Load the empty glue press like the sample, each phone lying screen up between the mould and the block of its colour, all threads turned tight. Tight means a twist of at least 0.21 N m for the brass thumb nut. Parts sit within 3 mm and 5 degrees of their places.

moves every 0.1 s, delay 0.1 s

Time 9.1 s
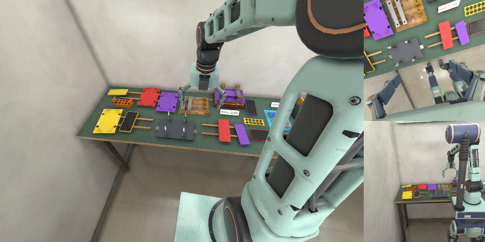C552 R520611356500600500599500485138e536503277

hold
B501501500
B502505500
B504510500
B506515500
B508520500
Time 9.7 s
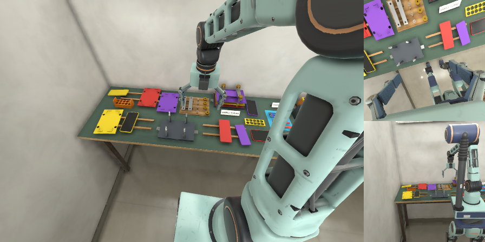C552 R520611356500600500599500485138e536503277

B509523500
B511527500
B513530500
B514533500
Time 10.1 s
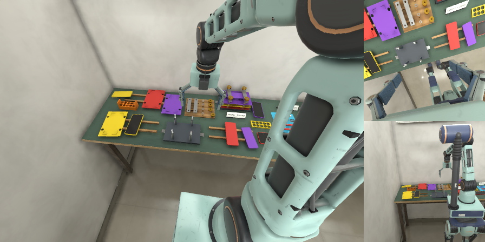C552 R520611356500600500599500485138e536503277

B514534500
B515536500
B515537500
B515537500
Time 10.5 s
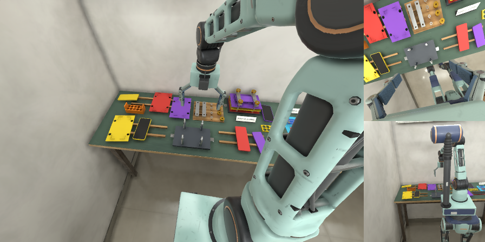C552 R520611356500600500599500485138e536503277

B514536500
B514534501
B513533501
B513530500
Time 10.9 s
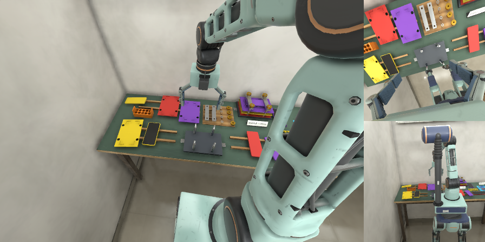C552 R520611356500600500599500485138e536503277

B511526500
B510523500
B508519500
B506515500
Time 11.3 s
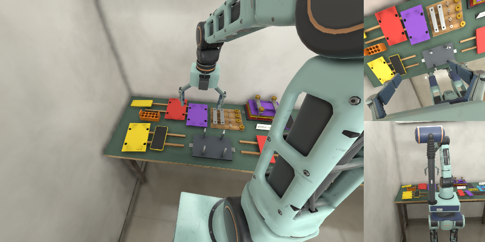C552 R520611355500600500599500485138e536503277

B503510500
B502505500
hold
hold
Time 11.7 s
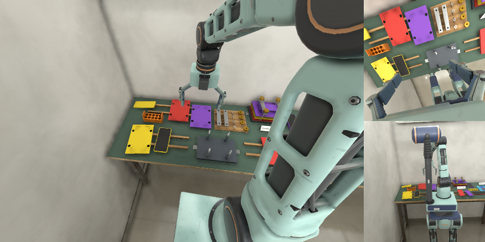C552 R520611356500600500599500485138e536503277

hold
hold
hold
R496509510
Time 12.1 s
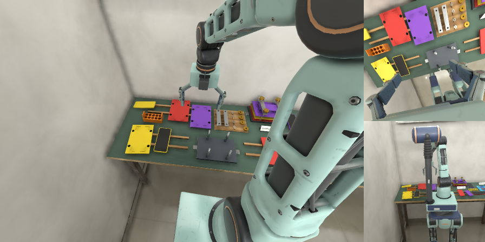C552 R520611356500600500599500485138e536503277

R491520520
R487529529
R485532533500499499500
R484534535
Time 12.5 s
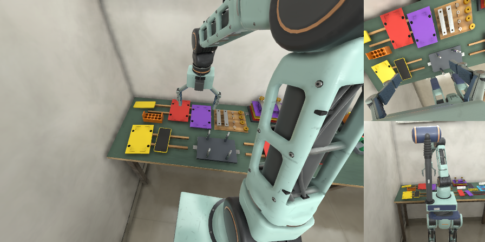C552 R517618363500600500599500485138e535507287

R484536537
R484535536501499501500
R484534536
R484535536
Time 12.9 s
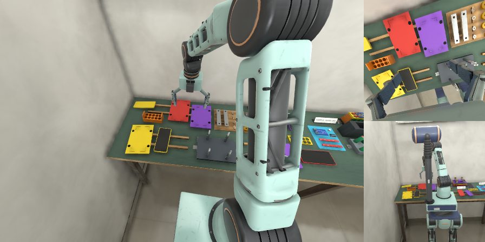C552 R510633378500600499599499486138e530519306

R484535536501499500500
R484535536
R484534536
R484534536
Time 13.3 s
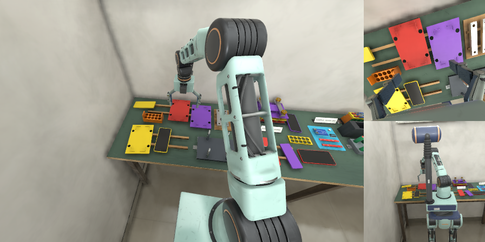C552 R503649394500600499599499487138e525535322

R485533534502499500500
R490528525
R494521514
R498511507
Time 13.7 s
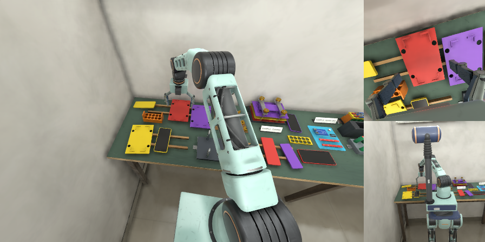C552 R497663407501600499599499488138e520555332

hold
hold
hold
R500500500
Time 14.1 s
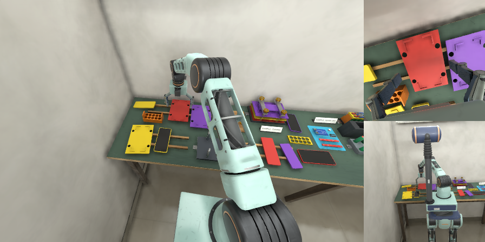C552 R496666409500600500599500488138e520558334

hold
R500505500500500500495
R501513501499500501500
R501517502
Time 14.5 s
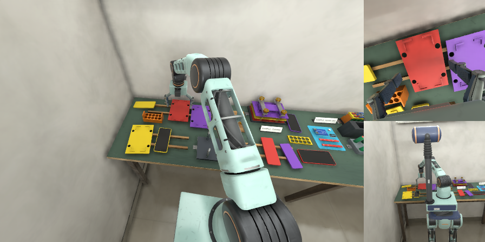C552 R496667410500600500599500488133e520559334

R501514502
R500510500
R500509500
R500507500
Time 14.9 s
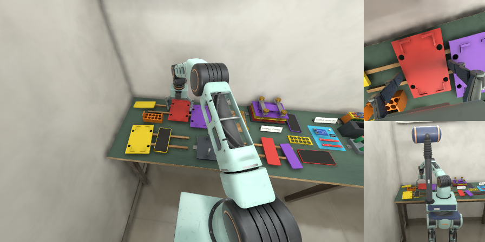C552 R497673410499600499599500488133e520563335

hold
R500500500
R500500500500500500486
hold
hold
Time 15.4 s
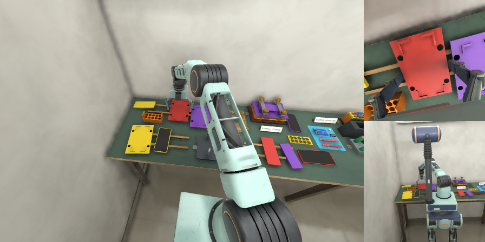C552 R497675410500600499599500488133e520564336

hold
hold
hold
hold
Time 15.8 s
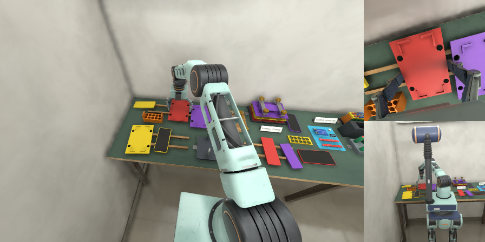C552 R497675410500600499599500488127e520564336

hold
R500488500
R500473500
R500457500501500500500
R502451498
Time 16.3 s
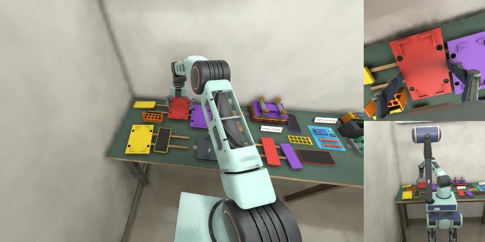C552 R497667410499600500599501488127e520561335

R512458487500499500500
R522471475499497500500
R529483467499488500500
R532490464499480499500
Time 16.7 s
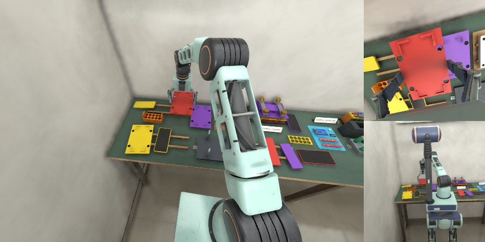C552 R503651403499600501600501493127e524544328

R531493464499476500500
R531494465499474500500
R530495466499473500500
R530496466499473499500
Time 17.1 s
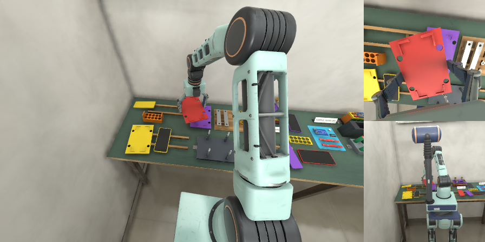C552 R517648387500600501595500531127e535529318

R530497466499474499500
R530499466499474500500
R531499465499473500500
R530499466499473500500
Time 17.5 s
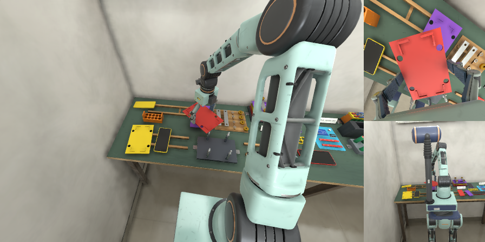C552 R530647372500600501575500566127e545520308

R530499466499473500500
R530500466499474500500
R530500466500474500500
R529499466500474500500
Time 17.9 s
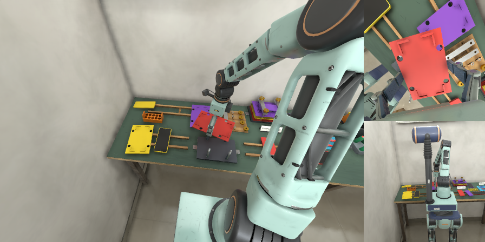C552 R544647357500600501542500591127e553514298

R525499471499478500500
R519501478499483500500
R510501489499490500500
hold
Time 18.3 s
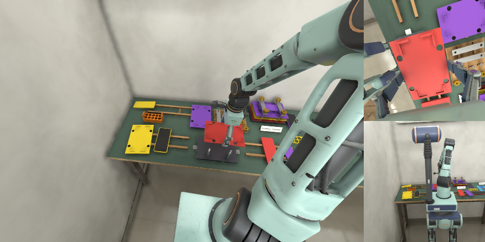C552 R554648345499600500513500599127e559510289

hold
hold
R495499493500501499500
R489500487
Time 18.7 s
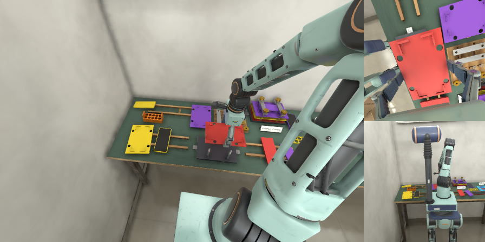C552 R554648345500600500512500599127e560510289

R486503486
R487507487
R492510493
R497511497
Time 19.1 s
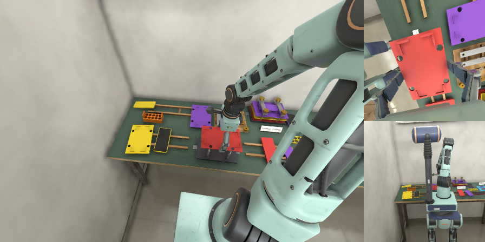C552 R548650339501600500512500599127e556509287

R500512500
R500512500
R500512500
R500511499
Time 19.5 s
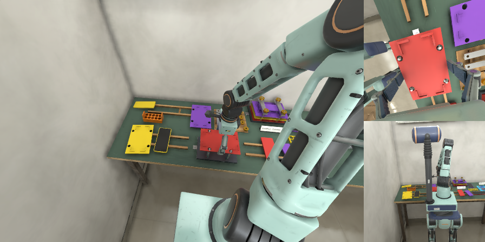C552 R548655339500600500512500599127e557511292

R500506500
hold
R500499500
hold
R500500500
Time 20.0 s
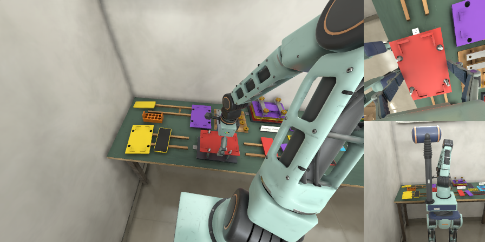C552 R548658339501600500512500599127e557513294

R500502500
R500506500501500499500
R500514500
R500523500
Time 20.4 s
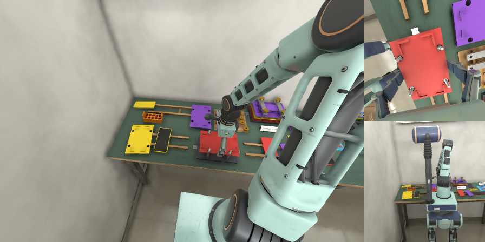C552 R548660339501600501512499599127e557513295

R501529500
R500529500
R500522500500500500500
R500514500
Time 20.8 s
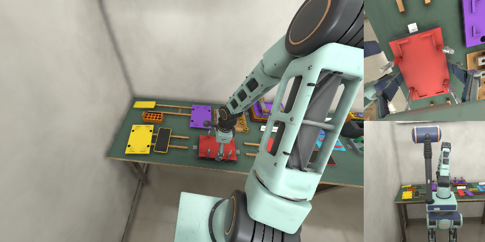C552 R548672339501600500512500599127e556520306

R500506500
R500501500500500500511
hold
hold
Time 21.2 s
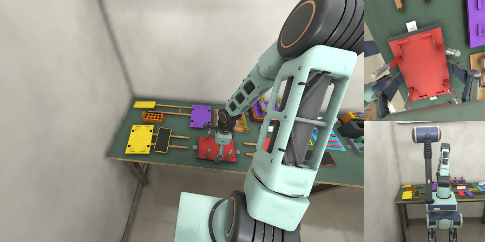C552 R548675339501600500512500599130e555522309

hold
R500498500
R500488500
R500475500
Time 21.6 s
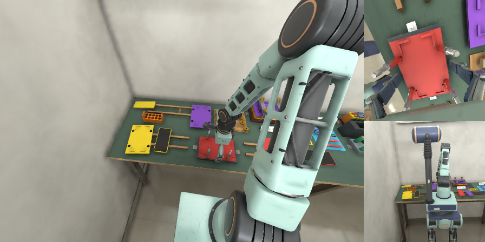C552 R548674339501600500512500599138e555522309

R500461500
R501453499
R504450499500500501500
R510453499500500501460
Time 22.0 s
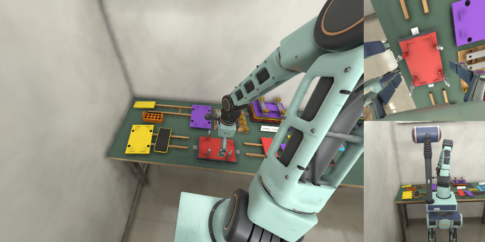C552 R548656339501600501512499599138e557513295

R526467498
R541483497
R549494496499500501500
R552499495
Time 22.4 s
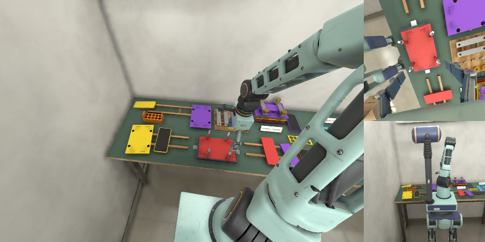C552 R562643338500600501512499599114e558507280

R552500495
R552500496
R551501496
R551502495500499499500
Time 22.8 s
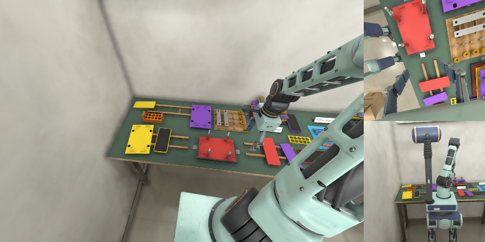C552 R584643336499600500512500599098e567508278

R553502495e526510496
R552503496
R551503495
R552502495
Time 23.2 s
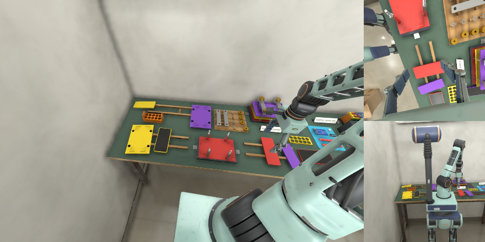C552 R608644333500600500511500599098e579513276

R551502495
R551503496500500500500
R551503496
R551503496
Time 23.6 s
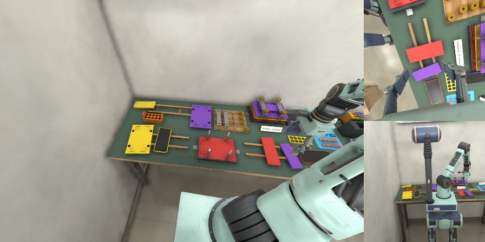C552 R630645331499600500511500599098e590520275

R552502495
R552502495
R552503495
R552503496500499499500
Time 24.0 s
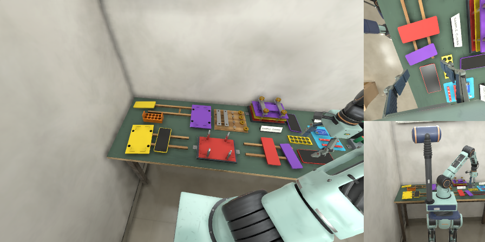C552 R653646329499600500511500599098e601529275

R551504496
R549508496
R537522497
R524536499
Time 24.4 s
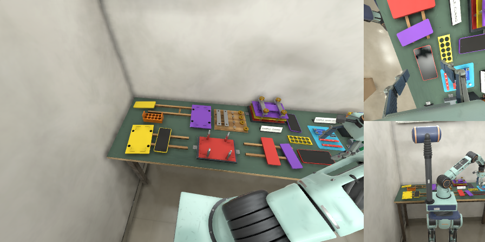C552 R675650327499600500510500599098e611543276

R511536500
R503528500
R500513501
hold
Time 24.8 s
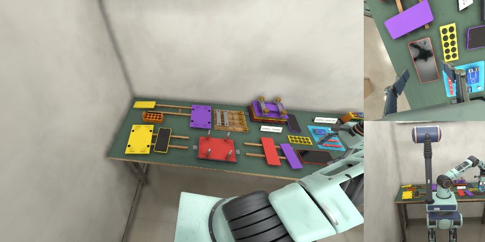C552 R679663327499600500510500599098e617555278

R500500500
hold
hold
hold
R499508501500500500494
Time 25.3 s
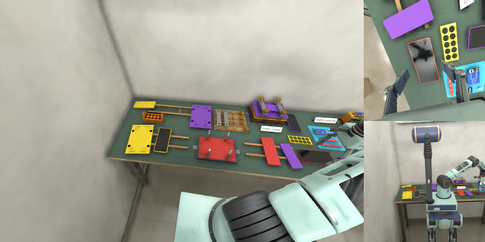C552 R679664327500600500510500599098e617555278

R499516502501499499500
R499520502
R499518500
R500516500
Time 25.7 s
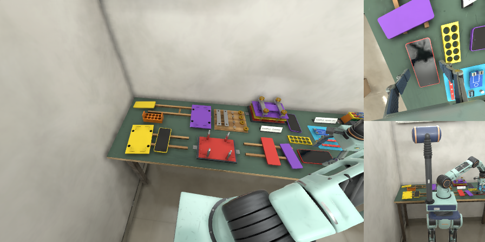C552 R679669327501600501510499600092e618557279

R500512500
R500507500
hold
hold
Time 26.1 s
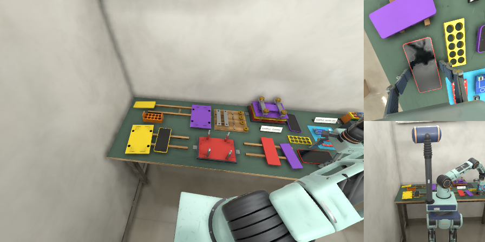C552 R679675327501600501510499600092e619560280

R500499500500500500477
hold
R500500500
hold
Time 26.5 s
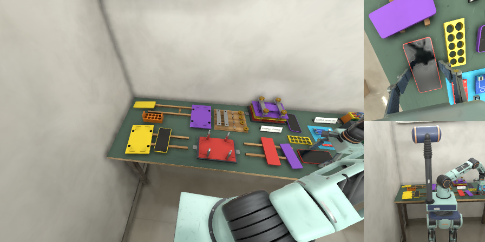C552 R679674327501600501510499600083e619560280

hold
hold
hold
hold
R500488500
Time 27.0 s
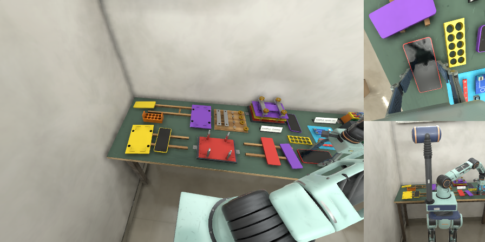C552 R679674327501600501510499600077e619560280

R500474500
R500458500
R498450500
R488452501499500501500
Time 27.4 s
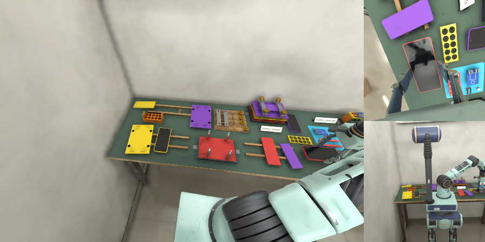C552 R679661327501600501510499600077e617554278

R474461502
R460476504
R451489504
R448496504500501501500
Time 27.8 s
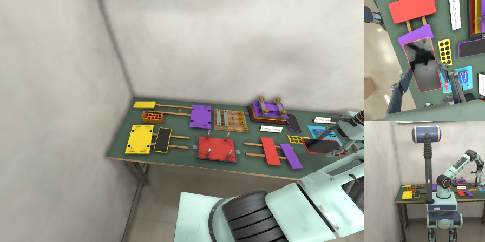C552 R666647328501600500509500600077e609539276

R447497505
R447497505
R446497505
R447496504
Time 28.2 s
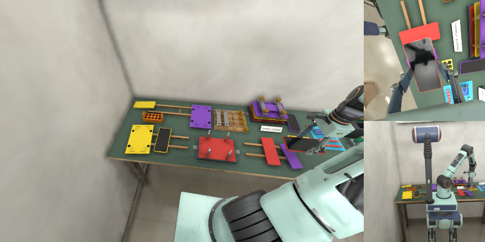C552 R642646330501600500511499599077e598526275

R447496504
R447497504
R448497504
R447497505
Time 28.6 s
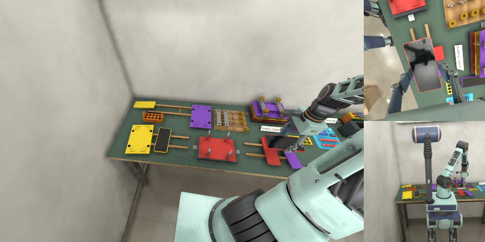C552 R619645332501600500510499599077e586517276

R447497505500501500500
R447497505
R447496504
R448497504
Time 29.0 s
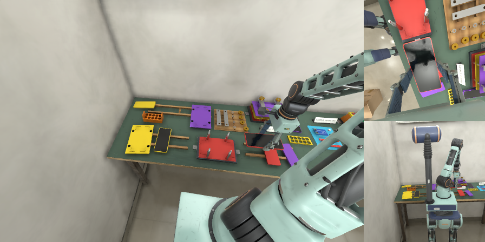C552 R595644335501600501511499599077e574511277

R448497504
R448497505
R448497505
R448497505
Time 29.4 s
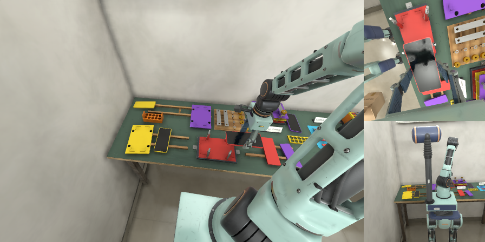C552 R572643337501600500512499599077e564507278

R449498504
R456503504
R465509503500501501500e496504512
R481517502e504508517
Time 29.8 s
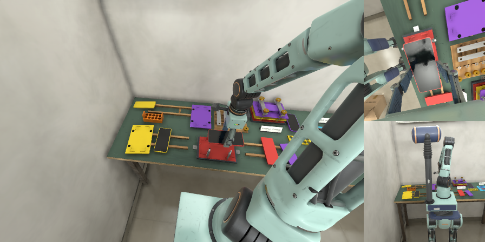C552 R551643338501600500512500599077e556506281

R494525501
R500535500
R500541500
R500537500
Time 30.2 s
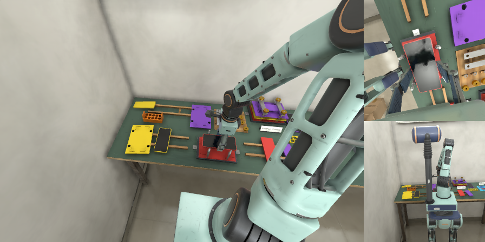C552 R548657339500600500513500599077e558511291

R501528500
R501515499
R500504500
hold
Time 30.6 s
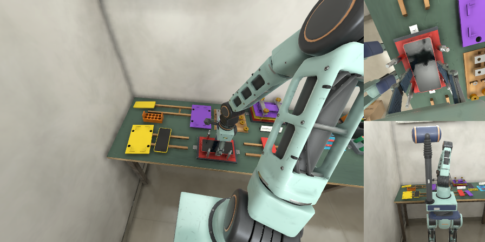C552 R548667339500600500513500599077e559518302

R500499500
R500500500500499499500
R501501500502500497500
R501501501504500496500
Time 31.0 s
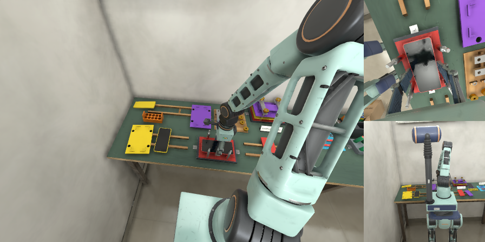C552 R548667339501600501512499599077e558518302

R500501501
R500501500
R499501500
R498500500
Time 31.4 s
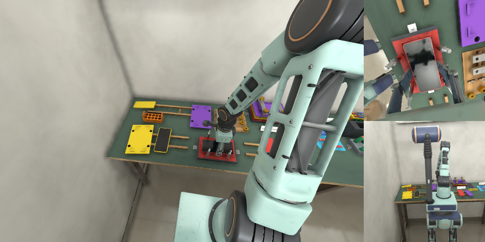C552 R548668339504600504512496599077e553517303

R498500500501500502500
R500501500501500503500
R501501499
R500500498
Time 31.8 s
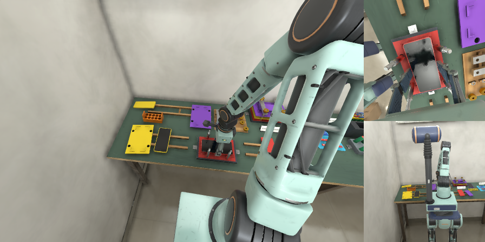C552 R548669339502600505512495599077e554518303

R500501498498500500500
R500501500497500501500
R501502501497500501500
R501502501
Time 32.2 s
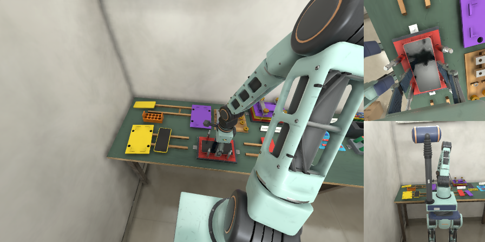C552 R548669339501600502512498599077e557519303

R500501500499500500500
hold
hold
R500500500500500500511
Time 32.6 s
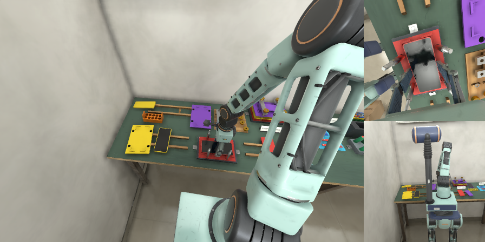C552 R548670339501600500512500599077e558519304

hold
hold
hold
R500499500
R500490500
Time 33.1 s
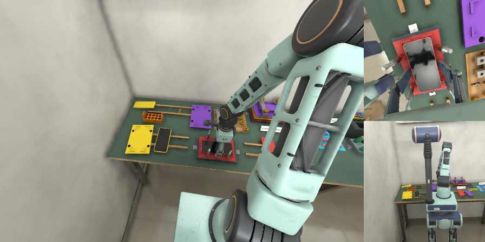C552 R548670339501600500512500599088e558519304

R500478500
R500465500
R501456500500501500500
R507454499500505500500
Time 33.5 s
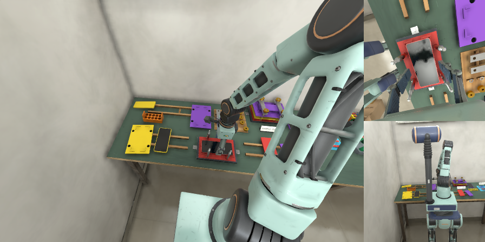C552 R548661339501600501512499599088e558514296

R516460498499510501496
R531474499499519501500
R543490498500527501500
R549498498500531500500
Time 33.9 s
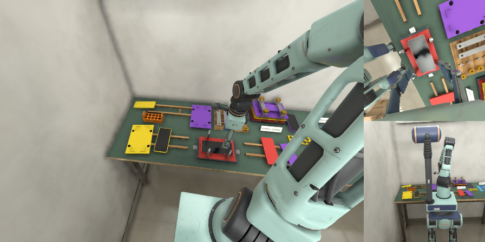C552 R555644339501600500528500596084e558507282

R549500497500531500500
R549504497500530500500
R548509497500530500500
R547513498500530499500
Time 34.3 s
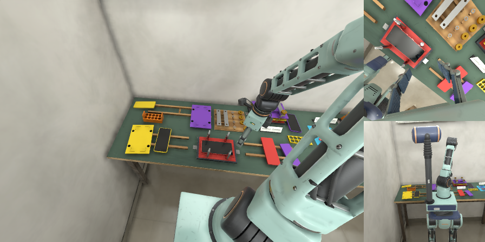C552 R577644337499600500568500573084e563508281

R546516497500529499500
R546517497500528499500
R546517497500528499500
R544517498500528499500
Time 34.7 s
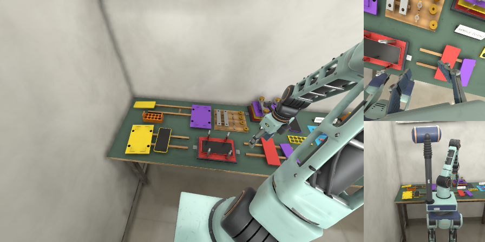C552 R597651336500600500593500536084e572513285

R543517498500527499500
R538515498500523499500
R529511498500517499500
R515506499500510499500
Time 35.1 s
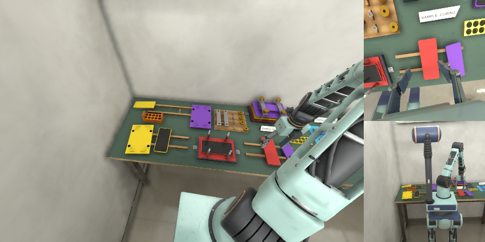C552 R616658335500600500600500497084e581521290

hold
hold
R500499500
R500501500500499500494
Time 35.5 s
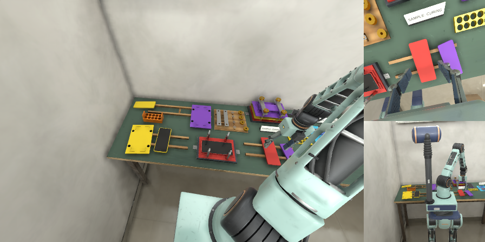C552 R620660335500600500599500488084e583522292

R499508501
R499516502501499500500
R499519502
R499519501
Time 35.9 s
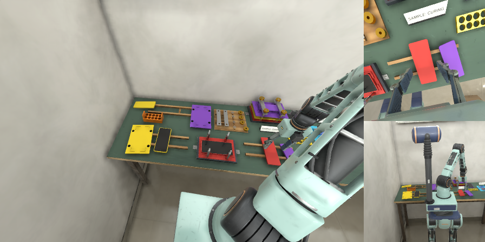C552 R620663335500600500599500489078e584524293

R499516501
R500512500
R500507499
R500502500
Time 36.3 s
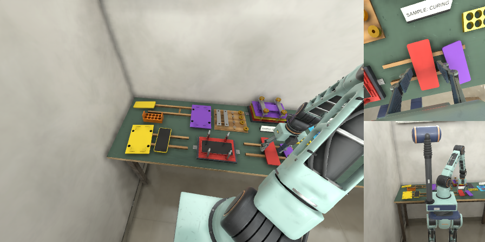C552 R619670335500600500599500489078e587528296

R500500500
R500500500500500500477
hold
R500500500
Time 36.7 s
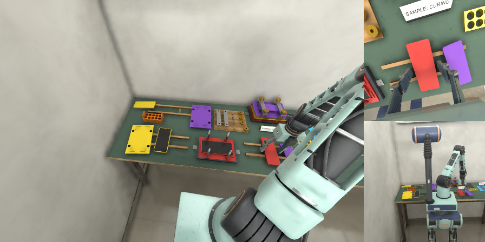C552 R619671335500600501599500489076e587529296

hold
hold
hold
hold
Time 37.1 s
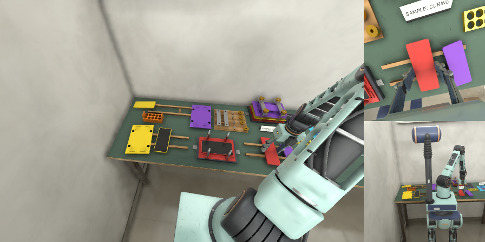C552 R619671335500600501599500489063e587529296

R500500500500500500490
hold
hold
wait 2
R499490500
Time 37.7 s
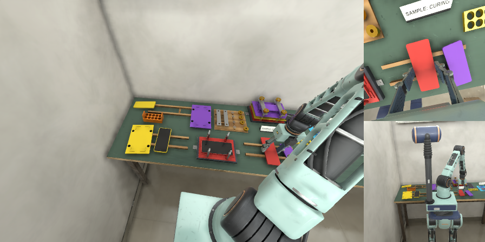C552 R619671335500600501599500489063e587529296

R496479500500498500500
R485471501500490500500
R472468501499482500500
R463470502499477500500
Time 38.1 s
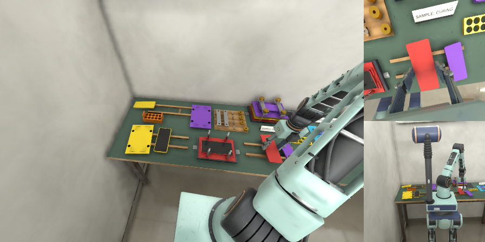C552 R615661335500600501600500499063e583523293

R459474502500475501500
R459476502500474501500
R459477502500474500500
R458479502499474500500
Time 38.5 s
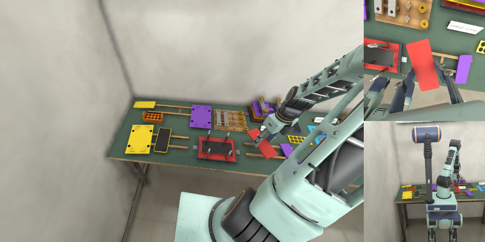C552 R597650336501600501593499537063e572514286

R458482502499474501500
R459488502500474501500
R459493502500474501500
R458496502500474501500
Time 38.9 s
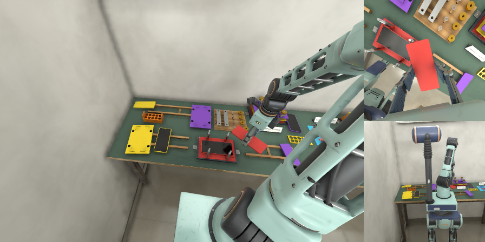C552 R579643337501600501571499570063e563508281

R459497502499474501500
R459498502500474500500
R459498502500475500500
R459499502500475501500
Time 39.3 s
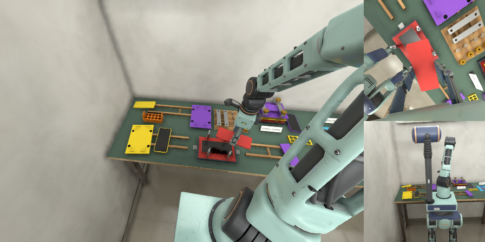C552 R560642338501600501538499592063e558506280

R463503502500477501500
R477513501500485501500e505506513
R492523501e511511520
R500532501
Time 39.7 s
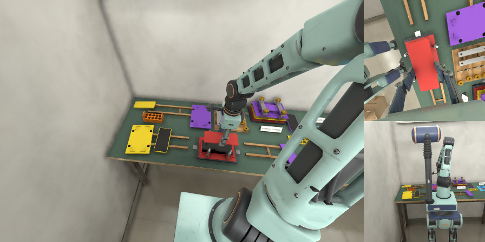C552 R548645339500600500511500599063e556507283

R501536500
R500537500
R500535499
R500525499
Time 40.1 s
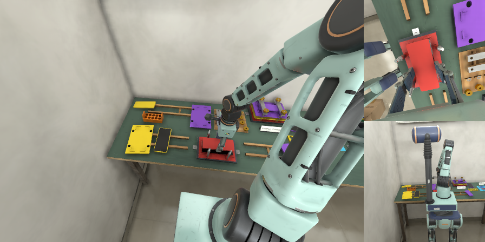C552 R548661339500600500512500599063e560514295

R500514500
R500506500
hold
hold
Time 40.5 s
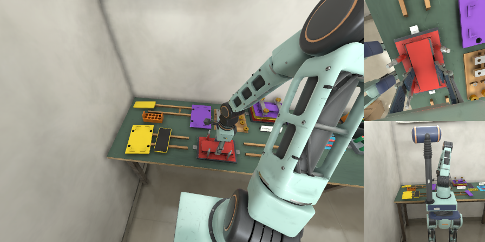C552 R548667339500600501512499599063e559518302

R500499500500500500511
hold
hold
hold
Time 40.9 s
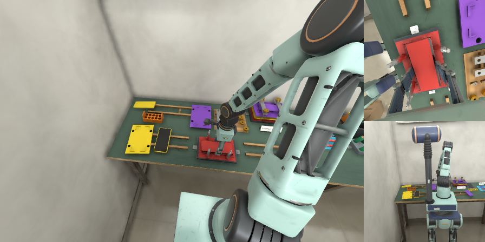C552 R548667339500600501512499599074e559518302

R500499500
R500489500
R500477500
R500464500
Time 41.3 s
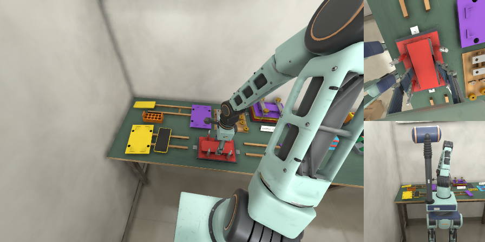C552 R548664339500600501512499599074e559517300

R498456500499501500540
R486459502499505500540
R471468505500511500540
R459483507500516500540
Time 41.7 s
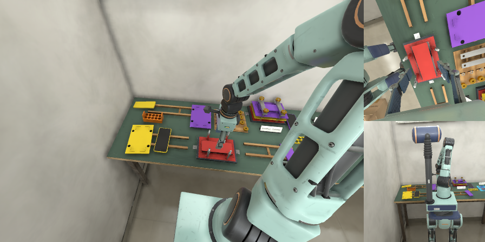C552 R544646339500600500517499599088e556508287

R452494508499519500540
R450500508499520500531
R451501507500519500500
R450502507501519501500
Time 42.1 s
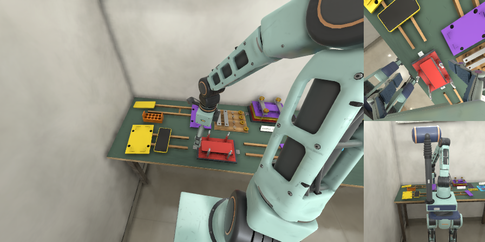C552 R523644342501600500544500590138e547508288

R450504508501520501500
R451508508500520500500
R452512507500519500500
R452514508501519501500
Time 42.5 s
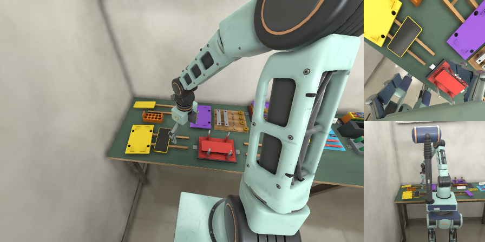C552 R501646346501600500569500573138e537511296

R452513508501519501500
R452513507500519501500
R453513507500519501500
R452513507501519500500
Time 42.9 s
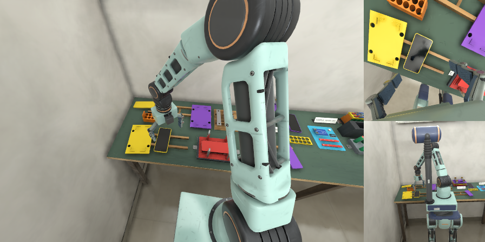C552 R480652349501600499587500550138e523518304

R452513507501519500500
R452513507501518501500
R452514508501519501500
R452513508501519501500
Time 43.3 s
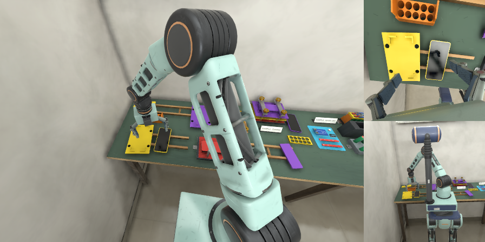C552 R459658352501600499597499523138e508527309

R455513506501517500500
R468514505501513500500
R482513503501507501500
R493508501
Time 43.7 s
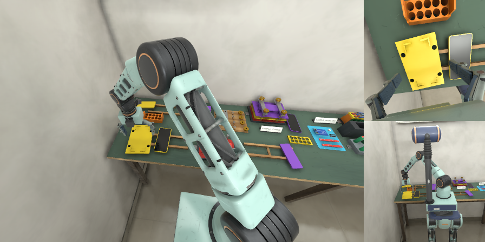C552 R442664355501600500600499500138e494538310

R498502500500501501500
R500500500
hold
R500501500500499500497
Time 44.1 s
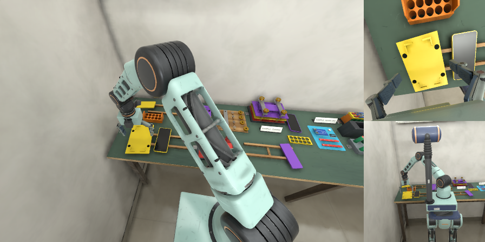C552 R441665355500600500600500498138e493540311

R500507500
R501513499500500501500
R501515499
R501515500
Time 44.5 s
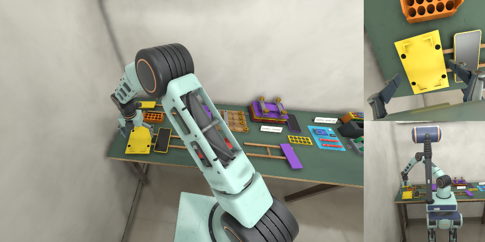C552 R441669355500600500600500498135e492541312

R500514500
R500511500
R500506500
hold
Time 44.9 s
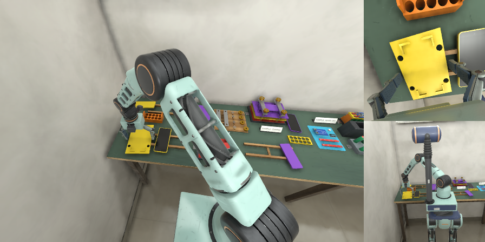C552 R441674355500600500600500498135e491544313

hold
R500500500500500500484
hold
hold
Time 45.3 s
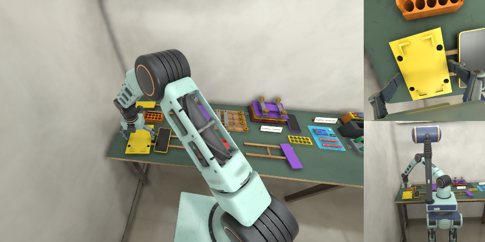C552 R441675355500600500600500498129e491545313

hold
hold
hold
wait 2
R500488500
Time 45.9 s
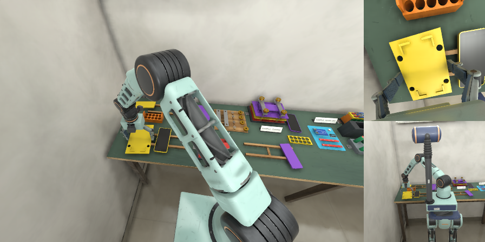C552 R441675355500600500600500498127e491545313

R500475500
R500460500e513478492
R504453499500498500500
R518457498500493500500
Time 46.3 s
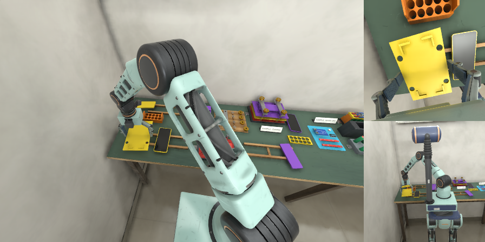C552 R441662354499600500600501499127e494539311

R534469495500487499500
R544483494500483499500
R549493493499481499500
R552497492499480500500
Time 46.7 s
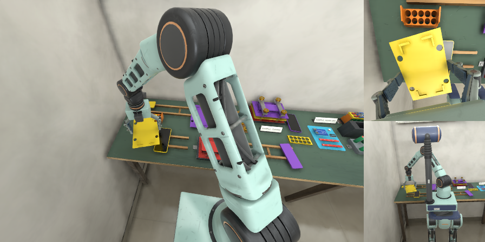C552 R457651352500600501598500520127e506526306

R552496492499480500500
R552496492499480499500
R551496492500480499500
R551496493500480499500
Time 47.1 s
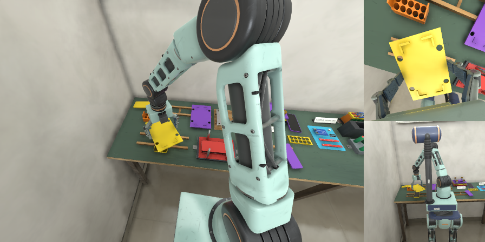C552 R480649349500600500587500549127e521518303

R551496492499480499500
R551497492499480499500
R551496493500480500500
R551496493500480500500
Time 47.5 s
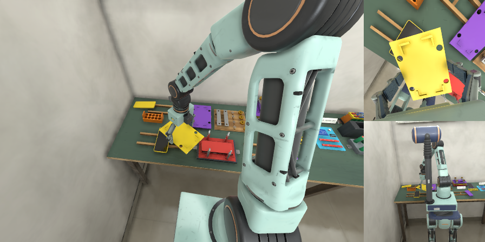C552 R502648345500600501568500574127e534512298

R552496492499480499500
R551496492499480499500
R551496492500480499500
R551496493500480499500
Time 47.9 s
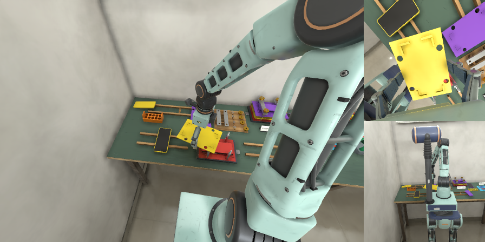C552 R525646342500600500542500591127e546509291

R549497493500481499500
R542503493499484500500
R531509495499487500500
R517514498500493499500
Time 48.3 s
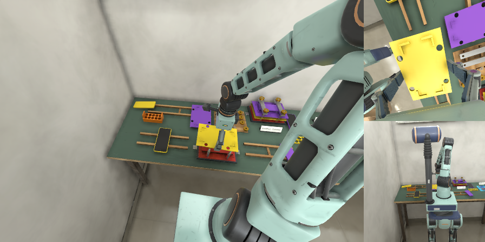C552 R545647339499600500516500599127e555508285

R505516500
R500515500
R499514500e506507512
R499513500e506507511
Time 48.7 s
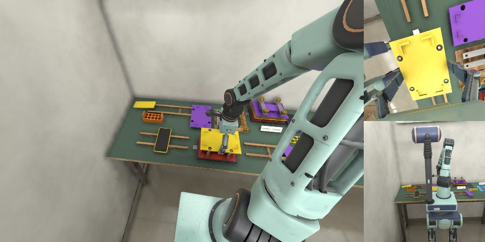C552 R548654339500600500513500599127e558510290

R500512499e502506510
R500507499500499500500e500504505
hold
R500499500
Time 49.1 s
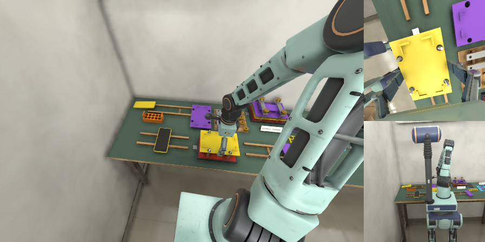C552 R548658339500600500512500599127e560513294

hold
hold
R500501500
R500504501500501500500
R500510501
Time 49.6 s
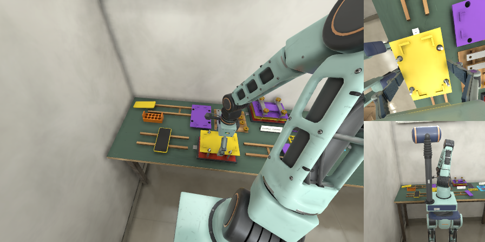C552 R548658339500600500512500599127e560513294

R500516500
R500519500
R500519500
R500515500
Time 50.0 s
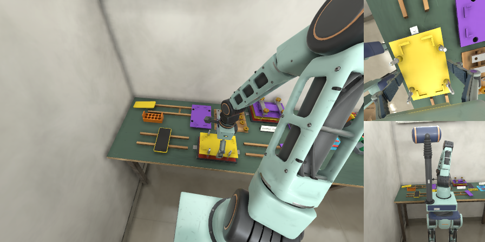C552 R548665339500600500513500599127e560517300

R500509500
hold
R500501500500500500511
hold
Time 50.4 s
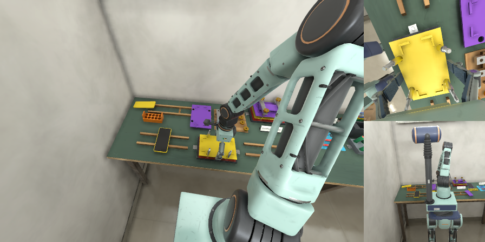C552 R548669339500600500513500599127e559519304

hold
hold
R500498500
R500488500
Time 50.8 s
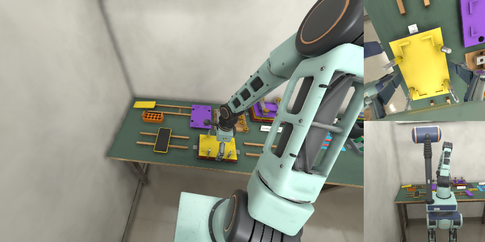C552 R548669339500600500513500599138e559519304

R500476500
R500463499
R499455500500499501500
R491455501500494501500
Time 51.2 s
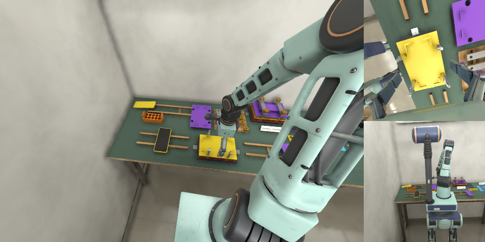C552 R548656339500600500513500599138e560514295

R481461503499488500460
R466478506499480500460
R455493509499473500460
R449500510500469500460
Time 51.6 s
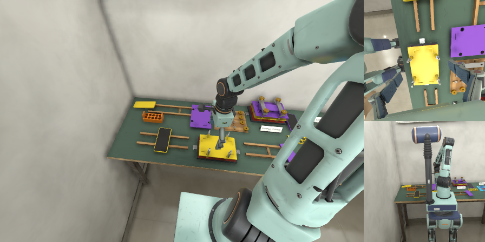C552 R537643341500600500489500599128e556507284

R449501509500469501500
R450502508500470501500
R451505509500470500500
R450511509500470500500
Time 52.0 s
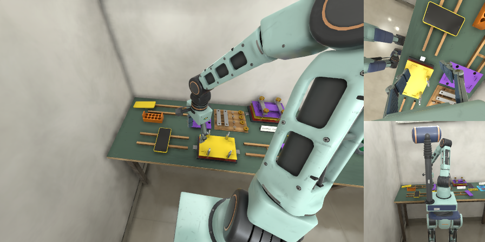C552 R515644345501600500446500584093e552511293

R452516509500472501500
R454518508500473501500
R454520508500472501500
R454521508501472501500
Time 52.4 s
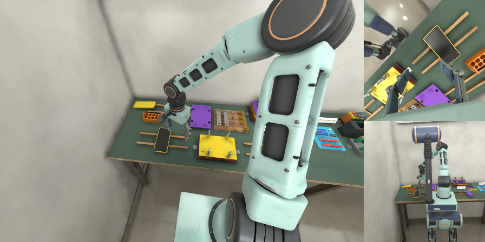C552 R494651348501600499415501553093e546520308

R456520508501473501500
R463517506501477501500
R472513505501483501500
R485507503500491501500
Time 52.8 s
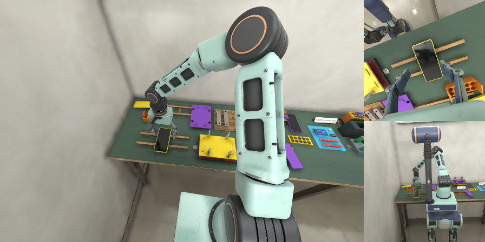C552 R476659351500600500402501517093e537532320

R495502501
hold
R501499500501500500500
hold
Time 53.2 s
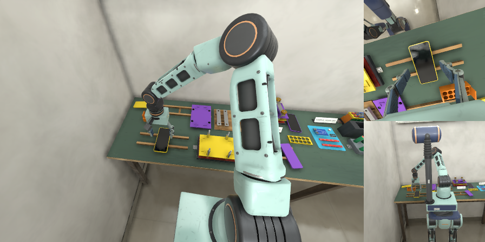C552 R473660352500600500401500513093e535535323

R500501500500500500494
R500508501
R501515501501500500500
R501519501
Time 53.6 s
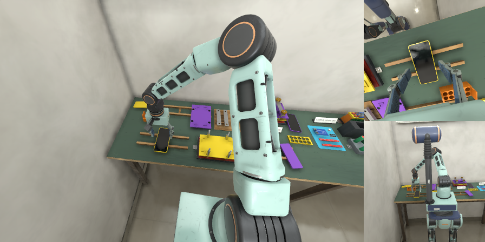C552 R474662352500600500401500512087e534535323

R500518501
R500515501
R500512500
R500507500
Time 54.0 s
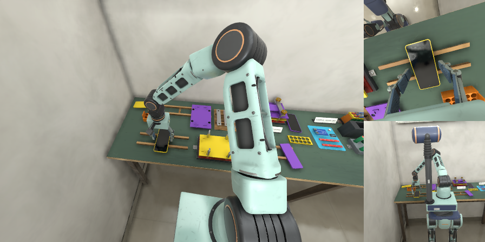C552 R474670353500600501401500512087e532539325

R500502500
hold
R500499500500500501477
hold
hold
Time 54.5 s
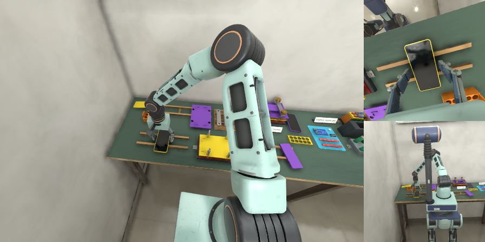C552 R474671353500600501401500512087e532540326

hold
hold
hold
hold
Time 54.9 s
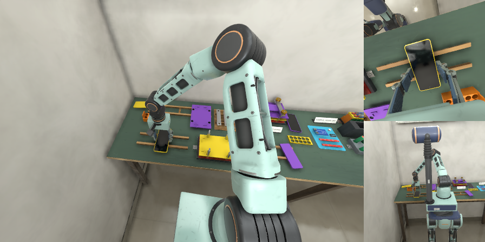C552 R474671353499600501401499512072e532540326

hold
R501491500
R504480499500502499500
R516471497499510499500
R529468495499518500500
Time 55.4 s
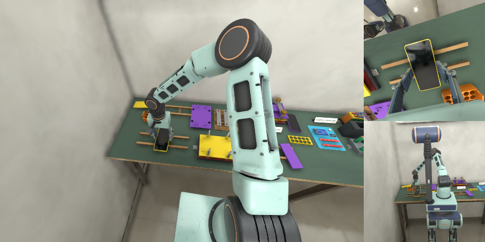C552 R475665352500600501401500515072e533537324

R538470493500523500500
R542476492500525500500
R543478492499526499500
R543478493499526499500
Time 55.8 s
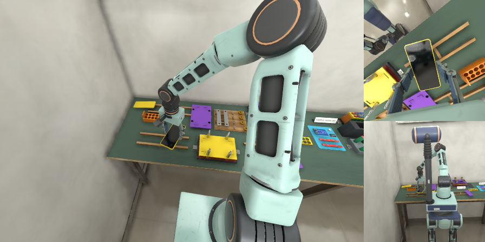C552 R492653349499600501413499549072e543524313

R542479492499525499500
R542481492500525500500
R543485492500526500500
R542490492499526499500
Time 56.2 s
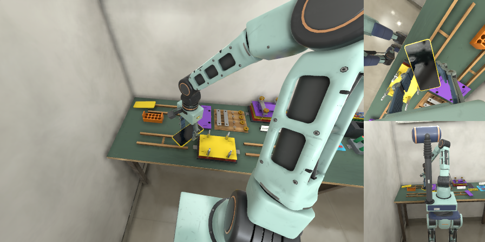C552 R511644346499600501438499579072e550513298

R543495493499526499500
R543497493500526499500
R542497492500525499500
R542497492500525499500
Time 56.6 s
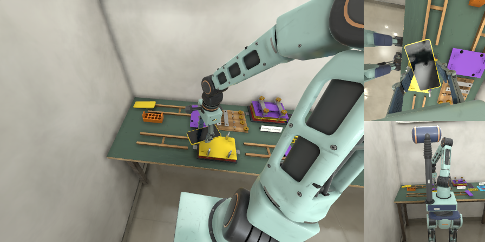C552 R530642342500600501474500597072e553508288

R543499492500526500500
R539501493500524500500
R524511495500515499500
R509522498500506499500
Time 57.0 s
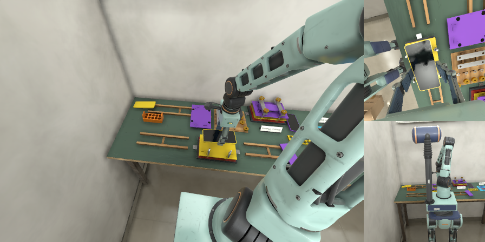C552 R547643339500600501510499599072e555506282

R501530500
R500532500
R500530500
R500525500
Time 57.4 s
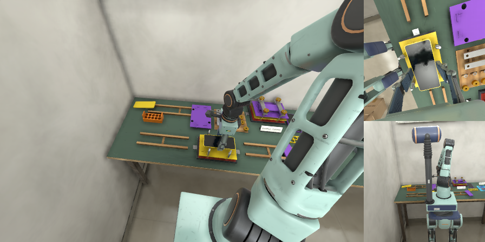C552 R548656339500600500513500599072e559511291

R500514499
hold
hold
hold
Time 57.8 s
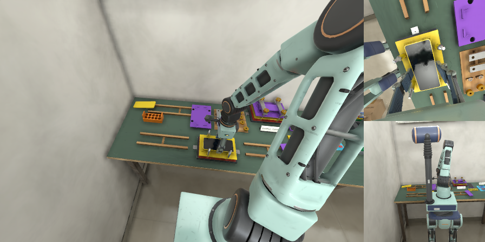C552 R548661339501600501512499599072e559515297

R501501501501500498500
R501502502503500496500
R500502501503500497500
R500501500
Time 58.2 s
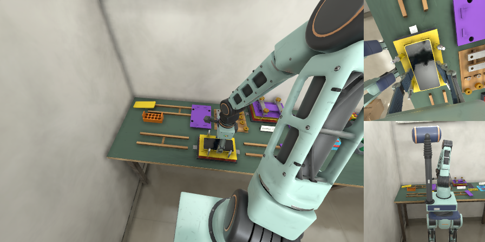C552 R548662339504600503512496599072e557514297

R499501500
hold
R498500500501500502500
R500501500501500503500
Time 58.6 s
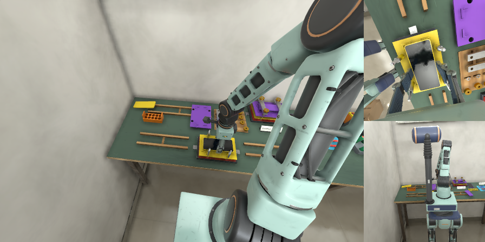C552 R548662339504600504512496599072e555514298

R501501499501500502500
R500500498
R500500498498500500500
R500501500496500501500
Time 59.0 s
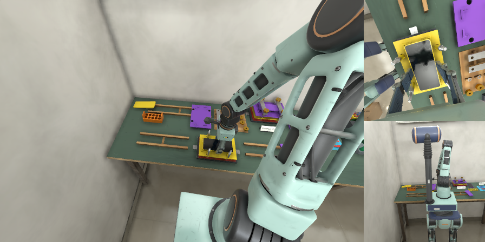C552 R548663339502600505512495599072e557514297

R500502501496500501500
R501503501
hold
hold
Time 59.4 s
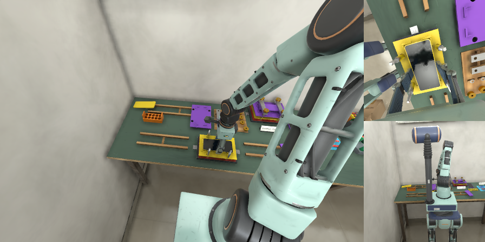C552 R548664339501600500513500599072e559516299

hold
R500500500500500500511
hold
hold
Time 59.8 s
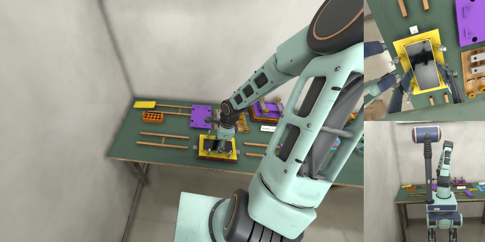C552 R548664339501600500513499599080e559516299

hold
R500494500
R500484500e505493487
R499472500e504487477
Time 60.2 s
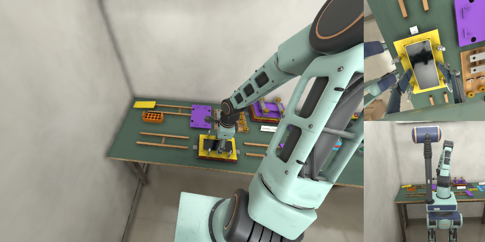C552 R548662339501600500512499599083e559516298

R499460501e498482468
R492459506499500501500e492484472
R479467516e490492488
R469480526e491501506
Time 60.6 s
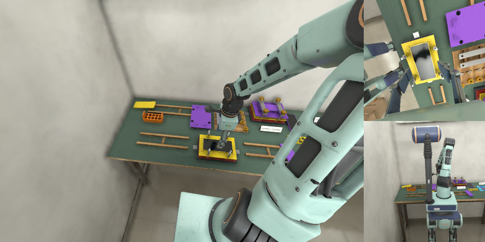C552 R546646341500600500513500599083e558509287

R463491530500500500500e492507519
R461497531
R461498531
R465499528
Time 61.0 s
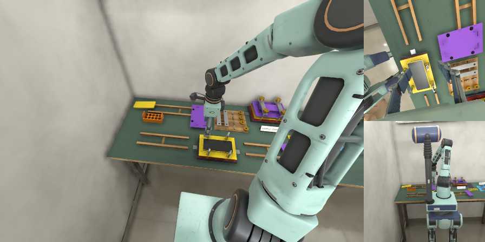C552 R529642354500600500513500599083e554511293

R472499522
R482499515
hold
R499500501
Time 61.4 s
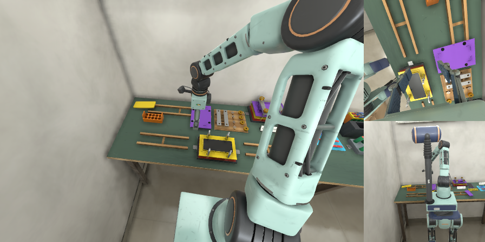C552 R519641362500600500513500599083e550516302

hold
hold
B501501500
B503506500
B505513500
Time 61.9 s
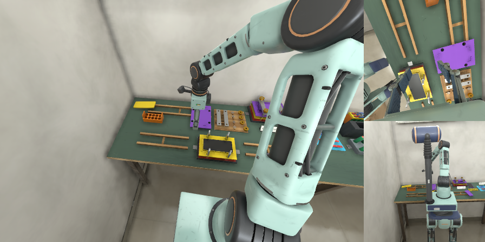C552 R519641362500600500513500599083e550516302

B508520500
B511525500
B513529500
B515532501
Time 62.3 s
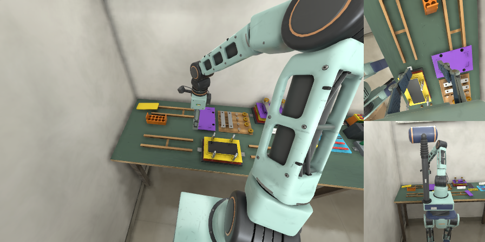C552 R519641362500600500513500599083e550516302

B515533501
B515533500
B514531500
B512528500
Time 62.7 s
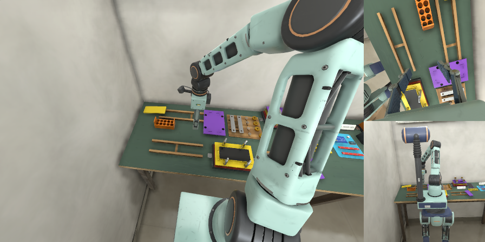C552 R519641362500600500513500599083e550516302

B510524500
B508519500
B506513500
B503506500
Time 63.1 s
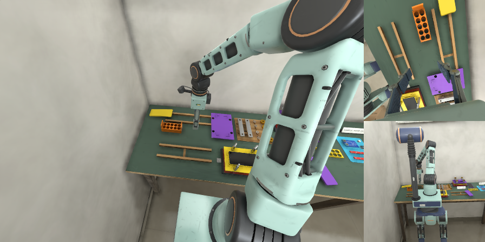C552 R519642362500600500513500599083e551516302

hold
hold
R490501508500500500496 B500500500
R477503518
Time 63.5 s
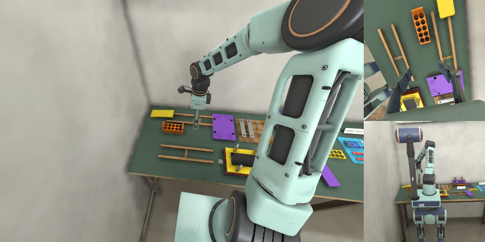C552 R519641362500600500513500599083e550516302

R467506526500499500500
R461506531
R459506533
R459506533
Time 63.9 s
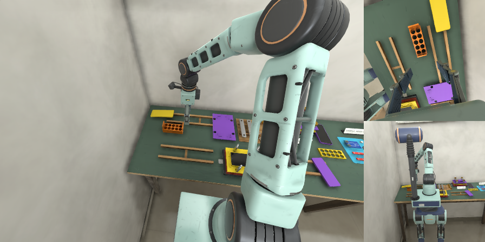C552 R506643373500600500512500599079e544523312

R459505533501499500500
R459505532
R459507532
R460510532
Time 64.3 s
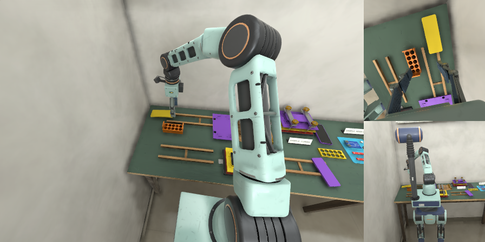C552 R488646387500600499511501599079e533536324

R465520529
R470529524501499501500
R479530517
R488523510
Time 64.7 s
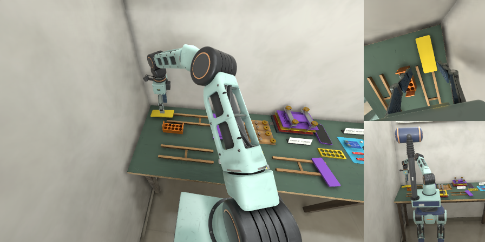C552 R472654399500600499511501599079e520555332

R495512505
R499503502501500500500
R501500500
hold
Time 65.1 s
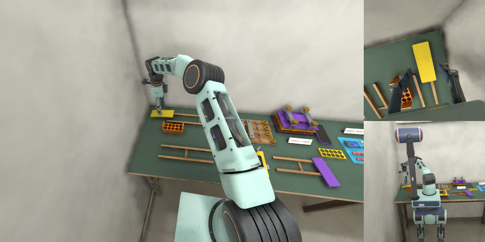C552 R469660402500600500510500599079e516562334

R500501500500500499494
R498508502500501496500
R497517502500502492500
R497521501500502492500
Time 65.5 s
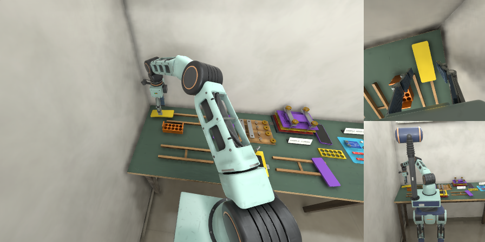C552 R469662403503600500511500599073e514564334

R499520500500502494500
R501516501
R501513500
R500507500
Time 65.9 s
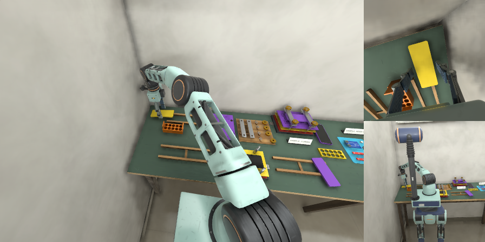C552 R468670403511599499514499599073e507573334

hold
hold
R500500500500500500477
hold
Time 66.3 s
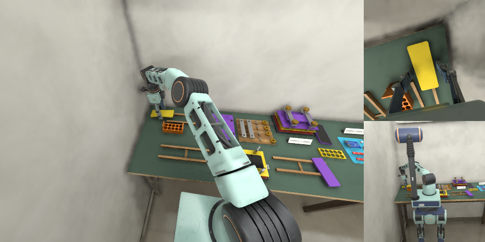C552 R468672403511599499513499599073e507574334

hold
hold
hold
hold
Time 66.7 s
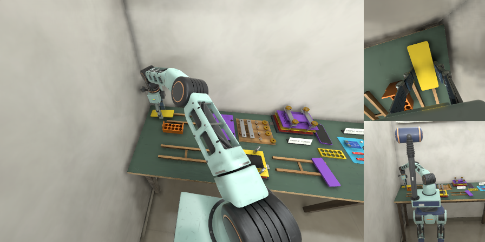C552 R468672403511599499514499599058e507574334

hold
R500500500500500500490
hold
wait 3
R500487500500500502500
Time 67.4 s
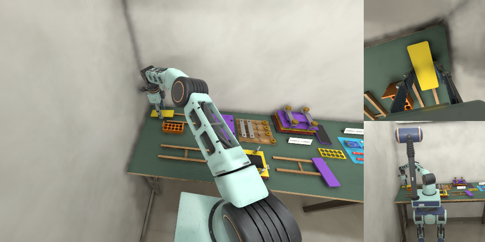C552 R468672403511599499514499599058e507574334

R500474500500500504500
R501459500501500505500
R503453498500500506500
R512456490500500506500
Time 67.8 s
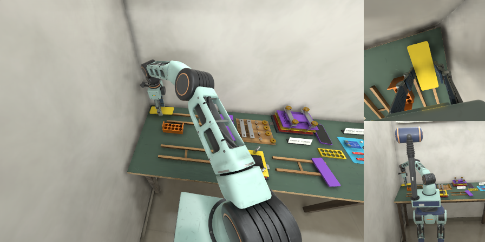C552 R468662403507600500513499599058e511565333

R525467481500500505500e538452489
R535480473e540455486
R541491469
R542497468
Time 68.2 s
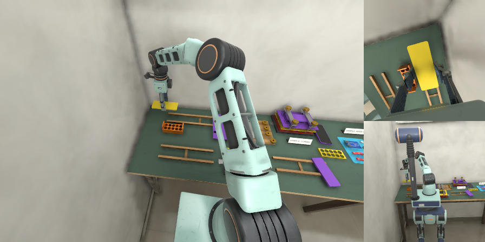C552 R478647395500600502514499599058e526544328

R542498468
R543498467
R543498467
R543497468499499500500
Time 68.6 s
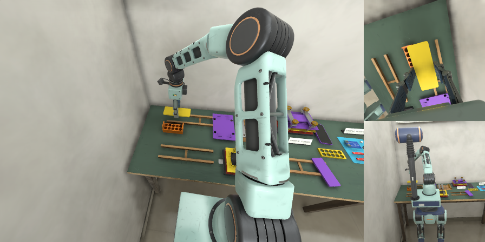C552 R496646381499600501514499599058e539530319

R542497468
R543497468
R542497468
R542498468
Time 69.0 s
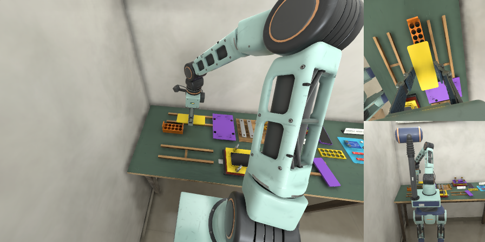C552 R515645367499600501513499599058e549519307

R542498469
R542497469
R541497468
R541498468499500499500
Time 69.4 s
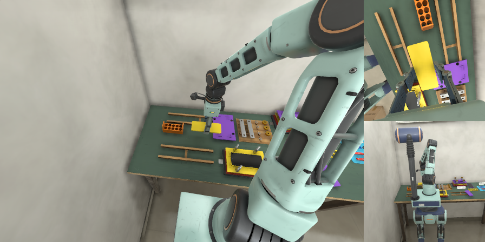C552 R534644353499600501513499599058e556512293

R543498468
R543498468
R542499468
R541500469
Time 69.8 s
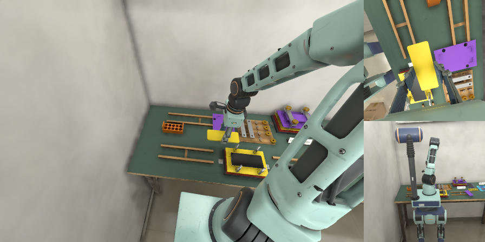C552 R553643339499600501513499599058e559507281

R541500469
R542500468499499500500
R540499470
R530501477
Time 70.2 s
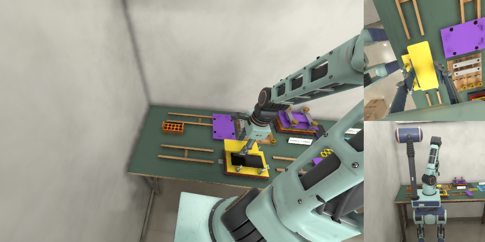C552 R571643325499600501512499599058e561504271

R519503485
R509503493
R503501498
hold
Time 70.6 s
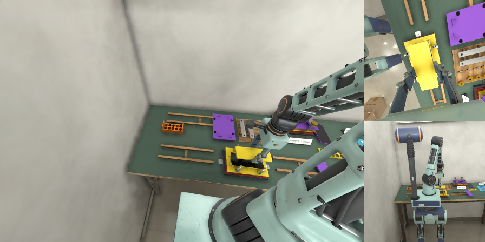C552 R581644318499600500512500599058e563504268

hold
R499498501
R499498502500501500500
R499507502
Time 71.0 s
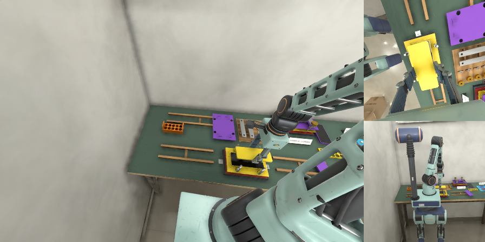C552 R581644318500600500512500599058e562504268

R499518500
R500526500e521511515
R500528500e521513519
R500527500e517513521
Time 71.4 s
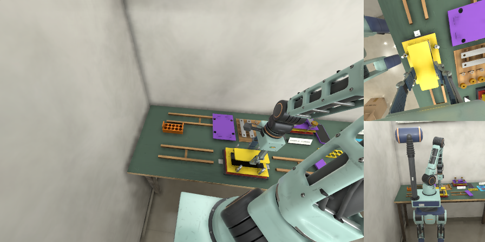C552 R581651318500600500512500599058e568507272

R499524500e512511520
R500517500e507508515
R500510500e504505509
R500504500
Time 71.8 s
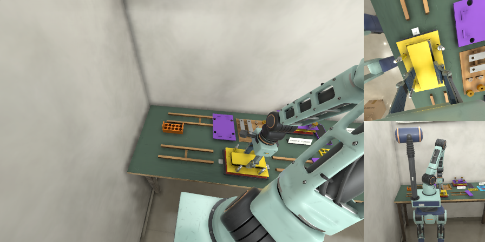C552 R580661318499600500513500599058e574512280

hold
hold
R500500500500500500511
hold
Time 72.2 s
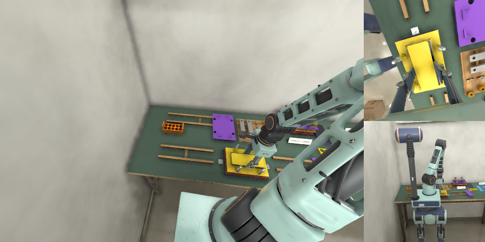C552 R580662318500600500513500599058e574513281

hold
hold
R500494500
R500482500
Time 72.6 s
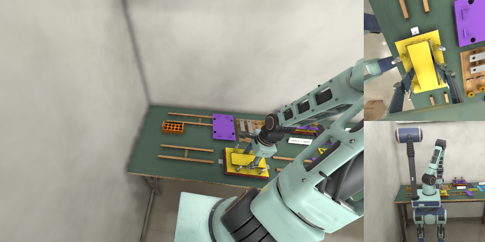C552 R580662318500600500513500599069e574513281

R500468501500501500500
R499456504499503500500
R496461515499511500540
R491478531500523500540
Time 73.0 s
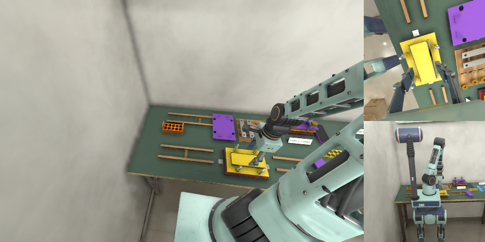C552 R580649319500600500515500599069e567506271

R489493542500532500540
R488499545500534500540
R488501544500534500540
R488501544500535500529
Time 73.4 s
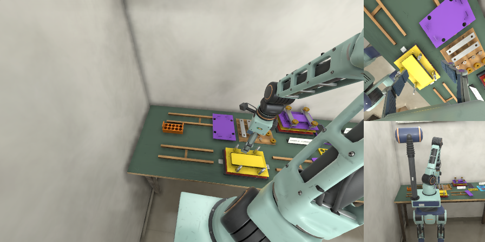C552 R576643335500600500554500584109e564507278

R488501544501534500500
R488502543501534500500
R488510542501533500500
R489523541501531500500
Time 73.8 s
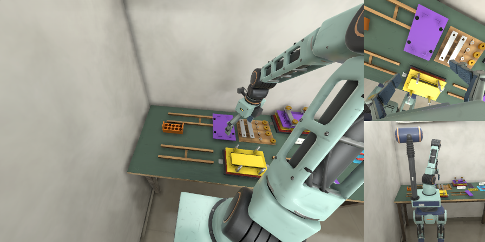C552 R571644354500600499589500546138e563513292

R490533538501529500500
R491538535501527499500
R492536528501522499500
R495530517501514500500
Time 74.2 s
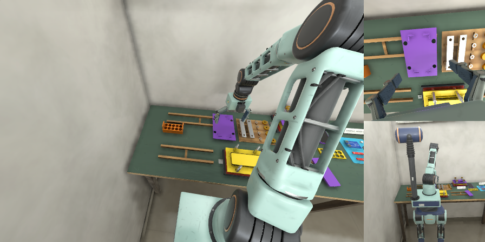C552 R566657371500600499600500502138e561525310

R498518507501507500500
R500507502
hold
hold
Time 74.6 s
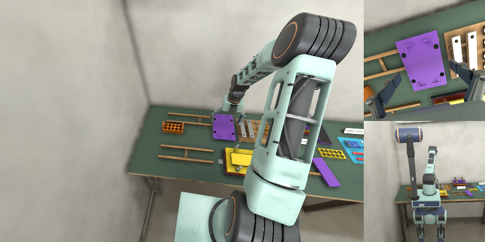C552 R564665376500600499599500487138e560531317

R500507500501499500497
R499514501
R499516501
R499515501501500500500
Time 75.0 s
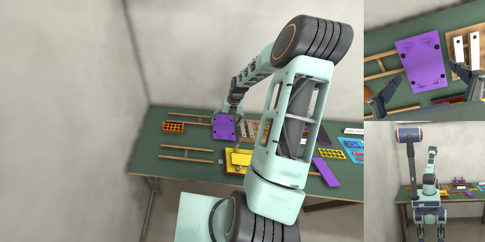C552 R564668376500600500599500488135e560533318

R500514500
R500511499
R500506499
hold
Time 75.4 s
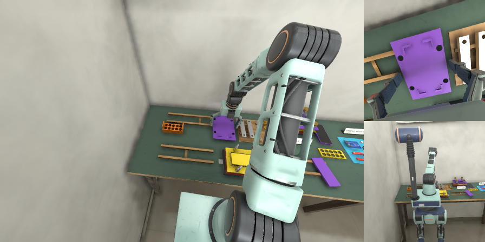C552 R564674376500600501599500488135e560536320

hold
R500500500500500500484
hold
hold
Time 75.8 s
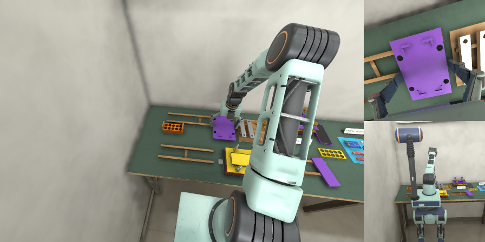C552 R564675376500600501599500488129e560536321

hold
hold
hold
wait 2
R500490500
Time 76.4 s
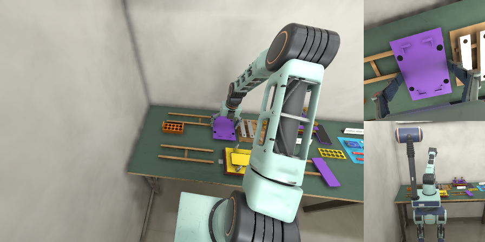C552 R564675376500600501599500488127e560536320

R501479499500499500500
R502465493500494500500
R504456487500490500500
R506454481499485500500
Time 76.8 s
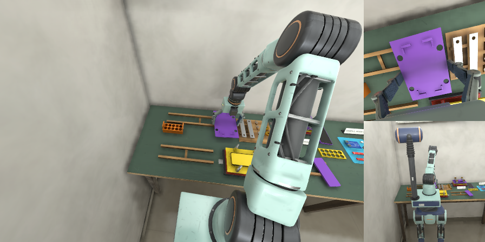C552 R565664374500600501600500495127e560531315

R507459475499481500500
R508471471499478500500
R509482467499475500500
R510492467499475500500
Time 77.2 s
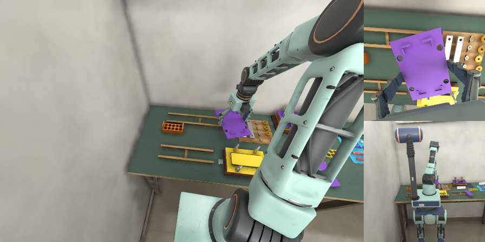C552 R568648363500600501597500525127e562518301

R510496467499475500500
R510498467499474500500e511491476
R509498467500474501500e510492476
R509498466500475501500e505491476
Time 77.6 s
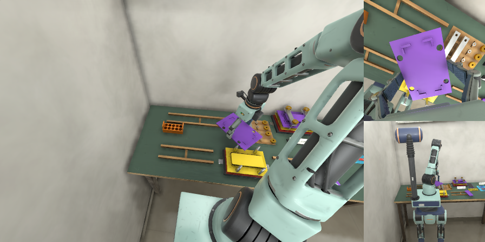C552 R572646348500600501579499561127e565512289

R509498467499475500500e503491477
R509498467499474500500
R510497467499474500500
R510497467500475500500
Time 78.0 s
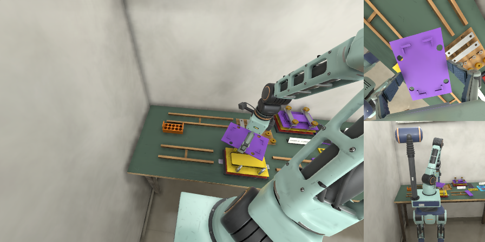C552 R576646333499600501550500587127e567508279

R509499467500475500500
R507504472499478500500
R506510478499483500500
R503515488499491500500
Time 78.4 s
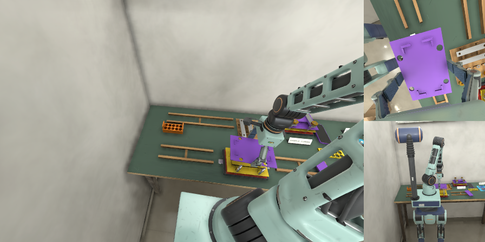C552 R580647320499600500517500599127e566506270

R501516496
R500515500
R500514501
R500513500
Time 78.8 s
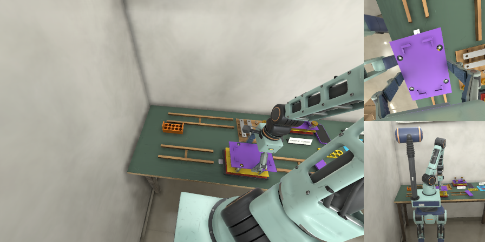C552 R581654318499600500512500599127e571508273

R500511500
R500507500
hold
hold
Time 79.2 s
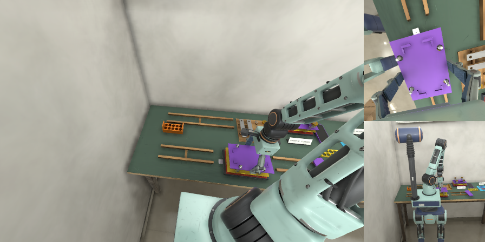C552 R581658318499600500512500599127e574511277

hold
R500501500500499500500
R500503500501499500500
R500508500
R500511500
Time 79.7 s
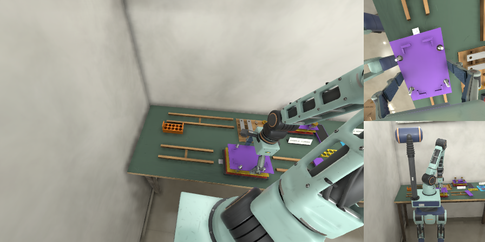C552 R581659318500600501511499599127e574511277

R500512500
R500510500
R500505500
R500502500500500500511
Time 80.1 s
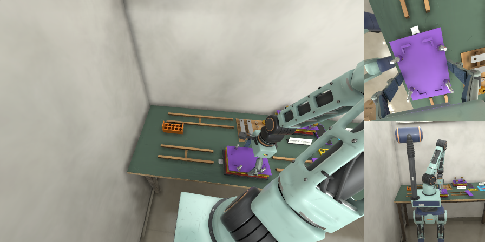C552 R581664318499600501511500599127e576514282

hold
hold
hold
R500498500
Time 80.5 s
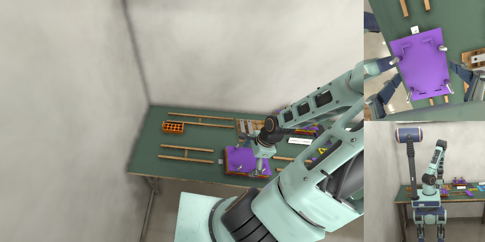C552 R581664318499600501511499599138e577514282

R500490500
R500480500
R500467500
R502459503
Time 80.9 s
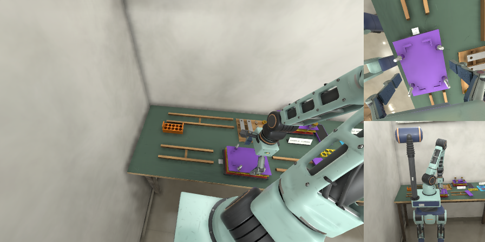C552 R581658318500600501511499599138e575511278

R508463514
R514472527499500500500
R519484536
R521493541
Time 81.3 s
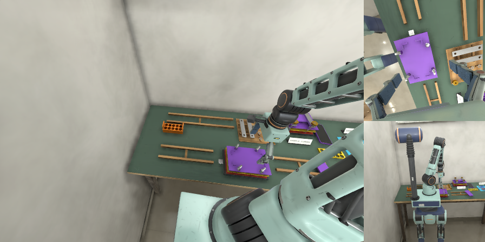C552 R585643326500600500511500599138e569507270

R523498542
R522499541
R518499534
R513499525
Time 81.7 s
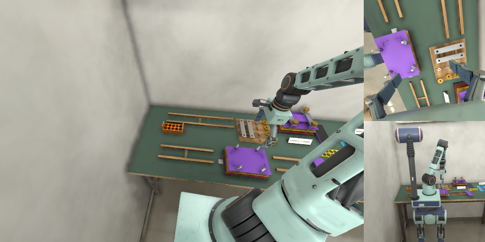C552 R595642344499600499511501599138e578513279

R507499512
R502499504
hold
hold
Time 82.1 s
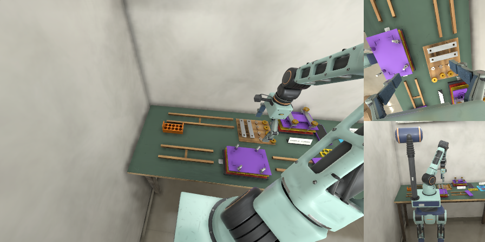C552 R597642349500600500511500599138e581517283

hold
B500499500
B499495500
B498491500
B498488500
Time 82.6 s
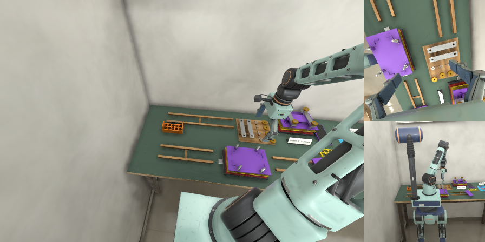C552 R597641349500600500511500599138e581516282

B497485500
B497482500
B496479500
B495475500
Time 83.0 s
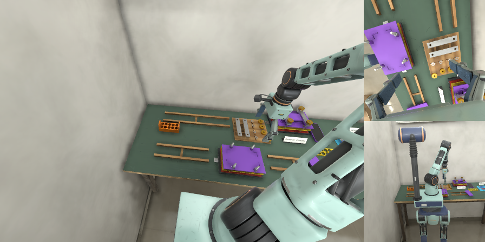C552 R597641349500600500511500599138e581516282

B495473500
B495471501
B494469501
B494467500
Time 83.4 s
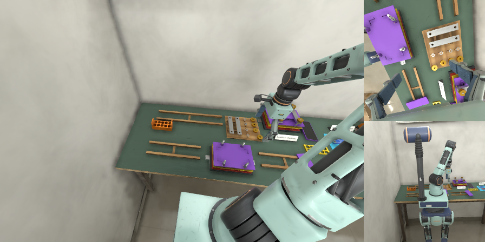C552 R597642349500600500511500599138e581516282

B493465500
B493463500
B493462500
B493462500
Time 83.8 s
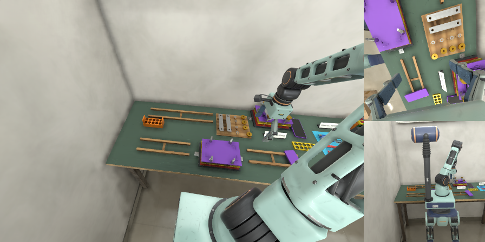C552 R597642349500600500511500599138e581516282

B493462500
B493462501
B493462501
B493463500
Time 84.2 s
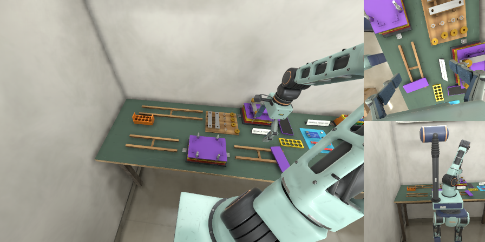C552 R597642349500600500511500599138e581516282

B493464500
R500500500 B493465500
B493466500
B494467500
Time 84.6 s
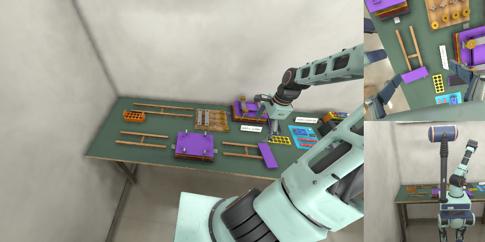C552 R597642349500600500511500599138e581516282

B495470500
B495472500
B495475501
B496477501
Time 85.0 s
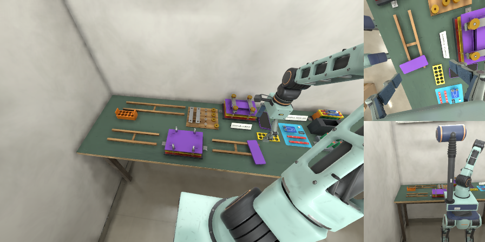C552 R597642349500600500511500599138e581516282

B496480500
B497484500
B497487500
B498491500
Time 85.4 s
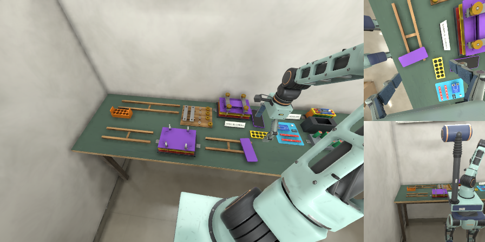C552 R597642349500600500511500599138e581516282

B499494500
hold
hold
hold
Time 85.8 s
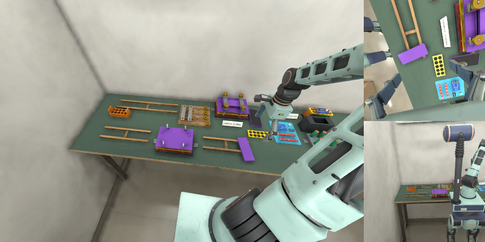C552 R597642349500600500511500599138e581516282

hold
hold
R505500510500510500460
R510501520500521500460
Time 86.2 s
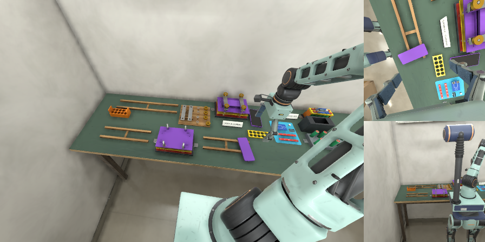C552 R597642349500600500513500599138e581516283

R513502526500528500460
R514501528500531499500
R515501529500531499500
R514501529501531499500
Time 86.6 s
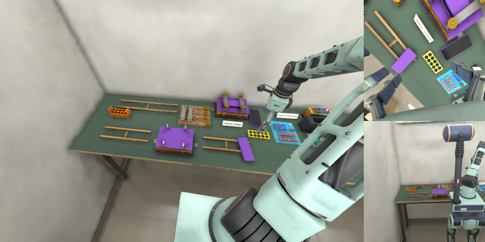C552 R603642361500600499554501584138e582521291

R515501529501531499460
R515501529501530500461
R515502529501530500500
R515502529500531499500
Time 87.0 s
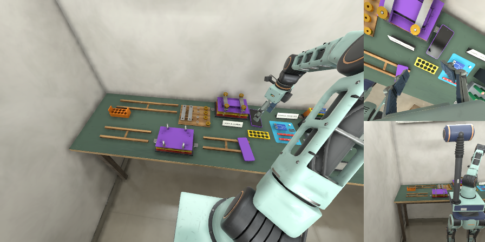C552 R610643374499600500586501551092e583529301

R514501529500531499500
R514502530501531499500
R515509529501531499500
R513518526500529500500
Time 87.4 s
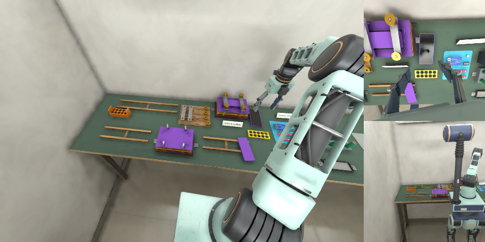C552 R616643387500600500600500505088e582539311

R509532518500519500500
R505541508501509499500
R501537502
R500526501
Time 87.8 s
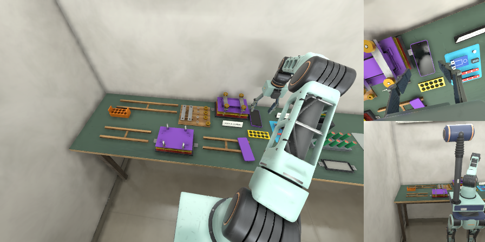C552 R619658393500600499598500480088e583553320

R500514500
hold
hold
R500500500
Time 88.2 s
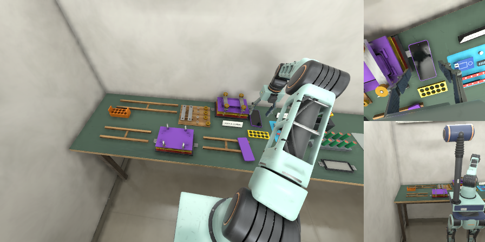C552 R619663393500600500598500480088e584556321

R500501501500500500485
R502504504500499503500
R504508507501499505500
R504511507501499505500
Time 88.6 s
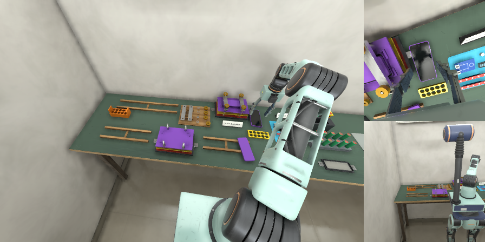C552 R620664394497600500598503481073e585558322

R502511505501499504500
R501510503
R500509501500500501500
R499508500
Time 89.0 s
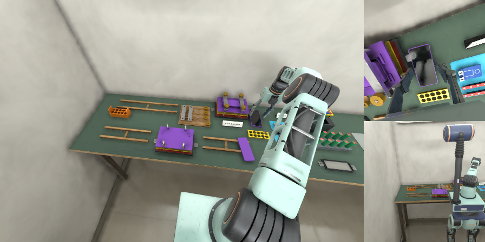C552 R621669396492600501598508482073e588567323

R499508500
R499509500
R499509500
R500505500
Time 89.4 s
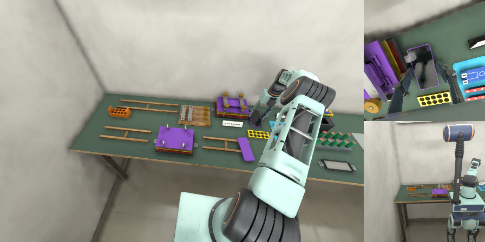C552 R621673396492600501598508482073e588569323

hold
R500499500501500500486
hold
R500500500
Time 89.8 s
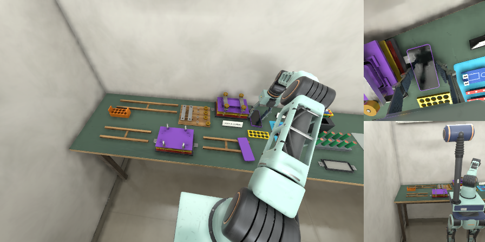C552 R620673396492600502598508482069e588569323

hold
hold
hold
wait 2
R500487500499500499500
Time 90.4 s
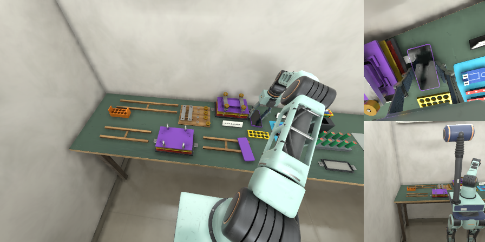C552 R621673396492600502598508482067e588569323

R500473500499500498500
R501458501499500497500
R500450499499501496500
R495447498499502496500
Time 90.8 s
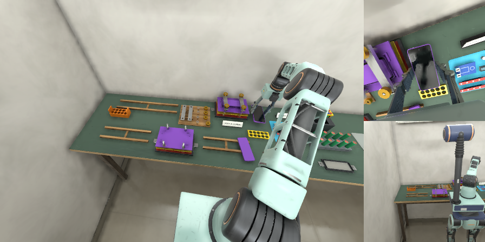C552 R621660396496600501598504482067e586562322

R486453495499504497500
R471470489499510498500
R457487484499515499500e479460486
R450496482500516500500e477464487
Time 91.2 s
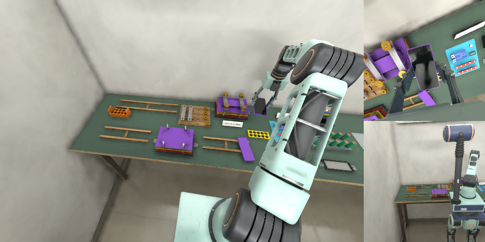C552 R611644393500600500596500471067e579545318

R451498482500516500500
R451499482499517501500
R450499482499517501500
R450500481500517500500
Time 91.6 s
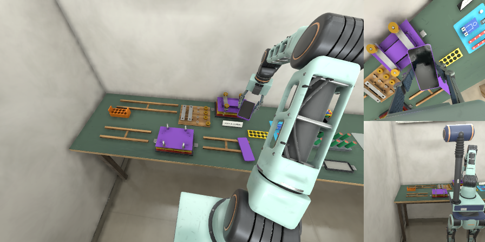C552 R589643385500600500585500447067e567530313

R450499481500516500500
R450499482499516501500
R451499483499517501500
R451500482499517500500
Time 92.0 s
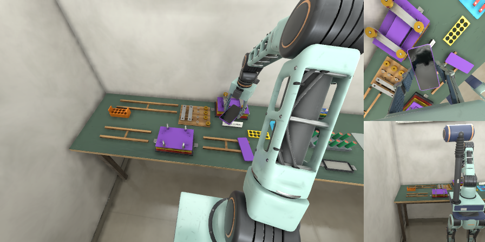C552 R567643377500600500569500428067e555521308

R450499481500517500500
R450499482500516501500
R451500482500517501500
R451500483500517500500
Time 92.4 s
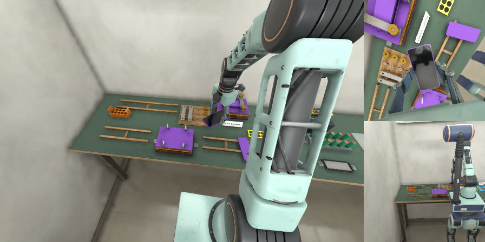C552 R545643369500600501548500412067e543516303

R450499482499517500500
R451499482499516501500
R451500482500516501500
R451500482500517500500
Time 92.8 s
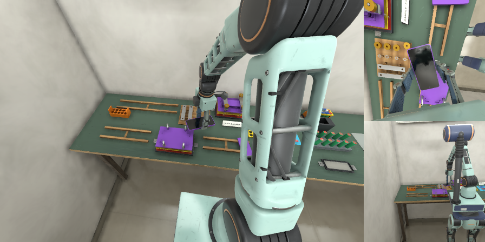C552 R523643361500600500524500403067e532513298

R450500482500517500500
R451499483500516501500
R453500483500516501500
R464502487499513500500
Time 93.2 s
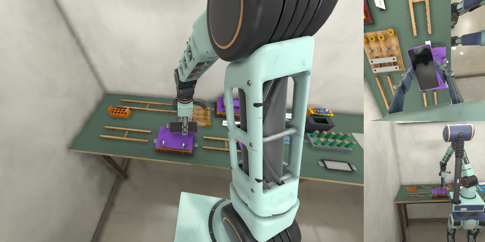C552 R501643353500600500499500400067e521512293

R475504491499508500500
R488502496500504501500
hold
hold
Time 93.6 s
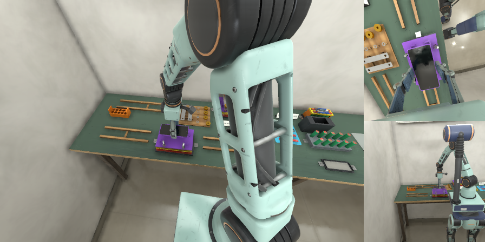C552 R492644350500600500488500401067e515512292

hold
R502505499
R504510498500500499500
R503517498
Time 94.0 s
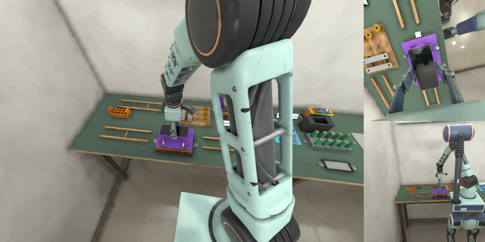C552 R493646349500600500488500401067e516512292

R501521499
R500520500e497509513
R500516500e498507511
R500509500e499504506
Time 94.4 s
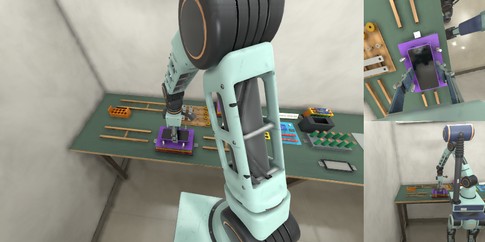C552 R493655349501600500488500401067e514516297

hold
hold
R500499500
hold
R499501499498500502500
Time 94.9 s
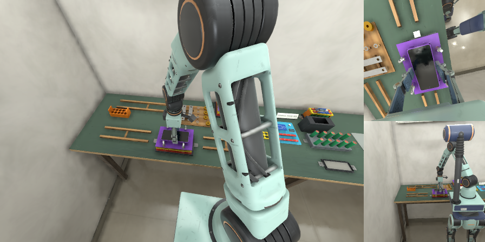C552 R493656349501600500488500401067e513517299

R498502499496500505500
R499502500
R500501500
R501501499
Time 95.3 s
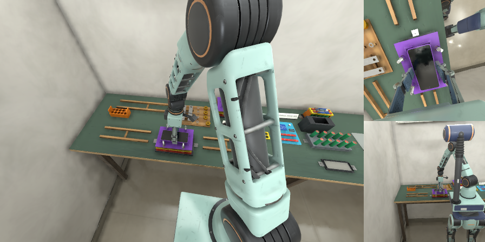C552 R493657349496600496488496401067e516518301

hold
R502500500499500499500
R500500501499500497500
R500501502499500497500
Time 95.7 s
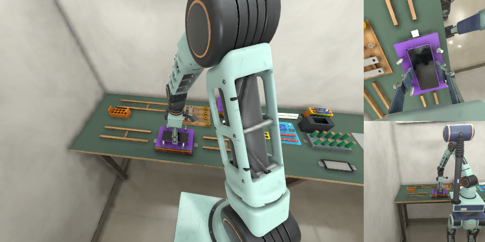C552 R493657349497600495488495401067e516518302

hold
R500501501502500500500
R499501500504500500500
R499501499504500500500
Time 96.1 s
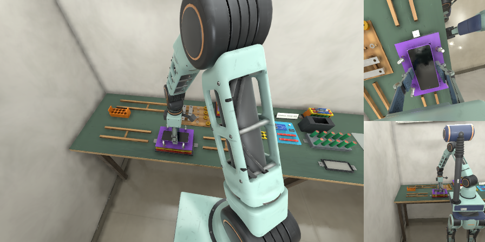C552 R493658349499600497488497401067e514519302

R500502499503500499500
hold
R500500500500500500500
R500500500
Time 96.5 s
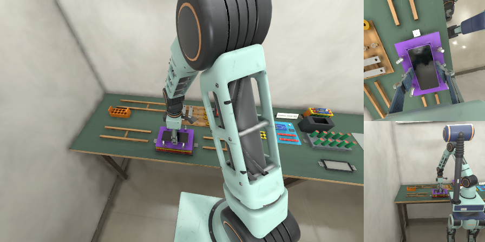C552 R493659349500600501488501401067e513518300

hold
R500500500500500500511
hold
hold
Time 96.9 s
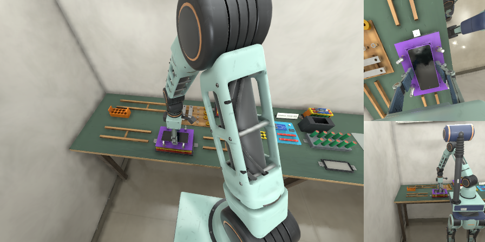C552 R493659349500600500488500401074e513518300

hold
R500499500
R500490500
R500478500
R502466499500501500500
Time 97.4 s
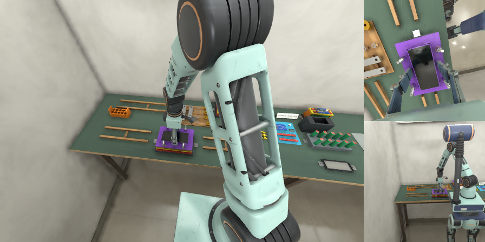C552 R493657349500600500488500401078e513517299

R508462499500503500496
R525474497500510500500
R541492495499518499500
R549501494499521500500
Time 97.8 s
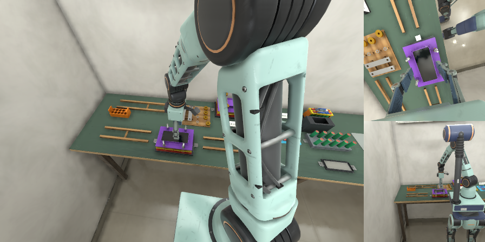C552 R498643349500600501481501402074e519510290

R550502494500521500500
R550504493500522500500
R549507494499521499500
R549510494499521499500
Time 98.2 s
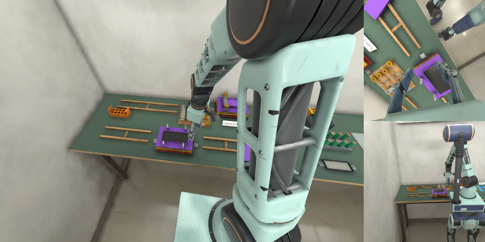C552 R520644346499600501450500413074e525508288

R548511494500521499500
R548511493500521499500
R547511495500520500500
R548511494500520500500
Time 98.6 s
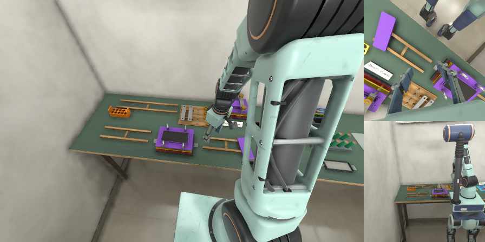C552 R541648343500600500425500434074e531509291

R549511494500521499500
R547511494500521499500
R547511495500521499500
R548512495500520499500e523509513
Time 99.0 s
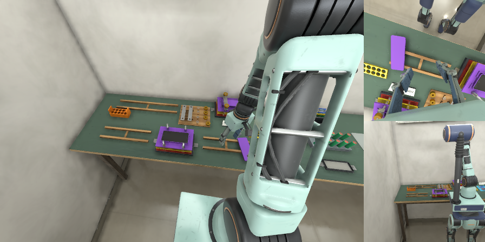C552 R562653341499600500408499460074e538511296

R547511494500520499500e524510513
R542510495500518499500
R533508496501514499500
R518504498500508500500
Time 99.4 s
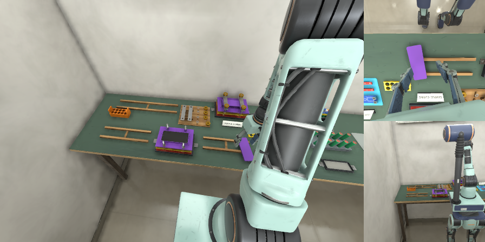C552 R582658338500600500401500490074e548516303

hold
R500500500500500499500
hold
hold
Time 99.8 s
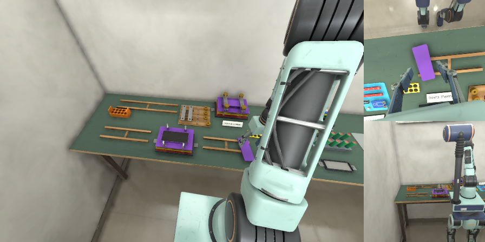C552 R587660338500600500400500497074e551517304

R500508501501500500494
R499517502
R500521502
R500519501
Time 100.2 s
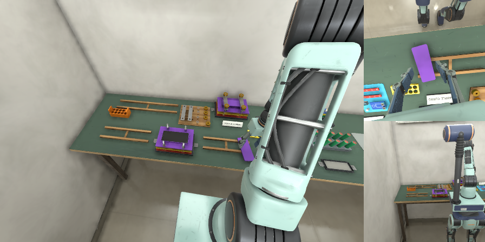C552 R587663338500600500400500497068e552519306

R500516500500499500500
R500513500
hold
R500502500
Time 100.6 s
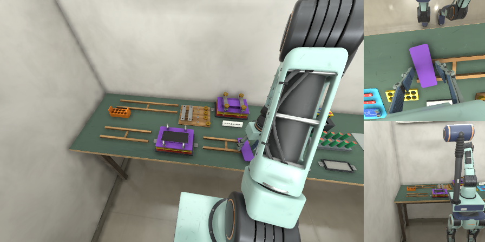C552 R587671338500600500400500496068e555524310

hold
R500500499500500500477
hold
hold
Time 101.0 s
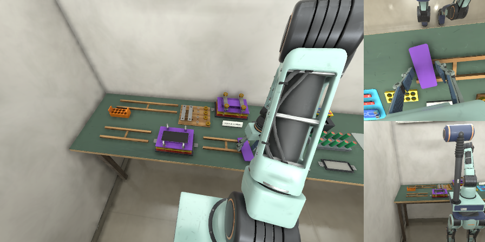C552 R587671338500600500400500496067e555524310

hold
hold
hold
hold
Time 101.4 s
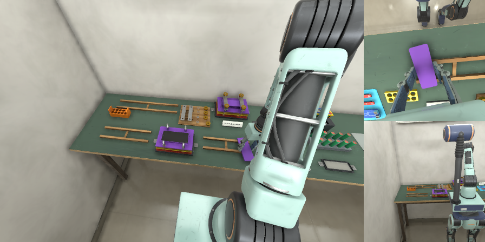C552 R587671338500600500400500496053e555524310

R500500500500500500490
hold
hold
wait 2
R499491501
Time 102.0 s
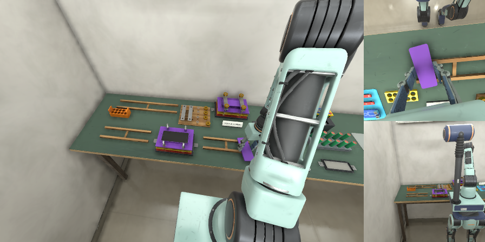C552 R587671338500600500400500496053e555524310

R496480501500499500500
R483474502500493500500
R468473504500486500500
R458477505499482500500
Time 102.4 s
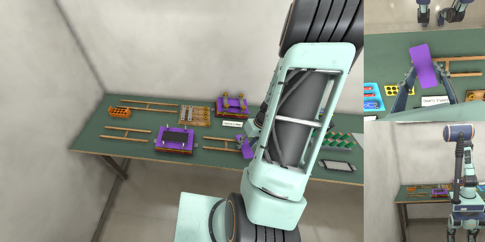C552 R582662339500600501401500488053e551519306

R453483505499480500500
R452486506500480500500
R451485506500480500500
R451484505500479501500
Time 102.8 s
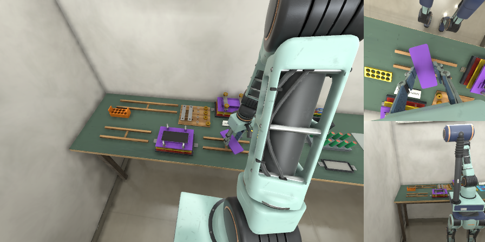C552 R561654341501600501409501459053e539512298

R452485505499480501500
R452485506499480501500
R452485506500480501500
R452486506500479501500
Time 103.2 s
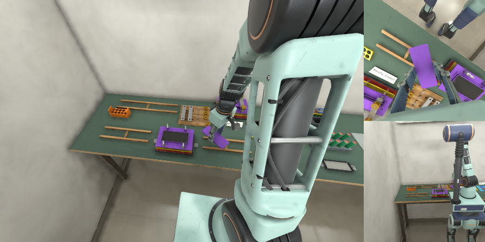C552 R540648343500600500426500433053e531509291

R452488506500479500500
R450491506500479500500
R450494506500479501500
R449496506500479501500
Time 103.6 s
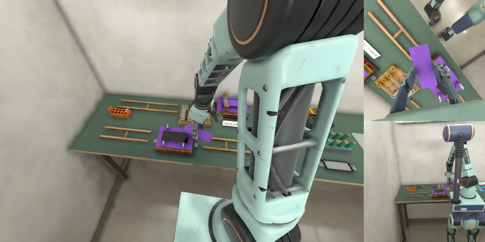C552 R518643346501600500451500413053e525508287

R450497506500479501500e489505506
R451499506500480501500e489507508
R457502506500482501500
R473512503500489501500
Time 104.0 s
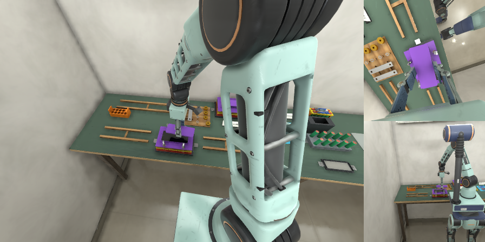C552 R496642349501600500480500402053e519510289

R490522501500496501500
R500527500
R501526500
R500520500
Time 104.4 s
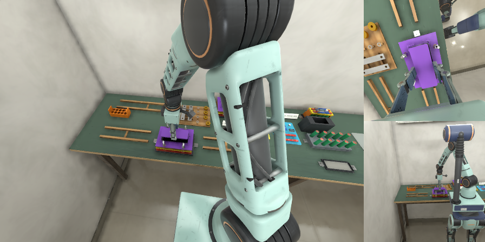C552 R492651349500600499487499401053e514515295

R501513500
R501506499
hold
R500500500
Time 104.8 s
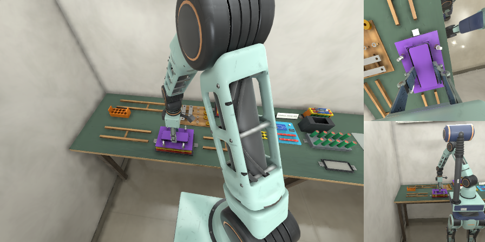C552 R492656349500600500487499401053e513517299

hold
R500500501500500500511
hold
hold
hold
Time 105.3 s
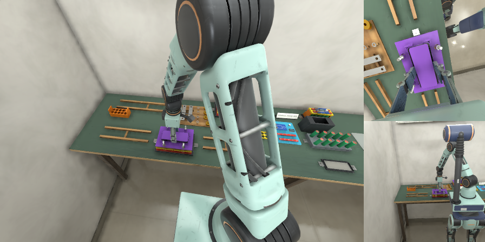C552 R492656349500600500487500401061e512517299

R500498500
R500490500
R501480502500498499500
R502472511500490500500
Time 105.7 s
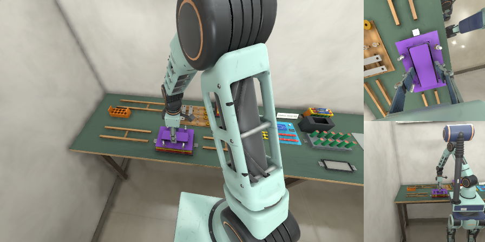C552 R492655349500600500487500401064e513517298

R504470522500482500484
R507480531500475500500
R508493536500469500500
R508501539500467500500
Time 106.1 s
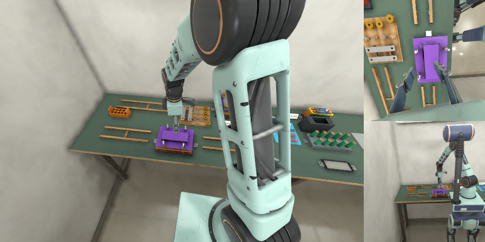C552 R493643358500600500512500401054e518515297

R508502539500468500500
R508505539500468500500
R508510539500467500500
R508516539500467500500
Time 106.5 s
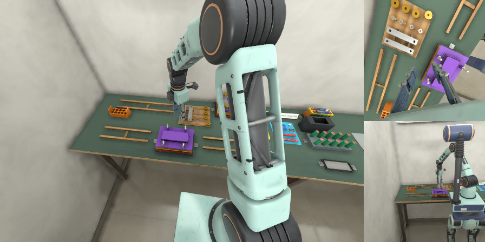C552 R497644375500600500558500418048e522522309

R508520539500467501500
R508523538501467501500
R507523537501469501500
R506520532501473500500
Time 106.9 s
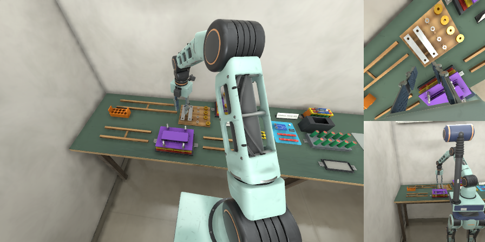C552 R501652392500600499590499457048e526536322

R505516525501479500500
R503509514501488500500
hold
hold
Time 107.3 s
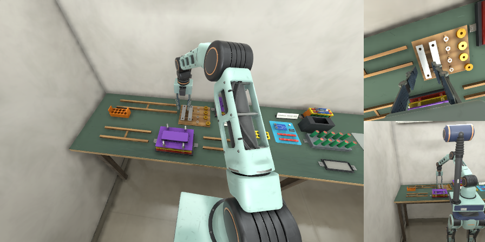C552 R503659403500600499599500487048e528547330

hold
hold
hold
R500508500500500500485
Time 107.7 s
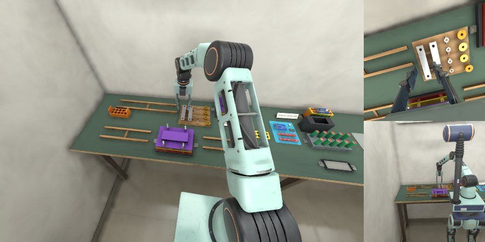C552 R503659403500600500599500487048e528547330

R500516500
R500519500499500500500
R500516500
R500514500
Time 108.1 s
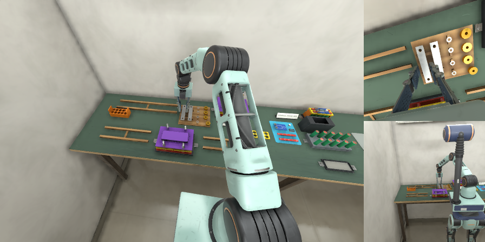C552 R503666403500600499599500487033e528550332

R500512500
R500507500
R500502500
hold
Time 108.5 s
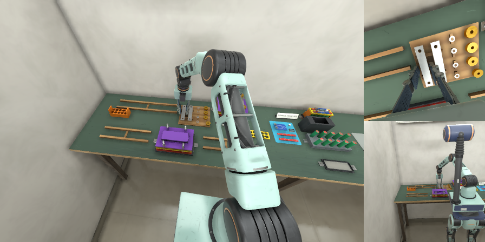C552 R503670403500600499599500487033e528553333

R500500500500500500482
hold
hold
hold
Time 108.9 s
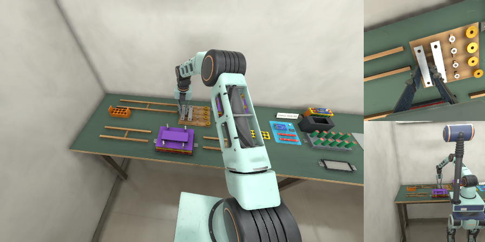C552 R503670403500600499599500487024e527553333

hold
hold
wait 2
R500489499
R500478496501500501500
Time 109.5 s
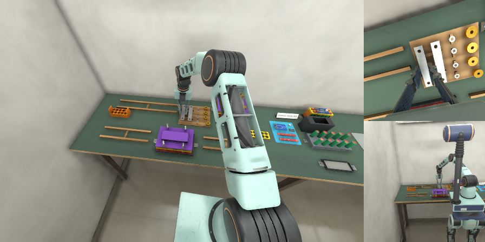C552 R503670403500600499599500487023e528553333

R498467485e507469485
R497462473500500500500e506461478
R496460466e504458473
R495463461
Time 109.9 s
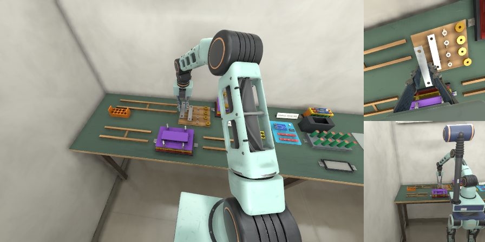C552 R502655395500600501599501487023e530541326

R495471456
R494479451
R494489448
R494496447
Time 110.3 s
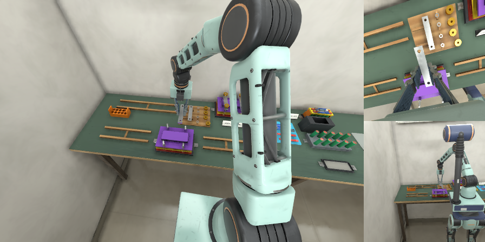C552 R500643375500600501599501487023e531523312

R493499448
R494500450
R495503461
R497505475
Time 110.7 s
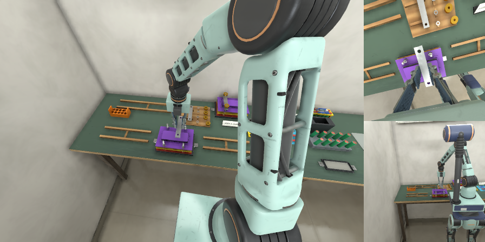C552 R497643353500600501599500487023e530513299

R499504490
R500501497
hold
hold
R507501499
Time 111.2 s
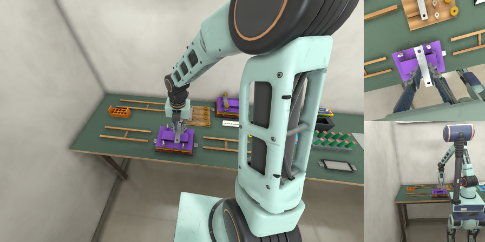C552 R496644348500600500599500487023e529512296

R515503498
R518504498
R515504498499500500500
R508504498499500499500
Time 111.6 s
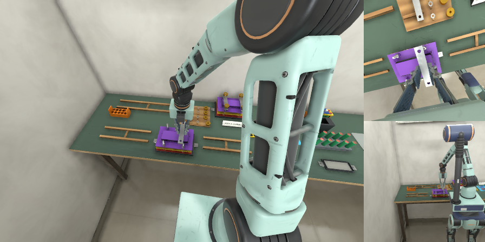C552 R502646348500600500599500487023e531511295

R502505500
R500504500
R500504500
R500505500
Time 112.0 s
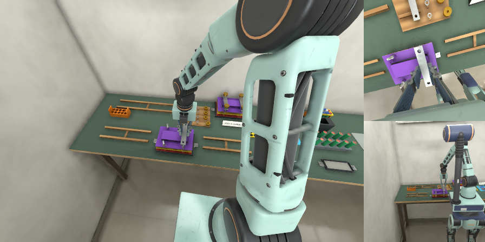C552 R504648347500600499599499487023e531512297

R500507500
R500509500
R500509500
R500509500
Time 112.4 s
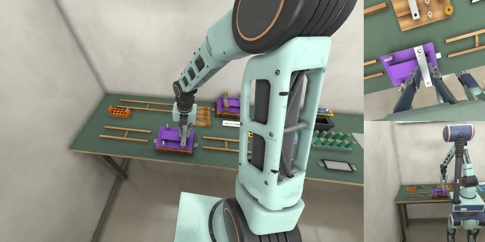C552 R504651347500600499599499487023e531513299

R500509499
hold
R500501500
hold
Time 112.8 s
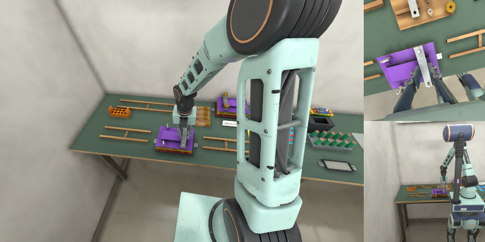C552 R504654347500600499599499487023e530515301

hold
R500500500500500500511
hold
hold
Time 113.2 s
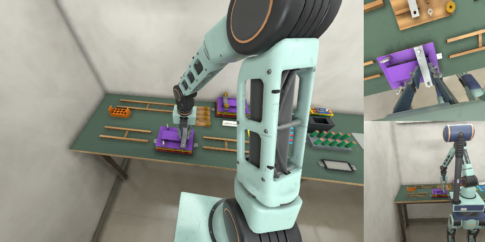C552 R504654347500600499599499487029e530515301

hold
R500494500
R500483501501500500500
R502476507501500500514
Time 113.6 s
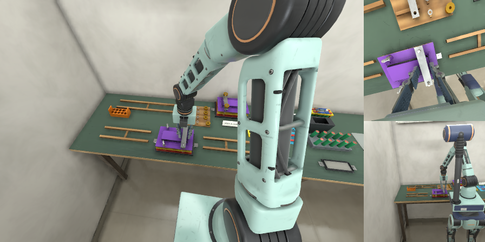C552 R504652347500600499599500487034e530514300

R504475519
R506482533
R508492545
R510501550
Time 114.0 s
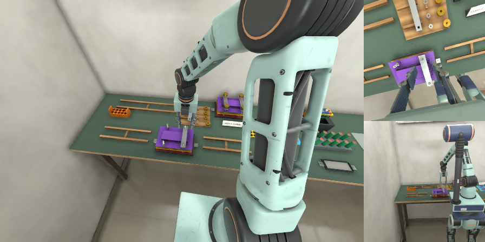C552 R506643358500600500599500487048e532513298

R511504552e508523532
R510509549
R509517547
R508523546
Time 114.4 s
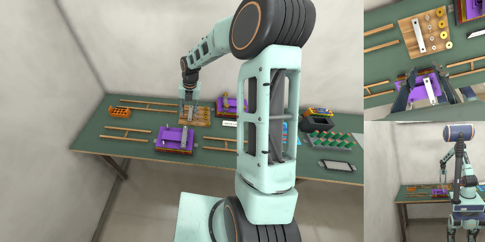C552 R510646380500600499599500487048e535523312

R509526544
R508525538
R505521531
R503513520
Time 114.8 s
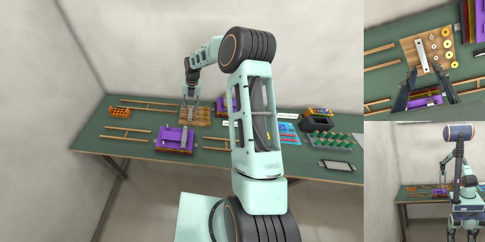C552 R514657398500600499599499487048e535539326

R501506508
hold
hold
hold
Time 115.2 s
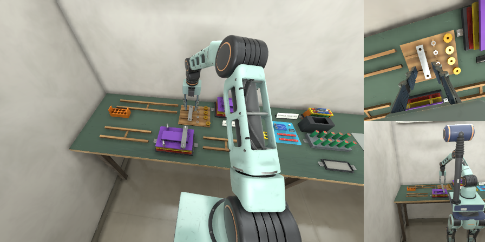C552 R514659401500600500599500487048e535544329

R500508501500500500486
R500516501
R500519501500499501500
R500517500
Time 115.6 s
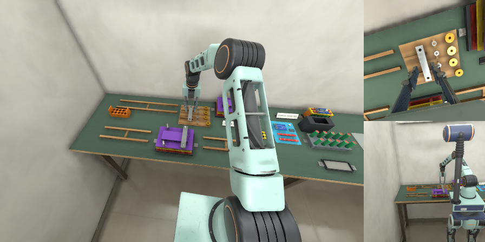C552 R514664402500600499599500487035e535546330

R500515500
R500512500
R500507500
hold
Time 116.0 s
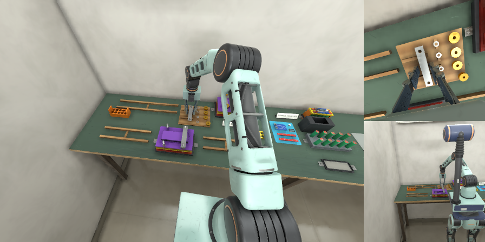C552 R515670402499600500599500488034e535550332

hold
R500499500500500500481
hold
hold
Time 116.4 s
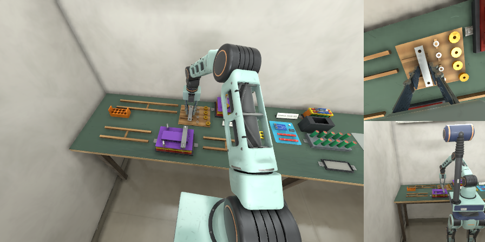C552 R514670402499600500599500488027e535550332

hold
hold
hold
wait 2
R499490499
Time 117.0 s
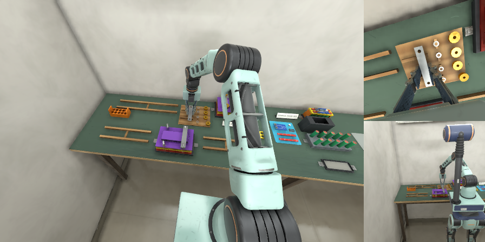C552 R514670402499600500599501488023e535550332

R497479497
R489469488501500500500
R481466478
R476465471
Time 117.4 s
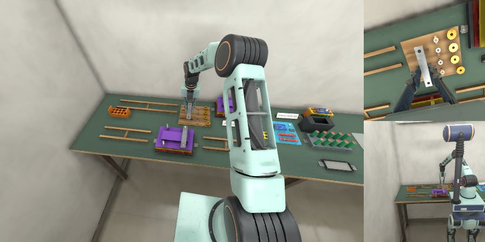C552 R511660398499600501599501488023e534544328

R474468468
R472472467
R470475465
R469483463499500499500
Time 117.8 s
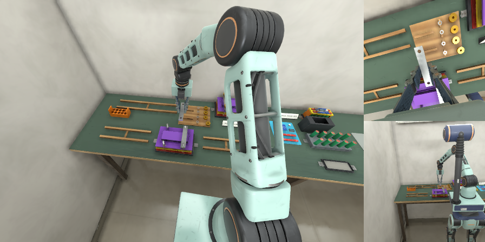C552 R499646384499600501599501488023e530529317

R467492462
R465498461
R467499461
R468499461
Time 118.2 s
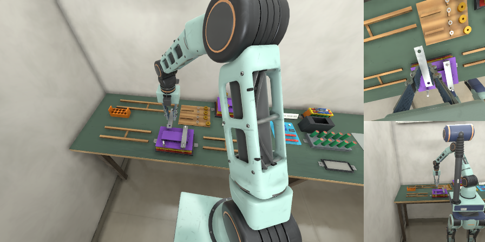C552 R485643367501600501599500488023e523521308

R468500462
R476503472e492497493
R485505482
R494504492
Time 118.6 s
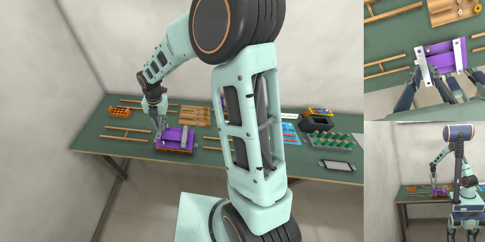C552 R473644353501600501599499488023e518518302

hold
hold
hold
hold
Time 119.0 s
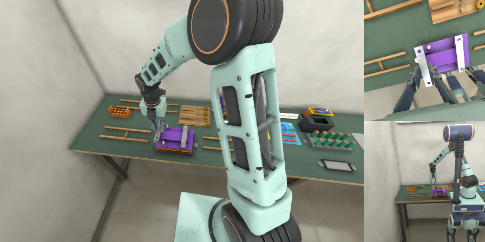C552 R472644351500600500599500488023e517518302

R507501500499501500500
R515503499
R518504498
R516505498
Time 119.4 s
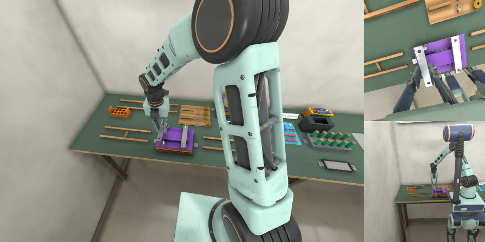C552 R476645351500600499599500487023e518517302

R509505499
R503505500
R500504500
R499504500
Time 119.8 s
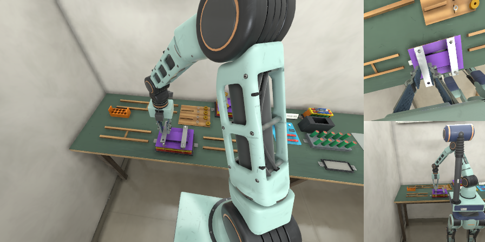C552 R479648351500600499599500487023e520517302

R500505500
R500507500
R500509500
R500509500
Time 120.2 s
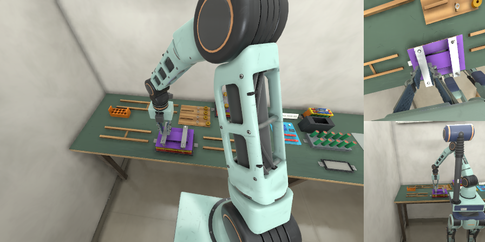C552 R479650351500600499599500487023e519518303

R500509500
R500509500
hold
hold
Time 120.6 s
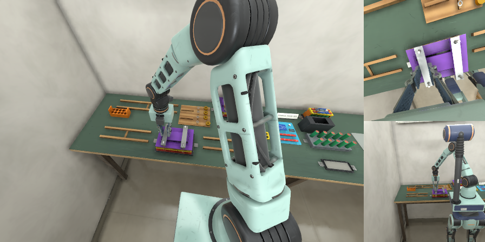C552 R479654351500600499599500487023e518520305

R500501500
hold
R500501500500500500511
hold
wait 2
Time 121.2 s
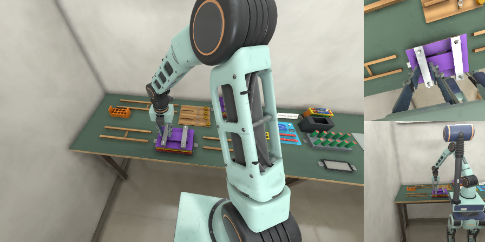C552 R479654351500600499599500487034e518520305

R500498499
R500489500
R501480501500500500504
R509476507
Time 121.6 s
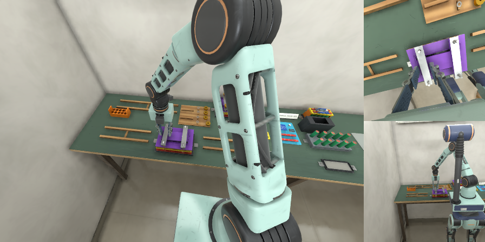C552 R479651351500600499599500487034e519519304

R519477514
R530485523
R537496527500500500500
R540501530
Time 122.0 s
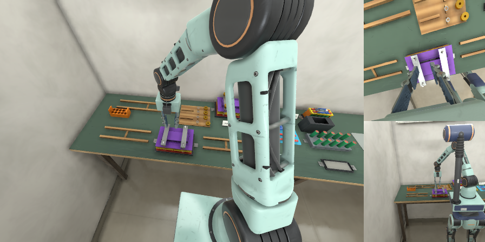C552 R489643358500600500599500487038e524516302

R540501530
R539503530
R539508530
R536518527
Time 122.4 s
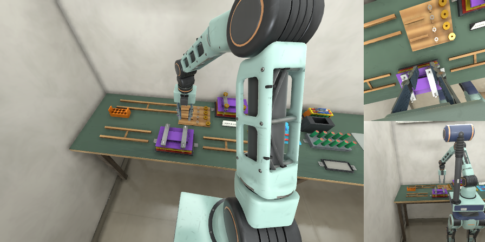C552 R506644371500600499599500487038e532519307

R532527524
R528533521501500500500
R526535519
R519528514
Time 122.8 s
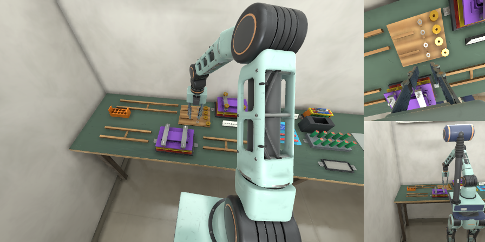C552 R520657382500600499599500487038e538528317

R511519509
R505509503
R501503501
hold
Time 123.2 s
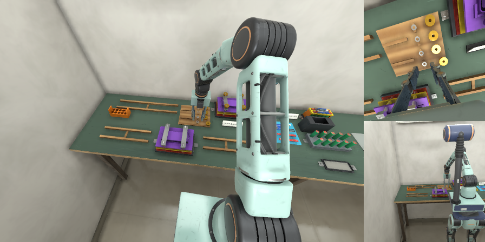C552 R525664385500600500599500487038e541534322

hold
R500505500500500500486
R501510501
R501513501
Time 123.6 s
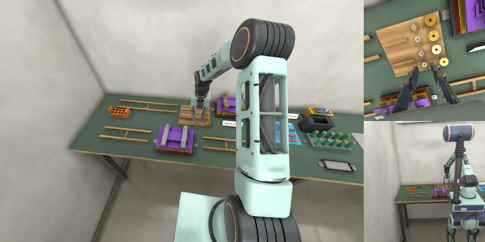C552 R525666385500600500599500487037e540535323

R500512500
R500511500
R500510500
R500506500
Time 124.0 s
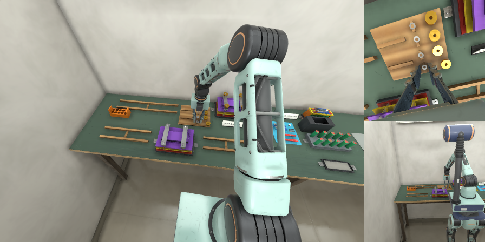C552 R525671385500600500599500487024e540538325

hold
hold
R500500500500500500485
hold
hold
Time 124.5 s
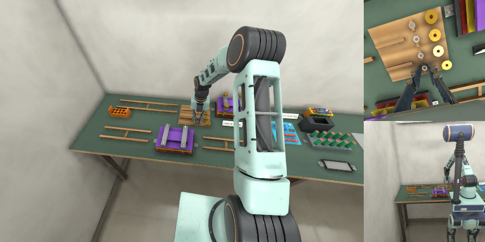C552 R525672385500600500599500487023e540539326

hold
hold
hold
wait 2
R500491499
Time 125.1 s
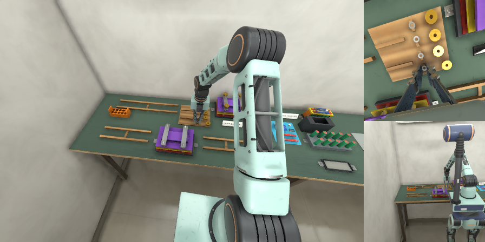C552 R525672385500600500599500487015e540539326

R499481498
R496470491
R492464483
R489463474e499470473
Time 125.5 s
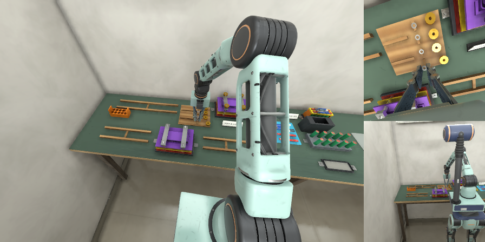C552 R524662382500600500599500487015e540533321

R486467469
R485471466
R484474464
R482482460
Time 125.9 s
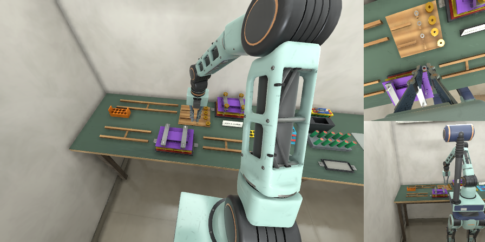C552 R518648369500600501599500487015e538520308

R481491458
R480497457
R480499457
R481500456
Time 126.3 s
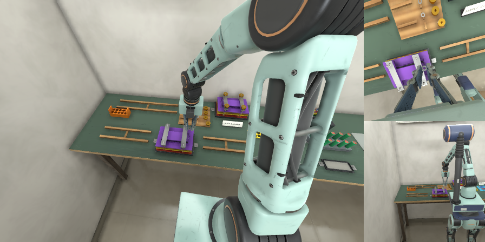C552 R509644350500600501599500487015e535511296

R482501459
R487506472
R493511485
R498509494
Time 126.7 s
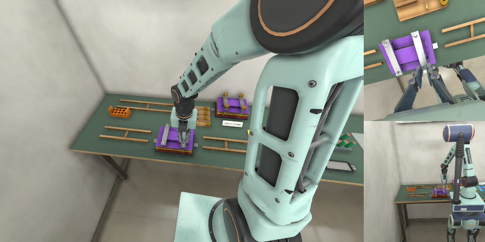C552 R503645335500600501599500487015e531507287

hold
hold
hold
R500502501
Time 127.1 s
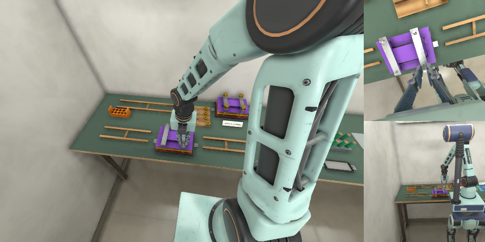C552 R502647334500600500599500487015e531508288

R500504501
R500505501
R500505501
R500504500
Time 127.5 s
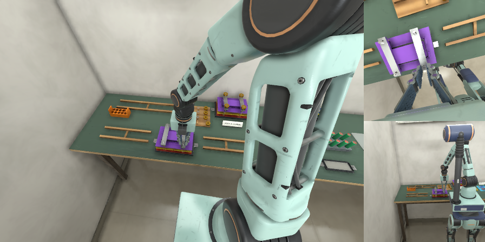C552 R502649335500600500599500487015e530508290

R500503500
R500503500
hold
hold
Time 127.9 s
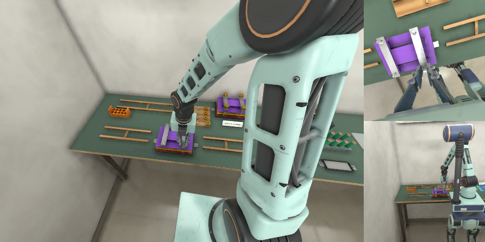C552 R502650335500600500599500487015e530509291

hold
R500502501
R500505501
R500506501
R500505500
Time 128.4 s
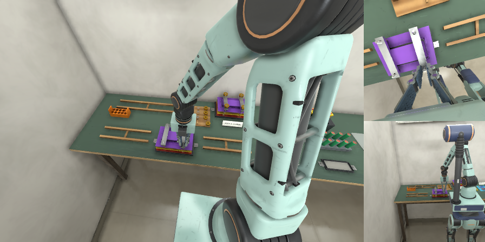C552 R502651335500600500599500487015e530509292

R500503500
R500501500500500500510
R500500500500500500509
hold
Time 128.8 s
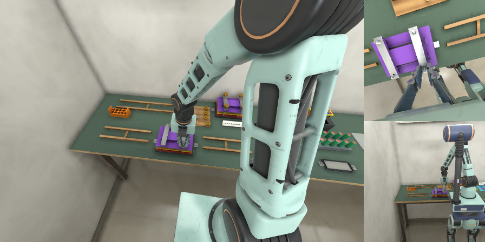C552 R502652335500600500599500487021e529510293

hold
R500499500
R500491501
R502482505500500500513
R507479518
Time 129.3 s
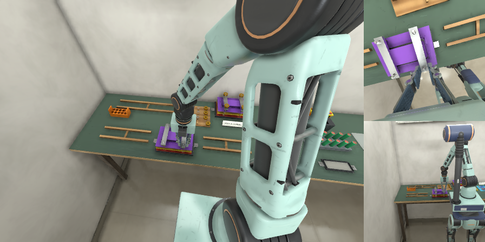C552 R502651335500600500599500487024e530509291

R513482533
R517491543
R518497547
R519500548
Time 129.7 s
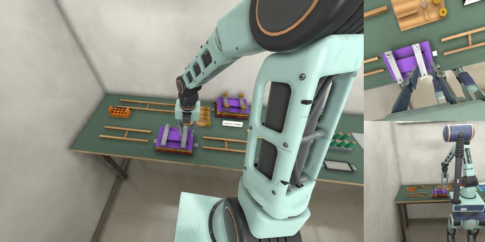C552 R507643347500600500599500487038e533510293

R519502548
R519508546e510520530
R518514545e510524531
R517522543e508528532
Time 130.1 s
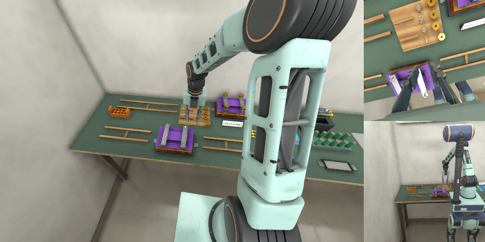C552 R516645368500600499599500487038e537518306

R515528540
R515531538
R514529535
R510524527
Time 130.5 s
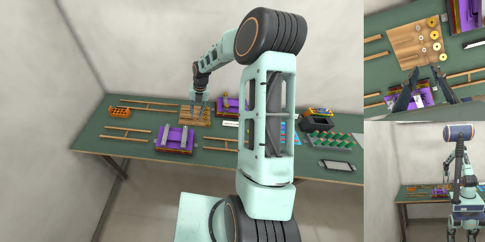C552 R523656386500600499599500487038e541532320

R506517517
R502509508
hold
hold
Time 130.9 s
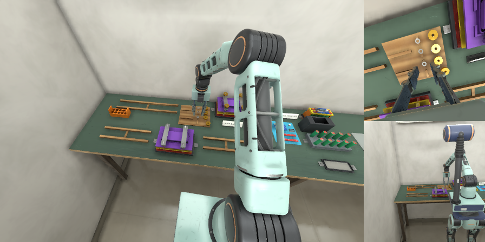C552 R526664395500600499599500487038e542541327

hold
R500500500
hold
R500503500500500500486
R501508501
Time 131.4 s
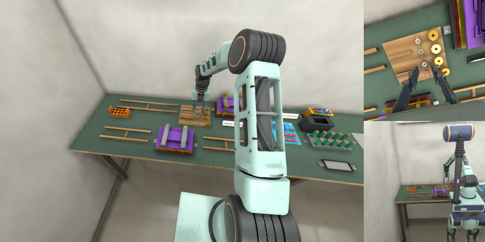C552 R526664395500600500599500487038e542541327

R501513501
R500513501
R500512500
R500510500
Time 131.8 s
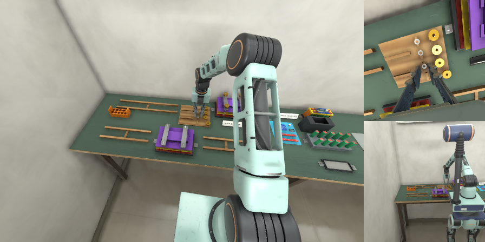C552 R526669395500600500599500487024e541543329

R500508500
hold
hold
R500500500500500500485
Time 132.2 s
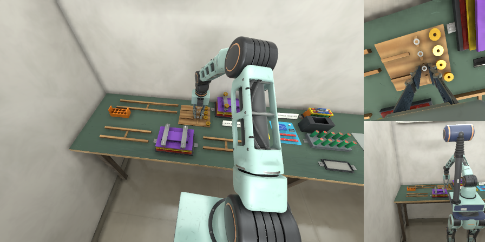C552 R526672395500600500599500487024e541545330

R500500500
hold
hold
hold
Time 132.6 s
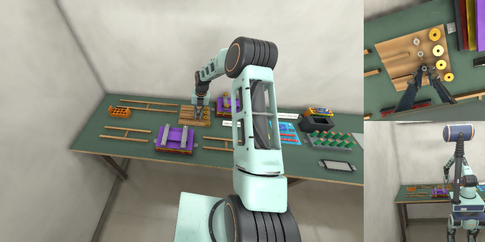C552 R526672395500600500599500487015e541545330

hold
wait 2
R500490499
R498479497
R490470489
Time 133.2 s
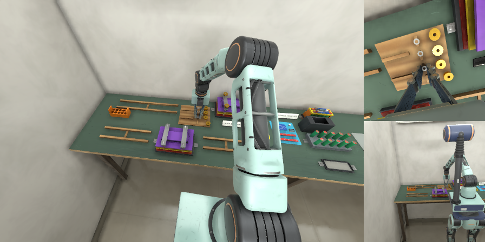C552 R526670395500600500599500487015e541544329

R482466479
R475466472
R473469468
R472473466
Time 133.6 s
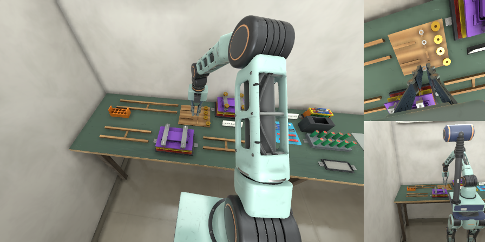C552 R519656387500600501599500487015e538532320

R471475465
R469480464
R468487463
R467494461
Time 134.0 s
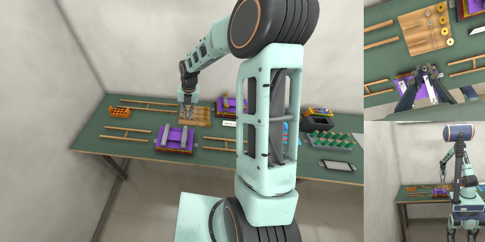C552 R506645372500600501599500487015e533520308

R467498460
R467500461
R467500461
R467500462
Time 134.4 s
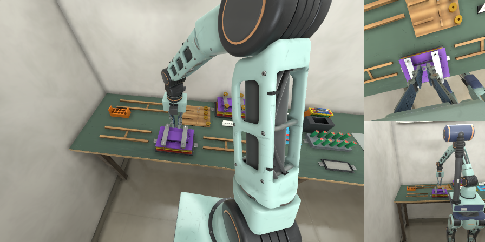C552 R492644354500600500599500487015e526514299

R469501464
R478506474
R487511485e495503503
R495508494
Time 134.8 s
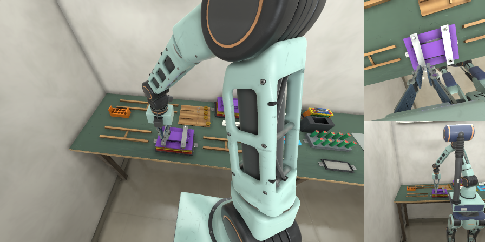C552 R479645339500600500599500487015e520512294

hold
hold
hold
R500503500
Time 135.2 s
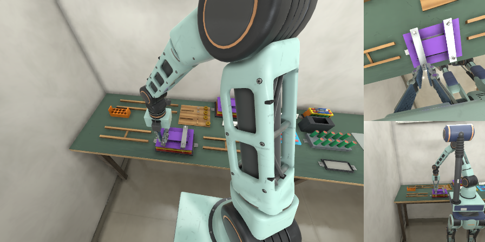C552 R478647338500600500599500487015e520513295

R500506500
R500506500
R500505500
R500504500
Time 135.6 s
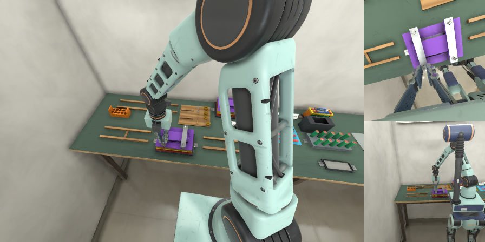C552 R478649338500600500599500487015e519513296

R500504500
hold
R500501500
hold
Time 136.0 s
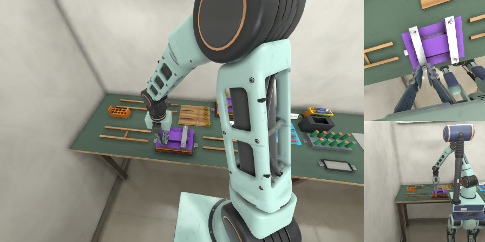C552 R478650338500600500599500487015e519514297

hold
R500502500
R500504500
R500506500
R500505500
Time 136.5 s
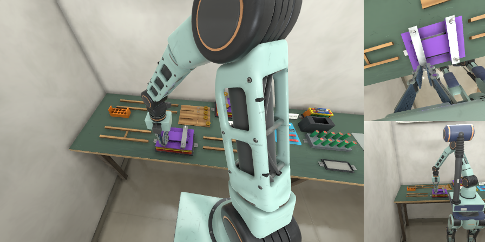C552 R478651338500600500599500487015e518515297

R500503500501500500500
R500501500501500500510
R500501500500500500509
hold
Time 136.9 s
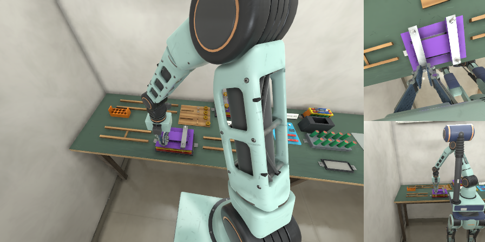C552 R477652338500600501599500487019e518515298

hold
R500500500
R500492501
R502483504500500500514
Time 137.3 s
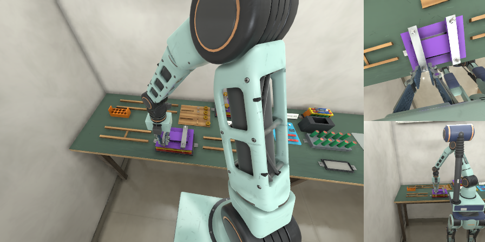C552 R478652338500600500599500487024e518515298

R510479515
R519481526
R526489535
R529497539
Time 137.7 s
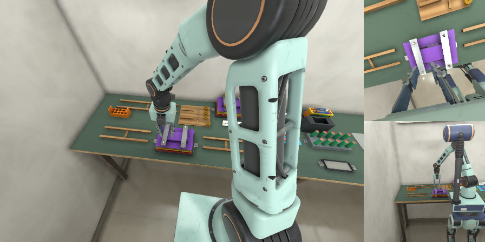C552 R483644346500600501599500487038e522513296

R530500541
R530500541
R529500540
R529502540
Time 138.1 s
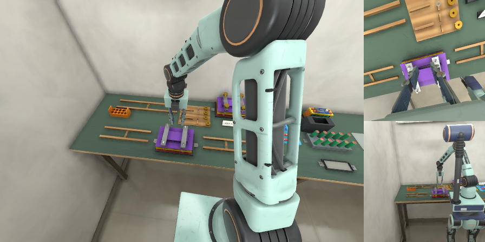C552 R496643363500600500599500487038e528516303

R529506539
R528511538
R527517537
R527521537
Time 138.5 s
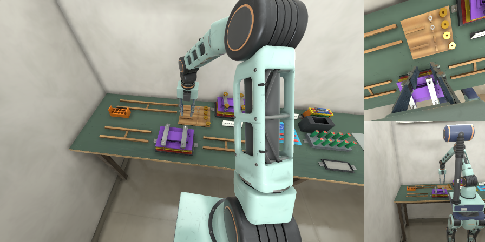C552 R509647381500600500599500487038e533524313

R526522536
R526522536
R525523536
R524522534
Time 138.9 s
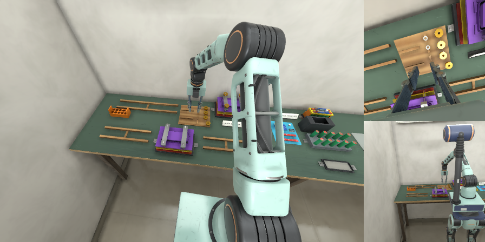C552 R521656397500600500599500487038e538537324

R518518525
R511513515
R505507507
hold
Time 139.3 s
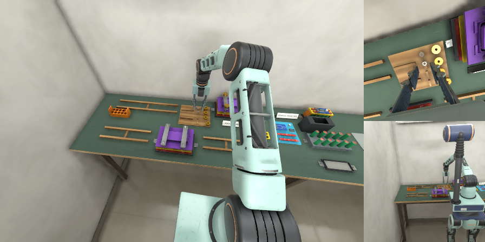C552 R528664406500600500599500487038e541549331

R500500500
hold
R500501500500500500486
R500505500
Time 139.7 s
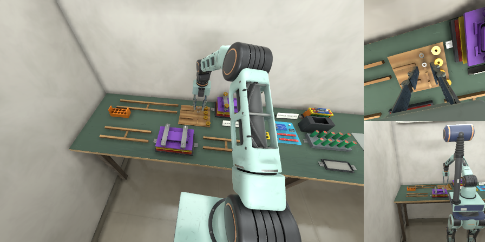C552 R528664406500600500599500487038e541549332

R500510500
R500513500
R500513500
R500511500
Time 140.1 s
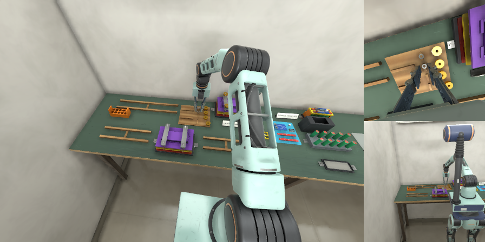C552 R528668406500600500599500487024e541551333

R500509500
R500506500
hold
hold
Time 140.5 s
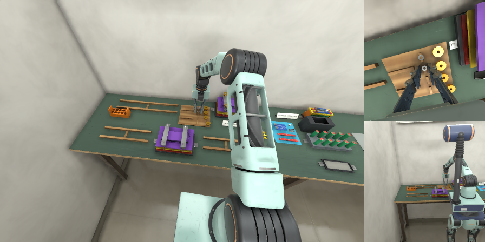C552 R528672406500600500599500487024e541554334

R500499500500500500485
hold
hold
hold
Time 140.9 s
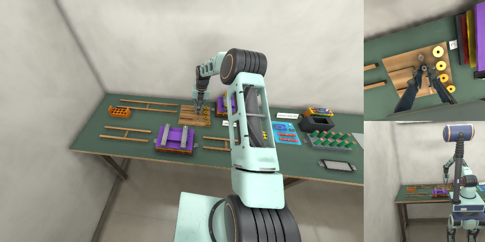C552 R528672406500600500599500487015e541554334

hold
hold
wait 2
R500491499e503495498
R497481497e503488495
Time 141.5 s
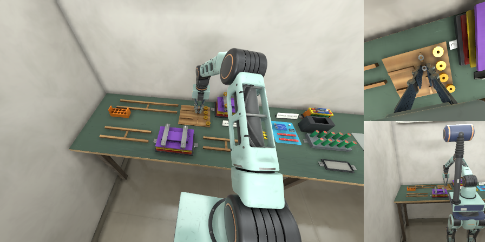C552 R528671406500600500599500487015e541554334

R488473489
R478471480
R470474473
R466479469
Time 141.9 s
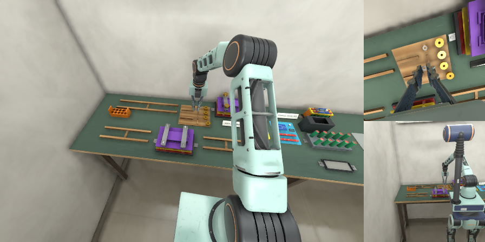C552 R521660400500600501599500487015e540544329

R465482468
R465482468
R465482469
R465483468
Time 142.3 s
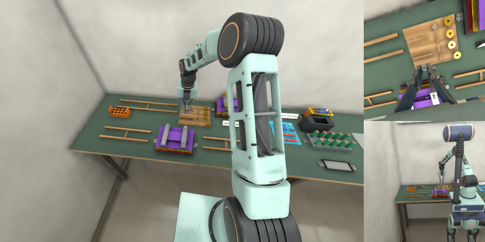C552 R506652386500600501599500487015e533532320

R464483468
R464484468
R465490468
R466496469
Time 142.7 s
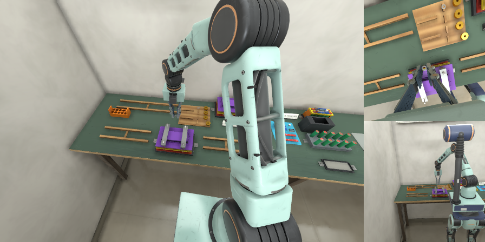C552 R490644372500600501599500487015e526523311

R476504478
R486509488
R495509495
hold
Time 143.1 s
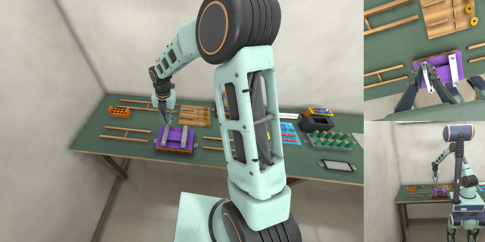C552 R481647364500600500599500487015e520521307

hold
R500499501
R500500501
R500502501
R500504501
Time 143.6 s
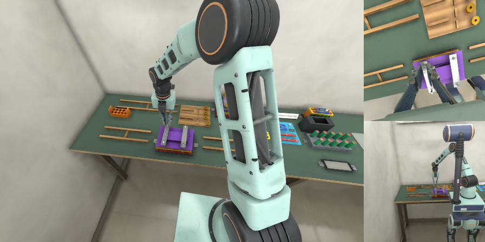C552 R481647364500600500599500487015e520522308

R500505500
R500505500
R500505500
R500504500
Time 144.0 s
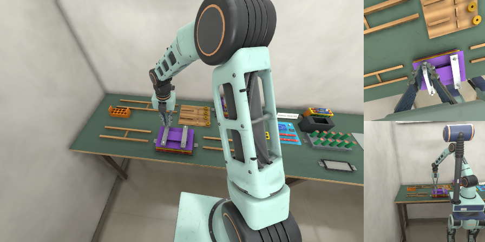C552 R481649364500600500599500487015e520523309

R500503500
hold
hold
hold
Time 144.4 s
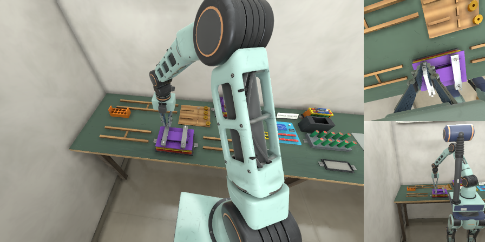C552 R481650364500600500599500487015e520523309

R500502500
R500505500
R500506500
R500505500
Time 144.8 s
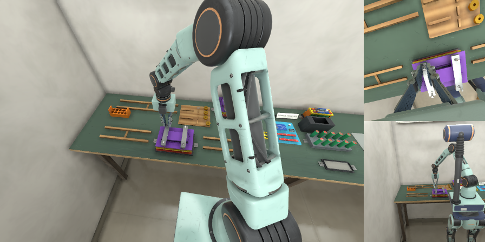C552 R481651364500600500599500487015e519523310

hold
R500501500500500500510
R500500500500500500509
hold
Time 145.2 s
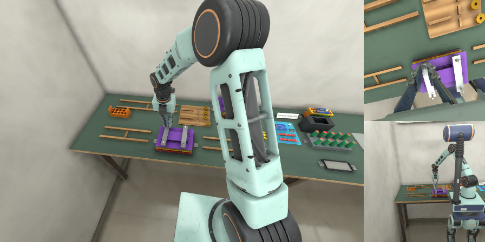C552 R481652364500600500599500487022e519524310

hold
R500499500
R501490501
R504481504500500499514
R514478515
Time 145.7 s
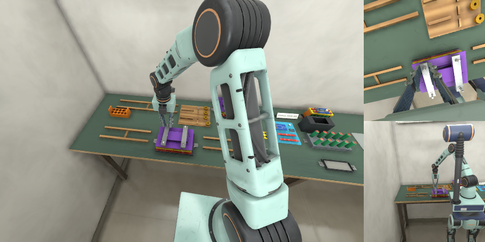C552 R481651364500600500599500487024e520523309

R525483527
R533494535
R535505537
R535513538
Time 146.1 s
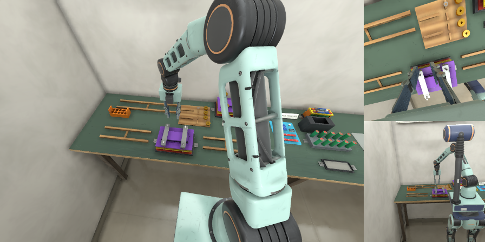C552 R491644374501600500599499487038e525523311

R535517537e518523524
R534518536e519525524
R534518536e516526522
R534519537e514528521
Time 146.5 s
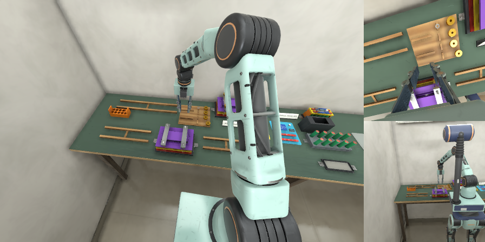C552 R506650390501600499599499487038e532533321

R534519537e513531521
R534518536e513534520
R532518534e512536518
R524516526e508530514
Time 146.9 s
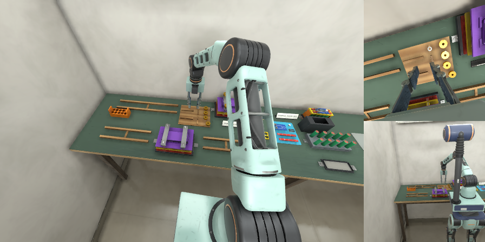C552 R521659407500600499599499487038e538548331

R516513517501500500500e505521509
R507507508e502510504
Re500502501
hold
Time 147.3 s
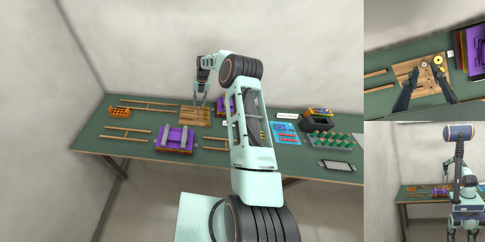C552 R529664415500600499599500487038e541559336

R500499500
hold
hold
R500506500500500500486
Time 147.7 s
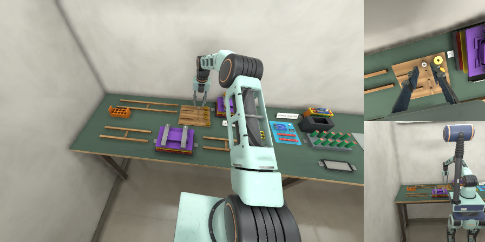C552 R529664415500600500599500487038e541558336

R500511501
R500513501
R500512500
R500512500
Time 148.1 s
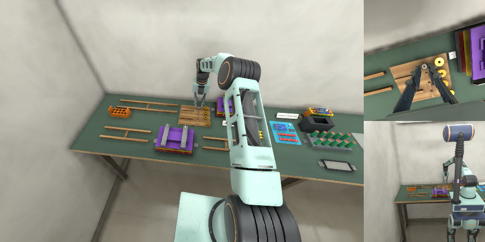C552 R529668415500600500599500487024e541561336

R500510500
R500506500
hold
hold
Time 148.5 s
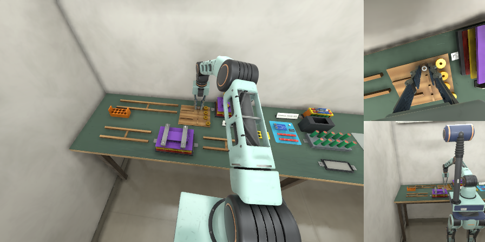C552 R529672415500600500599500487024e541563337

R500500500500500501485
hold
hold
hold
hold
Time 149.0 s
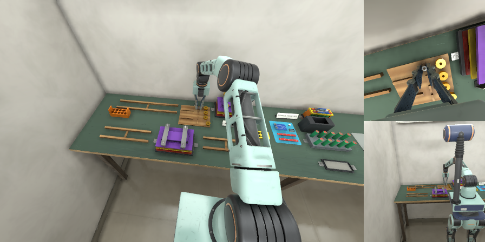C552 R529672415500600500599500487015e541563337

hold
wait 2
R500491499
R499482497
R495474487
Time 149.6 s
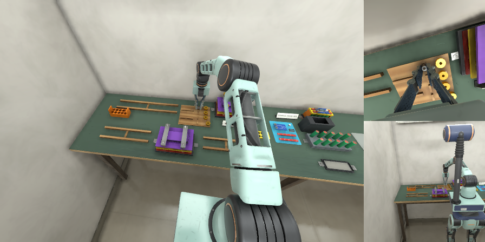C552 R529671415500600500599500487015e541562337

R490471476
R486473467
R483478461
R482482459
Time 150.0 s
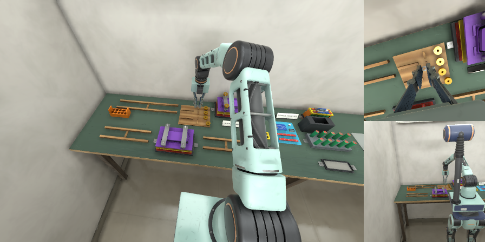C552 R525659406500600501599500487015e541546330

R482482459
R482482459
R483482459
R482482459
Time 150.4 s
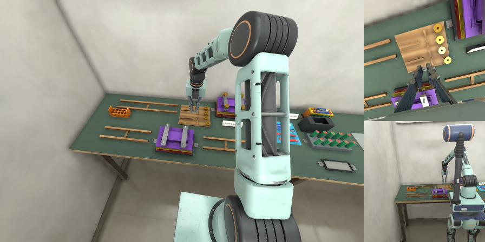C552 R517651388500600501599501487015e538530318

R482484459
R482490459
R483496461
R489504472499500499500
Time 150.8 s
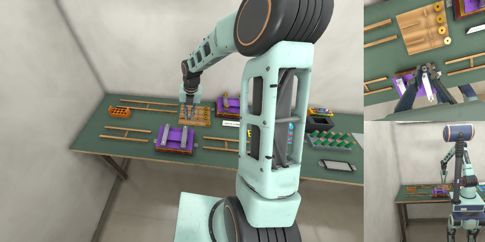C552 R509644369500600501599501487015e534518306

R494510485
R498509495
hold
hold
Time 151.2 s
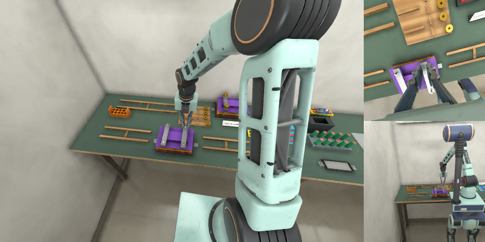C552 R506647361501600500599499487015e532516303

hold
R499502501500500501500
R499504501
R500505501
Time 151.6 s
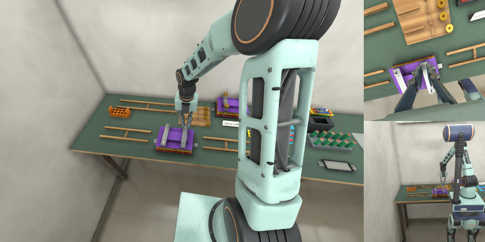C552 R506647361500600500599500487015e532516304

R500505501
R500505500
R500504500
hold
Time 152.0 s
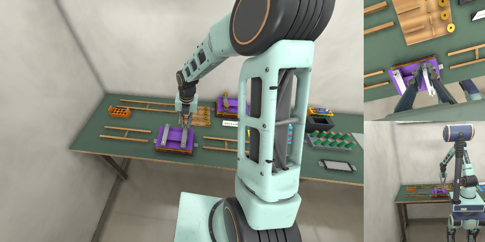C552 R506649361500600500599500487015e532517305

hold
hold
hold
R500500499
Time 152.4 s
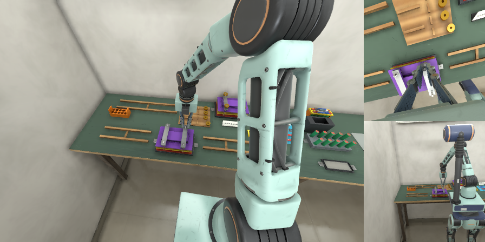C552 R506649362500600500599500487015e532517305

R500498499
R500497499
R500497499
hold
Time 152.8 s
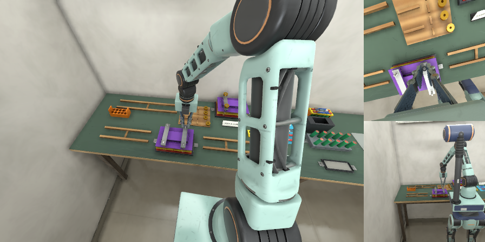C552 R506649361500600500599500487015e532517304

hold
R500501500
R500502500
R500503500
R500503500
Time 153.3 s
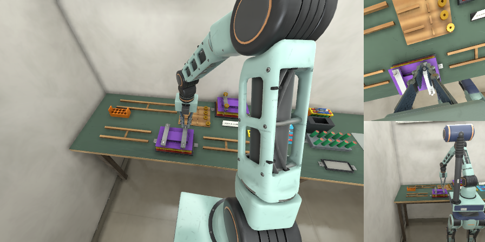C552 R506649361500600500599500487015e532517304

R500503500
R500503500
hold
hold
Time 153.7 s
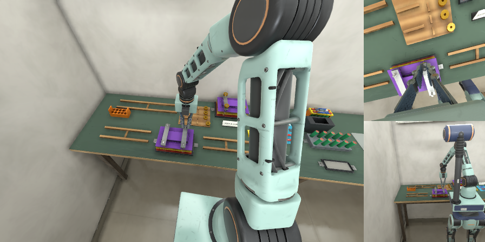C552 R506650361500600500599500487015e532518305

hold
R500504500
R500508500
hold
R500502500500500500510
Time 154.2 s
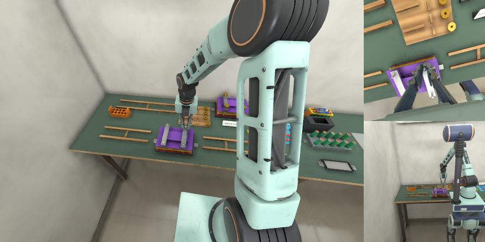C552 R506652361500600500599500487015e532518306

R500500500500500500509
hold
R500501500
R500499500
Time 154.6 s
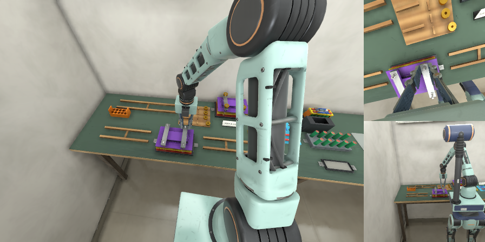C552 R506652361500600500599500487024e532518306

R501491500500499500500
R504482502500496500530
R515479510500485500500
R529482517500472500500
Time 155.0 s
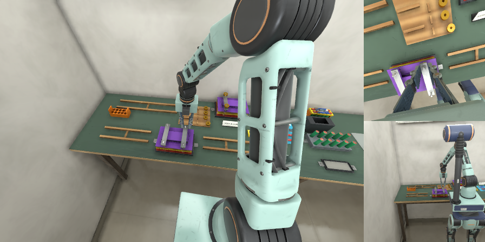C552 R506649361500600500599500490024e533517304

R539493522500464500500
R541505524500461500500
R538519523500463500500e532519520
R536527521500465500500
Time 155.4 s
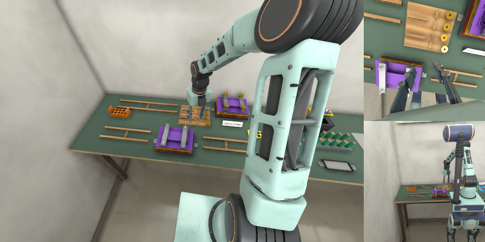C552 R521645370500600500592500539054e544519307

R534531519500468500500
R531531517500470500500
R524527514501476500500
R517518510501484499500
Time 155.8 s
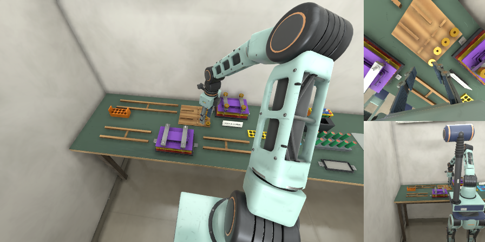C552 R537658379499600499562501578054e557530316

R508508505501492499500
hold
hold
hold
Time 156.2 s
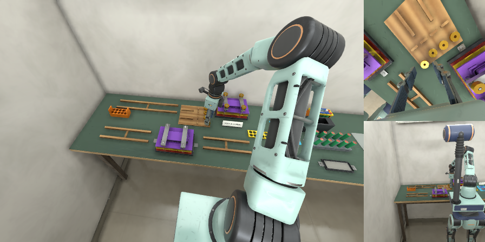C552 R541663381500600500550500587054e560534319

R500501500500500500500
R500504500500500500486
R501510501
R501513501
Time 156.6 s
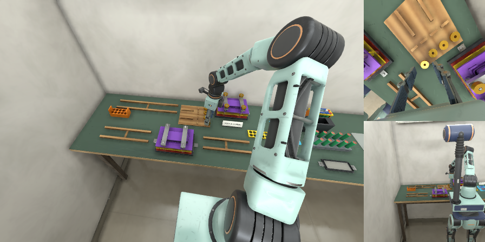C552 R541664381500600500550500587054e560535319

R500513500
R500512500
R500512500
R500509500
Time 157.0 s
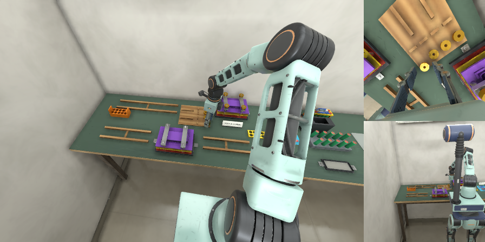C552 R541669382500600500550500587049e560538322

hold
hold
R500500500500499500481
hold
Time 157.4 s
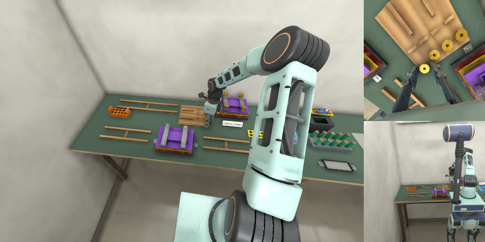C552 R541672382500600500550500587040e560539323

R500500500500500500500
hold
hold
hold
R500500500500500500490
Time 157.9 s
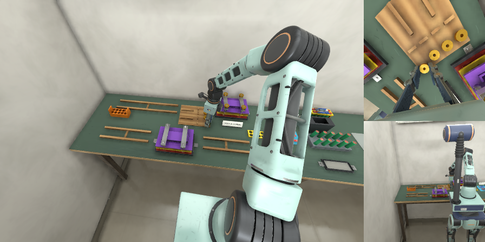C552 R541672382500600500549500587027e560539323

hold
hold
hold
hold
R499490500
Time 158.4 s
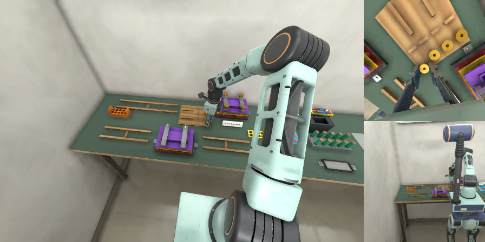C552 R541672382500600500549500587027e560539323

R497479499500497500500
R488468497500486500500
R477464493500474500500
R469466491500465500500
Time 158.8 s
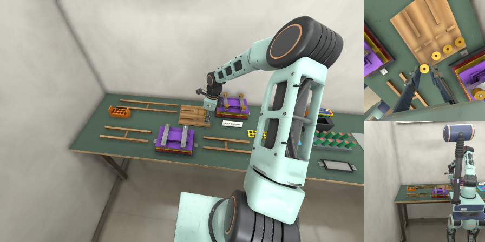C552 R537661381500600501536499593027e560534319

R463471490499459500500
R461475489499457500500
R461476489499456500500
R462478489500456501500e500498498
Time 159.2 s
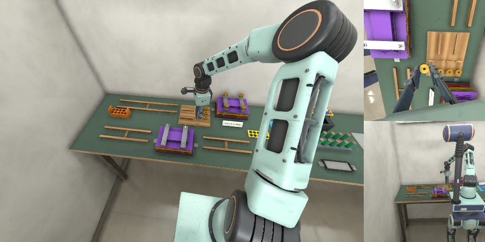C552 R521649376501600500475500597027e558528314

R462484489499457501500
R462491489499457500500
R461496489500457500500
R462499489500457501500
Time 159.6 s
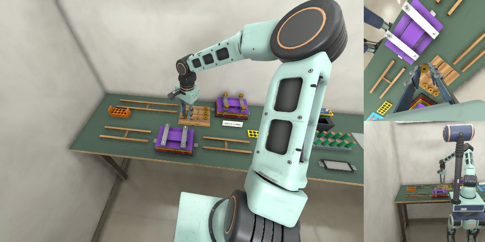C552 R505642371501600500421500561027e556528315

R462500489500456501500
R461500489500457501500
R463501489500459500500
R471504492500468500500
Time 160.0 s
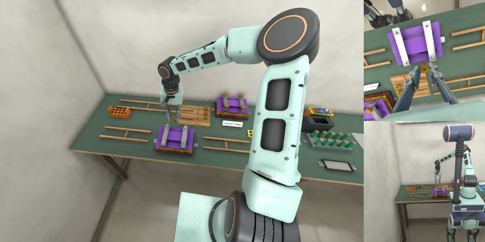C552 R488642366500600500400500500027e552532319

R481507495500479501500
R492505497500490501500
R498501499
hold
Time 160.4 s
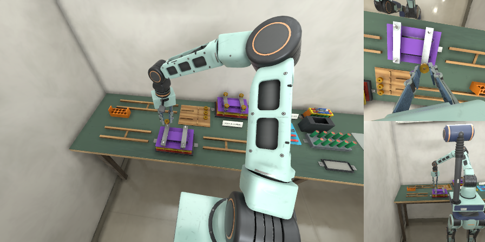C552 R481645364500600500404500472027e549536323

R500500500500500500500
hold
R500503500
R500506500499500499500e500506504
R500506500e500507505
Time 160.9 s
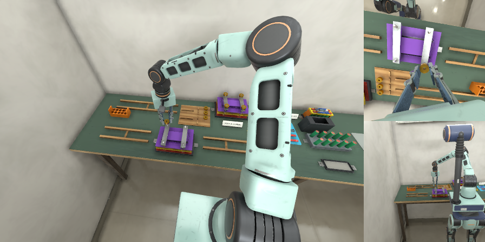C552 R481645364500600500404500472027e549536323

R500505500
R501504499
R501504499
R500503500
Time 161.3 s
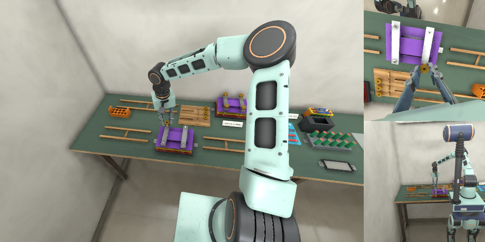C552 R481647364501600500404500472027e549539325

hold
hold
hold
R501504500
R500508500500503500500
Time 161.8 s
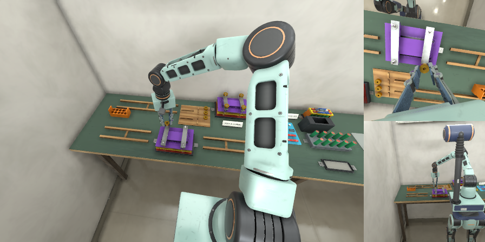C552 R481648364501600499404500472027e548539325

R500506500500522500500
R500503500501541500500
R500503500501550500500
R500503500500552500500
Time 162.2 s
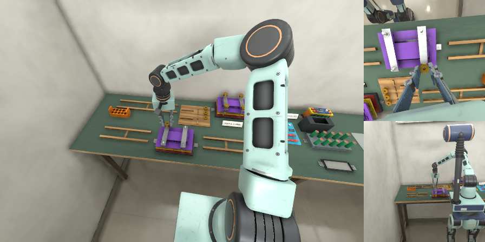C552 R481650364500600500400500503027e546537324

R500503500500552499500
R500503500500552499500
R500503500500553499500
R500503500500553499500e486493493
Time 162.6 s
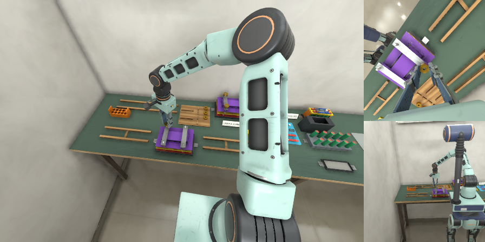C552 R481650364500600500431500572027e540532320

R500503500500552499500
R500503500500552499500
R500503500500552499500
R500503500500552499500
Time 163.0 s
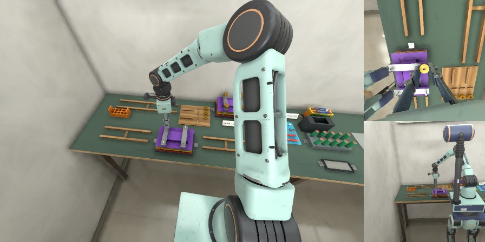C552 R481649364500600500502500600027e534528317

R500503500500552499500
R500503500500552499500
R500503500500552499500
R500503501500552499500
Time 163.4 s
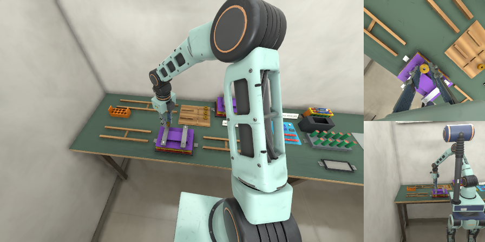C552 R481649364500600500572501569027e527525313

R500503501500553499500
R500503501501553499500
R500502500501552499500
R501502501500552499500e486499495
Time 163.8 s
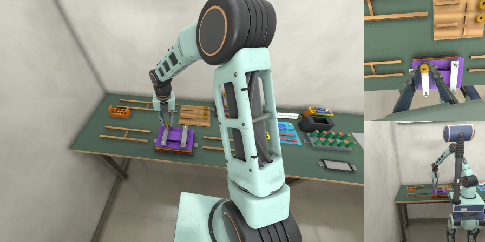C552 R481649364500600500600500498027e520523310

R501502501500552499500
R501502501500552499500
R501502501500552499500
R501502501500552498500
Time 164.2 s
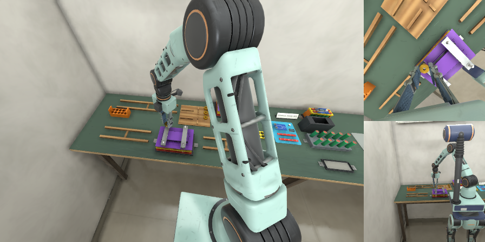C552 R481650364499600499569500428027e514522307

R501502501500553498500
R501502501500549499500
R501502501500531499500
hold
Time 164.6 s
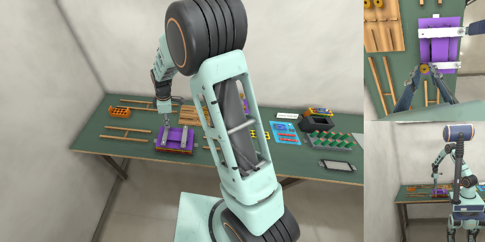C552 R481650364499600500501500400027e508522303

R501502501500502499500
hold
R501502501500500499510
R501502501500497499509
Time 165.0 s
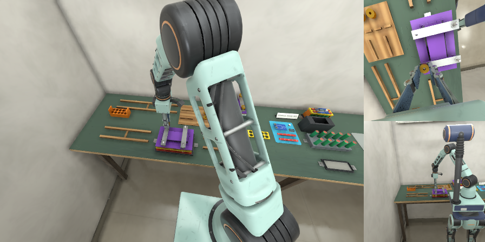C552 R481650364500600499491499400027e507523303

R500501500500491500500
R500500499500473500500
R500500500500454500500
R500500501500446500500
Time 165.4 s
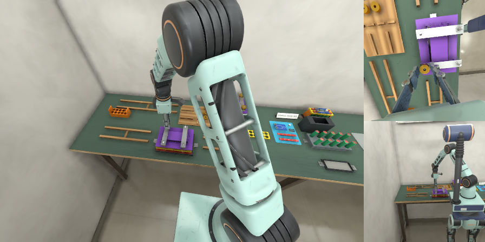C552 R481650364501600500511500401036e508523304

R500499500499445501500e519500510
R500499499499445501500
R500500500499445500500
R499501500500445500500
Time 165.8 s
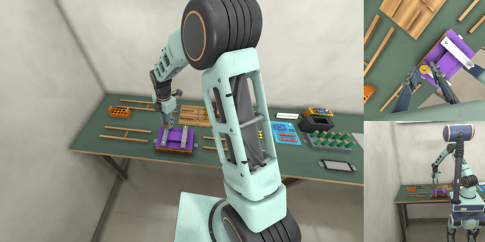C552 R481650364500600500581500441036e515523307

R499500500500445501500
R501499500499445501500
R500500500499445500500
R500500500500445500500
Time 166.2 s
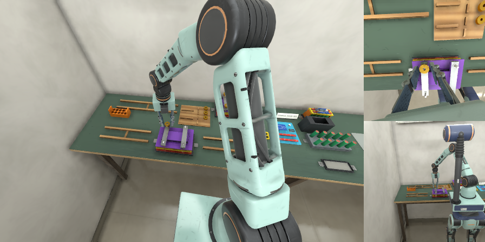C552 R481650364500600500598500520036e522524311

R500500500500445500500e518506510
R500500500499445500500
R500500501499446500500
R500500500499445501500
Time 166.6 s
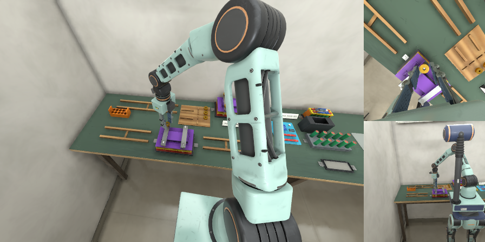C552 R481650364501600500551500586036e529526315

R500500500500445501500
R500500500500445500500
R500500500500444500500
R500500500499445500500
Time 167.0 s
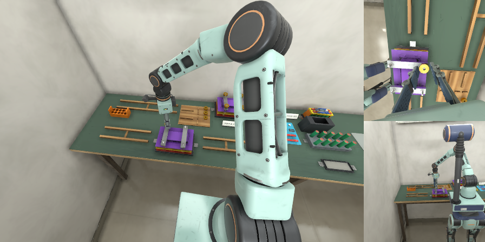C552 R481650364500600500470500595036e536529318

R500500500499445500500
R499500500500445501500e517514510
R500500499500446501500
R501500500500446500500
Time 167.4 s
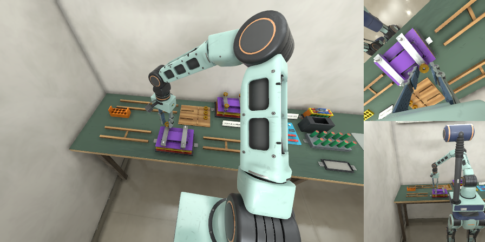C552 R481650364500600500409500541036e543534322

R500500500499445500500
R499500500499445500500
R500500500500449500500
R500500500500468500500
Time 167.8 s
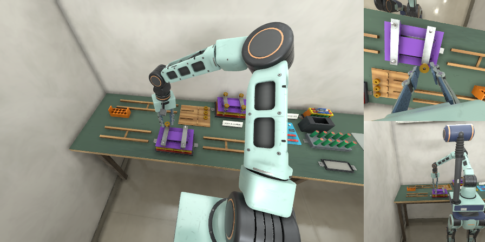C552 R481650364500600499408500460036e549540326

hold
hold
hold
R500500500500503500483
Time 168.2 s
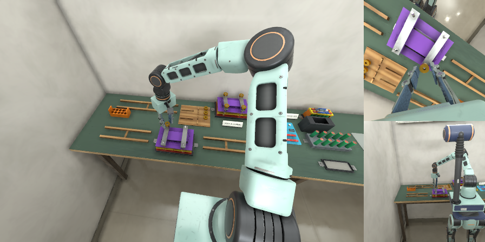C552 R481650364501600500423500436036e551542327

R500500500500509500500e501500500
R500500500500528500500
R500500500500546500500
R500500500501554500500
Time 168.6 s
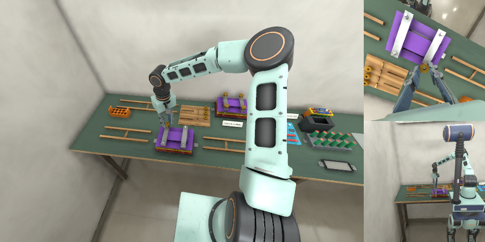C552 R481650364500600499412500453028e550541326

R500500500501554500500
R500500500500555499500
R500500500500555499500
R500500500501555499500e486489492
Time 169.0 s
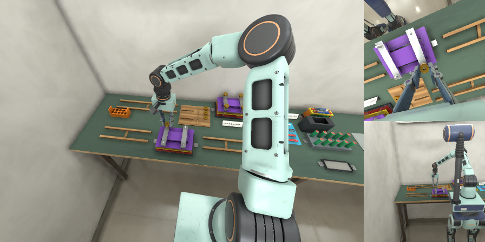C552 R481650364500600499406500533027e544535323

R500500500501555499500
R500500500500555499500
R500500500500555499500
R500500500500555499500
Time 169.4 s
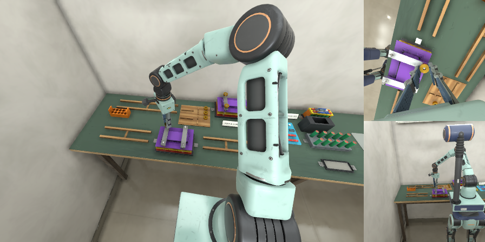C552 R481650364500600500461500592027e538530319

R500500500500555499500
R500500500500555499500
R500500500500555499500
R500500501501555499500
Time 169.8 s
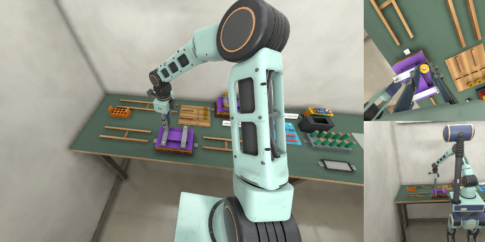C552 R481650364500600499542501591027e530526315

R500500501501555499500
R500500501500555499500
R500500501501554499500
R500500501501555499500e486497492
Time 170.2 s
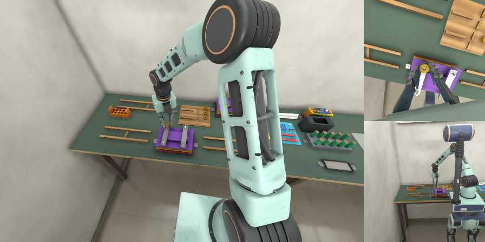C552 R481650364500600499596501529027e523524311

R500500501501555499500
R501499501501555499500
R501499501501554499500
R501499501500555499500
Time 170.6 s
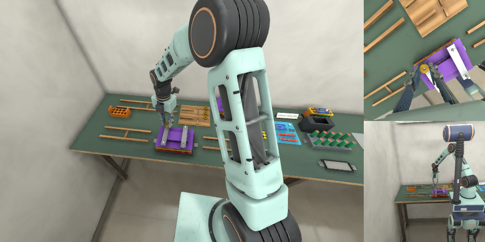C552 R481650364499600500585500448027e517522308

R501499501500555499500
R501499501500555498500
R501499501500551498500
R501499501500531499500
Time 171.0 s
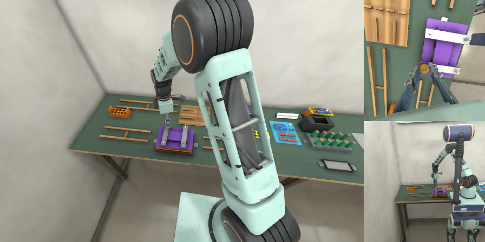C552 R481650364499600499518499402027e510522304

hold
hold
R501499500500500499500
hold
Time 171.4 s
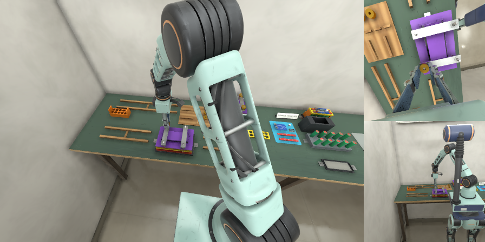C552 R481650364500600499490499400027e507523303

hold
R501499501500496500510
R501499501500490500509
R501499500500472500500
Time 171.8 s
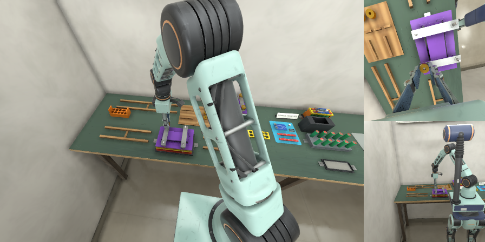C552 R481650364500600499492499400029e507523303

R500501499500454500500
R500501499500446500500
R500500499500445500500
R500500500499444500500e518501510
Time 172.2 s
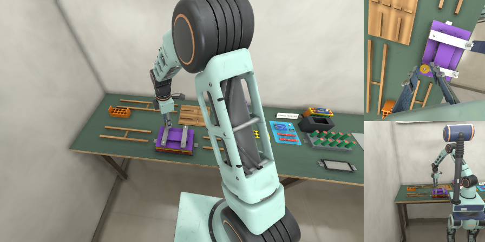C552 R481650364500600500549500413036e512522305

R500500500499445500500
R500501500499446500500
R500501499499446500500
R500500500499445501500
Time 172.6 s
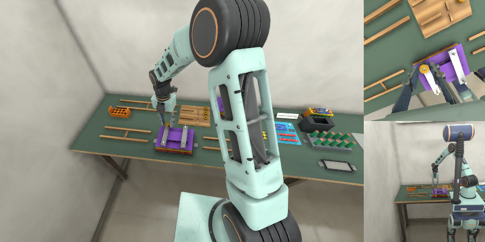C552 R481650364501600500598499479036e519523309

R500500500499445501500
R500500500500446501500
R499500500500445500500
R500500500500445500500
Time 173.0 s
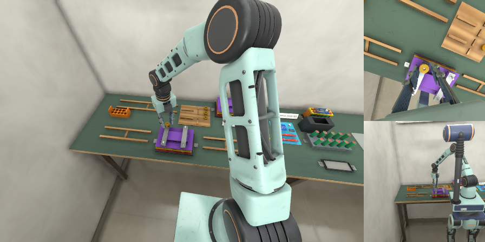C552 R481650364500600500581500558036e526525312

R500500500499445500500e519508510
R500501500499445500500
R500501501499445501500
R500500500499445501500
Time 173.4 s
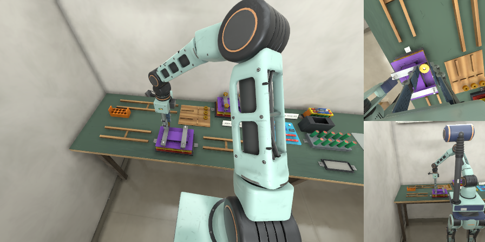C552 R481650364501600500511500599036e533528316

R500500500500446500500
R500501500500445500500
R500500500500445500500
R500500500499445501500
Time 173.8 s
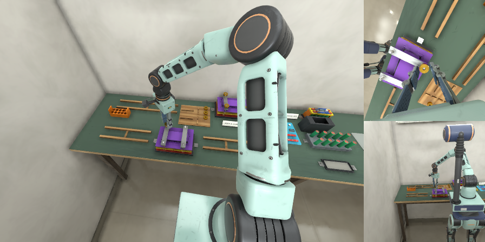C552 R481650364501600500434501575036e540532320

R500500499499445500500e517515510
R500501500500445500500
R500501500500446501500
R500500500499445501500
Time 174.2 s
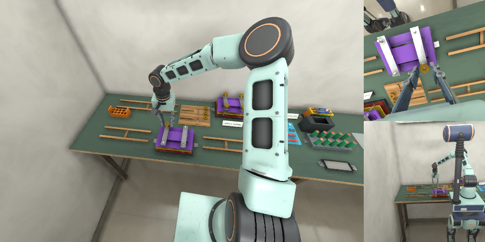C552 R481650364501600500400501501036e546537324

R500500500499449500500
R499500500500468500500
R499500500500489500500
R500500500
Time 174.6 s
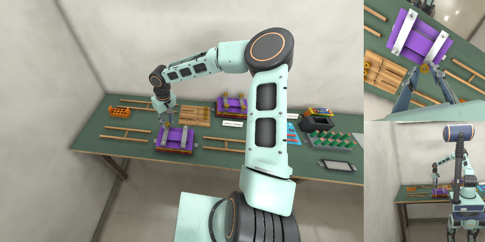C552 R481650364500600500422500437036e551542327

hold
R500500500500501500483
R500500500500504500500
R500500500500510500500
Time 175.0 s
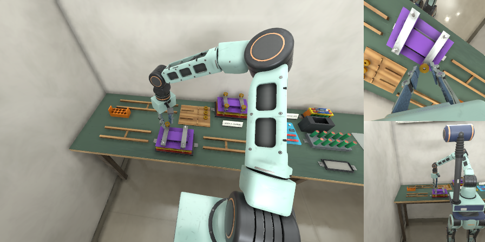C552 R481650364500600499423500436034e551543327

R500500500500527500500
R500500500501545500500e492489495
R500500500501553500500
R500500500500555500500
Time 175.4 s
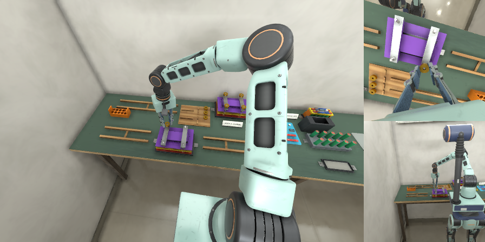C552 R481650364500600500404500471027e549540326

R500500500500555499500
R500500500500556499500
R500500500500555499500
R500500500501555499500
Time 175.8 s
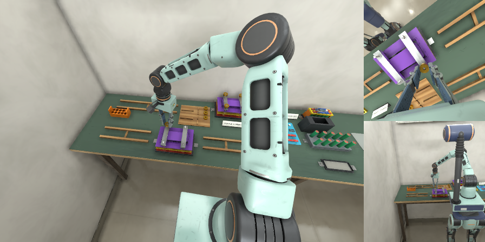C552 R481650364500600499414500552027e543534322

R500500500500555499500
R500500500500554499500e485492492
R500500500501555499500
R500500500500556499500
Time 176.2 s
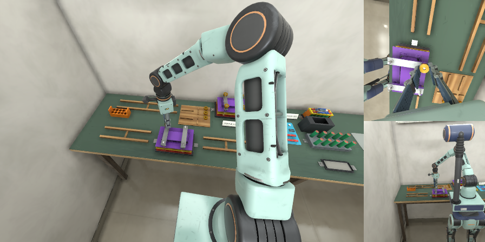C552 R481650364500600500481500598027e536529318

R500500500500555499500
R500500501501555499500
R500500501501555499500
R500500501501554499500
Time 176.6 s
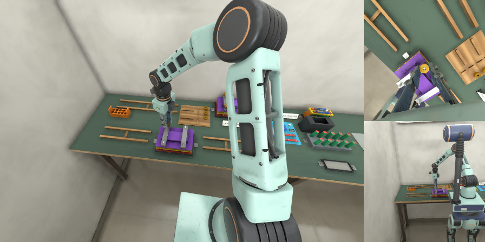C552 R481650364500600499561501579027e528526314

R500500501501555499500
R500499501501555499500
R500499501501556499500e486497492
R500499501501555498500
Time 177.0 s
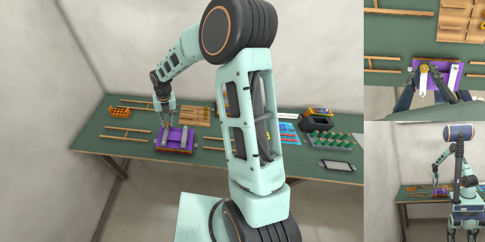C552 R481650364499600499600501509027e521524310

R501499501500555499500
R501499501500555499500
R501499501501555499500
R501499501501555498500
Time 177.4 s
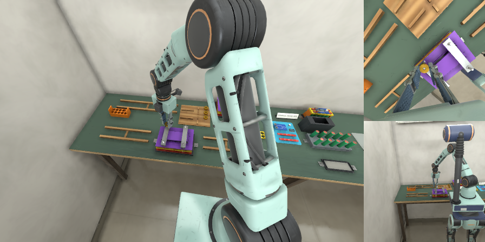C552 R481650364499600499573500432027e515523307

R501499501500555498500
R501499501500551499500
R501499501501532499500
hold
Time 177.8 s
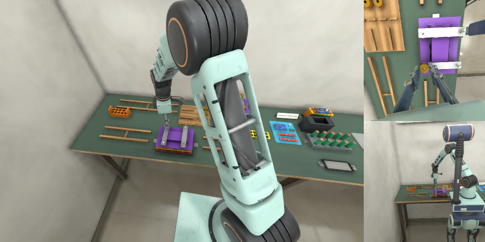C552 R481650364500600499501499400027e508523304

hold
R502499501500500500500
hold
hold
R501499500500496500510
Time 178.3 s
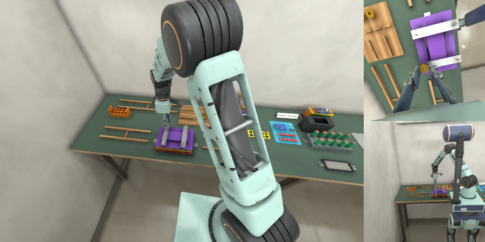C552 R481650364500600499490499400027e507523303

R501499500500490500509
R501499500500472500500
R500501500500454500500
R500501499500446500500
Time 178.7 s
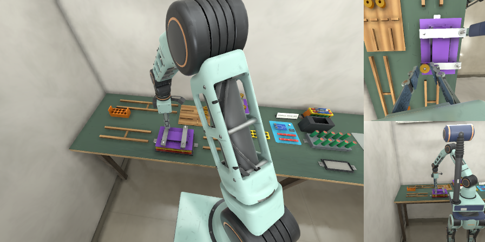C552 R481650364500600500520500402036e509522304

R500501499499444500500
R500500500499445500500
R500500500499445500500e519502510
R500500500499445501500
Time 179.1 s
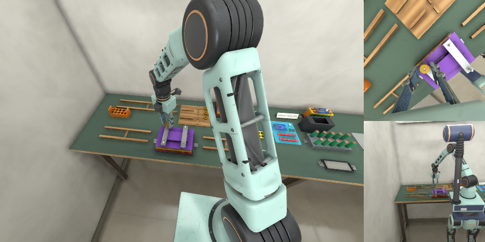C552 R481650364501600500586499449036e515523307

R500500500499445501500
R500500500500445500500
R499500500500445500500
R500501500499446500500
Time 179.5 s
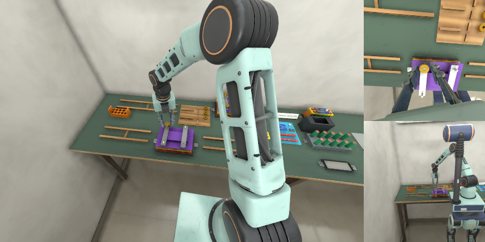C552 R481650364501600500595499530036e523524311

R500501500499445501500
R500500500499445501500
R500500499500445500500
R499500500500446500500
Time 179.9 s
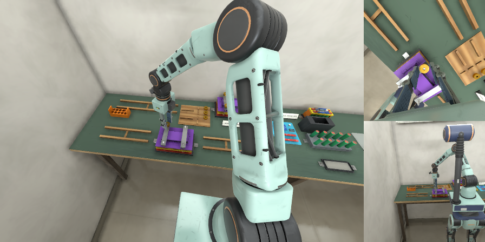C552 R481650364500600500541500591036e529526315

R499500500499445500500
R500500500499445500500e519511511
R500501500500445501500
R500501500500445501500
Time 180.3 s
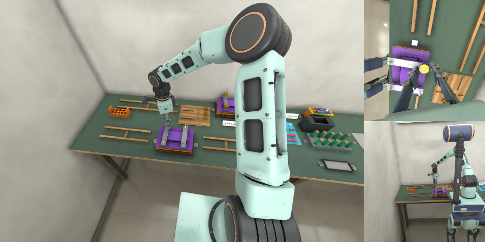C552 R481650364501600500460501592036e536530319

R500500500499445500500
R500500500499446500500
R500501500500446500500
R500500499500446500500
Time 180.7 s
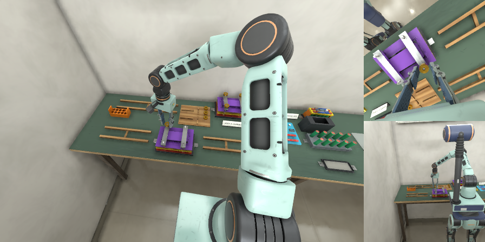C552 R481650364501600500405501532036e543535323

R499500500499445501500
R500501500499445501500e515517510
R500501500500449500500
R500500500500469500500
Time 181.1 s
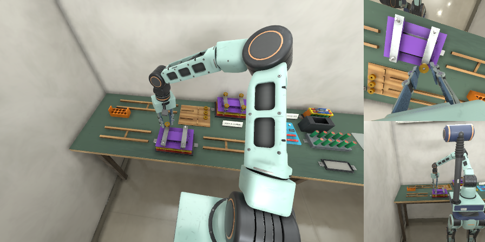C552 R481650364500600499413500452036e549541326

R499500500500489500500
R500500500
hold
R500500500500501500483
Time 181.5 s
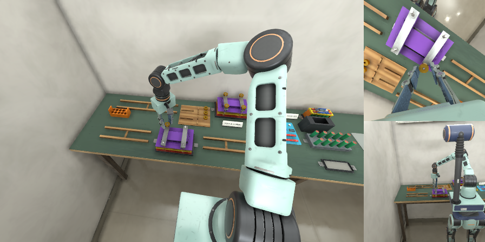C552 R481650364501600500423500436036e551543327

R500500500500504500500
R500500500500510500500
R499500499500527500500
R499500499500545500500
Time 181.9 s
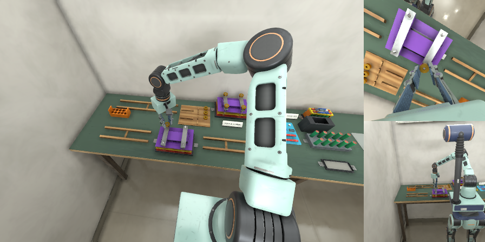C552 R481650364501600500416500446027e550543327

R499500499500553500500e490488493
R499500499501556500500
R499500499501556500500
R499500499500555500500
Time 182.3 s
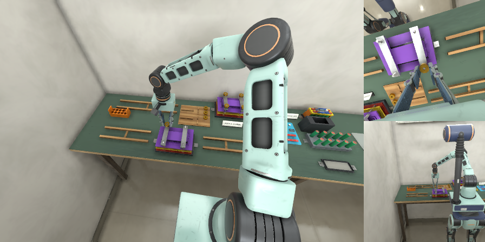C552 R481650364500600500403500523027e546537324

R498500499500555500500
R498499499500556499500
R498499499500556499500e484490492
R498499499501555499500
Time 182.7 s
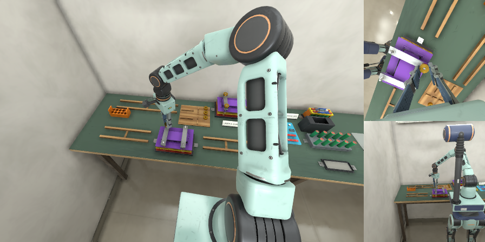C552 R481650364500600500452501588027e539531320

R498499500501555500500
R498499500501556500500
R498499500501555500500
R498499500501555500500
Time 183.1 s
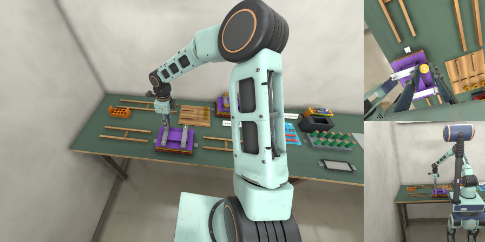C552 R481651364500600499533501594027e532528316

R498499500501555499500
R498499501501555499500
R498499501501556499500
R499499501501556499500
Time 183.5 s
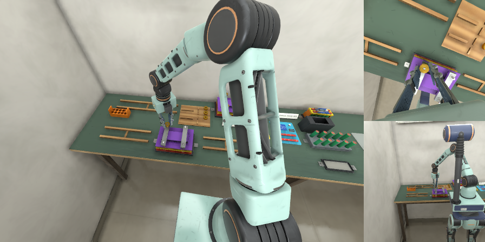C552 R481651364500600499592500539027e525525313

R499499501501555499500e486496492
R499499501501555499500
R499499501501554499500
R499499501501555499500
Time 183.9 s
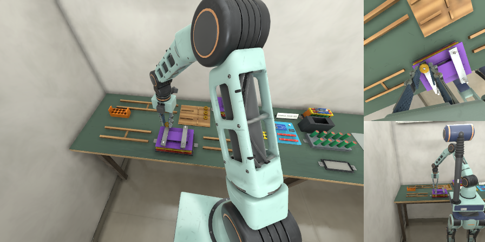C552 R481651364500600499591500458027e518523309

R500499501501555499500
R500499501501555499500
R500499501501555499500
R500498501500552499500
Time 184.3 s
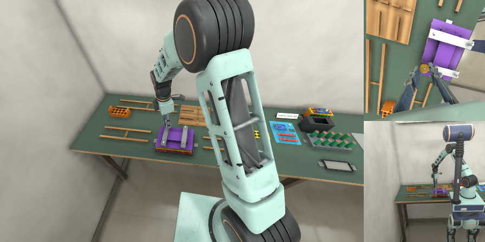C552 R481651364499600500529500404027e511523305

R500498500500532499500
hold
hold
hold
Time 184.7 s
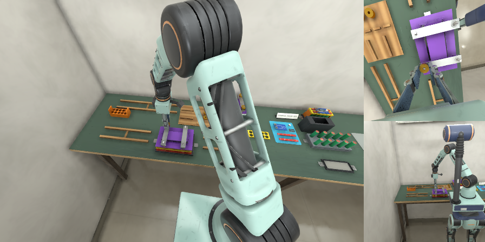C552 R480651364500600499491499400027e507523303

R500498500500500499490
R500498500500500499510
R500498500500497500509
R500498500500490500500
R501501499500472500500
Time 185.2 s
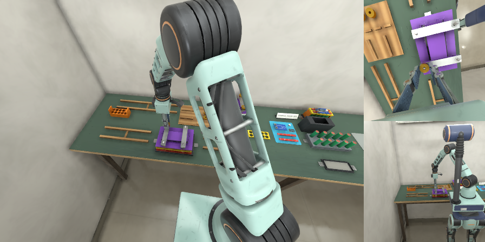C552 R480650364500600500492500400034e507523303

R501502500500455500500
R500501500500447500500
R500500500499445500500e519501510
R500500499499445500500
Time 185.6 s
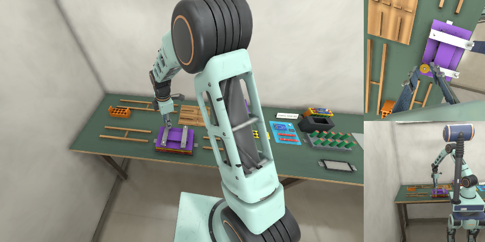C552 R480650364501600500550500413036e511523305

R500500500499445501500
R500500500499446501500
R500500500500446500500
R500500500500445500500
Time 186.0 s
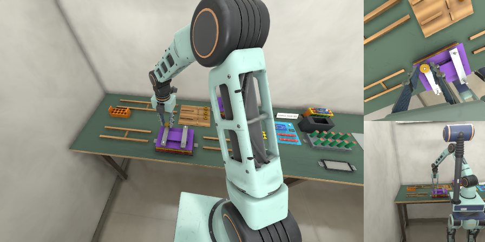C552 R481650364500600500598500479036e519524310

R500500500499445500500
R500500500499446500500
R500500500499445501500
R500500500499445501500
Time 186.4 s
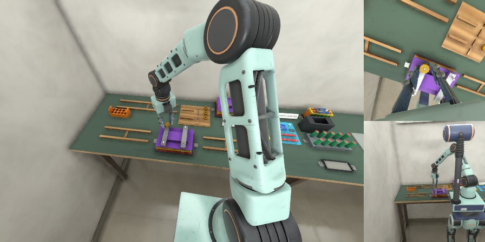C552 R480650364501600500581500558036e525525313

R500500500500446500500
R500501500500445500500e518508510
R500500499499445500500
R500500500499445501500
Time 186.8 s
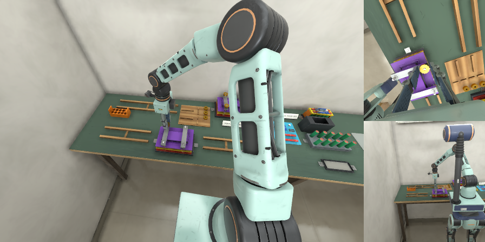C552 R481650364501600500511500599036e533528317

R499500500500445501500
R500501500500445500500
R500501500500445500500
R500500501499446500500
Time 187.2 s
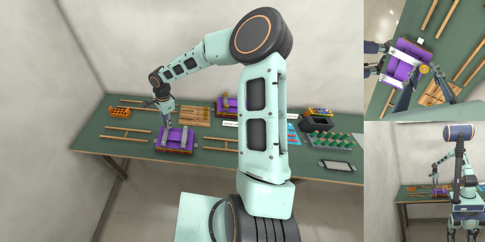C552 R480651364501600500433501574036e540532321

R500500500499445500500e517515509
R500500500500446501500
R500500499500445501500
R500500500500445500500
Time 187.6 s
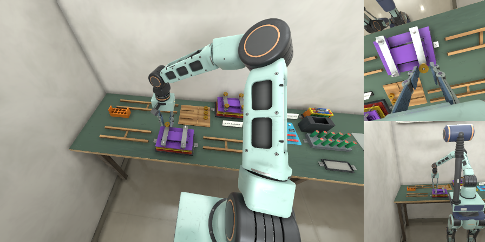C552 R481650364500600500400500501036e547538325

R500501500499449500500
R500500500499469500500
R500500500500489500500
hold
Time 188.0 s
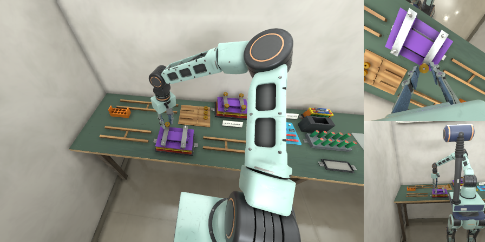C552 R481650364500600499422500437036e551543327

hold
R500500500500504500483
R500500500500510500500e500500500
R500500500500527500500
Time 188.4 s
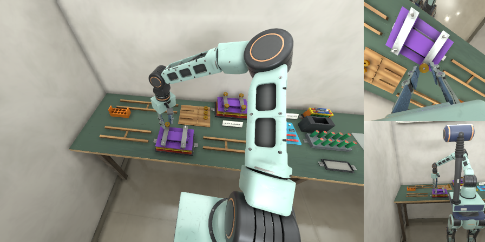C552 R481650364500600500422500438035e551543327

R499500499500544500500
R499500499501551500500
R499500499501552500500
R499500499500552499500
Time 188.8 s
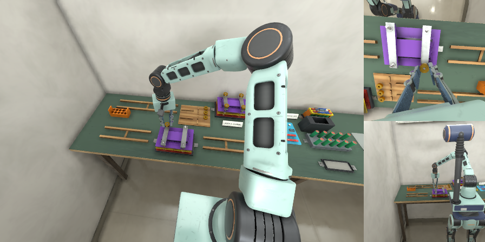C552 R481650364500600500400500490027e547539325

R499500499500553499500e486489493
R499500499500553499500
R498499499500553500500
R498499499500553499500
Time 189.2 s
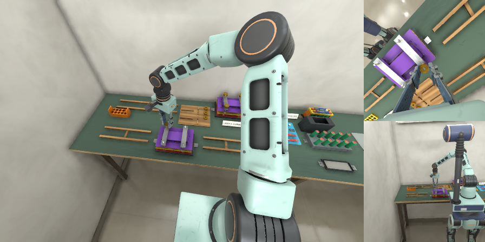C552 R481650364500600500424500564027e542533322

R498499500500553499500
R498499500500552500500
R498499500501553500500
R498499500501553500500
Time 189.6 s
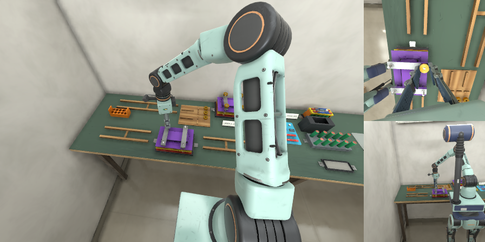C552 R481650364500600499493501600027e535529318

R498499500501552500500
R498499500501553499500e486494493
R498499500501553499500
R499499500501553500500
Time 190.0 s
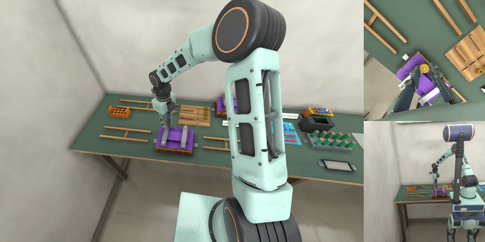C552 R481651364500600499567500574027e528526314

R499499501501552500500
R499499501501553499500
R499499501501550499500
R499499501501532500500
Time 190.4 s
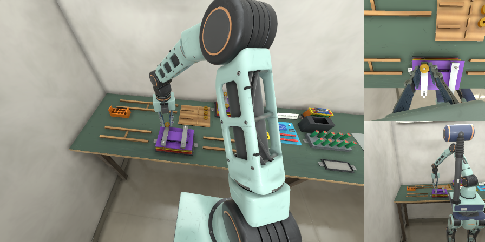C552 R481651364500600499600500504027e522524311

hold
R499499499500503500500
hold
R499499499500501500511
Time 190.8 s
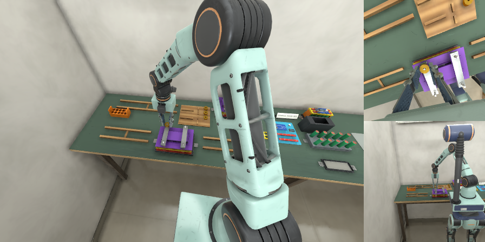C552 R481651364500600500597500477029e519523309

hold
hold
hold
R501499500
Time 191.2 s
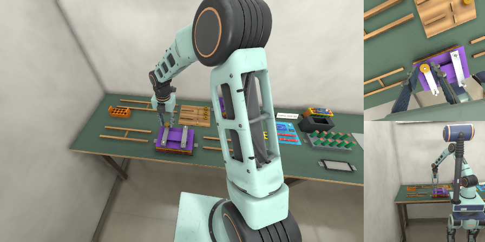C552 R480650364500600500597500476040e519523309

R501491500
R503483502500499500514
R517483509500495500500
R532489517500492500500
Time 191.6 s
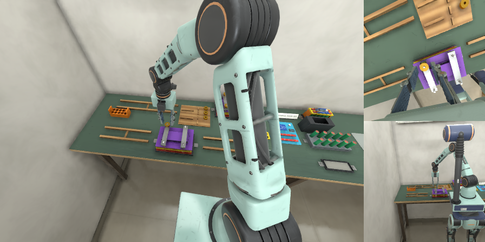C552 R482645365500600500598500478047e520522308

R542495521499490500500
R544499522499489500500
R544502522500489500500
R544504523501489500500
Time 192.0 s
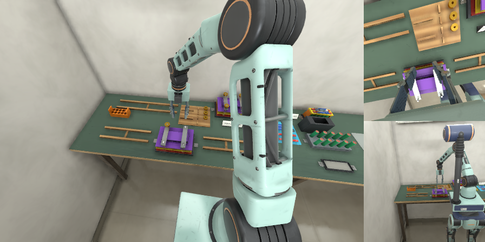C552 R500644374500600499600500493054e530521310

R543510522500489500500
R541517521500490500500
R539523520500490499500
R538525519501490499500
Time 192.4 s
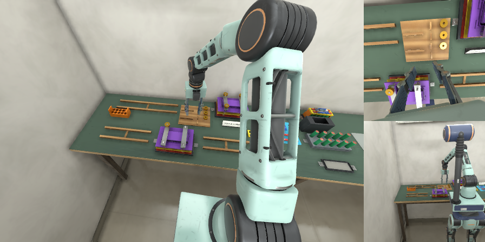C552 R519649383499600499600501509054e540526315

R537526519501491500500
R537525518501492500500
R530521515501493500500
R520515510500495500500
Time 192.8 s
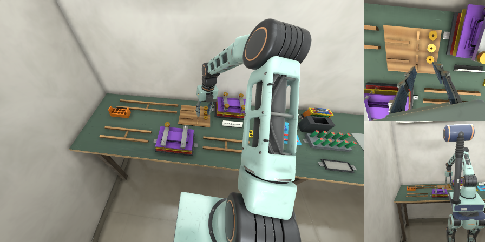C552 R535660391500600500597500523054e548535322

R510508505500497499500
hold
hold
hold
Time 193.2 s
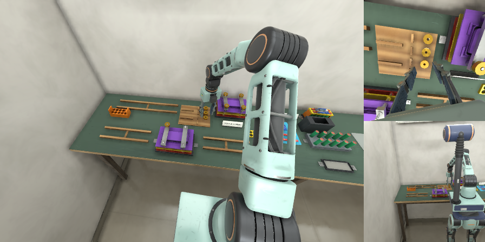C552 R539663393500600500596500527054e551540325

R500506500501501500486
R500512501
R500514500
R500513501
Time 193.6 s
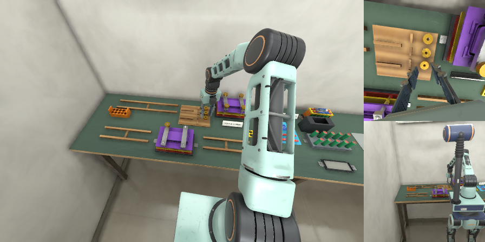C552 R539667393500600500597500526040e551541326

R500512500
R499511500
R499506500
hold
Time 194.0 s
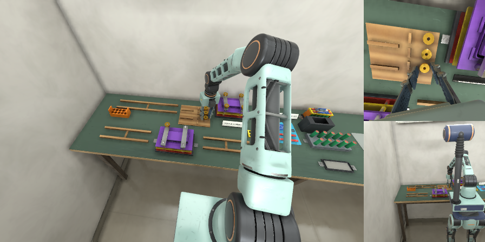C552 R539672393500600500597500526040e551544328

hold
R500500500500500501481
hold
hold
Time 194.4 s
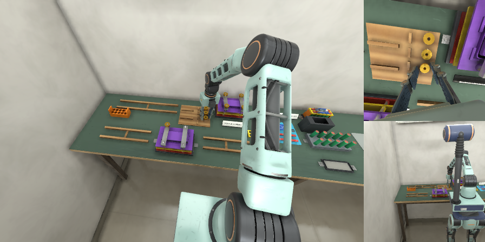C552 R539672394500600501597500526038e551544328

hold
hold
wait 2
R500500500500500500490
hold
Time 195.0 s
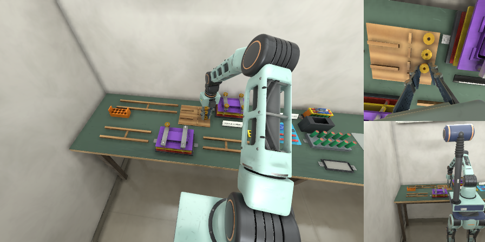C552 R539672394499600501597500526027e551544328

hold
hold
hold
R500491500500499500500
R499481498500497500500
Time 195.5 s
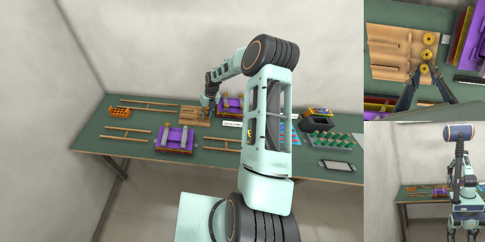C552 R539671393499600500597500526027e551544328

R494470490500486500500e505480486
R489466481499474500500e507475481
R485470475499465499500e506475479
R483478472500460500500
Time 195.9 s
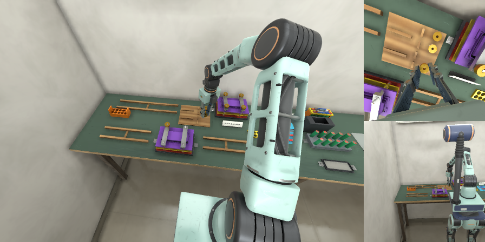C552 R535658388500600501586500552027e553536322

R482482471499459500500
R482481471499458500500
R482482472499458500500
R482482472499459500500
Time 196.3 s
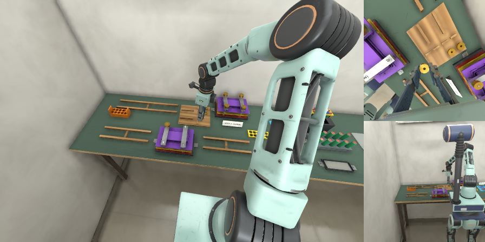C552 R527650375500600501538499592027e555526313

R482484471499459500500
R482486470499458500500
R482490471499458500500
R482494472499459500500
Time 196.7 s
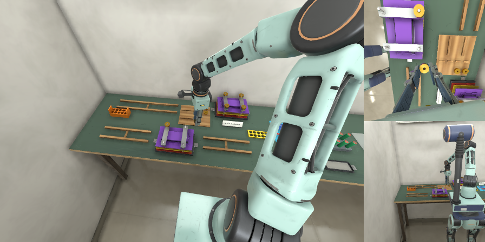C552 R519643362500600501475499597027e557519305

R482497471499459500500
R482499471499459501500e508498495
R482500471499458501500e509500497
R483501471499459500500e506500498
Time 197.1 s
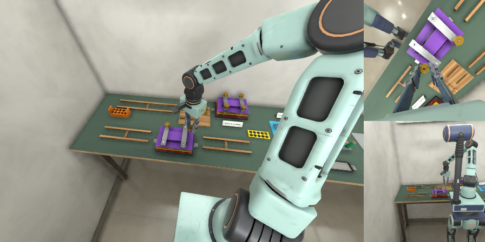C552 R511642350500600500423500564027e559517301

R482501470499458500500
R483500473500461500500
R487503479500469501500
R492507486499481501500
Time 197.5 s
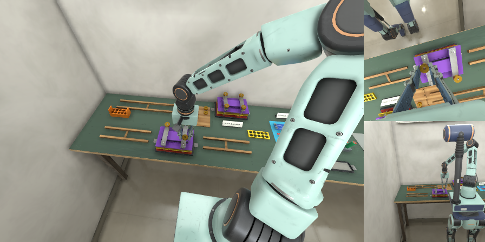C552 R504642337501600501400500508027e560517300

R496506493499491500500
hold
hold
hold
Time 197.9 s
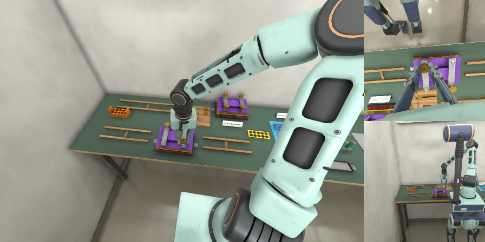C552 R502644335500600500400500495027e561518301

R500503500
R500506500
R500506500
R500504500
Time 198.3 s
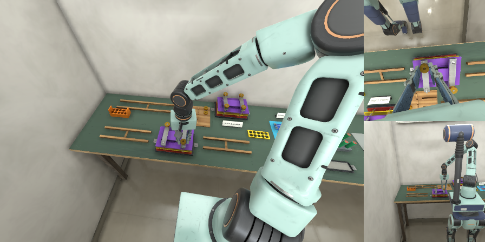C552 R502646334500600500400500495027e560518302

R500504500
R500504500
hold
hold
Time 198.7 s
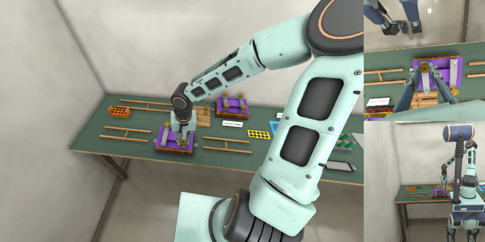C552 R502648334500600500400500496027e560519303

hold
R500504500
R500508500500503501500
R500506500500522501500
R500502500500542501500
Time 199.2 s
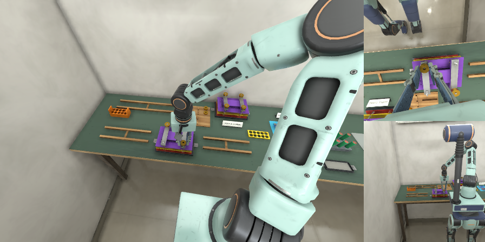C552 R502649335501600500400501497027e559520304

R500502500500552500500
R500502500500553500500
R500502500500553500500
R500502500500553500500
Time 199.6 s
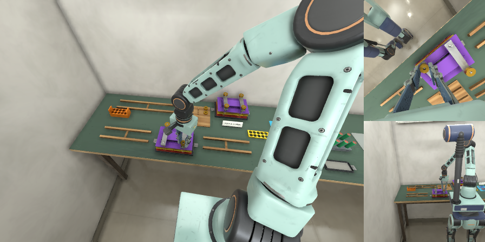C552 R502649335500600500422500563027e552515301

R500502500500554500500
R500502500500554500500
R500502500500554500500
R500502500500554499500
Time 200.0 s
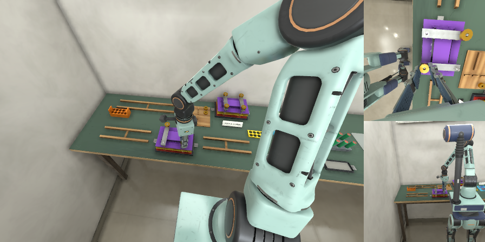C552 R502650335499600500490500600027e544512297

R500502500500553499500
R500501500500553500500
R500501500500554500500
R500501500500553500500
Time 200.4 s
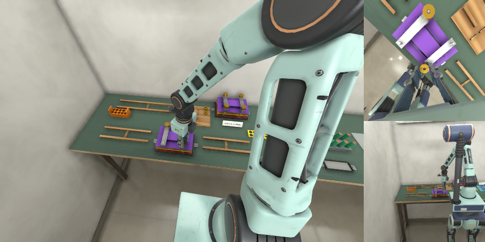C552 R502650335500600500565500576027e537510294

R500501500500553500500e490499497
R500501500500553500500
R500501500500553500500
R500501500500552500500
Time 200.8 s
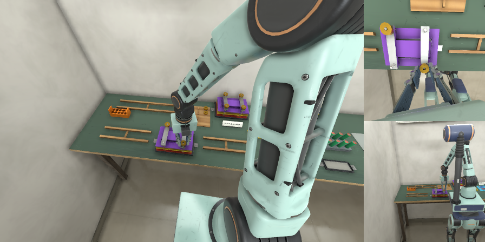C552 R502650334499600500600501506027e532509291

R500501500500552500500
R500501500500553499500
R500501500500553500500
R500501500500552500500
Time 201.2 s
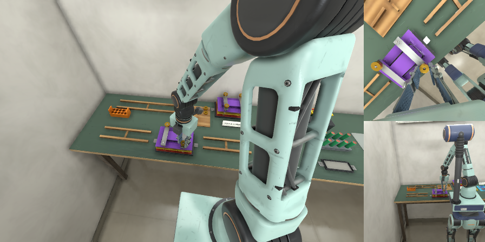C552 R502650334500600500574500432027e526508289

R500501500500553499500
R500501500500549500500
R500501500500531500500
hold
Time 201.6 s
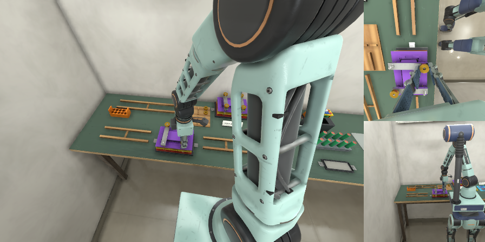C552 R502650335499600500505500400027e522508287

hold
hold
R500501500500497500510
R500501500500490500509
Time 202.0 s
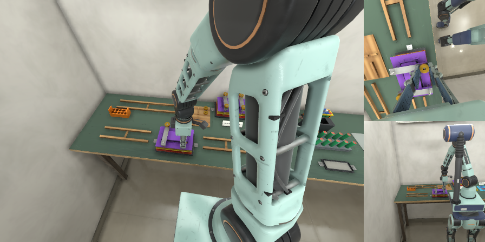C552 R502650334500600500495500400027e521508287

R500501500500472500500
R500500500500454500500
R500500500500447500500
R500500500500446500500
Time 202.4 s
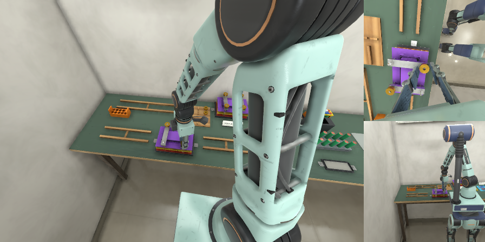C552 R502650334500600500535500406036e523508288

R500500500500445500500
R500499500499445500500
R500499500499445500500e516502507
R500500501500445500500
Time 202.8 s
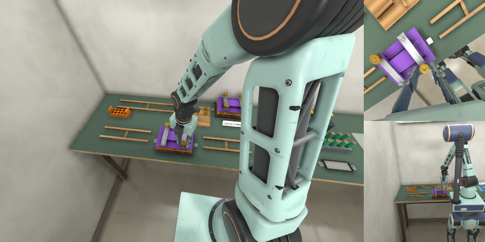C552 R502650334500600500593500463036e528509290

R500500501500445501500
R500500500500444500500
R500500500500445500500
R500500499500446500500
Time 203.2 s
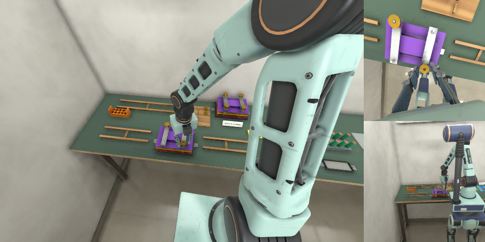C552 R502650335500600500589500545036e534509292

R500500500500446500500
R500500500500445500500
R500500500499445501500
R500500500499445500500
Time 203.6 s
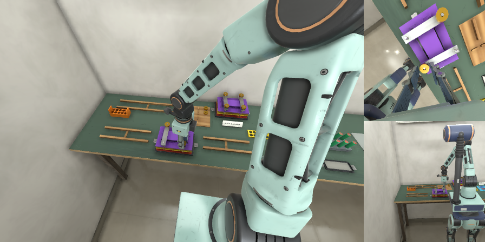C552 R502649335500600500527500596036e540511295

R500500500500445500500
R500500500500445501500e521508509
R501500500500446500500
R500500501500445500500
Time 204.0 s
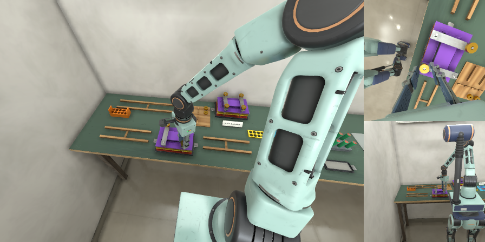C552 R502649334500600500447500585036e548514299

R499500500500446500500
R500500500500445501500
R500500500500446501500
R500500500500445500500e524517512
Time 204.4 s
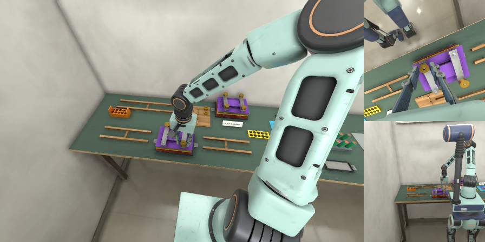C552 R502649335500600500401500517036e557518303

R500500500500445500500
R500500500500449500500
R500500500500469500500
R500500499500489500500
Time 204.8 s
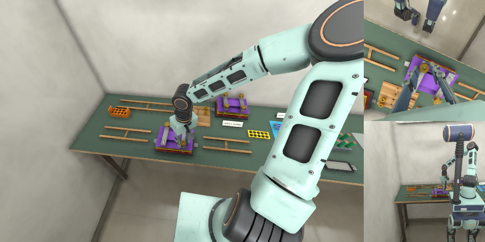C552 R502649335500600500420500440036e566525308

hold
hold
R500501500500503500483
R500501500500510500500
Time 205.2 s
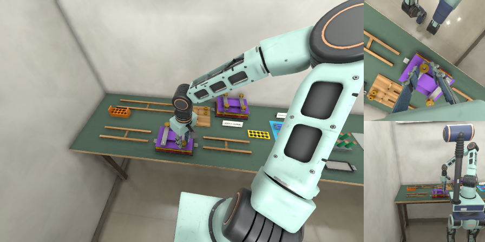C552 R502649334500600500426500433036e567526308

R500500500500528500500
R500499500500545500500
R500499500500553500500
R500499500500555500500
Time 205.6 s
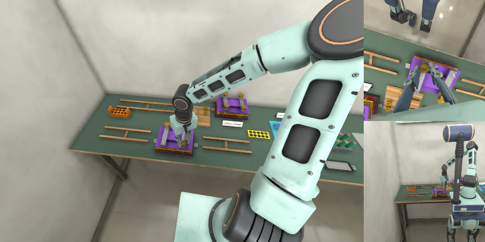C552 R502649334500600500406500467027e563522306

R500499500500555499500
R500499500500555499500
R500499500500555500500
R500499500500554500500
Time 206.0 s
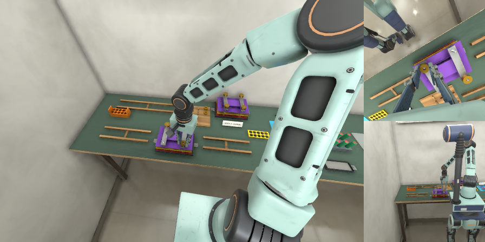C552 R502649334500600500412500548027e554516301

R500499500500555499500
R499499500500555499500
R500499500500555500500
R500499500500555500500
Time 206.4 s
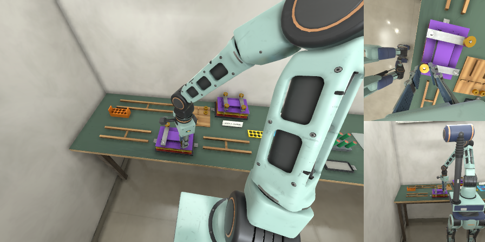C552 R502649335500600500477500597027e545512297

R500499500500555499500
R500499500500554499500
R500499500500555500500
R500499500500555500500
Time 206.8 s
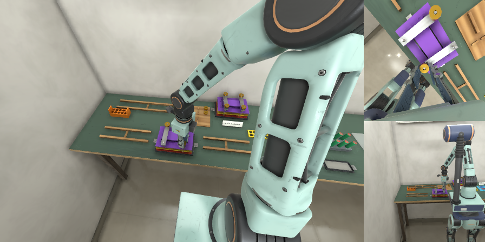C552 R502649334500600500557500582027e538510294

R500499500500555500500
R500499500500555500500e491498496
R500499500500554500500
R500498500500555500500
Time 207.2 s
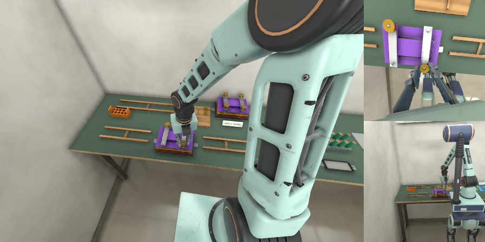C552 R502650334500600500599500513027e532509291

R500498500500555500500
R500498500500554500500
R500498500500555500500
R500498500500555500500
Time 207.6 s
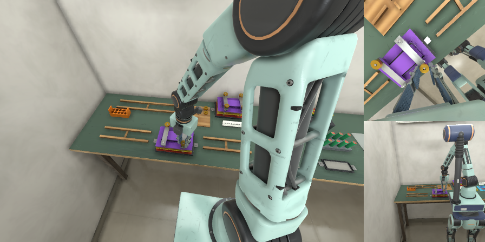C552 R502650334500600500576500435027e527508289

R500498500500554499500
R500498500500551499500
R500498500500532500500
R500498500500511500500
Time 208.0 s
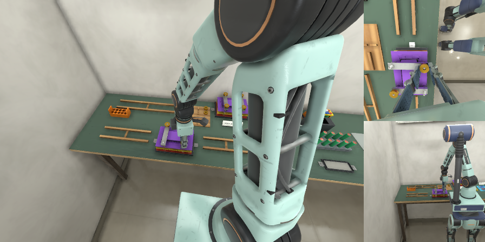C552 R502650334500600500505500400027e522508287

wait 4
R500497500
R500496500
hold
hold
R500496500500497500510
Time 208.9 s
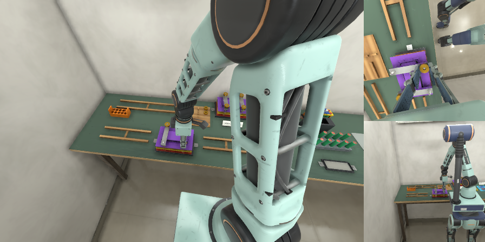C552 R502650334500600500495500400027e521508286

R500496500500490500509
R500496500500472500500
R501500499499455500500
R500501500499447500500
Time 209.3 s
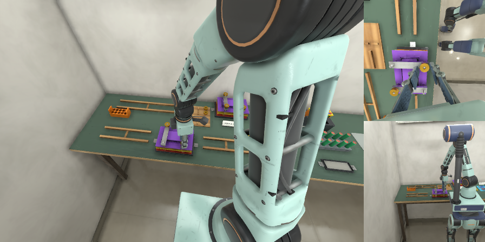C552 R502649335500600500526500403036e523508287

R500501500500446500500
R500501500500445500500
R500501499500445500500
R500500500500444501500
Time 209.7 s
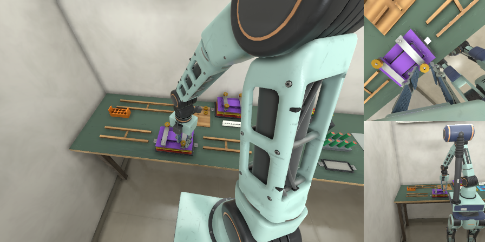C552 R502649335500600500588500453036e527508289

R500500500500445501500e516502507
R500500500500446500500
R500500500500445500500
R500500500500445500500
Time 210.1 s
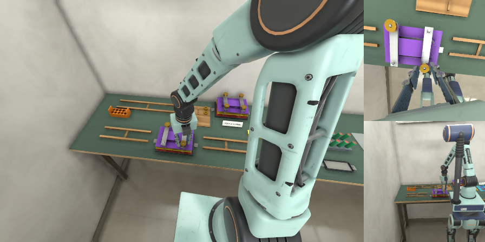C552 R502649335500600500594500535036e533509291

R501501500500445500500
R500501499499445500500
R500500499499445500500
R500500500500446500500
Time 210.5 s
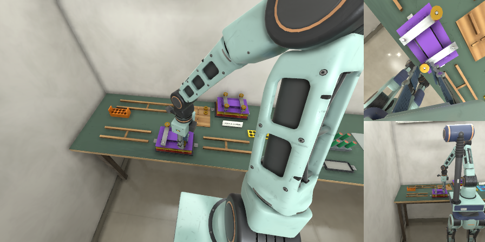C552 R502649334500600500537500593036e539510294

R500500500500445500500
R500500500500445500500e520507509
R500501501500445501500
R500501500500446501500
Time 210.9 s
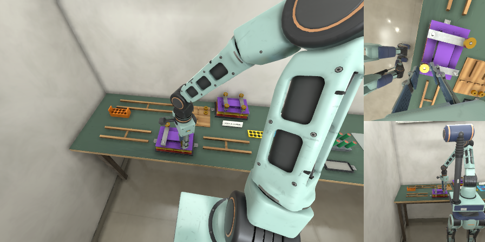C552 R502649334500600500455500589036e546513298

R500500500500446500500
R500500500500446500500
R500500500500446500500
R500501500500445500500
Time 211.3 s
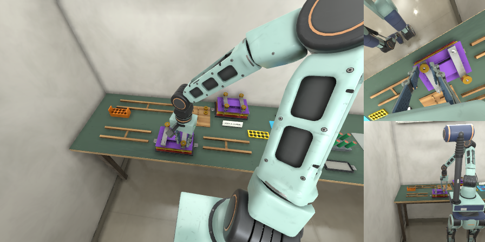C552 R502649335500600500404500528036e555517302

R499501500500445500500
R500500500500445501500
R500500500500449501500
R500500500500468500500
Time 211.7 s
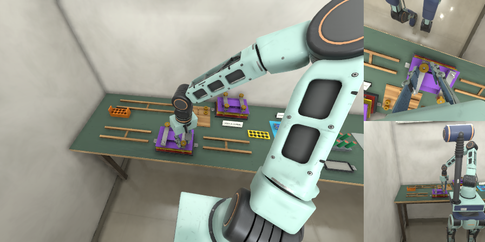C552 R502649335500600500415500447036e564523306

hold
hold
hold
hold
hold
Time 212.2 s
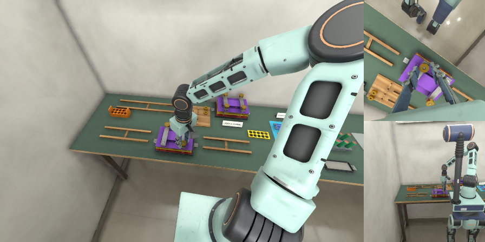C552 R502649335500600500426500433036e567526308

R500501500
R500502500
hold
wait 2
R500500500500503500483
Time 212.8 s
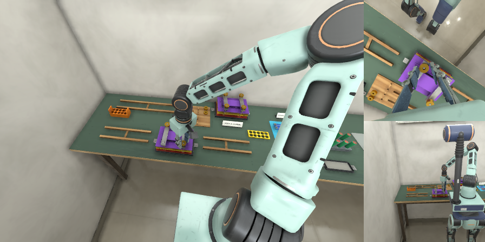C552 R502650335500600500426500433036e567526308

R500500500500509500500
R501500500500527500500
R500500499500546500500
R500500499500554500500
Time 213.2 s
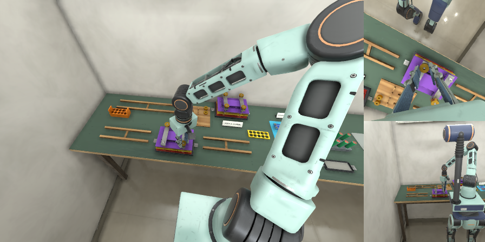C552 R502650335500600500414500449027e564524307

R500500499500555500500e481487491
R499500499499555500500
R499500499499555500500
R499500499500555499500
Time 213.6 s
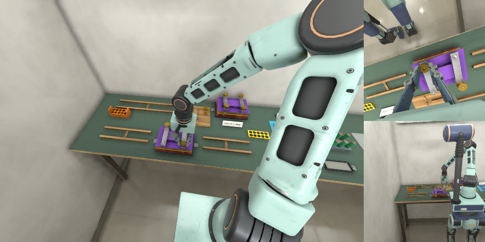C552 R502650335499600500404499529027e556518303

R499500499500555499500
R499500499500555500500
R499500499500555500500
R498500499500555500490
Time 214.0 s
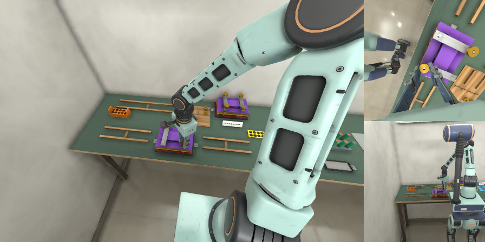C552 R503650335500600500457500590027e547513298

R498500500500554500500
R498500500500555500500
R498500500500556500500
R498500501500555500500
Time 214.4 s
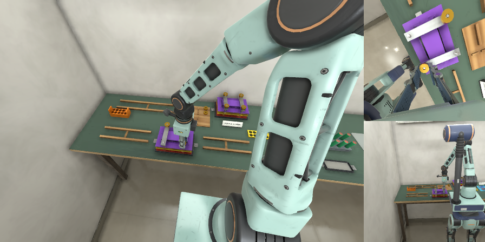C552 R502650334500600500538500592027e539511295

R499499501500555500500
R499499501500554500500
R499499501500555500500
R499499501500555500500
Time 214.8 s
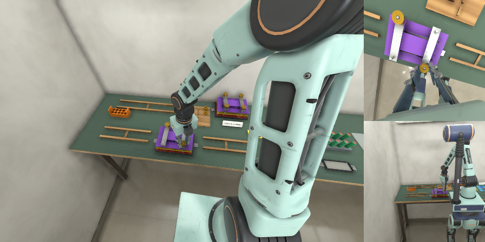C552 R502650334500600500594500533027e533509292

R499499501500555500500
R500499501500555500500
R500499501500554500500
R500499501500555499500e492500496
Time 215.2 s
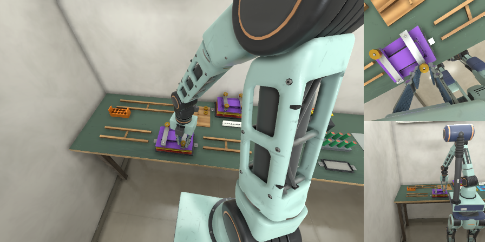C552 R502650334500600500588500453027e527509290

R500499501500555499500
R501499501500555500500
R501499501500551500500
R501499500500531500500
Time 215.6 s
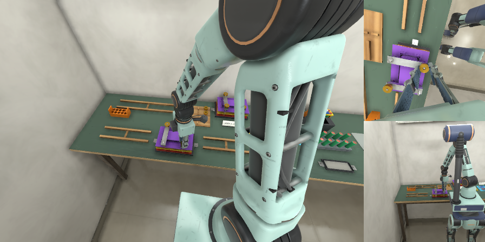C552 R502650334499600500523500403027e523508288

R501499500500511499500
hold
hold
R501499500500496500510
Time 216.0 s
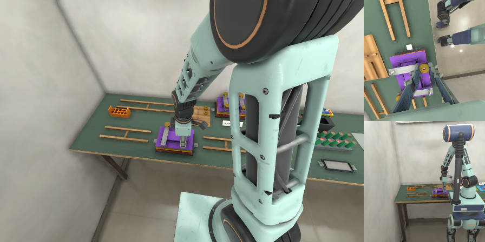C552 R502650334500600500495500400027e521508287

R501499500500490500509
R501499500500472500500
R500500499500454500500
R500501500500446500500
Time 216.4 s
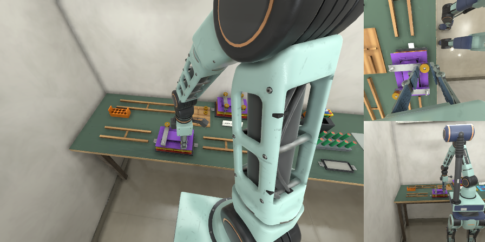C552 R502650335499600500516500401036e523508287

R500501500500445500500
R500500500500445500500
R500500499500445500500
R500500499500445500500
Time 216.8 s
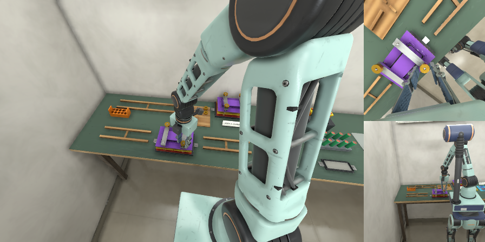C552 R502650335500600500583500444036e527509289

R500500500499446500500
R500500500499446500500
R500500500500445500500
R500500500500445500500
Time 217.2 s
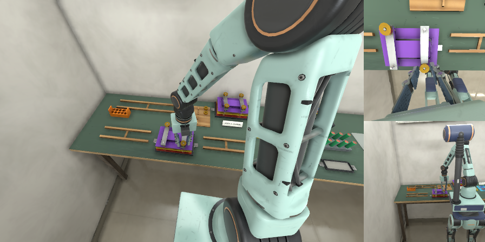C552 R502650334500600499597500525036e532509292

R500501500500445500500
R500501501500445501500
R500500500500446501500e519505508
R500500500500445500500
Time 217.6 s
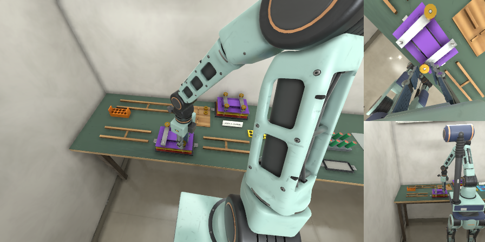C552 R502650335500600500546500589036e538510295

R500500500500445500500
R500500500500445500500
R500500500500445500500
R500501500500445500500
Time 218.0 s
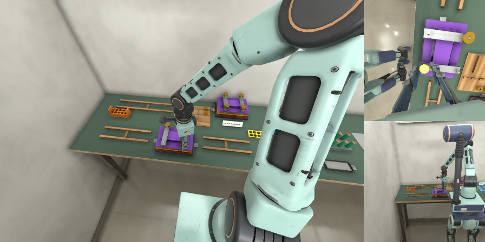C552 R502650335500600500465500594036e546513298

R500500500500446500500
R500500500500445500500
R500500500500445501500
R500501500499446500500e524516513
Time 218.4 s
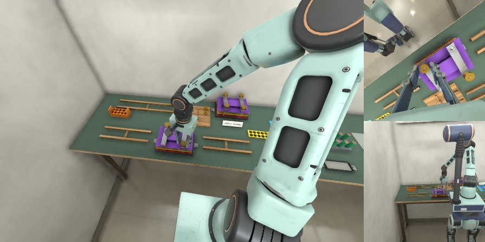C552 R502650335500600500407500536036e554517302

R500501499500446500500
R500500500500446500500
R500500500500449500500
R500500501500469500500
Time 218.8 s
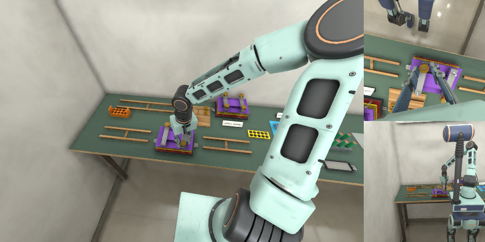C552 R502650334500600500410500456036e564524307

R500500500500489500500
hold
hold
R500500500500504500483
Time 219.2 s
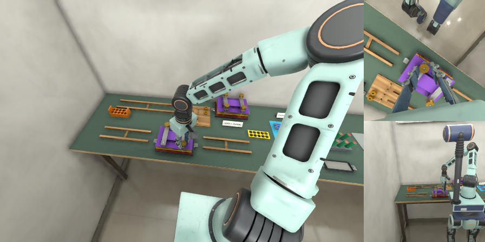C552 R502650335500600500427500432036e567526309

R500500500500510500500
R500500500500528500500
R500500500500545500500
R499500500500553500500
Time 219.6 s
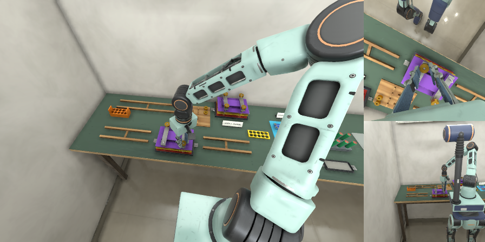C552 R502650335500600500414500449027e564524307

R499500500500556500500
R499500500500555500500
R499500500500554500500
R499500500500555500500
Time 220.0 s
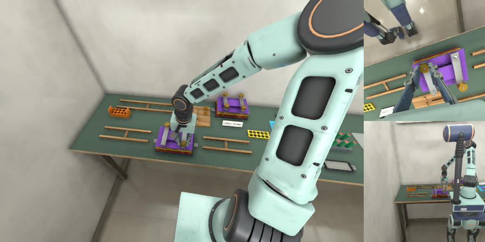C552 R502650335500600500404500529027e555518303

R499500500500555500500
R499500500500555499500e483492493
R499500500500555499500
R499500500500555500500
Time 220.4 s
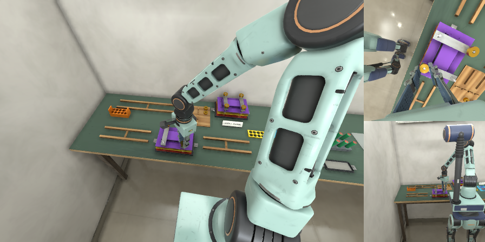C552 R502650335500600500457500590027e547513299

R499500500500555500500
R499500500500555500500
R499500500500554500500
R499500500500555500500
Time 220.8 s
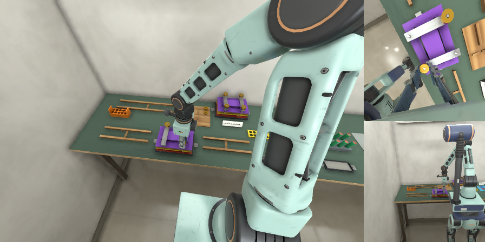C552 R502650334500600500538500592027e540511295

R499500500500555500500
R499499500500555499500
R499499500500556500500
R499499500500555500500
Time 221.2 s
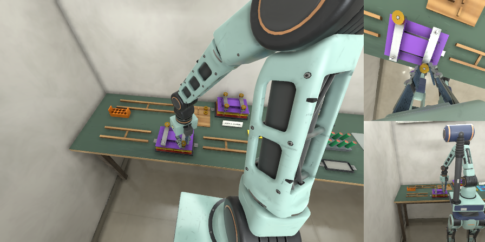C552 R502650334500600500594500534027e533509292

R500499501500555500500
R500499501500554500500
R500499500500555500500
R500499500500555499500
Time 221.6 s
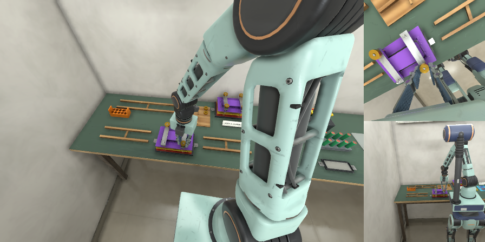C552 R502650334499600500588500453027e528509290

R500499500500555499500
R500499500500556499500
R500499500500551500500
R500499500500531500500
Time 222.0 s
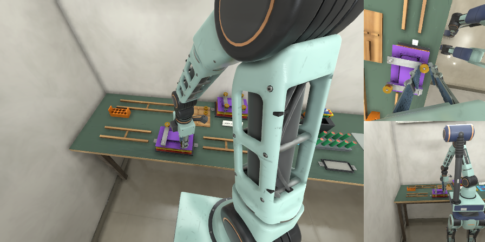C552 R502650334500600500523500403027e522509288

R500499500500511500500
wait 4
R500498500
hold
hold
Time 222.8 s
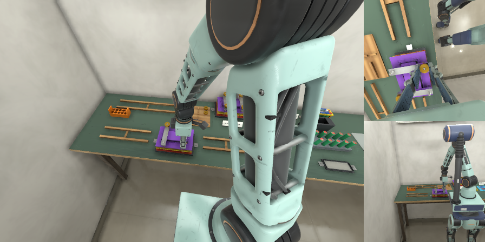C552 R502650334499600500496500400027e520509287

R500498500500497500510
R500498500500491500509
R500498500500473500500
R501500500500454500500e512500506
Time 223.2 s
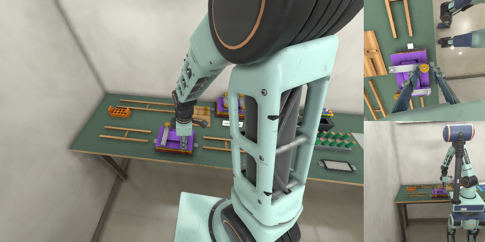C552 R502650335499600500507500400036e521508287

R501501500500446500500
R500501499500446500500
R499500499500446500500
R500500500500445500500
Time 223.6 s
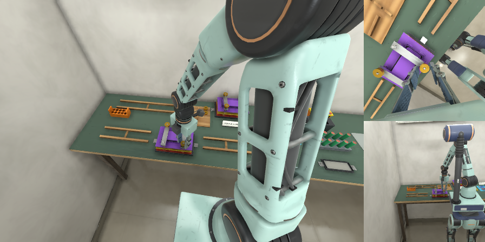C552 R502650334500600500577501436036e526508289

R501500500499444500500
R500500500499446500500
R500500500500446500500
R500501500500445500500
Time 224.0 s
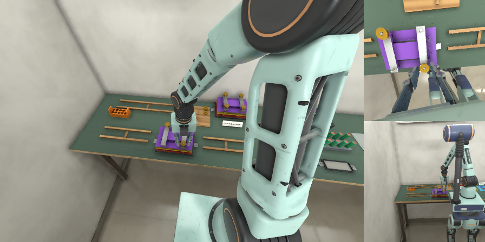C552 R502650334500600500599500515036e531509291

R500501500500446500500e516504507
R500500501500446501500
R500500500500445501500
R500500499500445500500
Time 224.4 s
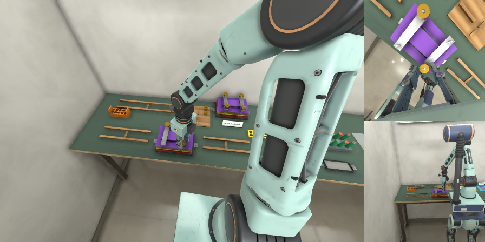C552 R502650335499600500556500583036e537510294

R500500499500445500500
R500500500500445500500
R500501500500445500500
R500501501500445500500
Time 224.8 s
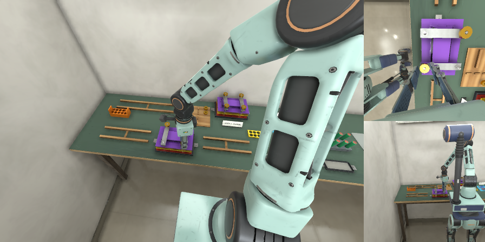C552 R502650334500600500475500597036e544512297

R500500500500446500500
R500500500500445500500
R500500500500445500500e523512512
R500500500500444500500
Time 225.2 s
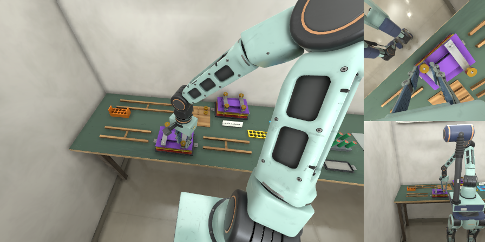C552 R502650335500600500412500547036e552516301

R500500500499445500500
R500501500499445500500
R500501500500446501500
R500500500500449501500
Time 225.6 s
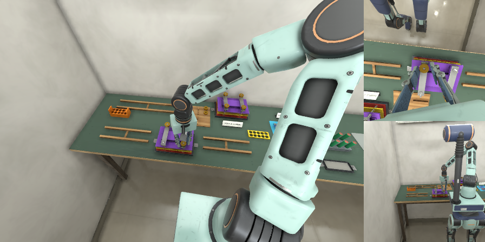C552 R502650335500600500406500465036e562522306

R500500500500469500500
R499500500500489500500
hold
hold
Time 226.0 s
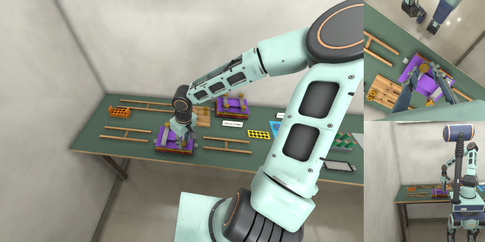C552 R502650335500600500427500432036e567527309

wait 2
R501501500
hold
R500501500
hold
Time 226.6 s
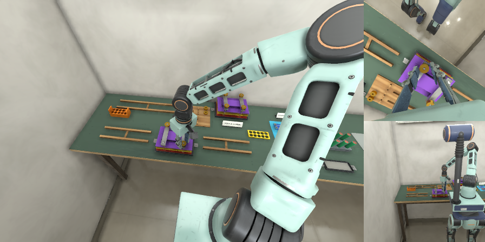C552 R502651334500600500426500433036e567527309

hold
hold
R500500500500503500483
R500500500500509500500
R500500500500526500500
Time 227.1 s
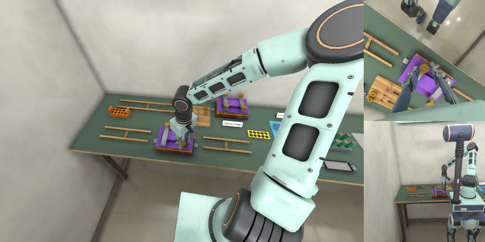C552 R502651334500600500425500434034e567526309

R500500499500543500500
R500500499500550500500
R500500499500551499500
R499500499500551499500
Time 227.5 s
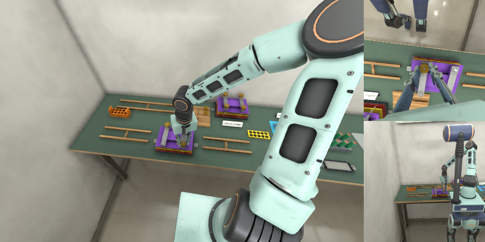C552 R502651335499600500401499484027e561521306

R499500499500551499500
R499499499500550499500
R499499499500551500500
R499499499500551500490
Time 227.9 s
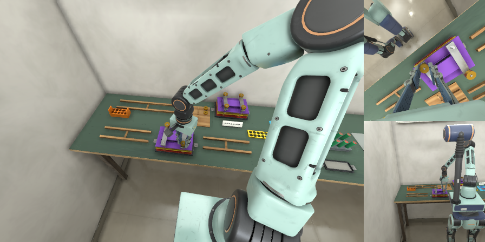C552 R502651335500600500418500558027e552516301

R499499500500551500500
R499499500499552500500
R499499500499551500500
R499499500500551499500
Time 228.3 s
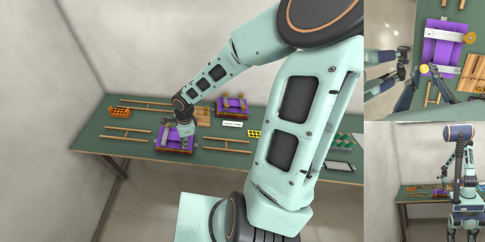C552 R502651335499600500483500599027e544512298

R499499500500551499500e487497495
R499499500500550500500
R499499500500551500500
R499499500500551500500
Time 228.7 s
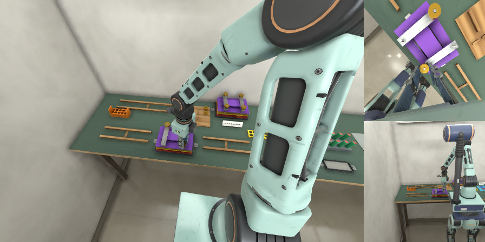C552 R502651334500600500557500582027e538511295

R499499500500551500500
R499499501500551500500
R500499501500551500500
R500499501500551500500
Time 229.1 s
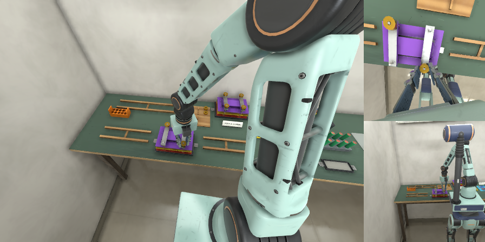C552 R502651334500600500598500518027e532510293

R500499501500548500500
R500499501500531500500
R500499500500512499490
hold
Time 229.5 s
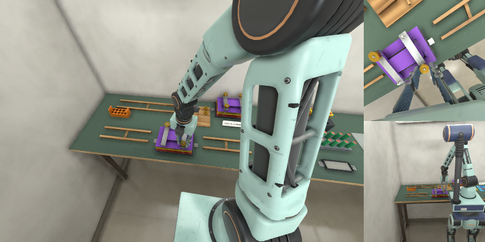C552 R502651335499600500590500457029e528509291

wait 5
R500498500
hold
hold
R500498500500501500512
hold
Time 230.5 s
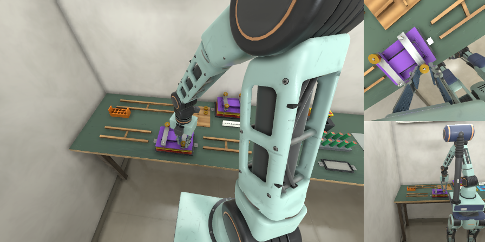C552 R502651334500600500589500455028e527509290

hold
hold
R500495500
R500486500
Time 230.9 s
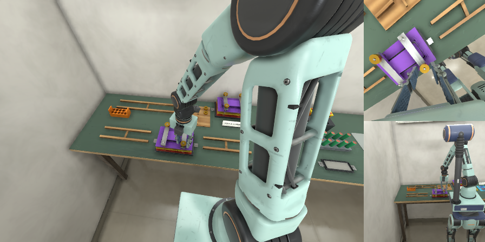C552 R502650335500600500589500454041e527509290

R505482510500497500513
R514486526500492500500
R522492539500488500500
R524497544500486500500
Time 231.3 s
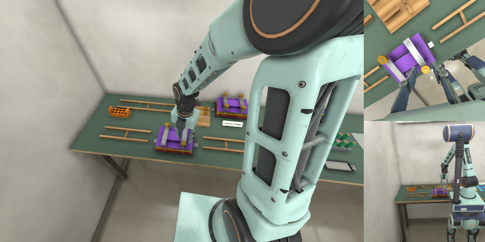C552 R505644340500600500591500459052e530508288

R524500544500486500500
R524501545500486500500
R524503546500486500500
R524506545501487500500
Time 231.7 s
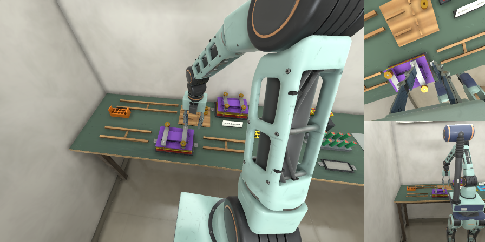C552 R516643359500600499598500479054e536513299

R524511543501487500500
R523517542501487499500
R522521541501488499500e516530530
R521523540501488500500e517532529
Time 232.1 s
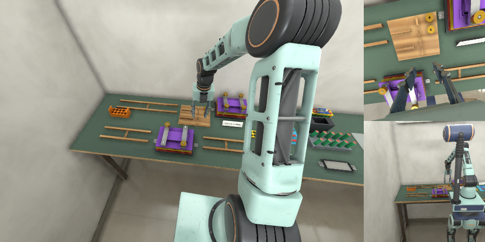C552 R526648379500600499600500500054e542523312

R522524540501488500500
R521524539501488500500
R517521535501489500500
R514516527501492500500
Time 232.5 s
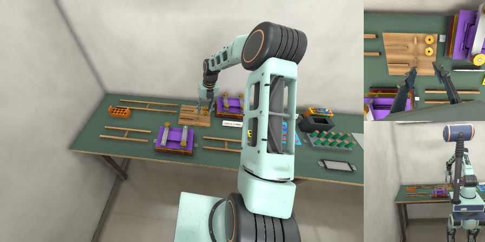C552 R536658396500600499598500518054e549539325

R508510516501495500500
R503504506
hold
R500499500
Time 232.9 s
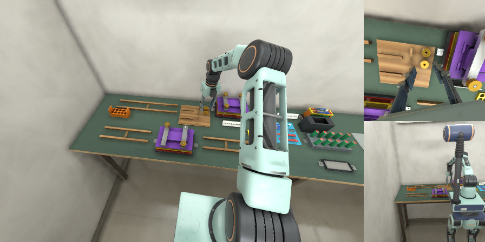C552 R540663404500600499596501526054e551548330

hold
R500504500501500500487
R500510500
R500513501
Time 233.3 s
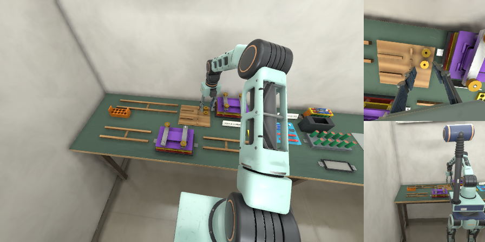C552 R540664404500600500596500526053e551547330

R500513501
R500512500
R500512500
R500509500
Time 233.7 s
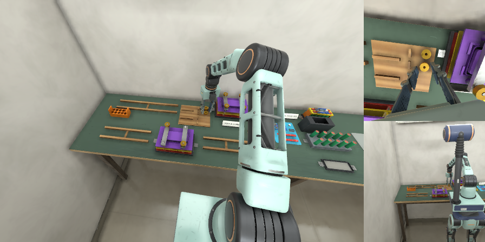C552 R540669404500600500597500526041e551551332

hold
hold
R500500500
R500500500500500499480
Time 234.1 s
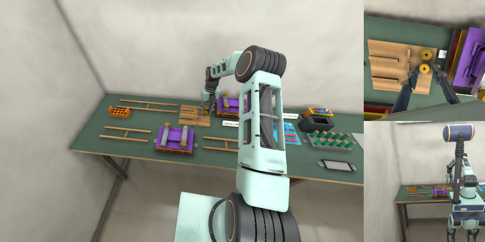C552 R540672404500600501596500526041e551552332

hold
hold
hold
hold
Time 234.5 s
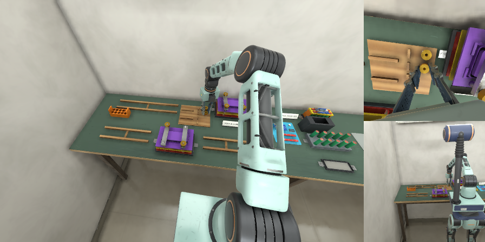C552 R540672404501600501596499526027e550552332

hold
hold
R500500500500500500490
hold
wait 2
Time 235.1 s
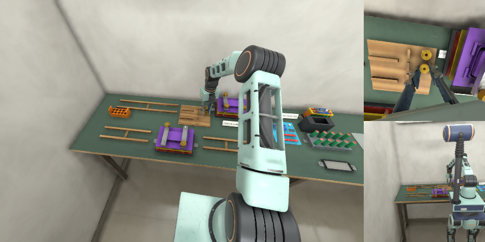C552 R540672404501600501596499526027e550552332

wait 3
R500501500
hold
hold
R499491500500499500500
R498480498500496500500
R493471491500483500500
R487468484500469500500
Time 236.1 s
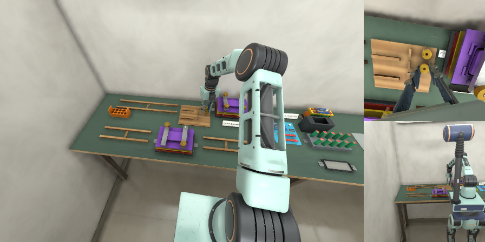C552 R540668404501600501596499529027e550549331

R483474479499462500500
R481481477499458500500
R481486476499456500500
R481486476499456500500
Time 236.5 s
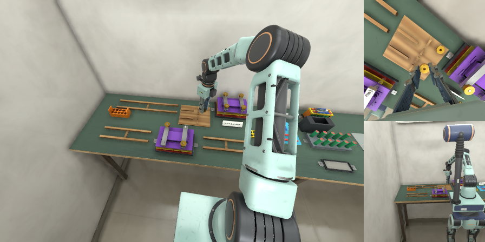C552 R533656395500600501567499574027e552538324

R481486476499456500500
R482486477499457500500e510489489
R481486477499456500500
R481486477499457500500
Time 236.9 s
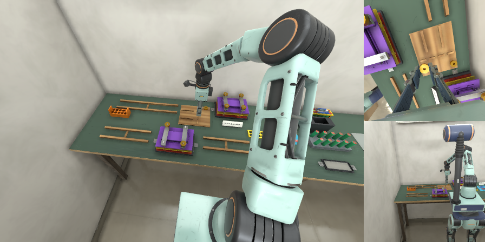C552 R525650385500600501506499600027e555531318

R481486476499456500500
R482488476499457500500
R481490476499456501500
R481493477499457500500
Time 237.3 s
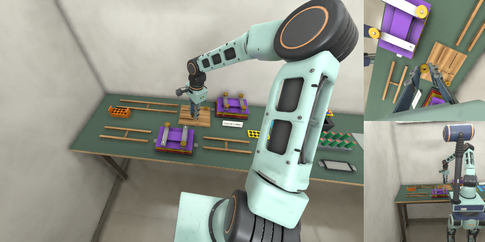C552 R516644374500600501442500582027e558527313

R481496477499456500500
R482500478499459500500
R486504482499468501500
R491507488499478501500e506506504
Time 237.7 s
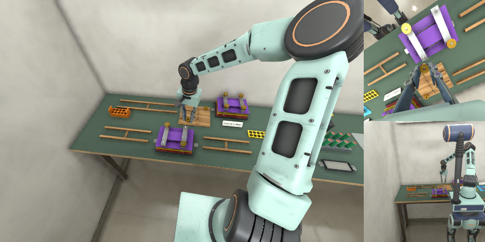C552 R508643364500600500405500530027e560526311

R496505494500489500500e504506504
R498502498500497500500e501502501
hold
hold
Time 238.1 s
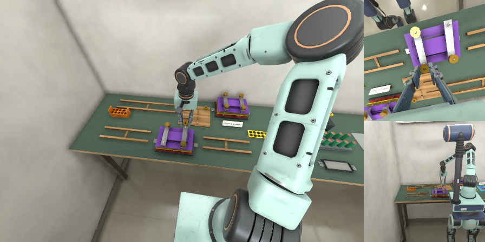C552 R505644361500600500400500510027e561527312

R501502501
R502505500500501500500
R501506500
R500505500
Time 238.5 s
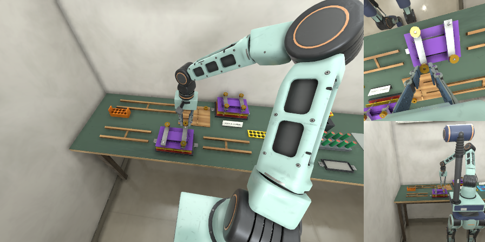C552 R506645361500600500401500510027e561528312

R499504500
R500504499
R500503500
hold
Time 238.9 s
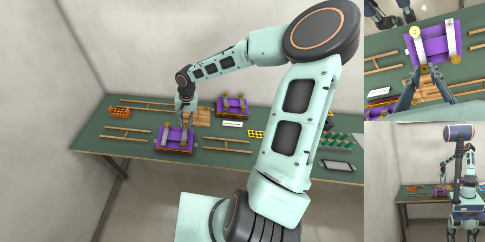C552 R506648361500600500401500511027e561528313

hold
R500504500
R500507500500504500500
R500506500500522500500
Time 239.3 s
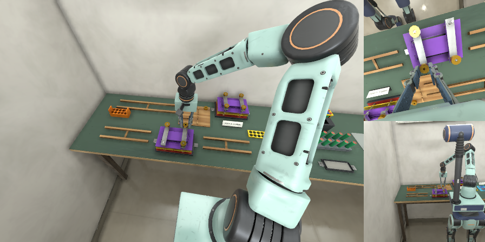C552 R506648361500600500401500511027e561529314

R500503500501542500500
R500502501500552500500
R500502501500555500500
R500502501501554499500
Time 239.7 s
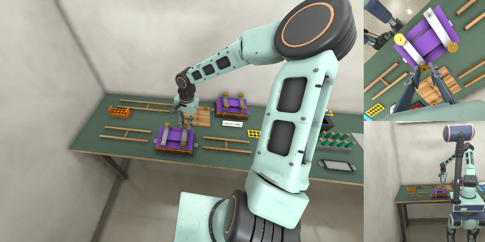C552 R506649361500600500420500560027e556526313

R499502501500554499500
R500502501500555500500
R500502501500554500500
R500502501500554500500
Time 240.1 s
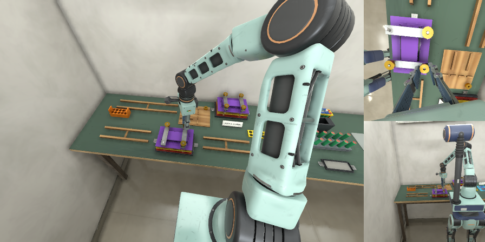C552 R505649361500600500488500599027e547521310

R500502501500555499500
R500502501500554499500e484496496
R500502501501554500500
R500502501501554500500
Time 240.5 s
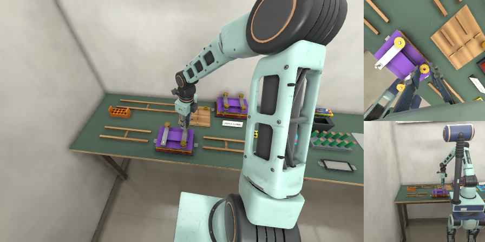C552 R506649361500600500564500577027e540519308

R500502501500554499500
R500502501500554499500
R500502501501555499500
R500502501501555499500
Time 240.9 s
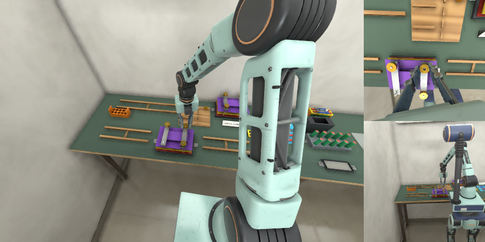C552 R506650361500600500600500507027e533518305

R500502501500554500500
R500501501500554500500
R500501501500554499500
R500501501500555499500
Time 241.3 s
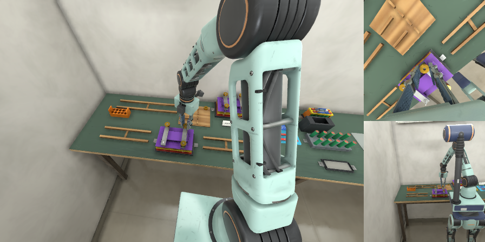C552 R506650361499600500573500432027e526517303

R500501501500554499500
R500501501500554499500
R500501501500551499500
R500501501500532499500e493501498
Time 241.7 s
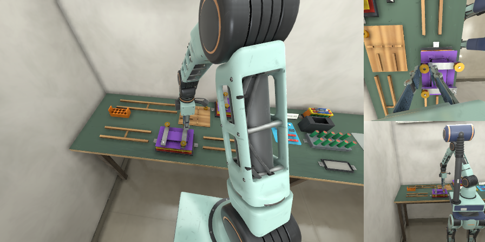C552 R506650361499600500501500400027e519517301

R500501501500512500500
hold
hold
R500501501500497500510
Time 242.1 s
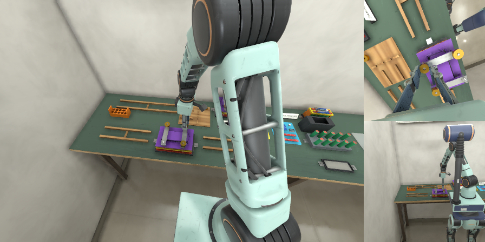C552 R506650361500600500472500404027e517517301

R500501501500490500509
R500501500500472500500
R501500500500455500500
R500500500500447500500
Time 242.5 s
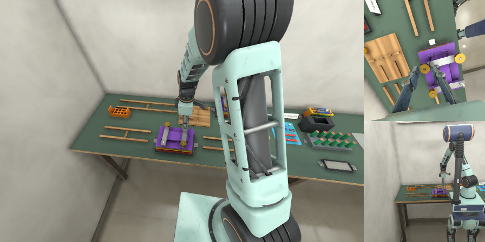C552 R506650361500600500493500400036e519517301

R500500500500445500500
R500500500500445500500
R500499500500445501500
R500500500499446501500
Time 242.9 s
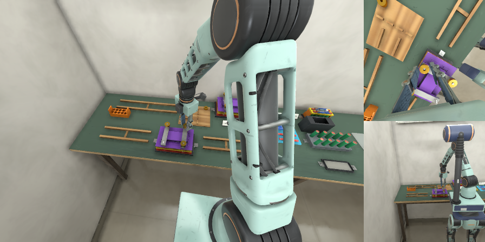C552 R506650361501600500569500427036e525517303

R500500500500445500500
R500500500500446500500
R500500500500445500500
R500500500500446500500
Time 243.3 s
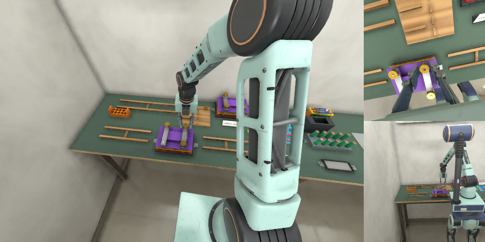C552 R506650361500600500600500502036e532517305

R500500500499446500500
R500500500499445500500
R500500500500445500500e520505507
R500500499500445500500
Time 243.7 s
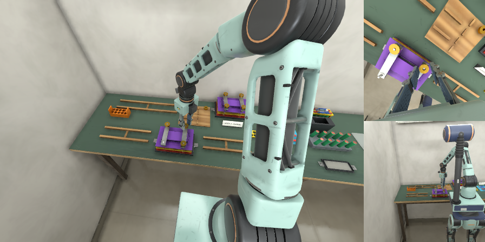C552 R506650361500600500566500575036e539519307

R500500500500445500500
R499500501500446500500
R499500500499446500500
R500500500499446500500
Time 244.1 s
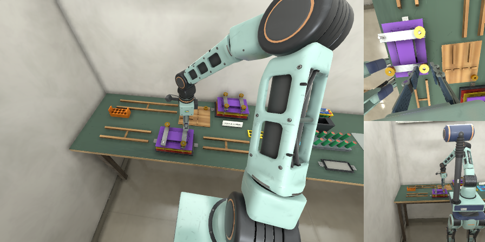C552 R506650361500600500487500599036e547522310

R500500500500445501500
R500500500500445501500
R500500500500445500500
R500500500500445500500
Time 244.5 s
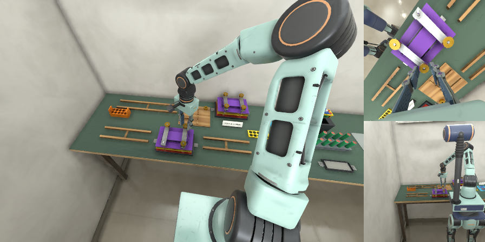C552 R506650361500600500418500557036e556526313

R500500500500445500500e521515507
R500500500500446500500
R500500500500449500500
R500500500500468500500
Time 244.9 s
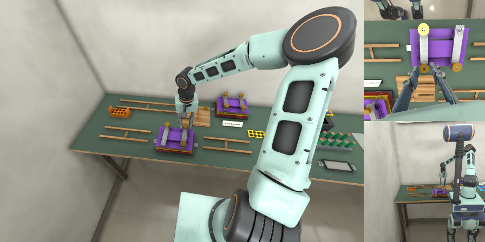C552 R506649361500600500402500478036e564532315

hold
hold
hold
R500500500500503500483
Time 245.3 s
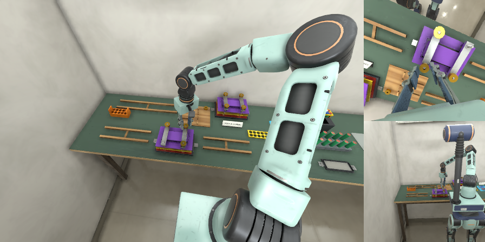C552 R506649361500600500413500451036e566534316

R500500500500510500500
R500500500500528500500
R500500500500545500500
R500500500500553500500
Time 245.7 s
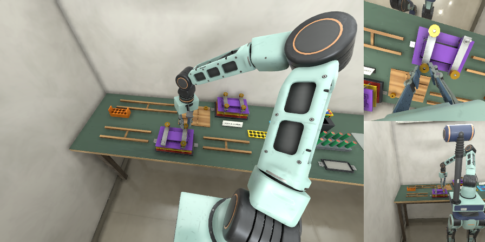C552 R506649361500600500404500471027e564532316

R500500500500555500500
R500500500500556500500
R499500500500555500500
R499500500500555500500e483491494
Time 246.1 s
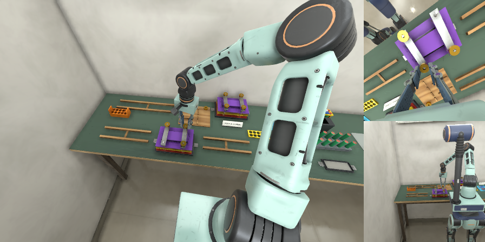C552 R506650361500600500413500550027e556526313

R499499500500555500500
R499499500500554500500
R499499500500555499500
R499499500500555499500
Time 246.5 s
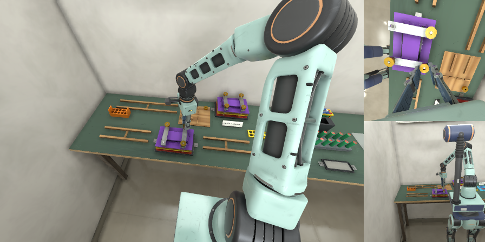C552 R506649361500600500479500598027e548522310

R499499500500555500500
R499499501500555500500
R499499501500555500500
R499499501501555500500
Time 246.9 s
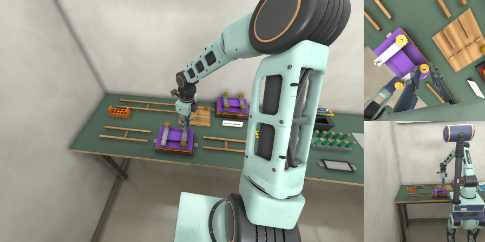C552 R506649361500600500558500581027e540519307

R500499501501555499500
R500499501500555500500
R500499501500555500500
R500499501500555499500e486498496
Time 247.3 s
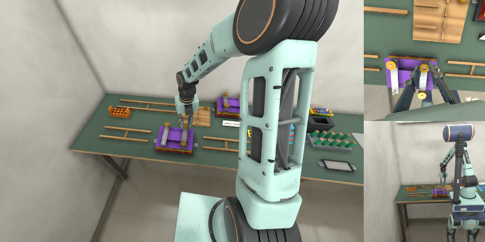C552 R506649361499600500599501511027e533517305

R500499501500556499500
R500499501500555499500
R500499501501555499500
R501499501501555499500
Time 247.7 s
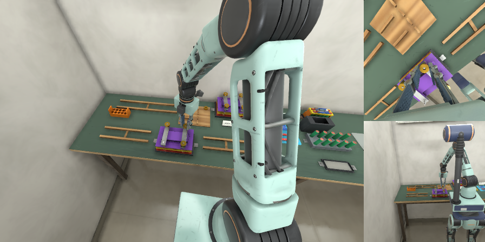C552 R505650361499600500574500433027e527517303

R501499501500555499500
R501499501500555499500
R501498501500551499500
R501498501500532499500
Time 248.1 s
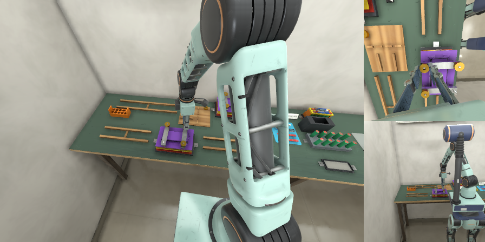C552 R505650361500600500500500400027e519517301

hold
hold
hold
R501498500500496500510
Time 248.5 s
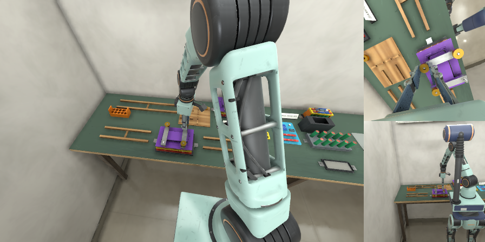C552 R505650361500600500472500404027e517517300

R501498500500490500509
R501499500500472500500
R500501499500454500500
R500501499500446500500
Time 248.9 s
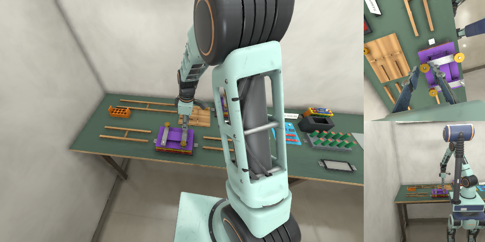C552 R506649361500600500492500400036e518517301

R500500500500445500500
R500500500500445500500
R500500500500445500500
R500500500500445500500e519502507
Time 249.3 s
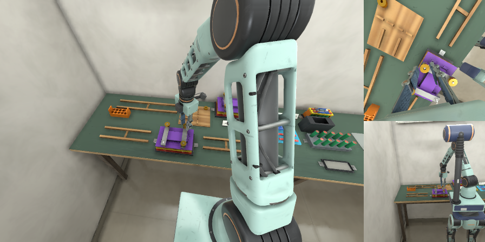C552 R506649361500600500568500426036e525516302

R500501500499445500500
R501501500499444500500
R500500499500445500500
R500500499500446500500
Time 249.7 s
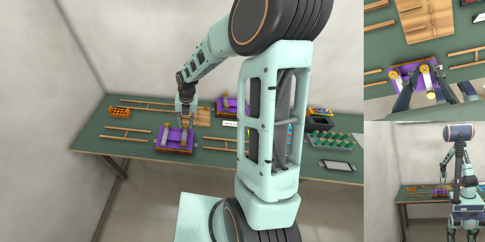C552 R506650361500600500600500502036e533517305

R500500500500445500500
R500500501499445500500
R500500500499445500500
R500501500500445500500
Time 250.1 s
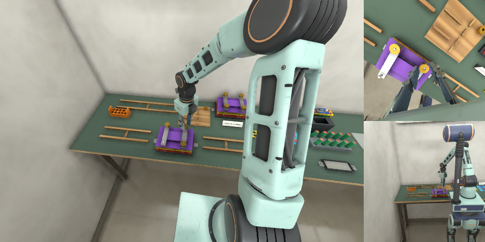C552 R506649361500600500566500575036e539519307

R500501500500446501500
R500500500499445500500
R500500500500445500500
R499500500500445501500e521510507
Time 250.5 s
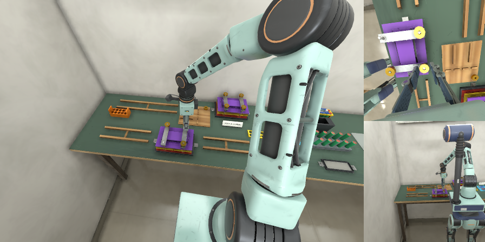C552 R506650361500600500488500599036e547522310

R500500499500445500500
R500501500500445500500
R500501500500445500500
R500500501500445500500
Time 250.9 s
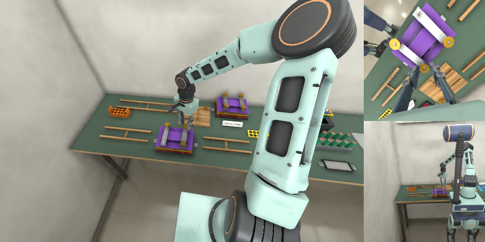C552 R506650361500600500418500557036e556526313

R500500500500446500500
R500500500500445500500e521517508
R500500500499449500500
R500500500500469500500
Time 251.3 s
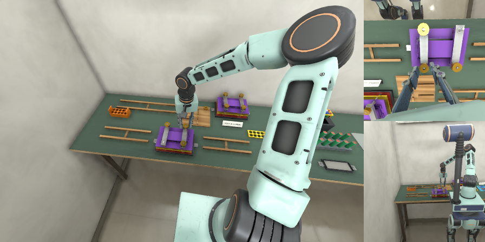C552 R506650361500600500403500477036e564532316

R499501500500489500500
hold
hold
R500500500500504500483
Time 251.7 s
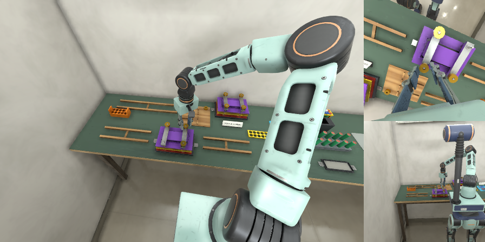C552 R506650361500600500413500451036e567535317

R500499500500510500500
R500500500500528500500
R500500499500546500500
R500500499500553500500
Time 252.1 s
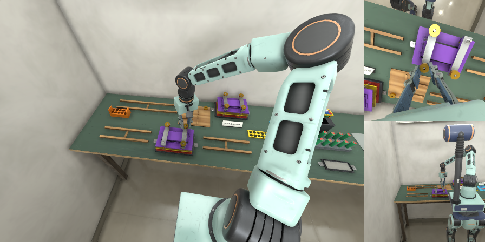C552 R506650361500600500404500470027e564533316

R500500499500555500500
R500500499500555500500
R499500499500555500500
R499500499500555499500
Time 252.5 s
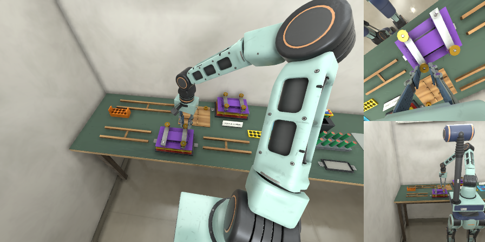C552 R506650361500600500413500550027e557527313

R499500500500554499500
R499500500500554500500
R499500500500555500500e484493494
R499499500500555499490
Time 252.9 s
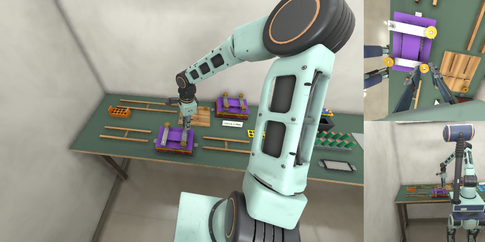C552 R506650361500600500479500598027e548522310

R499499500500554500500
R499499501500555500500
R499499501500555500500
R499499501500555499500
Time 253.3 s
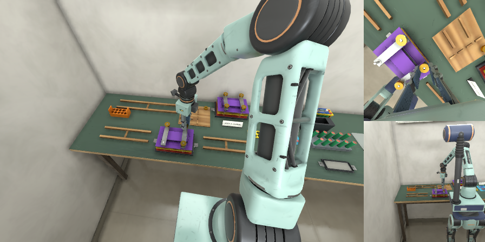C552 R506650361500600500559500581027e541519308

R499499501500556499500
R499499501501555500500
R500499502501555500500
R500499502501555499500
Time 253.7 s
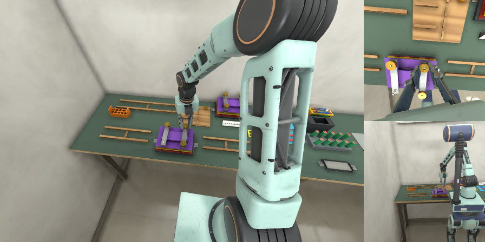C552 R506650360500600499599500511027e533517305

R500499502501555499500
R500499502500555499500
R501499501500555499500e487499496
R501499501501555499500
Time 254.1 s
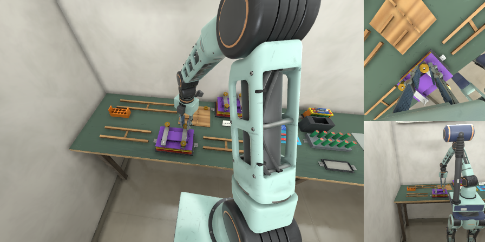C552 R505650361499600500574500433027e526517303

R501499501501555499500
R501499501500555499500
R501499501500551499500
R501499501500532499500
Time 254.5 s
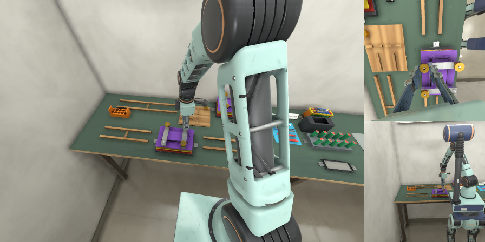C552 R505650361499600500500500400027e520517301

hold
hold
hold
R501498500500496500510
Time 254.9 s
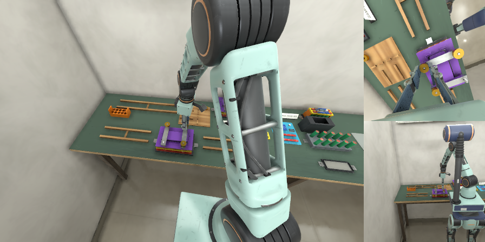C552 R505650361500600500472500404027e517517301

R501498500500490500509
R501499500500472499500
R500501500500454499500
R500501500500446500500
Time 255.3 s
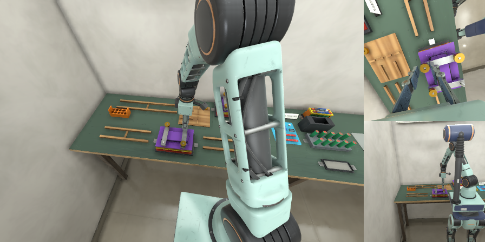C552 R506649361500600500492500400036e519517301

R500500499500445500500
R500500499499445500500
R500500500499446500500
R500501500500446501500
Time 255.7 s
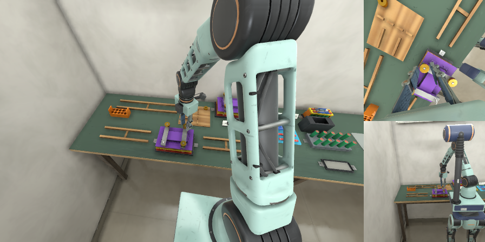C552 R506650361500600500568500427036e525517303

R500501500500445501500
R500500500500445500500e519503507
R500500500500445500500
R500500500499445500500
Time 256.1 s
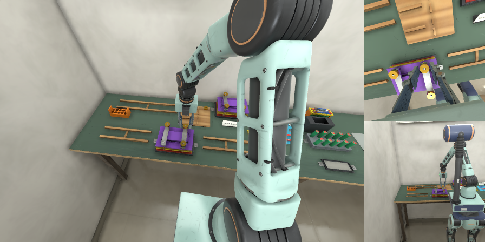C552 R506650361500600500600500502036e533517305

R500500500499444500500
R500500500500446500500
R500501499500446500500
R500501499500445500500
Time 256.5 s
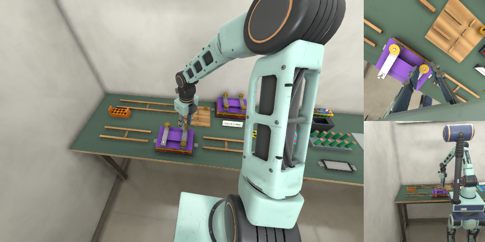C552 R506650361500600500566500575036e540519307

R500500500500445500500
R500500500500445500500
R500500500499445500500
R500501500499446500500
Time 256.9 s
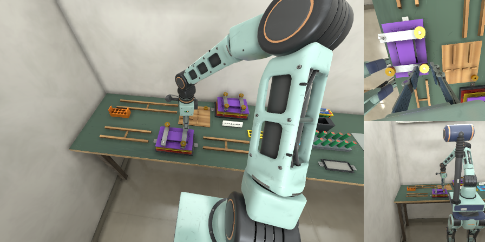C552 R506650361500600500487500599036e547522310

R500500501500446501500e522512507
R500500500500445501500
R500500500500445500500
R499501500500445500500
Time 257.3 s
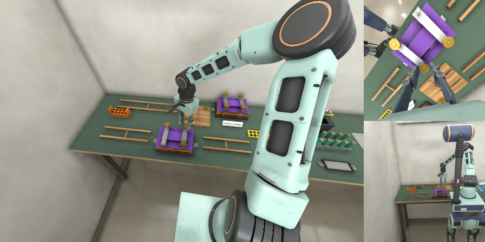C552 R506650361500600500418500558036e556526313

R499501500500445500500
R501500500500445500500
R500500500500449500500
R500500500500468500500
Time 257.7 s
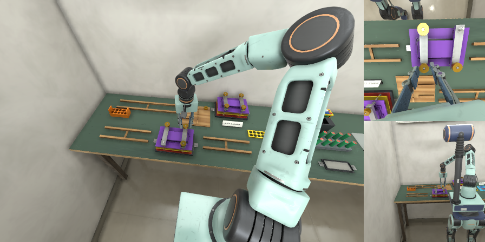C552 R506650361500600500402500478036e564532316

R500500500500489500500
hold
hold
R500501500500504500483
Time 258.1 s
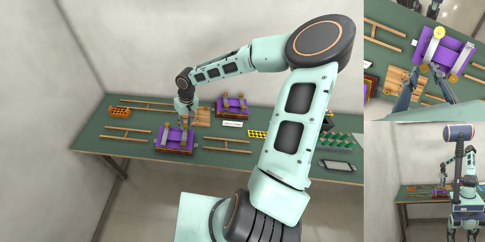C552 R506650361500600500413500451036e566534316

R500500500500510500500
R500500500500528500500e495495498
R500500500500546500500
R500500500500554500500
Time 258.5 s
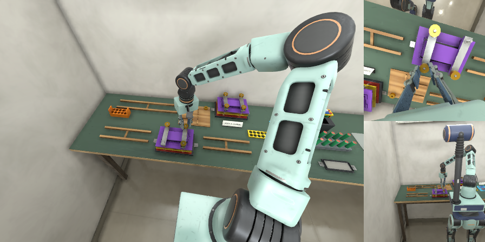C552 R506650361500600500405500470027e565533316

R500500500500555500500
R500499500500555500500
R500499500500555500500
R499499500500554500500
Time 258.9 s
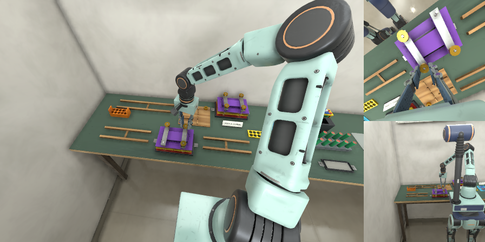C552 R506650361500600500414500550027e557527313

R499499500500554500500
R499499500500555499500
R499499500500555499500
R499499500500555500500
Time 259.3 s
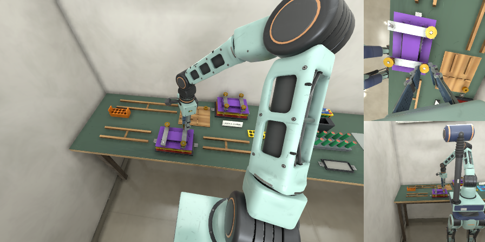C552 R506650361500600500479500598027e548522310

R499499500501556500500
R499499501500554499500
R499499501500555499500
R500499501501555500500
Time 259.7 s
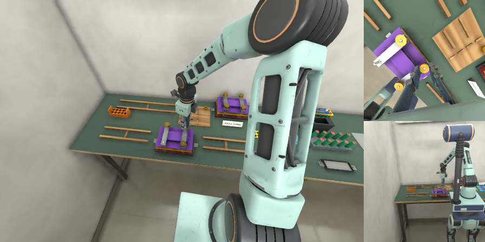C552 R506650361500600500559500581027e540519308

R500499501501554500500e487496494
R500499501501554499500
R500499501501555499500
R500499501500555499500
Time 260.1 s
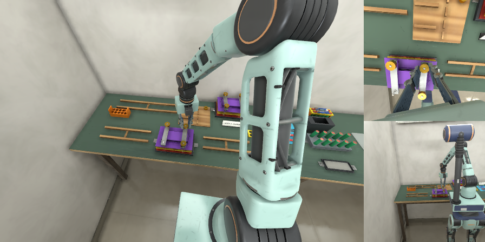C552 R506650361500600500599500511027e533518306

R500499501500556499500
R500499501501555499500
R500499501501555499500
R501499501500554499500
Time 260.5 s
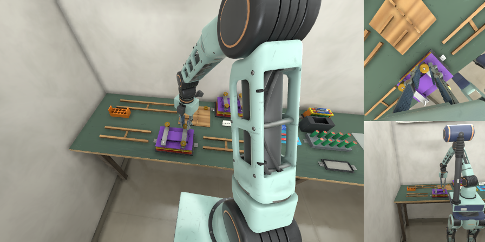C552 R505650361500600500574500433027e526517303

R501498501500554499500
R501498501500555499500
R501498501500551499500
R501498501500532499500
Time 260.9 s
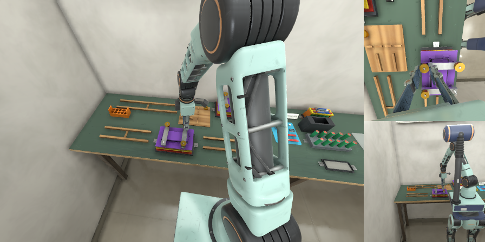C552 R506650361500600500500500400027e519517301

hold
hold
R501498500501500500500
hold
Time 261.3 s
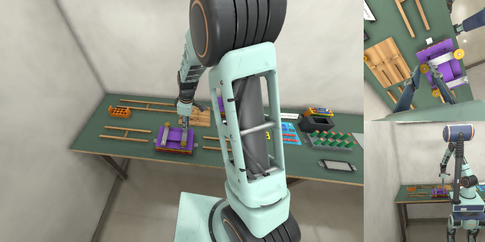C552 R505650361500600500472500404027e516517301

hold
R501498500500496500510
R501498500500490500509
R500499500500472500500
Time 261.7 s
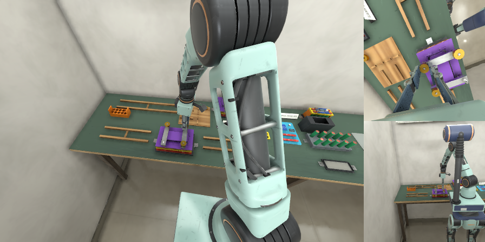C552 R506650361500600500474500403029e517517300

R500501499500454500500e515499505
R500501500500446500500
R500500500500445500500
R499500500500445500500
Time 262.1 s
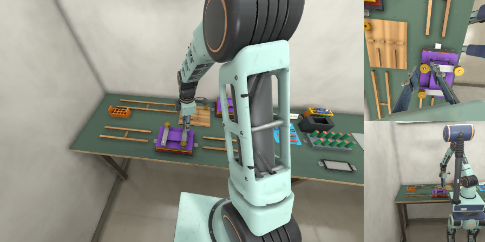C552 R506650361500600500533500406036e522517302

R500500499500445500500
R501501499499446500500
R500501500499446500500
R500500501500445500500
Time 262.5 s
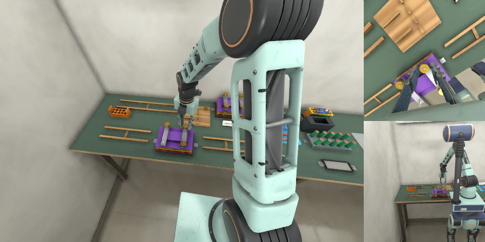C552 R506650361500600500592500461036e529517304

R500500500500445500500
R500500499500446500500e520504506
R500500500499445500500
R500500500499445500500
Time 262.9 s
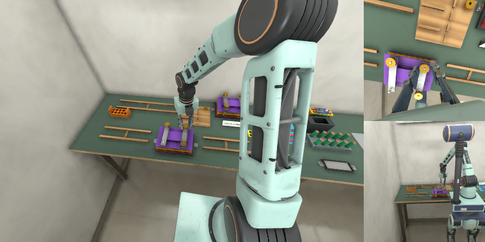C552 R506650361500600500591499542036e536518306

R499501500500446501500
R500500500500445501500
R501500500500445500500
R500500500500445500500
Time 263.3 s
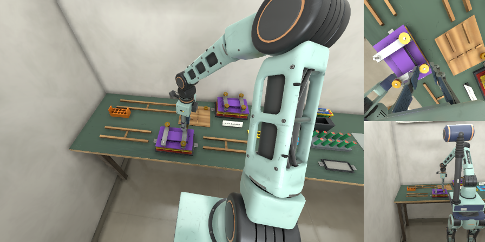C552 R506650361500600500530500596036e544520309

R500501500500445500500
R500501500500445500500
R500500500500445500500
R500500500500445500500
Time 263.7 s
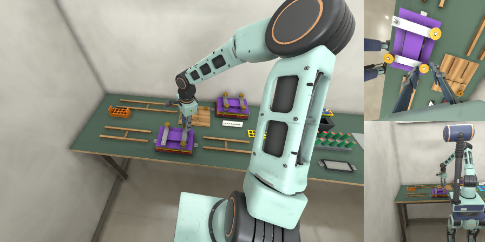C552 R506650361500600500449500586036e552524311

R500500500499445500500
R500500500500445500500e521515508
R500501500500445500500
R500501500500445500500
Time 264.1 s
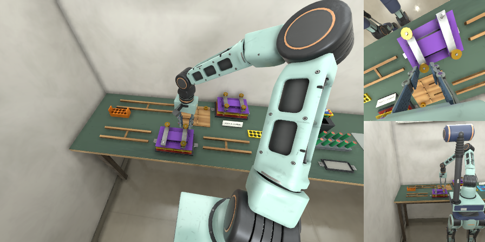C552 R506650361500600500402500520036e560529314

R499500500500449500500
R500500500500469500500
R500500500500489500500
hold
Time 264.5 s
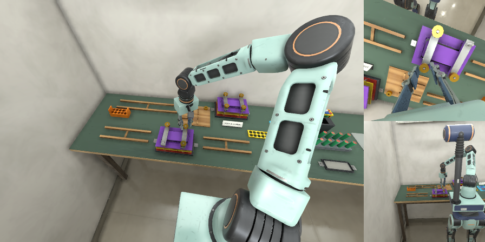C552 R506650361500600500412500453036e566535317

hold
R500500500500503500483
R500500500500509500500
R500500500500526500500
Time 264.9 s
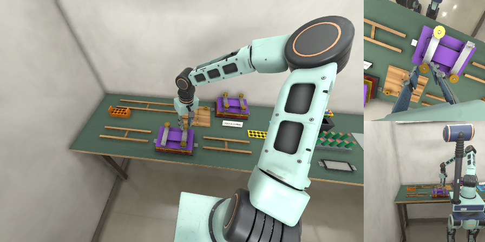C552 R506650361500600500412500453036e566535317

R500500500500542500500
R500500500500549500500
R500500500500550500500
R500500500500551500500
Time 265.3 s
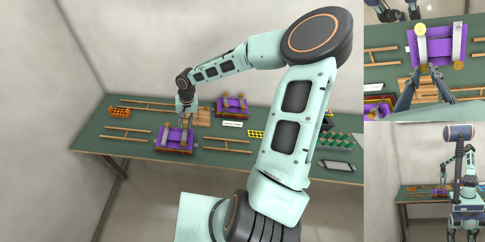C552 R506650361500600500400500506027e561530315

R499500500500550500500e485490495
R499500500500550500500
R499500500500550500490
R499500500500550500500
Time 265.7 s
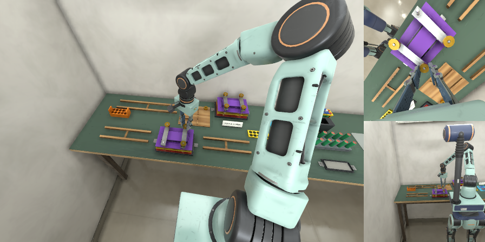C552 R506651361500600500432500574027e554525313

R499500500500550500500
R499500500500550499500
R499500500500551499500
R499499500500550500500
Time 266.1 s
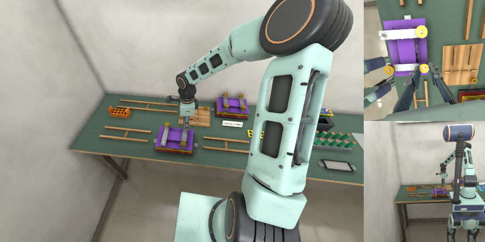C552 R506651361500600500502500600027e546522310

R499499501500550500500
R499499501500550500500
R499499501500550500500
R499499501500550499500e487497496
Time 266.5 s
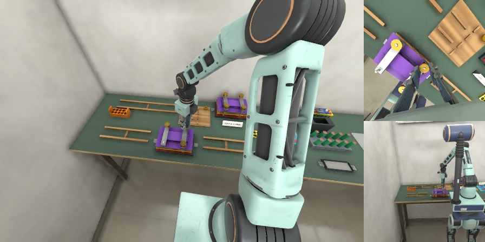C552 R506651361500600500571500570027e539519308

R499499501500550499500
R500499501501550500500
R500499501501550500500
R500499501501550499500
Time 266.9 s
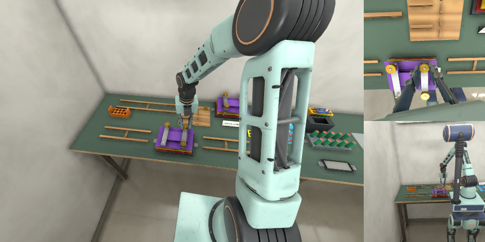C552 R506651361500600500600500501027e533518306

R500499501501548499500
R500499501500531500500
R500499500500512500490
hold
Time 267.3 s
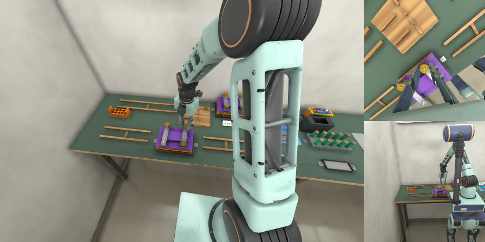C552 R506651361500600500582500443029e528517304

hold
hold
hold
R500499500500501500511
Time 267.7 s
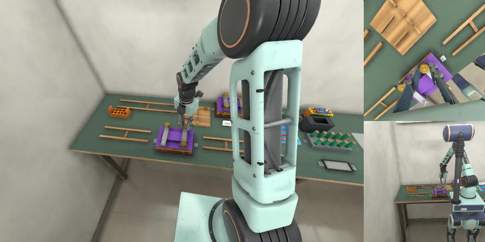C552 R506651361500600500581500442028e527517304

hold
hold
hold
R500496500
R501488501500498500500
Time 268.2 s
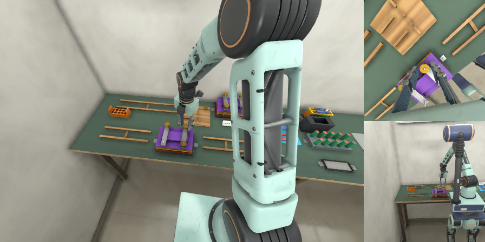C552 R506650361500600500581500441040e527517304

R507484510500490500514
R516485524499476500500
R523492535499465500500
R526499539500461500500
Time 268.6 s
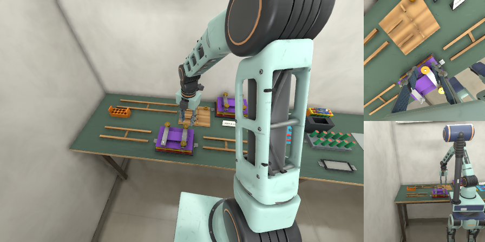C552 R509644366500600500590500457048e531516304

R526506539500460500500
R525513539500460500500
R525518539500460500500
R525519538501461500500
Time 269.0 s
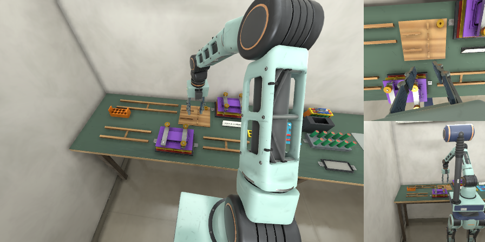C552 R520646383500600499599500515054e540526315

R525520538501462500500
R524520537501462500500
R524521537501465500500
R524520537501471500500
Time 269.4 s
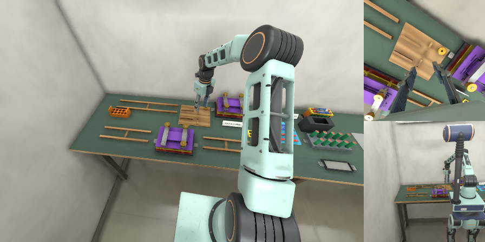C552 R531655400500600499573500568054e550541326

R521517532501480500500
R514513523501491500500
R508507513
R503503505
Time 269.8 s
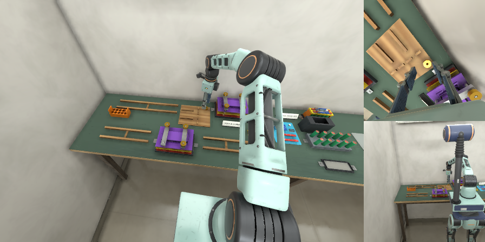C552 R540663413500600499550501587054e554558334

hold
hold
hold
R500506500500500500486
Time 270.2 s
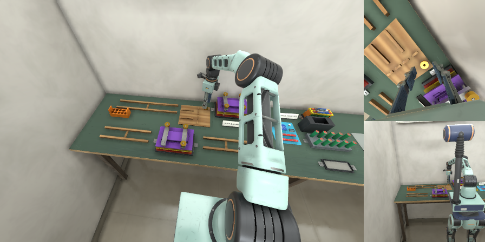C552 R541663415500600500550500587054e554559334

R500511500
R500514500
R500513500
R500512500
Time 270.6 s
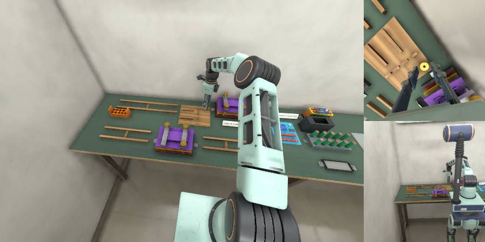C552 R541667415500600500550500587040e554561335

R500511500
hold
R500501500
hold
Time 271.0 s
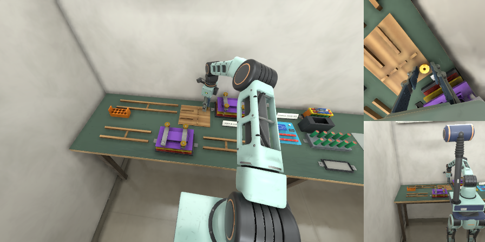C552 R541672414500600500550500587040e553564336

R500500500500500500481
hold
hold
hold
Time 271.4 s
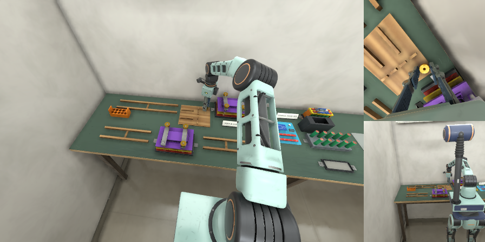C552 R541672415500600500550500587028e553564336

hold
hold
hold
R500500500500500500490
hold
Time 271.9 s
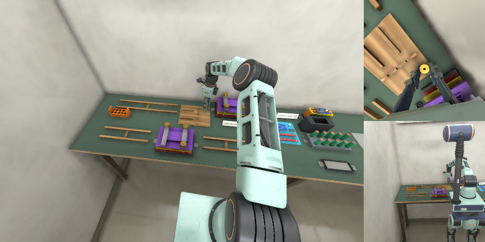C552 R541672415500600500550500587027e553564336

hold
hold
hold
R500489500
R498478498
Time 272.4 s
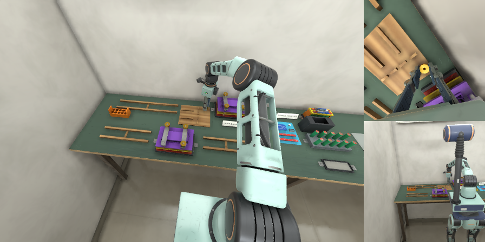C552 R541671414500600500550500587027e553564336

R491470489500499500500
R482470478500495500500e501464485
R475473470499485500500e502463482
R471478465499474500500e501466482
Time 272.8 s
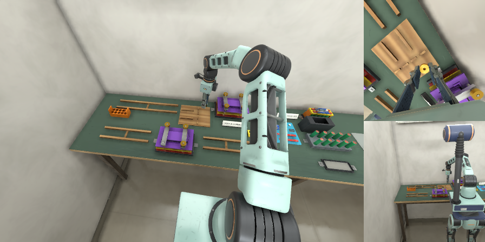C552 R536659408500600501544499590027e554552332

R469481463499468500500e501470481
R468481462499465500500e500472481
R469481463499465500500
R469482463499464500500
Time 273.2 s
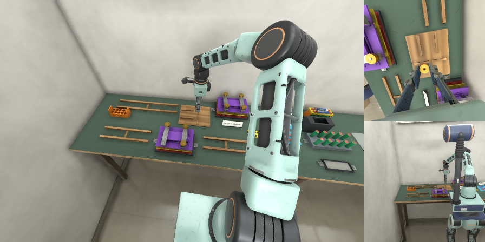C552 R522650392501600501496499600027e554537323

R469483462499464500500
R469485461498464500500
R468490461498463500500
R467495461499463501500
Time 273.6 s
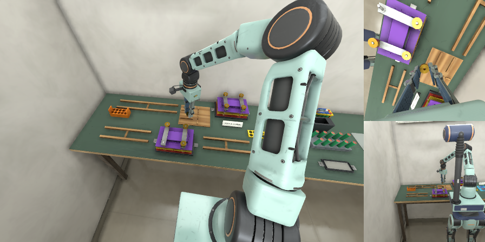C552 R508643375501600501444500583027e553528315

R467498461499463501500
R467499460499462500500
R466500460499462500500
R466500460499463500500e495499500
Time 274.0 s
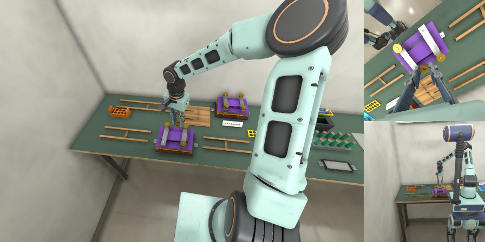C552 R494642357501600500408500539027e551524311

R467500460499463500500e495501502
R470501463499465501500
R477504472499474501500
R486506483500484500500
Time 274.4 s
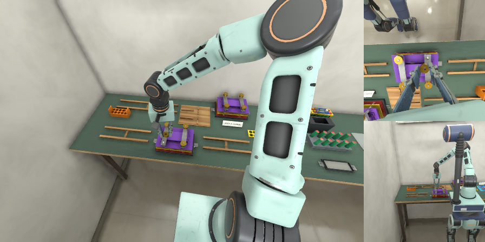C552 R480643341500600500401500485027e547523312

R494505493500493500500
R498502498499498501500
hold
hold
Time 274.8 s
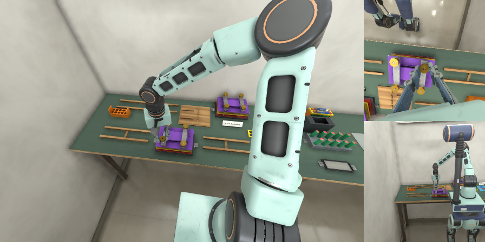C552 R477644338500600500403500475027e545524313

R501503499
R501506499501501499500
R501507500
R500505500
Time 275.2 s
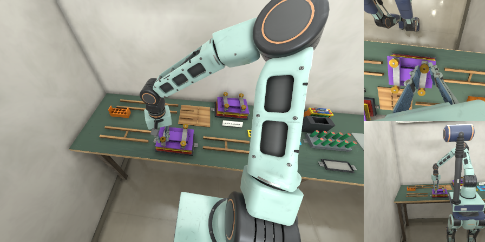C552 R478646337500600500403500476027e545525314

R500504500
R500504500
hold
hold
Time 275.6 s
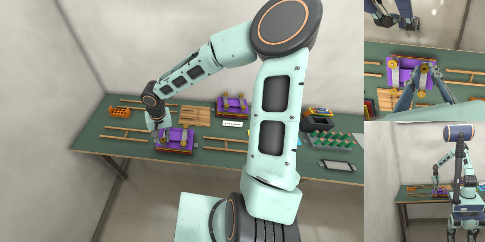C552 R478648337500600500403501476027e544526314

hold
R500504500
R500508500500504500500
R500506500500522500500
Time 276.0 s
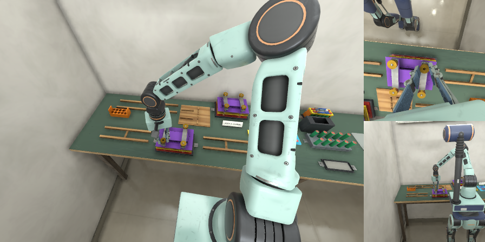C552 R478649337501600500403501477027e544526315

R500503500500542500500
R500503500500552500500
R500503500500553500500
R500503500501554500500
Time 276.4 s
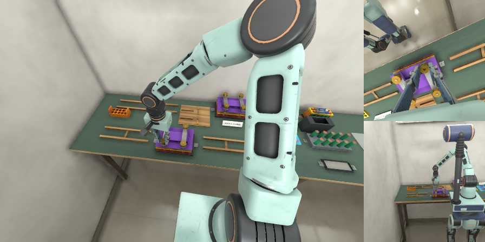C552 R477649338500600500408500538027e539523312

R500503500501554500500
R501503500500554500500
R501503500500553500500
R501503500501553500500
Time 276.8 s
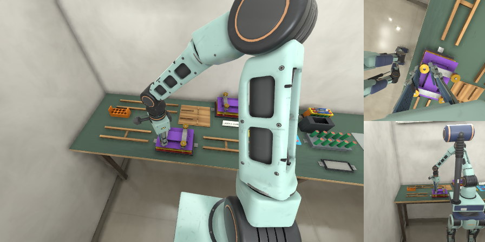C552 R477649338500600500463500593027e532518306

R501503500500554500500
R501503500500554500500
R501503500500554500500
R501503500500554500500
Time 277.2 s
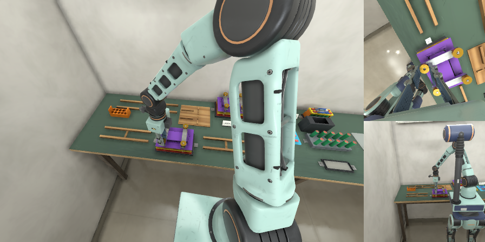C552 R477650338500600500541500591027e526516301

R501503500500554499500
R501503500500554499500
R501503500501554500500
R501503500501553500500e489499494
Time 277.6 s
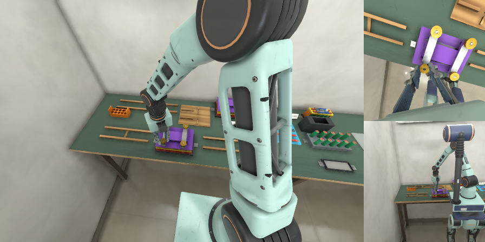C552 R477650338500600500594500533027e519514297

R501503500500554499500
R501502500500555500500
R501502500500554500500
R501502500500553500500
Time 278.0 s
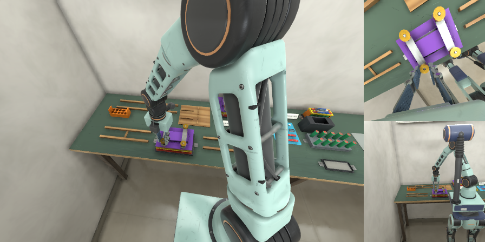C552 R477650338500600500589500454027e515513294

R501502500500553500500
R501502500500554499500
R501502500500550499500
R501502500500532500500
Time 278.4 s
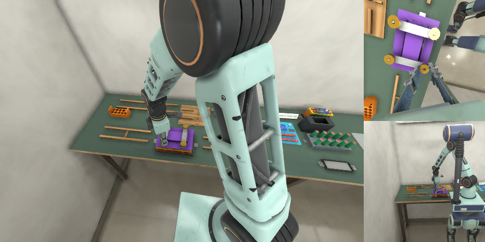C552 R477650338500600500530500405027e509513290

R501502500500511500500
hold
hold
R501502500500497499510
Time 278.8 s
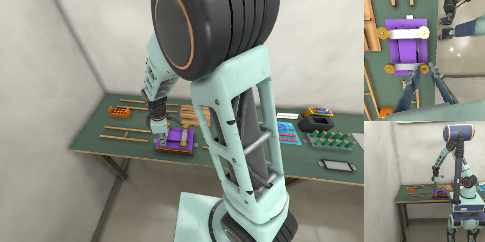C552 R478650338500600500512500401027e508513289

R501502500500491499509
R501502500500473500500
R500500500500455500500
R500499501500446500500
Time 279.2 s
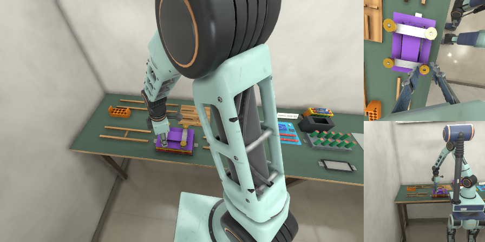C552 R478650337500600500540500408036e508513290

R499500501500445500500
R500500500499445500500
R500500499499445500500
R500500500500445500500
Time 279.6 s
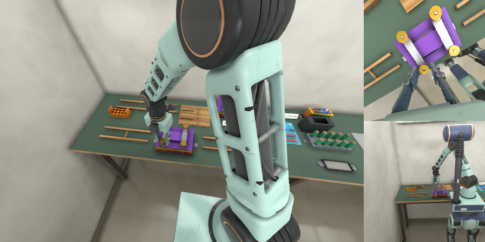C552 R478650338501600500595500468036e514513293

R500500500500445500500
R500500500499446500500
R500500500499445500500
R500500500499445500500
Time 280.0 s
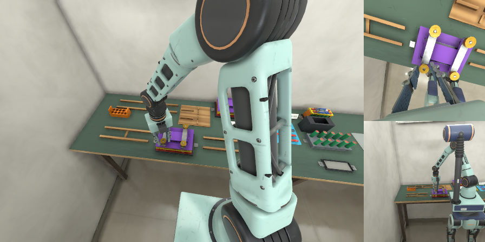C552 R478650338500600500587500549036e519514297

R500500500500445500500
R499500500500446500500e517505512
R500500500500445500500
R500500501499446500500
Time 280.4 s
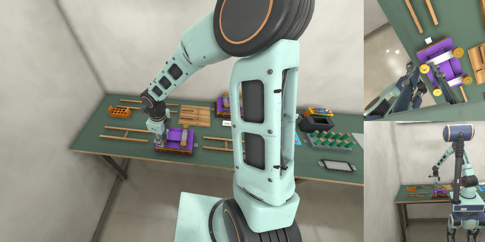C552 R478650337500600501522499598036e526516302

R500500500499445500500
R500500500500445500500
R500500499500446500500
R500500499500445500500
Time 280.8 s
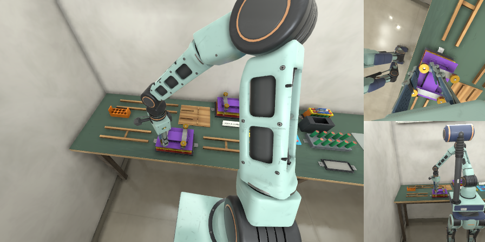C552 R478650338500600500442500582036e533519307

R500500500500445500500
R500500500500446500500
R499500500499445500500
R499500500499445500500
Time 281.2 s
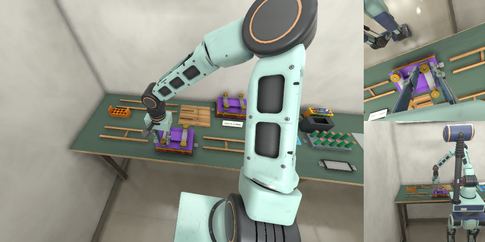C552 R478650337500600500401500512036e540523312

R500500500500445500500
R500500500500445500500
R500500500500449500500
R500500500500468500500
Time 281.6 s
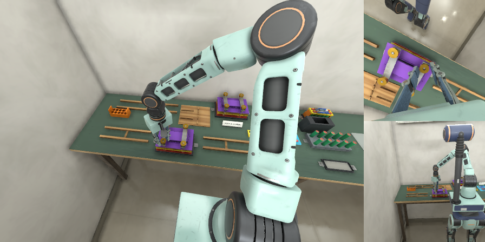C552 R477650338500600500425500434036e547529318

hold
hold
hold
R500501500500503500483
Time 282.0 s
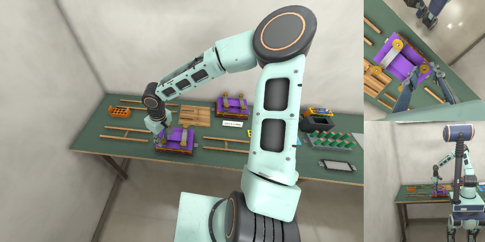C552 R477650337500600500438500422036e549532319

R500501500500510500500e499500500
R500500500500528500500
R500500500500545500500
R500500500500553500500
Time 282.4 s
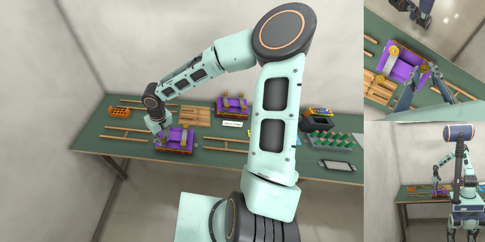C552 R477650337500600500417500444027e548530319

R500500500500555500500
R500500500501555500500
R500499500501555500500
R500499500500555500500
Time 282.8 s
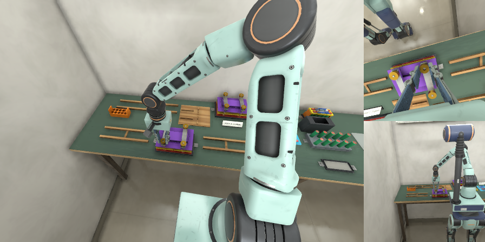C552 R478650337500600500403500523027e541524313

R500499500500555500500
R500499500501555500500
R500499500501555499500
R500499500500555500500
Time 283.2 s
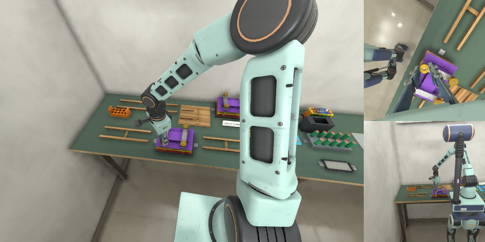C552 R477650337500600500452500588027e533519307

R501499500500555500500
R501499500501555500500
R501499500501554499500
R501499500500554499500
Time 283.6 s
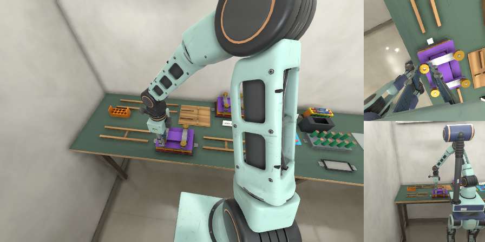C552 R478650337500600500533500594027e526516302

R501499500500555500500
R501499500501555500500e489497491
R500499500500555499500
R501499500500554500500
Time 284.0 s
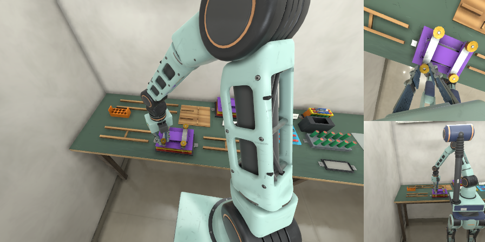C552 R477650337500600500592500538027e521514298

R501499500501554500500
R501499500500555499500
R500499500500556499500
R500499500501555499500
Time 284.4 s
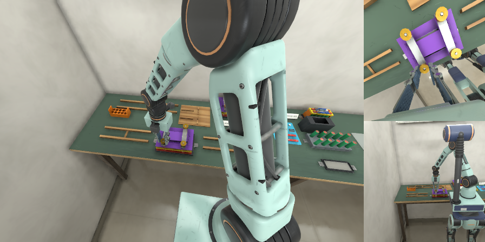C552 R478650337500600500590500457027e515513294

R501499500501555499500
R501498500501554500500
R501498500500551500500
R500498500500532500500
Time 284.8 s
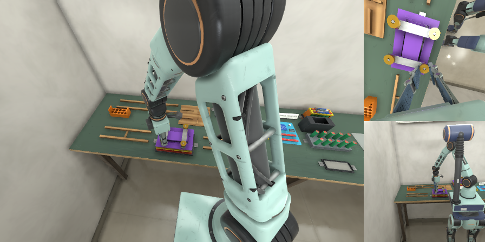C552 R478650337500600500530500404027e510513290

hold
hold
R500498500500500500500
R500498500500500500510
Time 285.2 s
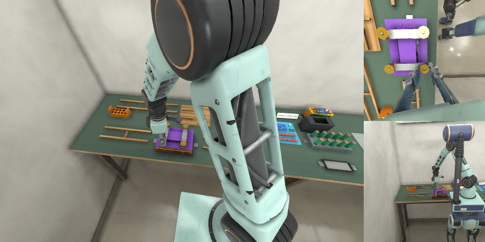C552 R478650337500600500512500401027e508513289

R500498500500497500509
R501499500500490499500
R501501500500472499500
R500501500500455500500
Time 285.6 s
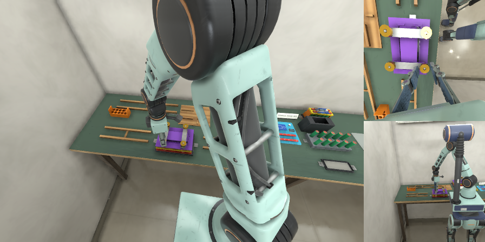C552 R478650338501600500524500403036e508513289

R500500500500447500500
R500500499500445500500
R500501499499446500500
R500501500499445500500
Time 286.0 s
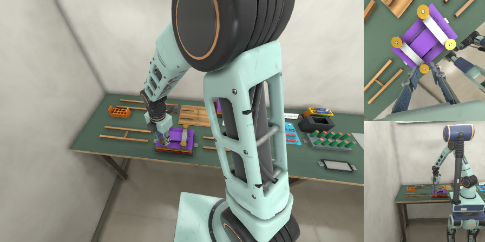C552 R478650337500600501586500450036e513513292

R500500501499445500500
R500500500500445500500
R500500500500446500500
R500501499499445500500e516504513
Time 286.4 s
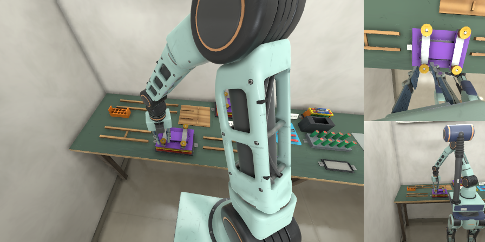C552 R478650338500600501595500530036e518514296

R500501500499446500500
R500500501500445500500
R500500500500445500500
R500500499499445500500
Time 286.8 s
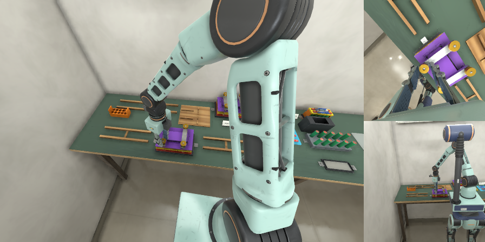C552 R477650338500600501541499591036e524515301

R500500500499446500500
R500501500500446500500
R500501500500446500500
R500500500500446500500
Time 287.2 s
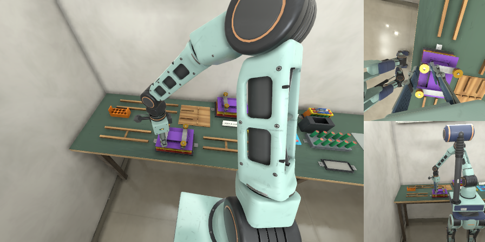C552 R478650337500600500460500592036e531518306

R500500500500445500500
R500501500499445500500
R500501500499445500500e519514516
R500500500500446500500
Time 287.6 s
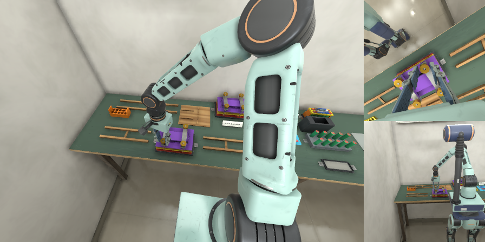C552 R478650338500600500405500532036e538522311

R500500500500445500500
R499500500500445500500
R500501500500446500500
R500501499500449500500
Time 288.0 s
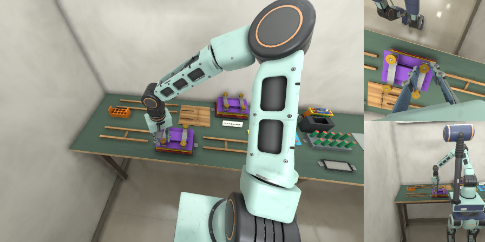C552 R477650338500600501413500451036e545528317

R500500500500469500500
R500500500500489500500
hold
hold
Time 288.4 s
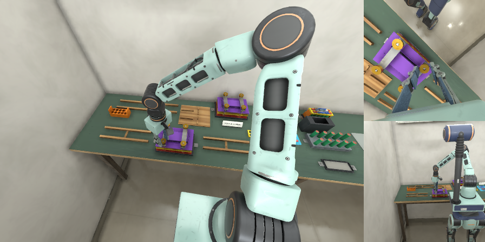C552 R478650337500600501438501421036e549532320

R500500500499504500483
R500500500500510500500
R500500500500528500500e494494495
R500500500500546500500
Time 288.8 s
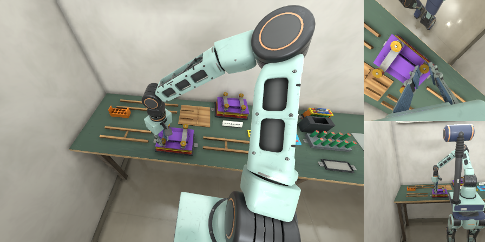C552 R478650337500600501429500430027e548532319

R500500500500553500500
R500500500500554500500
R500500500500555500500
R500500500501555500490
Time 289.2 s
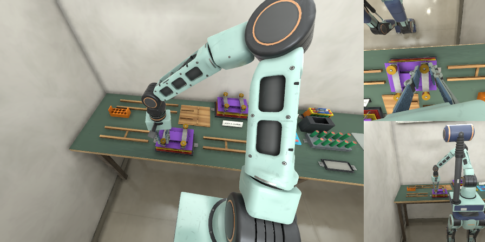C552 R477650338500600500400500502027e543526315

R500500500501555500500
R500500500500554500500
R500500500500555500500
R500500500501556500500
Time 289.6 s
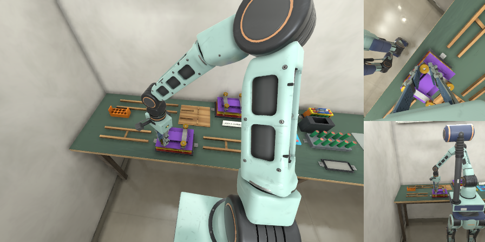C552 R477650338500600500435500576027e535520309

R500500500501554499500
R500499500500554500500
R500499500501555500500
R500499500501555499500e487495490
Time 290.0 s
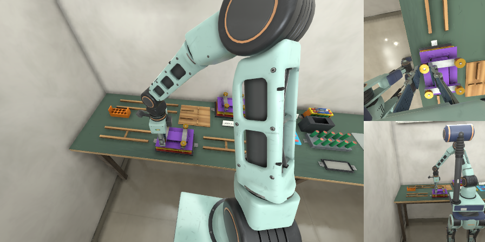C552 R478650337500600500512500599027e528517304

R500499500501555500500
R500499500501555500500
R500499500500555500500
R500499500500555499500
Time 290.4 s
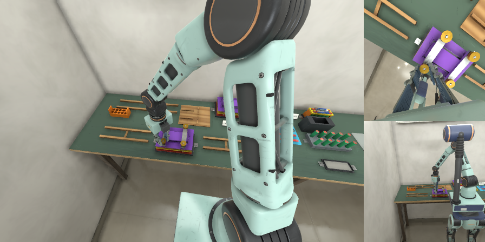C552 R477650337500600500582500557027e522515299

R500499500501555499500
R501499500501554499500
R501499500501554500500
R501499500500555500500
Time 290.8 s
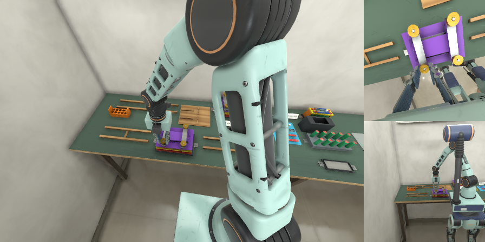C552 R478650337500600500597500477027e516514295

R501499500500555499500
R501499500500555499500
R501499500501556500500
R501499500501551499500
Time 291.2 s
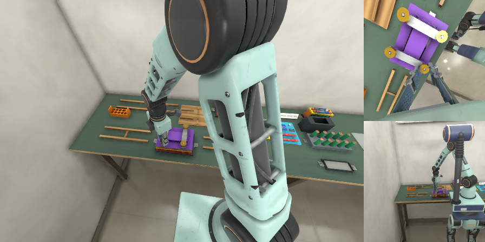C552 R478651337500600500548500412027e511513291

R501499500500532499500
hold
hold
hold
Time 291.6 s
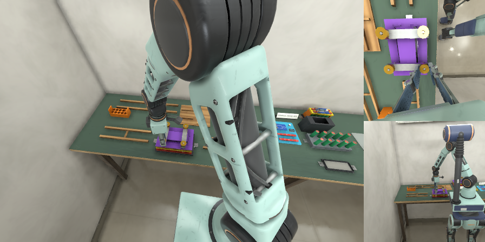C552 R477651337500600500511500401027e507514289

R501499500500496500510
R501499500500490500509
R501499500500472499500
R500499500500454499500
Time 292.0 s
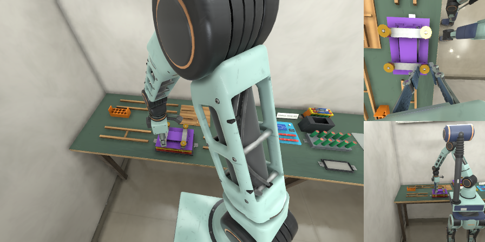C552 R478650338500600500523500403036e508513289

R499500500500446500500
R500500500500445500500
R500500500499445500500
R500500500499445500500
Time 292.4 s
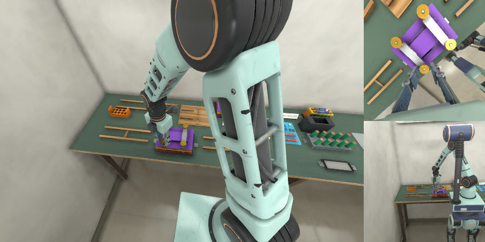C552 R478650337500600501586500449036e512513292

R500500500499445500500
R500500499500445500500
R500500500500445500500e516503512
R500500500499445500500
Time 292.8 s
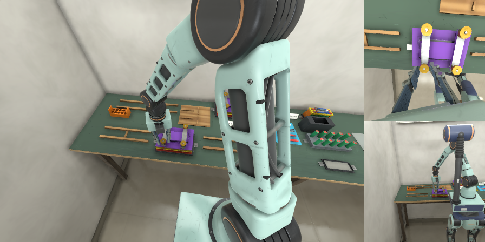C552 R478650337500600501595499530036e518514296

R500500501499445500500
R499500500500445500500
R500501499500445500500
R501501500499445500500
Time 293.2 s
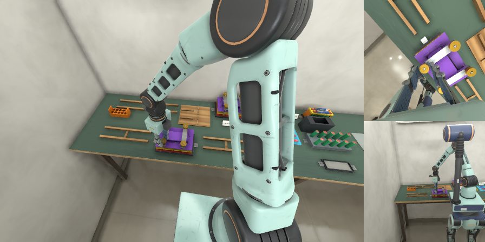C552 R477650338500600501541499591036e525516301

R500500500499446500500
R499500500500446500500
R500500500500445500500
R500500500500445500500
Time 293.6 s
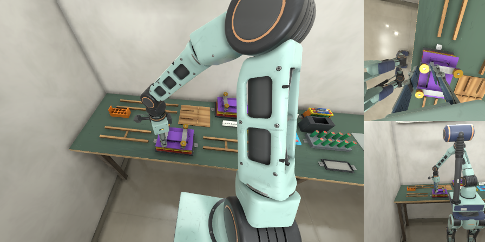C552 R477650337500600500460500592036e531518306

R500500500500445500500
R500500500499446500500
R500500500499445500500
R500500500500445500500
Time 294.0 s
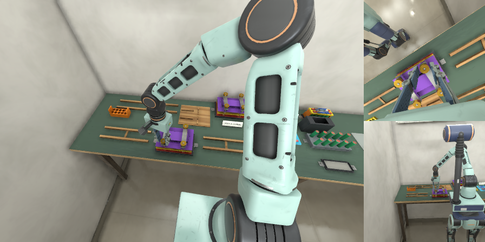C552 R478650338500600500405500532036e538522311

R500500499500446500500e517515514
R500501500500445500500
R500501501500445500500
R500500500500449500500
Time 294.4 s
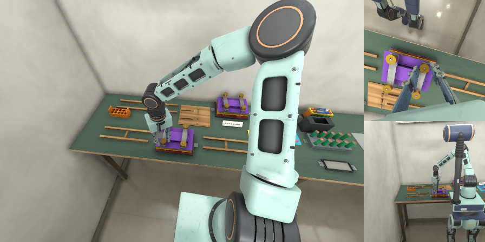C552 R478650338500600501413500451036e546529317

R500500499500468500500
R500500500500489500500
hold
hold
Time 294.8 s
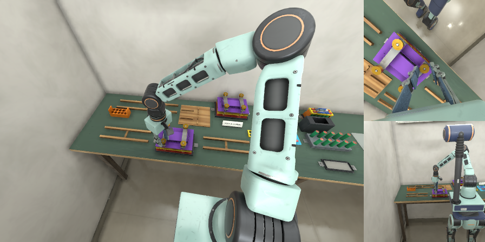C552 R478650338500600501438501422036e549533320

R500500500500503500483
R500500500500510500500
R500500500500528500500
R500500500500546500500
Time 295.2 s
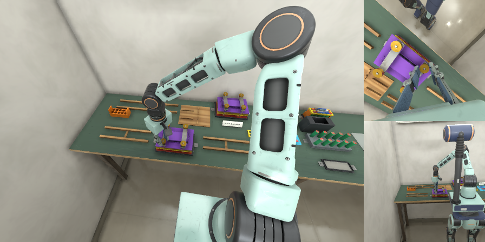C552 R478650337500600501429500430028e549532320

R500500500500554500500
R500500500500554500500
R500500500500555500500
R500500500500555500500e485488488
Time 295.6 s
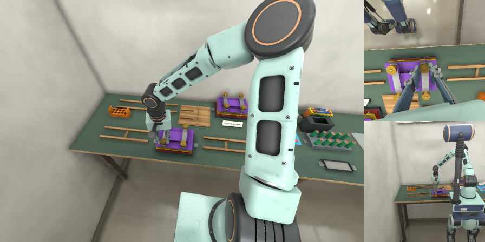C552 R477650338500600500400500502027e542526315

R500500500501555500500
R500500500501555500500
R500500500500554500500
R500500500500555500500
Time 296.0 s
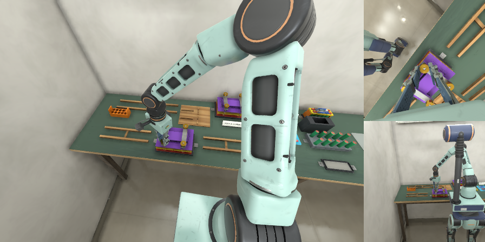C552 R478650338500600500435500576027e535520309

R500500500500556500500
R500500500500555499500
R500500500500555499500
R500500500501555500500
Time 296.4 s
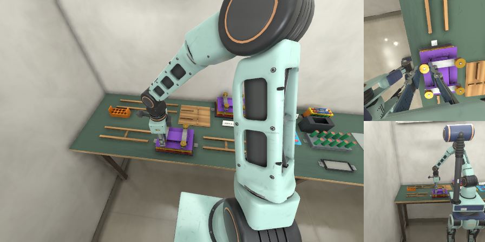C552 R477650338500600500513500599027e528517304

R500499500501555500500
R500499500500554500500
R500499500500555499500e488497491
R500499500500555499500
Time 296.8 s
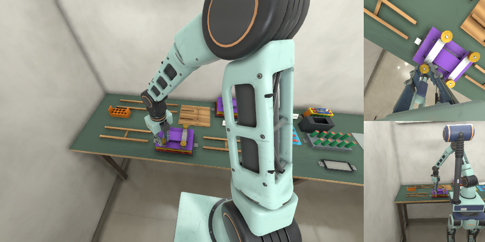C552 R477651337500600500582500557027e522515299

R500499500501555500500
R501499500501554500500
R501499500501554499500
R501499500500555499500
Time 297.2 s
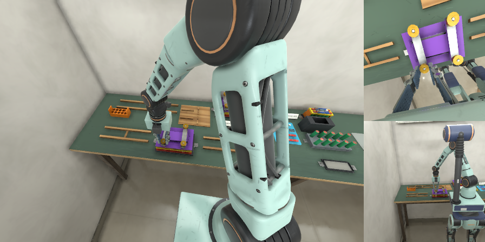C552 R478650337500600500597500477027e516514295

R501499500500555500500
R501499500501555500500
R501499500501555499500
R501499500500551499500
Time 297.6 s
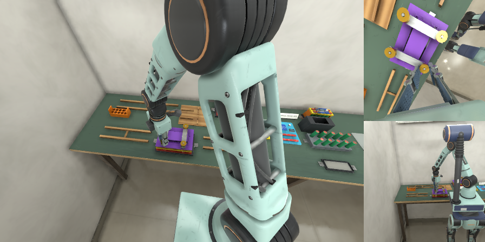C552 R477651337500600500548500412027e511513291

R501499500500531500500
R501499500500511500500
hold
hold
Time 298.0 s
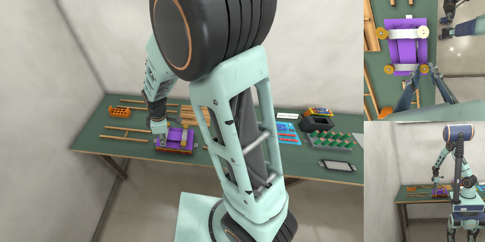C552 R477651337500600500511500401027e507513289

R501499500500496500510
R501499500500490500509
R500499500500472500500
R499500500500454499500
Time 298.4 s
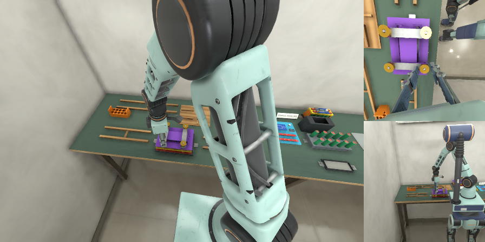C552 R478650338500600500522500403036e508513289

R500500500500445500500
R500501500500445500500
R500500500500446500500
R500500500499445500500e515502512
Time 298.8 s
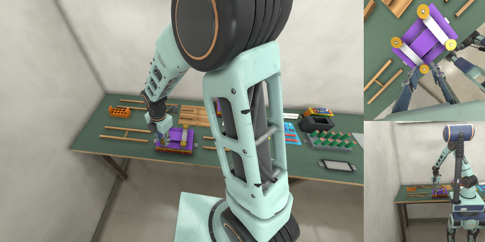C552 R477650338500600501586500449036e512513292

R500500500499445500500
R500501500500446500500
R500501499500445500500
R500500500499445500500
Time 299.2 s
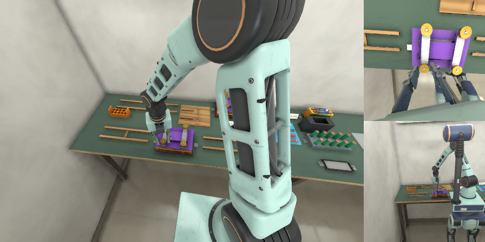C552 R478650337500600501595500530036e518514296

R500500500499445500500
R500500500500445500500
R500500500500446500500
R500500500500445500500
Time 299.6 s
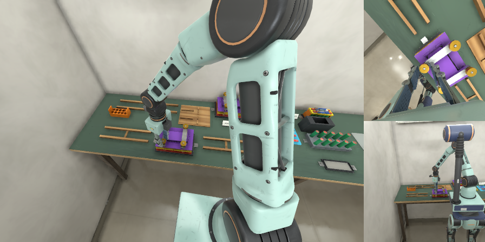C552 R478650337500600500542500591036e524515301

R500500500500445500500e517507514
R500501500499445500500
R500501500499445500500
R500500500500445500500
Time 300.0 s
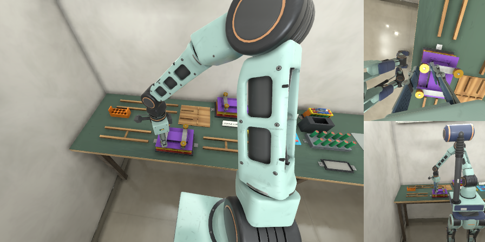C552 R478651338500600500460500592036e531519307

R500500500500446500500
R500500500500446500500
R500501500500446500500
R500500500500445500500
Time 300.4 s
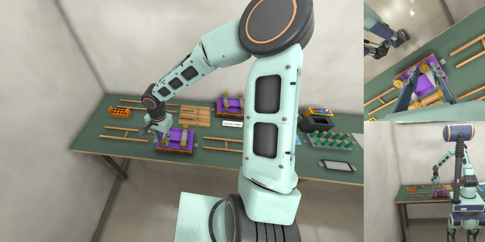C552 R478651338500600500405500532036e538523312

R499500500500445500500
R500500500499445500500
R500501500499445500500
R500501500500449500500e515517512
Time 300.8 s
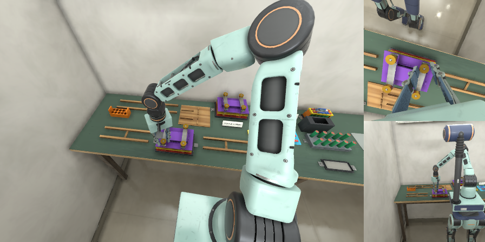C552 R478651338500600500413500451036e545529317

R500500500500469500500
R500500500500489500500
hold
hold
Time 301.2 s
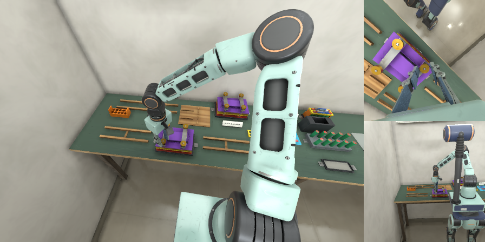C552 R478651338500600500438500421036e550533321

R500500500500504500483
R500500500500510500500
R500500499500526500500
R500500500500543500500
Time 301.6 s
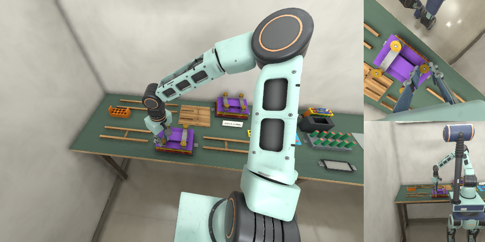C552 R477651338500600500429500429028e549533320

R500500500500550500500
R500500500501550500500
R500500500501550500500
R500500500500551500500
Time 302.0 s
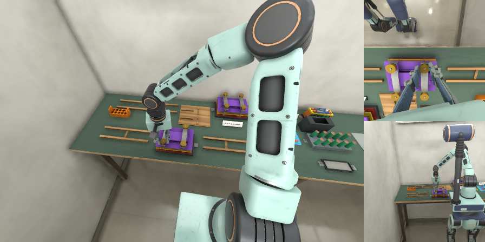C552 R477651338500600500400500496027e543526315

R500500500500551500500
R500499500500551500500e486491490
R500499500500551500500
R500499500500550500500
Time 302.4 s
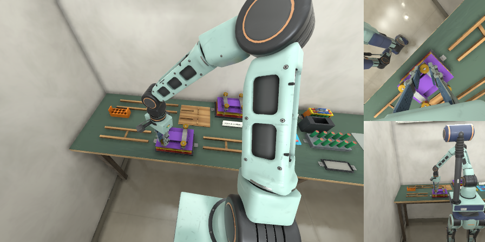C552 R478651337500600500426500567027e537522310

R500499500500551499500
R500499500500551499500
R500499500501551499500
R500499500501551500500
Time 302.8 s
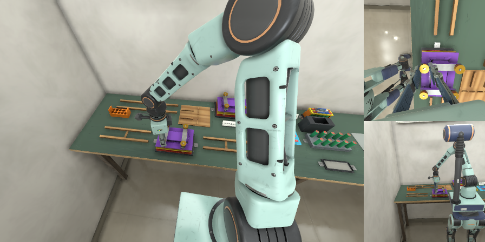C552 R477651337500600500494500600027e530518306

R500499500500551500500
R500499500500551500500
R500499500501550500500
R500499500501551500500
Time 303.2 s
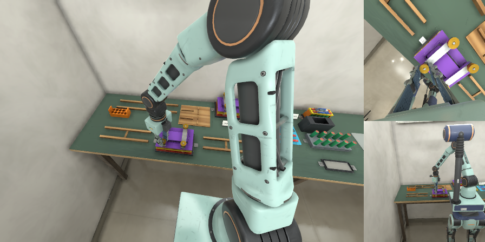C552 R477651337500600500566500575027e524516301

R500499500500551499500
R501499500500551499500
R501499500501551500500
R501499500501548500500
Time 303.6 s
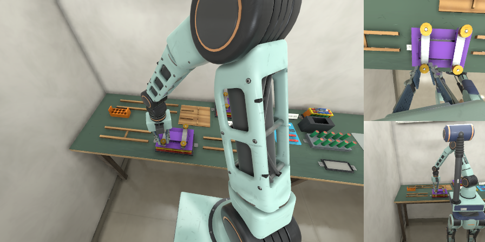C552 R478651337500600500600500509027e518514297

R500499500500531500500
R500499500500512499500
hold
R501499500500501500500
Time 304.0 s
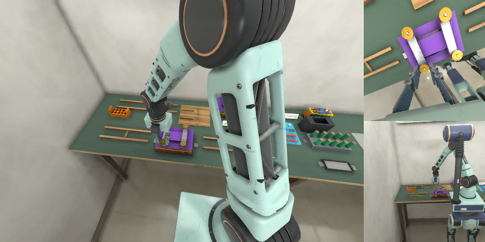C552 R477651337500600500596500473029e514514294

hold
hold
R501499500500517500500
R501499500500534500500
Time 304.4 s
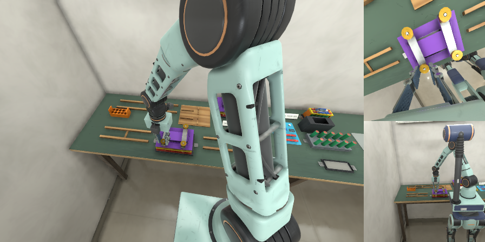C552 R477651337500600500595500469029e515514294

R500499500500541500500e494500494
R500499500500539499500
R500500500501523500500
R500500500501508500500
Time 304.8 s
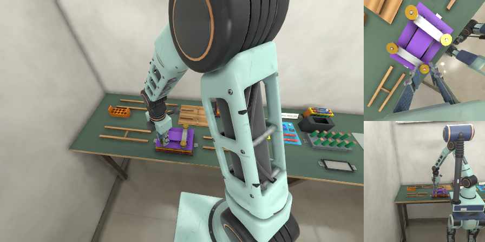C552 R478650338500600500565500424028e512514292

hold
hold
R500500500500500500512
hold
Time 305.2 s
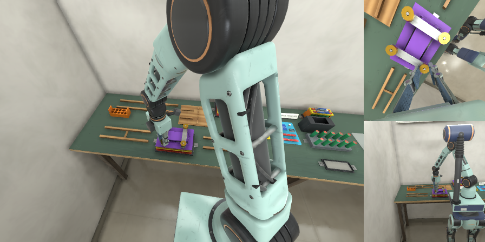C552 R477651338500600501563500422028e511513291

hold
hold
R500498500
R500491500
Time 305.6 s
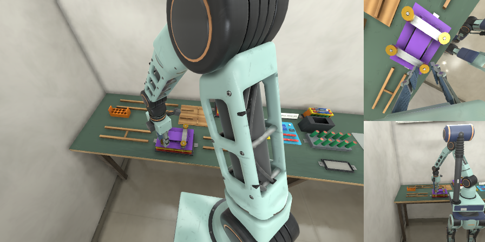C552 R477650338500600501563500422040e511513291

R500483500500499500540
R500473500500493500540
R500467500499485500540
R500467500499478500540
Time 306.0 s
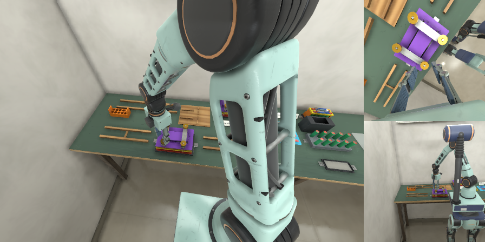C552 R477641338500600501569501427055e514510288

R500471500500473500529
R500472500500471500500
R500472500499471499500
R500475500499474499500
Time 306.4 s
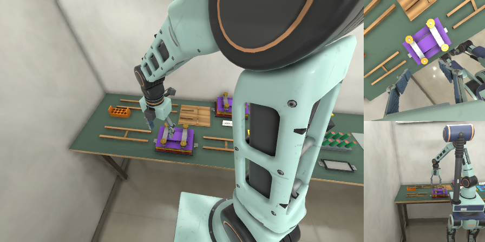C552 R478628338500600501592500461090e520506282

R500480500500478500500
R500488500500487500500
hold
hold
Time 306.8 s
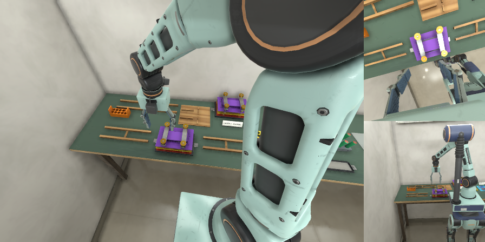C552 R477620337500600500599500487090e523505278

hold
hold
hold
hold
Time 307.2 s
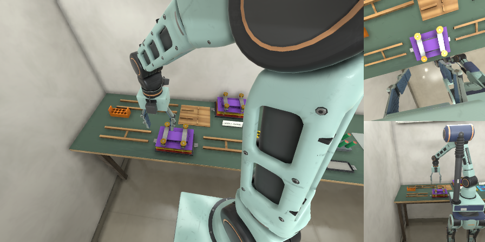C552 R477621337500600500599500486090e523505278

hold
hold
hold
hold
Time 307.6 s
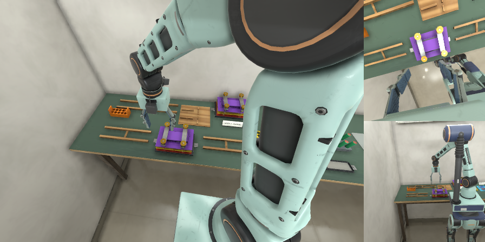C552 R477621337500600500599500486090e523505278

done
